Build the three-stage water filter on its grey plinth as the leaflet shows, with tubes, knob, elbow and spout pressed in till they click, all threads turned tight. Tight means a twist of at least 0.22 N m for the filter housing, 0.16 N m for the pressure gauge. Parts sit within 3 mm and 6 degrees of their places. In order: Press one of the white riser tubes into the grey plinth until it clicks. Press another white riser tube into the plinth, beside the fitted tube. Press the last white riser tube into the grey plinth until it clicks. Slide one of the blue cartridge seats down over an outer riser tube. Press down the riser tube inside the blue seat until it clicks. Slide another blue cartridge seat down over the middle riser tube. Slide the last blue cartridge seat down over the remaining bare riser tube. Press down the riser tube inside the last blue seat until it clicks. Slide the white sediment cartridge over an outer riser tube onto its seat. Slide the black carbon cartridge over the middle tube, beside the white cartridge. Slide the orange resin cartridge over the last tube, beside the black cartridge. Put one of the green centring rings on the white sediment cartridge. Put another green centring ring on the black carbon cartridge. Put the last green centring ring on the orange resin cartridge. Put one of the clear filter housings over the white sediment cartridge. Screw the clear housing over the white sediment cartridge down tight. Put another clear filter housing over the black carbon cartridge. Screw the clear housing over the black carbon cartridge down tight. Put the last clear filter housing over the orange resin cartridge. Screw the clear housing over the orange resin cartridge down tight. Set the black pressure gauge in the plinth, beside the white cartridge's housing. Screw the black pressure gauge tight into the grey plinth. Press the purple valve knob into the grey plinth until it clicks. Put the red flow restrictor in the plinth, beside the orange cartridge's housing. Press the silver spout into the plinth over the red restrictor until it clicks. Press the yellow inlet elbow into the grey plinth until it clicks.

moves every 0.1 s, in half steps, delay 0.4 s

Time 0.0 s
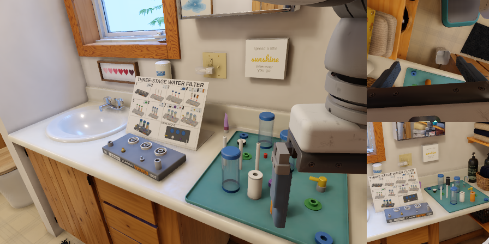C526 R536557295500600500401500515110e446488274

hold
B502500499
B509500495
B518500489
B526499481
B534499473
B540499468
B546499463
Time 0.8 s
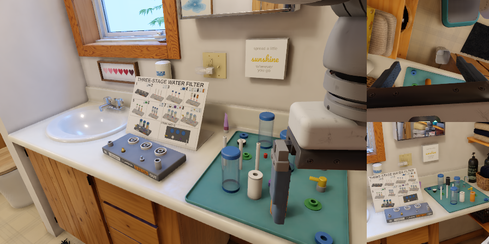C526 R537556297500600500401500515110e447488276

R500500500 B550498459
B553498456
B553498454
B552497454
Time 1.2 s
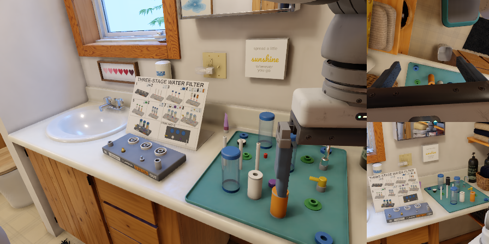C526 R542557307500600500402500520110e450488288

B549497454
B544496459
B539495464
B532495472
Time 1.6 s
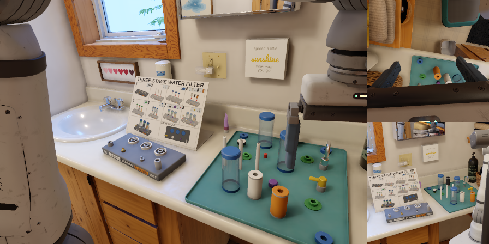C526 R550557319500600500404500528110e457488308

B524495483
R500500500 B515494493
hold
hold
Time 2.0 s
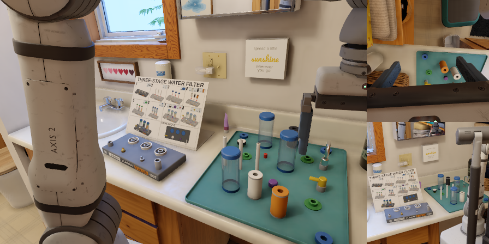C526 R557556325500600500407500538110e464488324

hold
hold
hold
hold
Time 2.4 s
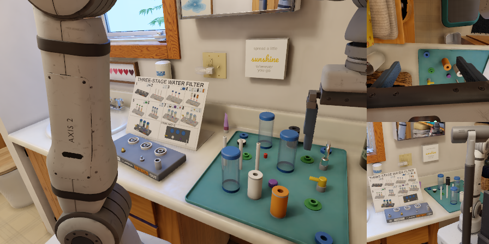C526 R560557327500600500409500541110e467488330

hold
R500496500 B500500500
R500482500e500482500
R500466500e500464500
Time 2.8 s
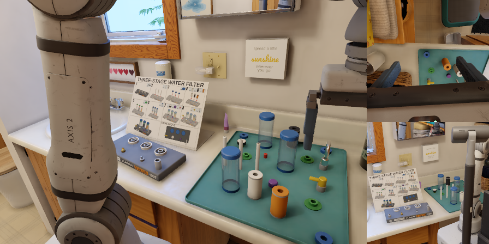C526 R560557327500600500409500541110e467488330

R500452500e500456500
R500450500e500458500
R500452502e500458500
R500462500e500458500
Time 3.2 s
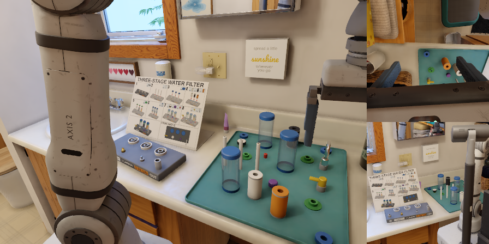C526 R560554327500600500409500541110e467486331

R500476500e502464500
R500492500
R500500500
hold
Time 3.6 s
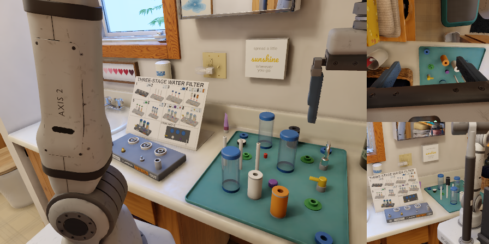C526 R560544327500600500409500541110e467477330

hold
hold
R492502529500500500460
R482506559500500500460
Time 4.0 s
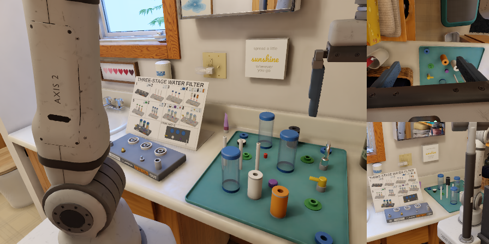C526 R560542327500600500409500541110e468472330

R475516584500502500460
R473526595500502500460
R471534597500502500460
R471538597502502500460
R469538599502502500460
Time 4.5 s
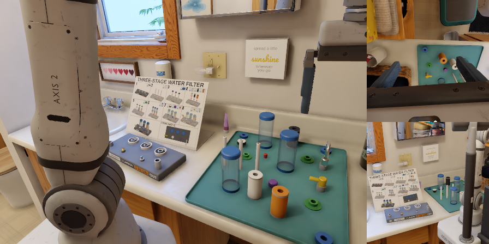C526 R558542333500600500409500541107e466472331

R471538599502502500460
R471538599502502500468
R471538597
R471538597500502500500
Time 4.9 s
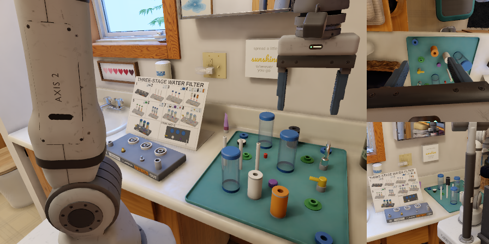C526 R552549353500600500409500542071e463472334

R471538599
R472540601502504502500
R471540599
R471538597502502500500
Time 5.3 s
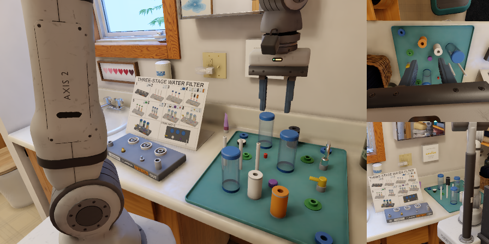C526 R545557375500600500410501543035e464472337

R471538599
R471540599502502500500
R473542599
R473546595500502500500
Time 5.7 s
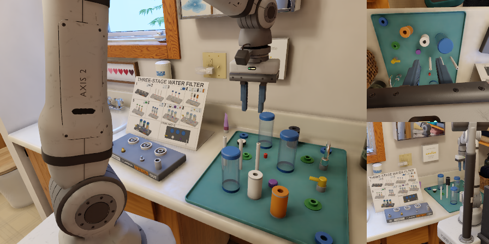C526 R538566396500600499411500545030e469474345

R472554591500502500500
R477566582502502500500
R483574567
R490570542502502502500
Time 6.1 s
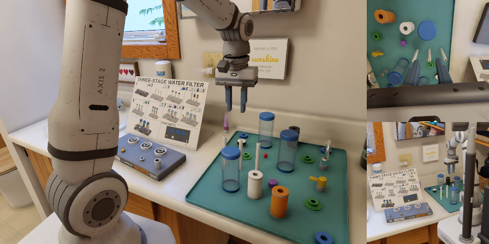C526 R532575417500600500411501546030e474477355

R495556519
R499532504
hold
hold
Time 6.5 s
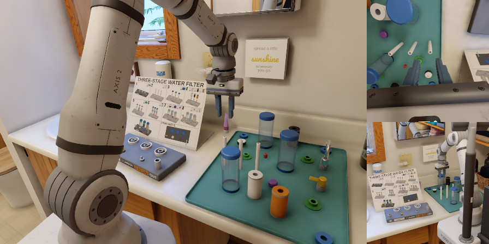C526 R527586432501600499412501547030e479483369

hold
R502500500
hold
R502500500
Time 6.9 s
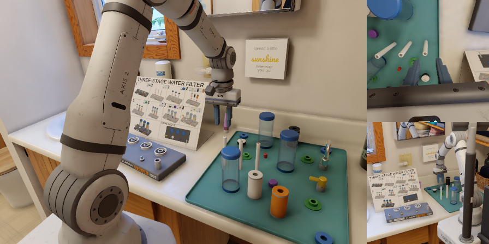C526 R526596436500600500412500548030e481485373

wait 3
R501518496
R505536491
R505542491
R503538495
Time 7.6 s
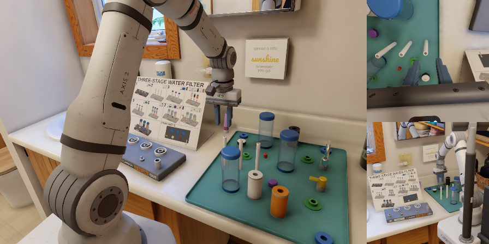C526 R526596436500600500412500548030e481486373

R500528498
R500518498
R500514500
R500516500
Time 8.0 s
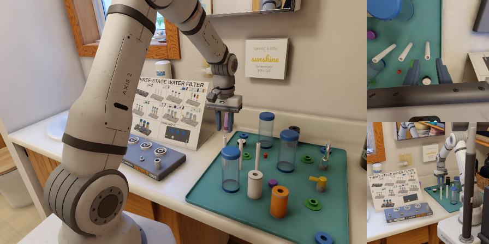C526 R527602435500600500412500548030e483487375

R500528500
R500538500
R500540500
R500534500
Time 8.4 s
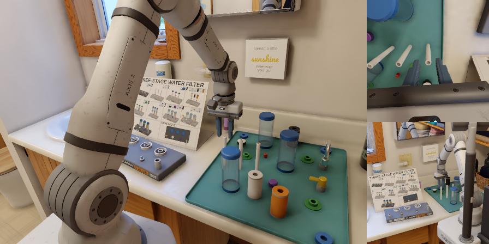C526 R527607435500600500412500548030e485489377

R500520498
hold
hold
hold
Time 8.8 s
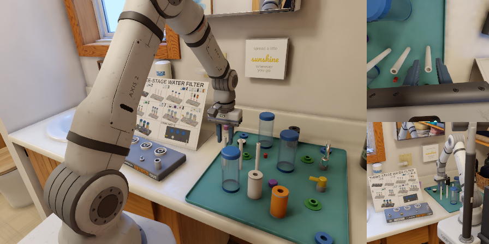C526 R527614435500600500412500548030e487492380

hold
hold
R498500500
hold
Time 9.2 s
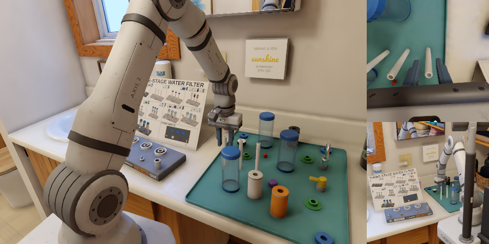C526 R527617435500600500412500548030e488493381

R498498500
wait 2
R500500500
R500500500500500500470
hold
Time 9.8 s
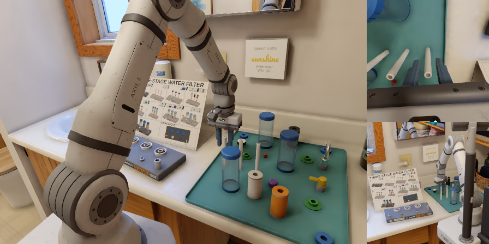C526 R527617435500600500412500548030e488493381

hold
hold
hold
hold
R500486500
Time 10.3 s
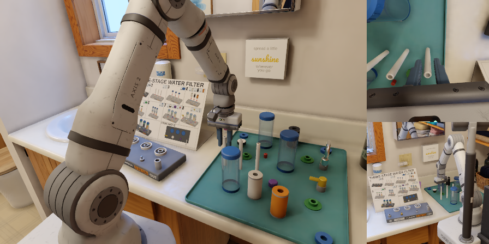C526 R527617435500600500412500548018e488493381

R500462500
R485446506
R456446520
R424458535
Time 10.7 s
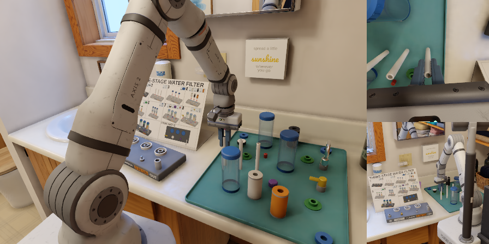C526 R527617435500600500412500548011e488493381

R411474543
R405488545
R403492546
R401492546500500500500
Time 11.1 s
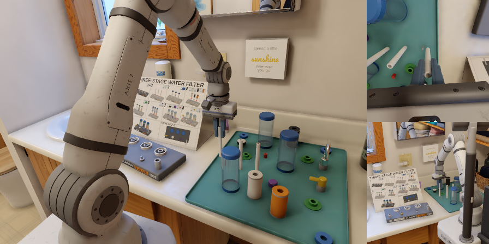C526 R523607437501600500412501548011e482488378

R403494546
R403494546
R403494546
R403494546
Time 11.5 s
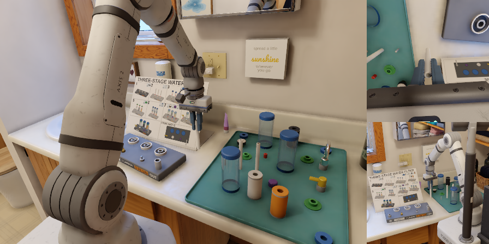C526 R500603447500600500412500548011e473486380

R404494548
R403496546
R403494546
R403494546
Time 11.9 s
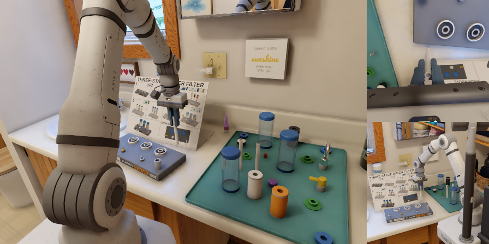C526 R479602457501600500412501548011e464487384

R401496546
R403498546
R405500544
R418506538
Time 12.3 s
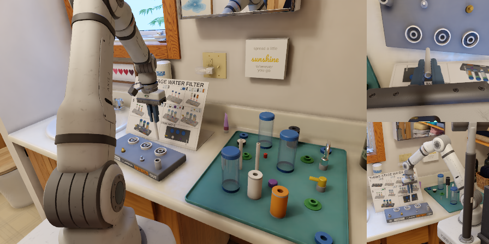C526 R458601467501600500412501548011e455490389

R441516528
R468518517
R489510506
R498500500
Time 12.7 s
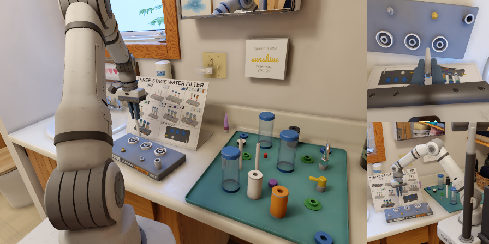C526 R437601476501600499412501548011e446494396

hold
hold
R500502500
R500506498
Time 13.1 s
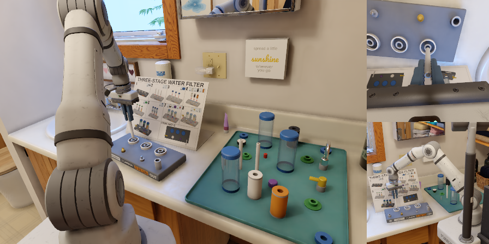C526 R431604479500600500412501548011e442498400

R500510498
R500510498
R500510498
R500510498
R500512500
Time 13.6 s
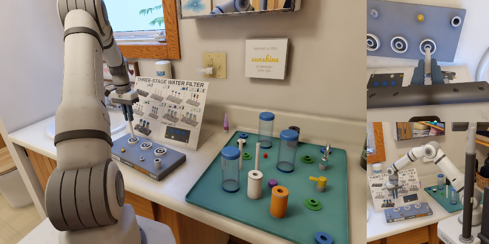C526 R431604479500600500412500548011e442498400

R500512500
R500512500
R500510500
R500510500
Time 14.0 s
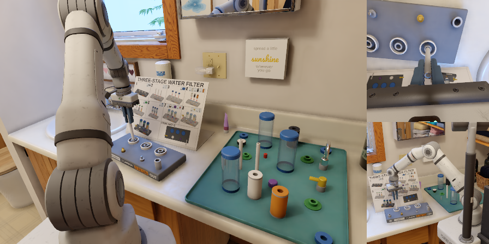C526 R431606479500600500412500548011e441499400

R500510500
R500514500
R500518500
R500520500
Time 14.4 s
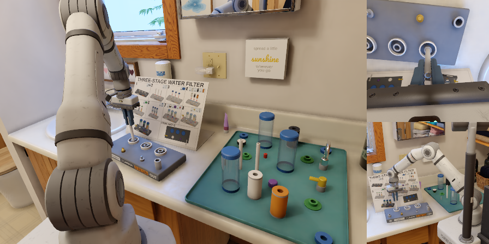C526 R431609479500600500412500548011e441500401

R500520500
hold
hold
R500514500
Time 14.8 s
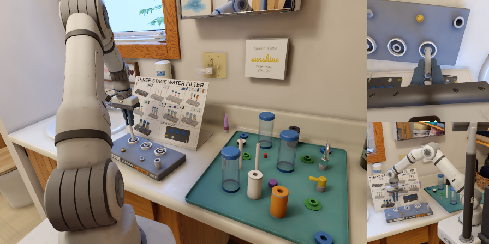C526 R431609479500600500412500548011e441500402

R500508500
R500502500
R500496500
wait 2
R500500500
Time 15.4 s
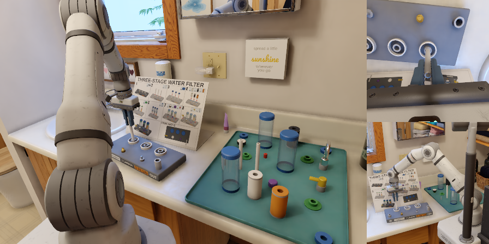C526 R431609479500600500412500548011e441500402

hold
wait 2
R500500500500500500519
hold
hold
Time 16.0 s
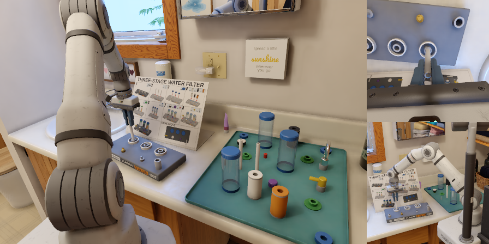C526 R431609479500600500412500548011e441500401

hold
hold
hold
R500486500
R500454500
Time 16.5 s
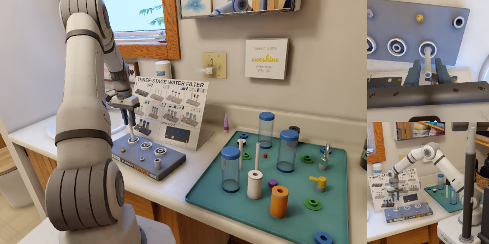C526 R431609479500600500412500548028e441500401

R506424497
R515406492
R530406486
R557422472
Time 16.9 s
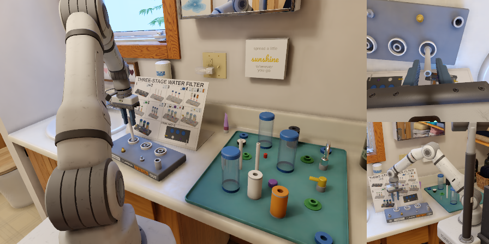C526 R431607479500600500412500548030e441500401

R579448461
R593472455
R596492452
R596504452
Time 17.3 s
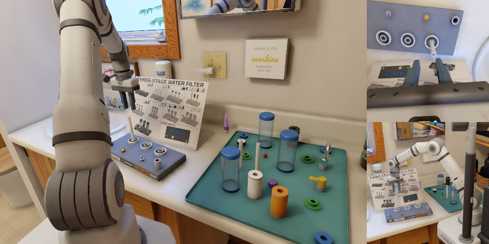C526 R434590478500600500412500548030e444493393

R598510452
R598512452
R598512452
R598512452
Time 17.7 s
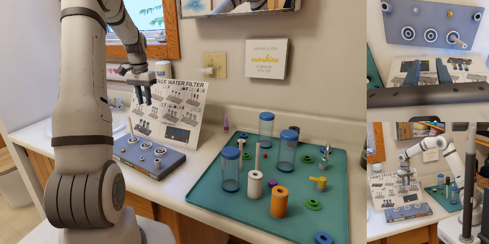C526 R456583467500600500412500548030e452486384

R598512452
R598512452
R596512452
R597512454
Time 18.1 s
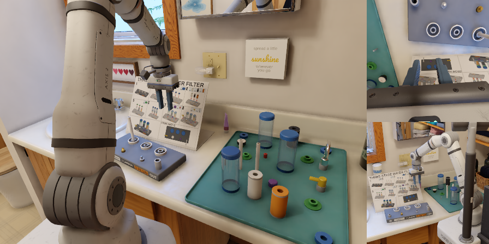C526 R477586457500600500412500548030e459483377

R598512452
R598512452
R598514452
R598516452
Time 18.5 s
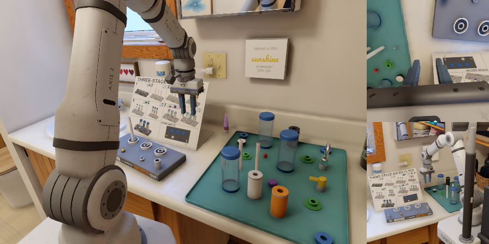C526 R498588447499600500412499548030e467482373

R595522455
R591530455
R577538461
R551544475
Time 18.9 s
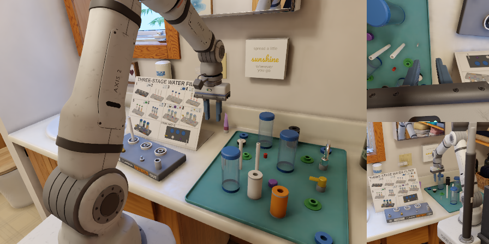C526 R520591437499600500412499548030e476483371

R525540488
R508522497
hold
hold
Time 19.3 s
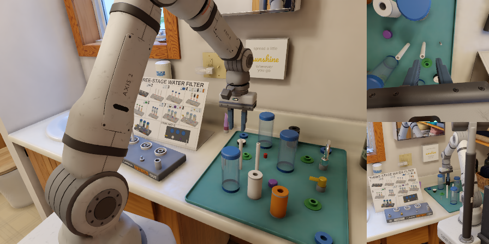C526 R538598428499600500412499548030e486486371

hold
hold
R500518500
R500536500
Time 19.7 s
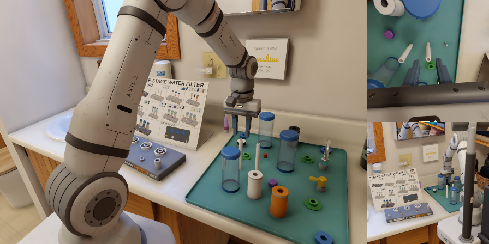C526 R540603427500600500412500548030e489488372

R500550500
R500552500
R500546500
R500536500
R498520500
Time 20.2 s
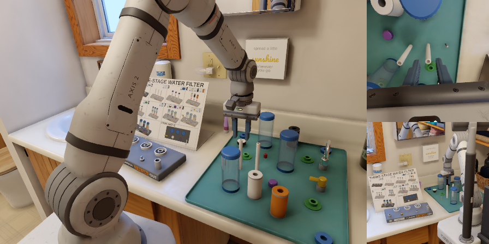C526 R540606427500600500412500548030e490490374

hold
hold
hold
R502498500500500500470
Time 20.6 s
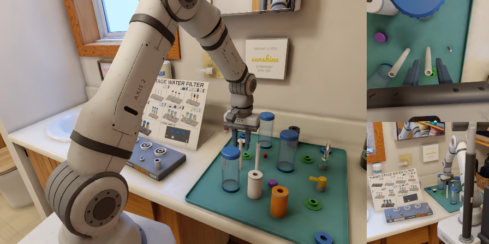C526 R540616427500600500412500548030e494494377

hold
hold
hold
hold
hold
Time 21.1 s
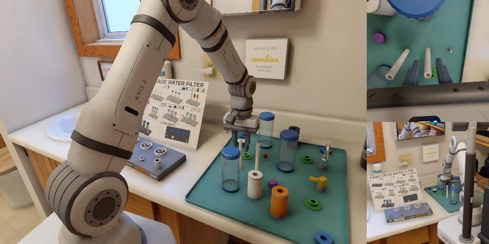C526 R539617427500600500412500548030e494494378

R500496500
R500476500
R494454501
R473446510
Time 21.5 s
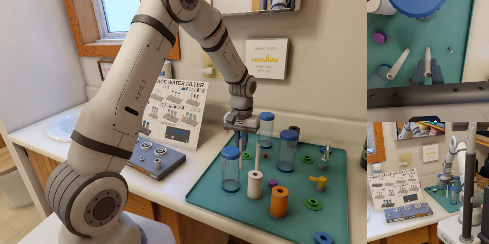C526 R540617427500600500412500548011e494494378

R446450522
R420466535
R412482536
R407490539
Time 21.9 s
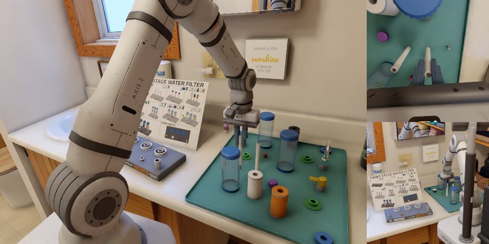C526 R539610427501600500412501548011e492492376

R405492542
R405494540
R407494539
R407494539
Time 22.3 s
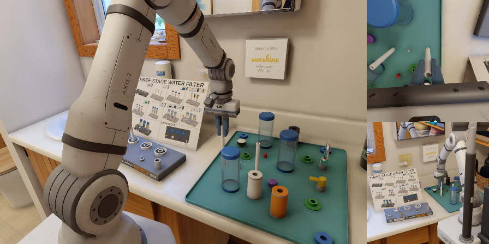C526 R522604434500600500412500548011e482487375

R405494540
R405494540
R407494541
R407494541
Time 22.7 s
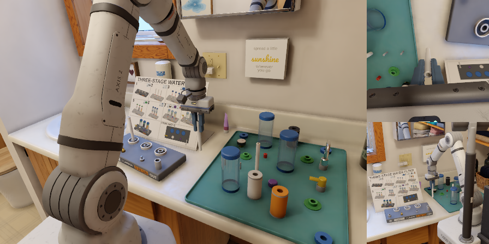C526 R502603443500600500412501548011e473485377

R407494539
R407496539
R407498539
R409500539
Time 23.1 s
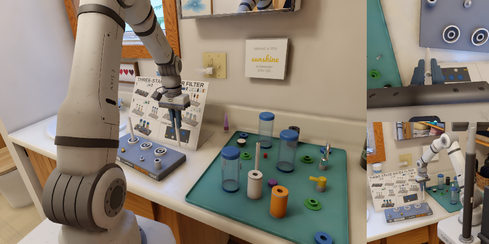C526 R481602452501600500412501548011e464485380

R412502536
R433512527
R456518518
R479514511
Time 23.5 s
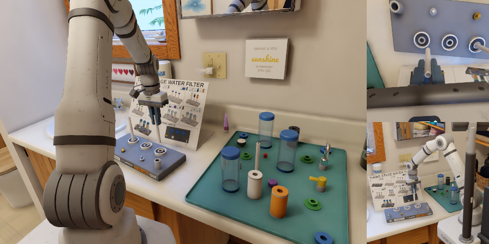C526 R463601459501600500412501548011e456487385

R494504503500500500500
hold
hold
hold
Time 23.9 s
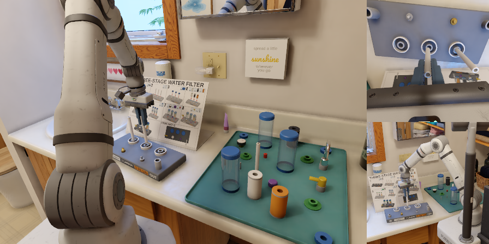C526 R448604465500600500412501548011e450490390

R500504500
R500508500
R502512500
R502512500
R500510500500500502500
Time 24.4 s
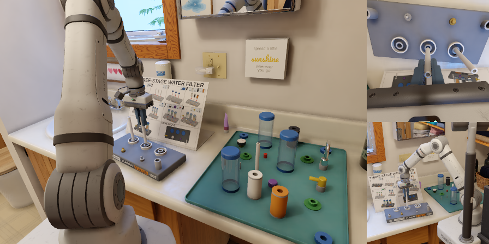C526 R447604465500600500412501548011e449490390

R500510500
R500510500
R500512500
R500516500
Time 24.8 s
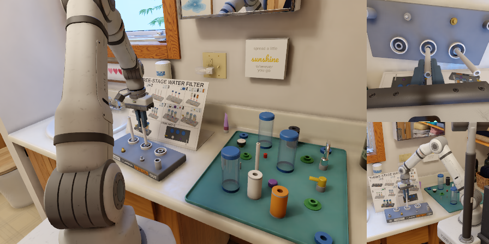C526 R448606465500600499412501548011e449491391

R500510500
R500508500
R500512500
R500518500
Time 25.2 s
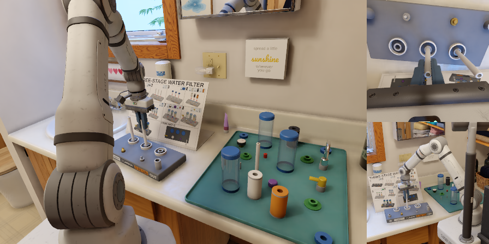C526 R448608465499600500412500548011e450492393

R500520500
R500520500
hold
hold
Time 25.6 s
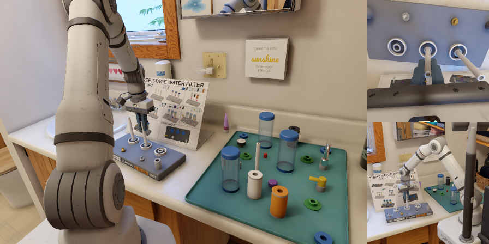C526 R448609465500600500412500548011e450492393

R502514500
R502508500
R500502500
R500496500
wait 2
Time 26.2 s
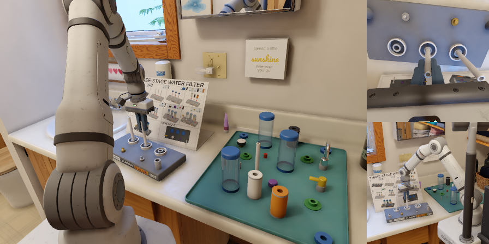C526 R448609465500600500412500548011e450492393

R500500500
hold
hold
hold
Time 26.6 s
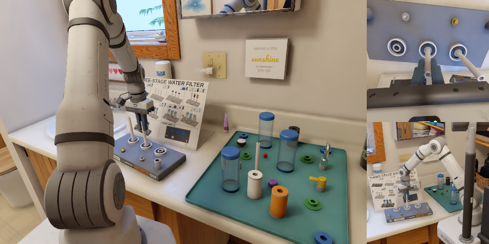C526 R447609465500600500412500548011e450492393

R500500500500500500519
hold
hold
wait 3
R500486498
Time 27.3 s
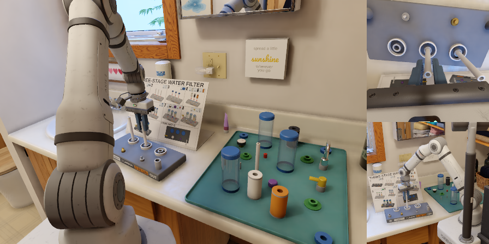C526 R448609465500600500412500548017e450492393

R500458500
R504428499
R513410494
R529408488
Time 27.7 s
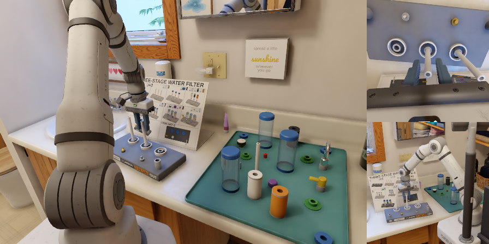C526 R448609465500600499412500548030e450492393

R551422477
R574444465
R587470460
R593488459
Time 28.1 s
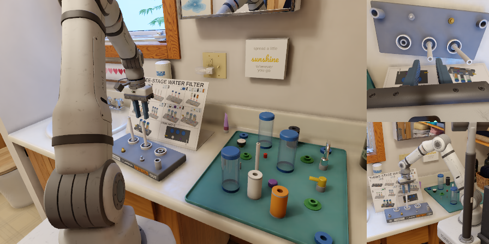C526 R449593465500600500412500548030e450487386

R595502458
R597510456
R597514456
R595512456
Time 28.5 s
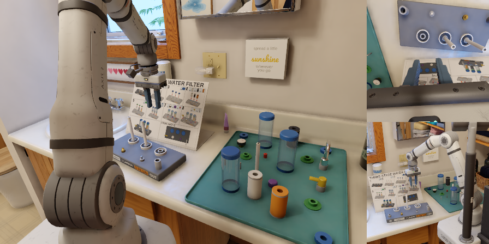C526 R466583458499600500412499548030e455482376

R595512456
R595512458
R595512458
R595512456
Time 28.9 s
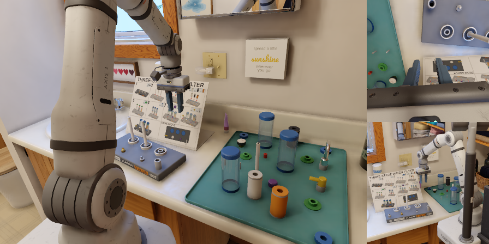C526 R487585448499600500412499548030e462480372

R595512456
R595514456
R595514458
R595514458500500498500
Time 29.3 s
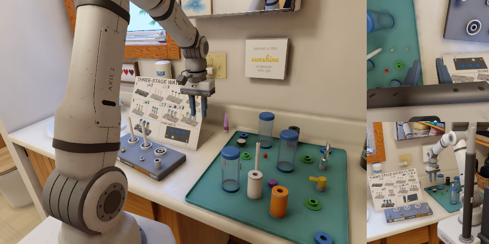C526 R507588440499600500412499548030e470481369

R595516456
R593522457
R590530461
R576538467
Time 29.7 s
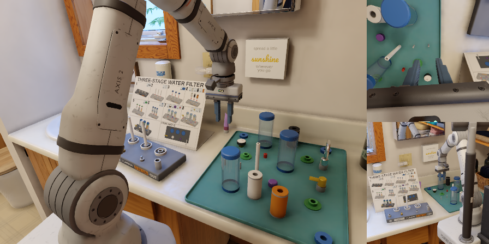C526 R528591431499600500412499548030e479483368

R548544479
R521538489
R506522497
hold
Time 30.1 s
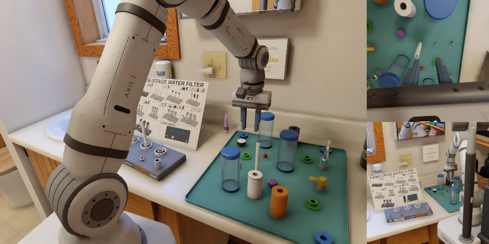C526 R548596422499600500412499548030e490487368

hold
hold
hold
R500516500
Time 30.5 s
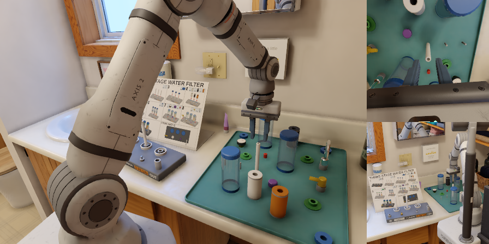C526 R553603420500600500412500548030e495490370

R500536498
R500550500
R500552500
R498544500
R500534500
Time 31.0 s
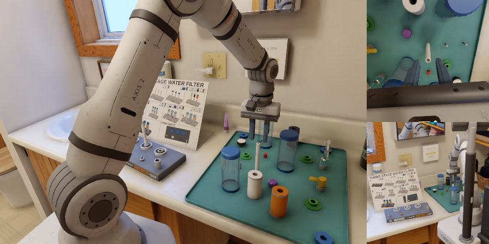C526 R552605420500600500412500548030e496491370

R500518500
R500506498
hold
hold
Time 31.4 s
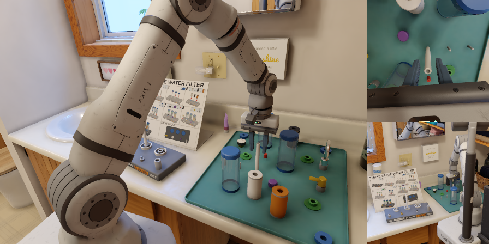C526 R552615420500600500412500548030e500495373

R500500500500500500470
hold
hold
hold
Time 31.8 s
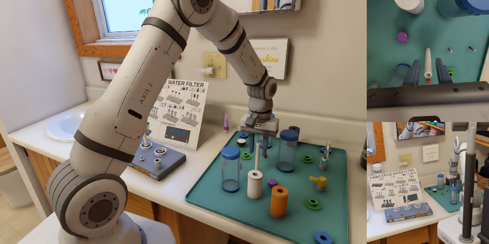C526 R552617420500600500412500548030e501496374

hold
hold
R500494500
R500474500
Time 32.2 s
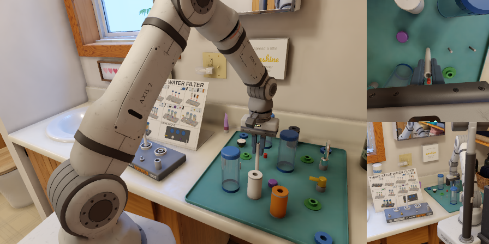C526 R552617420500600500412500548011e501496374

R494452503
R469444510
R441450522500500500500
R414466532
R404482536
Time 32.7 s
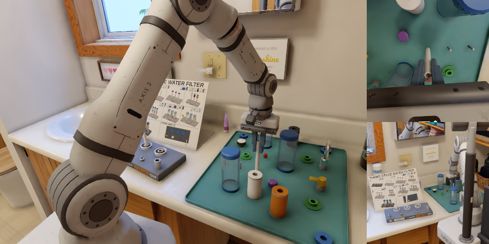C526 R552615420500600500412500548011e500495373

R400490538
R398492538
R398492536
R400494536
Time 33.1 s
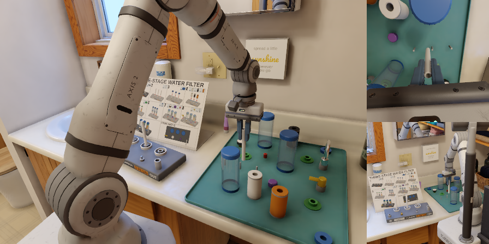C526 R538604425501600500412501548011e490488371

R400494538
R400494538
R398494538
R398494538
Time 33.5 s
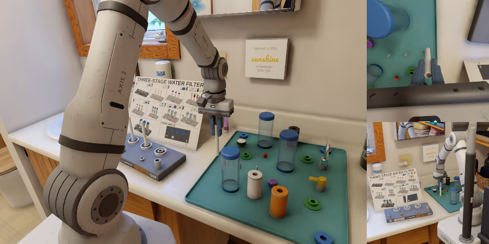C526 R517603433501600499412501548011e479485373

R400494538
R400496536
R400498536
R406502535
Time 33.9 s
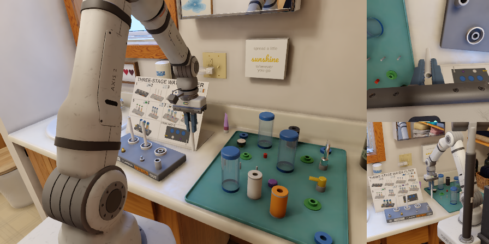C526 R497602440501600499412501548011e469483375

R427512528
R452518519
R477514509
hold
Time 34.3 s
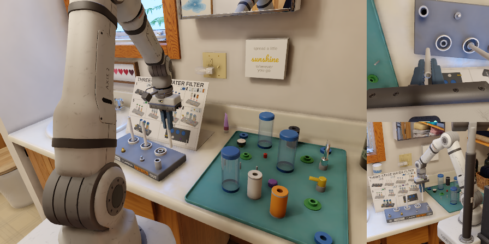C526 R473601448501600499412501548011e460483378

hold
hold
hold
R500504500
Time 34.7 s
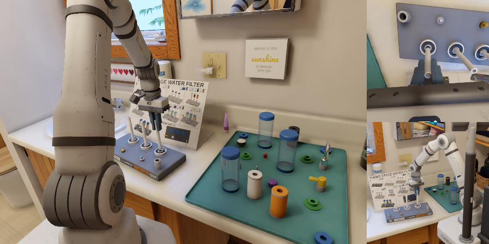C526 R464604452500600499412501548011e456485382

R500508500
R500510500
R500510500
R500510500
R500510500
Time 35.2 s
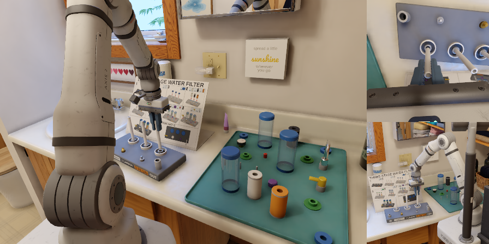C526 R464604452500600499412500548011e456485382

R500510498
R500510498
R502512500
R500512500
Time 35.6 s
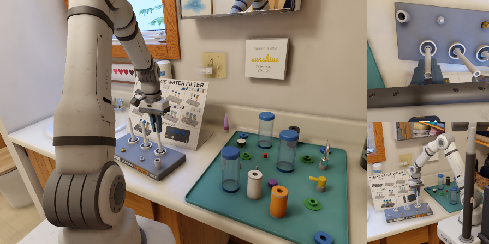C526 R464606452500600500412500548011e456486383

R500510500
R500510500
R500514500
R500518500
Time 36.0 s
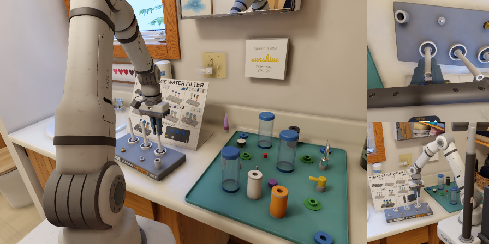C526 R464609452500600499412500548011e457486384

R502518500
hold
hold
R500512500
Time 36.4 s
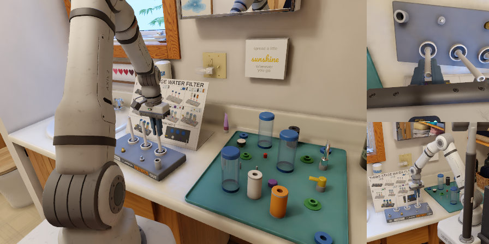C526 R464609452500600500412500548011e457487385

R500506500
R500500500
R502496500
hold
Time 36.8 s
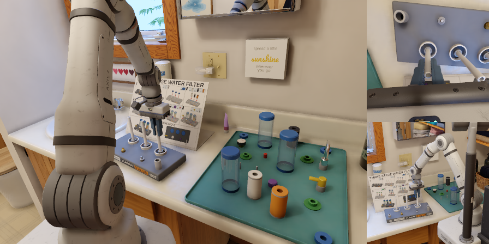C526 R464609452500600500412500548011e457487385

hold
R500500500500500500500
hold
hold
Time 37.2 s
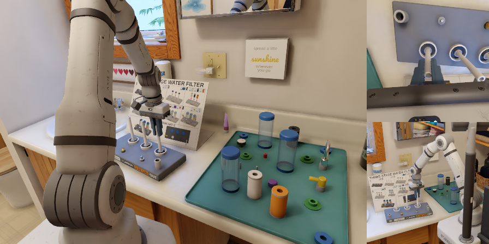C526 R464609452500600500412500548011e457487385

hold
R500500500500500500540
R500500500500500500540
R500500500500500500540
R500500498500500500537
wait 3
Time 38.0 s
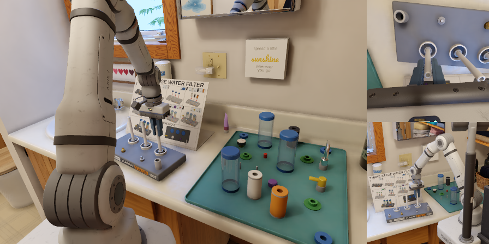C526 R464609452500600500412500548018e457487385

hold
R500486500
R502456500
R509428491
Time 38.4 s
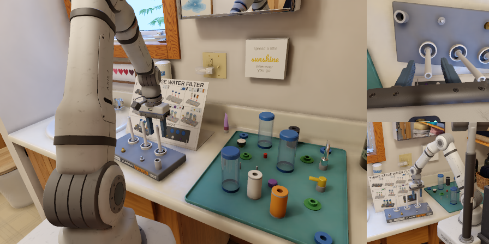C526 R464610452500600500412500548050e457487385

R520416473498500500500
R536422455494500503500
R554448436493500505500
R564476422492500503500
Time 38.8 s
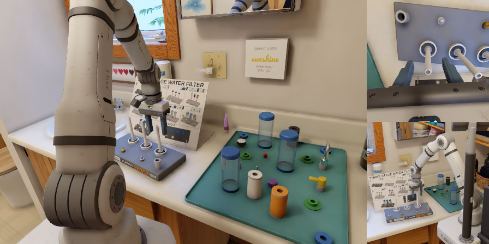C526 R464605452500600500412500548055e457485382

R567496416492500503500
R567508416490500503500
R569516416490500503500
R571520417490500503500
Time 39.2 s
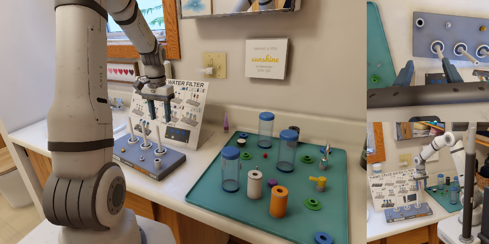C526 R472590443498600497412500548055e458479369

R571520417490500503500
R572520419490500503500
R574520421490500503500
R576520421491500505500
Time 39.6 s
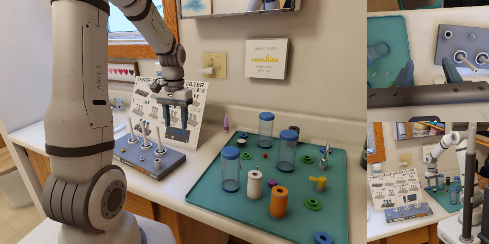C526 R486591425495599491412500548055e462476361

R576520421491500505500
R576520423488500504500
R579520426488500504500
R581520428490498503500
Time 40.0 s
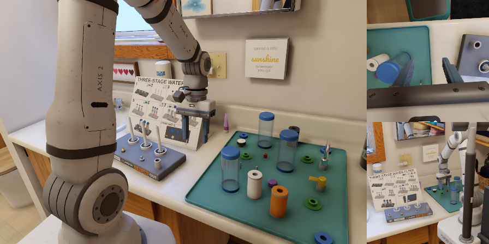C526 R500594410492599486412500548055e468476358

R583520428490498503500
R583518430490500503500
R585518432490500503500
R588520433490500503500
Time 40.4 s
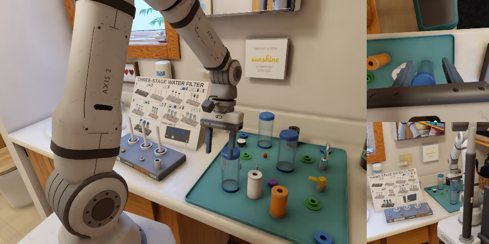C526 R518599391487597478413499548055e477478357

R588520435490500503500
R588520437490498503500
R588524437490498503500
R586530439490500501500
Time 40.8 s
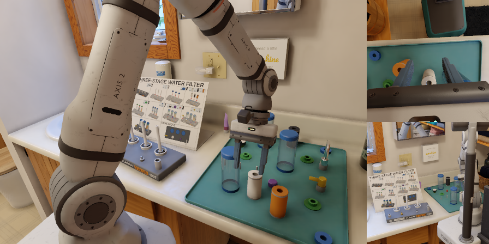C526 R536603376484595472412499548055e489482356

R583540442492500501500
R575554447492498503500
R562572455492498503500
R544582470494500501500
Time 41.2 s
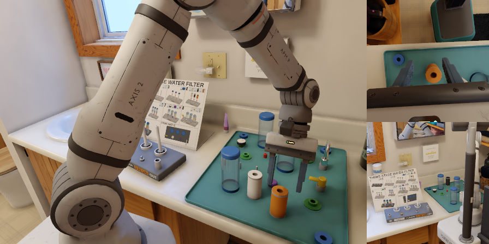C526 R555607363481592466412499548055e504490355

R524574485
R509554495
R502526498
hold
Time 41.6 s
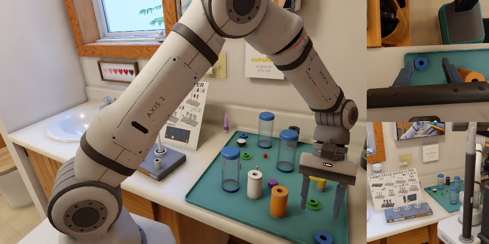C526 R571618352478590461412499548055e519502353

hold
hold
R500516502
R500530500
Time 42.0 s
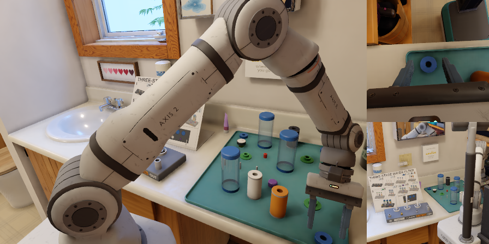C526 R574630350478589460412500548055e526509354

R500534500
R500526500
R500514500
hold
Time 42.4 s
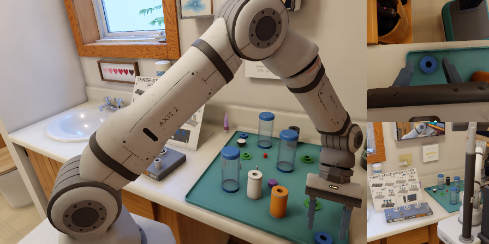C526 R574631350479589460412500548055e526510354

hold
R500500500
R500500500498500500468
hold
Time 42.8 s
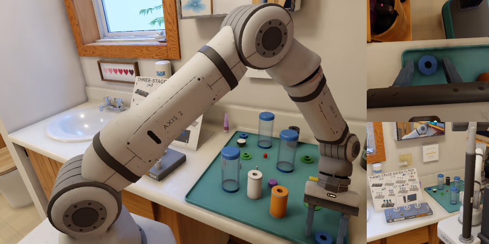C526 R574636350478589460412500548055e529513355

hold
hold
hold
hold
R500494500
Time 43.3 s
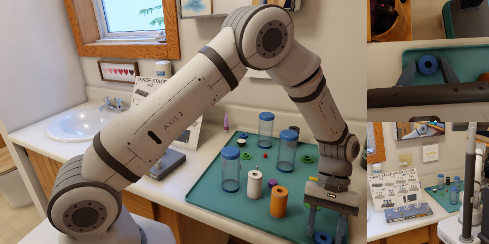C526 R574636350478589460412500548043e529514355

R500468500
R496436503
R483412508
R466406519
R446416532
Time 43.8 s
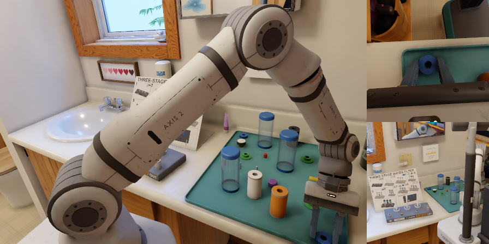C526 R574636350478589460412500548035e529513355

R429434542500500502500
R416452550
R410468553
R407478555
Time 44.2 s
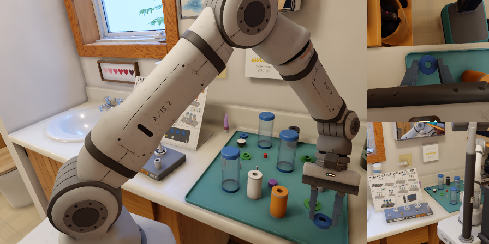C526 R572622351479589460412501548035e520502354

R407484557
R407486559
R407488559
R408488561
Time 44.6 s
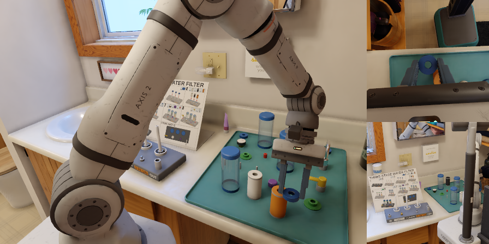C526 R553608362479589460412501547035e505491356

R408486561
R410486563
R412486565
R412488567
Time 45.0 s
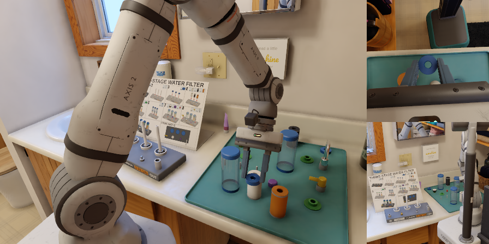C526 R533605374479589459412501547035e493485360

R413486569
R413486571
R415488572
R417488574
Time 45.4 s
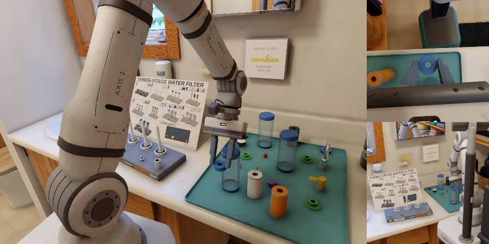C526 R513602387479589459412501547035e482482364

R420486576
R420486578
R422486579
R425488583
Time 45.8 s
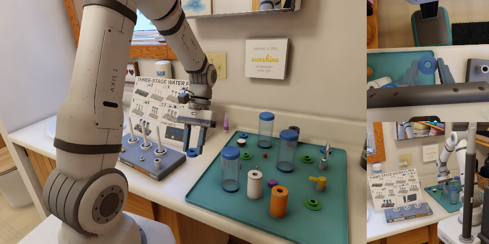C526 R495599401479589459412501547035e473481369

R427488585
R429488587
R430488589
R432486590
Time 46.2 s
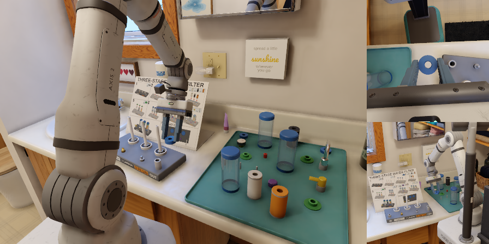C526 R477595417479589459412501547035e466482375

R434486590
R436488590
R436488590
R436490592502500500500
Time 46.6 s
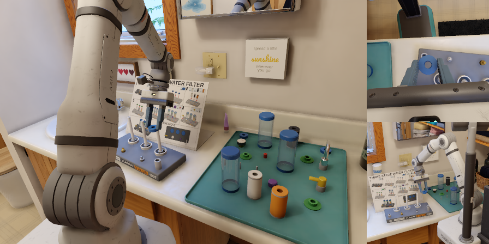C526 R464593433479589459412501548035e461487385

R434494590
R435502588
R441512583
R456526563
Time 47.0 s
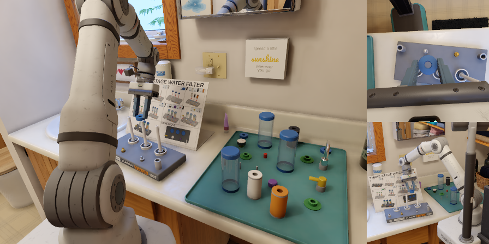C526 R448589455479589459412501548035e455495396

R475536536
R490526514
hold
hold
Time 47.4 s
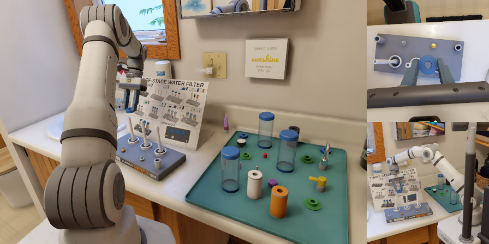C526 R435589471479589460412501547035e449508409

R500500500
R500502502
R502512502
R502522500
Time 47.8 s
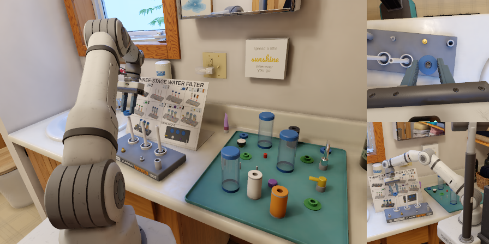C526 R430595478479589460412500548035e447513413

R502526500
R500526500
R500536500
R500544500
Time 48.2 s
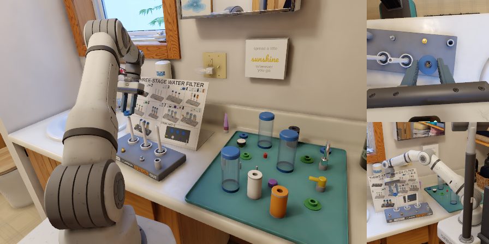C526 R430595478479589460412500548035e447514414

R500550500
R500550498
R500548498502500500500
R500548500
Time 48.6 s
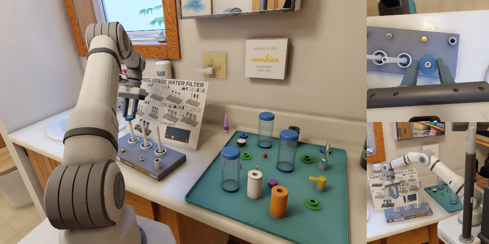C526 R430602478479589460412500548035e447516415

R500548500
R500548500
R500544500
R500536500
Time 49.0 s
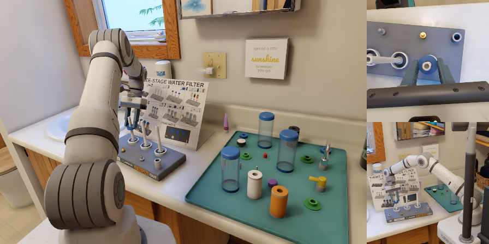C526 R430613478479589460412500548035e447520418

R500522500
hold
hold
hold
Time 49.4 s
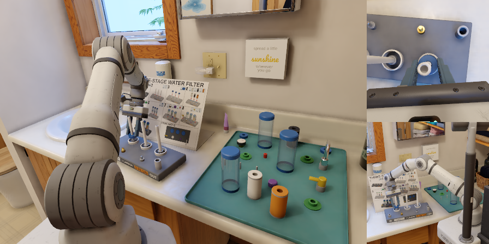C526 R430623478479589460412500548035e447525420

R500500500500500500516
hold
hold
hold
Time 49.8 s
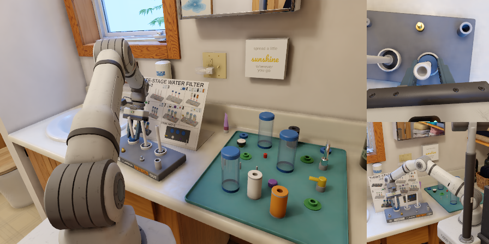C526 R430626478479589460412500548035e447527421

R500498498
R500480500504500497500
R500454500509500495500
R500432500517500490500
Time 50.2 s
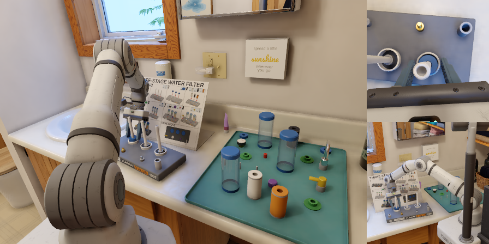C526 R430626478479589460412500548051e447527421

R500422500524500487500
R500420502528500484500
R502420500528500484500
R500420500528500484500
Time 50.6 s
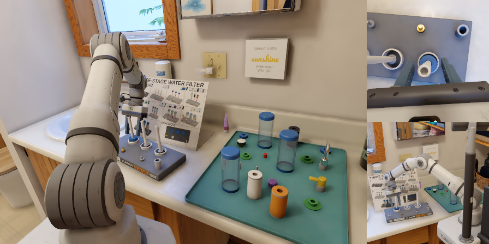C526 R431620478481592465412500548051e447522419

R500420502528500484500
R500446502522500487500
R500484500513500492500
R500506502506500497500
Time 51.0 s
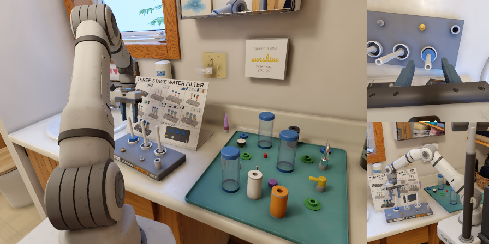C526 R431603479492598485412500548051e444505407

hold
hold
R500500498500500500460
R500500500500500500460
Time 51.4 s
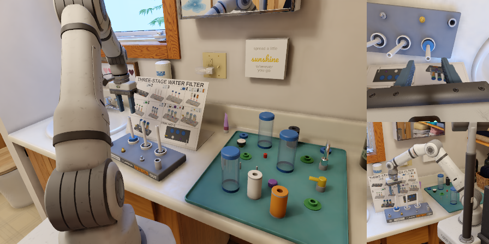C526 R431594479500600499412501548051e442495396

R500500500500500500460
R500500500500500500460
hold
hold
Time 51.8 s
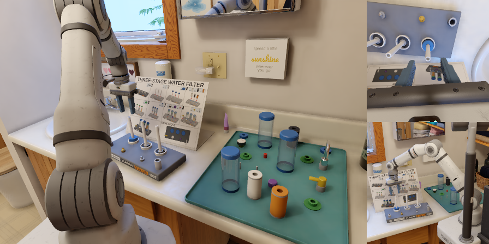C526 R431595479500600499412500548044e442495396

hold
hold
hold
R500504500
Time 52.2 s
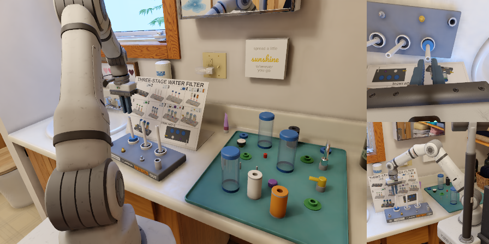C526 R431595479500600499412500548008e442495396

R500510500
R500514500
R500514500
R500514498
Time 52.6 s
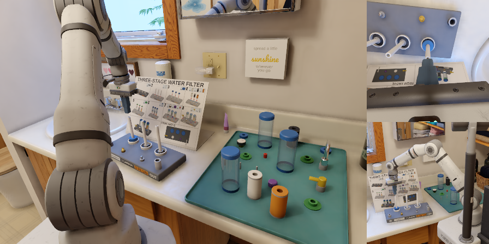C526 R431595479500600499412500548000e442495396

R500514498
R500514500
R500514500
R500516500
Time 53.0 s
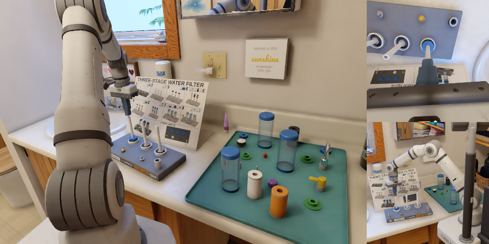C526 R431598479500600499412500548000e442496397

R500522500
R500524500
hold
hold
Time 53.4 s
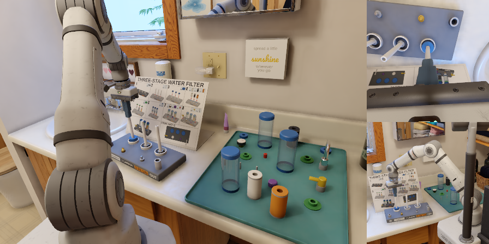C526 R431600479500600500412500548000e442497398

hold
R500516500
R500504500
R500492500
R500482500
R500480498
hold
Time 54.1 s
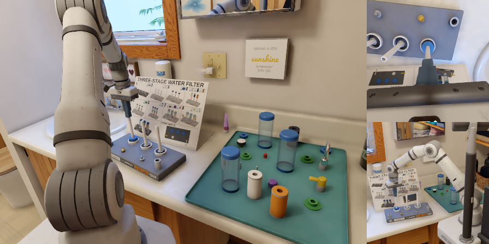C526 R431600479500600500412500548000e442497398

hold
hold
R521482491500508500540
R546466481498518500540
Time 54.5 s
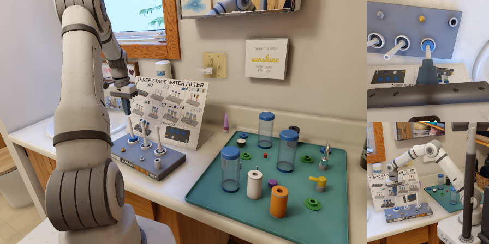C526 R431597479500600499412500548000e442496397

R572472468496528503540
R586490462496532503540
R576502467496530503538
R559504474496524503500
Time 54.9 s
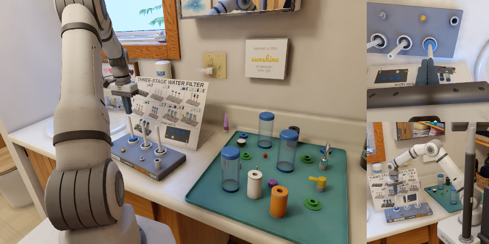C526 R434594478500600499414500551004e443495396

R548506479496522503500
R548506479498520502500
R550506479498520502500
R548506479498522502500
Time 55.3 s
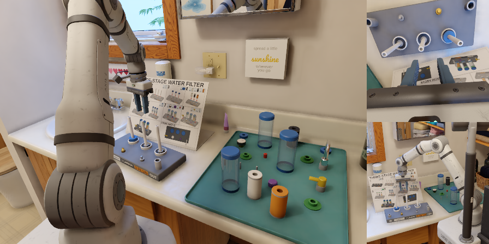C526 R450592471497600497427500569040e450490391

R548506481498524502500
R552508479496524503500
R569510472496532503500
R586512466497542505500
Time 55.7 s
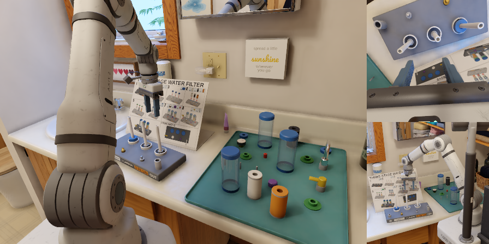C526 R460593466494600496439500579055e456489389

R598514464499548506500
R598514466499550506500
R599514468499550506500
R599514470499552508500
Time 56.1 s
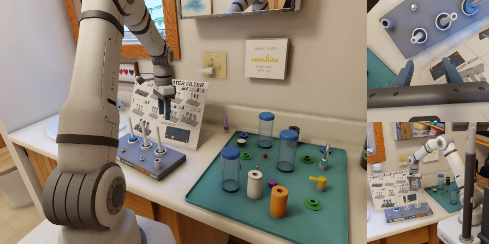C526 R474596461491599495458501591055e461488387

R599514472499552508500
R599514474501552506500
R600514476501552506500
R602514478503554508500
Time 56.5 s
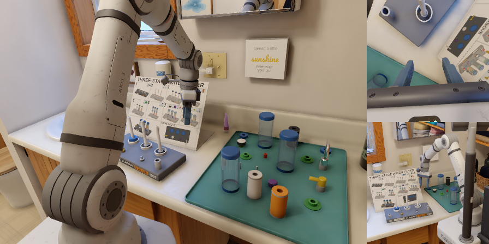C526 R495599454485599499495500600055e472489384

R604514481503554508500
R605514483505554505500
R603514486505554505500
R605514487505552505500
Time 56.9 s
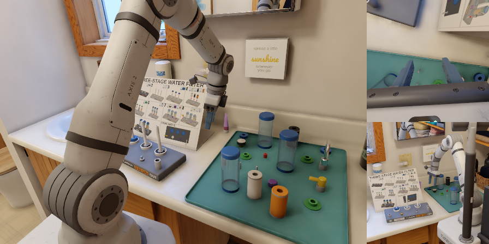C526 R517602449480598507534501594055e484492382

R608514491505552503500
R608514493506552503500
R606514495508552503500
R609514497508552501500
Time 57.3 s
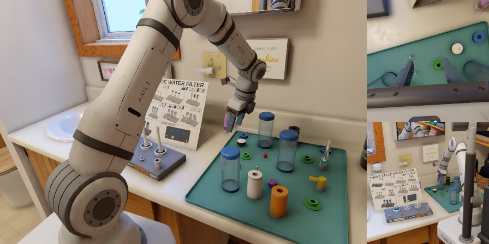C526 R540605446479596518569501572055e496496380

R611514501506550501500
R611514503506550501500
R612514505508548499500
R610512505508546499500
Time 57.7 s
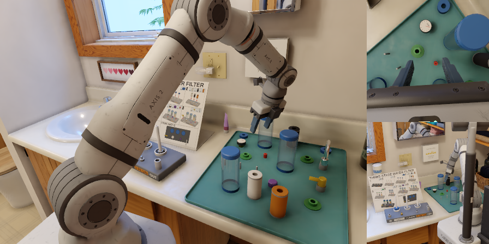C526 R563608445486594530592501540055e508504378

R609512503508546499500
R611516503508544497500
R611522503506542497500
R607530503506540497500
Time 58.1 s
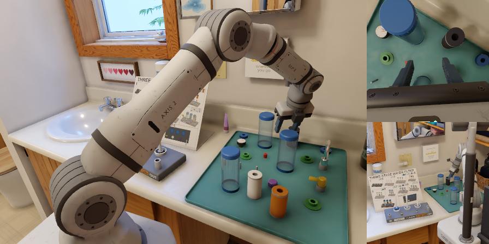C526 R588611446497593538600501505055e519514377

R597546503505538495500
R581558503505534495500
R551560503504522497500
R525554503502512498500
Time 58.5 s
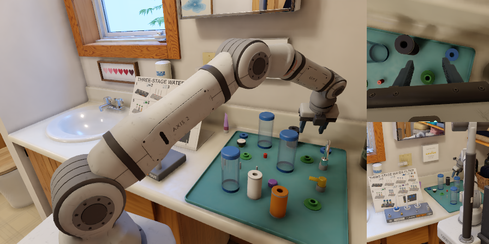C526 R612615446510591540596501472055e529529377

R506530501
R500510502
hold
hold
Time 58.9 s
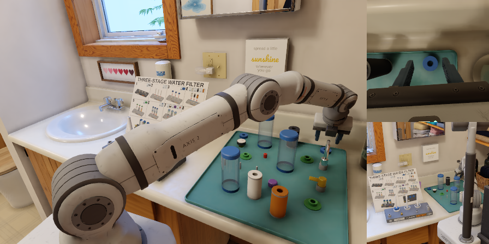C526 R626627447520590540588502453055e536549378

R498514500
R498528500
R498534500
R500528500
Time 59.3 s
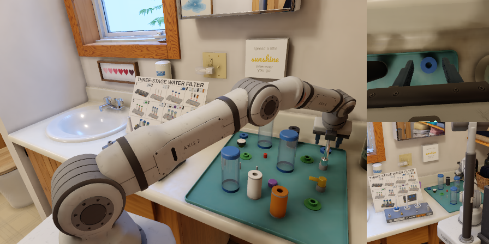C526 R627630447521589540588501452055e537553379

R500516500
R500504500
hold
hold
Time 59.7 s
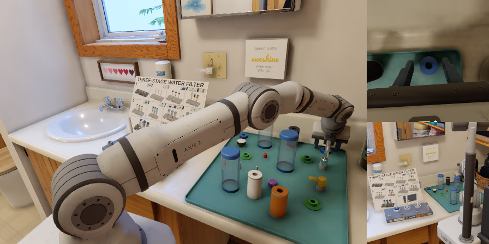C526 R627635447521589540588501452055e537555379

R500498500500500500468
hold
hold
hold
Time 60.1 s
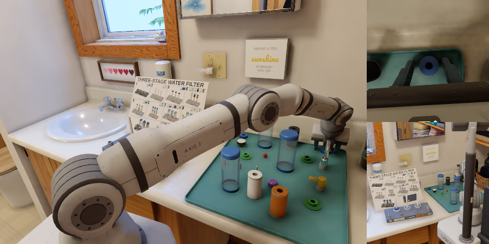C526 R626637447521589540588501452055e537556379

hold
hold
R500496498
R500468498
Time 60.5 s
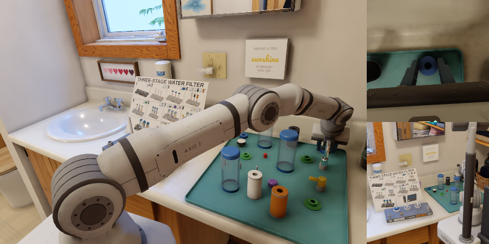C526 R626637447521589540588501452036e537556379

R496436501500498500500
R480412499500484500500
R457406498500468500500
R435414497500458500500
R413432496500454500500
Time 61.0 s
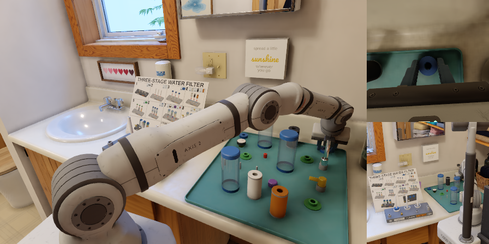C526 R627635447521589540588501452035e537554379

R396452494498450502500
R388466491498446502500
R384476492500444502500
R382482492500442502500
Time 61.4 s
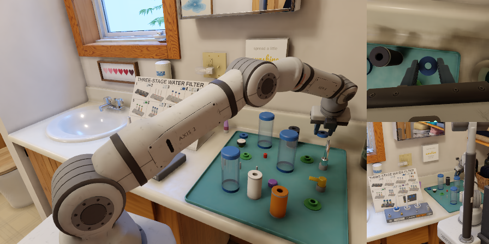C526 R618616447514589544595500470035e533537377

R384484492498440502500
R384486492498438502500
R382486494500438502500
R382486494500436502500
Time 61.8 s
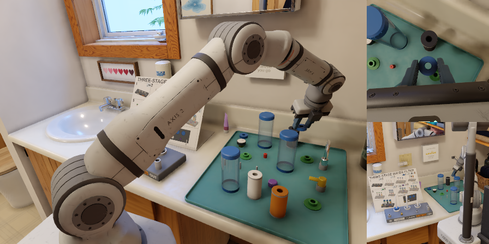C526 R595607445496589545600500509035e524518374

R382486496498434500500
R385486498498434500500
R385486500498434502500
R385486500498434502500
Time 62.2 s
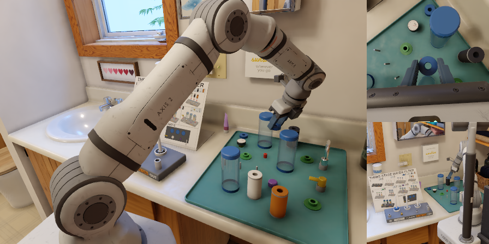C526 R570604443477589539586500551035e515508374

R387486502500432502500
R390484505500432500500
R390486509498434500500
R392486511498434500500
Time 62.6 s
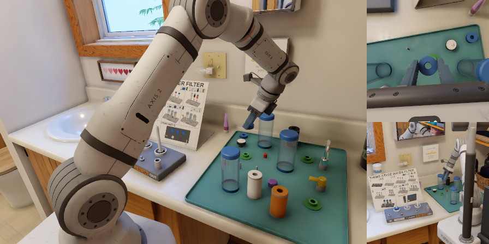C526 R548601442463589526558500582035e506501377

R395486515500434502500
R397484516500436502500
R398484520500438500500
R398484524500440500500
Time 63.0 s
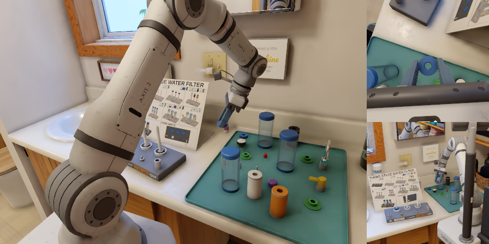C526 R521597443455589502505500600035e495497382

R401484528498440500500
R403486532498442500500
R404486536500444502500
R404486536500446502500
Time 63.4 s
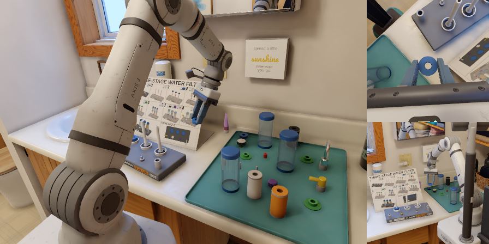C526 R499594446459589481458500591035e483495387

R406486535500448500500
R404490536500450500500
R406500535500454502500
R412510534500458502500
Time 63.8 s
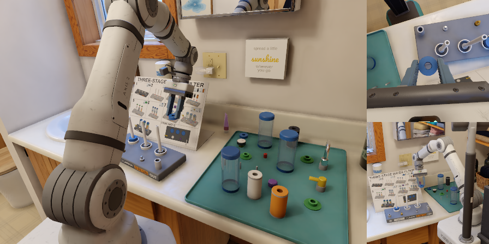C526 R478591453471589465423501564035e470496394

R435524525500470500500
R464534515500482500500
R487524506
R496508501
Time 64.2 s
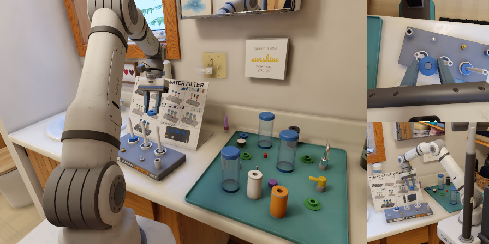C526 R457589460487589456405501531035e457500401

R500500498502500500500
hold
hold
R500512500
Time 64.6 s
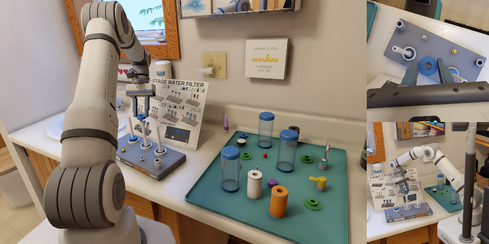C526 R447595464493589454401500515035e451504406

R500522500
R500526500
R500528500
R500536500
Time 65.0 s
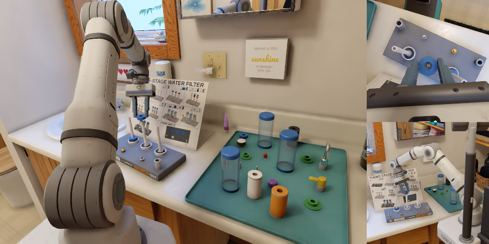C526 R447595464494589455401500515035e451504406

R500544500
R500548500
R500548500
R500550500
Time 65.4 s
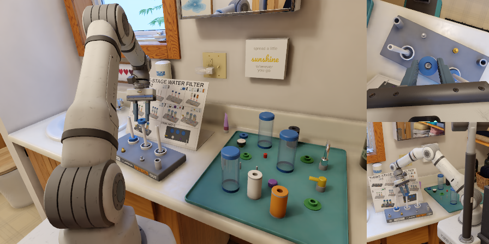C526 R447600464494589455401500515035e451506407

R500550500
R500550500
R500548500
R500542500
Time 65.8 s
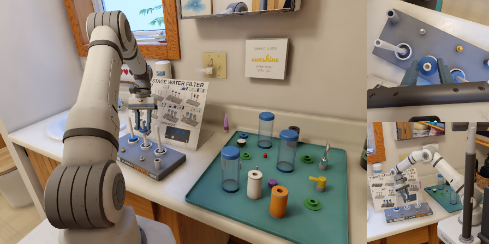C526 R447610464494589455401500515035e451510411

R500536500
R500520500
R500506500
hold
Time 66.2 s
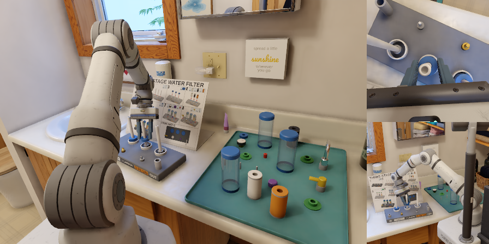C526 R447621464494589455401500515035e451515415

hold
R500502500500500500516
hold
hold
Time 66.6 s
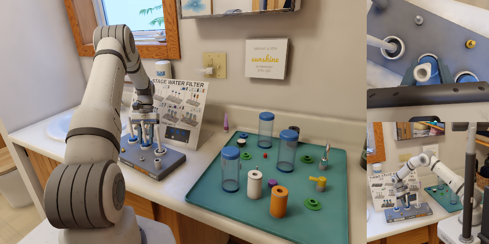C526 R447626464494589455401500515035e451518416

hold
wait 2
R500482500
R500454500
R500424498
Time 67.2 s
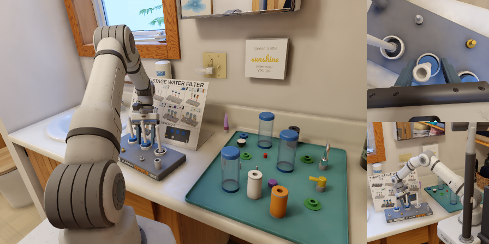C526 R447627464494589455401500515051e451518416

R500406498
R504398499500496500500
R512396498500488500500
R533406491498476500500
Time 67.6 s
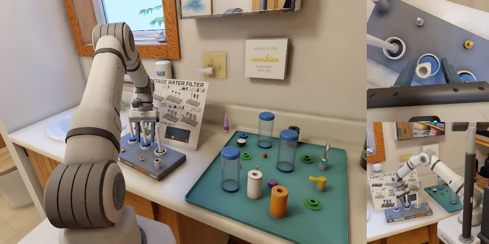C526 R447622464494589455401500515051e451515415

R563424487498462500500
R589450484500452500500
R602476480500448500500
R606498479498444500500
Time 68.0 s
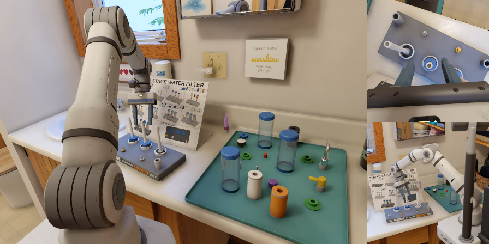C526 R448601464495589456401500511051e451506407

R609512483500440498500
R609518487500438498500
R610518493500436498500
R611520501500436498500
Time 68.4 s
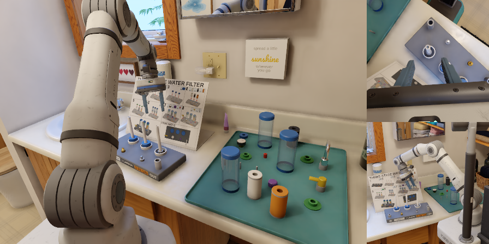C526 R463589461507590456401500483051e455499401

R608522509500434500500
R607522515500432500500
R606520524502432498500
R603520532502434498500
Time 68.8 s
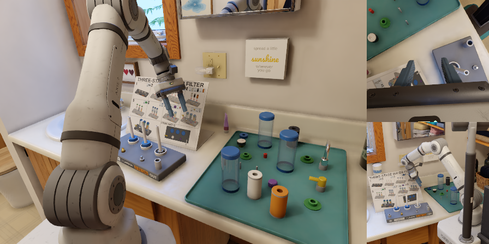C526 R489592458528589465422499437051e461497397

R601522541502434500500
R597522547502434500500
R594522553502436500500
R589524556502438500500
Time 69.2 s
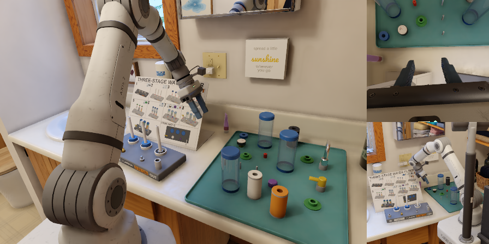C526 R512596462541589482461499408051e468496395

R587532557502440500500
R582546553502444498500
R573560548502446498500
R556576541502452500500
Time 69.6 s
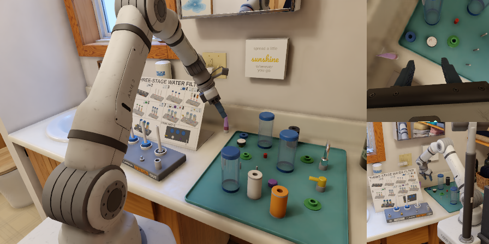C526 R533601471544590503508500400051e477500396

R538588529502458500500
R521586517502470500500
R509572507
R500546502
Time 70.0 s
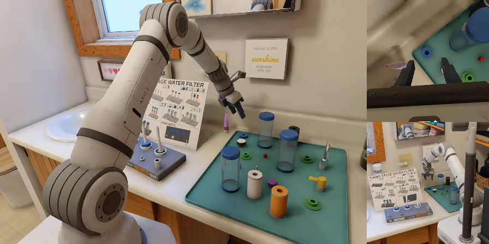C526 R550610483539589521549499413051e489510400

R498520500
hold
hold
R500516500500500500495
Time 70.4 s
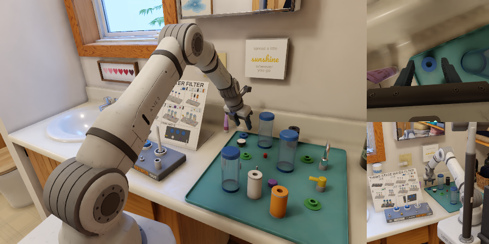C526 R556626487534589529566500425051e497521405

R500530500
R500534500
R500526498
R500514498
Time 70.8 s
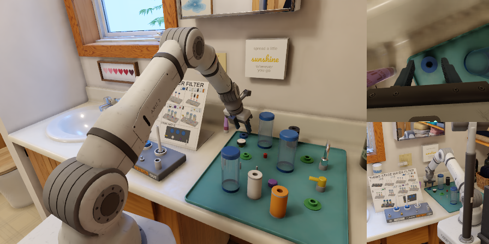C526 R556630487534589530566500425051e497522405

hold
R500500500
hold
R500500500500500500477
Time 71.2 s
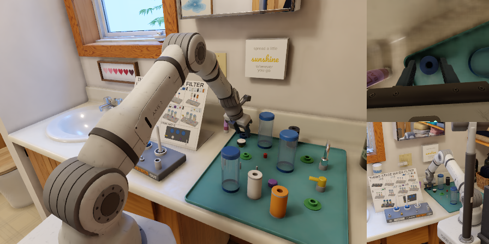C526 R556636487534589530566500425046e498526407

hold
hold
hold
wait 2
R500494498
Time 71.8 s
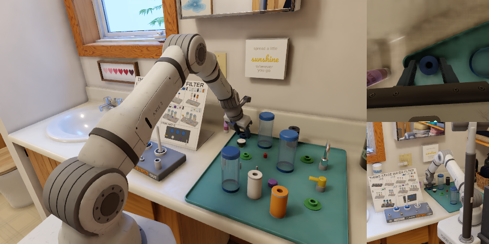C526 R556637487534589530566500425040e498526407

R497468496
R491440493
R469422482502502500500
R447422469500504500500
R432432459500504500500
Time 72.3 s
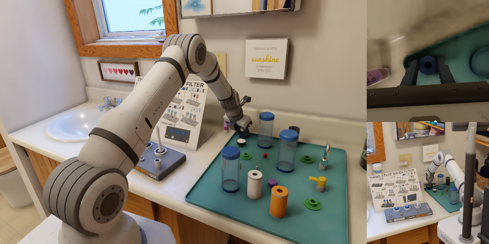C526 R556637487534589530566500425036e498526407

R423446454500504502500
R416456451498506502500
R414462447498506500500
R410464450498506500500
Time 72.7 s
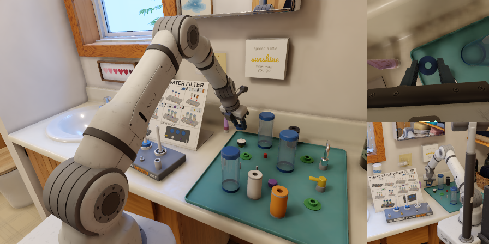C526 R550622483534589530565500424036e492513401

R409464454498506502500
R407464458498506502500
R406466461500506500500
R404466465500506500500
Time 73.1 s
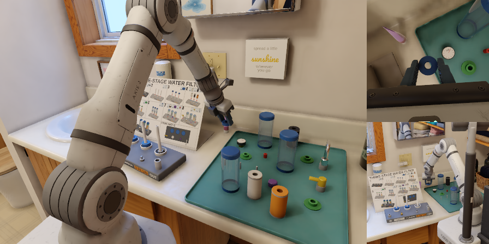C526 R535612474535589529563501422036e481498392

R403464469498506500500
R402464475
R400466480500504502500
R399468484500506502500
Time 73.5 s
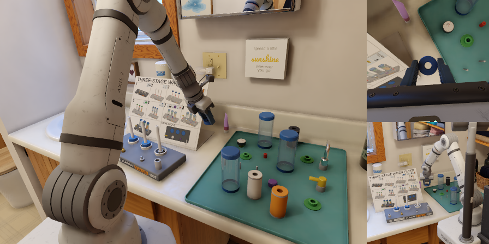C526 R513604463536589527559501419036e469487383

R399470486498506500500
R397476488498504500500
R403488487500504502500
R428512490
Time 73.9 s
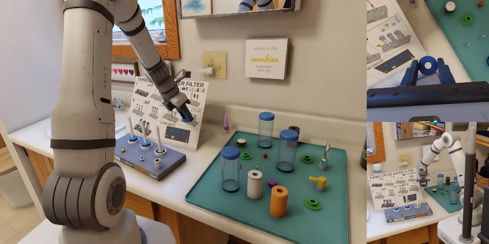C526 R492596457537589526556501417036e458481374

R457528494
R482524501
hold
R500500498
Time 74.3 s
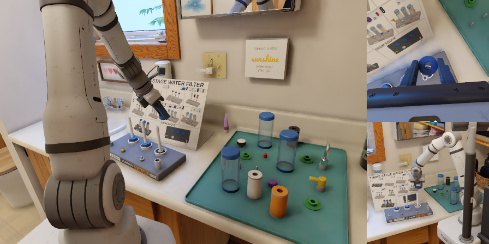C526 R471591453538589524553500415036e450478368

R500498498500502500500
R500500500
hold
hold
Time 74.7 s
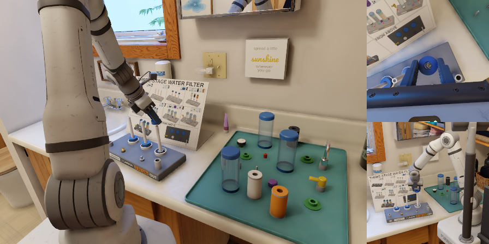C526 R465595453538589524553500415036e448479371

hold
R500510500
R500522498
R500528498498500500500
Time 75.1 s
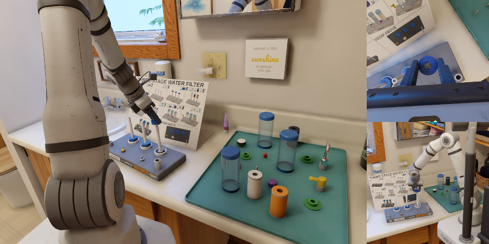C526 R465595453538589524552500415036e448479371

R500530500
R500536500
R500544500
R500548500
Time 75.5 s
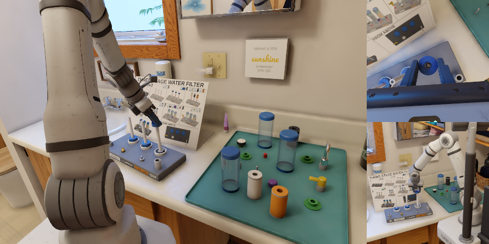C526 R465597453538589524552500415036e448480372

R500548500
R500548500
R500550498
R500550498
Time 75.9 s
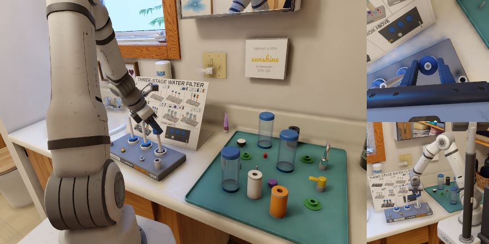C526 R465607452538590523552500415036e447483378

R500546500
R500542500
R500536500
R500520500
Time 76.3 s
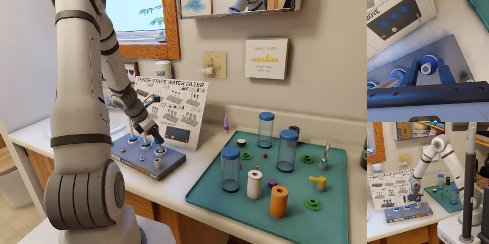C526 R465616452538590523552500415036e447487386

hold
hold
R500500500
hold
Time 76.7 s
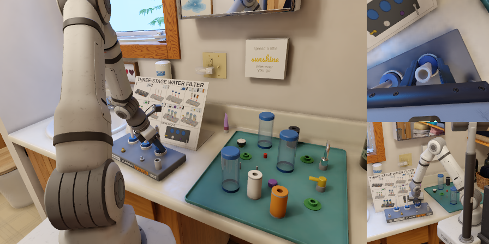C526 R465626452538590523552500415036e446492393

R500500500500500500515
hold
hold
hold
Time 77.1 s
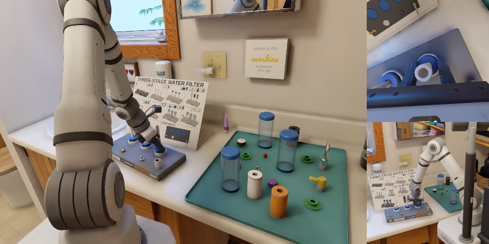C526 R465626452538590523552500415036e446492393

hold
hold
R500490500500500502500
R498464498497500506500
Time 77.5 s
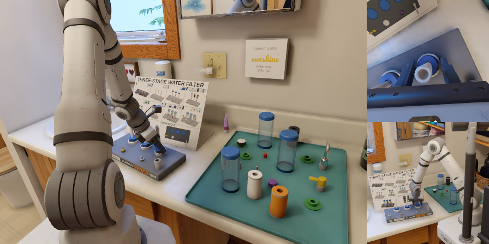C526 R465626452538590523552500415051e446492393

R498440498493500511500
R500426498489500520500
R500424498484500527500
R498422498482500529500
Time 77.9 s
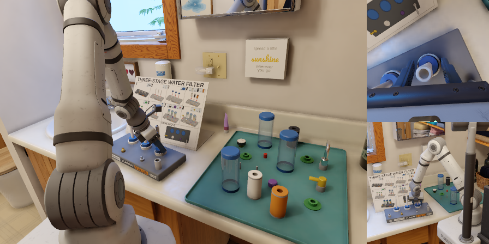C526 R465625452537590522552500415051e447492393

R496422499482500529500
R496420501482500529500
R498432500484498529500
R498466500489498520500
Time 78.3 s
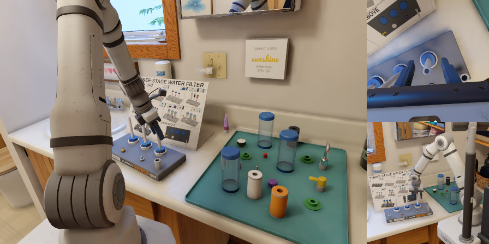C526 R465609452523596514552500414051e450485382

R498498500493500511500
R498508500
R500504500
hold
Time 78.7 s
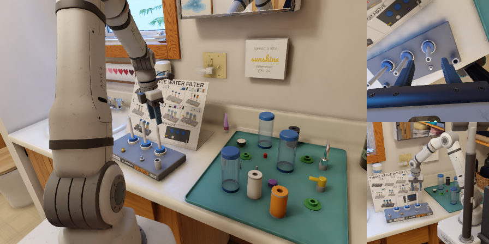C526 R464594452503600502552500415051e455481375

hold
R500500500500500500460
R500500500500500500460
R500498500500500500460
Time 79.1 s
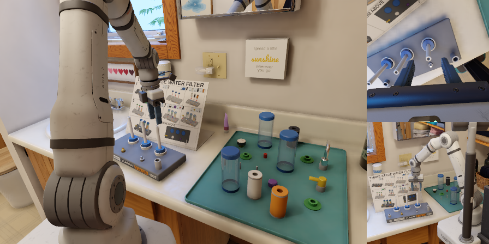C526 R464595452500600500552500415051e456482377

R500500500500500500460
R500500500500500500462
hold
hold
hold
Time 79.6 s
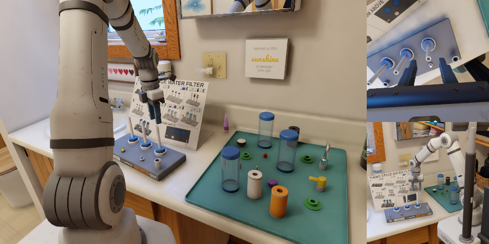C526 R464595452500600500552500415042e456482377

hold
hold
R500502500
R500508500
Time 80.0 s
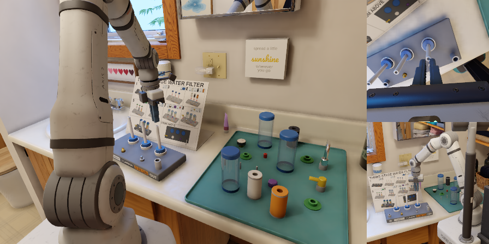C526 R464595452500600500552500415006e456482377

R500514498
R500518498
R500518500
R500518500
R500518500
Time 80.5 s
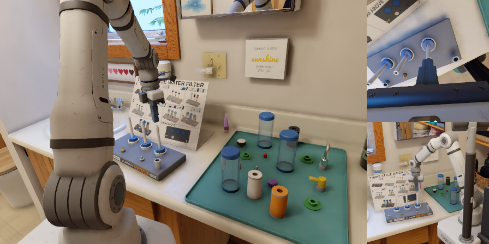C526 R464595452500600500552500415000e456482377

R500516498
R500520498
hold
R500522498
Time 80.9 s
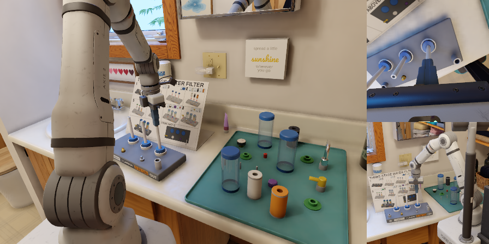C526 R464599452500600500552500415000e456483379

hold
R500518498
R500508498
R500496498
R500486498
R500480500
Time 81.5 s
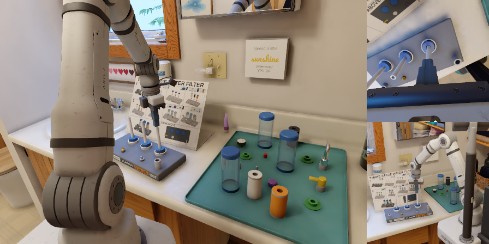C526 R464599452500600501552501415000e456483379

R500486500
hold
hold
R519480491500502500540
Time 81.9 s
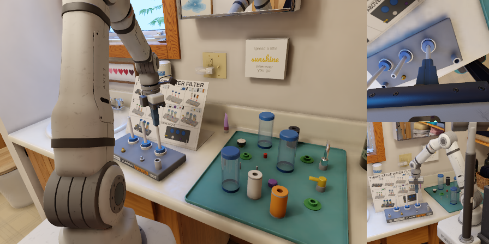C526 R464598452500600500552500415000e456483378

R540462480500506500540
R566466467500510500540
R583482458500512500540
R591494455500512500540
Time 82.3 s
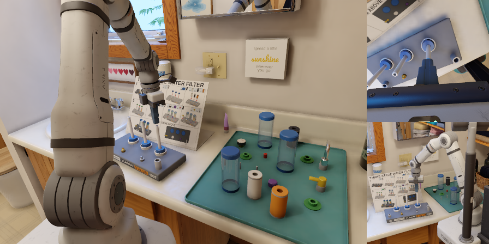C526 R464597452500600500552500415000e456483378

R593498455500514500536
R592502451500516498500
R592504449500516498500
R589506445500516500500
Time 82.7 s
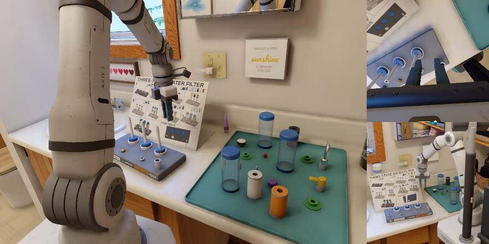C526 R477591446500600500546500411023e460480371

R587506441498516500500
R584504438498516498500
R580504434500516498500
R577504431500516498500
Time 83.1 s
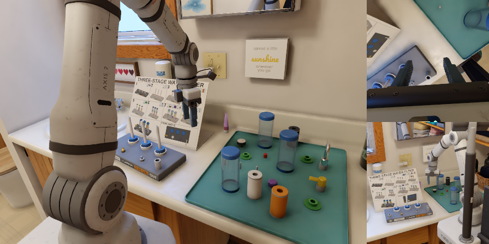C526 R499591434499600501535501406059e466478366

R575506427500516498500
R572508425500516498500
R568510424500514498500
R566522424498514500500
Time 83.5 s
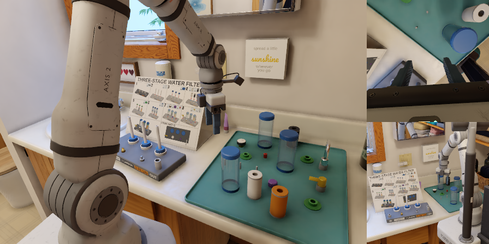C526 R517592421499600501523501403059e472478361

R561538429498514500500
R551558442498512498500
R536572457500510498500
R521570477500508498500
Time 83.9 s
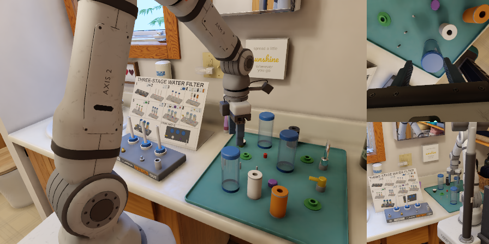C526 R531594407500600501513501401059e477478356

R509556491
R502530498
R500510500500500500500
hold
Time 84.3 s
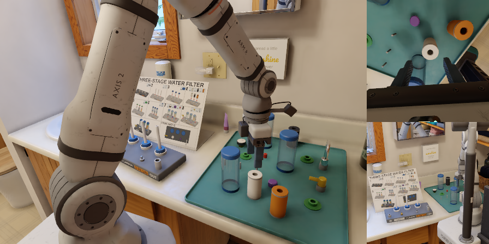C526 R543607393500600501503501400059e487481356

hold
R498512500
R498528500
R500540500
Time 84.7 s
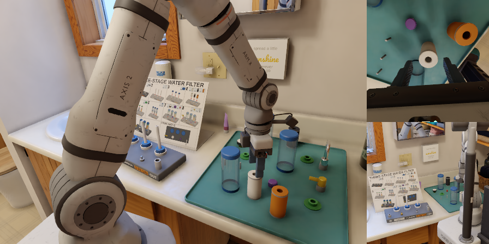C526 R543613393500600500502500400059e492484358

R500542500
R500536500
R500528500
R500514500
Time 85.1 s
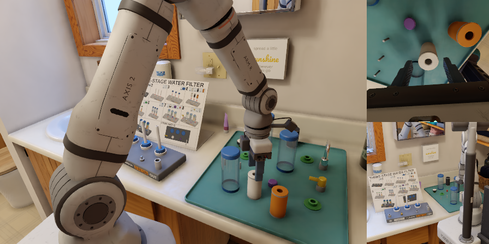C526 R543617393500600500502500400059e494485360

R498504498
hold
R500500500
R500500500500500500468
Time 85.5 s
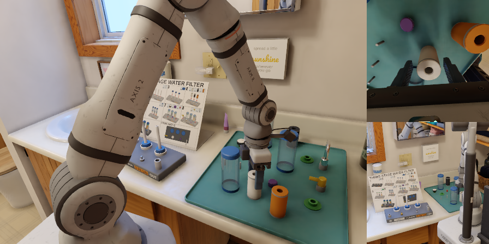C526 R543624393500600500502500400059e498489363

R500500500
hold
hold
hold
hold
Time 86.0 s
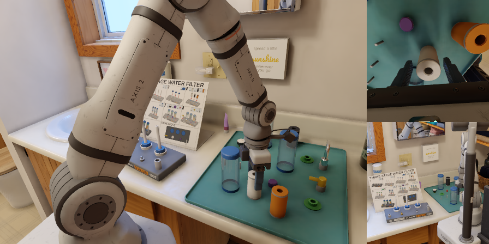C526 R543624393500600500502500400059e499489363

R500494500
R500470500
R500440500
R500412500
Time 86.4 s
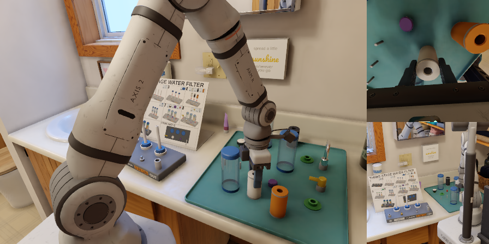C526 R543624393500600500502500400041e499489363

R500400500
R500394500
R498396500
R491398507500506500500
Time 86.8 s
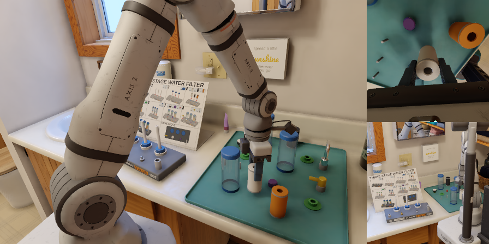C526 R543615393500600500502500400040e495486360

R478402517500512500500
R458416534500518500500
R440438547500522502500
R429460556498524502500
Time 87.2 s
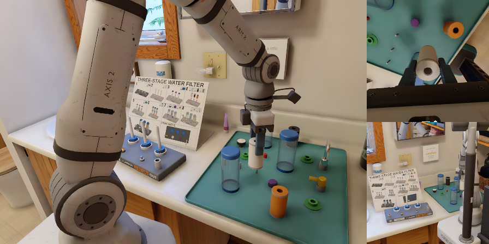C526 R543593393500600500502500400040e482479352

R422478563500526502500
R418492566500528500500
R416502564500530500500
R416504564500530502500
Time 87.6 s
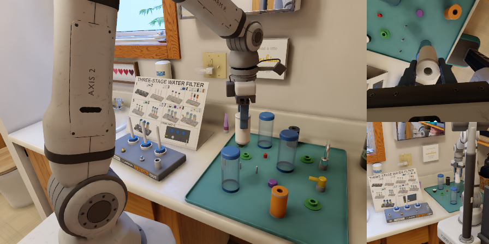C526 R532576401500600500487500401040e471474348

R416504566502530502500
R416506566502532502500
R416506566500532502500
R418506566500532502500
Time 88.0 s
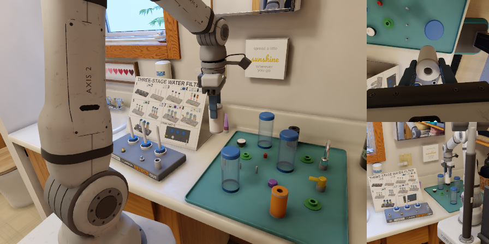C526 R515575415501600499466500406040e465474349

R418506566500532500500
R416504564502534500500
R416504566502534502500
R416504566500532502500
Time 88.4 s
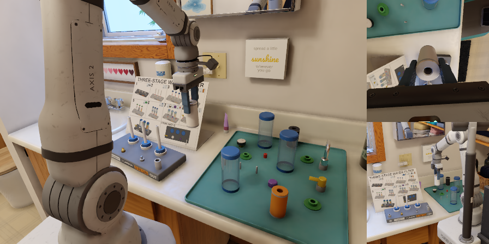C526 R499576427500600500448500415040e462474353

R418506566500532502500
R416506566500530500500
R416504566502530500500
R418504566502530502500
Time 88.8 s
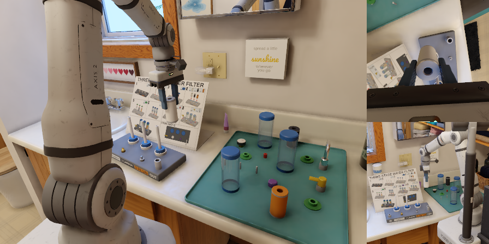C526 R478576442500600500426500432040e458476360

R418506566500528502500
R418506564500528500500
R416506564500526500500
R418508564502524502500
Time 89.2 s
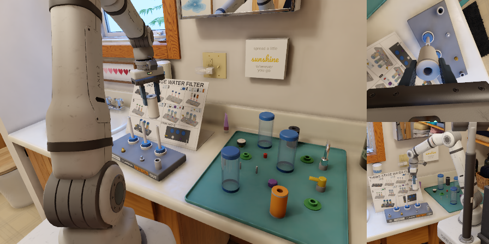C526 R460577456501600500413501451040e454479371

R426512561502522502500
R442518546500516500500
R462522530500510500500
R482516515
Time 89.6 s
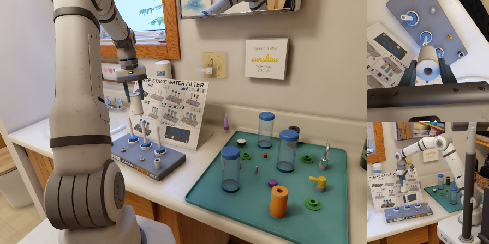C526 R442579470501600499405500470040e448485383

hold
hold
hold
R500508498
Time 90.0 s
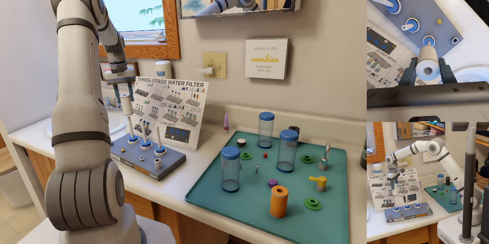C526 R431583479501600499402501480040e443492392

R500518498500500502500
R500524498
R502524498
R500530498
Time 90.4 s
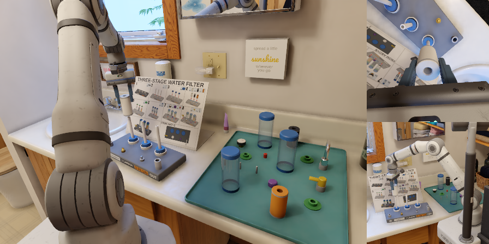C526 R431583479500600500402500480040e442492393

R500538500
R500544500
R500544500
R500544500
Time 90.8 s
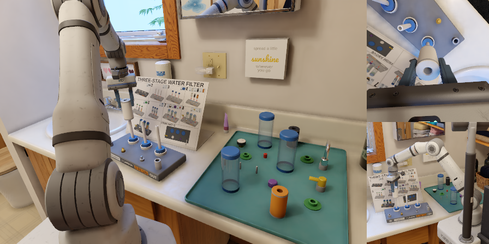C526 R431588479500600500402500480040e443493394

R500544500
R500544500
R500544498
R500538500
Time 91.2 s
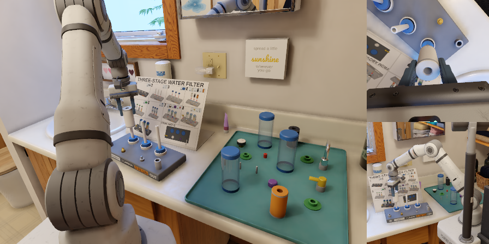C526 R431598479500600500402500480040e442496397

R500532500
R500518500
hold
hold
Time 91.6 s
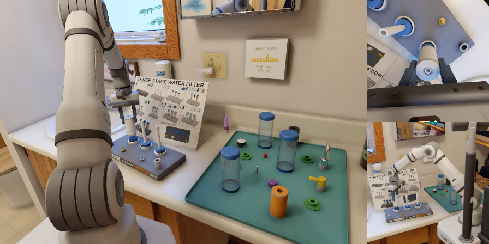C526 R431606479500600500402500480040e442499400

R500500500500500500519
hold
hold
hold
hold
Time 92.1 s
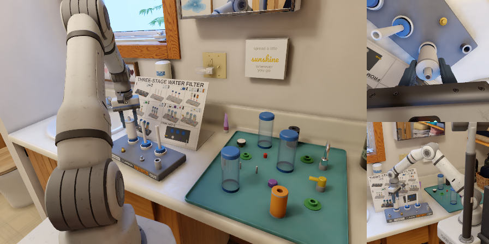C526 R431611479500600500402500480040e442501402

hold
R500494498
R502466498
R508436499500502500500
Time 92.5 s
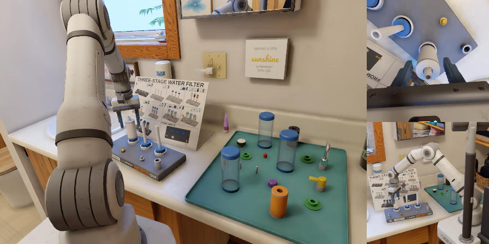C526 R431611479500600500402500480059e442501402

R526416496502508500500
R548414493502514500500
R575430490502516500500
R593454489502518500500
R605478487502520500500
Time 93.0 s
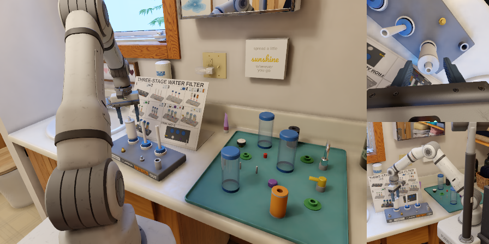C526 R431604479500600500402500481059e442498399

R609492487502520500500
R609498487502520500500
R609502487502520500500
R609504487504522497500
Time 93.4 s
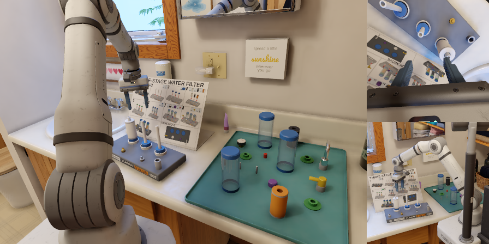C526 R446589477500600502400500492059e449491392

R609504487504524497500
R609504487504524497500
R611504487502524500500
R611504487502524500500
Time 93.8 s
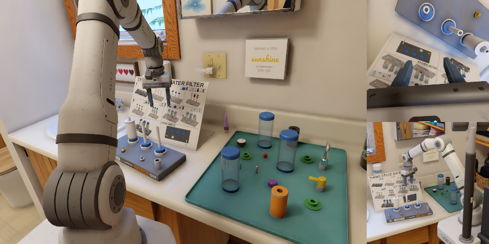C526 R470588475500600504400499508059e459490389

R609504487504524497500
R609504487503524495500
R609504487504524497500
R611504487504524497500
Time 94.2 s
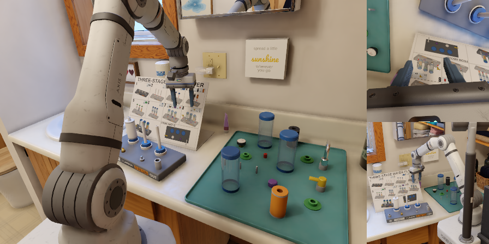C526 R494589472501600506403500525059e469491388

R611504487504524497500
R609504487502524498500
R609504487502524498500
R611504487503524495500
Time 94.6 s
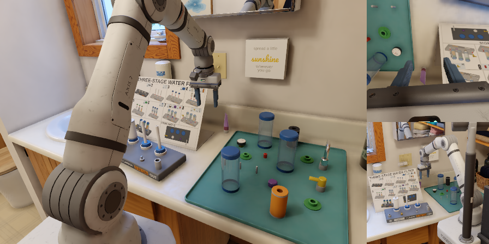C526 R518590470503600508409500543059e479494388

R611504485503524495500
R611504485504522497500
R611504487502522498500
R609506487501522496500
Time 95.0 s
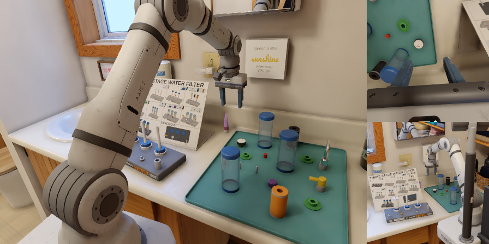C526 R542591467506599509419500558059e490500389

R609510487501520496500
R607520485502520498500
R603534486502520498500
R587556490501516496500
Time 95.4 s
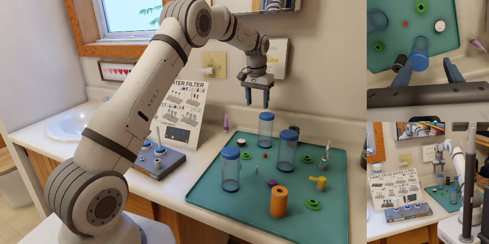C526 R566592464509599509430500571059e502509390

R568572493501514496500
R540572494502510498500
R516558498
R504530499502502498500
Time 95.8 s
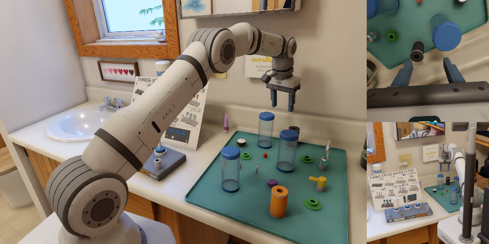C526 R589597461512599509442500581059e516526392

R500510500
hold
hold
R502510500
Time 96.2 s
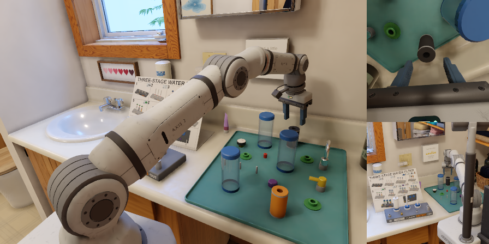C526 R599611460514599508448500585059e522540394

R504522497
R504524497
R500518498
R500518500
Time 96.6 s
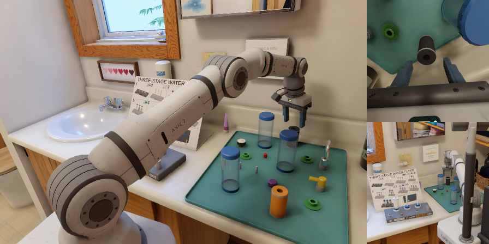C526 R599612460515599509448500586059e522540394

R500524500
R500530500
R500532500
R500520500
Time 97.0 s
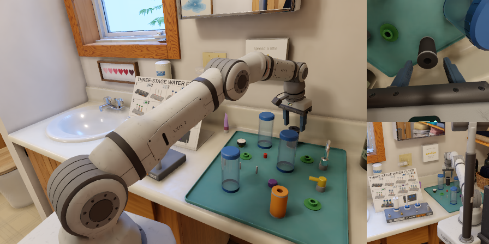C526 R600617460515599509448500586059e523542394

hold
hold
R500498498500500500468
hold
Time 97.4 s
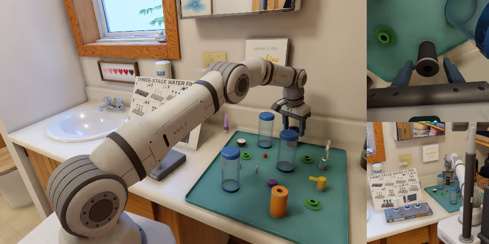C526 R600623460515599509448500586059e523544395

R500500500
hold
hold
hold
R500494500
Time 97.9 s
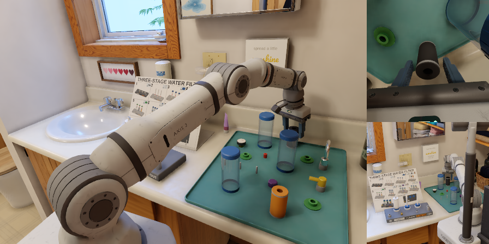C526 R600624460515599509448500586053e523545395

R500468500
R500434500
R498404498
R498390498
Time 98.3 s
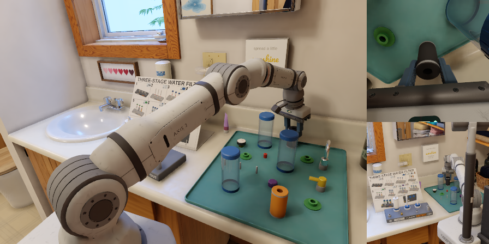C526 R600624460515599509448500586041e523545395

R492388497
R481394493500498500500
R457404484500496500500
R434420475500494500500
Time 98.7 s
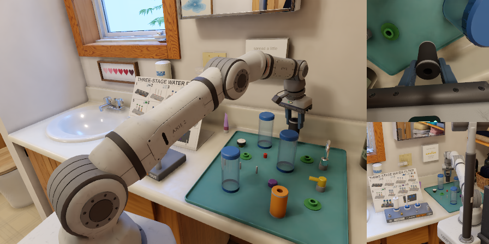C526 R600612460515598509448500586041e522540394

R413444468500494500500
R402466463498494502500
R396482462498494502500
R396492462498494502500
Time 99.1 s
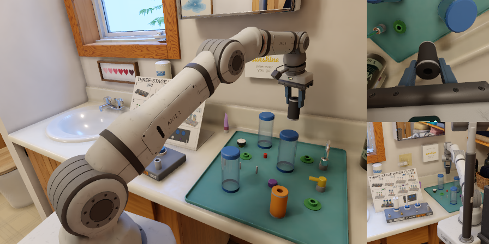C526 R595589459515598509447500585041e518526391

R392496465500492500500
R393496469500492500500
R391496473498494502500
R391498475498494502500
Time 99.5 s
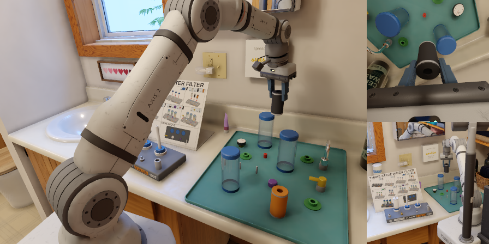C526 R578581452515598510443500583041e502502381

R390498481500492500500
R389496485500492500500
R388496491498492502500
R389498499498492502500
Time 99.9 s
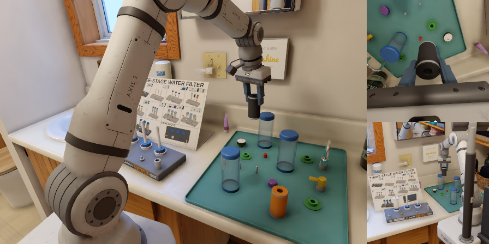C526 R555580444514598511439500579041e487487372

R390498505500492502500
R391498511500492502500
R392498519500492502500
R393498527500492500500
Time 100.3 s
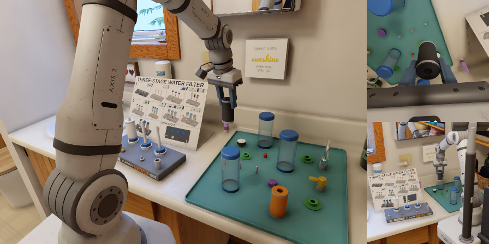C526 R528580440514598511434501575041e473480365

R394496535500494500500
R395496541500494502500
R397498545500492502500
R400498548500492502500
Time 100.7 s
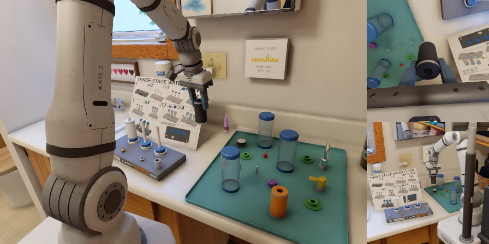C526 R504579442513598512430500571041e464476361

R400498550500494502500
R400500550500494500500
R400502550500494500500
R406506547500494502500
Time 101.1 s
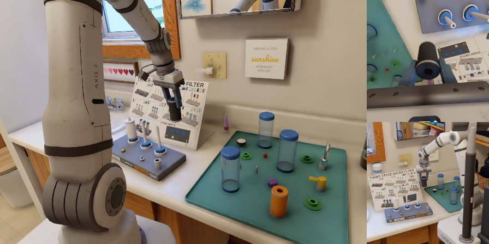C526 R484579449512598512427501568041e457476363

R426514537
R451520525
R478514513
R495504505
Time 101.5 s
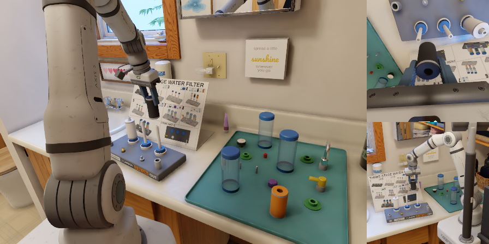C526 R459579460512598512423501564041e451479370

R500500500500498500500
hold
hold
R500508498
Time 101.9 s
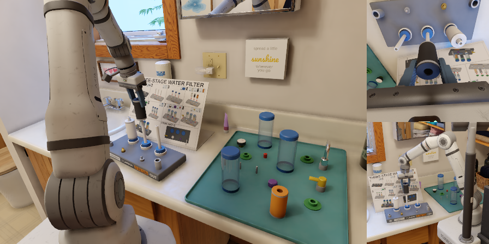C526 R448582466511599513422501563041e447481376

R500516498502500500500
R500522500
R500524500
R500530498
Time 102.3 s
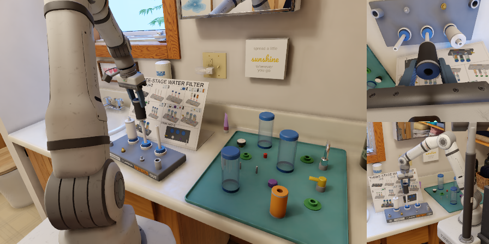C526 R448583466511599513422501562041e447482376

R500538500
R500544500
R500544500
R500544498
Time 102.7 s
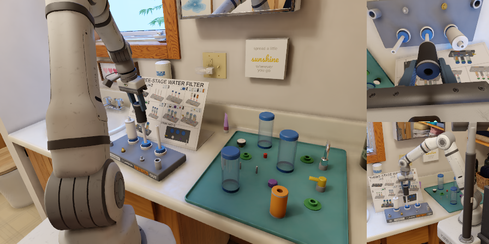C526 R448587466511598513422500562041e447482378

R500544498
R500544500
R500542500
R500538500
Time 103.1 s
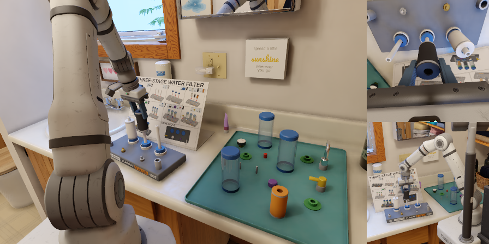C526 R448596466511598513422500562041e447485382

R500532500
R500516500
R500504498
hold
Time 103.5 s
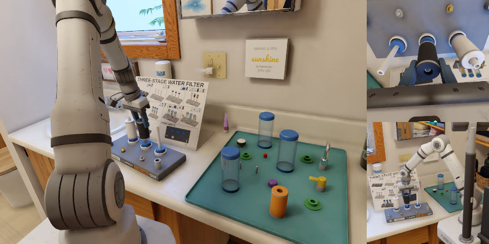C526 R448606466511598513422500562041e447488387

hold
R500500500500500500519
hold
hold
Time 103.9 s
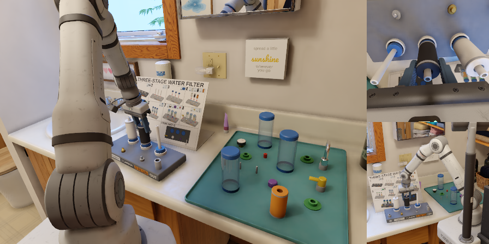C526 R448610466511598514422500562041e446489389

hold
R500494500
R502468500
R505440495
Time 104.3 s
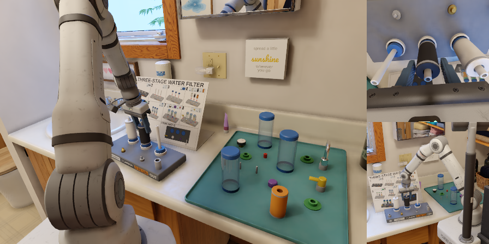C526 R448610466511598514422500562053e446489389

R518420483498500502500
R534416469
R554432454498500502500
R568456440496500503500
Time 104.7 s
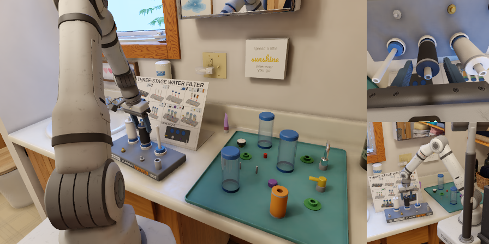C526 R448608466511598513422500562060e447488388

R577480433
R579496430496500501500
R579504428496500501500
R579508430496502503500
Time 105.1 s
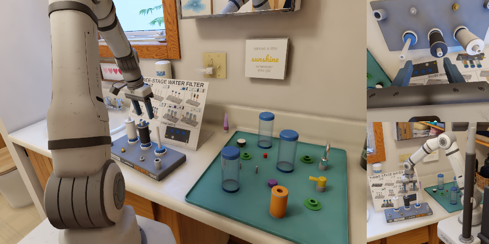C526 R453593461510599513422500562060e450481375

R581508430496502503500
R581510430496500501500
R579510430496500501500
R579508430496500501500
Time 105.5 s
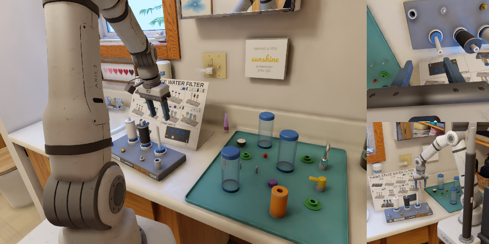C526 R472589445508599510422500562060e456477364

R581508430496500501500
R581510428496500503500
R581510430496500503500
R581510430496500501500
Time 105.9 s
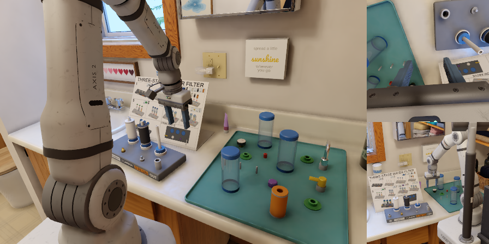C526 R487591432506599509422500563060e460475357

R579510430494500501500
R579508430
R581508430496500501500
R581510430496500501500
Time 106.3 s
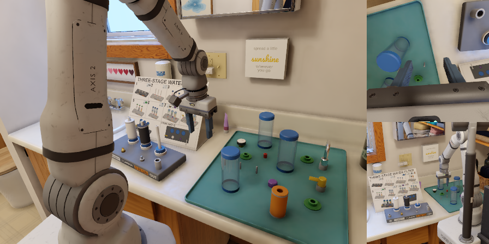C526 R507593415504600506422499562060e465474352

R581512430496500503500
R583512430496500503500
R581518432496500501500
R578526435496500501500
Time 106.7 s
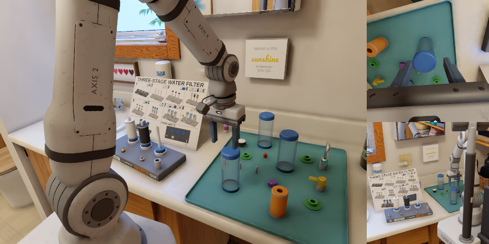C526 R524595400502600504422499562060e471475350

R572542439496500501500
R564556449496500501500
R540558468
R518552485
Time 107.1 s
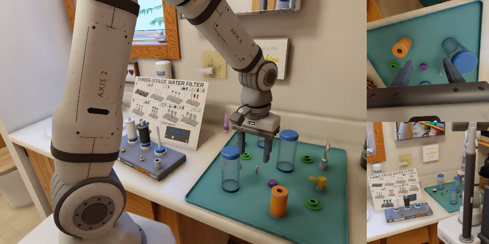C526 R541598385500600502422499562060e481477349

R503532495
hold
hold
hold
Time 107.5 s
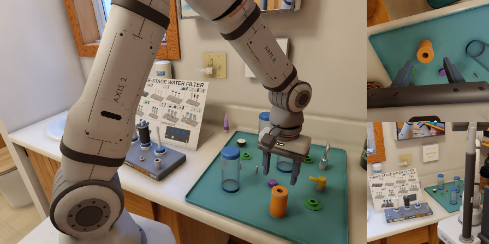C526 R554607375499600500422499562060e494483349

R500514502
R502530502
R500540500
R500544500
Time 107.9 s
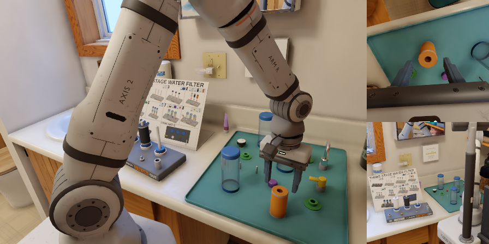C526 R555613374500600500422500562060e497485350

R500536500
R500528500
R498514498
hold
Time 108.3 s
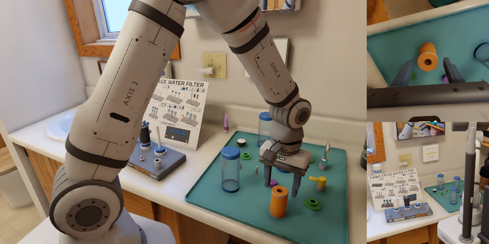C526 R555618374500600500422500562060e501487351

R500498500
hold
R500500500500500500468
R500500500
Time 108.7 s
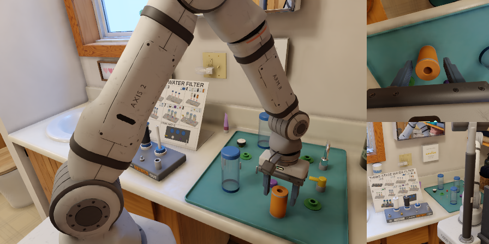C526 R555624374500600500422500562060e505490353

hold
hold
hold
hold
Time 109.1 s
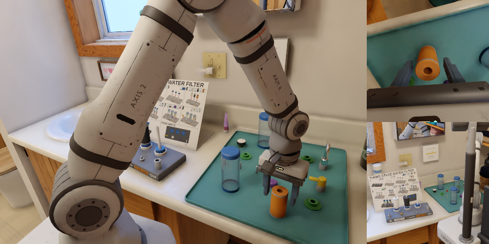C526 R555624374500600500422500562058e505490353

R498494500
R494468501
R486438504500498500500
R459424510500494500500
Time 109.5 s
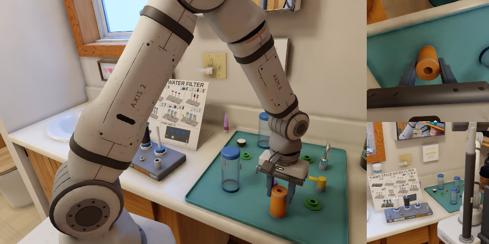C526 R555624374500600500422500562041e505490353

R431426516500492500500
R412440518500490500500
R402452522500488500500
R398464524500488502500
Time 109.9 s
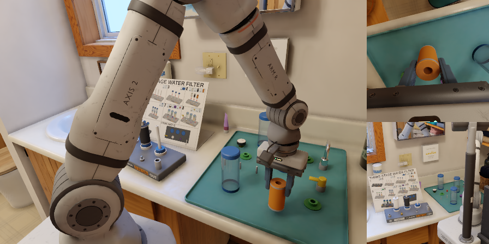C526 R552615374500600500421500561040e500486351

R397468527500488502500
R397470528500488502500
R396472535500486502500
R399472542500486502500
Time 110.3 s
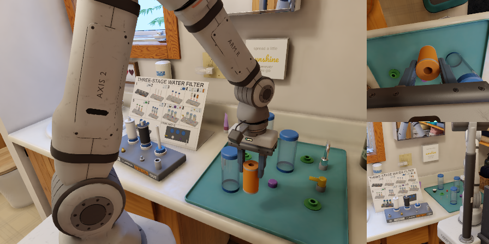C526 R533603379501600500417501555040e480477347

R404470550500486502500
R409470555500486502500
R414468562500486502500
R421468574500486502500
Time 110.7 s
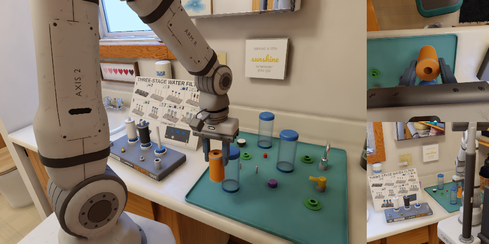C526 R511597385500600500412501547040e463472342

R426470581500486502500
R435472588500486502500
R442470593502488502500
R451470600502488502500
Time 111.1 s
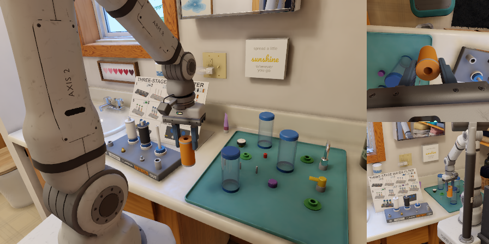C526 R492590397500600499407501537040e454471337

R458472603500488500500
R460476605500488500500
R462478604502488502500
R462486604502488502500
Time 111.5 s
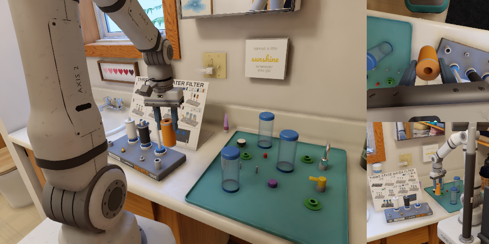C526 R478584416500600499404500528040e454472342

R465496598500490500500
R474516574500494500500
R484530545
R493522519502498502500
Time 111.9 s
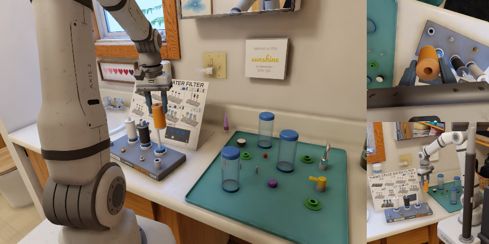C526 R469578438500600499402500520040e455474356

hold
R500500500
hold
hold
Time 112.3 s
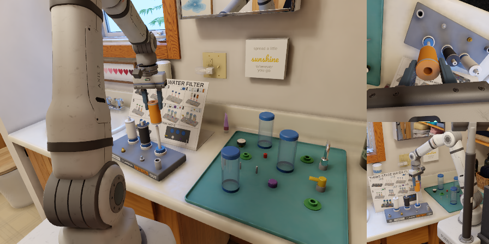C526 R464582452500600499401500516040e455479370

R500508500
R500518498
R500522498
R500524500
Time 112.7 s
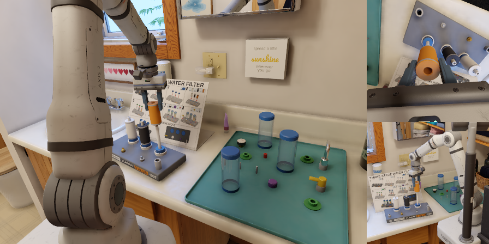C526 R464583452500600500401500515040e455479371

R500530500
R500538500
R500544500
R500544498
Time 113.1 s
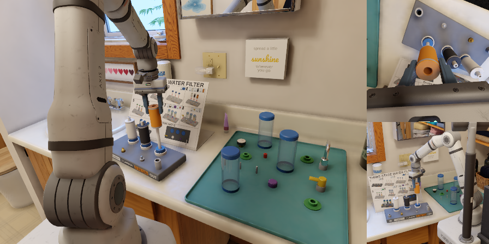C526 R464587452500600499401500515040e455480372

R500544500
R500544500
R500544500
R500542500
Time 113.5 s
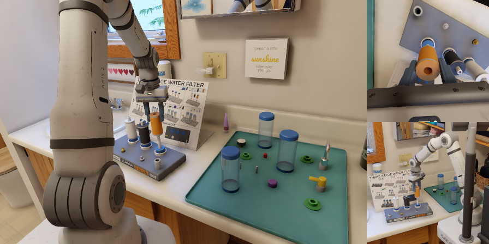C526 R464596452500600499401500515040e456482376

R500538498
R500530500
R500516500
hold
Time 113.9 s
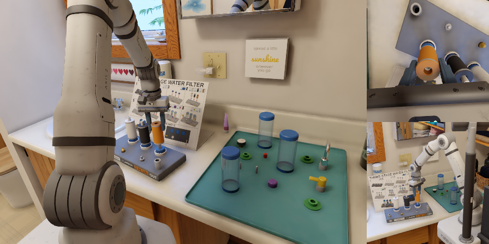C526 R464605452500600499401500515040e456485382

R500500498
hold
R500500500500500500513
hold
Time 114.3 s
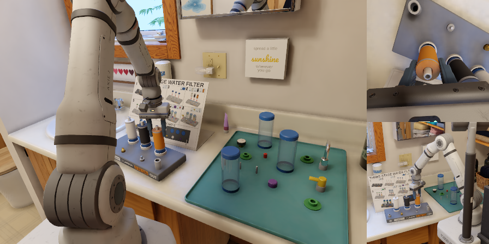C526 R464611452500600499401500515040e457487385

hold
hold
R500494500
R502466500
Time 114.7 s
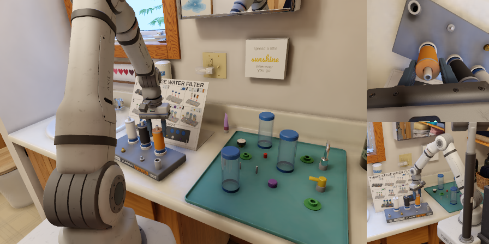C526 R464611452500600500401500515047e457487385

R508436499
R532422496
R560426494
R586456494
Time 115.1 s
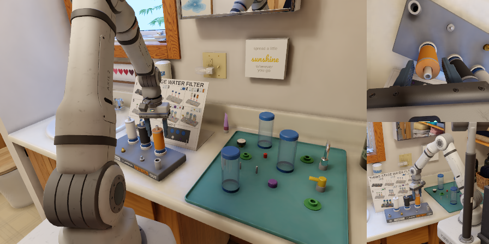C526 R464610452500600499401500515053e457487385

R602490494
R608516493
R608530491
R606536491500500498500
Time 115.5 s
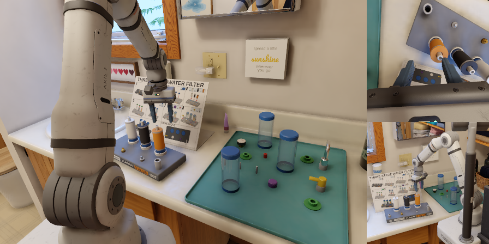C526 R473594451500600500401500515053e458482377

R604538492
R606538491
R606536491
R604536492
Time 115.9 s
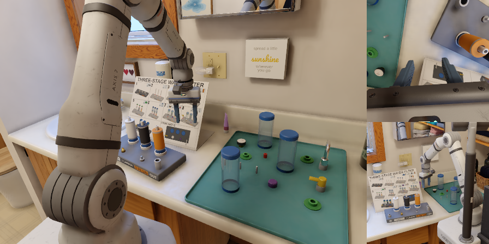C526 R496598450499600499401499515053e468485378

R604540492
R602546492
R598552492
R586562494
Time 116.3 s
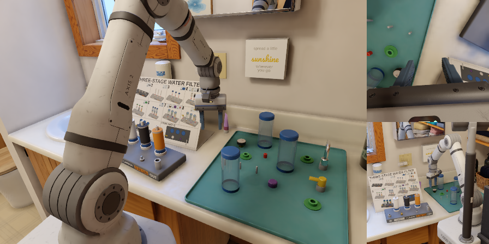C526 R519606448499600499401499515053e480491383

R572572494
R546570496
R520558499
R504532501
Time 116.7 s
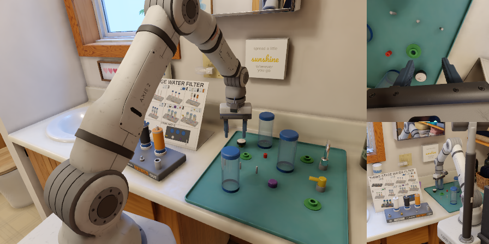C526 R541617447499600499401499515053e494500387

hold
hold
hold
R498500500
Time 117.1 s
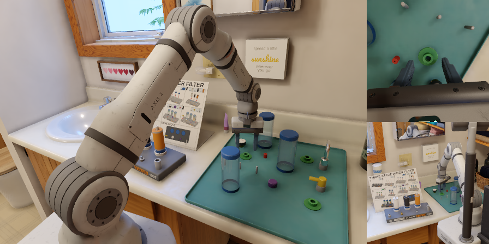C526 R549630446500600499401500515053e503511392

hold
R498500500
hold
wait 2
R500514498500500500488
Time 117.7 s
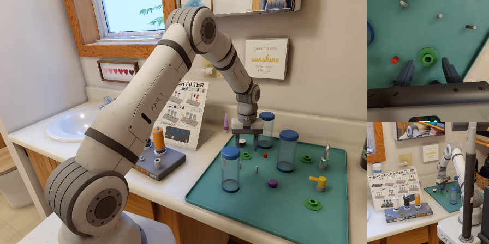C526 R549631446500600500401500515053e503512392

R500528498
R500532500
R500524500
R500514500
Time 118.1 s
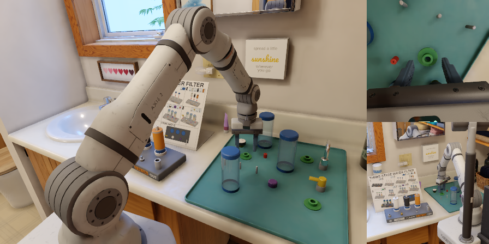C526 R549631446500600500401500515053e503512392

R500504500
hold
hold
R500500500500500500468
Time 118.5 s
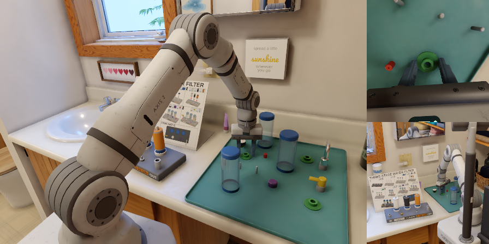C526 R549637446500600499401500515041e505515394

hold
hold
hold
hold
hold
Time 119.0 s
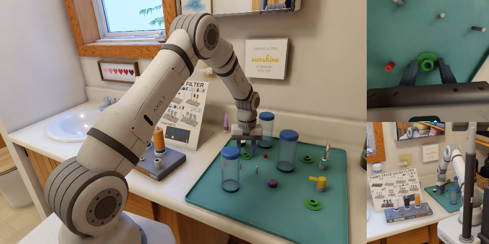C526 R549637446500600499401500515040e505515394

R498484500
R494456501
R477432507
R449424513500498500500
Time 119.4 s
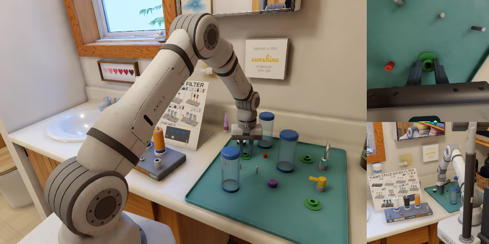C526 R549637446500600500401500515022e505515394

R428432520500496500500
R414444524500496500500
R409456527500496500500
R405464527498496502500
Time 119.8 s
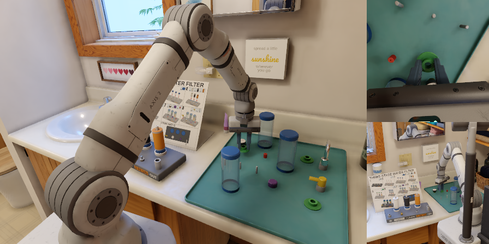C526 R545627447500600500401500515023e501510392

R403468528498496502500
R401470528500496502500
R401472528500496500500
R401472528500496500500
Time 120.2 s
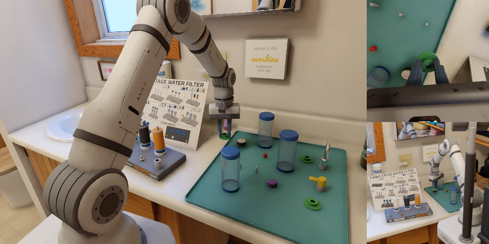C526 R527615452501600500401501512022e489500390

R401472528500496502500
R403470528500494502500
R403470528
R401470528500496500500
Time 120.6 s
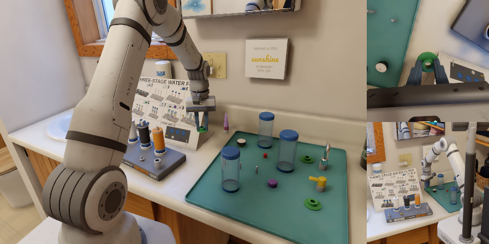C526 R505609458501600499400501509022e477495390

R401472528500494500500
R401472528
R403472528500496502500
R403470528500496502500
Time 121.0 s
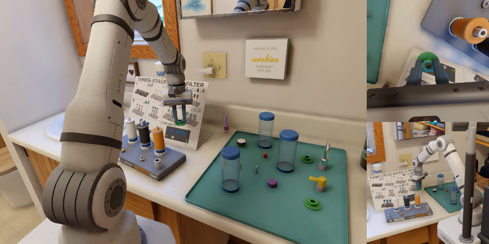C526 R484603464500600499400501506022e467492390

R401472528500496502500
R401474530500496500500
R401480530500496500500
R403490528500496502500
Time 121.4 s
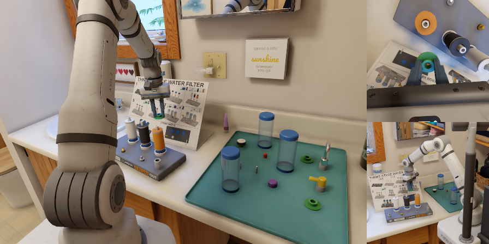C526 R462597470501600499400501502022e457490390

R418506521
R446524516500498500500
R473526508
R490514503
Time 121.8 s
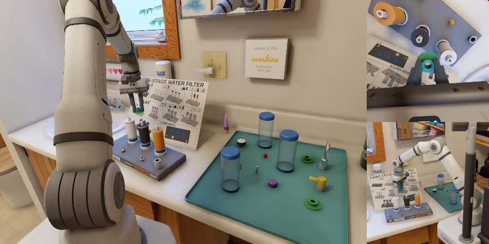C526 R441592476501600499400501499022e448492393

hold
hold
hold
hold
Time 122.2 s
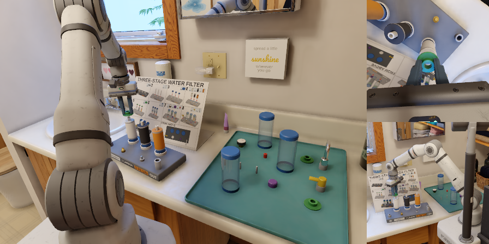C526 R430596479501600499400501498022e442496397

R502500500
R502498500
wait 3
R502510498
R502518498
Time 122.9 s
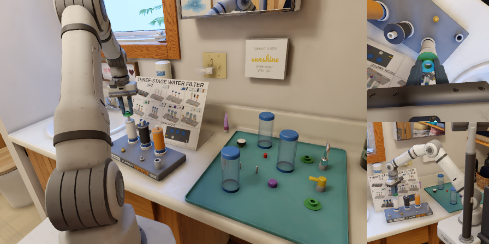C526 R431596479501600499400500498022e442496397

R500520500
R500518500
R500520498
R500520498
R500512500
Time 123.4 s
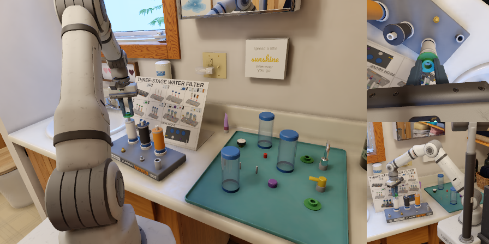C526 R431598479501600499400500498022e442496397

R500504500
hold
hold
R500500500500500500520
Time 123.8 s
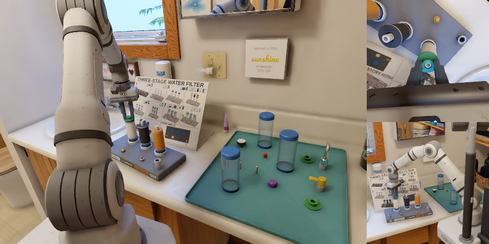C526 R431602479501600499400500498022e442497399

hold
hold
hold
hold
hold
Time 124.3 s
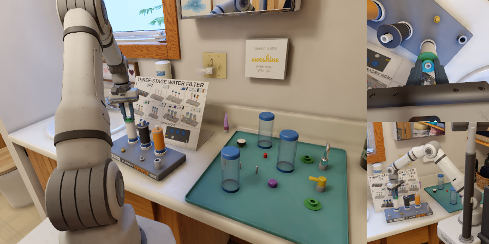C526 R431602479500600499400500498022e442498399

R506484497
R513456494
R536444485
R567454474
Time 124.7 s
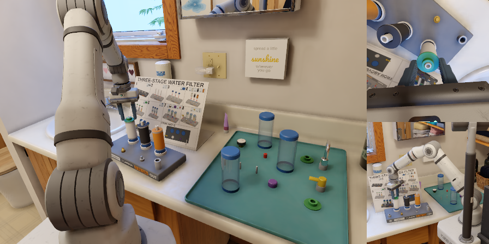C526 R431602479500600499400500498042e442498399

R588474466
R598492462
R599504460500500500500
R599512460
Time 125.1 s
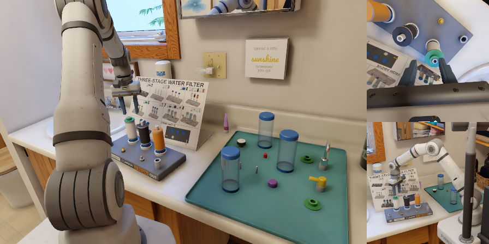C526 R436594477500600500400500498042e444494395

R597516460
R597516460
R597516456
R597516454
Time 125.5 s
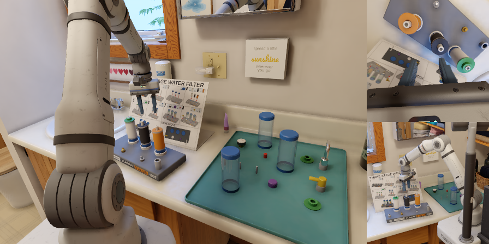C526 R458593469500600500400500498042e453489388

R597514454
R594514453
R592516451
R592516449
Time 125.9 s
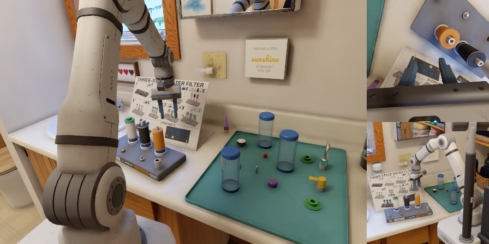C526 R479596460500600500400500498042e461487384

R592516447
R591516445
R589516443
R589516441
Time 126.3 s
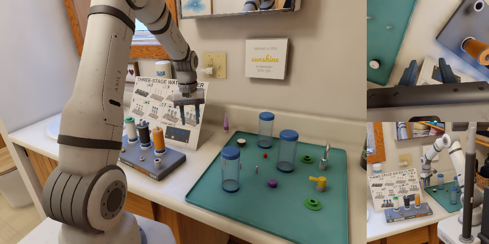C526 R499600450500600500400500498042e470486381

R586516439
R584516436
R584516434
R581516432
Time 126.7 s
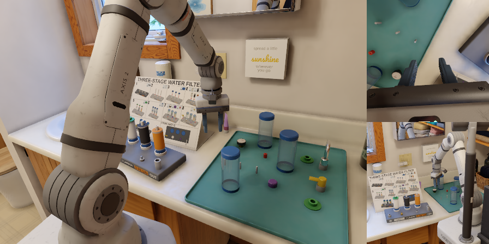C526 R519603438500600500400500498042e479487377

R579516430
R577516427
R574516425
R574516423
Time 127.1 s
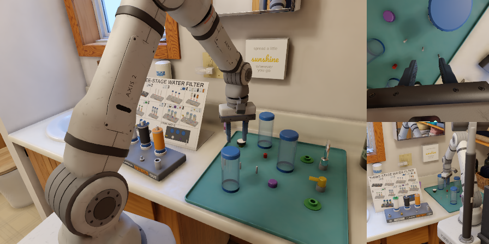C526 R538607424500600500400500498042e488488373

R574514423
R572516423
R570522426
R573526427
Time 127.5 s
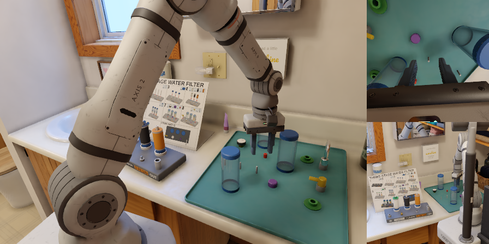C526 R552610410500600500400500498042e497490367

R567538430
R560554437
R542562456
R523560477
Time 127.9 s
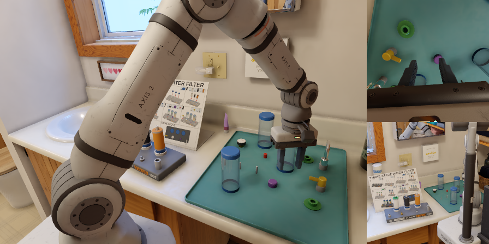C526 R570615392500600500400500498042e507494361

R509542491
R502520498
hold
hold
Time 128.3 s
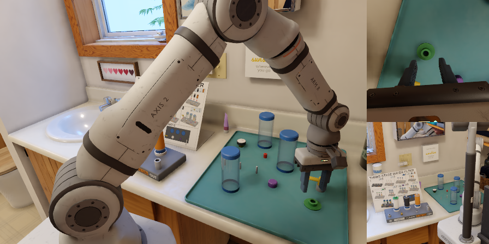C526 R582627381500600500400500498042e518502357

hold
R500512500
R500526500
R500532500
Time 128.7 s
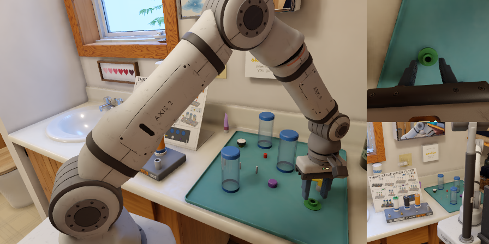C526 R582631380500600500400500498042e521505357

R500528500
R500514498
hold
R500500500
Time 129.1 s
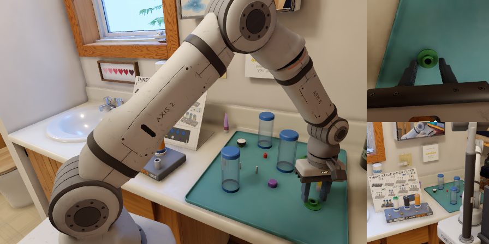C526 R582634380500600500400500498042e522507357

hold
hold
hold
R500500500500500500468
hold
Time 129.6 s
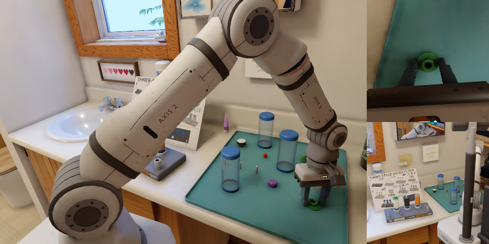C526 R582637380500600500400500498042e524509358

hold
hold
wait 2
R498482500
R495452505
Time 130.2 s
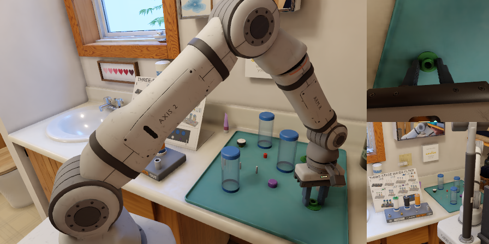C526 R582637380500600500400500498033e524509358

R480432519
R461428540
R446436560
R435450570
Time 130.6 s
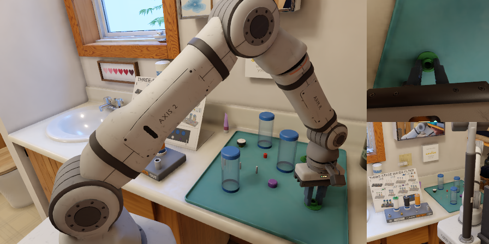C526 R582636380500600500400500498021e524508358

R432462574
R430470576
R426476577
R426478575
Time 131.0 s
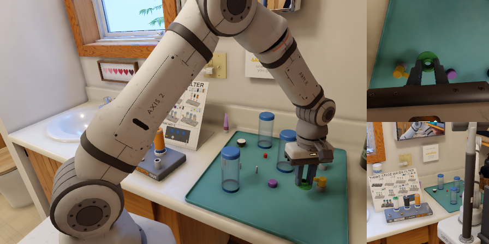C526 R575621388501600500400501498021e513499360

R423478573
R423476573
R421476572
R419476568
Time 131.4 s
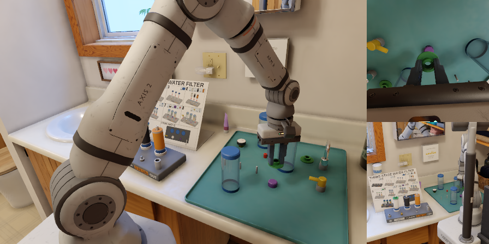C526 R559615404501600499400501498021e502493366

R416478566
R416478564
R416476562
R413476559
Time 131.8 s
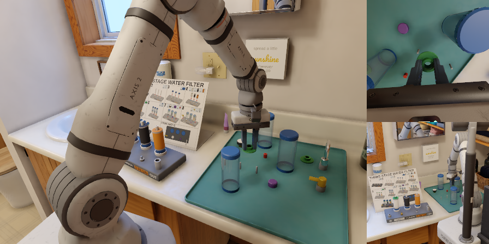C526 R544610418501600499400501498021e492489371

R411476557
R409476555
R406478551
R406478547
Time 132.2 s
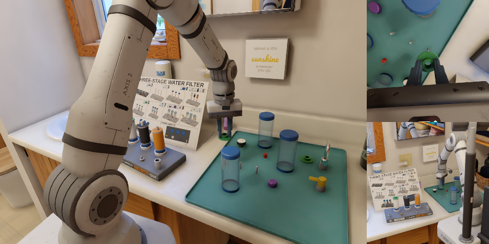C526 R524605434501600499400501498021e482487375

R403476542
R400476538
R400478538
R400478536
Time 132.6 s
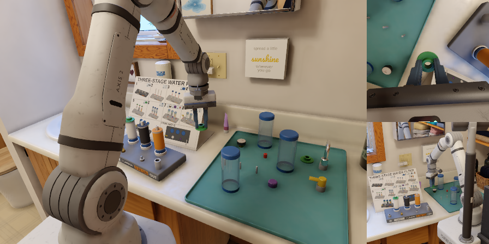C526 R504600445501600499400501498021e472485378

R400478534
R400480534
R400488534
R400496534
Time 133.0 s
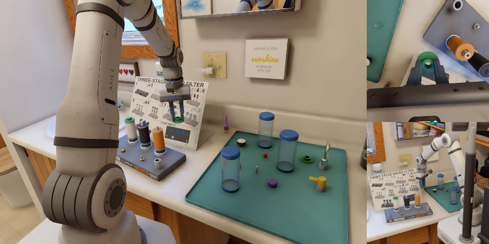C526 R483595454501600499400501498021e463484379

R417510528
R446526520
R473530510
R490516503
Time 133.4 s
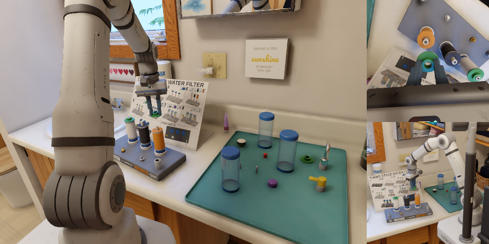C526 R461591461501600499400501498021e454485382

hold
hold
hold
R500510500
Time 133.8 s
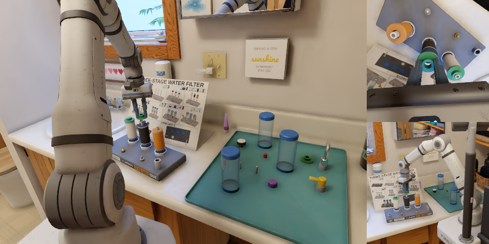C526 R448595466500600499400500498021e449488386

R500518500
R500520500
R502518500502500500500
R500518500
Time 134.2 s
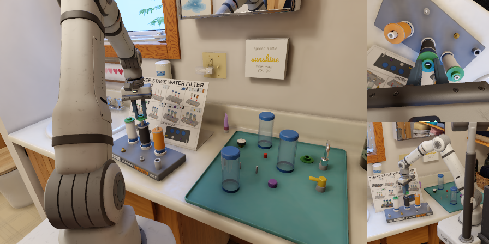C526 R447596465500600500400500498021e449488387

R500520500
R500514500
hold
hold
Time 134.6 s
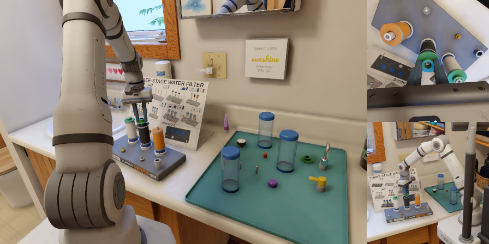C526 R448600465500600500400500498021e449489388

hold
R500500500500500500520
hold
hold
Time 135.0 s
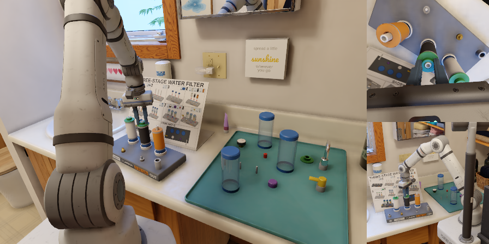C526 R448602465500600500400500498021e449490389

hold
hold
hold
R502494500
R510470499
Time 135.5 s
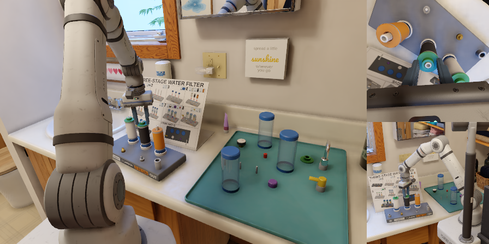C526 R448602466500600500400500498037e449490389

R524446499
R558444494500502500500
R590460492
R606482491498502500500
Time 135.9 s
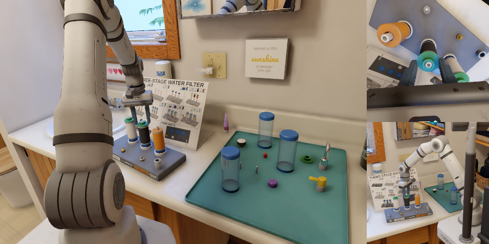C526 R448601465500600500400500498041e449489389

R610496491498504500500
R610506491500504500500
R610510491
R609512489500504498500
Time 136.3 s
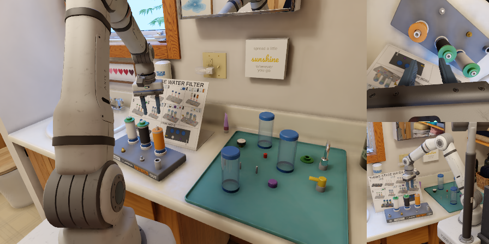C526 R459592465500600501400500499041e454486384

R609514487500504498500
R609512487500504498500
R609512485
R609512483500504500500
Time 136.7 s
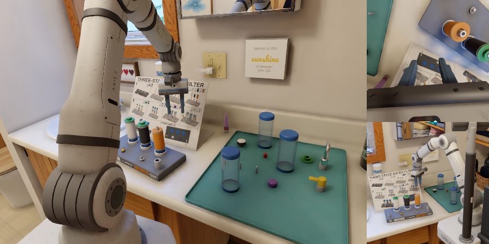C526 R483592463499600500400499501041e464487384

R608512481500504500500
R608512479500504498500
R608512479500504498500
R608512477
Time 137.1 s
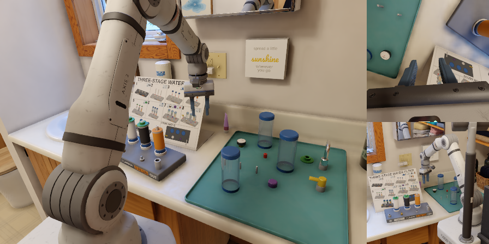C526 R510596460500600500400500504041e475491386

R608512475500504500500
R607512471
R607512469500504498500
R604512467500504498500
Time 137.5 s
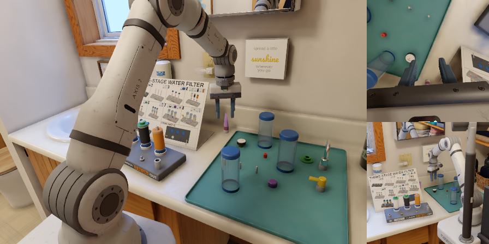C526 R530598456500600500400500507041e486496387

R604512467500504498500
R604514465500504500500
R604514465
R602518466502504498500
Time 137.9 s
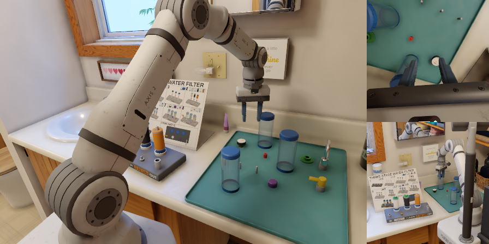C526 R557601450500600500400500510041e499503387

R600526466
R594542467500502498500
R587558470500502500500
R565578477500504500500
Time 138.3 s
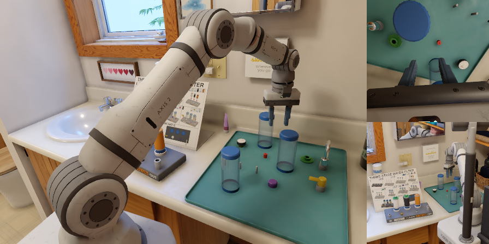C526 R580604443499600500401499512041e512514385

R542590484
R521582493
R508562499
R500532500
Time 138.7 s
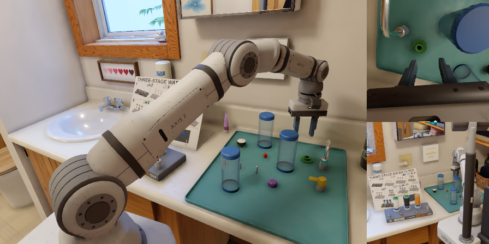C526 R599614436499600500401499514041e525530384

R498510500
hold
hold
R500514500
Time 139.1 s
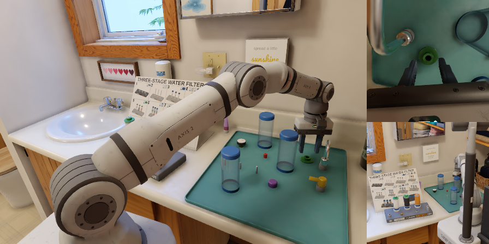C526 R603630435499600500401499515041e530543384

R500528500
R500532500
R500526500
R500514498
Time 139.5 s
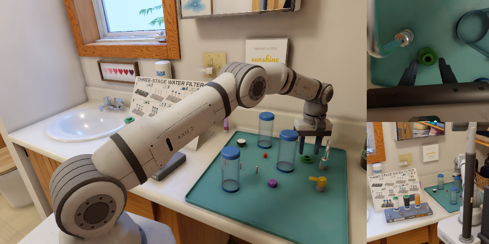C526 R603631435500600500401500515041e530543385

hold
hold
hold
R500500500500500500468
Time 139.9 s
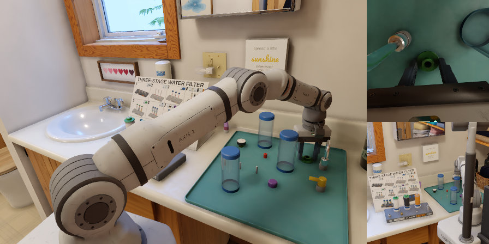C526 R603637435500600500401500515041e531547385

hold
hold
hold
hold
hold
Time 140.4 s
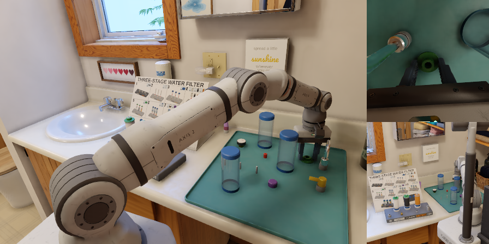C526 R603637435500600500401500515034e531547385

R500494500
R500468500
R500436500
R498410500
R498400498
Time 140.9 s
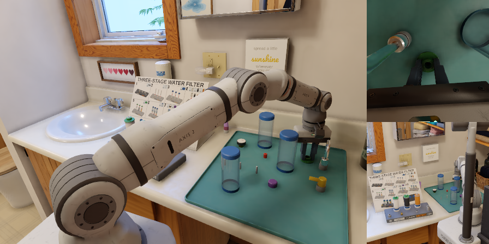C526 R603637435500600500401500515021e531547385

R494394501
R486396502
R462406505
R438420507
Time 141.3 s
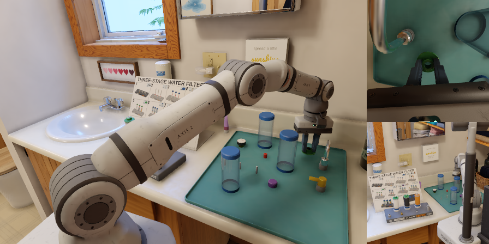C526 R603625435500600500401500515021e530540384

R417440510
R403460514
R397478514
R395488515
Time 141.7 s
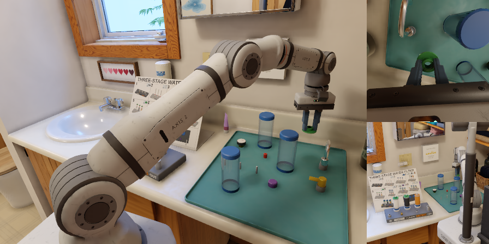C526 R600604435500600500401500515021e525528382

R393494515
R393496515
R395498513
R395498513
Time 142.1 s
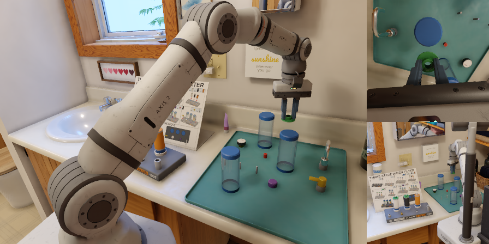C526 R580594438500600500401500515021e511509381

R395496515
R393496515
R393498515
R395498513
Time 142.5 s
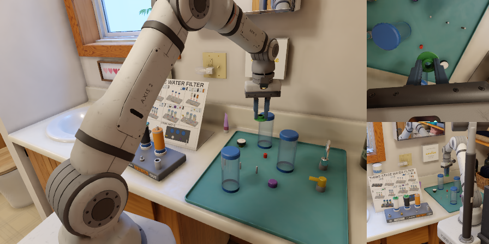C526 R559593440500600500401500515021e497497379

R395496513
R395496515
R393498515
R395498515
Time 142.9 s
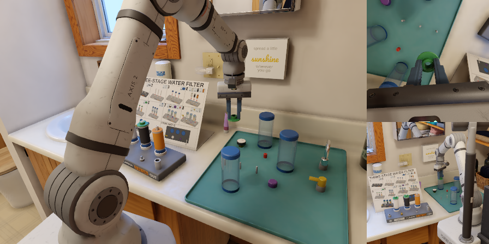C526 R536593443500600500401500515021e485489378

R395496515
R395498515
R393498515
R395500515
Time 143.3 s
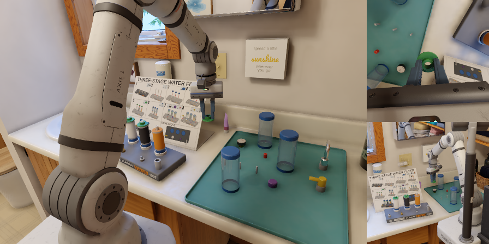C526 R510593446500600500401500515021e474485376

R397502514
R401506514
R422514509
R450520505
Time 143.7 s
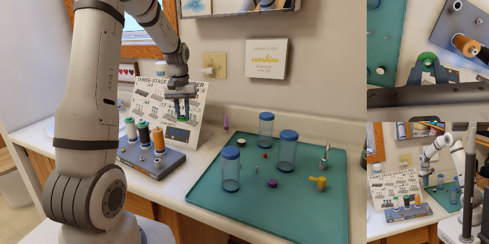C526 R487592449500600500401501515021e464482375

R478514503
hold
hold
hold
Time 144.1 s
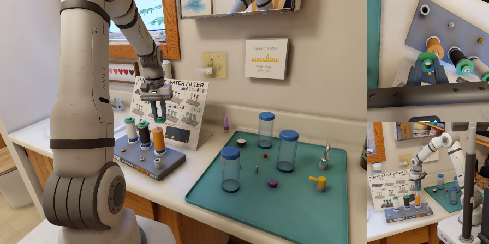C526 R467594451501600500401501515021e457482376

R500508500
R498518500
R500520500
R500518500
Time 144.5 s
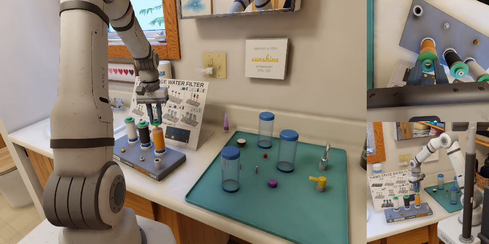C526 R464596452500600500401500515021e456482377

R500520500
R500520500
R500514500
hold
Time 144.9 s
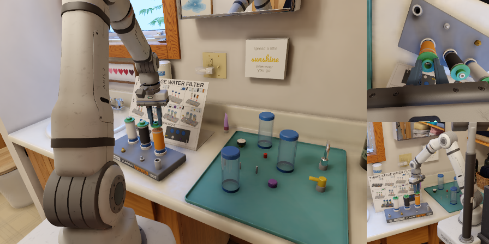C526 R464598452500600500401500515021e456483379

hold
R500498500500500500540
R500498500500500500540
R500500500500500500540
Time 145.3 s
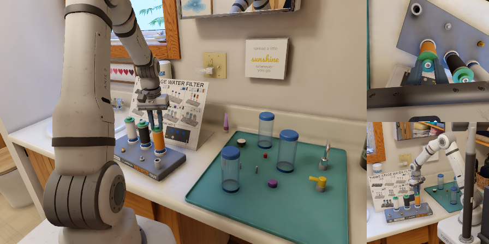C526 R464602452500600500401500515021e456484381

R500500500500500500540
R500500500500500500540
R500500500500500500535
hold
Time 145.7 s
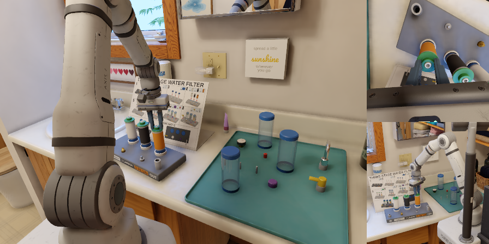C526 R464602452500600500401500515027e456484381

hold
hold
hold
R502494498
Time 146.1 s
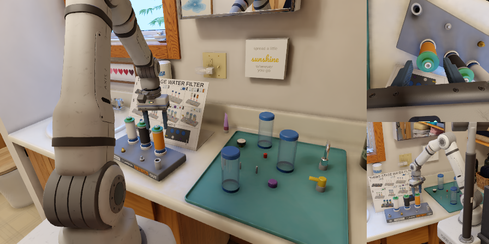C526 R464602452500600500401500515063e456484381

R512476488500492500500
R527456478500484500500
R546458465500474500500
R556474454500466500500
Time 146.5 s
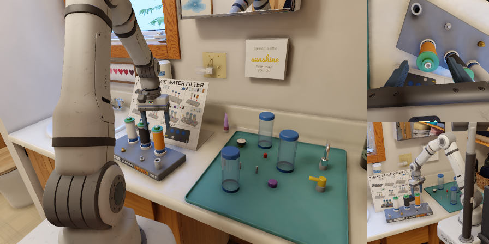C526 R464602452500600500401500515076e456484381

R562486451500464500500
R560490453500464500500
R556496456500462498500
R555498458500462498500
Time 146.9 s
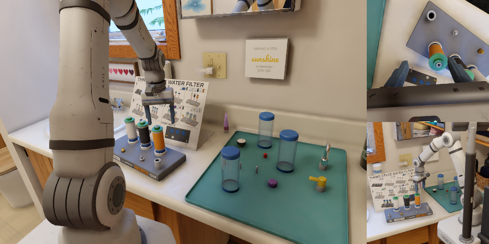C526 R471595446500600500400500500076e458481374

R553498458500464500500
R553500458498464500500
R553500458498462498500
R551500461500462498500
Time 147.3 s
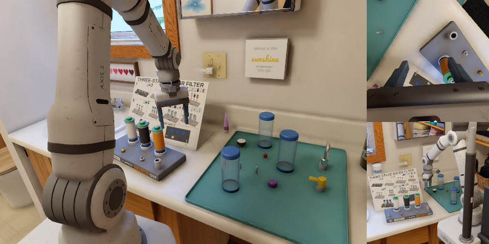C526 R484593436500600500404500472076e461478367

R551498459500462500500
R551498459500462500500
R553500458500462498500
R555502458500464498500
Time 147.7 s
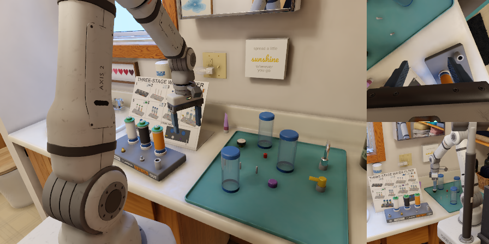C526 R494593429500600500413500450076e465477362

R556502456500464500500
R558502454500462500500
R562504451500462498500
R562506451500464498500
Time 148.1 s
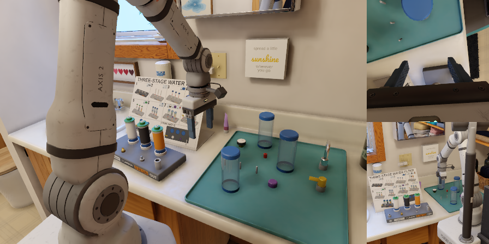C526 R507593419500600500434500425076e467476358

R551516461498472500500
R537524473498482500500
R518518485500492498500
hold
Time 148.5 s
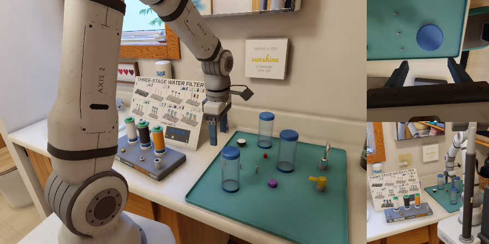C526 R520594409500600501457500410076e471476355

hold
hold
hold
R500500500
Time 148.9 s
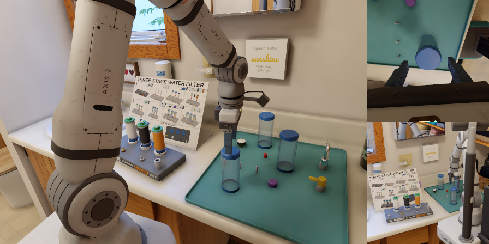C526 R527598404500600500468500405076e476477355

R500506500
R500518502
R500530502
R500536500
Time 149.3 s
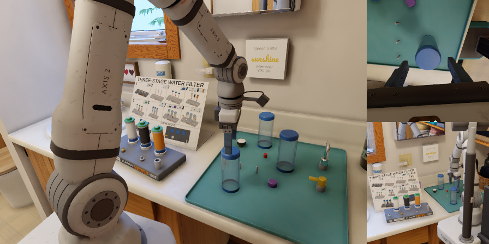C526 R527598404500600500468500405076e476477355

R500534500
R500528500
R498518500
hold
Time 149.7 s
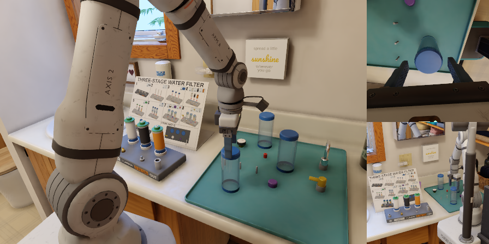C526 R527602404500600500468500405076e478478357

hold
hold
R502500500500500500468
hold
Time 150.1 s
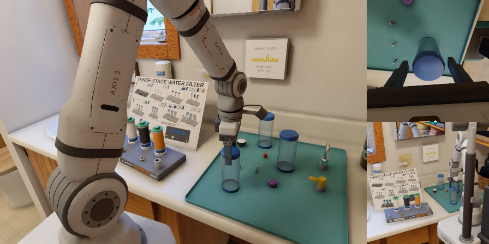C526 R526608404500600500468500405076e481480360

hold
hold
hold
hold
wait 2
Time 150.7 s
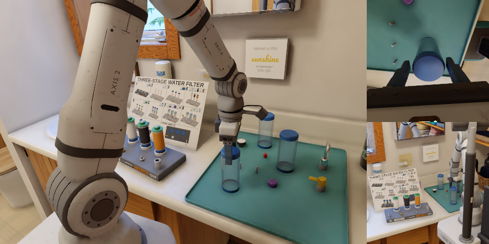C526 R527608404500600500468500405065e481480360

R498484500
R496454501500498500500
R484428504500492500500
R467414511500484500500
R446418520500478500500
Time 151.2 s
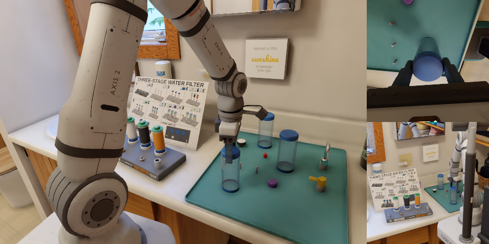C526 R527608404500600500468500405057e481480360

R431430528500474500500
R418446532500472502500
R412456533500470502500
R408464535500470502500
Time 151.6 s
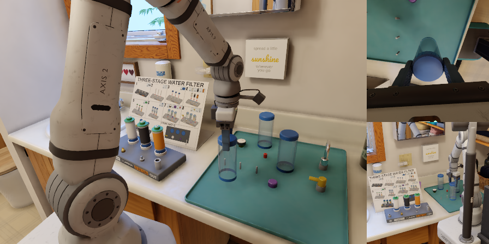C526 R523594405500600500474500404057e473476354

R406470537500468502500
R407474541500468502500
R407472545500466500500
R410472549500466500500
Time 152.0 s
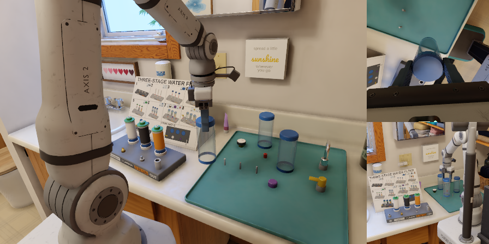C526 R509583410500600500491500400057e461473347

R412472553500466502500
R415474558500466502500
R418472562500466502500
R420472566500464502500
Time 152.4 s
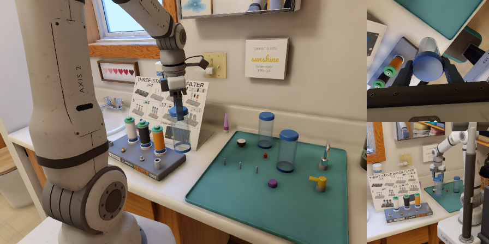C526 R486575420501600500518500402057e455472344

R425472571500464502500
R430474576500466502500
R434474580500468500500
R439474581500468500500
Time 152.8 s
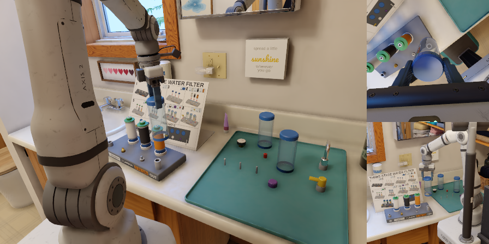C526 R468569432500600500542500409057e453472348

R441474583500468502500
R443476585502470502500
R443482587502472500500
R443494585500474500500
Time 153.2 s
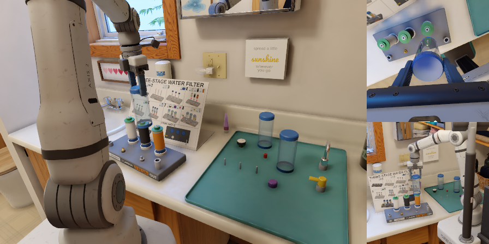C526 R452563447500600499564499423057e451475359

R447514582500476502500
R460532562502482502500
R476544534502490500500
R491536511502496500500
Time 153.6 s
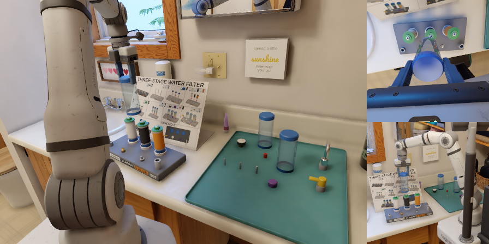C526 R440558466500600500580500440057e447481375

R498518502
hold
hold
R502510498
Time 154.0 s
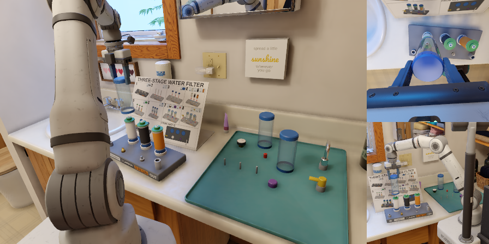C526 R431564479500600500587500451057e443489388

R502522500
R502530500
R500532500
R500538500
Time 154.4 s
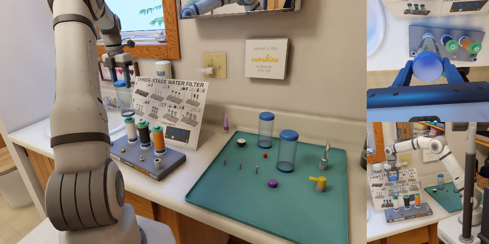C526 R430566479500600500588500452057e443489389

R500546498
R500550498
R500550500
R500550500
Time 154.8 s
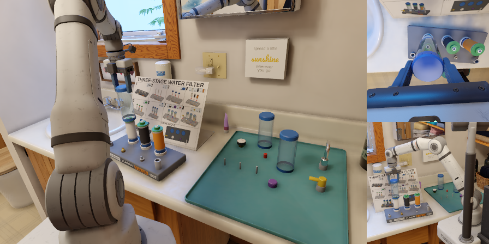C526 R431572479500600500587500452057e443490390

R500550500
R500550498
R500548498
R500540500
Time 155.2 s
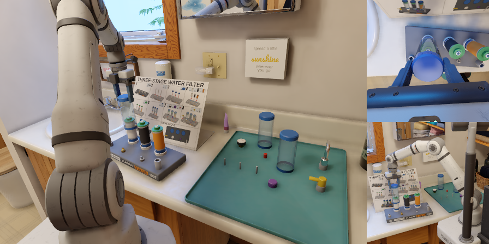C526 R431583479500600500587500452057e443492392

R500530500500506500500
R502516500500544500500
R502504500500588500500
R500502502500608500500
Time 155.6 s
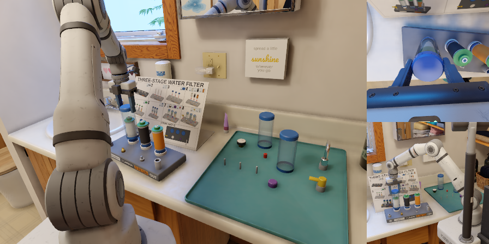C526 R431594479500600500587500451057e442495396

R500502502500612500500
R500502500500612500500
R500502500500612500500
R500502500500612500500
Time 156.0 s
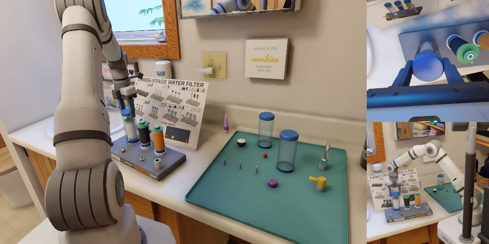C526 R431598479500600500567500426057e442496397

R500502500500612500500
R500502500500612500500
R500502500500612500500
R500502500500612500500
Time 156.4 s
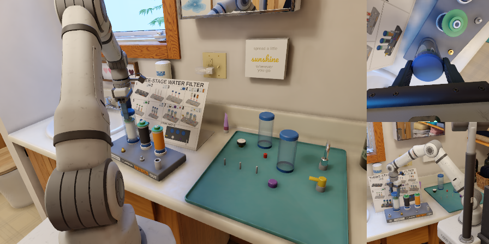C526 R431598479500600500491500400057e442496397

R500502500500612500500
R500502500500612500500
R500502500500612500500
R500502500500612500500
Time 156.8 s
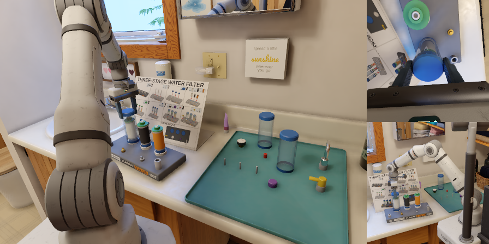C526 R431598479500600500420500440057e442496397

R500502500500612500500
R500502500500612500500
R498502500500614500500
R498502500500614500500
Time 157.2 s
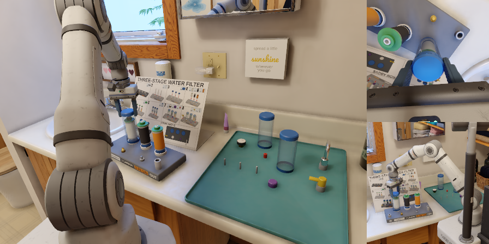C526 R431598479500600500402500518057e442496397

R498502500500612500500
R498502500500612500500
R498502500500612500500
R498502502500612500500
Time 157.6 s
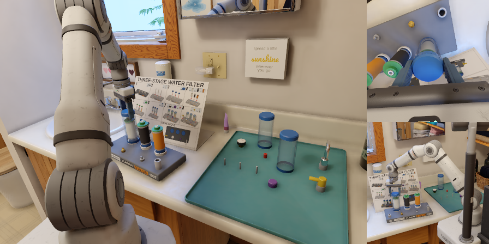C526 R431598479500600500439500579057e442496397

R498502502500612500500
R500502502500612500500
R500502502500604500500
R498502502500566500500
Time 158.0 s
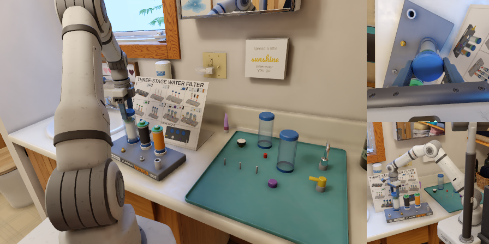C526 R431598479500600500528500596057e442496398

hold
R498502502500504500500
hold
R500500500
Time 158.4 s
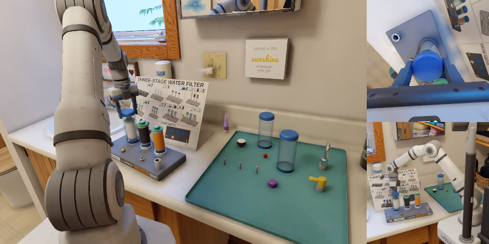C526 R431599479500600500589500546057e442496398

hold
hold
hold
hold
hold
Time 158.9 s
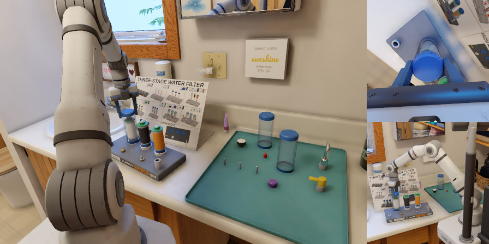C526 R431599479500600500593500537057e442496398

hold
hold
R500500500500500500510
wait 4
R500500500500474500500
R500502500500430500500
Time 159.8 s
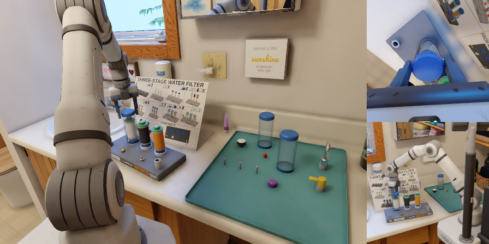C526 R431599479500600500593500537066e442496398

R500502500500402500500
R500500498500396500500
R500500498500394500500
R500500500500394500500
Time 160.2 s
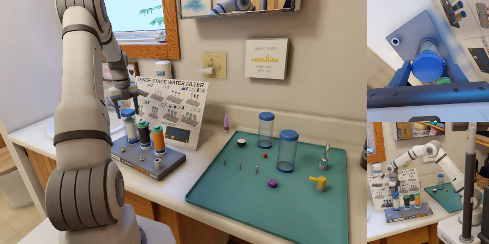C526 R431599479500600500590500544067e442496398

R500500500500394500500
R500500500500394500500
R500498500500394500500
R500498500500394500500
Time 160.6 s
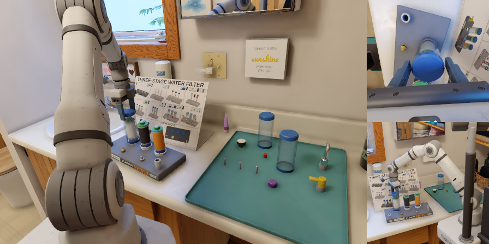C526 R431599479500600500526500597067e442496398

R500500500500394500500
R500500500500396500500
R500500500500396500500
R500500500500394500500
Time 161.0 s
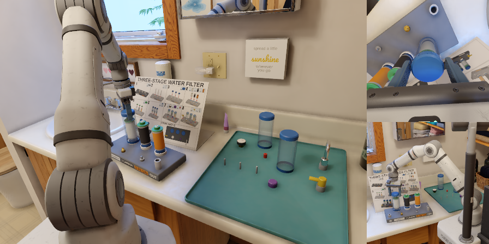C526 R431599479500600500458500591067e442496398

R502500500500394500500
R502498500500394500500
R500498500500394500500
R500500500500394500500
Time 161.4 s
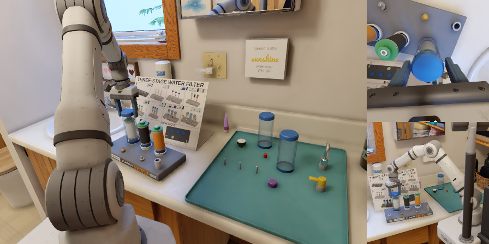C526 R431599479500600500403500525067e442496398

R500500500500394500500
R500500500500394500500
R500500500500394500500
R500500500500394500500
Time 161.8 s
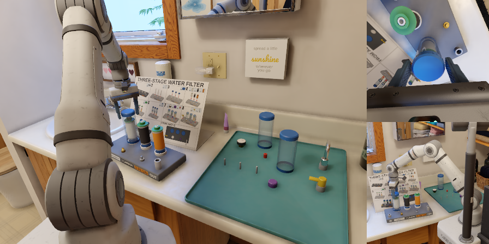C526 R431599479500600500415500448067e442496398

R500500500502394500500
R500500498502394500500
R498498498500396500500
R498498500500396500500
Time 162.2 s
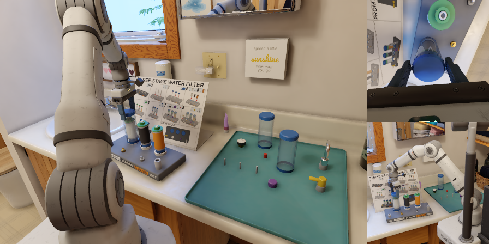C526 R431599479500600500478499403067e442497398

R500500500500394500500
R500500500500394500500
R500500500500422500500
R500500500500464500500
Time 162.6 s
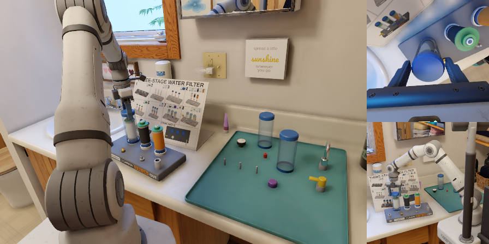C526 R431599479499600500553500415067e442496398

hold
hold
R500500500500500500477
hold
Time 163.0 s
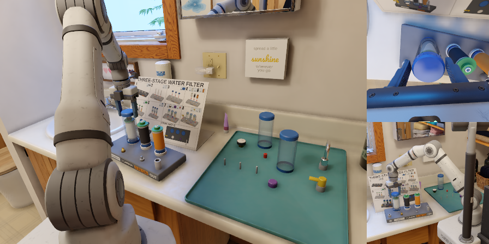C526 R431599479500600499594500465067e442497398

hold
hold
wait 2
R498498500500512500500
R498500500500552500500
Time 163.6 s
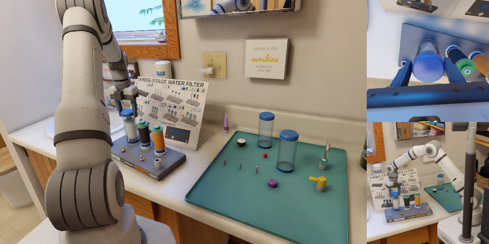C526 R431599479500600499594500466057e442497398

R498500500500590500500
R498500500500608500500
R498500500500612500500
R498500500500614500500
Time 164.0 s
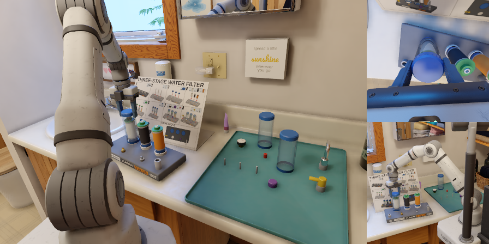C526 R431599479500600499593500463057e442497398

R498500500500614500500
R498500500500612500500
R498500500500612500500
R498500502500612500500
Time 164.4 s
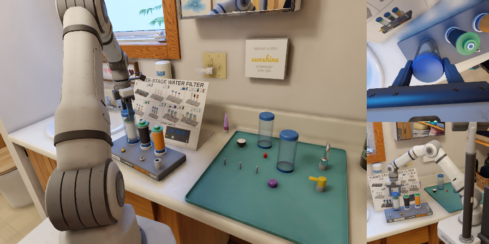C526 R431599479500600500553500415057e442497398

R498500502500612500500
R498500502500612500500
R498500502500612500500
R498500502500614500500
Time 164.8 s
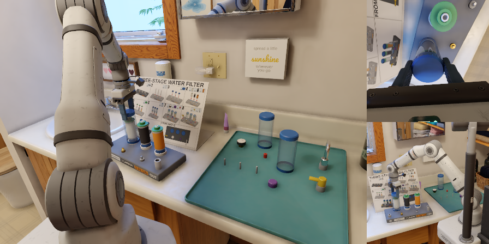C526 R431599479500600500463500407057e442496398

R500500502500614500500
R500500502500612500500
R500500502500612500500
R500500502500612500500
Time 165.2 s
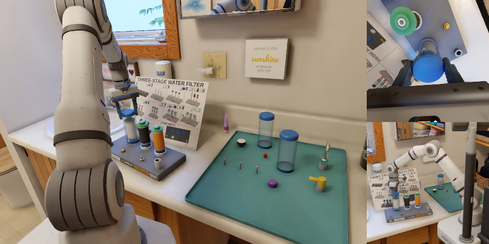C526 R431599479500600500407500464057e442496397

R500500502500612500500
R500500502500612500500
R502500502500612500500
R502500502500612500500
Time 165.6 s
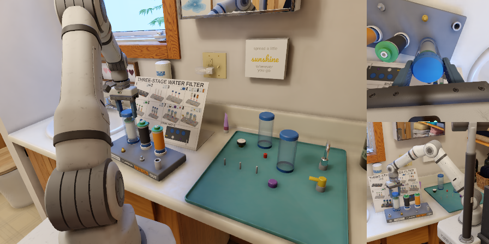C526 R431599479500600500411500545057e442496397

R502500500500602500500
R502500500500560500500
R502498500500520500500
hold
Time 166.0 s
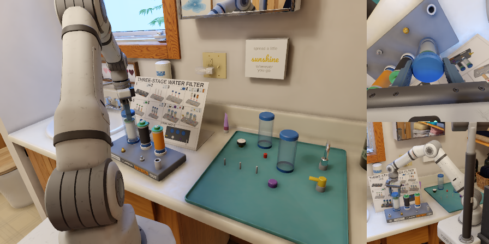C526 R430600479500600500474500597057e442497398

hold
R502498500500500502510
hold
hold
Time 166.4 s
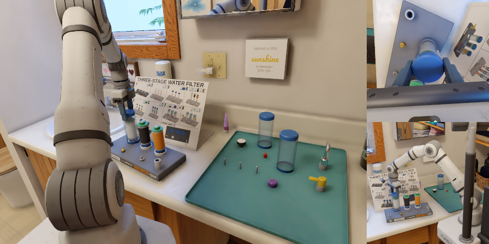C526 R430600479500600500522500598057e442497398

hold
R500500500500488500500
R500500500500448500500
R500500500500410500500
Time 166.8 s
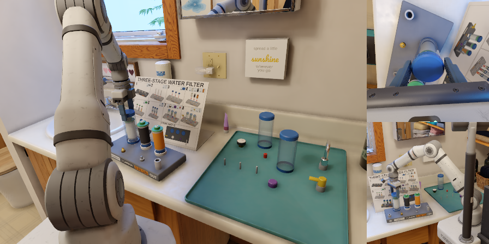C526 R431600479500600500522500598063e442497398

R500500498500392500500
R500500498500388500500
R500500500500388500500
R500500500500390500500
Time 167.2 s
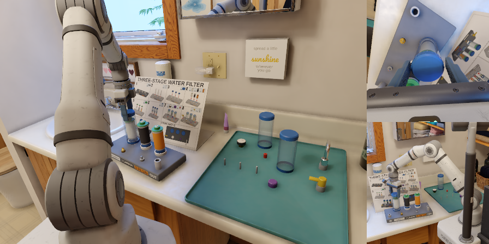C526 R431599479500600500496500600067e442497398

R500500500500390500500
R500498500500390500500
R500498500500390500500
R500500500500388500500
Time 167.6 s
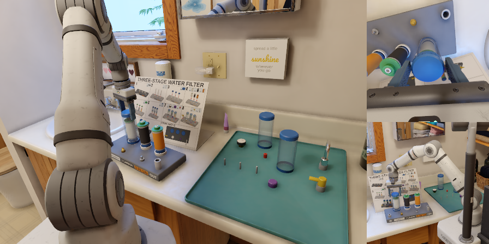C526 R431600479500600500424500565067e442497398

R500500500500388500500
R500500500500390500500
R500500500500390500500
R500500500502388500500
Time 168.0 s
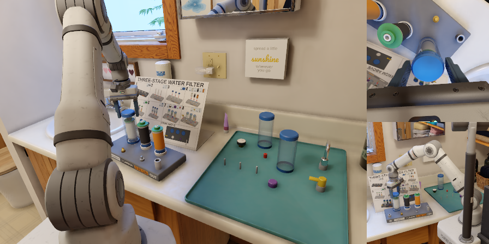C526 R431599479500600500401500488067e442497398

R500500500502388500500
R500498500500390500500
R500498500500390500500
R500500500500390500500
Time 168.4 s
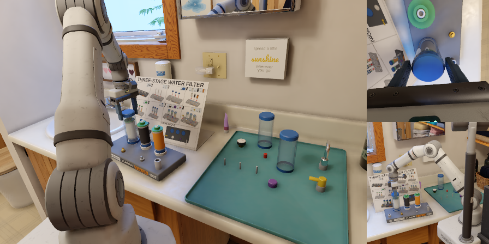C526 R431600479500600500443500418067e442497398

R500500500500388500500
R500500500500388500500
R500500500500390500500
R500500498500400500500
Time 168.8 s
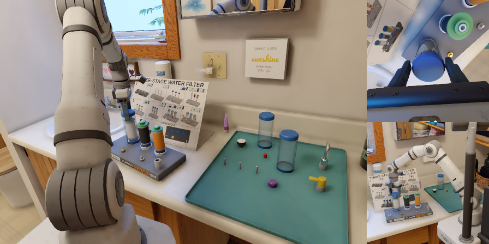C526 R431599479500600500522500402067e442497398

R500500498500440500500
R500500500500480500500
hold
hold
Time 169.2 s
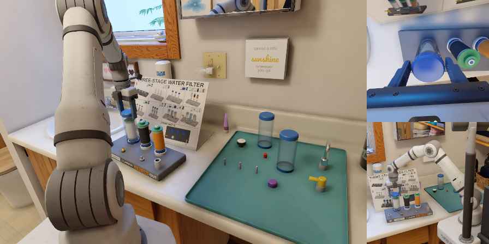C526 R431600479500600499586500450067e442497398

R500500500500500500477
hold
hold
R500498498
hold
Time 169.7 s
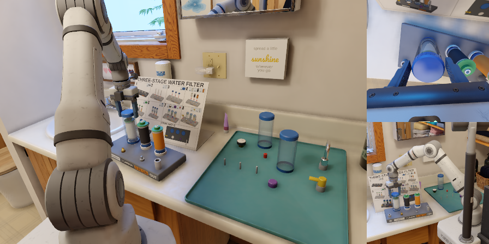C526 R431600479500600499594500466067e442497398

hold
R498498498500510500500
R498498498500552500500
R498498498500592500500
R498498500500608500500
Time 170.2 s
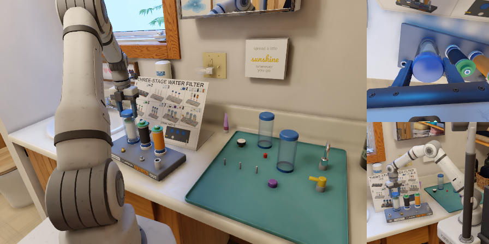C526 R431600479500600499594500466057e442497398

R498498500500612500500
R498498500500612500500
R498498500500612500500
R498500500500614500500
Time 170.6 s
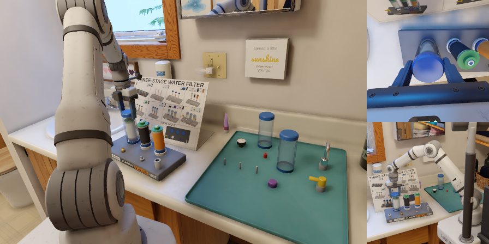C526 R431600479500600499576500435057e442497398

R498500500500614500500
R498498502500612500500
R498498502500612500500
R498500502500612500500
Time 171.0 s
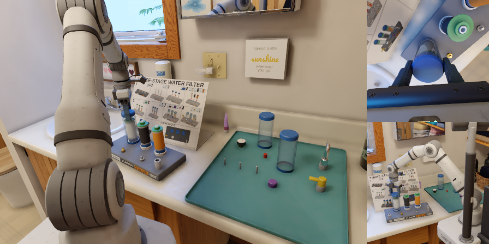C526 R431600479500600500504500400057e442497398

R498500502500612500500
R498500502500612500500
R500500502500614500500
R500500502500614500500
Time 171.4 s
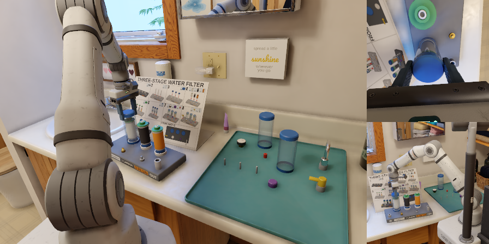C526 R431600479500600500429500430057e442497398

R500500502498612500500
R500500502498612500500
R500500502500612500500
R502500502500612500500
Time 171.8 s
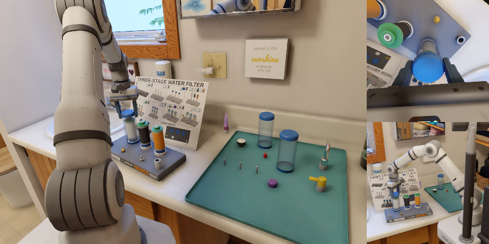C526 R431600479500600500400500506057e442496398

R502500502500612500500
R502500502500612500500
R502498500500602500500
R502498500500562500500
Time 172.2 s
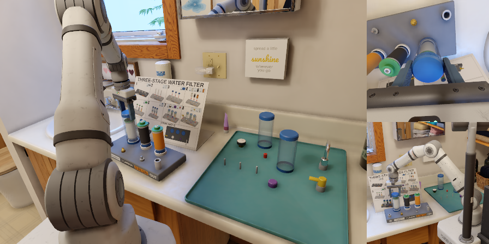C526 R430600479500600500437500578057e442497398

hold
hold
R502498500500500500510
hold
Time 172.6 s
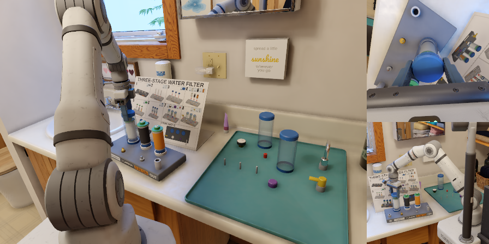C526 R430600479500600500512500599057e442497398

hold
hold
hold
R500500500500472500500
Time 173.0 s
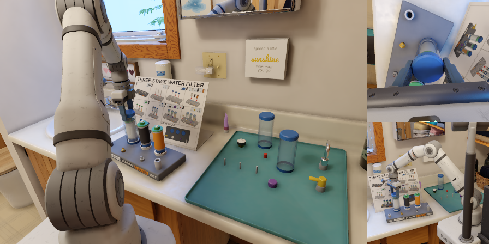C526 R430600479500600500522500598057e442497398

R500500500500432500500
R500500500500406500500
R500500498500398500500
R500500498500398500500
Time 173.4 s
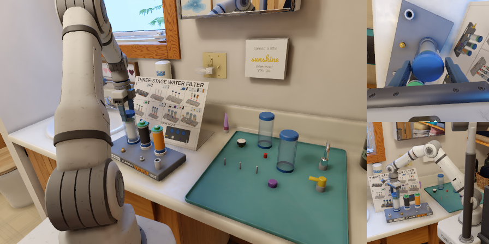C526 R431600479500600500522500598067e442497398

R500498500500398500500
R500498500500398500500
R500500500500398500500
R500500500500398500500
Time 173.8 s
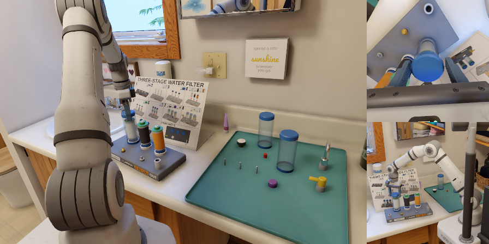C526 R431600479500600500461500592067e442497398

R500500500500398500500
R502500500500398500500
R502500500500398498500
R500500500500396498500
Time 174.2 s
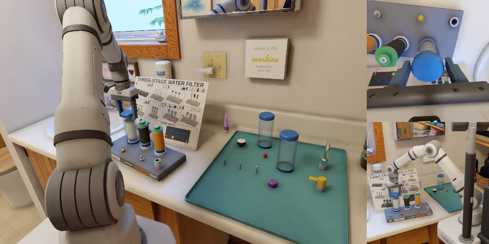C526 R431600479500600500408500539067e442497398

R498500500500396500500
R500498500500398500500
R500498500500398500500
R500500500500398500500
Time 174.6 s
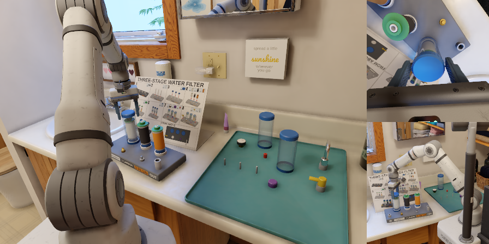C526 R431600479500600500406500465067e442497398

R500500500500398500500
R500500500500398500500
R500500500500398500500
R500500500500398500500
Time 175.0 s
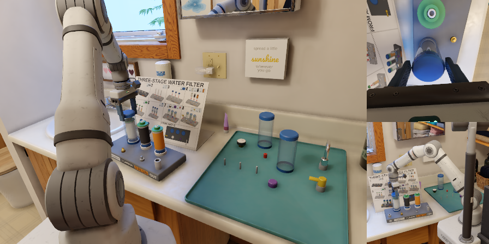C526 R431600479500600500458500409067e442497398

R500500500500398500500
R500500500500424500500
R498500498500466500500
hold
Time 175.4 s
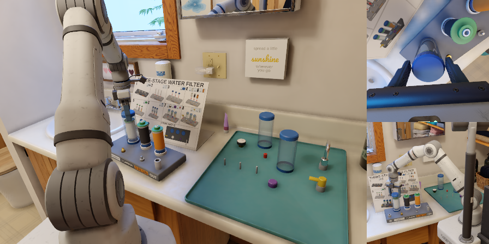C526 R431600479500600500533500405067e442497398

R500498500
R502498500500500500477
hold
R500500500
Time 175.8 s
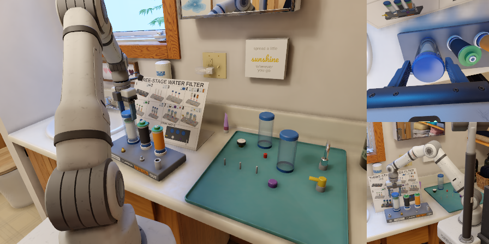C526 R431600479500600499576500435067e442497398

hold
hold
R498500500502530500500
R498500500502574500500
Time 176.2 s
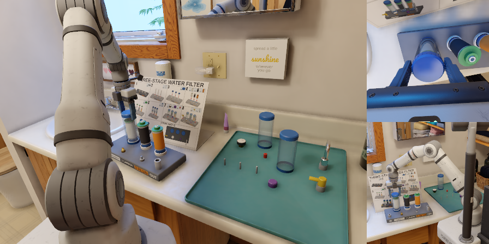C526 R431600479500600499577500436058e442497398

R498500500500602500500
R500500500500610500500
R500500500500612500500
R500500500500612500500
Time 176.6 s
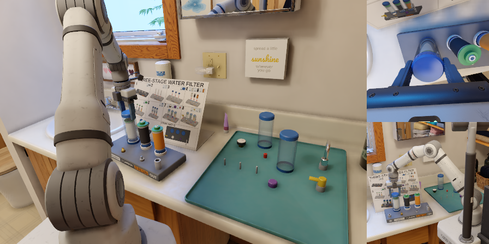C526 R431600479500600499571500429057e442497398

R500500502500610500500
R500500502500610500500
R500500502500612500500
R500500502500612500500
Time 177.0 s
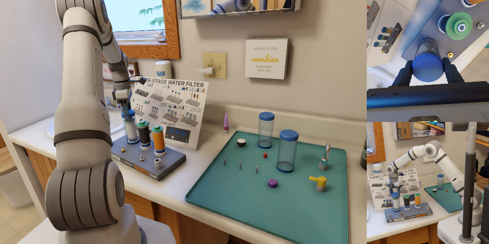C526 R431600479500600499499499400057e442497398

R500500502500610500500
R500500502500610500500
R500500502500612500500
R500500502500612500500
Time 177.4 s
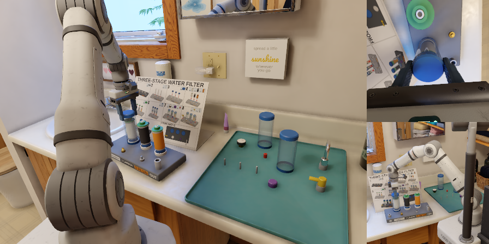C526 R431600479500600500433499426057e442497398

R500500502500610500500
R500500500500610500500
R500500500500610500500
R500500500500612500500
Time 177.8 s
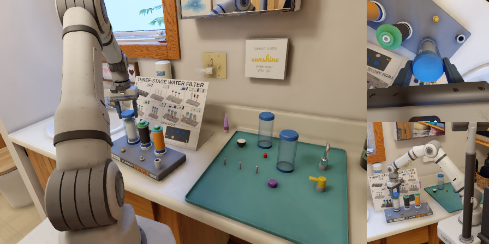C526 R431600479500600500400500510057e442497398

R500500500498600500500
R500500500498580500500
R500500500498562500500
R500500500498550500500
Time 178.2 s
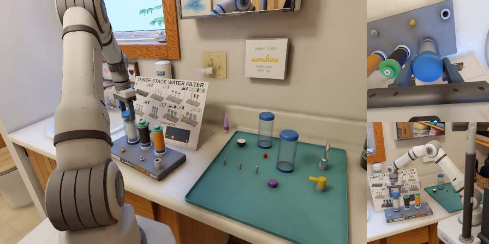C526 R431600479500600500440500580057e442497398

R500500500498540500500
R500500500498532500500
R500500500498520500500
hold
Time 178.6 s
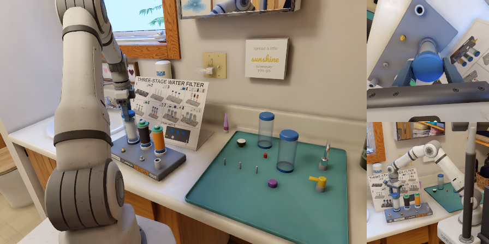C526 R431601479500600500493500600057e442497398

hold
R500500500498504500519
hold
hold
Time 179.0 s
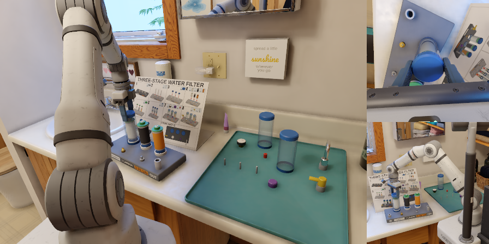C526 R431601479500600500520500598057e442497398

hold
R500500498500500500500
hold
R502492500
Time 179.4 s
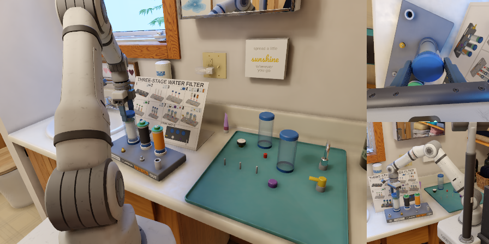C526 R431601479500600500521500598066e442497398

R510466497500496500500
R525444490500492500500
R554442478500486500500
R580456469500480500500
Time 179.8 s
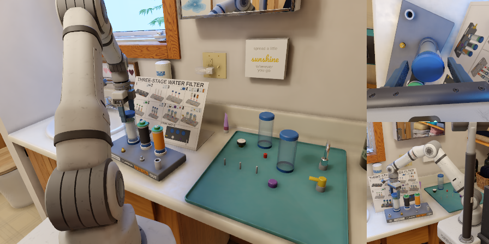C526 R431601479500600500522501598076e442497398

R596474464500476500500
R602488462500474500500
R601496460500474500500
R602502462500472498500
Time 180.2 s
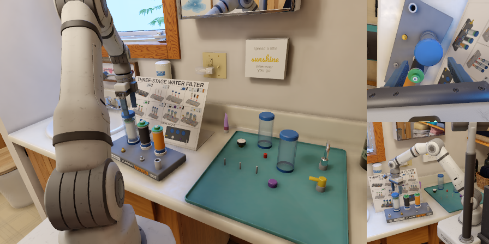C526 R437591477500600500516500599076e445493393

R602504462498472498500
R602504462498470500500
R602504462500470500500
R601504460500470498500
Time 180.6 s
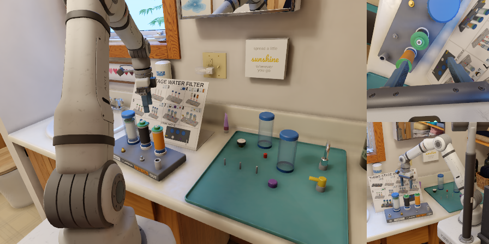C526 R458588469499600500497500600076e454487386

R601504460500468498500
R602504462500468498500
R602504462500468500500
R602504462500468500500
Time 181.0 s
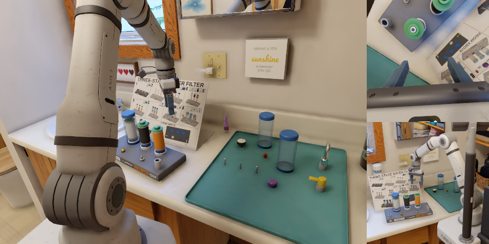C526 R477589462499600500477500597076e462485381

R602504462500468498500
R602504462500468498500
R602504462500468498500
R602504462500468498500
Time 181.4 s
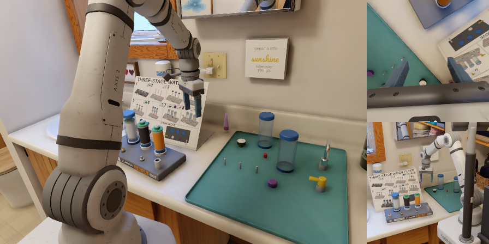C526 R500590454500600500455500589076e471485378

R601504460498468500500
R602504462498470500500
R602504462500472498500
R600504462500472498500
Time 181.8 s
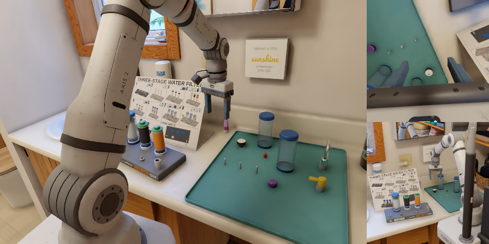C526 R525591445500600500433500574076e480487376

R602504462500474498500
R602508462500474500500
R600510462500476500500
R592514465500480498500
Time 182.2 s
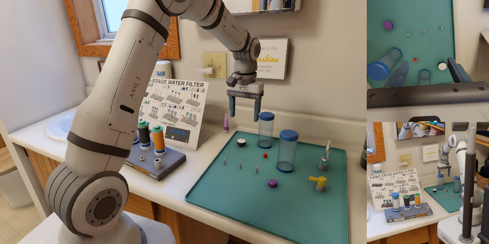C526 R547592436499600499418500557076e491491375

R569522474500486498500
R542526484500490500500
R517516494
R504504497
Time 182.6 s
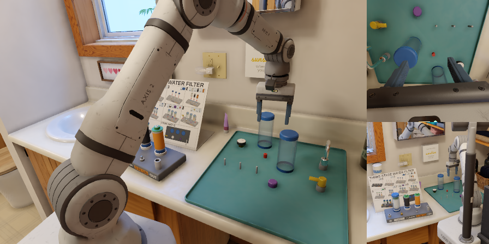C526 R569593428499600499408499539076e503498374

hold
hold
hold
R500502500
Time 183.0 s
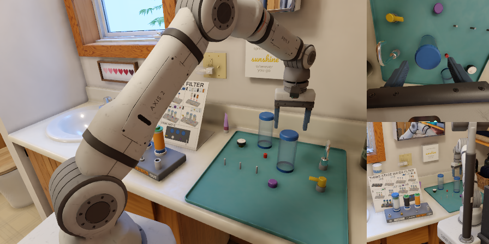C526 R579598425499600499405499532076e510503374

R500512500
R500524500
R500534500
R500538500
R500532500
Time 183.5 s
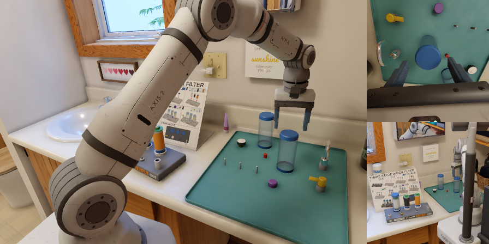C526 R579598425500600500405500532076e510503374

R500522500
R498512498
hold
R500500500
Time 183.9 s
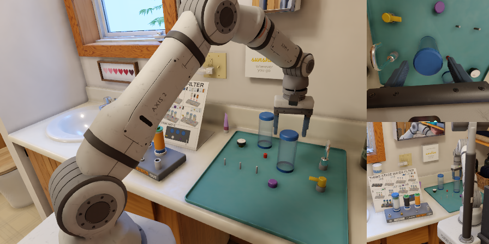C526 R579605425499600499405500532076e512505375

hold
R500500500500500500468
hold
hold
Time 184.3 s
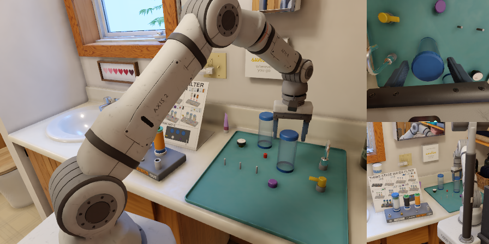C526 R579608424500600499405500532076e513506376

hold
hold
hold
R500494500
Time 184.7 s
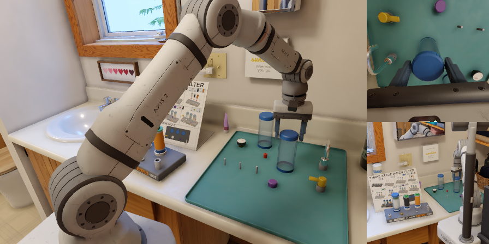C526 R579608424500600499405500532060e513507376

R496468501500498500500
R486438504500496498500
R461424511500488498500
R436426521500480500500
R419440527500474502500
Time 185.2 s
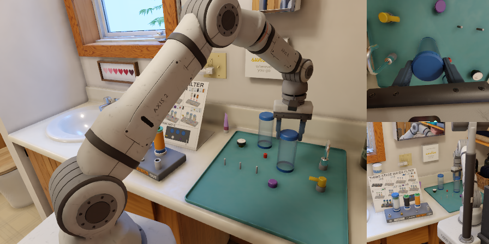C526 R579607425499600499405500532057e513506376

R409452529500474502500
R403462530500472500500
R399468532500470500500
R399472532500470502500
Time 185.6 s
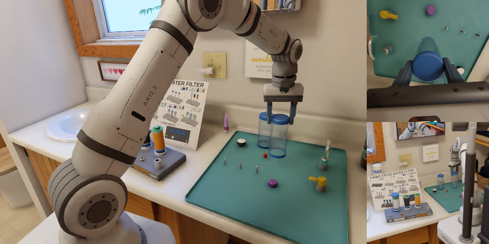C526 R569592428500600500402501521057e504498374

R399472532500470502500
R399472532500468500500
R399472532500466500500
R399474532500466502500
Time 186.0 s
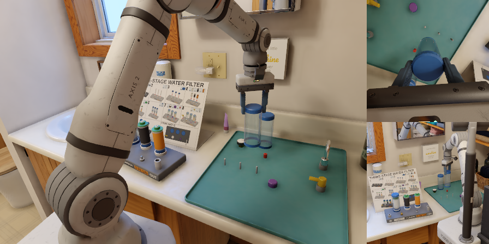C526 R548584434501600500400501500057e491489372

R401474532500466502500
R401472532500466500500
R399472532500468500500
R399474532500468502500
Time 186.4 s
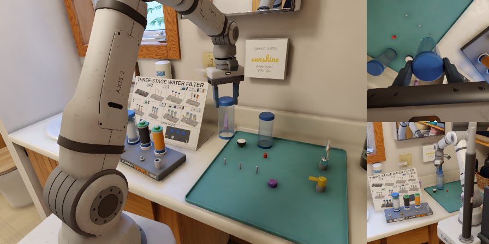C526 R526578441501600500403501475057e479484371

R399472532500466502500
R399472532500466502500
R399472532500468500500
R401474532500470500500
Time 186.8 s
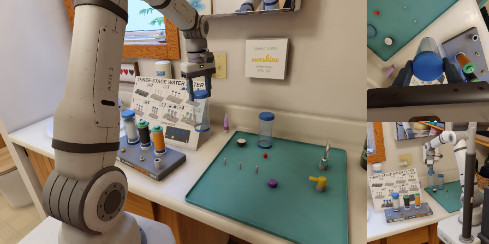C526 R504573448501600500412501452057e469480369

R401474532500470502500
R399476532500472502500
R400478534500474500500
R399486532500474500500
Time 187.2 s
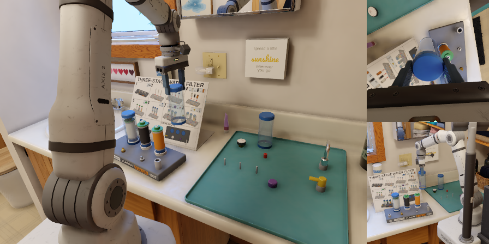C526 R483567455501600500427500432057e461479369

R405496531500478502500
R432516522500484502500
R460530514500490502500
R482522504
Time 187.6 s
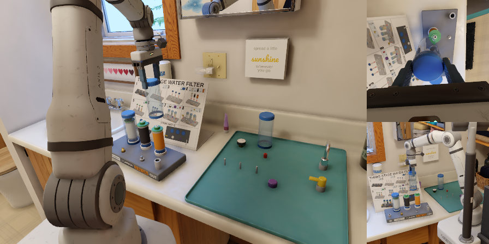C526 R461562462501600500443500418057e455479371

hold
hold
hold
R500512500
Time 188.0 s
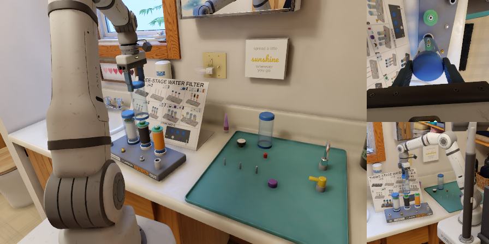C526 R448566466500600500452500412057e450481376

R500522500
R500528500
R500530500
R500540498
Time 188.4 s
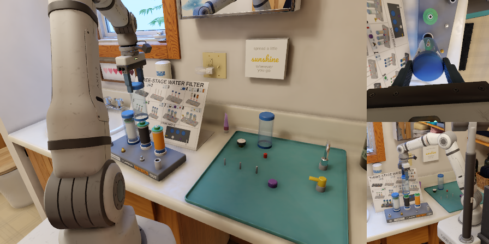C526 R447566466500600500452500412057e450482376

R500546500
R500550500
R500550500
R500550500
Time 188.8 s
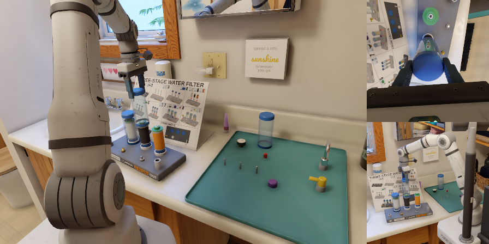C526 R447572466500600500452500412057e450482378

R500552498
R500550500
R500548500
R500540500
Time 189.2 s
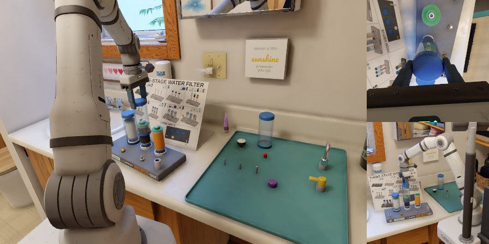C526 R447584466500600500452500412057e450484381

R500530498500508500500
R500516498500544500500
R500504500500582500500
R500502500500602500500
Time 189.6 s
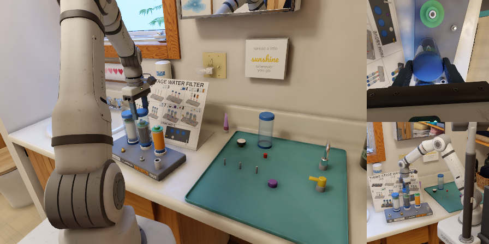C526 R447594466500600500452500412057e450487386

R500502500500606498500
R500502500500606500500
R500502500500606500500
R500502500500606498500
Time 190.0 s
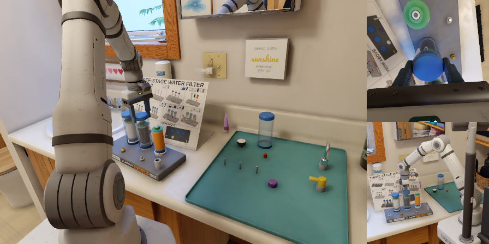C526 R447598465500600500421500439057e450488388

R500502500500606500500
R500502500500606500500
R500502500500606500500
R500502500500606500500
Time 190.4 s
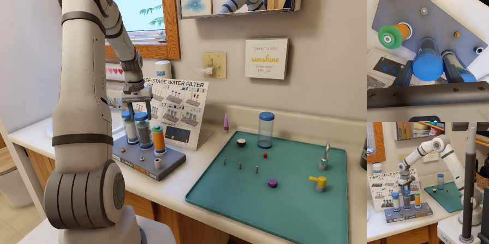C526 R447598465500600500401500513057e449488388

R500502500500606500500
R500502500500606500500
R498502500500606500500
R498502500500608500500
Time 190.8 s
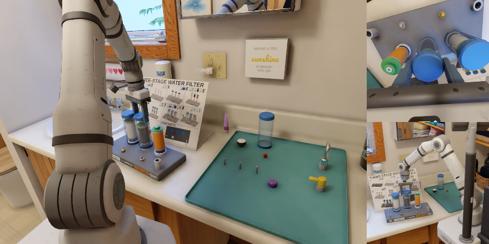C526 R447598465500600500439500579057e449488388

R498502500500608500500
R498502500500606500500
R498502500500606500500
R498502500500606500500
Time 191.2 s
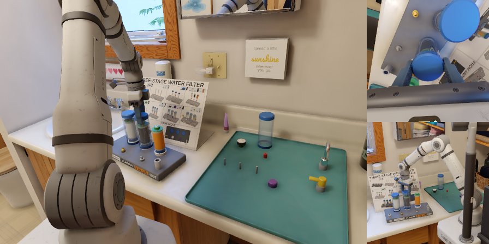C526 R447598465500600500513500599057e449488388

R498502500500598500500
R498502500500562500500
R498502500500524500500
hold
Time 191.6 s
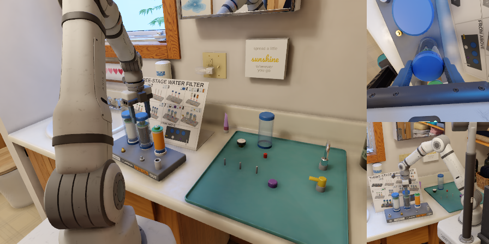C526 R447598465500600500580500560057e449488388

hold
R500500500
hold
hold
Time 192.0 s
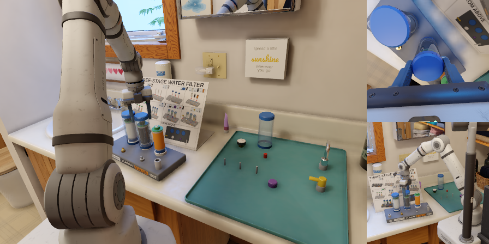C526 R447598465500600500596500526057e449488388

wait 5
R500498500500500500510
R500500500
hold
hold
hold
R500500500500472500500
R498502500500426500500
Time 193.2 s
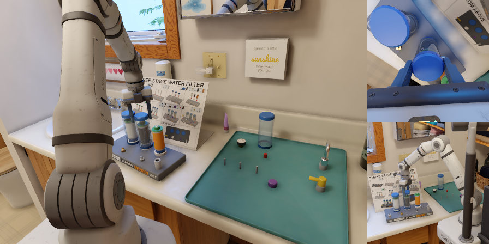C526 R447598465500600500596500526058e449488388

R498502500500398500500
R500500500500390500500
R502498500500390500500
R502500500500390500500
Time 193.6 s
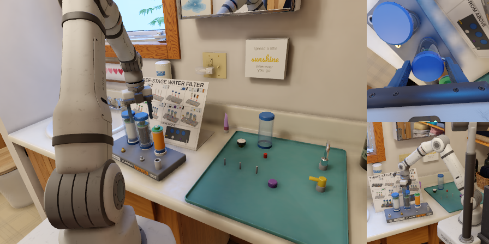C526 R447598465500600500594500534067e449488388

R500500500500390500500
R500500500498390500500
R500498500498388500500
R500500500500388500500
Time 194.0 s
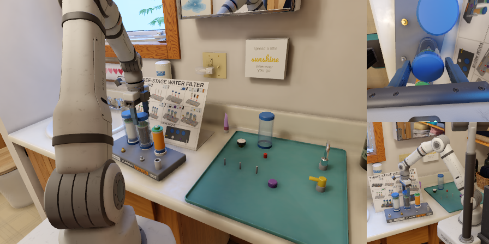C526 R447599465500600500532500595067e449488388

R500500498500390500500
R500500498500390500500
R500500500500390500500
R500500502500390500500
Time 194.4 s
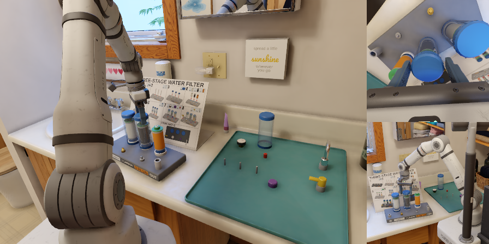C526 R447599466500600499452501587067e449489388

R500498500500390500500
R500498500500390500500
R500500500500388500500
R500500500500388500500
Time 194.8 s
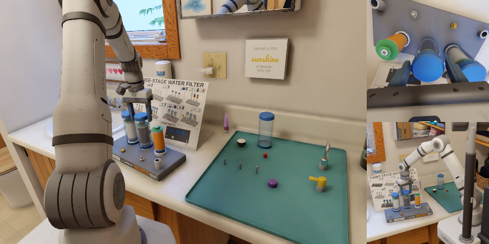C526 R447599465500600500406500534067e449488388

R500500500500390500500
R500500500500390500500
R500500500500390500500
R500500500500390500500
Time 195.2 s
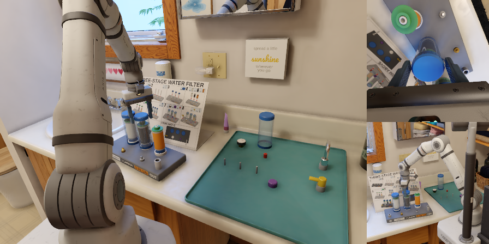C526 R447599465500600500417500444067e449488388

R500500500500390500500
R500498500500388500500
R500498500500388500500
R500500498502390500500
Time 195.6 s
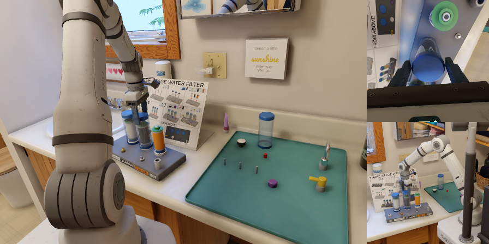C526 R447599466500600500475500403067e450489388

R500500498500390500500
R498500500500390500500
R498500500500418500500
R500500500500462500500
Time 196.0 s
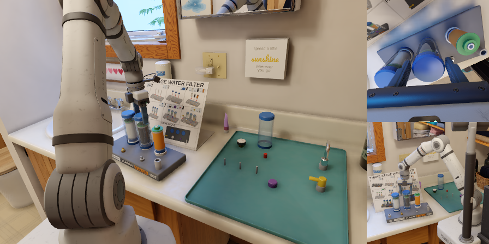C526 R447599466500600500563500422067e450489388

hold
hold
R500500500500502500477
hold
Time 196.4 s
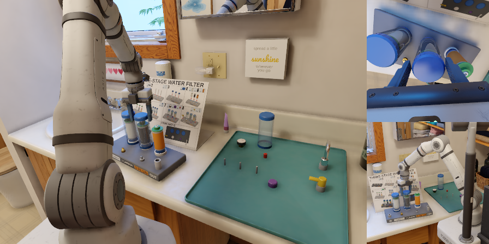C526 R447599465500600499598500479067e449489388

hold
hold
hold
R498500498500526500500
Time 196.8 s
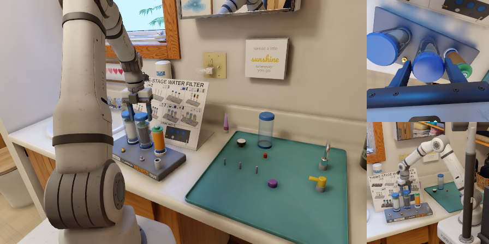C526 R447599466500600500598500480064e449489388

R498500498500568500500
R498500500500596500500
R498500500500604500500
R498500500500606500500
R498500500500606500500
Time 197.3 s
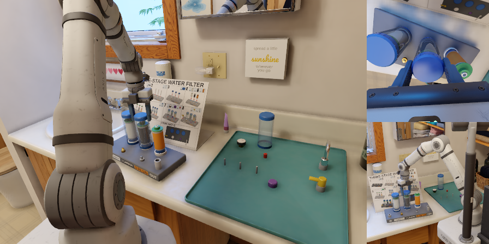C526 R447599466500600500596500472057e449489388

R498500500500606500500
R498500500500606500500
R498500500500604500500
R498500500500604500500
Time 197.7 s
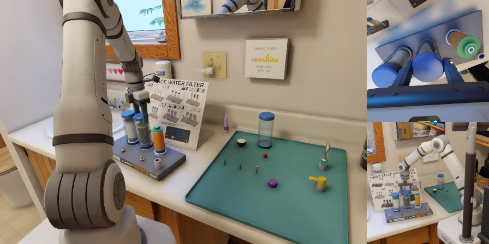C526 R448599465500600500552500415057e450489388

R498500502500606500500
R498500502500606500500
R498500502500606498500
R498500502500606498500
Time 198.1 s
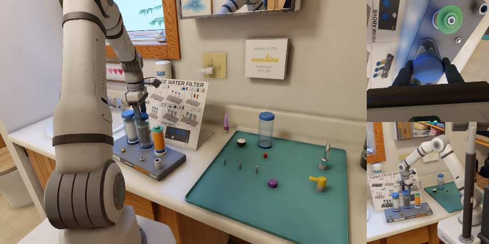C526 R448599465500600500477500403057e450489388

R500500502500604500500
R500500502502604500500
R500500502502606500500
R500500502502606498500
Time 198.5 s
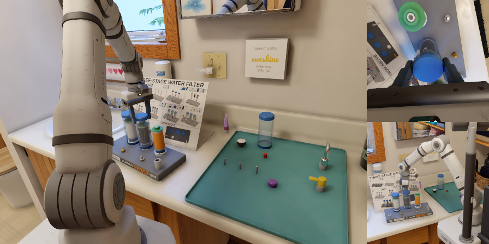C526 R448599465500600500415500447057e449489388

R500500502500604498500
R500500502500604498500
R500500502500604498500
R502500502500604498500
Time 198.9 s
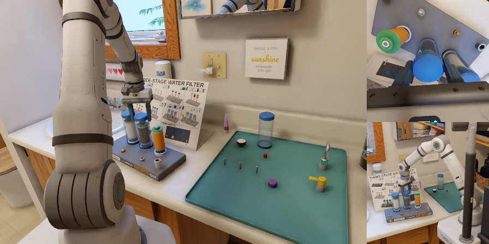C526 R447599465500600499402500522057e449489388

R502500500500604498500
R502500500500604498500
R502500500500604498500
R502500500500604498500
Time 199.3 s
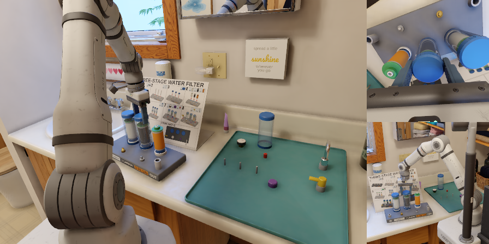C526 R447599465500600500446500584057e449489388

R502500500500576500500
R502500500500534500500
hold
hold
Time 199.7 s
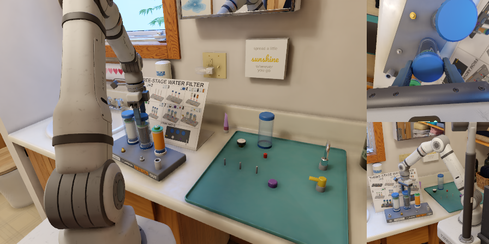C526 R447599465500600500521500598057e449489388

R502500500500500500510
hold
hold
hold
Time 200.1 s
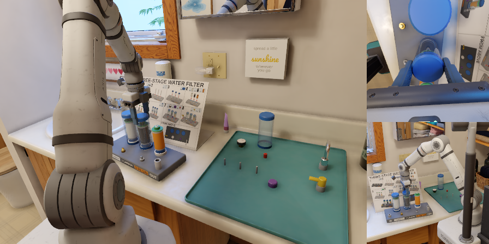C526 R447599465500600500553500585057e449489388

R498498498500490500500
R498498498500452500500
R500500500500414500500
R500500500500398500500
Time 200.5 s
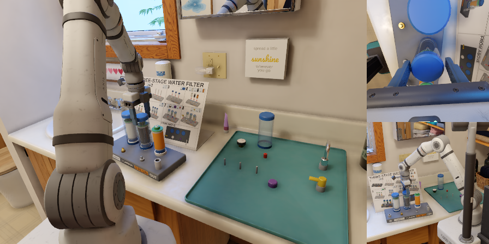C526 R448599465500600500553500585067e450489388

R500500500500398500500
R500500500500398498500
R500500500500396498500
R500498500500396500500
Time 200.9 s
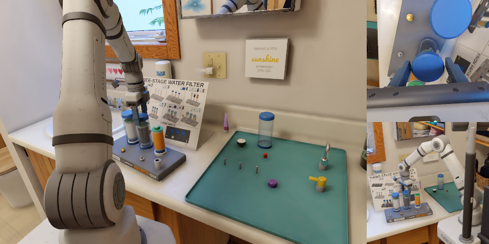C526 R447599465500600500513500599067e449489388

R502498500498396500500
R502500500498396500500
R500500500500396500500
R500500500500396500500
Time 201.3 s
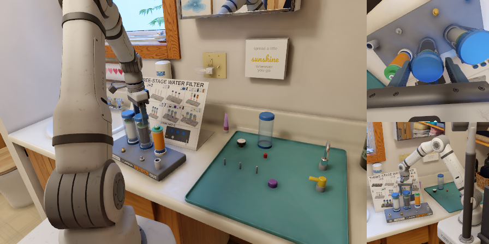C526 R447599465500600500440500580067e449489388

R500500500500396500500
R500500500500396500500
R500500500500396500500
R500498500500396500500
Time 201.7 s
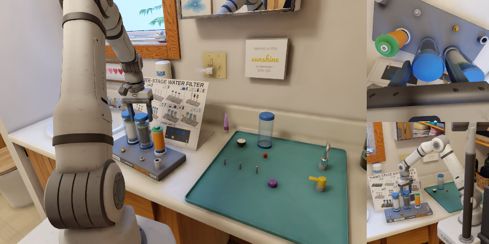C526 R448599465500600500401500514067e449489388

R500500500500396500500
R500500500500396500500
R500500500500396500500
R498498500500398500500
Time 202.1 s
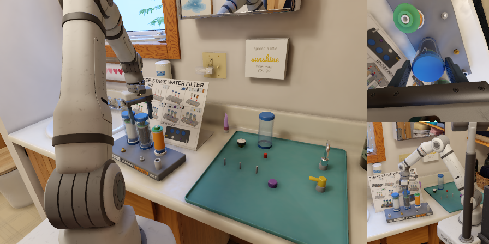C526 R448599465500600500420500440067e449489388

R498500500500398500500
R500500498500396500500
R500500498500396500500
R500498500500396500500
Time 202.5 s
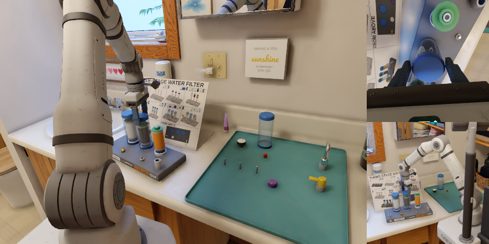C526 R448599466500600500476500403067e449489388

R500498500500396500500
R500500500500396500500
R500500500500406500500
R500500500500444500500
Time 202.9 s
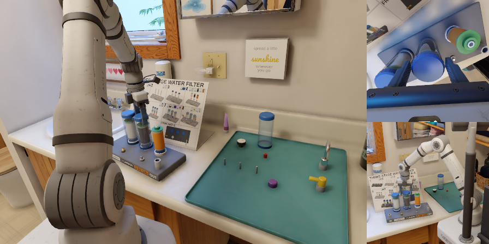C526 R447599465500600500559500419067e449489388

hold
R500500500500498500500
hold
R500500500500500500477
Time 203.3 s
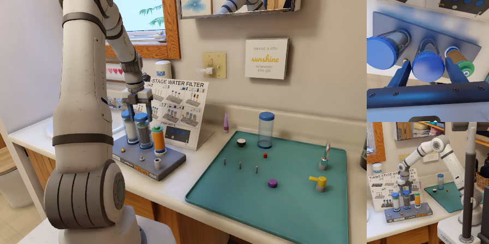C526 R447599465500600500597500477067e449489388

hold
hold
hold
R498500498500510500500
R498500498500548500500
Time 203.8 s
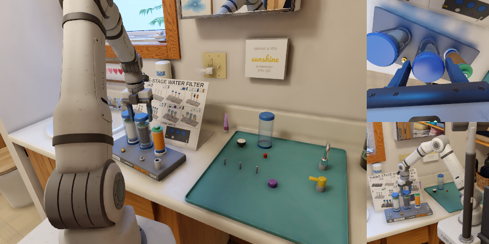C526 R447599466500600500598500480064e449489388

R498500500500584500500
R498500500500602500500
R498500500500606500500
R498500500502606500500
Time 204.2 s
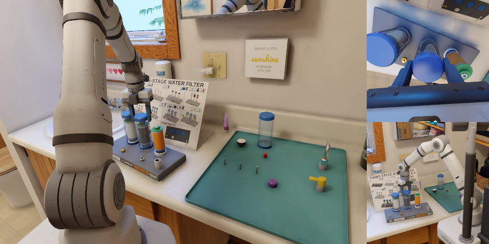C526 R447599465500600500597500477057e449489388

R498500500502604500500
R498500500500604500500
R498500500500606500500
R498500500500606500500
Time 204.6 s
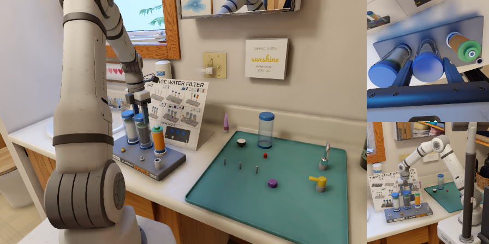C526 R448599465500600499568500426057e449489388

R498500502500606500500
R498500502500606500500
R498500502500606500500
R498500502500604500500
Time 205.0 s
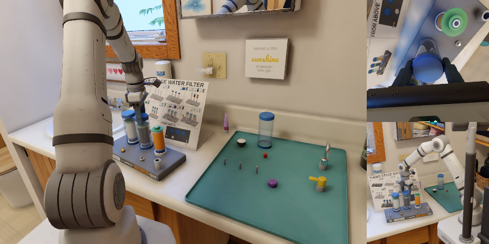C526 R448600465500600500487500401057e450489388

R498500502500604498500
R500500502500606498500
R500500502500606498500
R500500502500606498500
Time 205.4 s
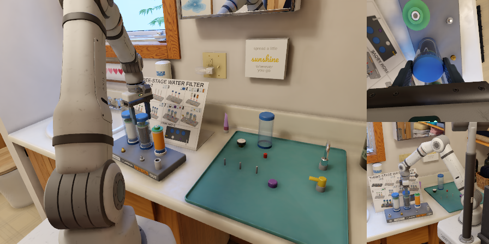C526 R448600465500600500421500439057e450489388

R500500502500606498500
R500500502500606498500
R500500502500604498500
R502500502500604498500
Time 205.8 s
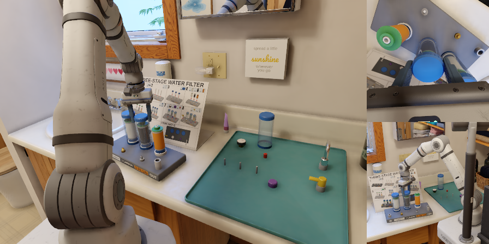C526 R447600465500600499401500512057e450489388

R502500502500606498500
R502500500500606498500
R502500500500606498500
R502500500500606498500
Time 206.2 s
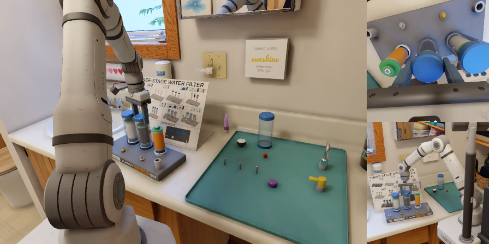C526 R447600465500600500438500578057e449489388

R502500500498594500500
R502500500498556500500
hold
hold
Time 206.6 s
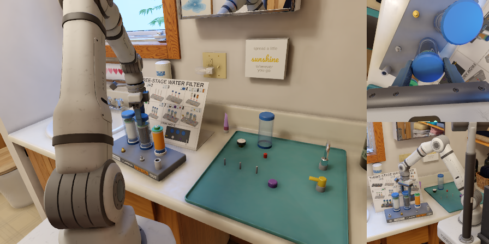C526 R447600465500600500511500599057e449489388

R500498498498500500510
hold
hold
hold
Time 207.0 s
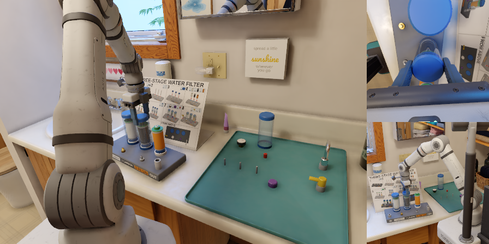C526 R447600465500600500553500585057e449489388

R500500500
R500502502500472500500
R500500500500426500500
R500500500500398500500
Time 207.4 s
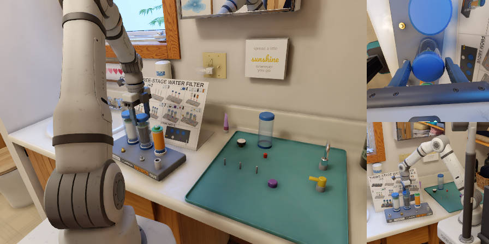C526 R447600465500600500553500585067e449489388

R500498500500392500500
R502500500500390500500
R502500500500390500500
R500500500500390500500
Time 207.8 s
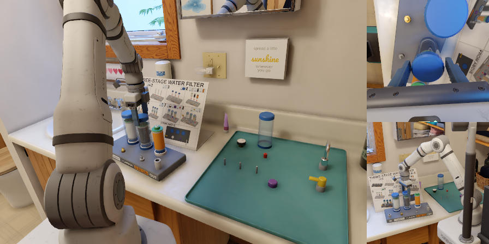C526 R447600465500600499520501598067e449489389

R500500500500390500500
R500500500500390500500
R500498500500390500500
R500498500500390500500
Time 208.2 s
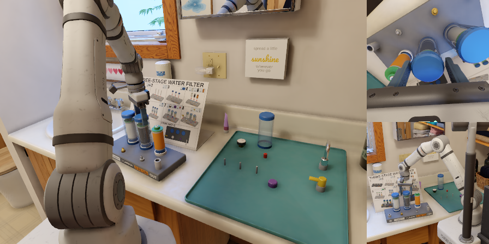C526 R448600465500600500442500582067e449489389

R500500500500390500500
R500500500500390500500
R500500498500390500500
R500500498500390500500
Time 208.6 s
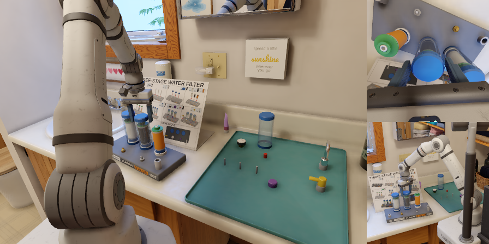C526 R447600465500600500401500513067e449489388

R500500500500390500500
R500500500500390500500
R500498500500390500500
R500498500500390500500
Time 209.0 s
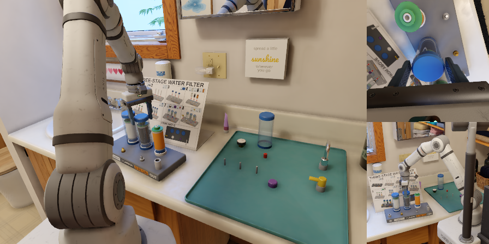C526 R447600465500600500423500436067e450489388

R498500500500390500500
R498500500500390500500
R500500500502390500500
R500500500502390500500
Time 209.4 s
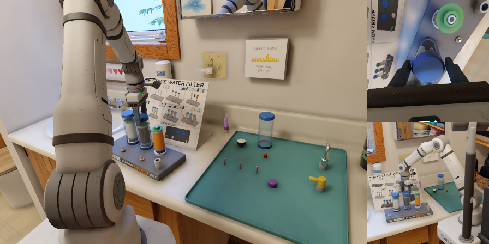C526 R447600465500600500495500400067e450489388

R500500498500392500500
R500498500500420500500
R500498500500462500500
hold
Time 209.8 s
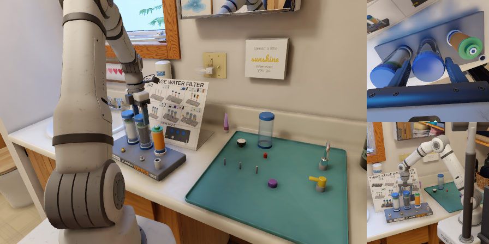C526 R447600465500600500570500429067e449489389

hold
R500500500500502500477
hold
hold
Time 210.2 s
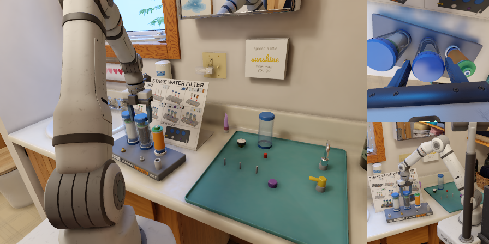C526 R447600465500600500595500469067e449489388

hold
hold
R498500500500526500500
R498500500500568500500
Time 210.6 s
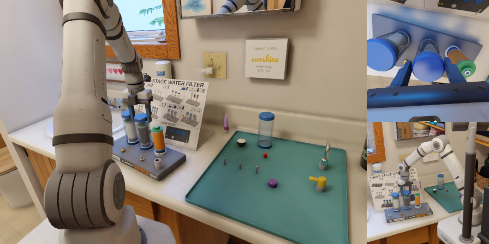C526 R447600465500600500595500468058e449489388

R498500500500594500500
R498500500500602500500
R498500500500604500500
R498500500500604500500
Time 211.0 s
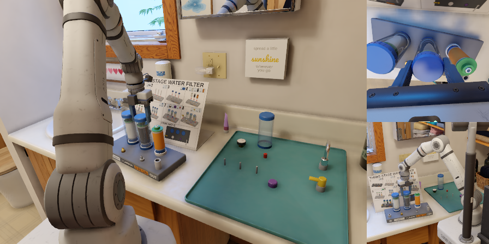C526 R447600465500600500589500455057e449489388

R498500500500604500500
R498500500500604500500
R500500500500604500500
R500500500500604500500
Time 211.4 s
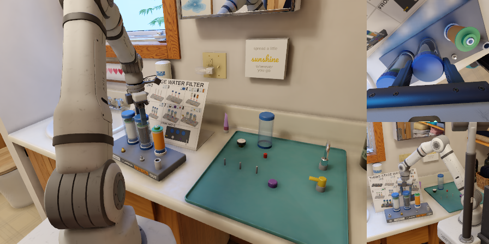C526 R447600465500600500534500406057e449489388

R500500502500604500500
R500500502500602500500
R500500502500602500500
R500500500500604500500
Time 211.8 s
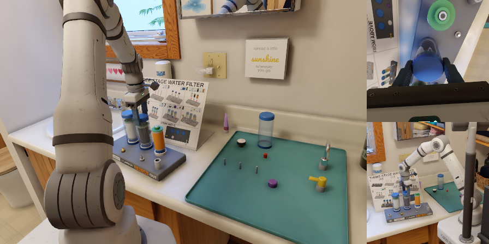C526 R447600465500600500459500409057e449489388

R500500500500604500500
R500500500500602500500
R500500500500602500500
R500500500500602500500
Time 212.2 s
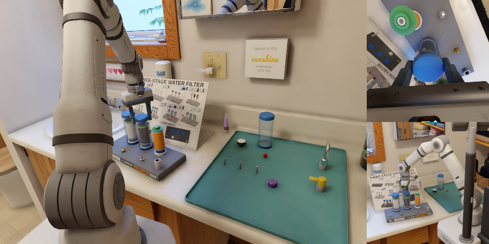C526 R447600465500600500407500463057e449489389

R500500500500602500500
R500500500500602500500
R500500500500604500500
R500500500500604500500
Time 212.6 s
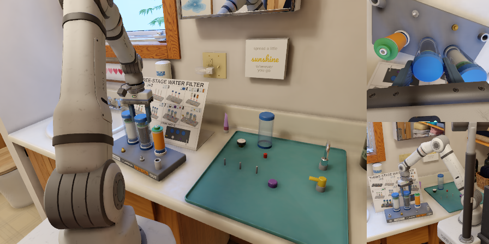C526 R447600465500600500408500538057e449489388

R500500500500592500500
R500500500500576500500
R500500500500562500500
R500500500500550500500
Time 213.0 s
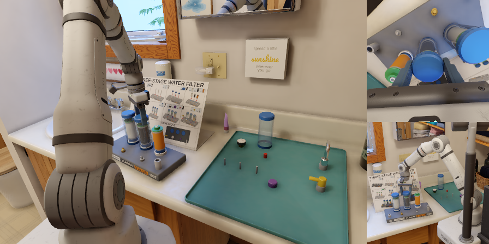C526 R447600465500600500460500592057e449489389

R500500500500540500500
R500500500500532500500
R500500500500520500500
hold
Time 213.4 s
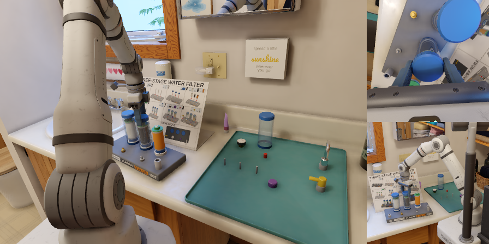C526 R447600465500600500513500599057e449489389

R500500500500504500500
hold
R500500500500502500519
hold
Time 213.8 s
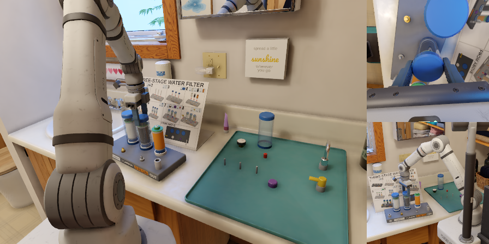C526 R447600465500600500531500595057e449489389

hold
R500500500500502500500
hold
R502480500
R508452499500496500500
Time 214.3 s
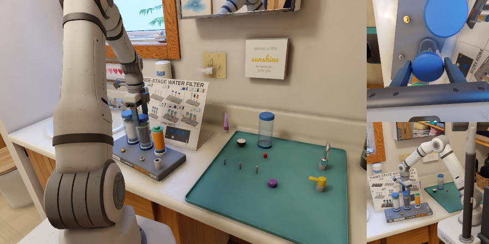C526 R447600465500600500531500595067e449489389

R528432498500488500500
R554430498500480500500
R581446499500476500500
R595468499500472500500
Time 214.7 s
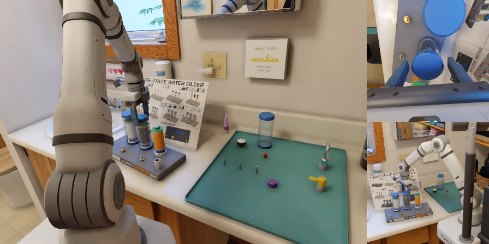C526 R448598465500600500532500595076e449489388

R603488498498470500500
R605500498500468500500
R605506498500466498500
R605508498500466498500
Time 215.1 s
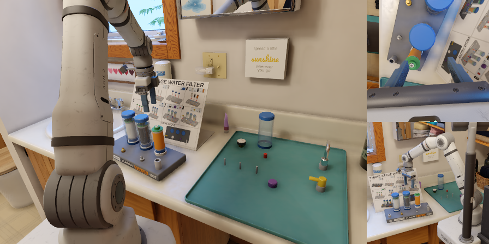C526 R461585465500600500517500599076e454485382

R605510498500466498500
R605510500500464500500
R605510498500464500500
R603510498500464498500
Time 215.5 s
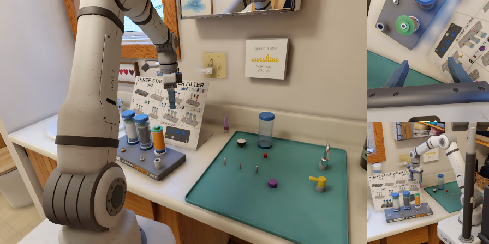C526 R481584465500600500495500600076e462486383

R603510498500464498500
R603508498500464500500
R605508498500464500500
R605510498500464498500
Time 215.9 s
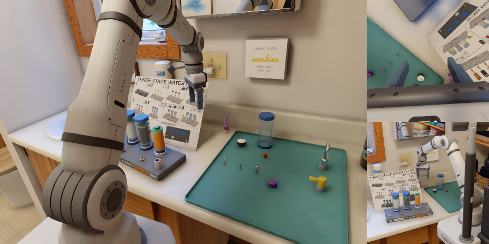C526 R503587465499600500469500595076e473490386

R605510500500466498500
R605510498500466500500
R605510498500468500500
R605510498502470498500
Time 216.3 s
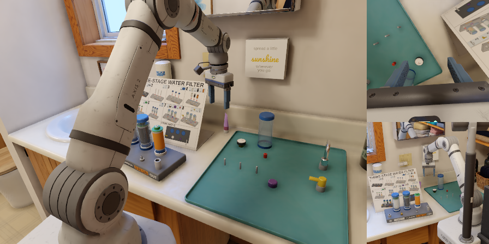C526 R529589465499600499442500581076e484497389

R603514498502472498500
R601516498500474500500
R583522499500480500500
R555530500500486498500
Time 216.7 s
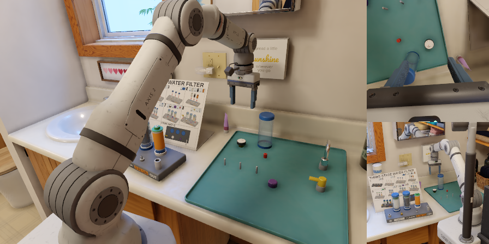C526 R552591465499600499423500564076e496507393

R526522500
R508510499
hold
R500498500500500500500
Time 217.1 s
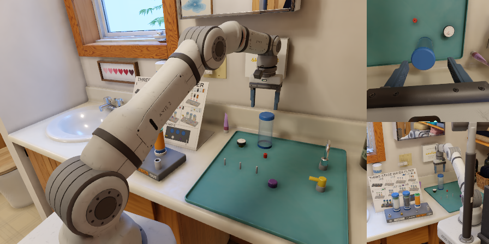C526 R571596465499600499413500550076e509522396

hold
R500500500
hold
R500508500
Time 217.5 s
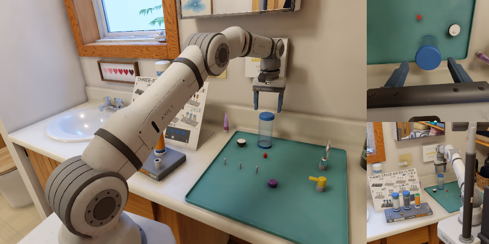C526 R573598465500600499413500548076e511526397

R498520500
R498532500
R500536500
R500534500
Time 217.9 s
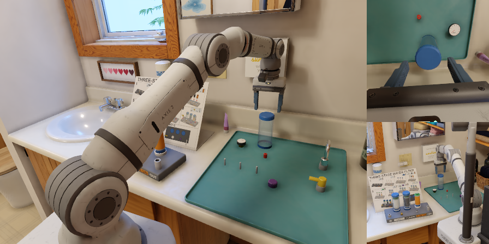C526 R573598465500600499412500548076e511526397

R500528500
R500516500
hold
hold
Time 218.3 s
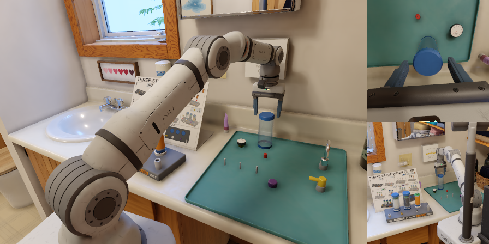C526 R573605465500600499412500548076e512528398

R500498498502500500468
hold
hold
hold
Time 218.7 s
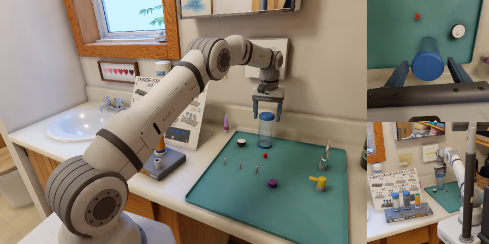C526 R573608465500600499413500548076e512529398

hold
hold
hold
R496480501500498500500
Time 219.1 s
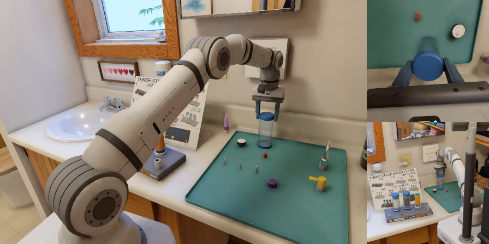C526 R573608465500600500413500548057e512528398

R492450499500496500500
R471426498500488500500
R445420494500478500500
R422428491500470500500
R410440488498466500500
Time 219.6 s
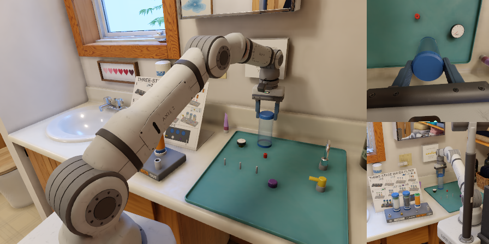C526 R573605465500600500412500548057e512528397

R402454489498464500500
R400462490500464502500
R402464489500464502500
R404466489500462500500
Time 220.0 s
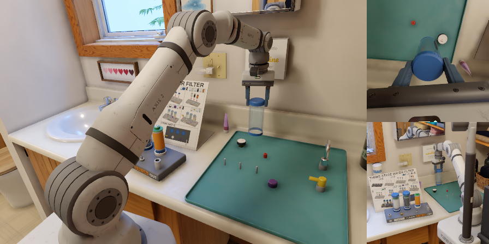C526 R560590463500600500405500531057e504513394

R404468489500462500500
R406470489498462500500
R408468489498462502500
R408470491500464502500
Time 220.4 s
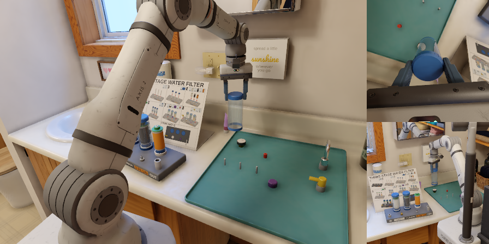C526 R539581461500600500400500504057e490498387

R406470491500464500500
R404468489500462500500
R404468489500462502500
R402468489498464502500
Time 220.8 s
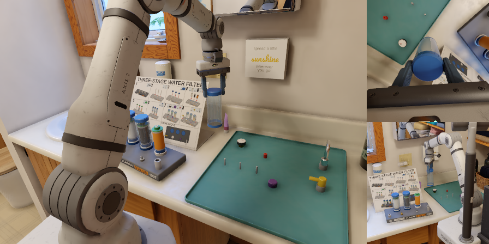C526 R518575458500600500403500476057e478489381

R398468490498464500500
R396470490500464500500
R395474488500466502500
R397482488500470502500
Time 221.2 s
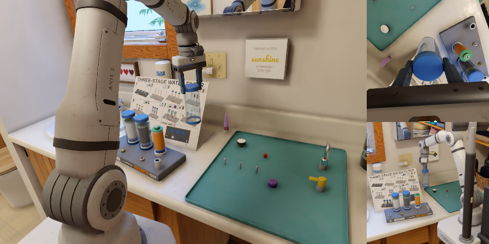C526 R497568456500600500414500450057e467482374

R416502490500476500500
R445524494500484500500
R473526498500492502500
R492514499
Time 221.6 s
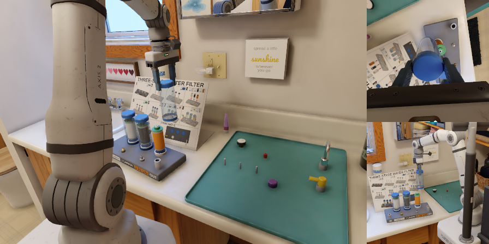C526 R477563454500600500428500431057e458478367

hold
hold
R500500500
R500510500
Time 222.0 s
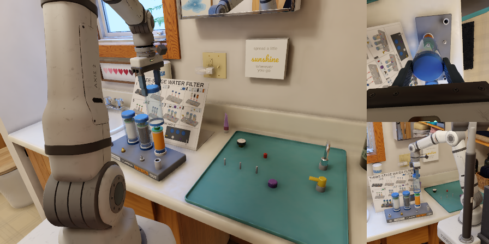C526 R464566452500600500437500422057e454477365

R498520500
R498528500
R500532500
R500540500
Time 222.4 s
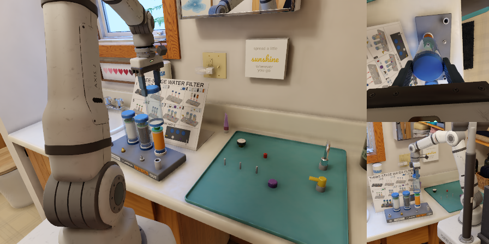C526 R464567452500600500437500422057e454477365

R500546500
R500550500
R500550500
R500550498
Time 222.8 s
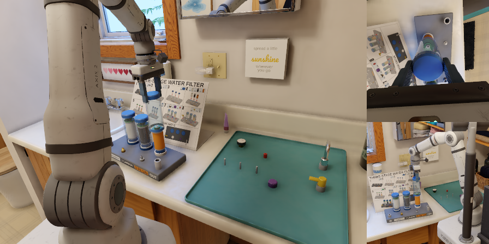C526 R464572452500600500437500422057e455478367

R500550500
R500550500
R500548500
R500540498
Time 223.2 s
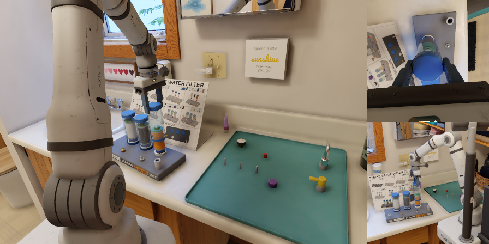C526 R464584452500600500437500422057e455479371

R500530500500506500500
R500516500500544500500
R500504498500582500500
R500504500500600500500
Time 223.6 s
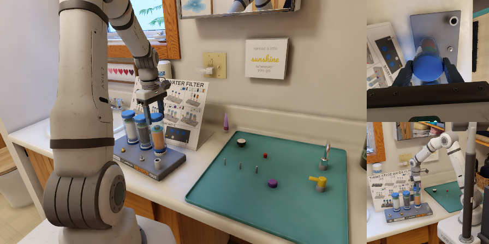C526 R464595452500600500437500422057e456482376

R500504500500604500500
R500504500500606500500
R500504500500606500500
R500504500500606500500
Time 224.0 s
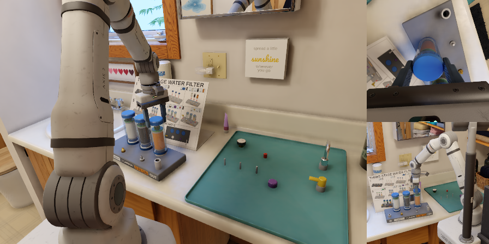C526 R464598452500600500417500445057e456483378

R500504500500606500500
R500504500500606500500
R500504500500606500500
R500504500500604500500
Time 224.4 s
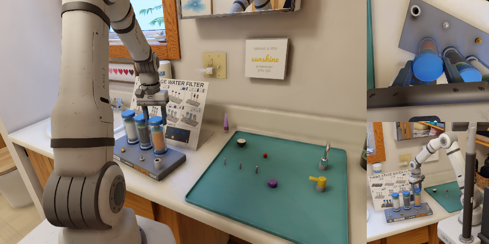C526 R464598452500600500404500529057e456483378

R500504500500604500500
R500504500500606500500
R500504500500606500500
R500504500500606500500
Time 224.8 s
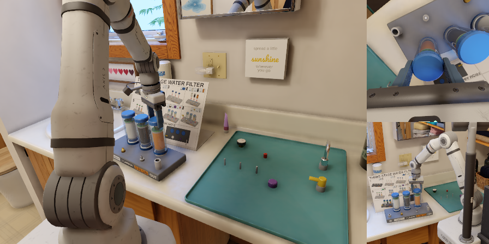C526 R464598452500600500453500588057e456483378

R498504500500606500500
R498504500500606500500
R498504500500604500500
R498504500500604500500
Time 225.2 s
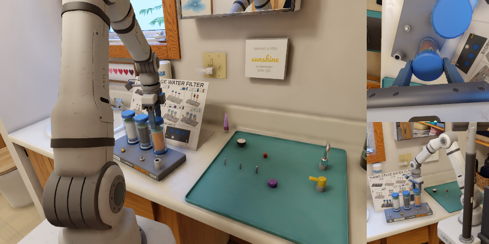C526 R464598452500600500528500596057e456483378

R498504500500598500500
R498504500500562500500
R498504500500524500500
hold
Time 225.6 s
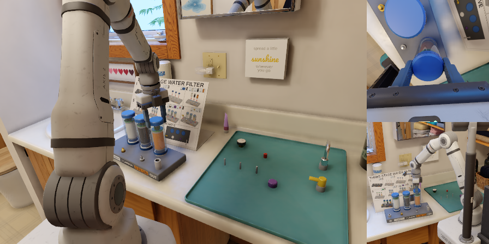C526 R464598452500600500588500548057e456483378

hold
R500500500
hold
hold
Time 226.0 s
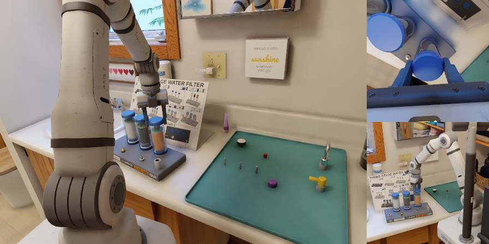C526 R464598452500600500599500513057e456483378

hold
R500500500500500500510
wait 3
R500500500500498500500
R500502500500462500500
R498502500500418500500
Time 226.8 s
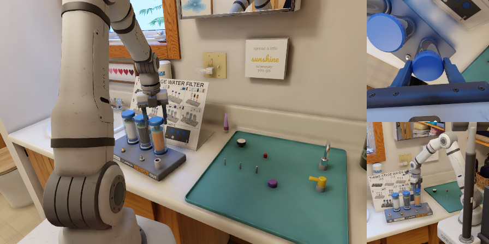C526 R464598452500600500599500513064e456483378

R498502500500396500500
R500500498500390500500
R502500498500390500500
R500500500500390500500
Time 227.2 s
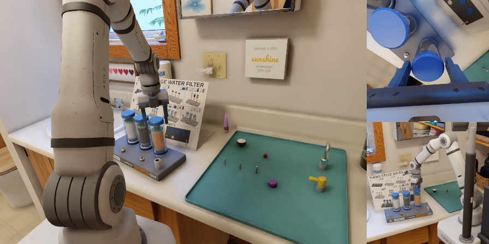C526 R464599452500600500595500532067e456483379

R500500500500390500500
R500500500500388500500
R500500500500388500500
R500500500500390500500
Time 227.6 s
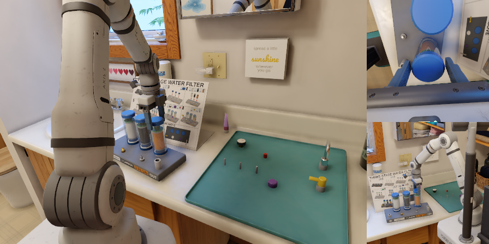C526 R464599452500600500542500591067e456483379

R500500500498390500500
R502498500500390500500
R500498500500390500500
R500500500500390500500
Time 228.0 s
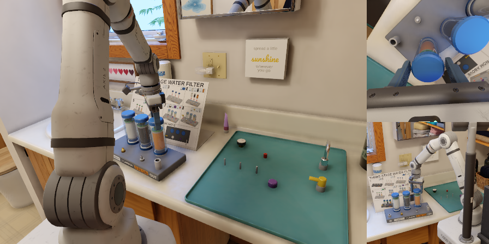C526 R464599452500600500460500592067e456483379

R500500500500388500500
R500500500500388500500
R500500500500390500500
R500500500500390500500
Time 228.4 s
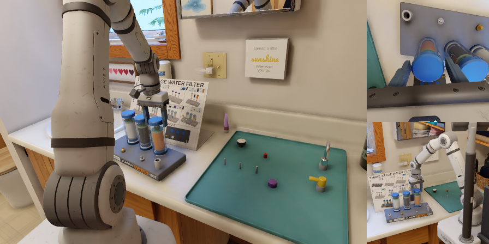C526 R464599452500600500406500533067e456483379

R500500500500390500500
R500498500500390500500
R500498500500390500500
R500500500500390500500
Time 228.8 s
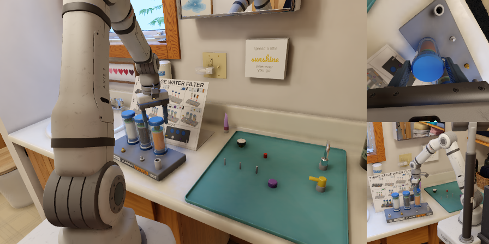C526 R464599452500600500412500453067e456483379

R500500500502388500500
R498500500502388500500
R498500498500390500500
R500500498500390500500
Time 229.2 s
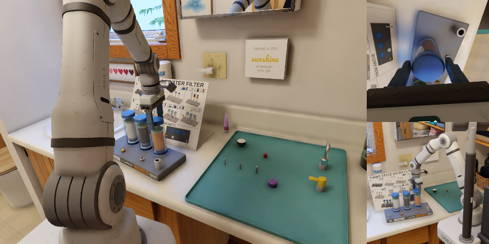C526 R464599452500600499475499403067e456483379

R500500500500390500500
R500498500500392500500
R500500500500426500500
R500500500500470500500
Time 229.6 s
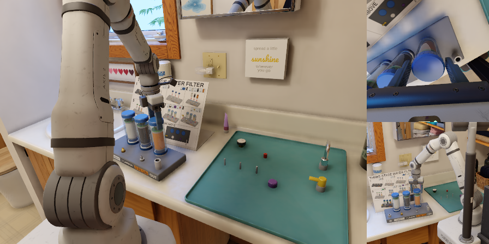C526 R464599452500600500555500417067e456483379

hold
hold
R500500500500502500477
hold
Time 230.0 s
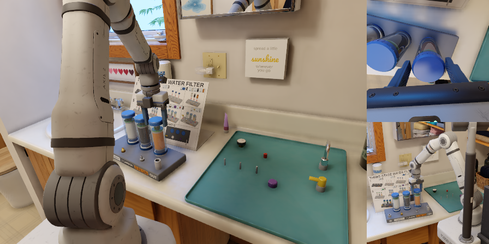C526 R464599452500600500594500466067e456483379

R500500500500500500500
hold
hold
hold
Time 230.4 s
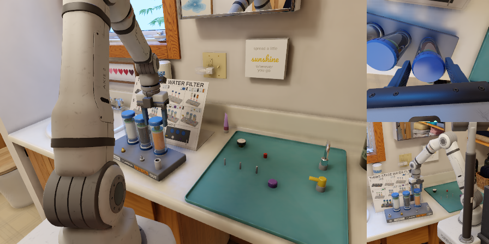C526 R464599452500600500594500466063e456483379

R498498500500516500500
R498500500500556500500
R498500500500590500500
R498500500500604500500
R498500500500606500500
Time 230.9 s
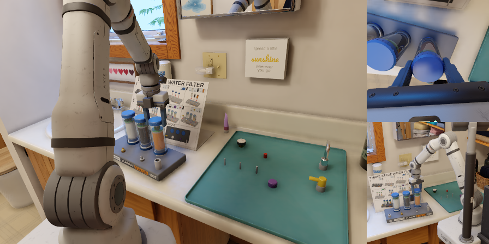C526 R464599452500600500594500466057e456483379

R498500500500606500500
R498500500500606500500
R498500500500606500500
R498500500500606500500
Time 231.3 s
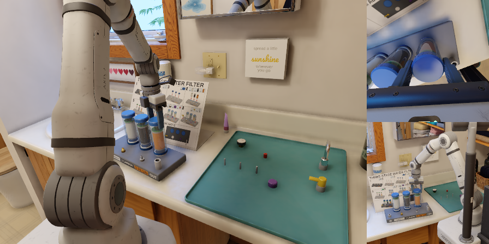C526 R464599452500600500554500416057e456483379

R500500500500606500500
R500500500500606500500
R500500500500604500500
R500500500500604500500
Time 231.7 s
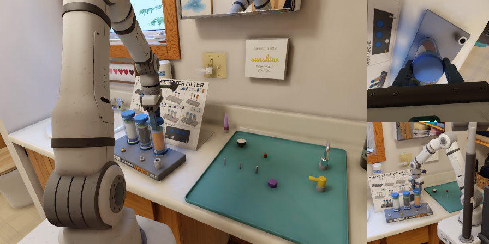C526 R464599452500600500478500402057e456483379

R500500500500604498500
R500500500500604500500
R500500500500604500500
R500500500500604500500
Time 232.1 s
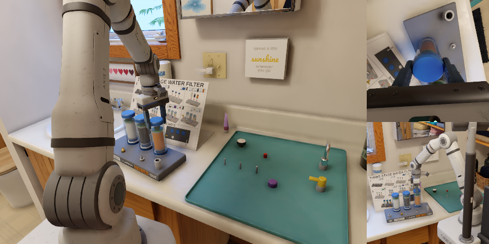C526 R464599452500600500416500446057e456483379

R500500500500604500500
R500500500500604500500
R500500500500604500500
R500500500500604500500
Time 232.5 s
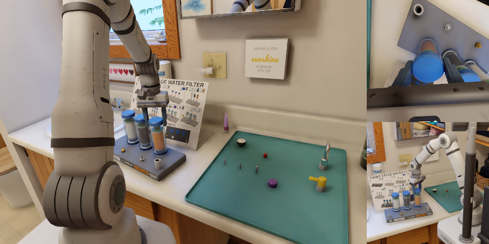C526 R464599452500600500402500521057e456483379

R500500500500606500500
R500500500500606500500
R500500500500604500500
R500500500500604500500
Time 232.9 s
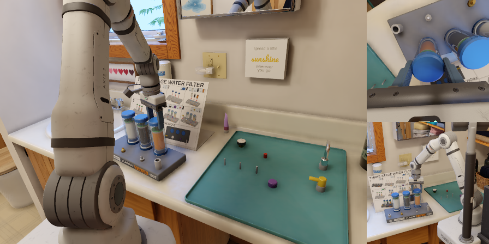C526 R464599452500600500445500584057e456483379

R500500500500604500500
R500500500500588500500
R500500500500548500500
hold
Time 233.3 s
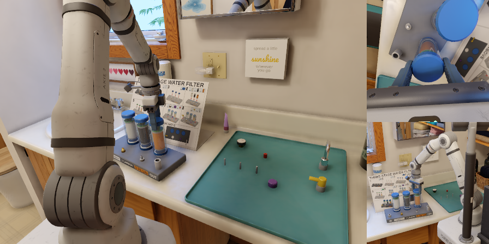C526 R464599452500600500511500599057e456483379

hold
R500498500500500500510
hold
hold
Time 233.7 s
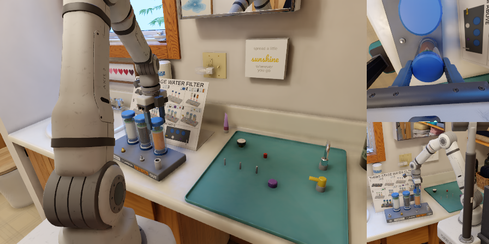C526 R464599452500600500565500576057e456483379

hold
R500500500500498500500
R500500500500464500500
R500500498500424500500
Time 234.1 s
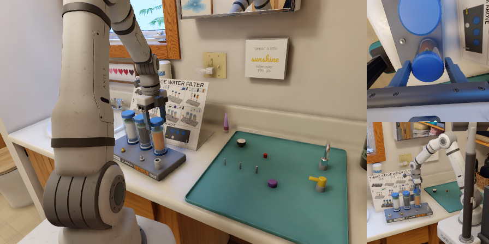C526 R464599452500600500565500576067e456483379

R500500498500402500500
R500500500500396500500
R500500500500396500500
R500500500498396500500
R500500500498396500500
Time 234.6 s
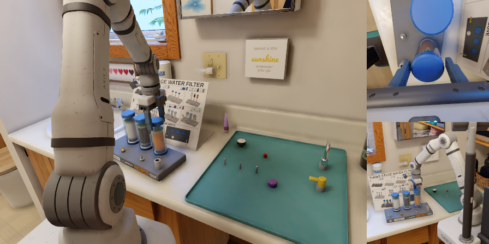C526 R464599452500600500542500591067e456483379

R500500500500396500500
R500500500500396500500
R500498500500396500500
R500498500500396500500
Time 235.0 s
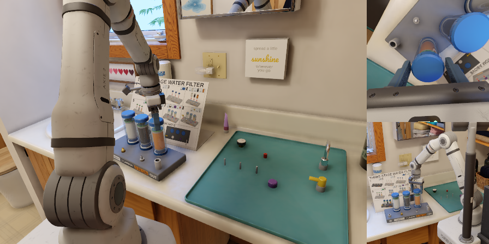C526 R464599452500600500466500594067e456483379

R500500500500396500500
R500500500500396500500
R500500500500396500500
R500500500500396500500
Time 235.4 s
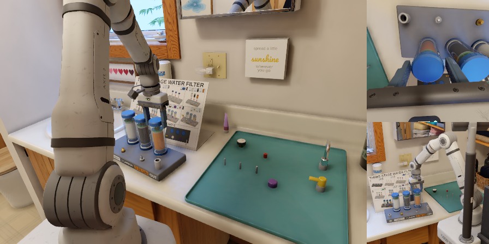C526 R464599452500600500410500543067e456483379

R500500500500396500500
R500500500500396500500
R500498500500396500500
R500498500500396500500
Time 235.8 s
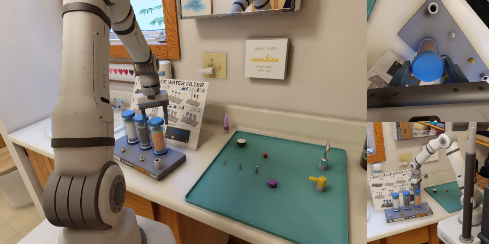C526 R464599452500600500403500476067e456483379

R500500500500396500500
R500500498500396500500
R500500498500396500500
R500500500500396500500
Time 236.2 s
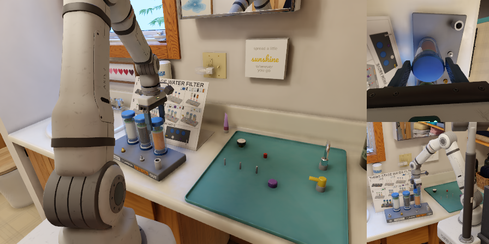C526 R464599452500600500456500410067e456483379

R500500500500396500500
R500500500500396500500
R500498498500398500500
R500498500500432500500
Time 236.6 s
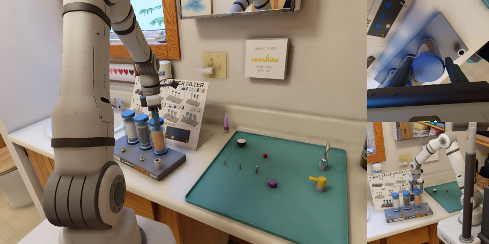C526 R464599452500600500532500405067e456483379

R500500500500472500500
hold
hold
R500500500500502500477
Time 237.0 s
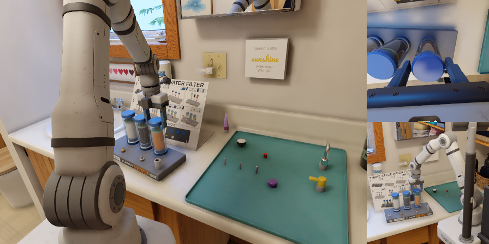C526 R464599452500600499589500455067e456483379

hold
hold
hold
R498498500
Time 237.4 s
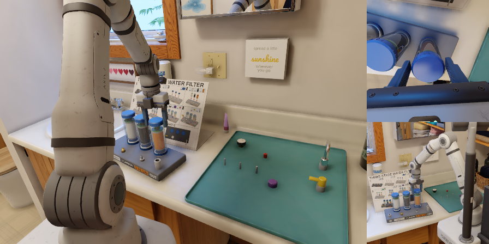C526 R464599452500600499594500467067e456483379

hold
R498498500500502500500
R498498500500534500500
R498498500502576500500
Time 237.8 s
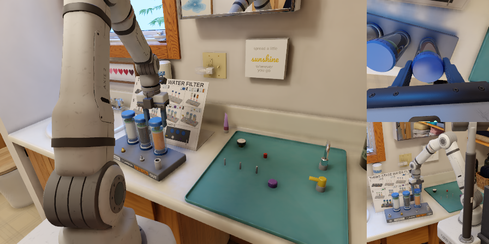C526 R464600452500600499594500466057e456483379

R498498500502600500500
R498498500500606500500
R498500500500606500500
R498500500500606500500
R498498500500606500500
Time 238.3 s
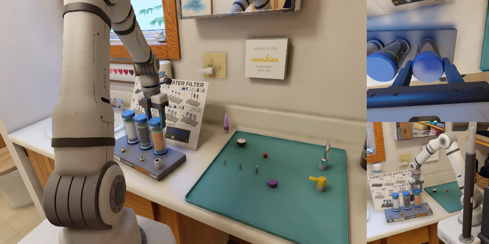C526 R464600452500600500576500435057e456483379

R498498500500606500500
R498498500500606500500
R498498500500604500500
R498498500500604498500
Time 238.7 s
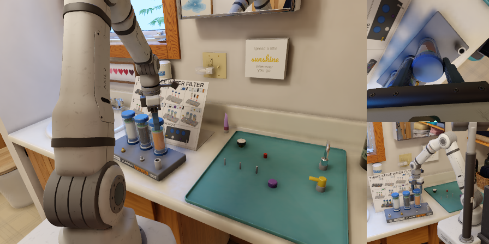C526 R464600452500600500508500400057e456483379

R500498502500606498500
R500498502500606500500
R500498502500606500500
R500498502500606498500
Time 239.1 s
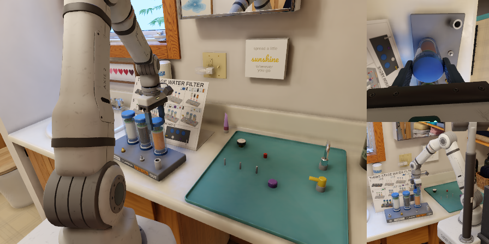C526 R464600452500600500443500418057e456483379

R500498500500606498500
R500498500500606498500
R500498500500606498500
R500500500500604498500
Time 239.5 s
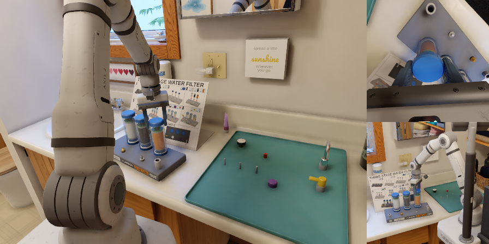C526 R464600452500600499400500491057e456483379

R500500500500604498500
R500498500500604498500
R500498500500604498500
R500498500500604498500
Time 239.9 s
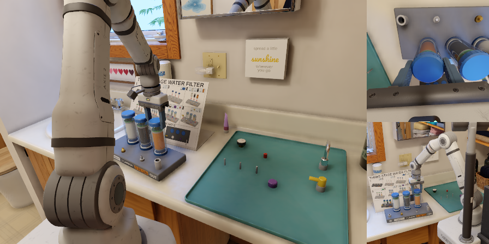C526 R464600452499600500424500565057e456483379

R500498500500604498500
R500498500498604500500
R500498500498602500500
R500498500498570500500
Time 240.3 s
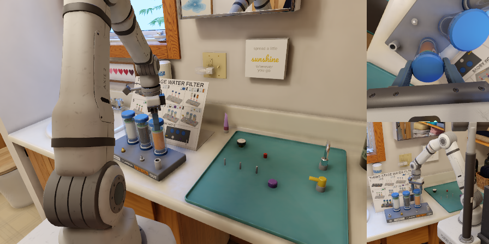C526 R464600452500600500491500600057e456483379

R500498500498528500500
hold
hold
R500498498498500500510
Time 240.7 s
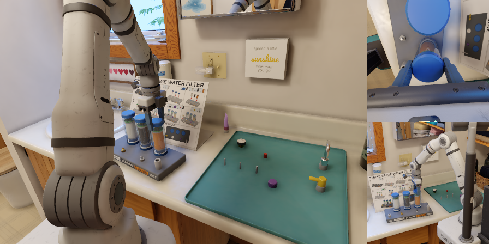C526 R464600452500600500561500579057e456483379

hold
hold
hold
R500500500500482500500
R500500500500440500500
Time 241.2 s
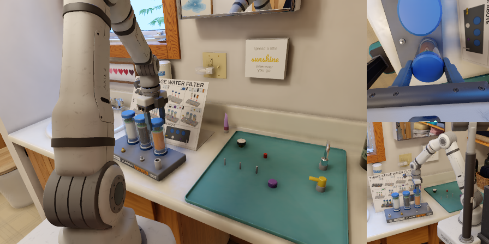C526 R464600452500600500565500576057e456483379

R500500500500406500500
R500500500500392500500
R500500500500390500500
R500500498500390500500
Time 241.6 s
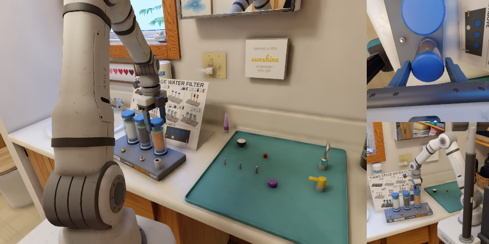C526 R464600452500600500556500583067e456483379

R500500500500388500500
R500500500500388500500
R500500500500390500500
R500500500500390500500
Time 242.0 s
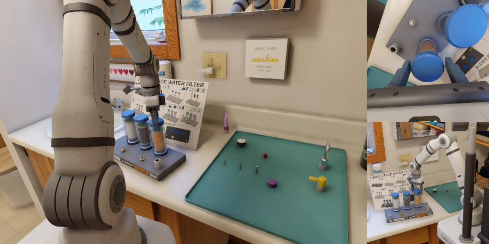C526 R464600452500600500480500598067e456483379

R500498500500390500500
R500498500500390500500
R500500500500390498500
R500500500500388498500
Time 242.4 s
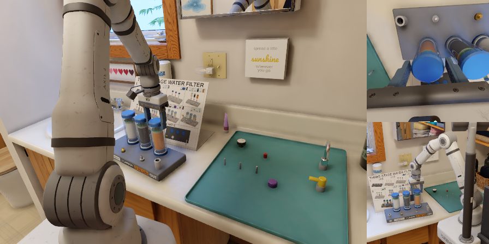C526 R464600452500600500420500560067e456483379

R500500500500388500500
R500500500500390500500
R500500500500390500500
R500500500500390500500
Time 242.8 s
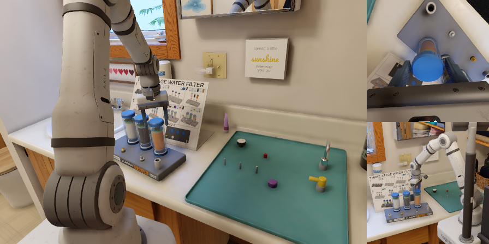C526 R464600452500600500402500482067e456483379

R500498500500390500500
R500498500500390500500
R500500500500390500500
R500500498500388500500
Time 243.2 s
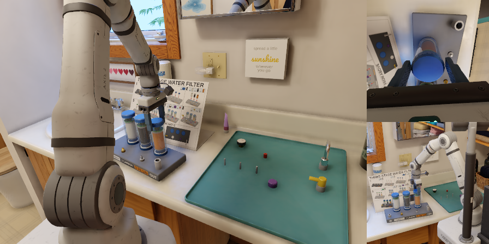C526 R464600452500600500457500410067e456483379

R500500498500388500500
R500500500500390500500
R500500500500408500500
R500500500500450500500
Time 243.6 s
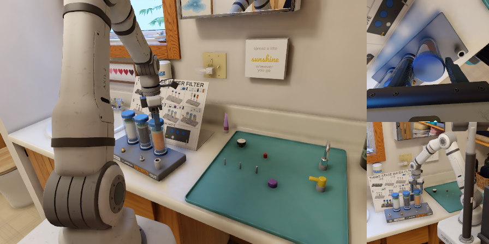C526 R464600452500600500537500407067e456483379

R500498498500484500500
hold
R500500500
R500500500500502500477
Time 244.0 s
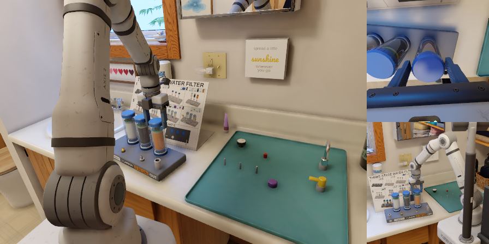C526 R464600452500600500589500455067e456484380

hold
hold
hold
hold
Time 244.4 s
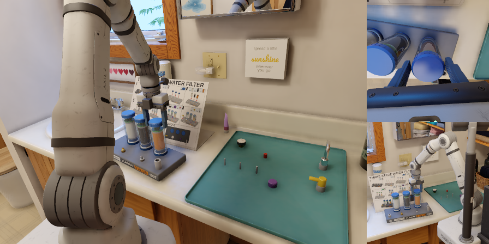C526 R464600452500600500590500457067e456483379

hold
R498500500500516500500
R498500500500554500500
R498500500500588500500
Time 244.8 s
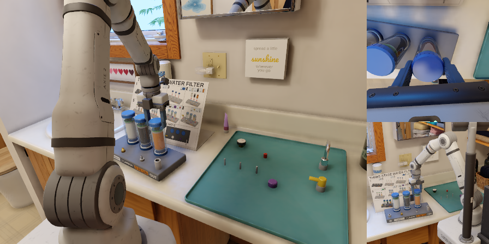C526 R464600452500600500590500457057e456483379

R500500500500602500500
R500500500500604500500
R500500500500604500500
R500500500500602500500
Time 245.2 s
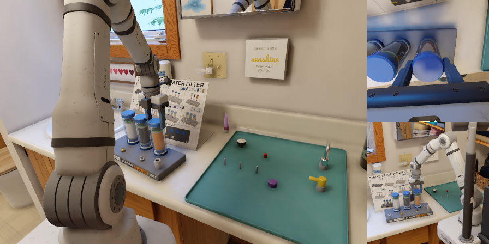C526 R464600452500600500576500435057e456483379

R500500500500602498500
R500500500500604498500
R500500500500604498500
R500500500500602500500
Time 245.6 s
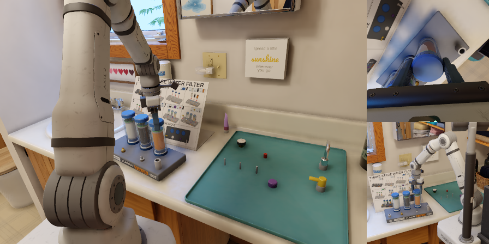C526 R464600452500600500508500400057e456483379

R500500500500602500500
R500500500500602498500
R500500500500602500500
R500500500500604500500
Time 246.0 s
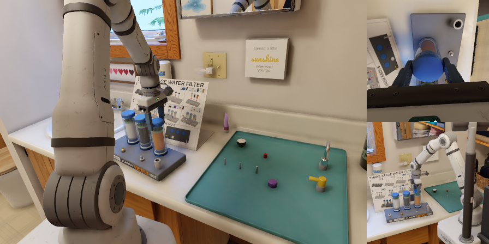C526 R464600452500600500436500423057e456483379

R500500500500604500500
R500500500500602500500
R500500500500602500500
R500500500500604500500
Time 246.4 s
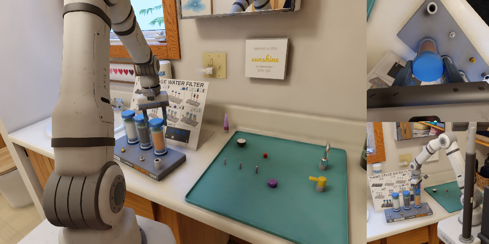C526 R464600452500600500402500479057e456483379

R500500500500604500500
R500500500500602500500
R500500500500602500500
R500500500500598500500
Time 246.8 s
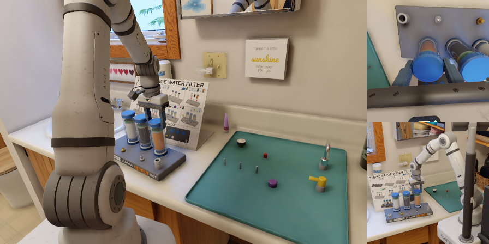C526 R464600452500600500415500553057e456483379

R500500500500582500500
R500500500500566500500
R498500500500554500500
R498500500500544500500
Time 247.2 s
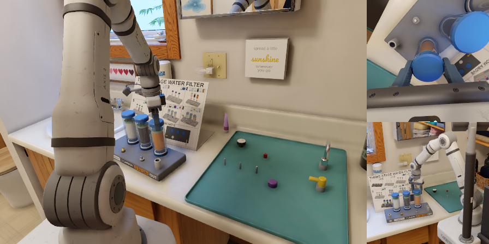C526 R464600452500600500485500599057e456484380

R498500500500534500500
R498500500500522500500
R500500500500512500500
hold
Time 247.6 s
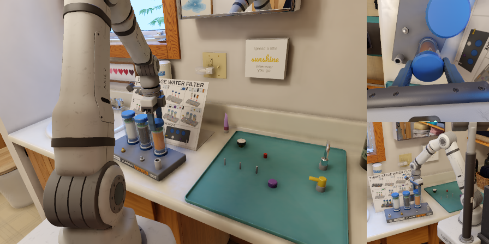C526 R464601452500600500532500595057e456484380

hold
R498500500500502500510
hold
hold
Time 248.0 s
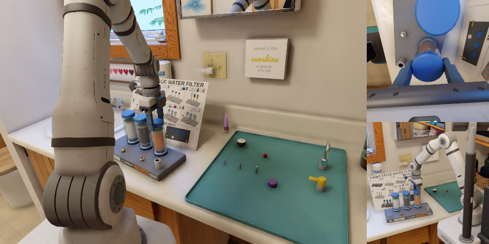C526 R464601452500600500544500590057e456484380

R500500500
R504488499
R508460501500502500500
R523438503500506500500
R555442506500514500500
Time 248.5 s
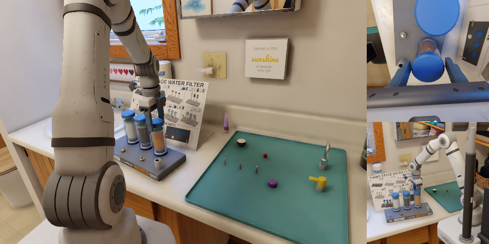C526 R464601452500600500544500590066e456484380

R585462512500518500500
R599494516498520500500
R603516518500522500500
R603530518500524500500
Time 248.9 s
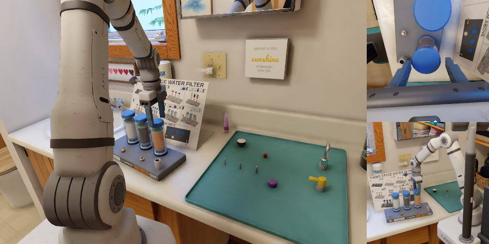C526 R466593452500600500546500589067e456482376

R603536516500524500500
R601538516500526498500
R601538516500526498500
R601538516502526498500
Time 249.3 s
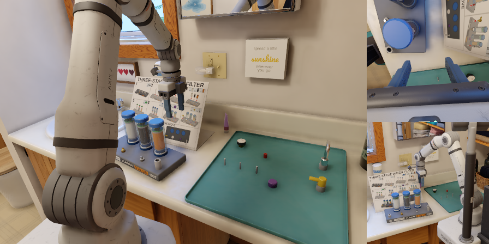C526 R486590456499600499559501581067e464484379

R601538516502526500500
R599540516500524500500
R599542514500524498500
R597548515500522498500
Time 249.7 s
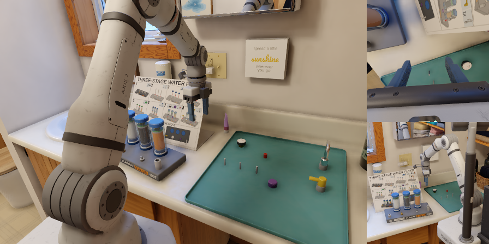C526 R508598459499600499573501568067e476492387

R589556514502522498500
R579568513502520500500
R560572510500516500500
R535566505500510498500
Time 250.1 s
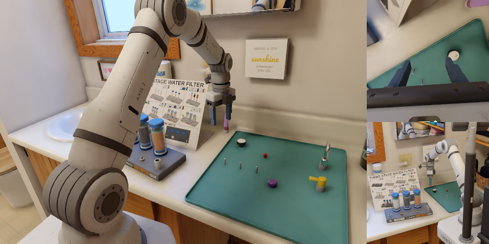C526 R530607463499600499585501553067e489503394

R512550502
R502524502
hold
hold
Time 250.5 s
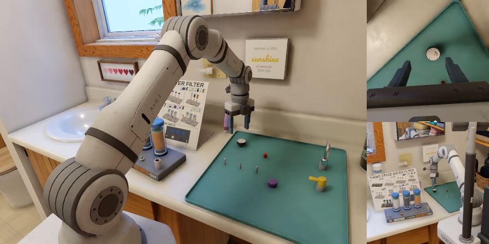C526 R547621466498600499592502540067e500518400

hold
hold
R500514500500502500488
R500530500
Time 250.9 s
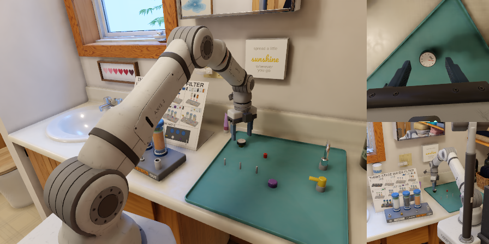C526 R549628467500600499592501539067e502522401

R500534500
R500526498
R500514498
hold
R500500500
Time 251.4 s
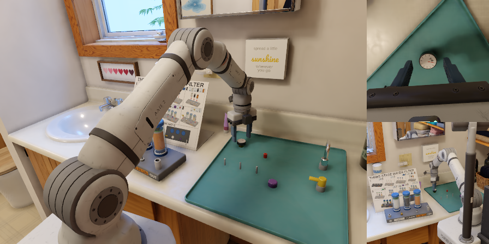C526 R549631467500600499593501538055e503523402

hold
R500498500500500500468
hold
hold
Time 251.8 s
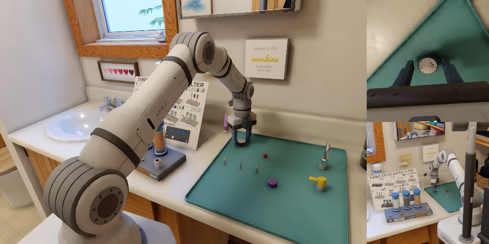C526 R549635466500600499593501538055e503525403

hold
hold
hold
R500496500
R500470500
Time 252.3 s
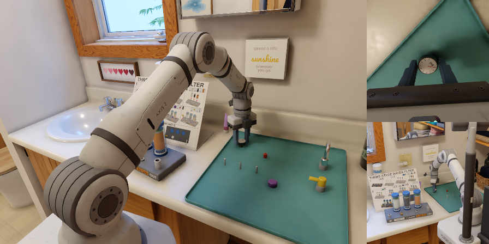C526 R549634466500600499593501538037e503525403

R498438500500498500500
R492412499500492500500
R484402500500482500500
R466404503500466500500
R446414505500452502500
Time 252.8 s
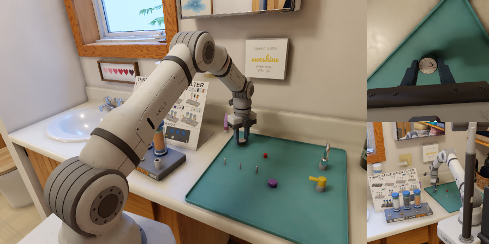C526 R549634466500600499593501538036e503524402

R424430509500444502500
R413444510500442500500
R405460511500438500500
R400470510498434500500
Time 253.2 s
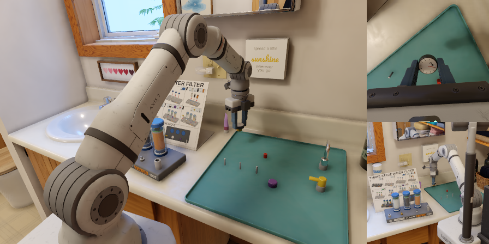C526 R545612467500600500586500551036e497513398

R398476510498432500500
R398478508500432502500
R398478506500432502500
R402478504500430500500
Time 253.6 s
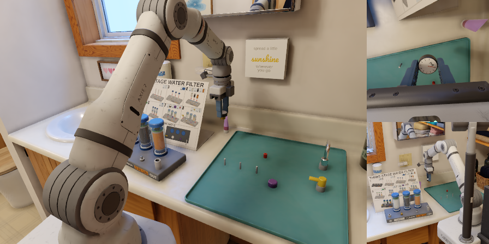C526 R527600469500600500556500583036e486502395

R401478502500430500500
R403480499498430502500
R405480497498430502500
R404480495500430500500
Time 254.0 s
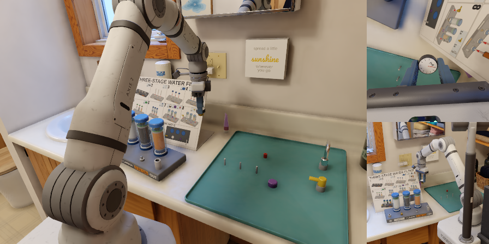C526 R505595470500600500508500600036e475496392

R402480491500430500500
R402478489500432502500
R401478487500432502500
R399478484500430500500
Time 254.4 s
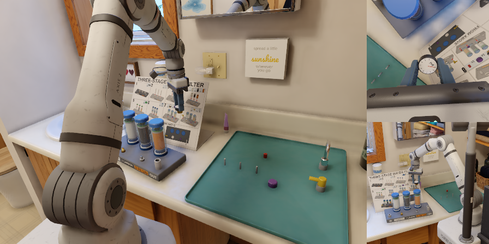C526 R484591470500600499456501590036e465491389

R399478482500432500500
R398482480498434500500
R398492480498438502500
R400506480500440502500
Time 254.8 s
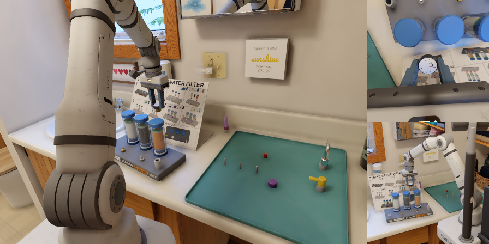C526 R463586468500600500417500556036e455486385

R410532480500444500500
R425558484500450500500
R452582491500464502500
R477596497500478502500
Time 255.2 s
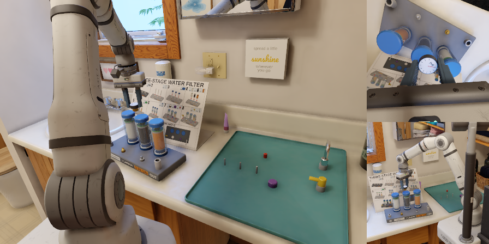C526 R440583463500600499400501509036e447484380

R494602499
R498598498
R500580498
R500558500500500500500
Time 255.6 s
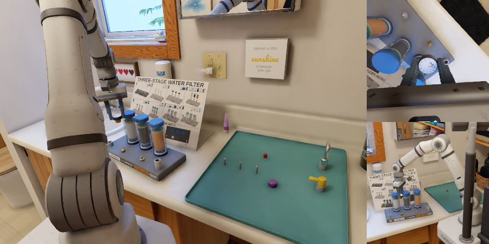C526 R424595460501600500404500473036e440486383

R500532500
hold
hold
hold
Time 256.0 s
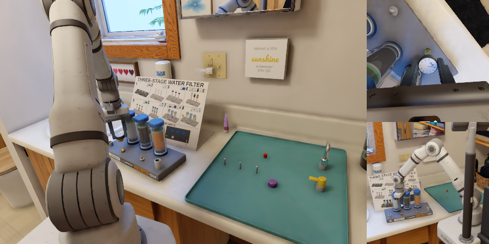C526 R424615459500600500405500469036e438493393

R500508500
R500518500
R502522500
R500518500500508500500
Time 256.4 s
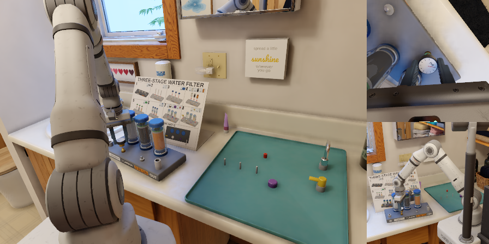C526 R424619459500600500405500469036e437495395

R500508500500542500500
R500502500500578500500
R500502500500596500500
R500502500500600500500
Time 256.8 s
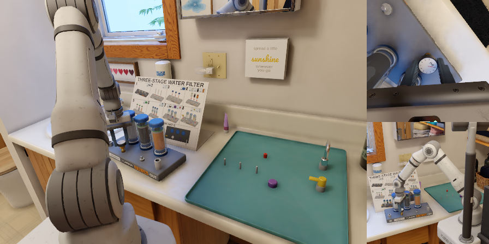C526 R424622459500600499405500469036e437496397

R500502500500602500500
R500502500500602500500
R500504500500600500500
R500502500500594498500
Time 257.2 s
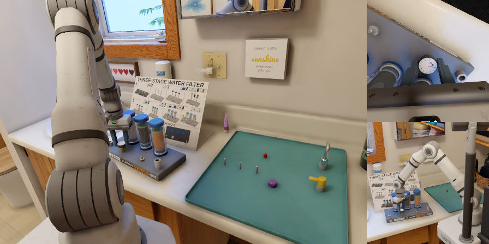C526 R424623459500600499401500517036e437497397

R500502500500560498500
hold
R500502500500504500500
hold
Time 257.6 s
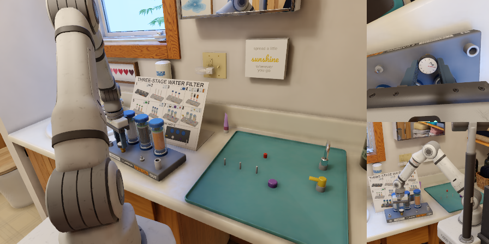C526 R424623459500600499439500580036e437497397

hold
R500504500500500500510
R500504500500500500507
hold
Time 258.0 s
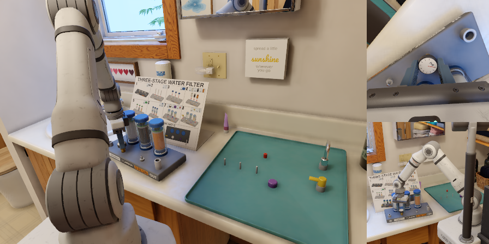C526 R423623459500600500463500593036e437497397

hold
R500500500500492500500
R500498498500452500500
R500498500500412500500
R500498500500394500500
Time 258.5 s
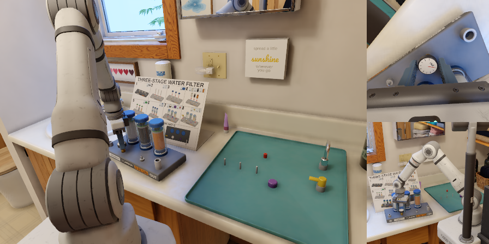C526 R423624459500600500463500593043e437497397

R500500500500390500500
R500500500500390500500
R500500500500390500500
R500500500500388500500
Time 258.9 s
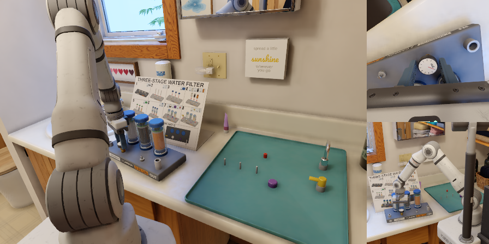C526 R423624459500600500434500575043e437497397

R500500500500396500500
R500500500500436500500
R500498500500478500500
hold
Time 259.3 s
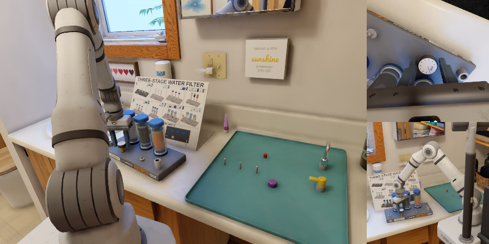C526 R424624459500600500400500503043e437497397

hold
R500500500500500500480
hold
hold
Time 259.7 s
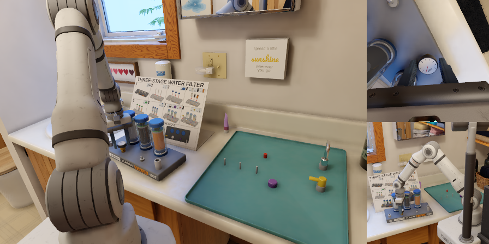C526 R424624459500600500411500454043e437497397

hold
R500500500500508500500
R500500500500546500500
R500500500500586500500
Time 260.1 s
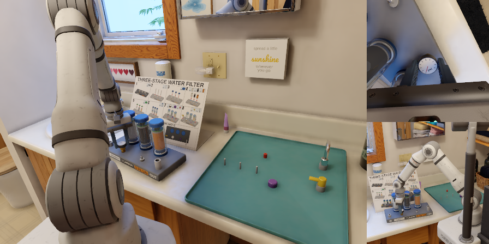C526 R424624460500600500411500454036e437497397

R500500500500606500500
R500500500500610500500
R500500498500612500500
R500500498500612500500
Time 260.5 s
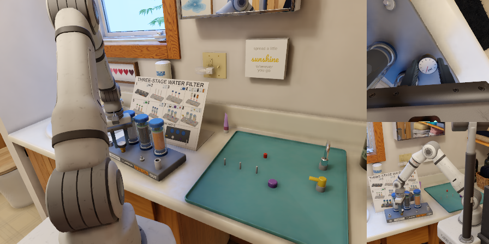C526 R424624460500600500405500468036e437497397

R500500498500610500500
R500500498500602500500
R500500498500564500500
R500500500500524500500
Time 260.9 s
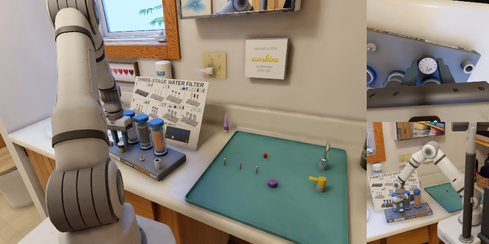C526 R424624460500600500411500546036e437497397

hold
hold
R500500500500500500510
R500500500500500500507
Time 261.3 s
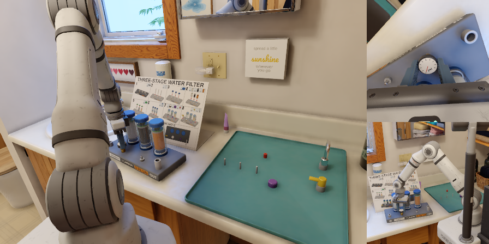C526 R424624459500600500461500592036e437497397

hold
hold
R500500500500492500500
R500500500500454500500
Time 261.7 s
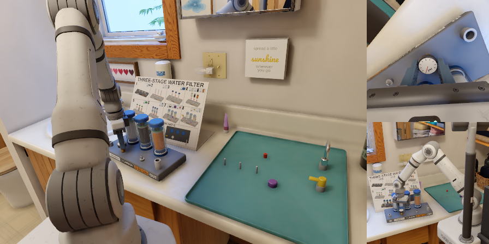C526 R424624459500600500463500593036e437497397

R500500500500412500500
R500500500500394500500
R500498500500390500500
R500498500500390500500
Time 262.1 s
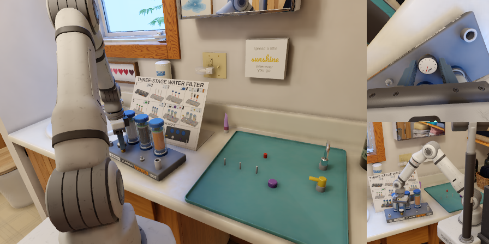C526 R424624459500600500460500592043e437497397

R500500500500390500500
R500500500500388498500
R500500500500396498500
R498500498500436500500
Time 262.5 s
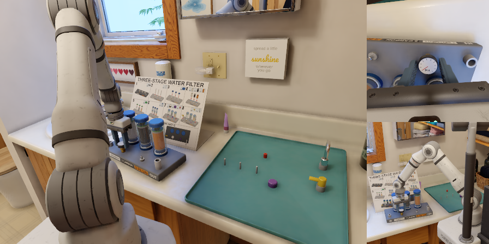C526 R424624460500600500410500543043e437497397

R500500500500478500500
R500498500500496500500
hold
hold
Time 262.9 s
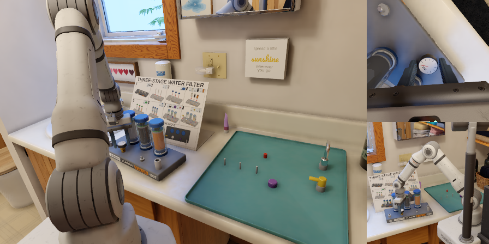C526 R424624460501600500407500464043e437497397

R500500500500502500480
hold
R500500500500500500500
hold
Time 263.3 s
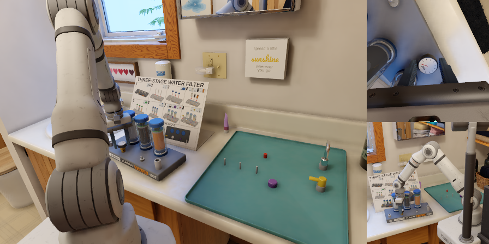C526 R424624460500600500411500454043e437497397

R500500500500508500500
R500500500500546500500
R500500500500586500500
R500500500500606500500
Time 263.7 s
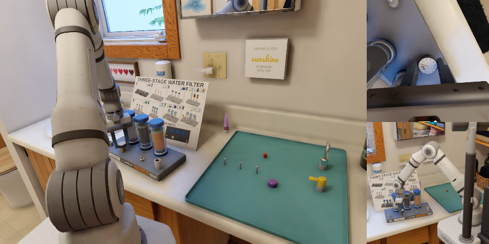C526 R424624460500600500411500455036e437497397

R500500498500610500500
R500500498500612500500
R500500498500612500500
R500500498500610500500
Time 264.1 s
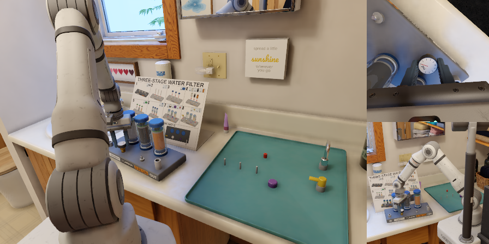C526 R424624460500600499400500496036e437497398

R500500498500602500500
R500500498500564500500
R500500500500524500500
hold
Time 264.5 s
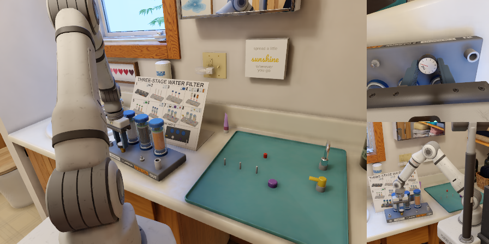C526 R424624460500600499430501571036e437497398

hold
R500500500500500500510
R500500500500500500507
hold
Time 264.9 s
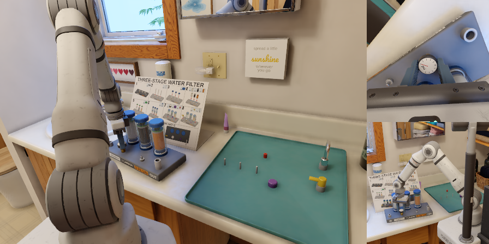C526 R424624459500600499462501593036e437497398

hold
R500500500500492500500
R500500500500454500500
R500500500500412500500
R498500500500394500500
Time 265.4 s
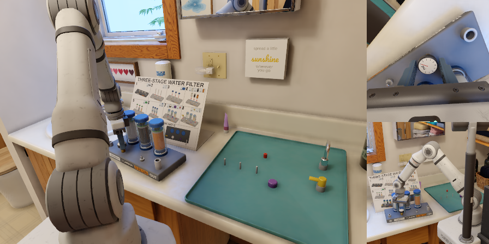C526 R424624459500600499463501593043e437497398

R498498500500390500500
R500498500500390500500
R502500500500390500500
R500500500500390500500
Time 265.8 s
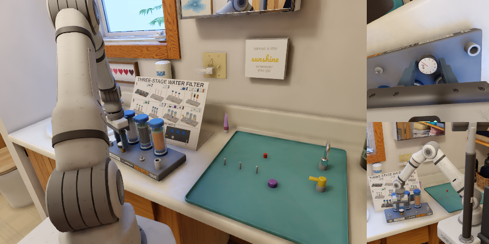C526 R424624460500600499427500568043e437497398

R500500500500396500500
R500500498500434500500
hold
R500498500
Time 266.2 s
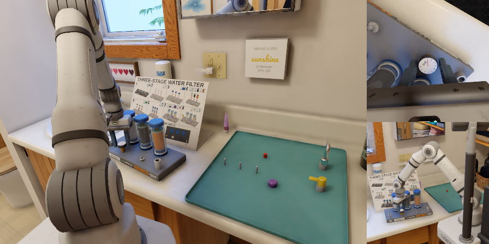C526 R424624460500600500400500492043e437497398

R500498500500500500500
R500500500
hold
hold
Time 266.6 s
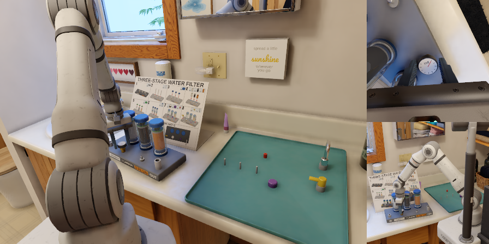C526 R424624459500600500411500454043e437497398

hold
R500498500500500500480
hold
R500500500
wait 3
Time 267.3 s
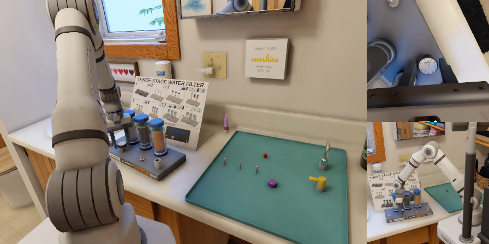C526 R424624460500600500411500454042e437497398

R500500500500526500500
R500500500500570500500
R500500500500598500500
R500500500500608500500
R500500500500610500500
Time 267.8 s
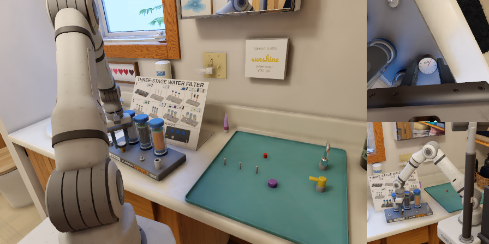C526 R424624459500600500410500456036e437497397

R500500500500612500500
R500500500500612500500
R500500500500610500500
R500500500500586500500
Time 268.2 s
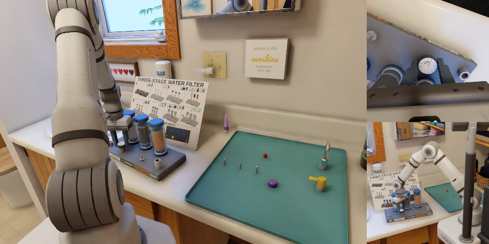C526 R424624459500600499404500527036e437497398

R500500500500542500500
hold
hold
R500500500500500500510
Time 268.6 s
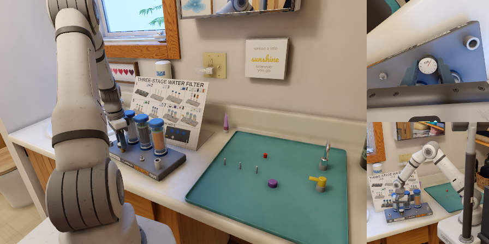C526 R424624459500600499453500588036e437497398

R500500500500500500507
hold
hold
R500500498500492500500
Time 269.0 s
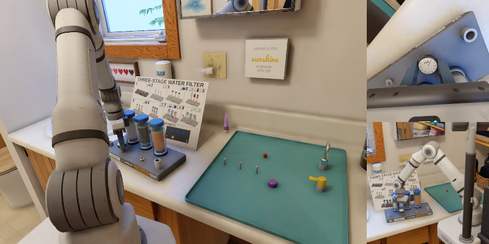C526 R424624459500600499462500593036e437497398

R500500500500454500500
R500500500500414500500
R500500500500394500500
R500500500500390500500
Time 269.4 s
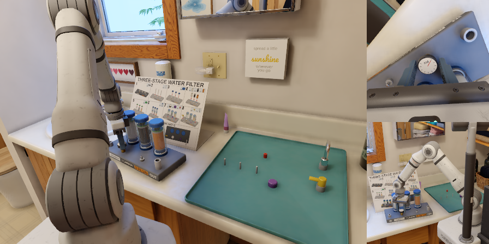C526 R424624459500600499462500592043e437497398

R500500500500388500500
R500500500500388500500
R500498500500390500500
R500498500500398500500
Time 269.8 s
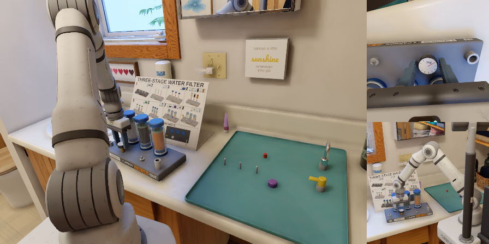C526 R424624459500600499414500552043e437497398

R500500500500436500500
R500500500500476500500
hold
hold
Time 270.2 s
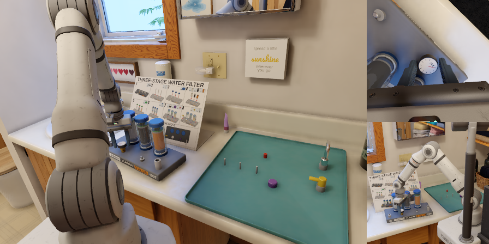C526 R424624460500600500402500482043e437497398

R500500500500502500480
hold
hold
hold
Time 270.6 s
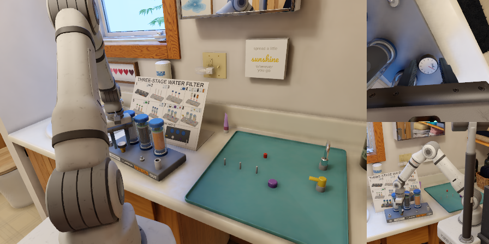C526 R424624460500600500411500454043e437497398

R500500500500508500500
R500500500500546500500
R500500500500586500500
R500500500500606500500
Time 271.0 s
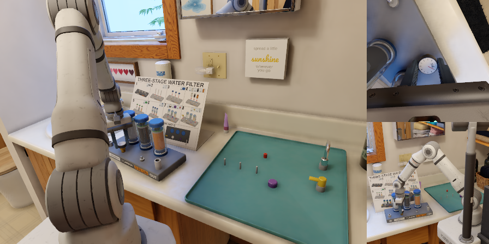C526 R424624460500600500411500455036e437497398

R500500498500610500500
R500500498500610500500
R500500498500610500500
R500500498500612500500
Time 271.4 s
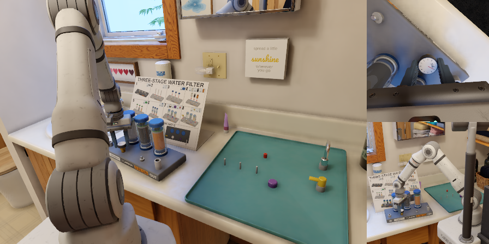C526 R424624460500600500400500496036e437497398

R500500498500604500500
R500500498500564500500
R500500498500524500500
hold
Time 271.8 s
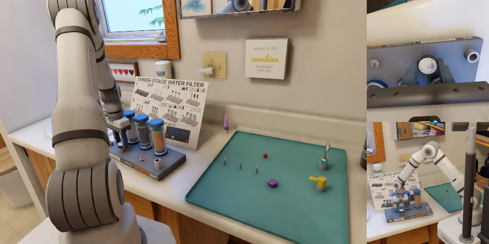C526 R424624460500600500430500571036e437497398

hold
R498500498500498500510
R498500498500498500507
hold
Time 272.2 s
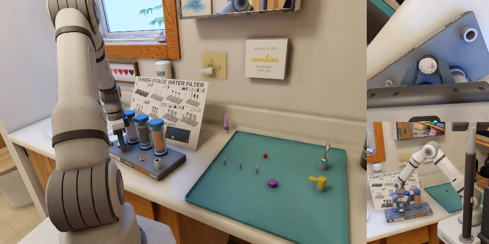C526 R424624459500600500463500593036e437497398

hold
R500498502500492500500
R502498502500454500500
R502500500500412500500
R500500500500394500500
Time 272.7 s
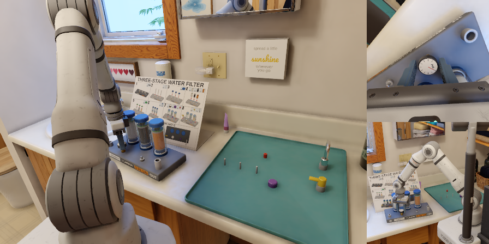C526 R423624459500600500462500593043e437497397

R500500500500390500500
R500500500500390500500
R500500500500390500500
R500500500500390500500
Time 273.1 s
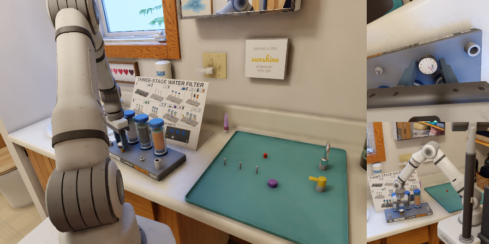C526 R424624459500600500427500568043e437497398

R500500500500396498500
R500498500500434498500
R500498500500476500500
R500500500
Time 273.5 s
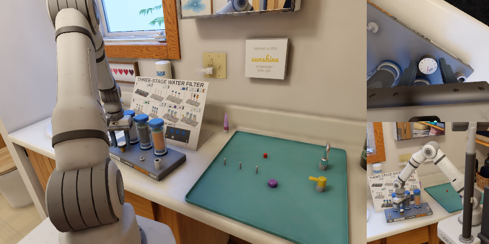C526 R424624459500600500400500492043e437497398

hold
hold
hold
R500498500500500500480
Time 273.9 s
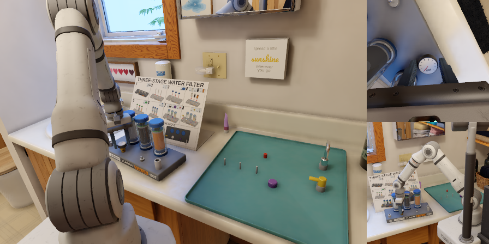C526 R424624460500600500411500454043e437497398

hold
hold
R500500500
R500500500500526500500
R500500500500570500500
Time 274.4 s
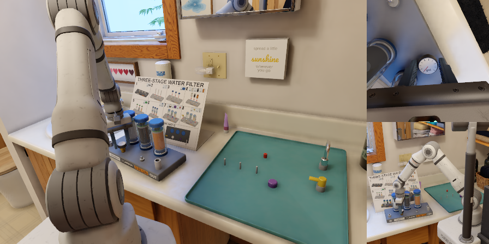C526 R424624460500600500411500454037e437497398

R500500500500600500500
R500500500500608500500
R500500498500610500500
R500500498500612500500
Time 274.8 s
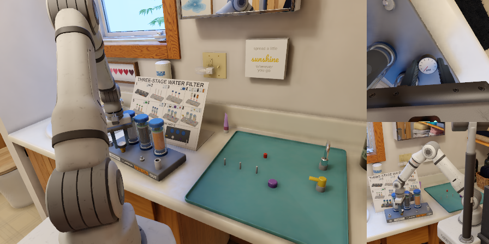C526 R424624460500600500405500468036e437497398

R500500498500610500500
R500500498500610500500
R500500498500586500500
R500500498500542500500
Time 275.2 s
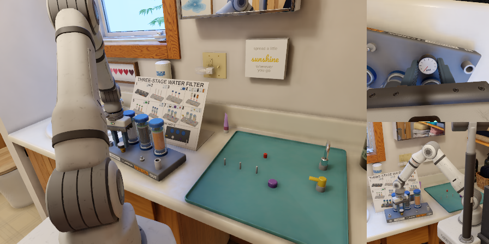C526 R424624460500600499411500546036e437497398

hold
hold
R498500500500500500510
R498500500500500500507
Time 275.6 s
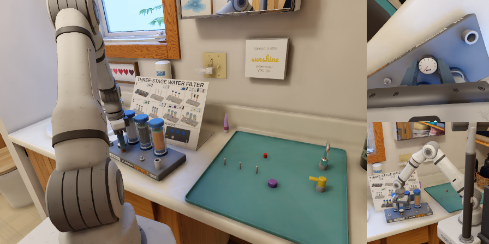C526 R424624459500600499461500592036e437497398

hold
hold
R500500500500492500500
R502500500500454500500
R500500500500414500500
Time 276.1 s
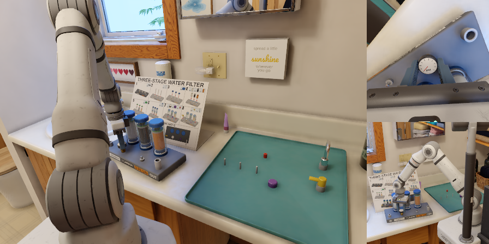C526 R424624459500600499463501593040e437497398

R500498500500394500500
R500498500500390500500
R500500500500388500500
R500500500500388500500
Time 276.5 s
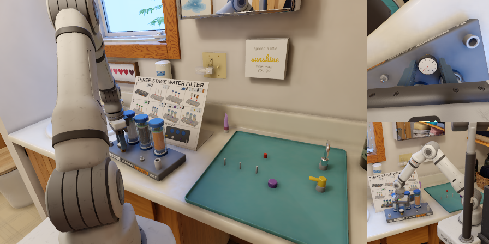C526 R424624459500600499442501581043e437497398

R500500500500390500500
R500500500500398500500
R500500500500436500500
R500500500500476500500
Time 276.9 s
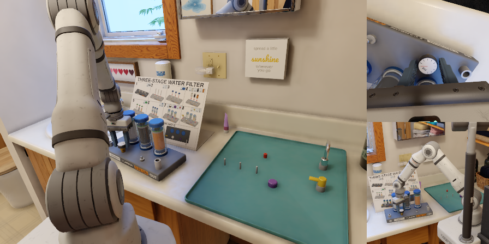C526 R424624460500600500403500523043e437497398

hold
hold
R500498500500502500480
hold
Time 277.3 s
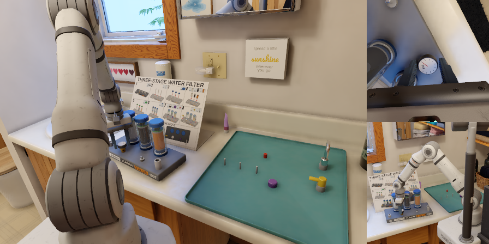C526 R424624460500600500411500455043e437497398

R500500500500500500500
hold
hold
hold
R500500500500508500500
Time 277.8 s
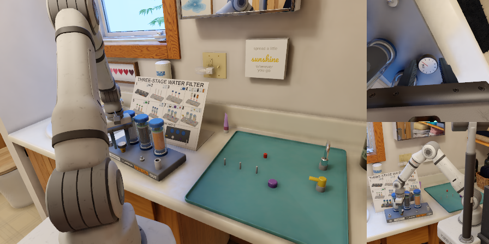C526 R424624460500600500411500455040e437497398

R500500500500546500500
R500500498500586500500
R500500498500606500500
R500500498500610500500
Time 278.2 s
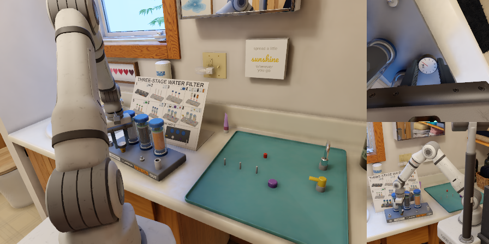C526 R424624460500600500411500455036e437497398

R500500498500612500500
R500500498500612500500
R500500498500610500500
R500500498500602500500
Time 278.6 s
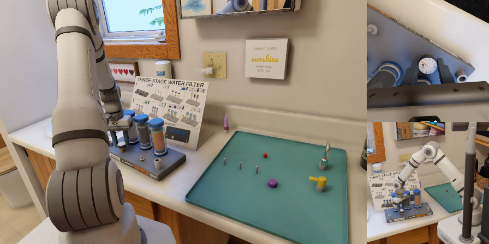C526 R424624460500600500401500517036e437497398

R498500498500564500500
R498500498500524500500
hold
hold
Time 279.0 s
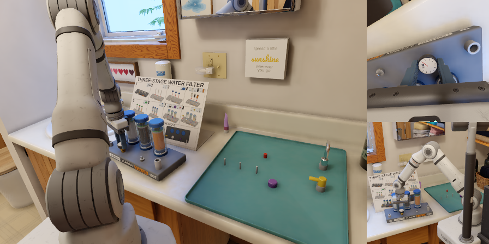C526 R424624460500600500438500578036e437497398

R500500500500500500500
hold
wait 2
R500500500500500500510
R500500500500500500507
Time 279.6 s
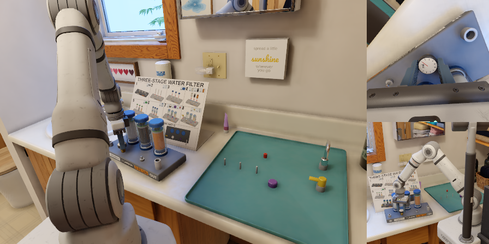C526 R424624459500600500463500593036e437497398

hold
hold
R500498500500496500500
R500500498500462500500
R498500498500418500500
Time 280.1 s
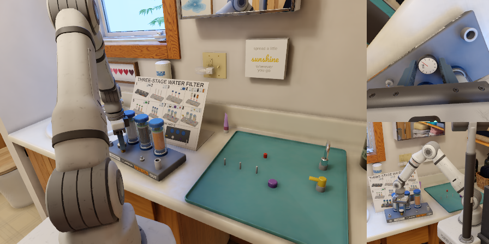C526 R424624459500600500463500593043e437497398

R498500500500394500500
R500500500500390500500
R500500500500390500500
R500500500500390500500
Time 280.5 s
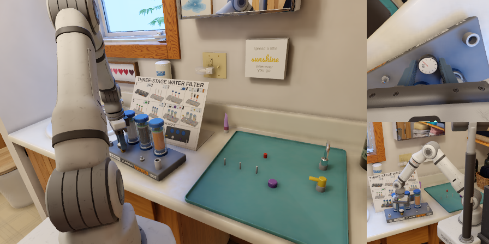C526 R424624459500600500445500584043e437497398

R500500500500390500500
R500500500500392500500
R500498500500426500500
R500498500500470500500
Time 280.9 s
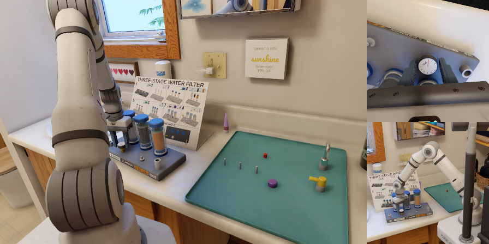C526 R424624459500600500401500517043e437497398

hold
hold
R500500500500500500480
hold
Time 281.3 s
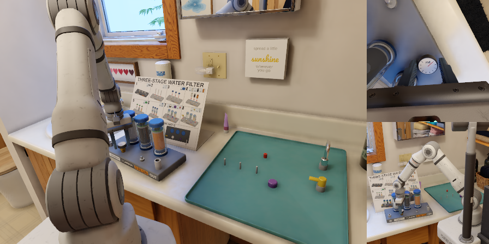C526 R424624459500600500411500455043e437497398

hold
hold
R500500500500504500500
R500500500500538500500
R500500500500582500500
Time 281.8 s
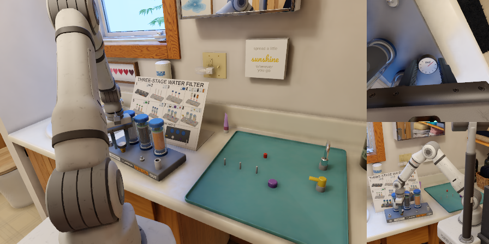C526 R424624460500600500411500454037e437497398

R500500500500604500500
R500500500500610500500
R500500498500610500500
R500500498500610500500
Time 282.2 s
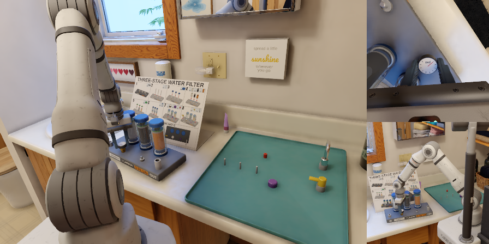C526 R424624460500600500404500473036e437497398

R500500498500612500500
R500500498500608500500
R500500498500574500500
R500500498500530500500
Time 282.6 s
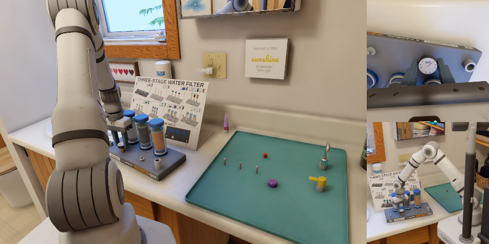C526 R424624460500600500414500551036e437497398

hold
hold
R500500500500500500510
R500500500500500500507
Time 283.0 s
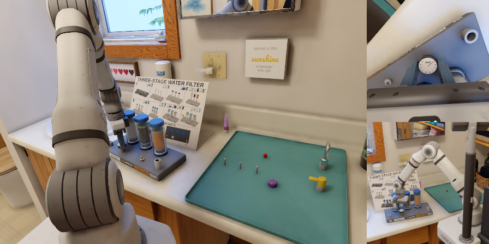C526 R424624459500600500462500593036e437497398

hold
hold
R500500500500482500500
R500500500500440500500
R500498500500404500500
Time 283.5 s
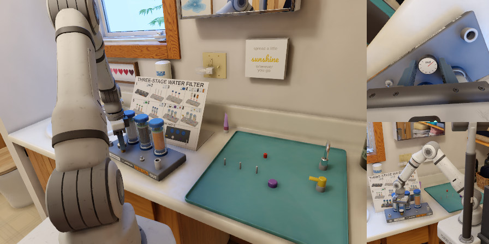C526 R424624459500600500463500593043e437497398

R500498500500392500500
R500500500500390500500
R500500500500390500500
R500500500500390500500
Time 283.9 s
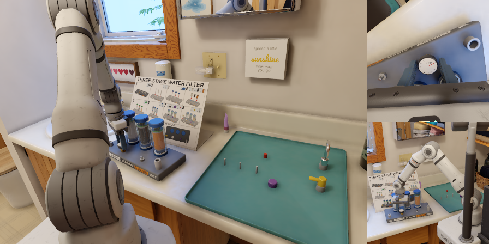C526 R424625459500600500437500578043e437497398

R500500500500388498500
R500500500500406498500
R498498500500450500500
R500498500500484500500
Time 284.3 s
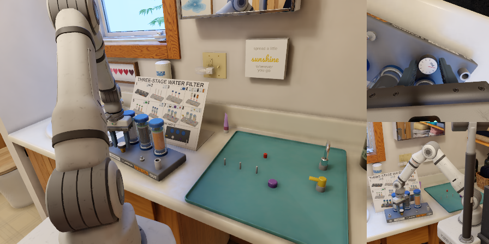C526 R424624460500600500400500507043e437497398

R500500500500498500500
hold
R500500500500502500480
hold
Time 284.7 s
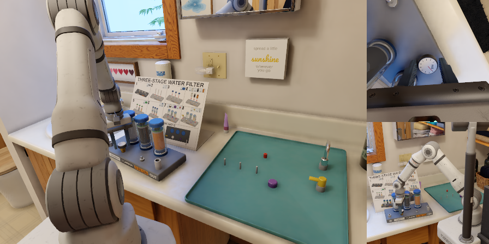C526 R424624460500600500411500454043e437497398

R500498498500500500500
hold
R500500500500516500500
R500500498500560500500
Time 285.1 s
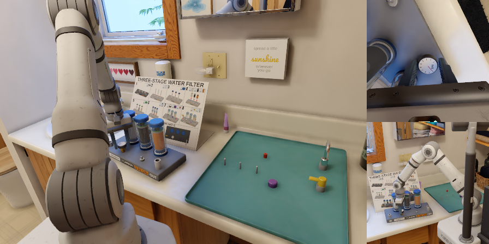C526 R424624460500600500411500455038e437497398

R500500498500596500500
R500500498500608500500
R500500498500610500500
R500500498500610500500
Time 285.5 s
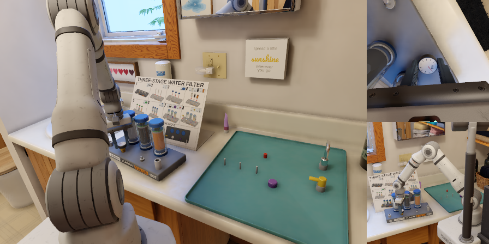C526 R424624460500600500407500464036e437497398

R500500498500610500500
R500500498500612500500
R498500498500594500500
R498500498500552500500
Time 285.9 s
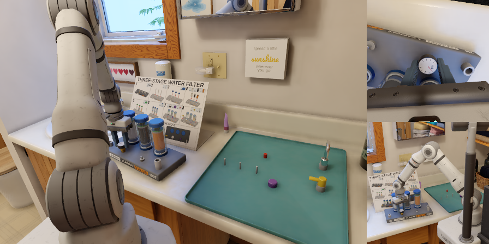C526 R424624460500600500409501543036e437497398

hold
hold
R500500500500500500500
hold
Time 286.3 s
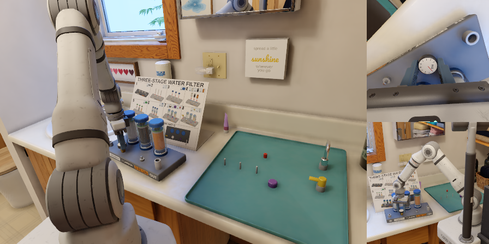C526 R424625459500600499460501592036e437497398

hold
hold
R500500500500500500510
R500500500500500500507
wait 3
R500498500500470500500
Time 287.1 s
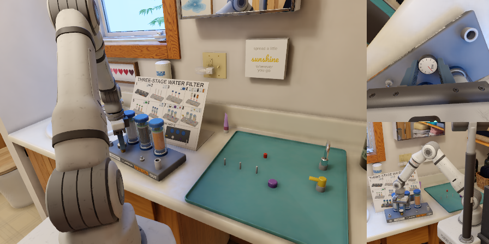C526 R424625459500600499463501593036e437497398

R498498498500426500500
R498500498500398500500
R500500500500390500500
R500500500500388500500
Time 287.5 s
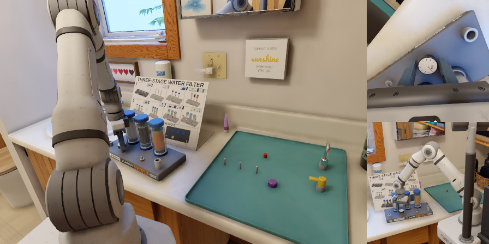C526 R424625460500600499463501593043e437498398

R500500500500390500500
R500500500500390500500
R500498500500390500500
R500498500500418500500
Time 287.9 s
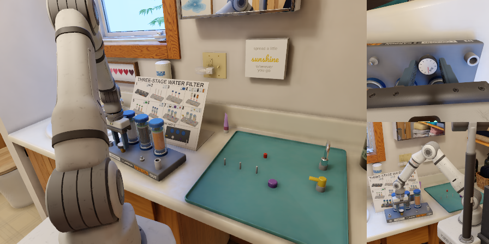C526 R424625459500600499413501550043e437497398

R500500500500462500500
hold
hold
R500498500500500500480
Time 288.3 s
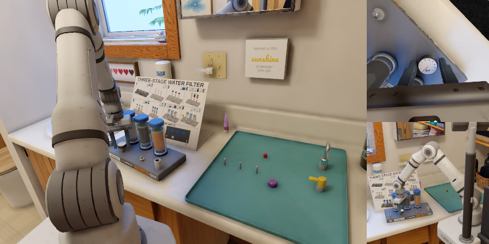C526 R424625459500600500402500480043e437497398

hold
hold
hold
R500500500500502500500
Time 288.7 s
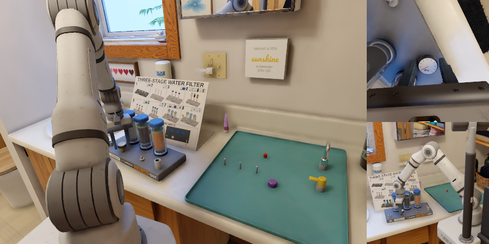C526 R424625460500600500411500454043e437497398

R500500500500530500500
R500500500500574500500
R500500500500602500500
R500500498500608500500
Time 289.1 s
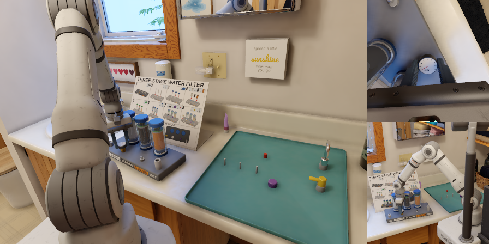C526 R424624460500600500411500454036e437497398

R500500498500610500500
R500500498500612500500
R500500498500612500500
R500500498500610500500
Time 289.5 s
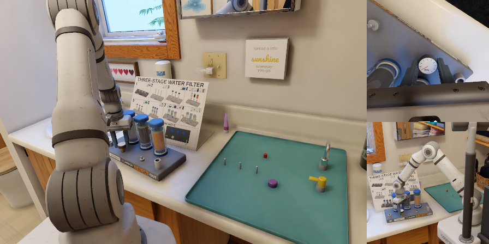C526 R424624460500600500400500509036e437497398

R498500498500582500500
R498500498500538500500
hold
hold
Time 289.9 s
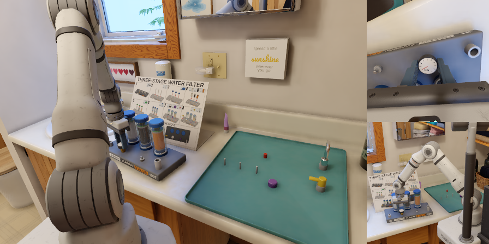C526 R424624459500600500439500580036e437497398

R500500500500500500500
hold
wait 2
R500500500500500500510
R500500500500500500507
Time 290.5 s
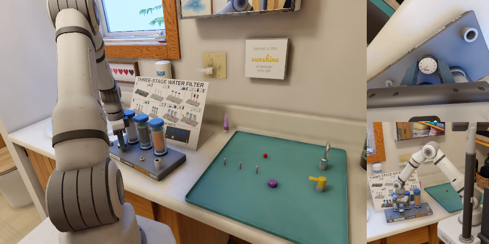C526 R424624459500600500463500593036e437497398

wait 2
R500498500500494500500
R500500498500456500500
R498500500500414500500
R498500500500394500500
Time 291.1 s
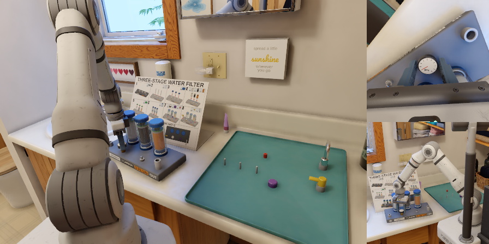C526 R424625459500600500463500593043e437497398

R500500500500390500500
R502500500500390500500
R500500500500390500500
R500500500500390500500
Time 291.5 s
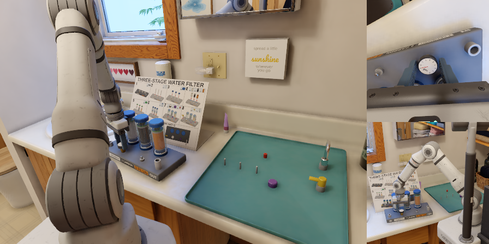C526 R423625460500600500428500569043e437497398

R500500500500394500500
R500498500500430500500
hold
R500500500500496500500
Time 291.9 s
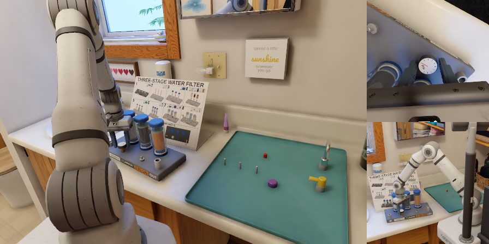C526 R424625460500600500400500494043e437497398

hold
hold
R500498500500500500480
hold
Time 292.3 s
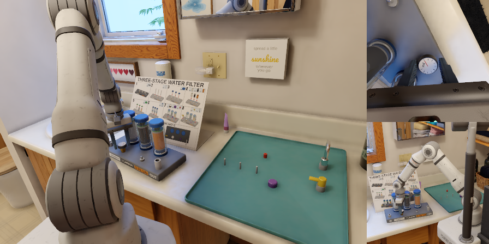C526 R424625460500600500411500454043e437497398

hold
hold
hold
hold
R500500500500506500500
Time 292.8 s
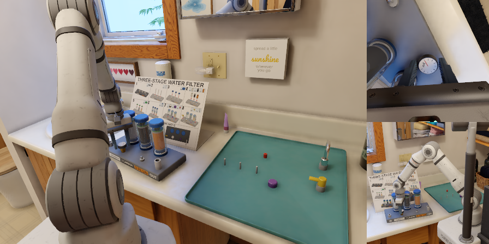C526 R424624460500600500411500454038e437497398

R500500500500542500500
R500500500500584500500
R500500498500606500500
R500500498500610500500
R500500498500610500500
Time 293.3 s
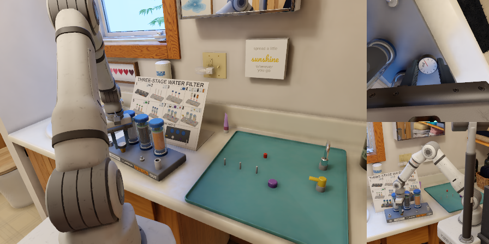C526 R424624460500600500410500456036e437497398

R500500498500610500500
R500500498500612500500
R500500498500606500500
R498500498500568500500
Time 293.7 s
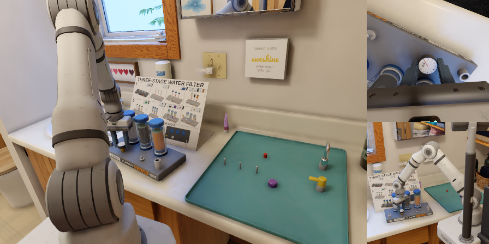C526 R424625460500600500403500525036e437497398

R498500498500526500500
hold
hold
R500500500500500500500
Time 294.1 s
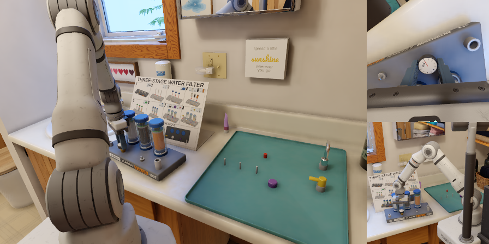C526 R424625459500600500444500583036e437497398

hold
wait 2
R500500500500500500510
R500500500500500500507
hold
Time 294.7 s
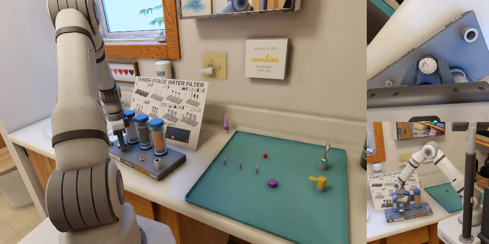C526 R424625459500600500463500593036e437497398

hold
R500498500500498500500
R500500498500466500500
R498500500500422500500
R498500500500396500500
R500500500500390500500
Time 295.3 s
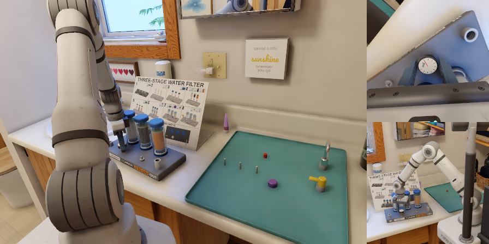C526 R424625459500600500463500593043e437497398

R502500500500390500500
R500500500500390500500
R500500500500390500500
R500498500500390500500
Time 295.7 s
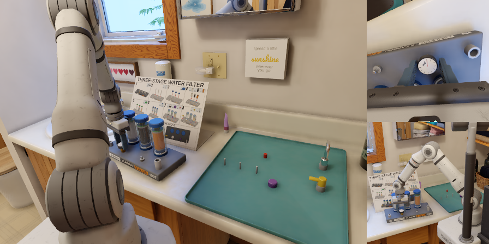C526 R423625460500600500424500565043e437497398

R500498500500422498500
R500500500500466498500
hold
hold
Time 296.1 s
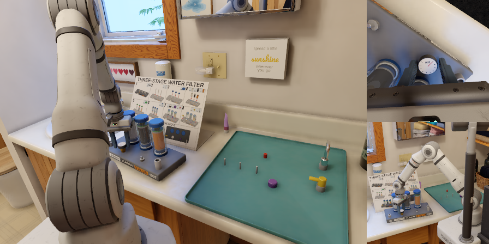C526 R424625459500600500401500488043e437497398

R500498500500502500480
hold
hold
hold
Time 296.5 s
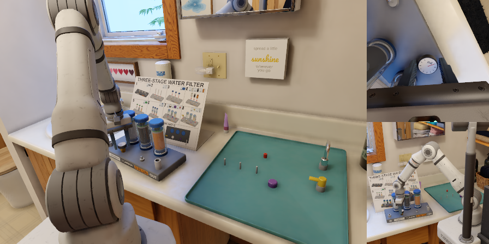C526 R424625460501600500411500454043e437498398

hold
R500500500500532500500
R500500500500578500500
R500500500500604500500
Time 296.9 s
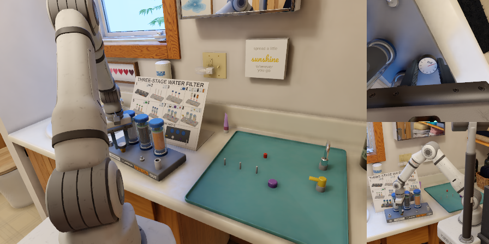C526 R424625460501600500411500455036e437498398

R500500498500610500500
R500500498500610500500
R500500498500610500500
R500500498502612500500
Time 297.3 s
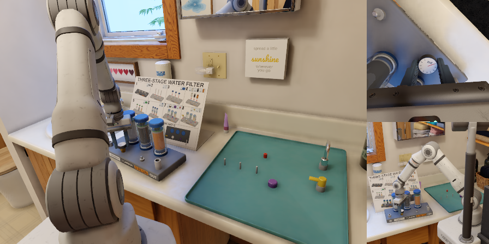C526 R424625460501600499400501490036e437498398

R500500498502610500500
R498500498500578500500
R498500498500534500500
hold
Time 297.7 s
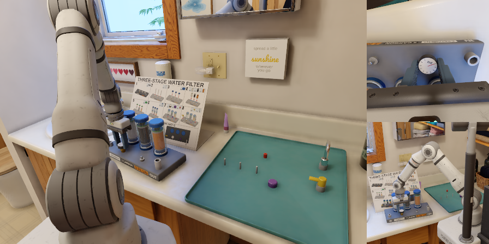C526 R424625460500600499419501558036e437498398

hold
R498500500500498500510
R498500500500498500507
hold
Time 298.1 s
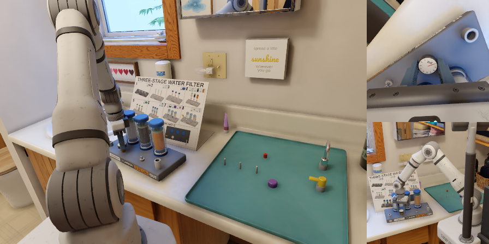C526 R424625459500600499463501593036e437498398

hold
hold
R502500500500466500500
R500500500500422500500
R500500498500396500500
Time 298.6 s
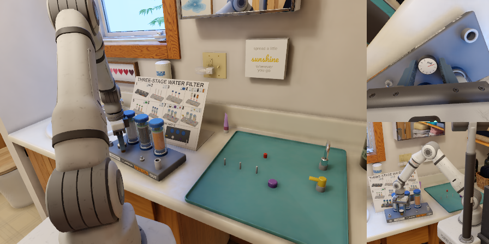C526 R423625459500600499463501593043e437498398

R500498500500390500500
R500498500500390500500
R500500500500390500500
R500500500500390500500
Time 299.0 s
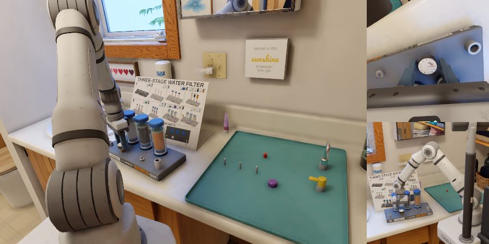C526 R423625459500600500431501572043e437498398

R500500500500390500500
R500500500500422500500
R500500500500468500500
hold
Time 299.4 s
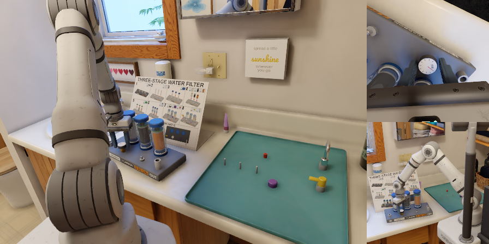C526 R424625459500600500400500509043e437497398

R500498500500500500500
hold
R500500500500500500480
hold
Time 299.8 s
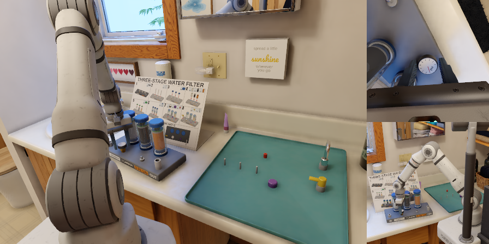C526 R424625459500600500411500454043e437497398

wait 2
R500498500500502500500
R500498500500534500500
R500500500500578500500
R500500498500602500500
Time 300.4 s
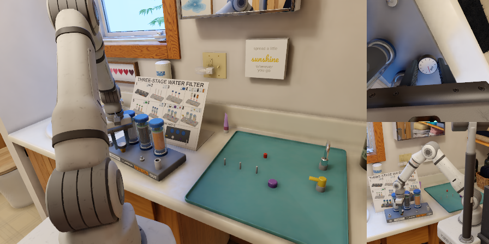C526 R424625460500600500411500454037e437498398

R500500498500608500500
R500500498500610500500
R500500498500612500500
R500500498500612500500
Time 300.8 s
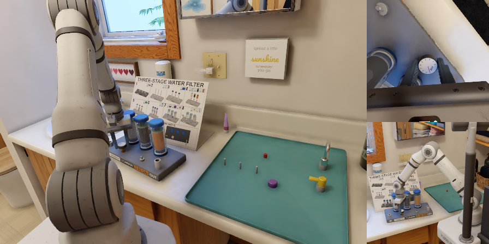C526 R424625460500600500402500481036e437498398

R500500498500610500500
R498500498500578500500
R498498498500532500500
R498498498500506500500
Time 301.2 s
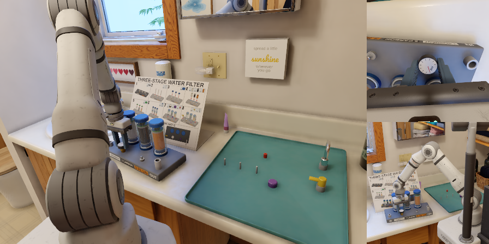C526 R424625460500600500419500559036e437498398

hold
R500500498
hold
hold
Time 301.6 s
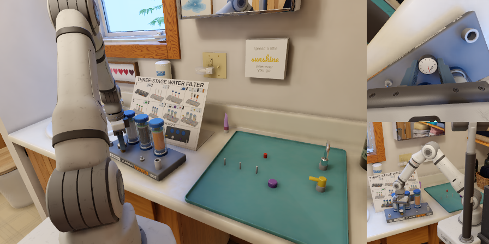C526 R424625459500600500462500592036e437498398

hold
hold
R500500500500500500500
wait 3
R500500500500500500510
R500500500500500500507
hold
hold
R500498500500482500500
R500498498500440500500
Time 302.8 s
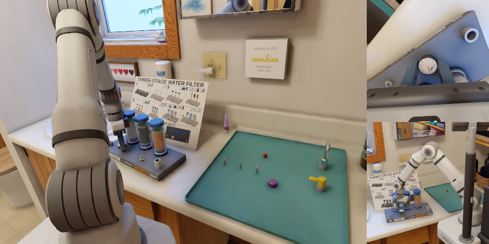C526 R424625459500600500463500593036e437498398

R498498500500404500500
R498500500500392500500
R500500500500390500500
R500500500500390500500
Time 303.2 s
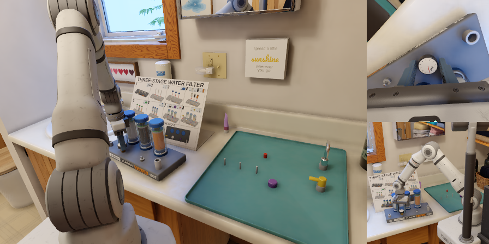C526 R424625459500600500453500588043e437498398

R500500500500390500500
R500500500500388500500
R500500500500406500500
R500498500500450500500
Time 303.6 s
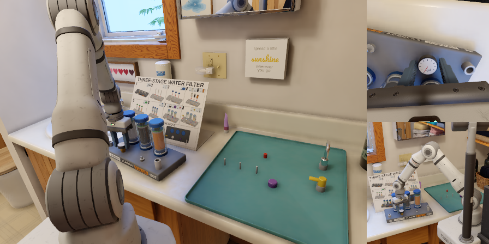C526 R424625459500600500404500527043e437498398

R500498500500484498500
hold
hold
R500500500500502500480
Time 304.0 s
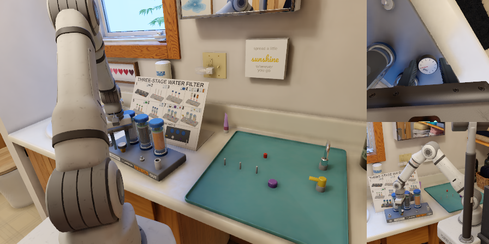C526 R424625459500600500408500461043e437498398

hold
hold
hold
R500500498500516500500
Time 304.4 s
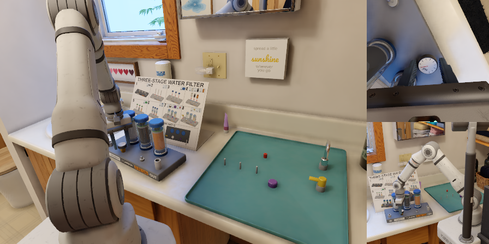C526 R423625460501600500411501454043e437498398

R500500498500560500500
R500500498500596500500
R500500498500608500500
R500500498500610500500
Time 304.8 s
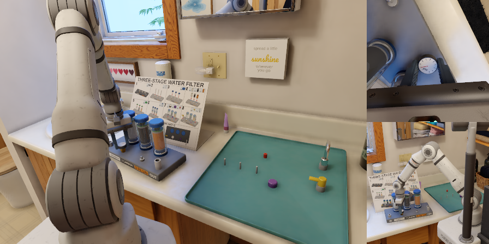C526 R423625460501600500410501456036e437498398

R500500498500612500500
R500500498500612500500
R500500498500610500500
R498500498500594500500
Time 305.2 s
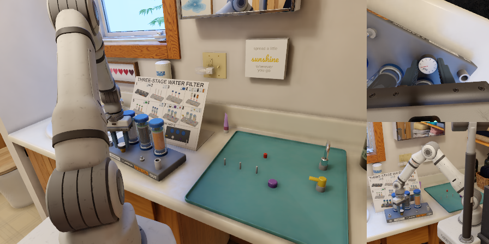C526 R424625460501600499403501523036e437498398

R498500498500552500500
hold
hold
R500500500500500500500
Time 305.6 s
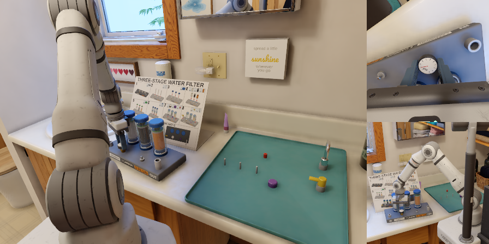C526 R424625460500600499450501587036e437498398

hold
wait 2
R500500500500500500510
R500500500500500500507
hold
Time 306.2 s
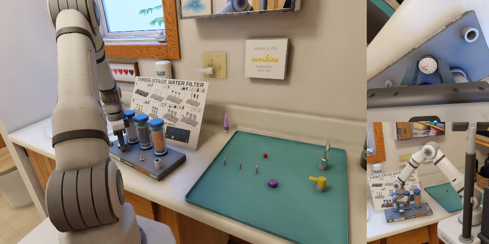C526 R424625459500600499463501593036e437498398

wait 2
R500498500500472500500
R498500498500432500500
R498500498500408500500
R500500500500402500500
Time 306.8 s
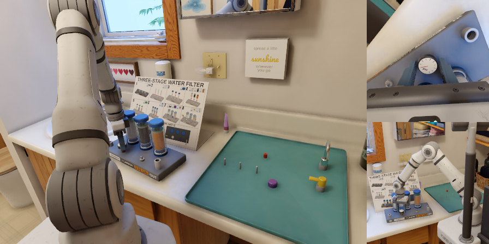C526 R424625460500600499463501593043e437498398

R500500500500400500500
R500500500500400500500
R500500500500400500500
R500498500500400500500
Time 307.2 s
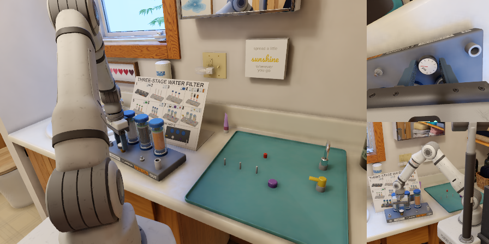C526 R424625459500600499428501570043e437498398

R500498500500426500500
R500500500500466500500
hold
hold
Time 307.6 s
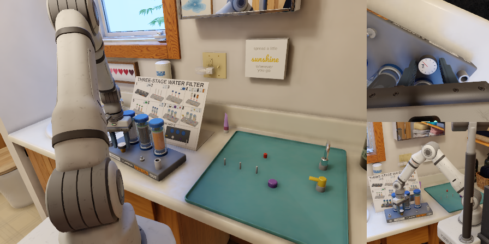C526 R423625459500600500401501512043e437498398

R500498500500500500480
hold
R500500500
hold
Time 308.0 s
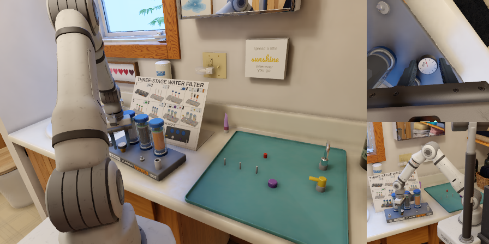C526 R424625459500600500405500469043e437498398

R500500500500502500500
R500500500500528500500
R500500500500566500500
R500500500500592500500
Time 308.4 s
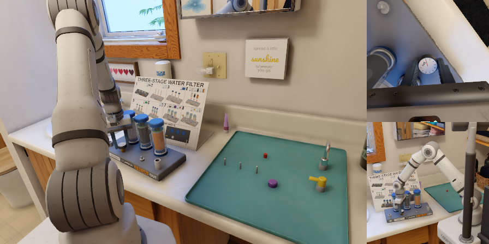C526 R424625460500600500405500468036e437498398

R500500500500600500500
R500500498500600500500
R500500498500600500500
R500500498500600500500
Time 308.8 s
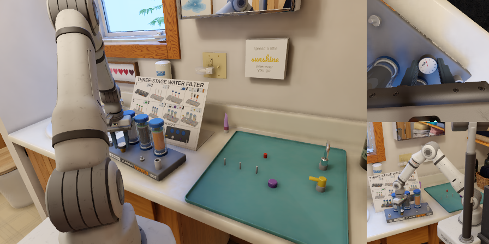C526 R424625460500600500400500500036e437498398

R500500498500600500500
R500500498500574500500
R500500498500534500500
hold
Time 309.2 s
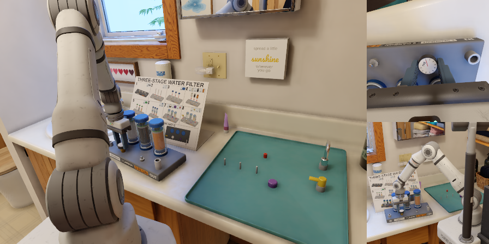C526 R424625459500600499427501569036e437498398

hold
R498500500500500500510
R498500500500500500507
hold
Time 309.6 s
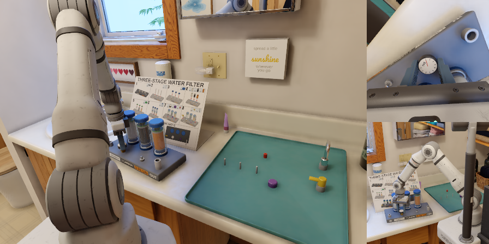C526 R424625459500600499463500593036e437498398

R500500500
R502500500500492500500
R500500500500464500500
R500500500500436500500
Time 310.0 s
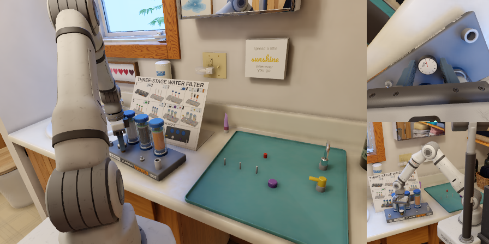C526 R423625459500600499463501593043e437498398

R500498500500424500500
R500498500500422500500
R500500500500422500500
R500500500500430500500
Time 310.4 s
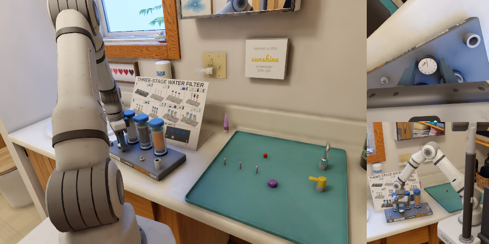C526 R423625459500600499447501585043e437498398

R500500500500458500500
hold
hold
R500500500500502500480
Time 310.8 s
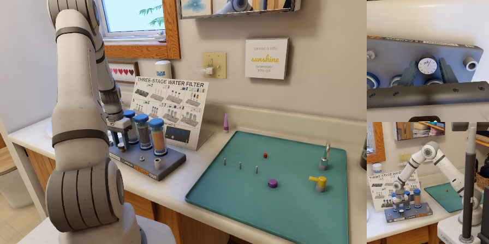C526 R424625459500600500409500542043e437498398

hold
R500500500500500500500
hold
hold
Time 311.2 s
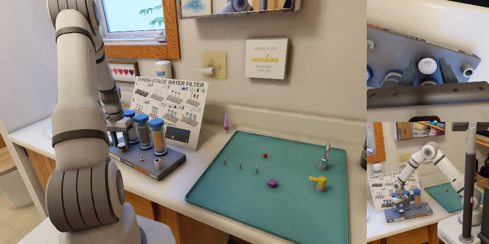C526 R424625460500600500405500531043e437498398

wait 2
R500498500500502500500
R500498500500506500500
R500500500500524500500
R500500498500546500500
R500500498500554500500
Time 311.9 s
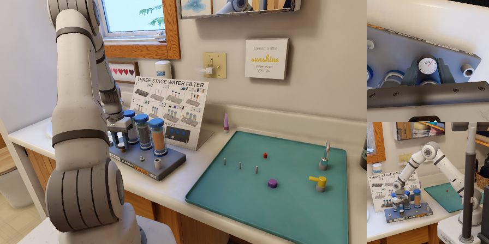C526 R424625460500600499405500531036e437498398

R500500498500550500500
R500500498500540500500
R500500498500532500500
R500498498500520500500
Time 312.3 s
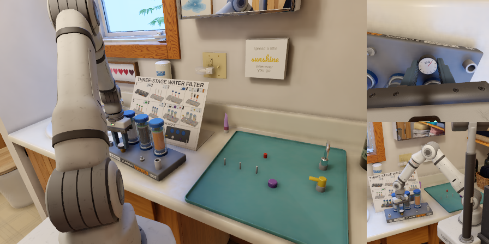C526 R424625459500600500412500547036e437498398

R500498498500510500500
hold
R500498498500500500500
hold
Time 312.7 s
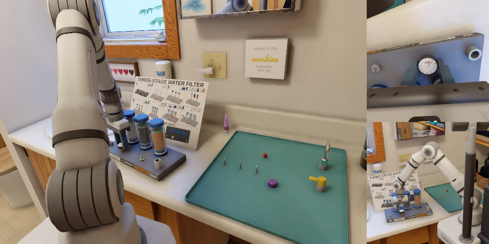C526 R424625459500600500430500571036e437498398

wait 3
R500498498500514500500
R500500498500528500500
R500500498500540500500
R500500500500490500500
hold
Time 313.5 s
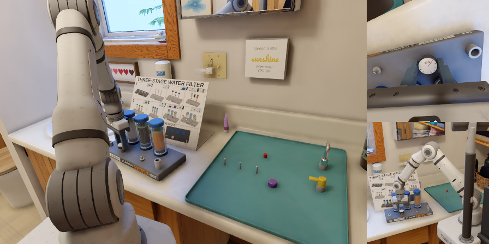C526 R424625459500600500432500574036e437498398

hold
hold
hold
R502500500500498500510
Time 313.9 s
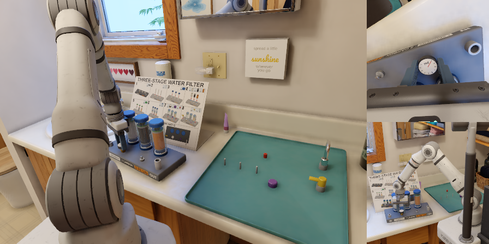C526 R423625459500600500436500577036e437498398

hold
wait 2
R502486498
R509456493
R527438478
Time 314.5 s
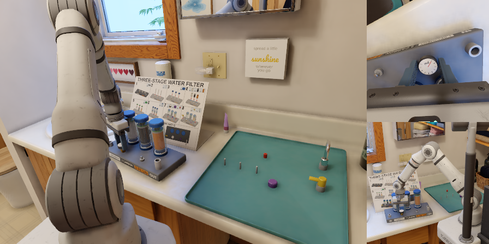C526 R424625459500600500435500576045e437498398

R554442456500502500500
R575458441
R584474436500502500500
R586486434500504500500
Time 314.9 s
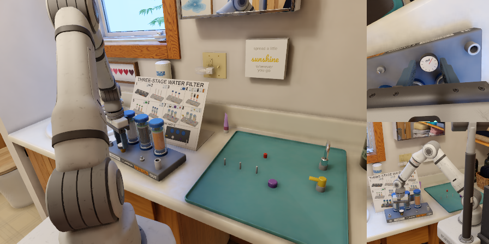C526 R424621459500600499435500576046e438495396

R588494433
R590498433498502498500
R590500435498504498500
R592500439
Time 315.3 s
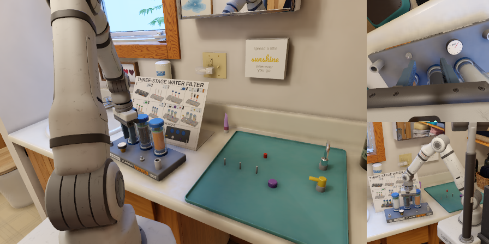C526 R439612448500600500435500576046e446486383

R595500440500504498500
R595500444
R597500446500504498500
R600500450
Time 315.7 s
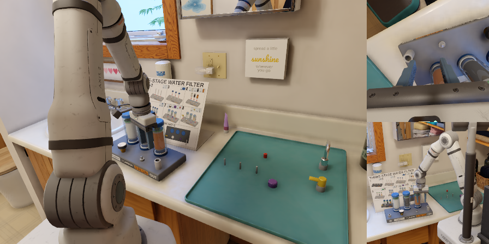C526 R458611433499600500438500578046e454481374

R603498455500504500500
R603498459
R606500461498504498500
R606500467
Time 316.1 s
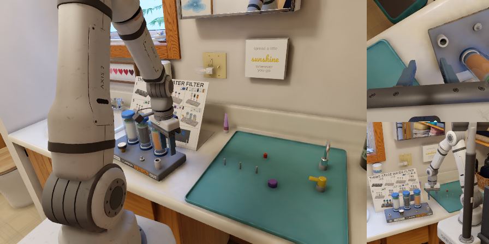C526 R479611421500600500440500580046e462478367

R609500473500504498500
R610500477500504498500
R612500480
R613502484500502498500
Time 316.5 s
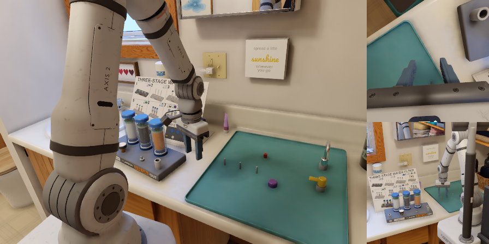C526 R498610413499600500441499581046e471479364

R611504485500504498500
R611508487
R609518487498504498500
R601538488
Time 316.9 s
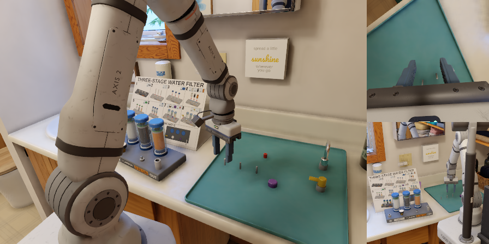C526 R524610407499600500444499583046e482482363

R583562490
R559572492500502498500
R532568496
R510550501
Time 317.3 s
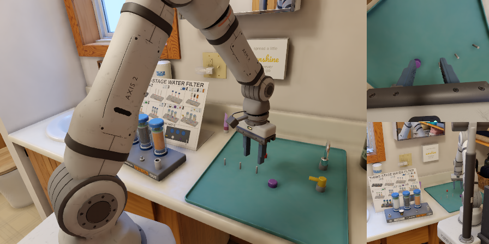C526 R548612404499600500446500584046e495488365

R502524500
R500506500
hold
hold
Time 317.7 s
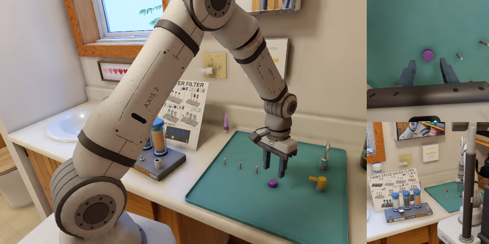C526 R561626403500600499447500585046e509499368

R498516500502502502500
R498532500
R500538500
R500532500
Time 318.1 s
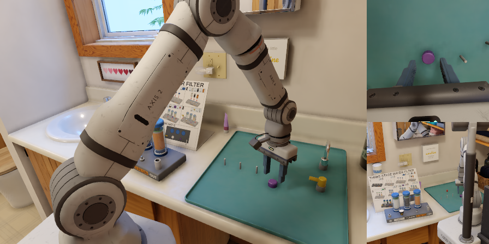C526 R561629403500600499447501585046e510500369

R500518500
hold
hold
hold
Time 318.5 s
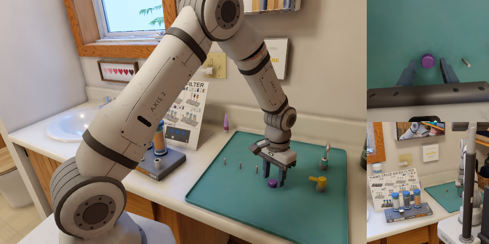C526 R561634403499600500448499585046e513503371

R498498500500502500468
hold
R500500500500500500500
hold
hold
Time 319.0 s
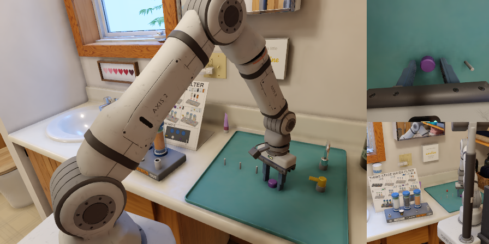C526 R561637403499600500448499585046e514505371

hold
R496482499
R492452499
R472432500
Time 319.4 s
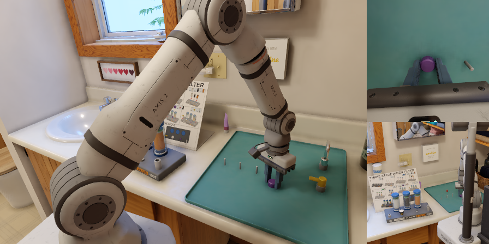C526 R561637403499600500448499586027e514505371

R441430500
R417442501
R403456501
R395470502
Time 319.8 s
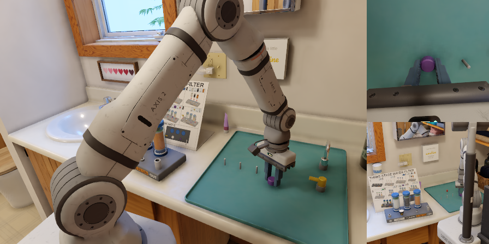C526 R560633403499600500448499586026e511502370

R391478503
R392482505
R392484507
R393484513
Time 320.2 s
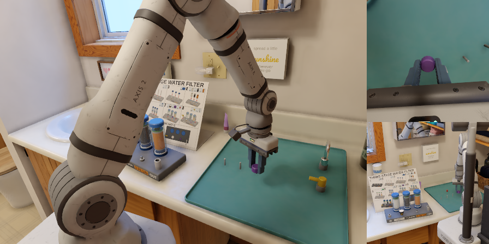C526 R544620403500600500448500586026e497490366

R394484519
R394484525
R395484531
R398482538
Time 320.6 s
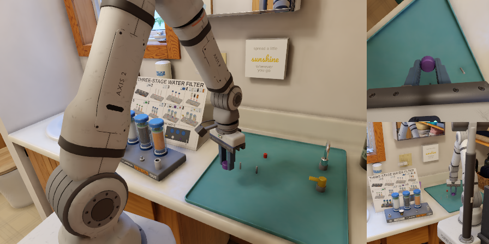C526 R521616404500600500448500586026e482482364

R401482544
R404484550
R407484557
R410484563
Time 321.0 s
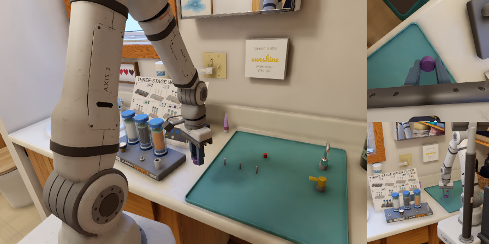C526 R498612408500600500448500586026e469478362

R410486567
R413492569
R413504569
R420524564
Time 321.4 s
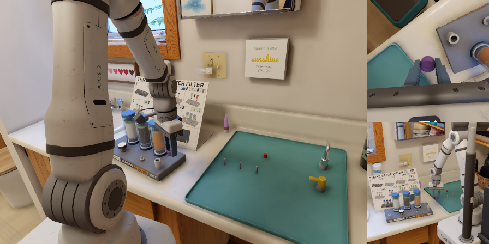C526 R479609417500600500448500586026e460477363

R431550556500500500500
R451564541
R475564524
R491546509
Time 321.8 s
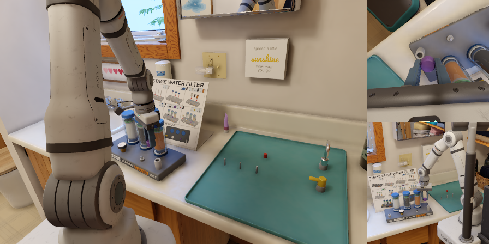C526 R458607432500600500448500586026e453479370

R498520502
hold
hold
hold
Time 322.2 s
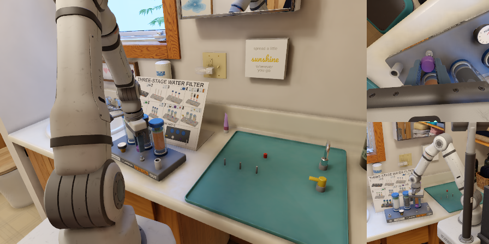C526 R447619440501600499448501586026e449486384

R500502500
R500506500
R500510500
R500510500
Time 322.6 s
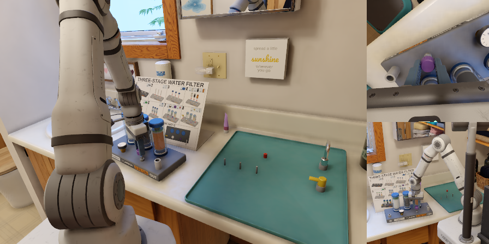C526 R447622441500600500448500586026e449487386

R500510500
R500510500
R502510500
R502510500
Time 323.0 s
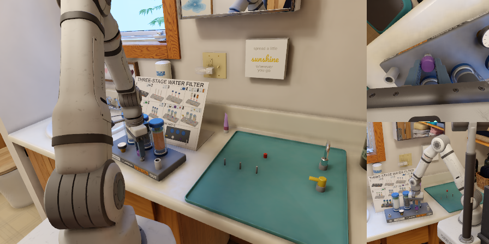C526 R447623441500600500448500586026e449488387

R500510500
R500510500
R500510500
R500510500
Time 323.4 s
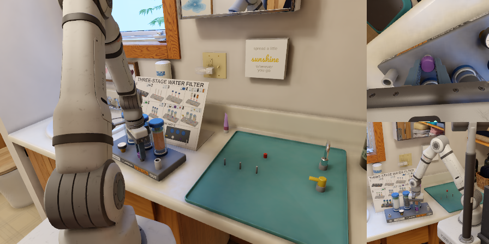C526 R447625441500600500448500586026e449489389

R500510500
R500514500
R500518500
R500524500
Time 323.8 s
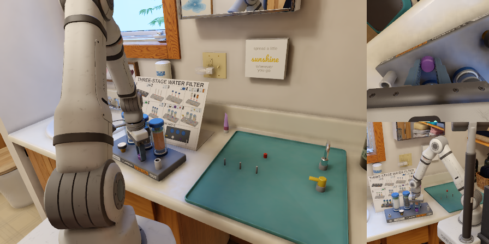C526 R447627441500600500448500586026e449490390

R500524500
R500524500
hold
hold
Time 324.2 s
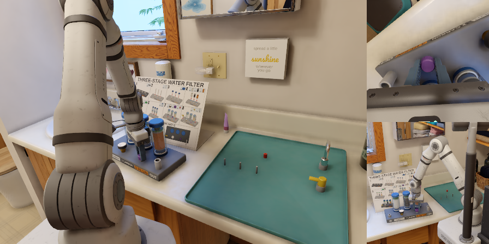C526 R447628441500600500448500586026e449490391

R500516500
R500510500
R500502500
R500496500
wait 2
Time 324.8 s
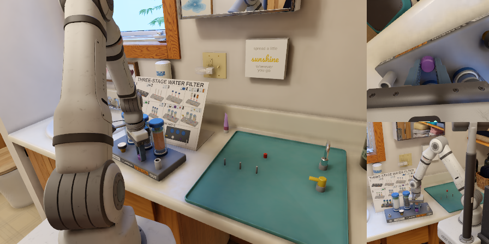C526 R447628441500600500448500585026e449491391

R500496500498502500511
hold
hold
R500498500500500500500
R500494500
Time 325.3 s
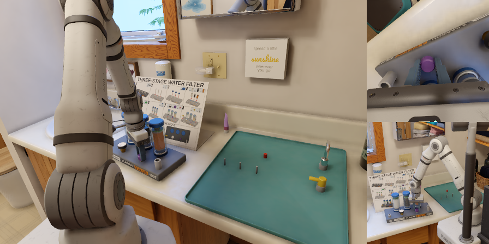C526 R447628441500600500448500585026e449490390

R500468498
R500436498
R500408498
R500394500
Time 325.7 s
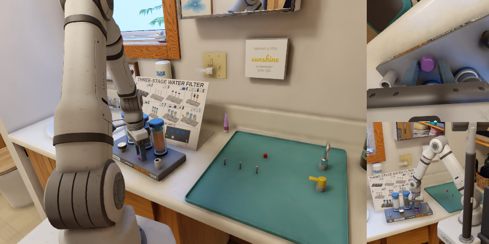C526 R447627441500600499448501586037e449490390

R502390500
R508392499
R528400500500498500500
R553416501
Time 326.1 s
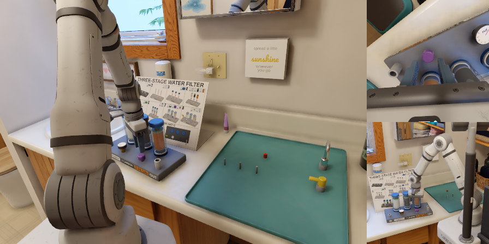C526 R447615441500600500448500586037e449484381

R581450501500496500500
R601482502
R609510501498496500500
R609524501
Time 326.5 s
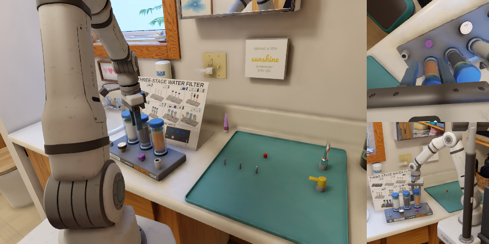C526 R450591441500600500448500585037e450477366

R609532501500496498500
R609536501500494498500
R607536501500494498500
R607536501500496498500
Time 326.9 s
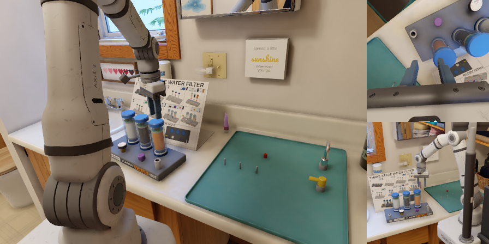C526 R469585441499600500446500584037e456477364

R607534501500496498500
R609536499500496500500
R609536499502494500500
R607536501502494498500
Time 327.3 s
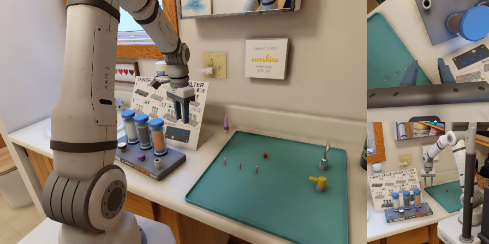C526 R493592442499600499443500582037e466480371

R607534501500496498500
R607534501500496498500
R607536501500496498500
R605536500500496498500
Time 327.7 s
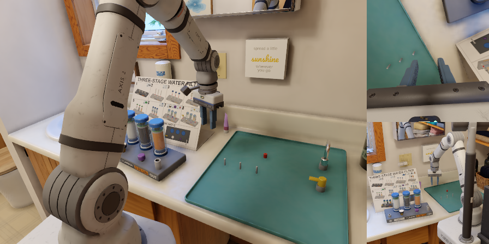C526 R516600442499600500440499580037e478486377

R603542500500496498500
R599548500500496500500
R589562502502496500500
R575572502502496498500
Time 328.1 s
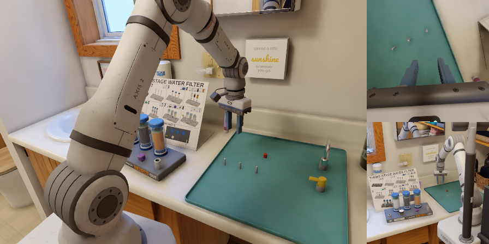C526 R539607442499600500437500578037e492496382

R549570501
R522558501
R504532499
R500510500
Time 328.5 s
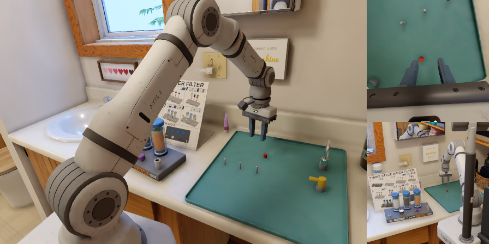C526 R560618443499600500435499576037e506509387

hold
hold
hold
hold
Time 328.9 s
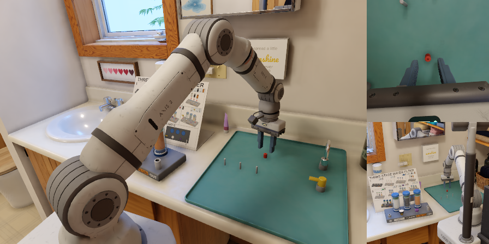C526 R567630443499600500434500575037e512518390

R498512498500500500493
R498526498
R500530500
R500524500
R500512500
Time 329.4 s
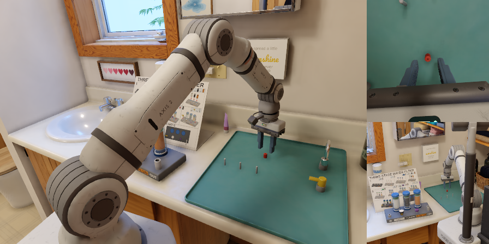C526 R567630443500600500434500575037e512518390

hold
hold
hold
hold
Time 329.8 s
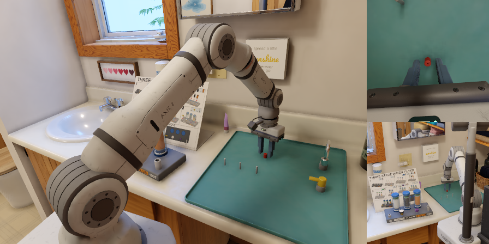C526 R567635443500600500434500575030e513521391

R500500500500500500469
hold
hold
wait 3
R498482498
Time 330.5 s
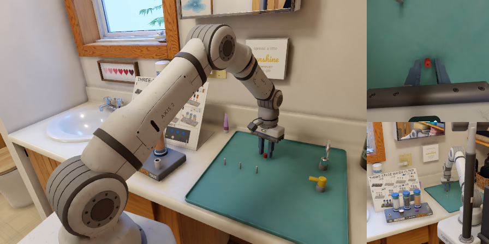C526 R567636443500600500434500575021e514521391

R494454499
R473436496500498500500
R444434492500496500500
R420446489500496500500
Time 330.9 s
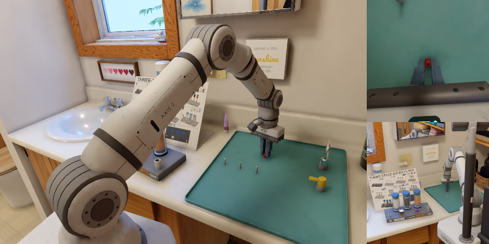C526 R567635443500600500434500575011e514521391

R407462485498496500500
R401476484498496502500
R399484484500496502500
R397488484500494502500
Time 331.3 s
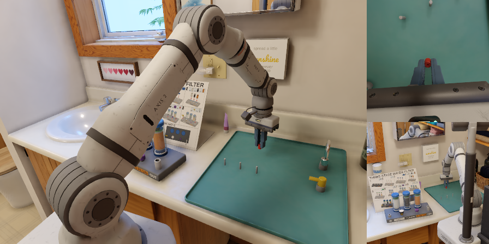C526 R559623442500600500433500574011e508511388

R397490484500494500500
R397492486500494500500
R397492484500494502500
R397492484498494502500
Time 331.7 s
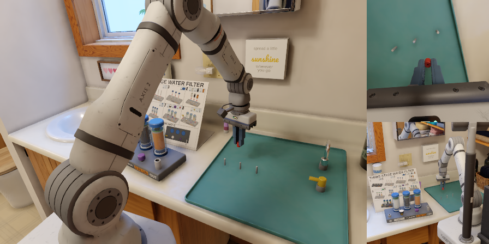C526 R537618438500600500431500572011e495499384

R397492484498494502500
R397492484
R397492484500496500500
R397492484500494500500
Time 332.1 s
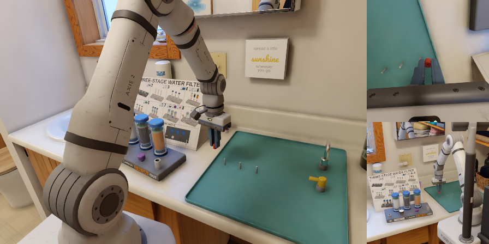C526 R518616435500600500428500569011e483490380

R397492486500494502500
R399496486500496502500
R401498486500496502500
R415504488
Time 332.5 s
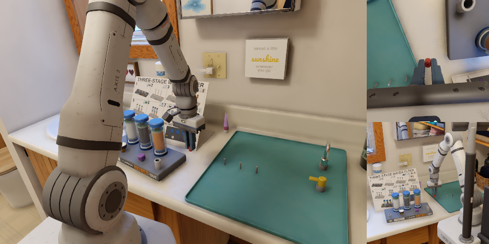C526 R492614431501600499425501566011e471484377

R438514490500498500500
R465518495
hold
R498500500500500502500
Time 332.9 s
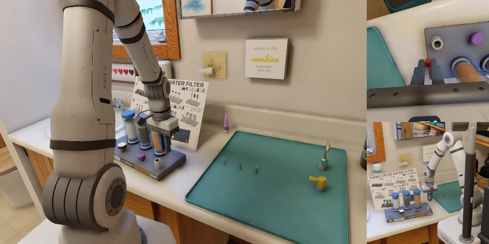C526 R471614427500600500423500563011e460481373

hold
hold
R500508502
R502516502
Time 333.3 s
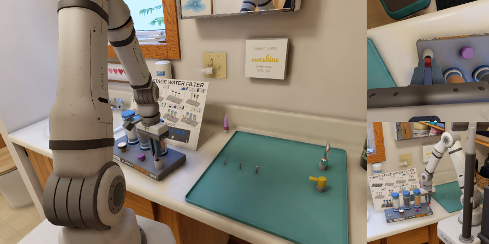C526 R465616426500600500422501563011e457481374

R500518500
R500516500
R500514500
R500514500
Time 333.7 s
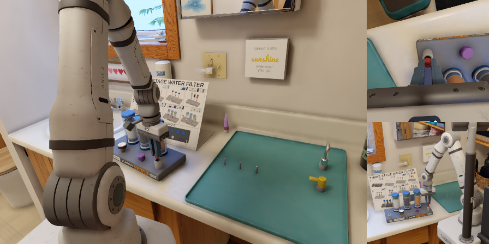C526 R465617426500600500422500563011e457481374

hold
hold
hold
R500500500502500500516
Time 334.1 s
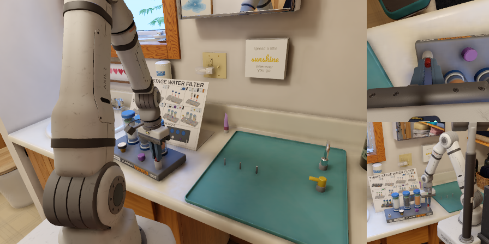C526 R465621426500600500422500563011e458483377

hold
hold
hold
hold
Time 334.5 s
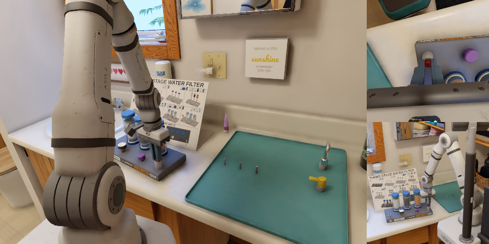C526 R465621426500600500422500563011e458483378

hold
R508486499
R522462499498498500500
R548450497
R578456495500498500500
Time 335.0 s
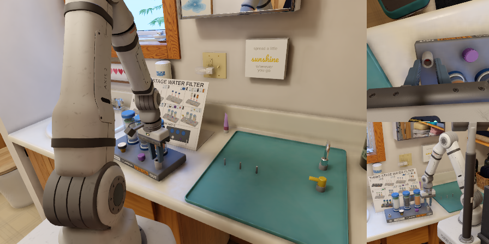C526 R465621426500600500422500563027e458483378

R598470494
R604478496500498498500
R606484493500496498500
R606488493
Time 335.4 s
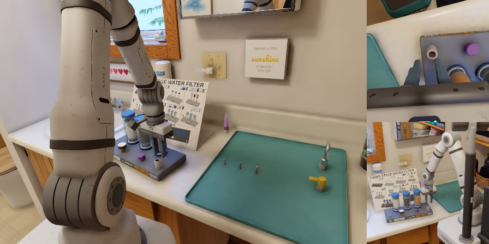C526 R468616426500600500422500562027e459480373

R608490495500496500500
R608488495
R606488493500496498500
R606488493500496498500
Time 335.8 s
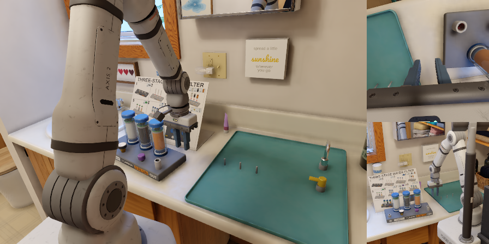C526 R491609425500600500421500561027e467480369

R608490493500496498500
R608490495
R606490495500496498500
R606488495
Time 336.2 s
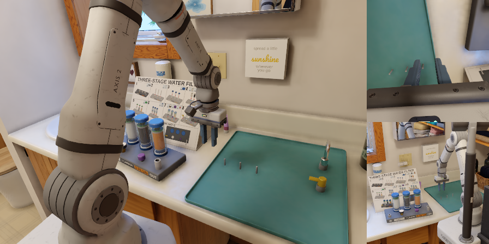C526 R515607424499600500419499559027e477483369

R606488493500496498500
R606488493
R606488493500498500500
R606488493500496500500
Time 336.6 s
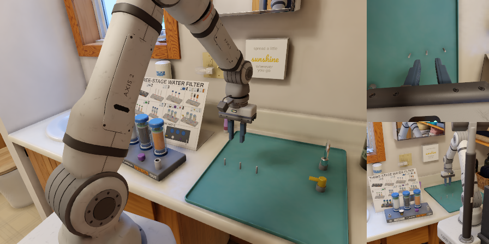C526 R538605423499600500417499556027e488487371

R606490493
R606488495500496498500
R606488495
R606490495500498498500
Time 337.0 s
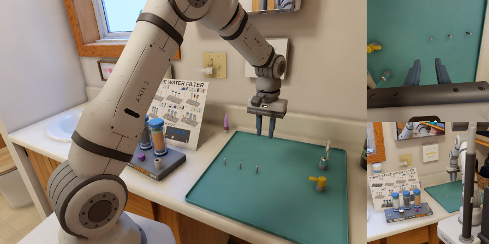C526 R561602422499600500416499555027e500494372

R606494493500498500500
R604496494500498500500
R588504496500498498500
R562516497500498498500
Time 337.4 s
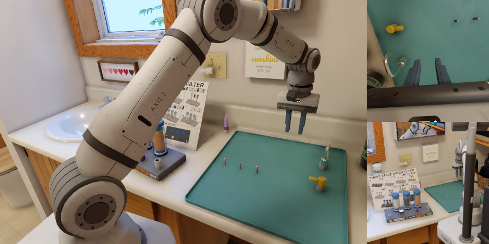C526 R584599421499600500415499552027e513505373

R534518499
R514510500
hold
hold
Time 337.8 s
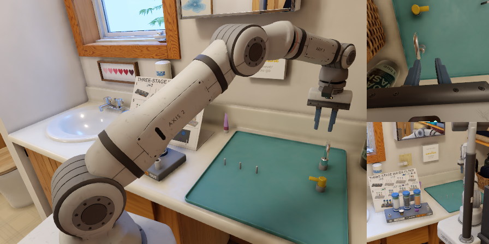C526 R606599420499600500414499551027e527523375

hold
R502518500500502500500
R502536502500504500500
R502552502500504500500
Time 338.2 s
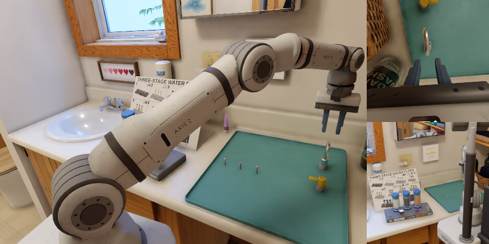C526 R611601420500600500414500550027e531530375

R500556500
R500558498
R500556500
R500546500
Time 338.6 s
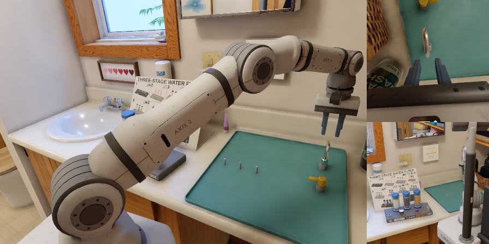C526 R611605420500600500414500552027e531532375

R500534500
R500518500
R500506500
hold
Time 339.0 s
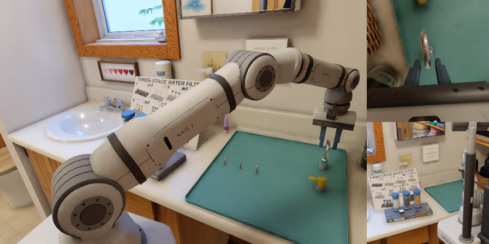C526 R611618421500600500415500552027e533536376

hold
R500498500500500500472
hold
hold
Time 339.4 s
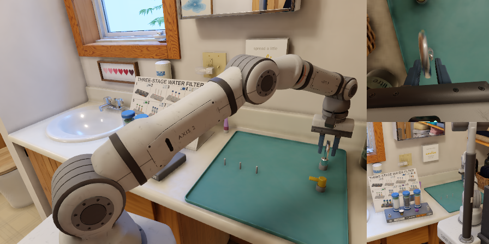C526 R611623421500600500415500552027e533538377

hold
hold
hold
R500496498
R498474498
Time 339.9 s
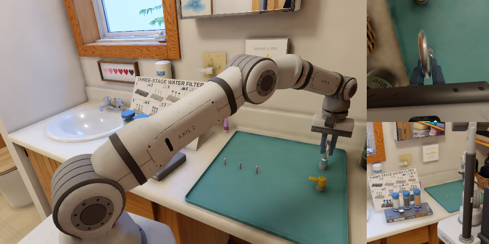C526 R611622421500600500415500552010e533538377

R488452500
R452452503
R414466504500502500500
R394476505
R390482505500502500500
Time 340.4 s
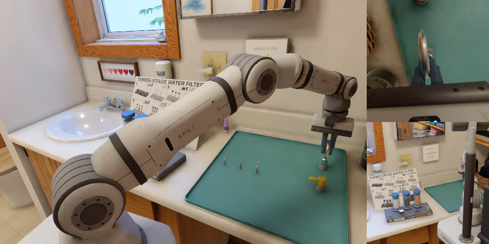C526 R611621421500600500415500552009e533536376

R390488505500504502500
R390488505
R392488505500502502500
R392488505498504502500
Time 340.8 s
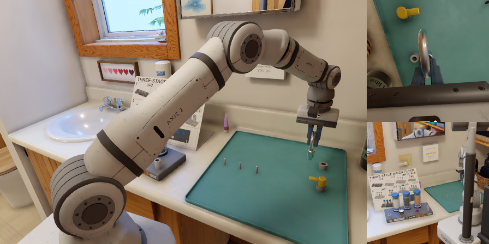C526 R595613421501600500415500553009e522517375

R392488505
R392488507500502500500
R392490505500504500500
R392490505
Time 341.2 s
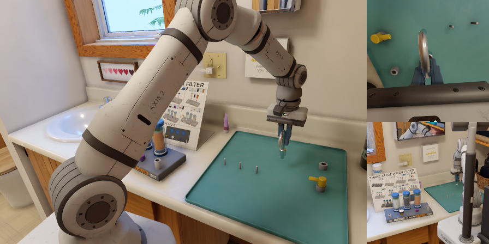C526 R571610422500600500416500555009e508502374

R392488505500504502500
R392488505
R392488505500502500500
R392488507500504500500
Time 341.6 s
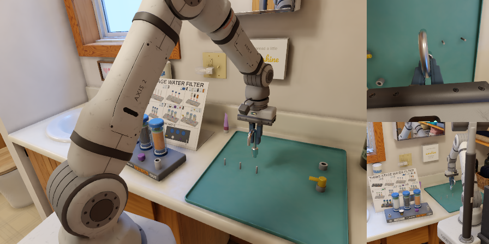C526 R548608423501600500418501557009e495491373

R392488507500504502500
R392490505
R392490505500502502500
R392488507500504500500
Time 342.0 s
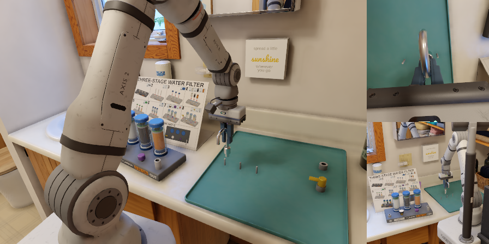C526 R527606424500600500419500559009e481484370

R392488507
R392490505500502502500
R392494505500502502500
R398498506500502502500
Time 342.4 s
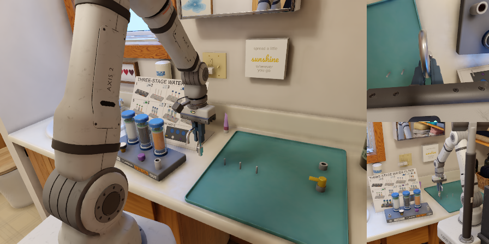C526 R501603425501600500421500561009e469479366

R420508505500502502500
R448516503
R474512504
hold
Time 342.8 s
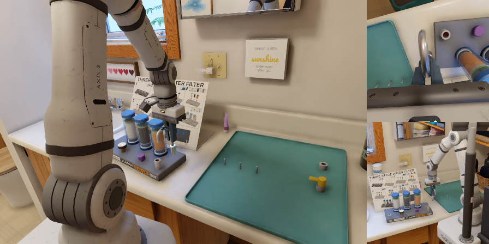C526 R477601425501600500422501563009e459476362

hold
hold
R500502500
R500506500
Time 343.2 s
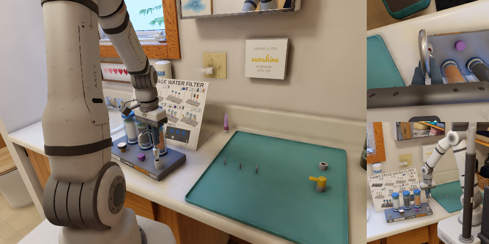C526 R465604426501600500423500564009e455476364

R502510502500502500500
R502510502
R500510500
R500508498
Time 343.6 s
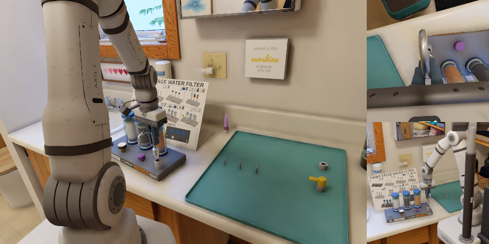C526 R465604426500600500423500564009e455477364

R500508500
R500510500
R500510500
R500510500
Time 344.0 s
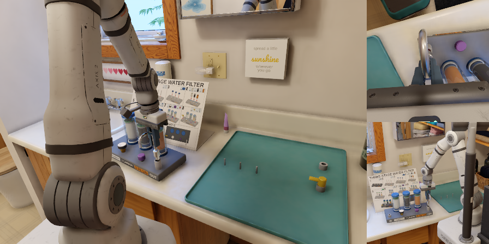C526 R465606426500600500423500564009e456477366

R500510500
R500510500
R500510500
R500510500
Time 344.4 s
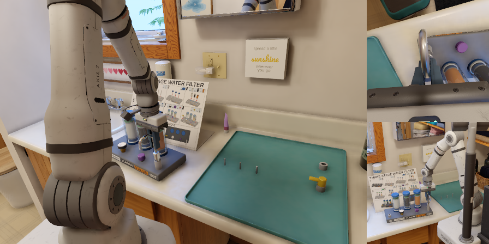C526 R465608426500600500423500564009e456478367

R500512500
R500516500
R500518500
hold
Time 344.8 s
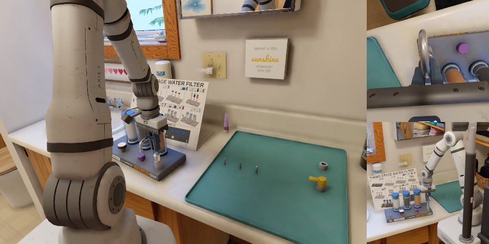C526 R465610426500600500423500564009e456479369

hold
R498506498
R500498498
R497496496
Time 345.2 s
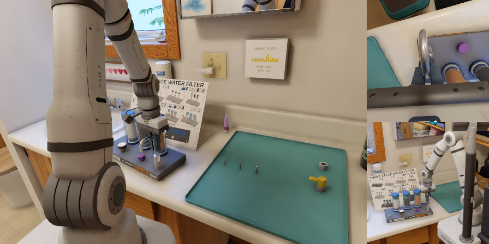C526 R465611426500600500423500564009e457479370

hold
hold
R500498498500500500500
hold
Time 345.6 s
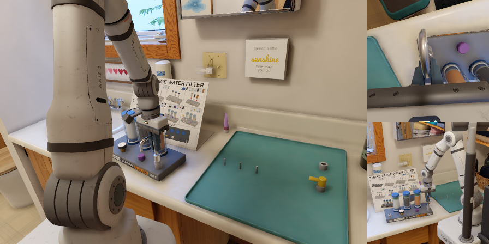C526 R465611426500600500423500564009e456479369

hold
hold
R500498500
hold
hold
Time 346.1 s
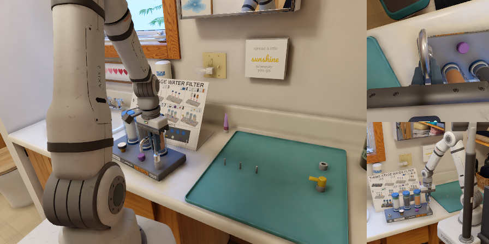C526 R465611426500600500423500564009e456479369

hold
R500500500500500500531
hold
hold
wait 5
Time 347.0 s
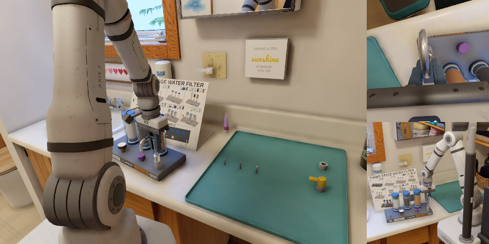C526 R465611427500600500423500564021e456479369

R500492498
R500464498
R502432498
R509410495500506500500
R525406492500510500500
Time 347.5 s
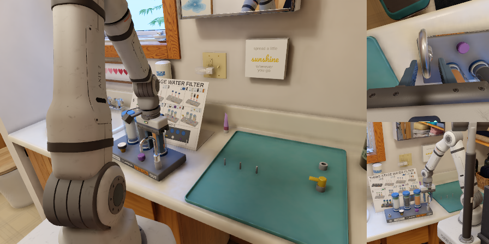C526 R465611427500600500423500564040e456479369

R555424486500516500500
R580446481500520500500
R596476477500522500500
R602498476498524500500
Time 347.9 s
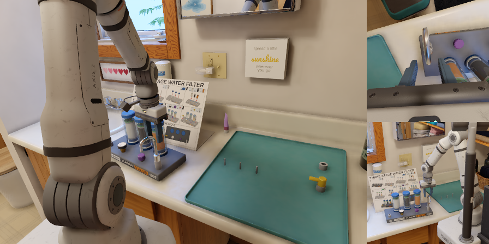C526 R466598426500600500424500565040e455475359

R603512473498526498500
R603520473500526498500
R603522473500528498500
R603524473498528498500
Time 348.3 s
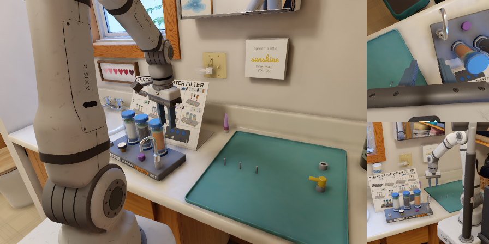C526 R481586422499600501434499575040e457473350

R604524475498528498500
R604524475500528498500
R603522473500530498500
R603522473500530498500
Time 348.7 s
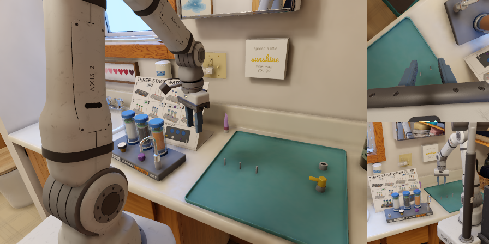C526 R503589417499600500450499587040e464474353

R603524473500530498500
R603524473500530500500
R603524473500528500500
R601524474500528498500
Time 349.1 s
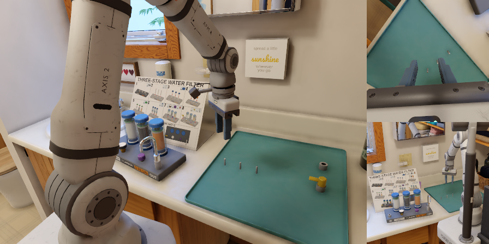C526 R525593412499600500470500595040e475478358

R601524474500528498500
R601522474500528498500
R603524473500526498500
R601526474500526498500
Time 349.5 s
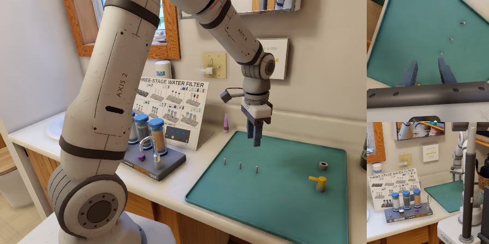C526 R545597407499600500489500599040e489484361

R600532476500524500500
R596540477500524500500
R584554478500522498500
R568562482500518498500
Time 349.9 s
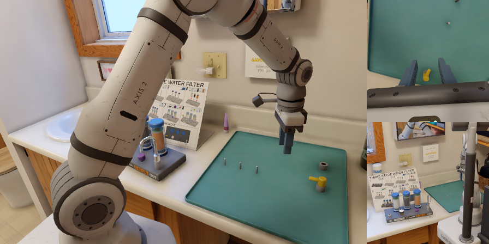C526 R569603401499600500512500599040e503492362

R541562490500512498500
R518554498
R504530499
hold
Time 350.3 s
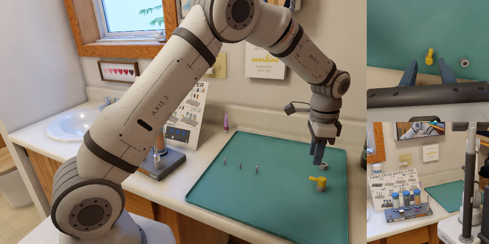C526 R590612396499600500529500596040e518504362

hold
hold
R500516500
R500532500
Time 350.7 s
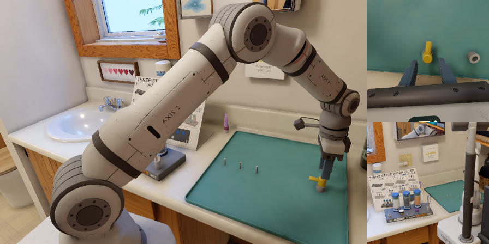C526 R595622395499600500534500594040e525512363

R500538500
R498532500
R498518498
hold
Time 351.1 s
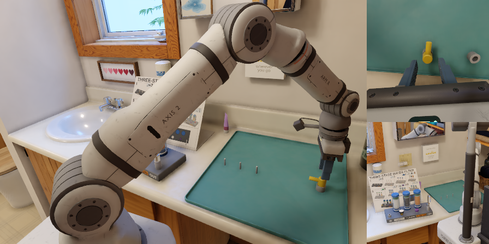C526 R595624395500600500534500594040e525513363

hold
hold
R500500500500500500469
hold
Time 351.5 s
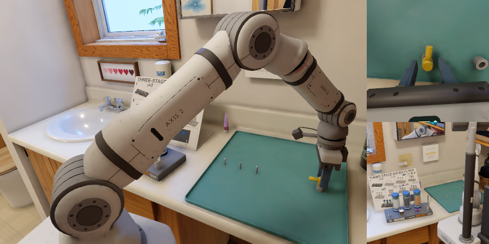C526 R595630395500600500534500594040e527516364

hold
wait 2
R500498500
R500494500
R500472500
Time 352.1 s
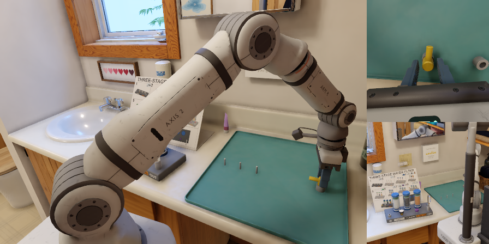C526 R595630395500600500534500594030e527516364

R498446502
R485420506
R465410513
R443416524498502500500
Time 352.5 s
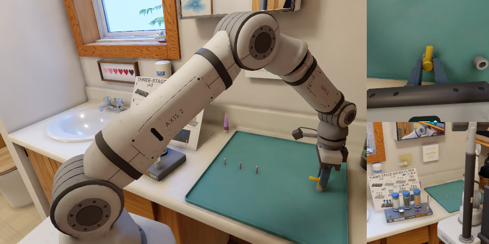C526 R595630395500600500534500594020e527516364

R424432533
R412450538500502502500
R407464539500502502500
R403472542
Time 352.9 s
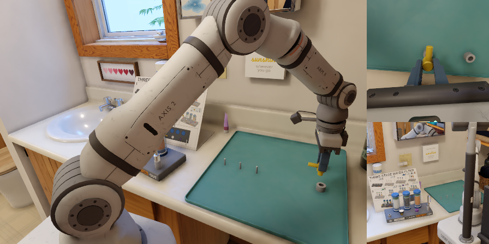C526 R592615396500600500534500594020e520507363

R401476544500502500500
R399478542500504500500
R401480542
R401480542500502502500
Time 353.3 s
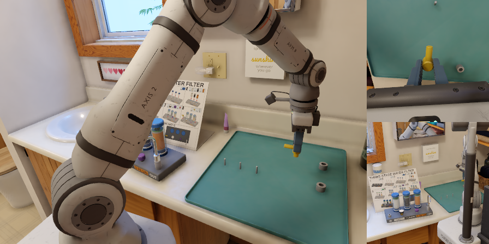C526 R574603404500600500536500593020e506495364

R401480542500502502500
R401478542500502502500
R401478542500502502500
R401478544500502500500
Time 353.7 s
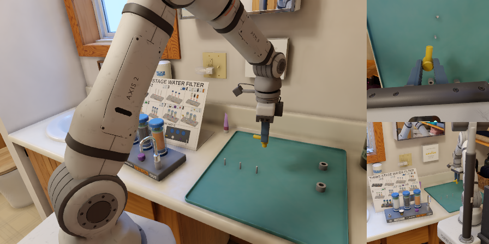C526 R552598413501600499537500593020e492487365

R401480544500504500500
R401480542
R401478542500502502500
R401478542500502502500
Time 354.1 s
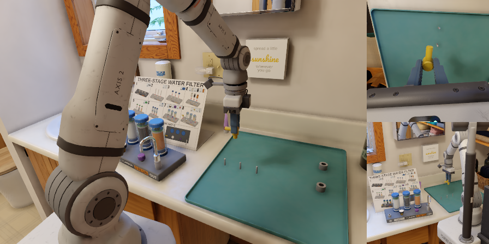C526 R530594422500600499539501592020e480482365

R401480542
R401480544502502502500
R401478544502504502500
R401478544
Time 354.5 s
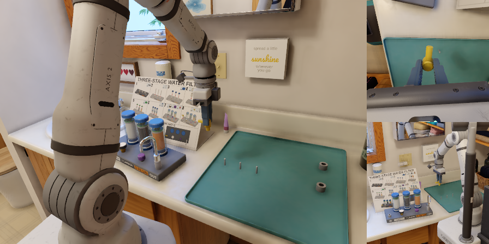C526 R509589431501600499541501591020e470479364

R401480544500502500500
R401480544500502500500
R401480542
R401478542500502502500
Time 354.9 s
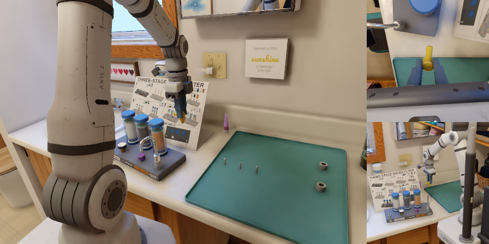C526 R487585440501600500543500590020e462477365

R401478544500504502500
R401480544
R401480544500502500500
R401480544
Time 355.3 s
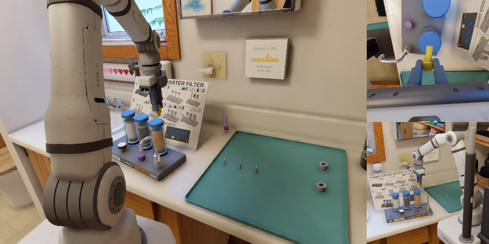C526 R466580449501600499544500590020e455478368

R401480542500502502500
R399484542500502502500
R401490542
R403508542500502500500
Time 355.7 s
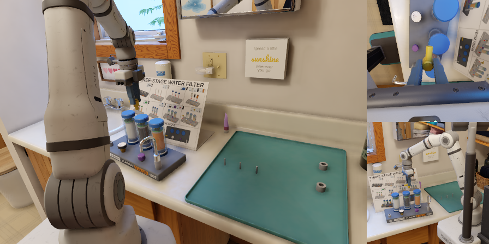C526 R444576458501600499546500589020e448480373

R409530541
R430562532
R452586521502502502500
R477602509
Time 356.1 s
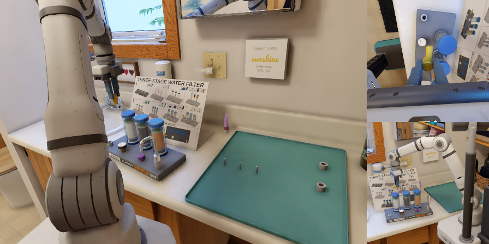C526 R422572467501600499547500588020e440485381

R494608503
R500608500
R502602500500500500500
R502586498
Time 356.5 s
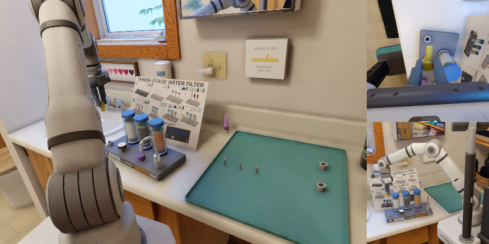C526 R406584474501600499548500588020e432493391

R502564498
R500532500
R500510500
hold
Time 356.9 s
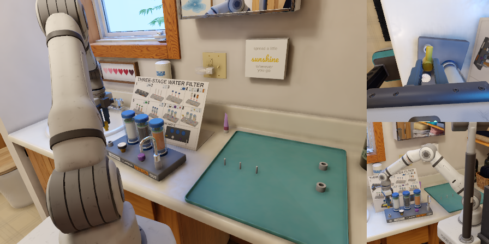C526 R405605474501600499549500587020e429500399

hold
hold
R500504500
R500508498
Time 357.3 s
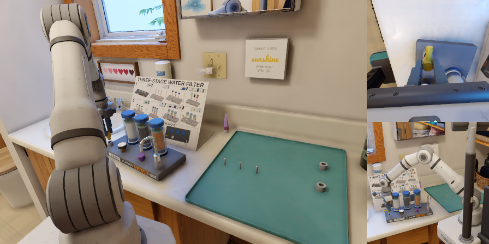C526 R406616474501600499549500587020e428504402

R500510498
R500510500500498500500
R500510500
R500510500
R500510500
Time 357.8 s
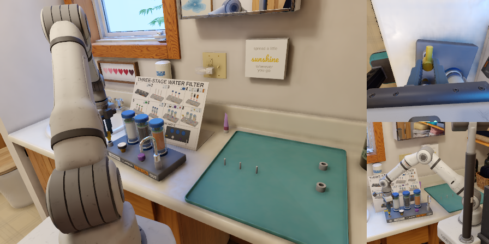C526 R406617474501600499549500587020e428504402

R500510500
R500510500
R500510500
R500510500
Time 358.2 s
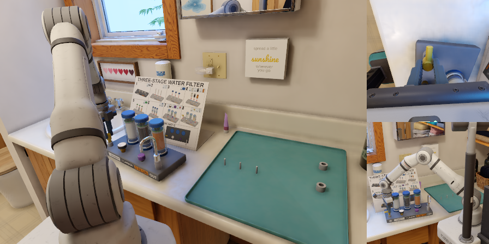C526 R406620474501600499548500588020e428505403

R500510500
R500512498
R500516498
R500520500
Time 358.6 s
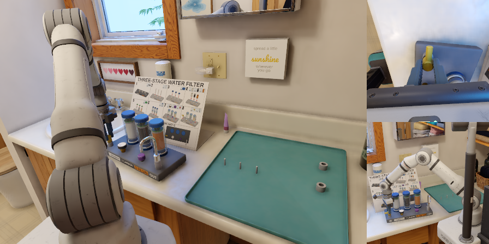C526 R406622474501600499548500588020e428506404

R500524500
R500524500
hold
hold
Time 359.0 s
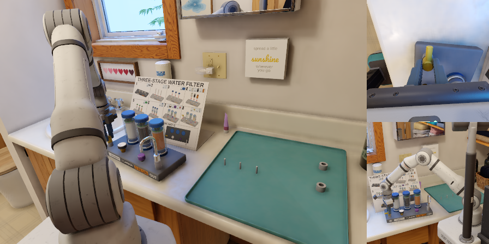C526 R406623474501600500548500588020e428507405

R500516498
R500510498
R500502500
R500496500
hold
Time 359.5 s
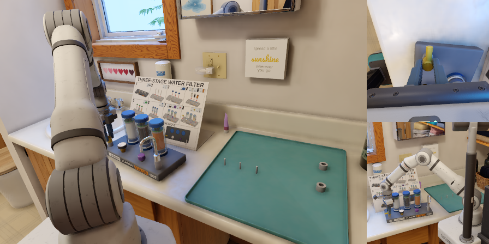C526 R406623474501600500548500588020e428507405

hold
R500500500500500500500
hold
hold
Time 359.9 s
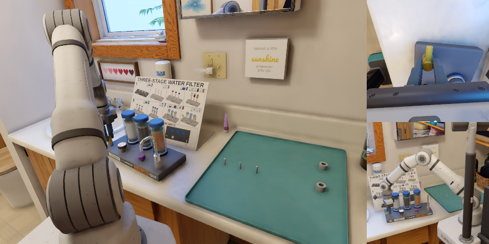C526 R406623474501600500548500588020e428507404

hold
hold
hold
hold
hold
R500500500500500500525
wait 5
R500492498
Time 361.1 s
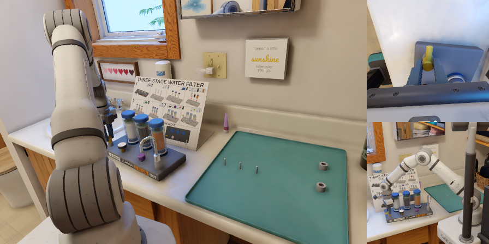C526 R406623474501600500548500588025e428506405

R503462494
R506430485498500498500
R509412466
R513410450500500500500
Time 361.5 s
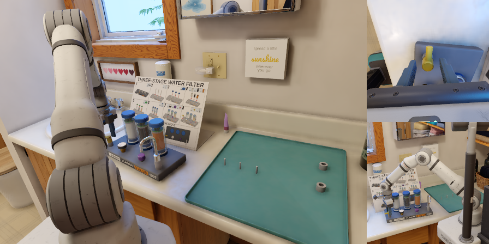C526 R406623474501600500548500588045e428507405

R519412437
R521420434
R517444445
R513470460
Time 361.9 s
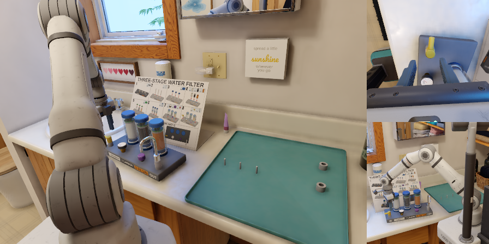C526 R407610470501600499548501588045e430499398

R507488479
hold
hold
hold
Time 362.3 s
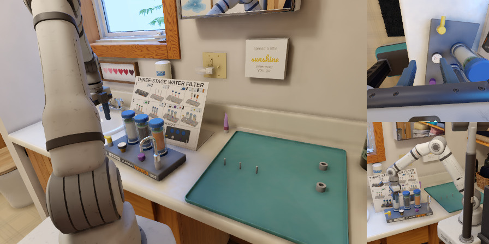C526 R411594458501600500548500588045e435486382

hold
hold
hold
hold
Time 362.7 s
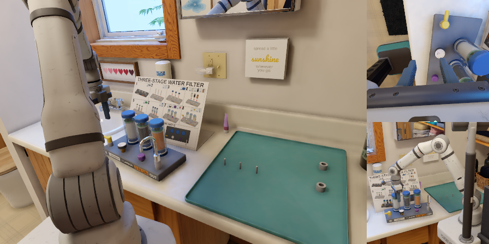C526 R412592455501600499548500588045e435485380

hold
hold
hold
hold
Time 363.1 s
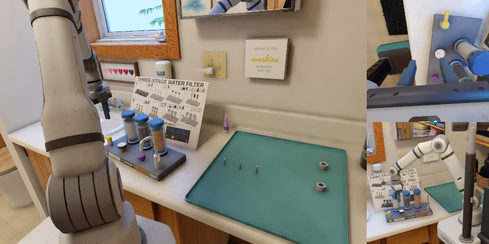C526 R412592455501600499548500588045e435485380

hold
hold
hold
hold
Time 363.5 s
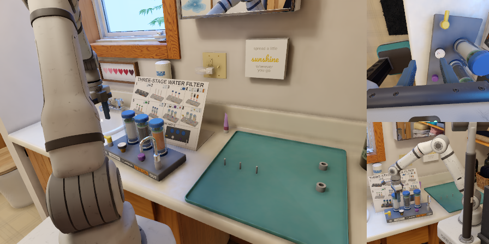C526 R412592455501600499548500588045e435485380

done
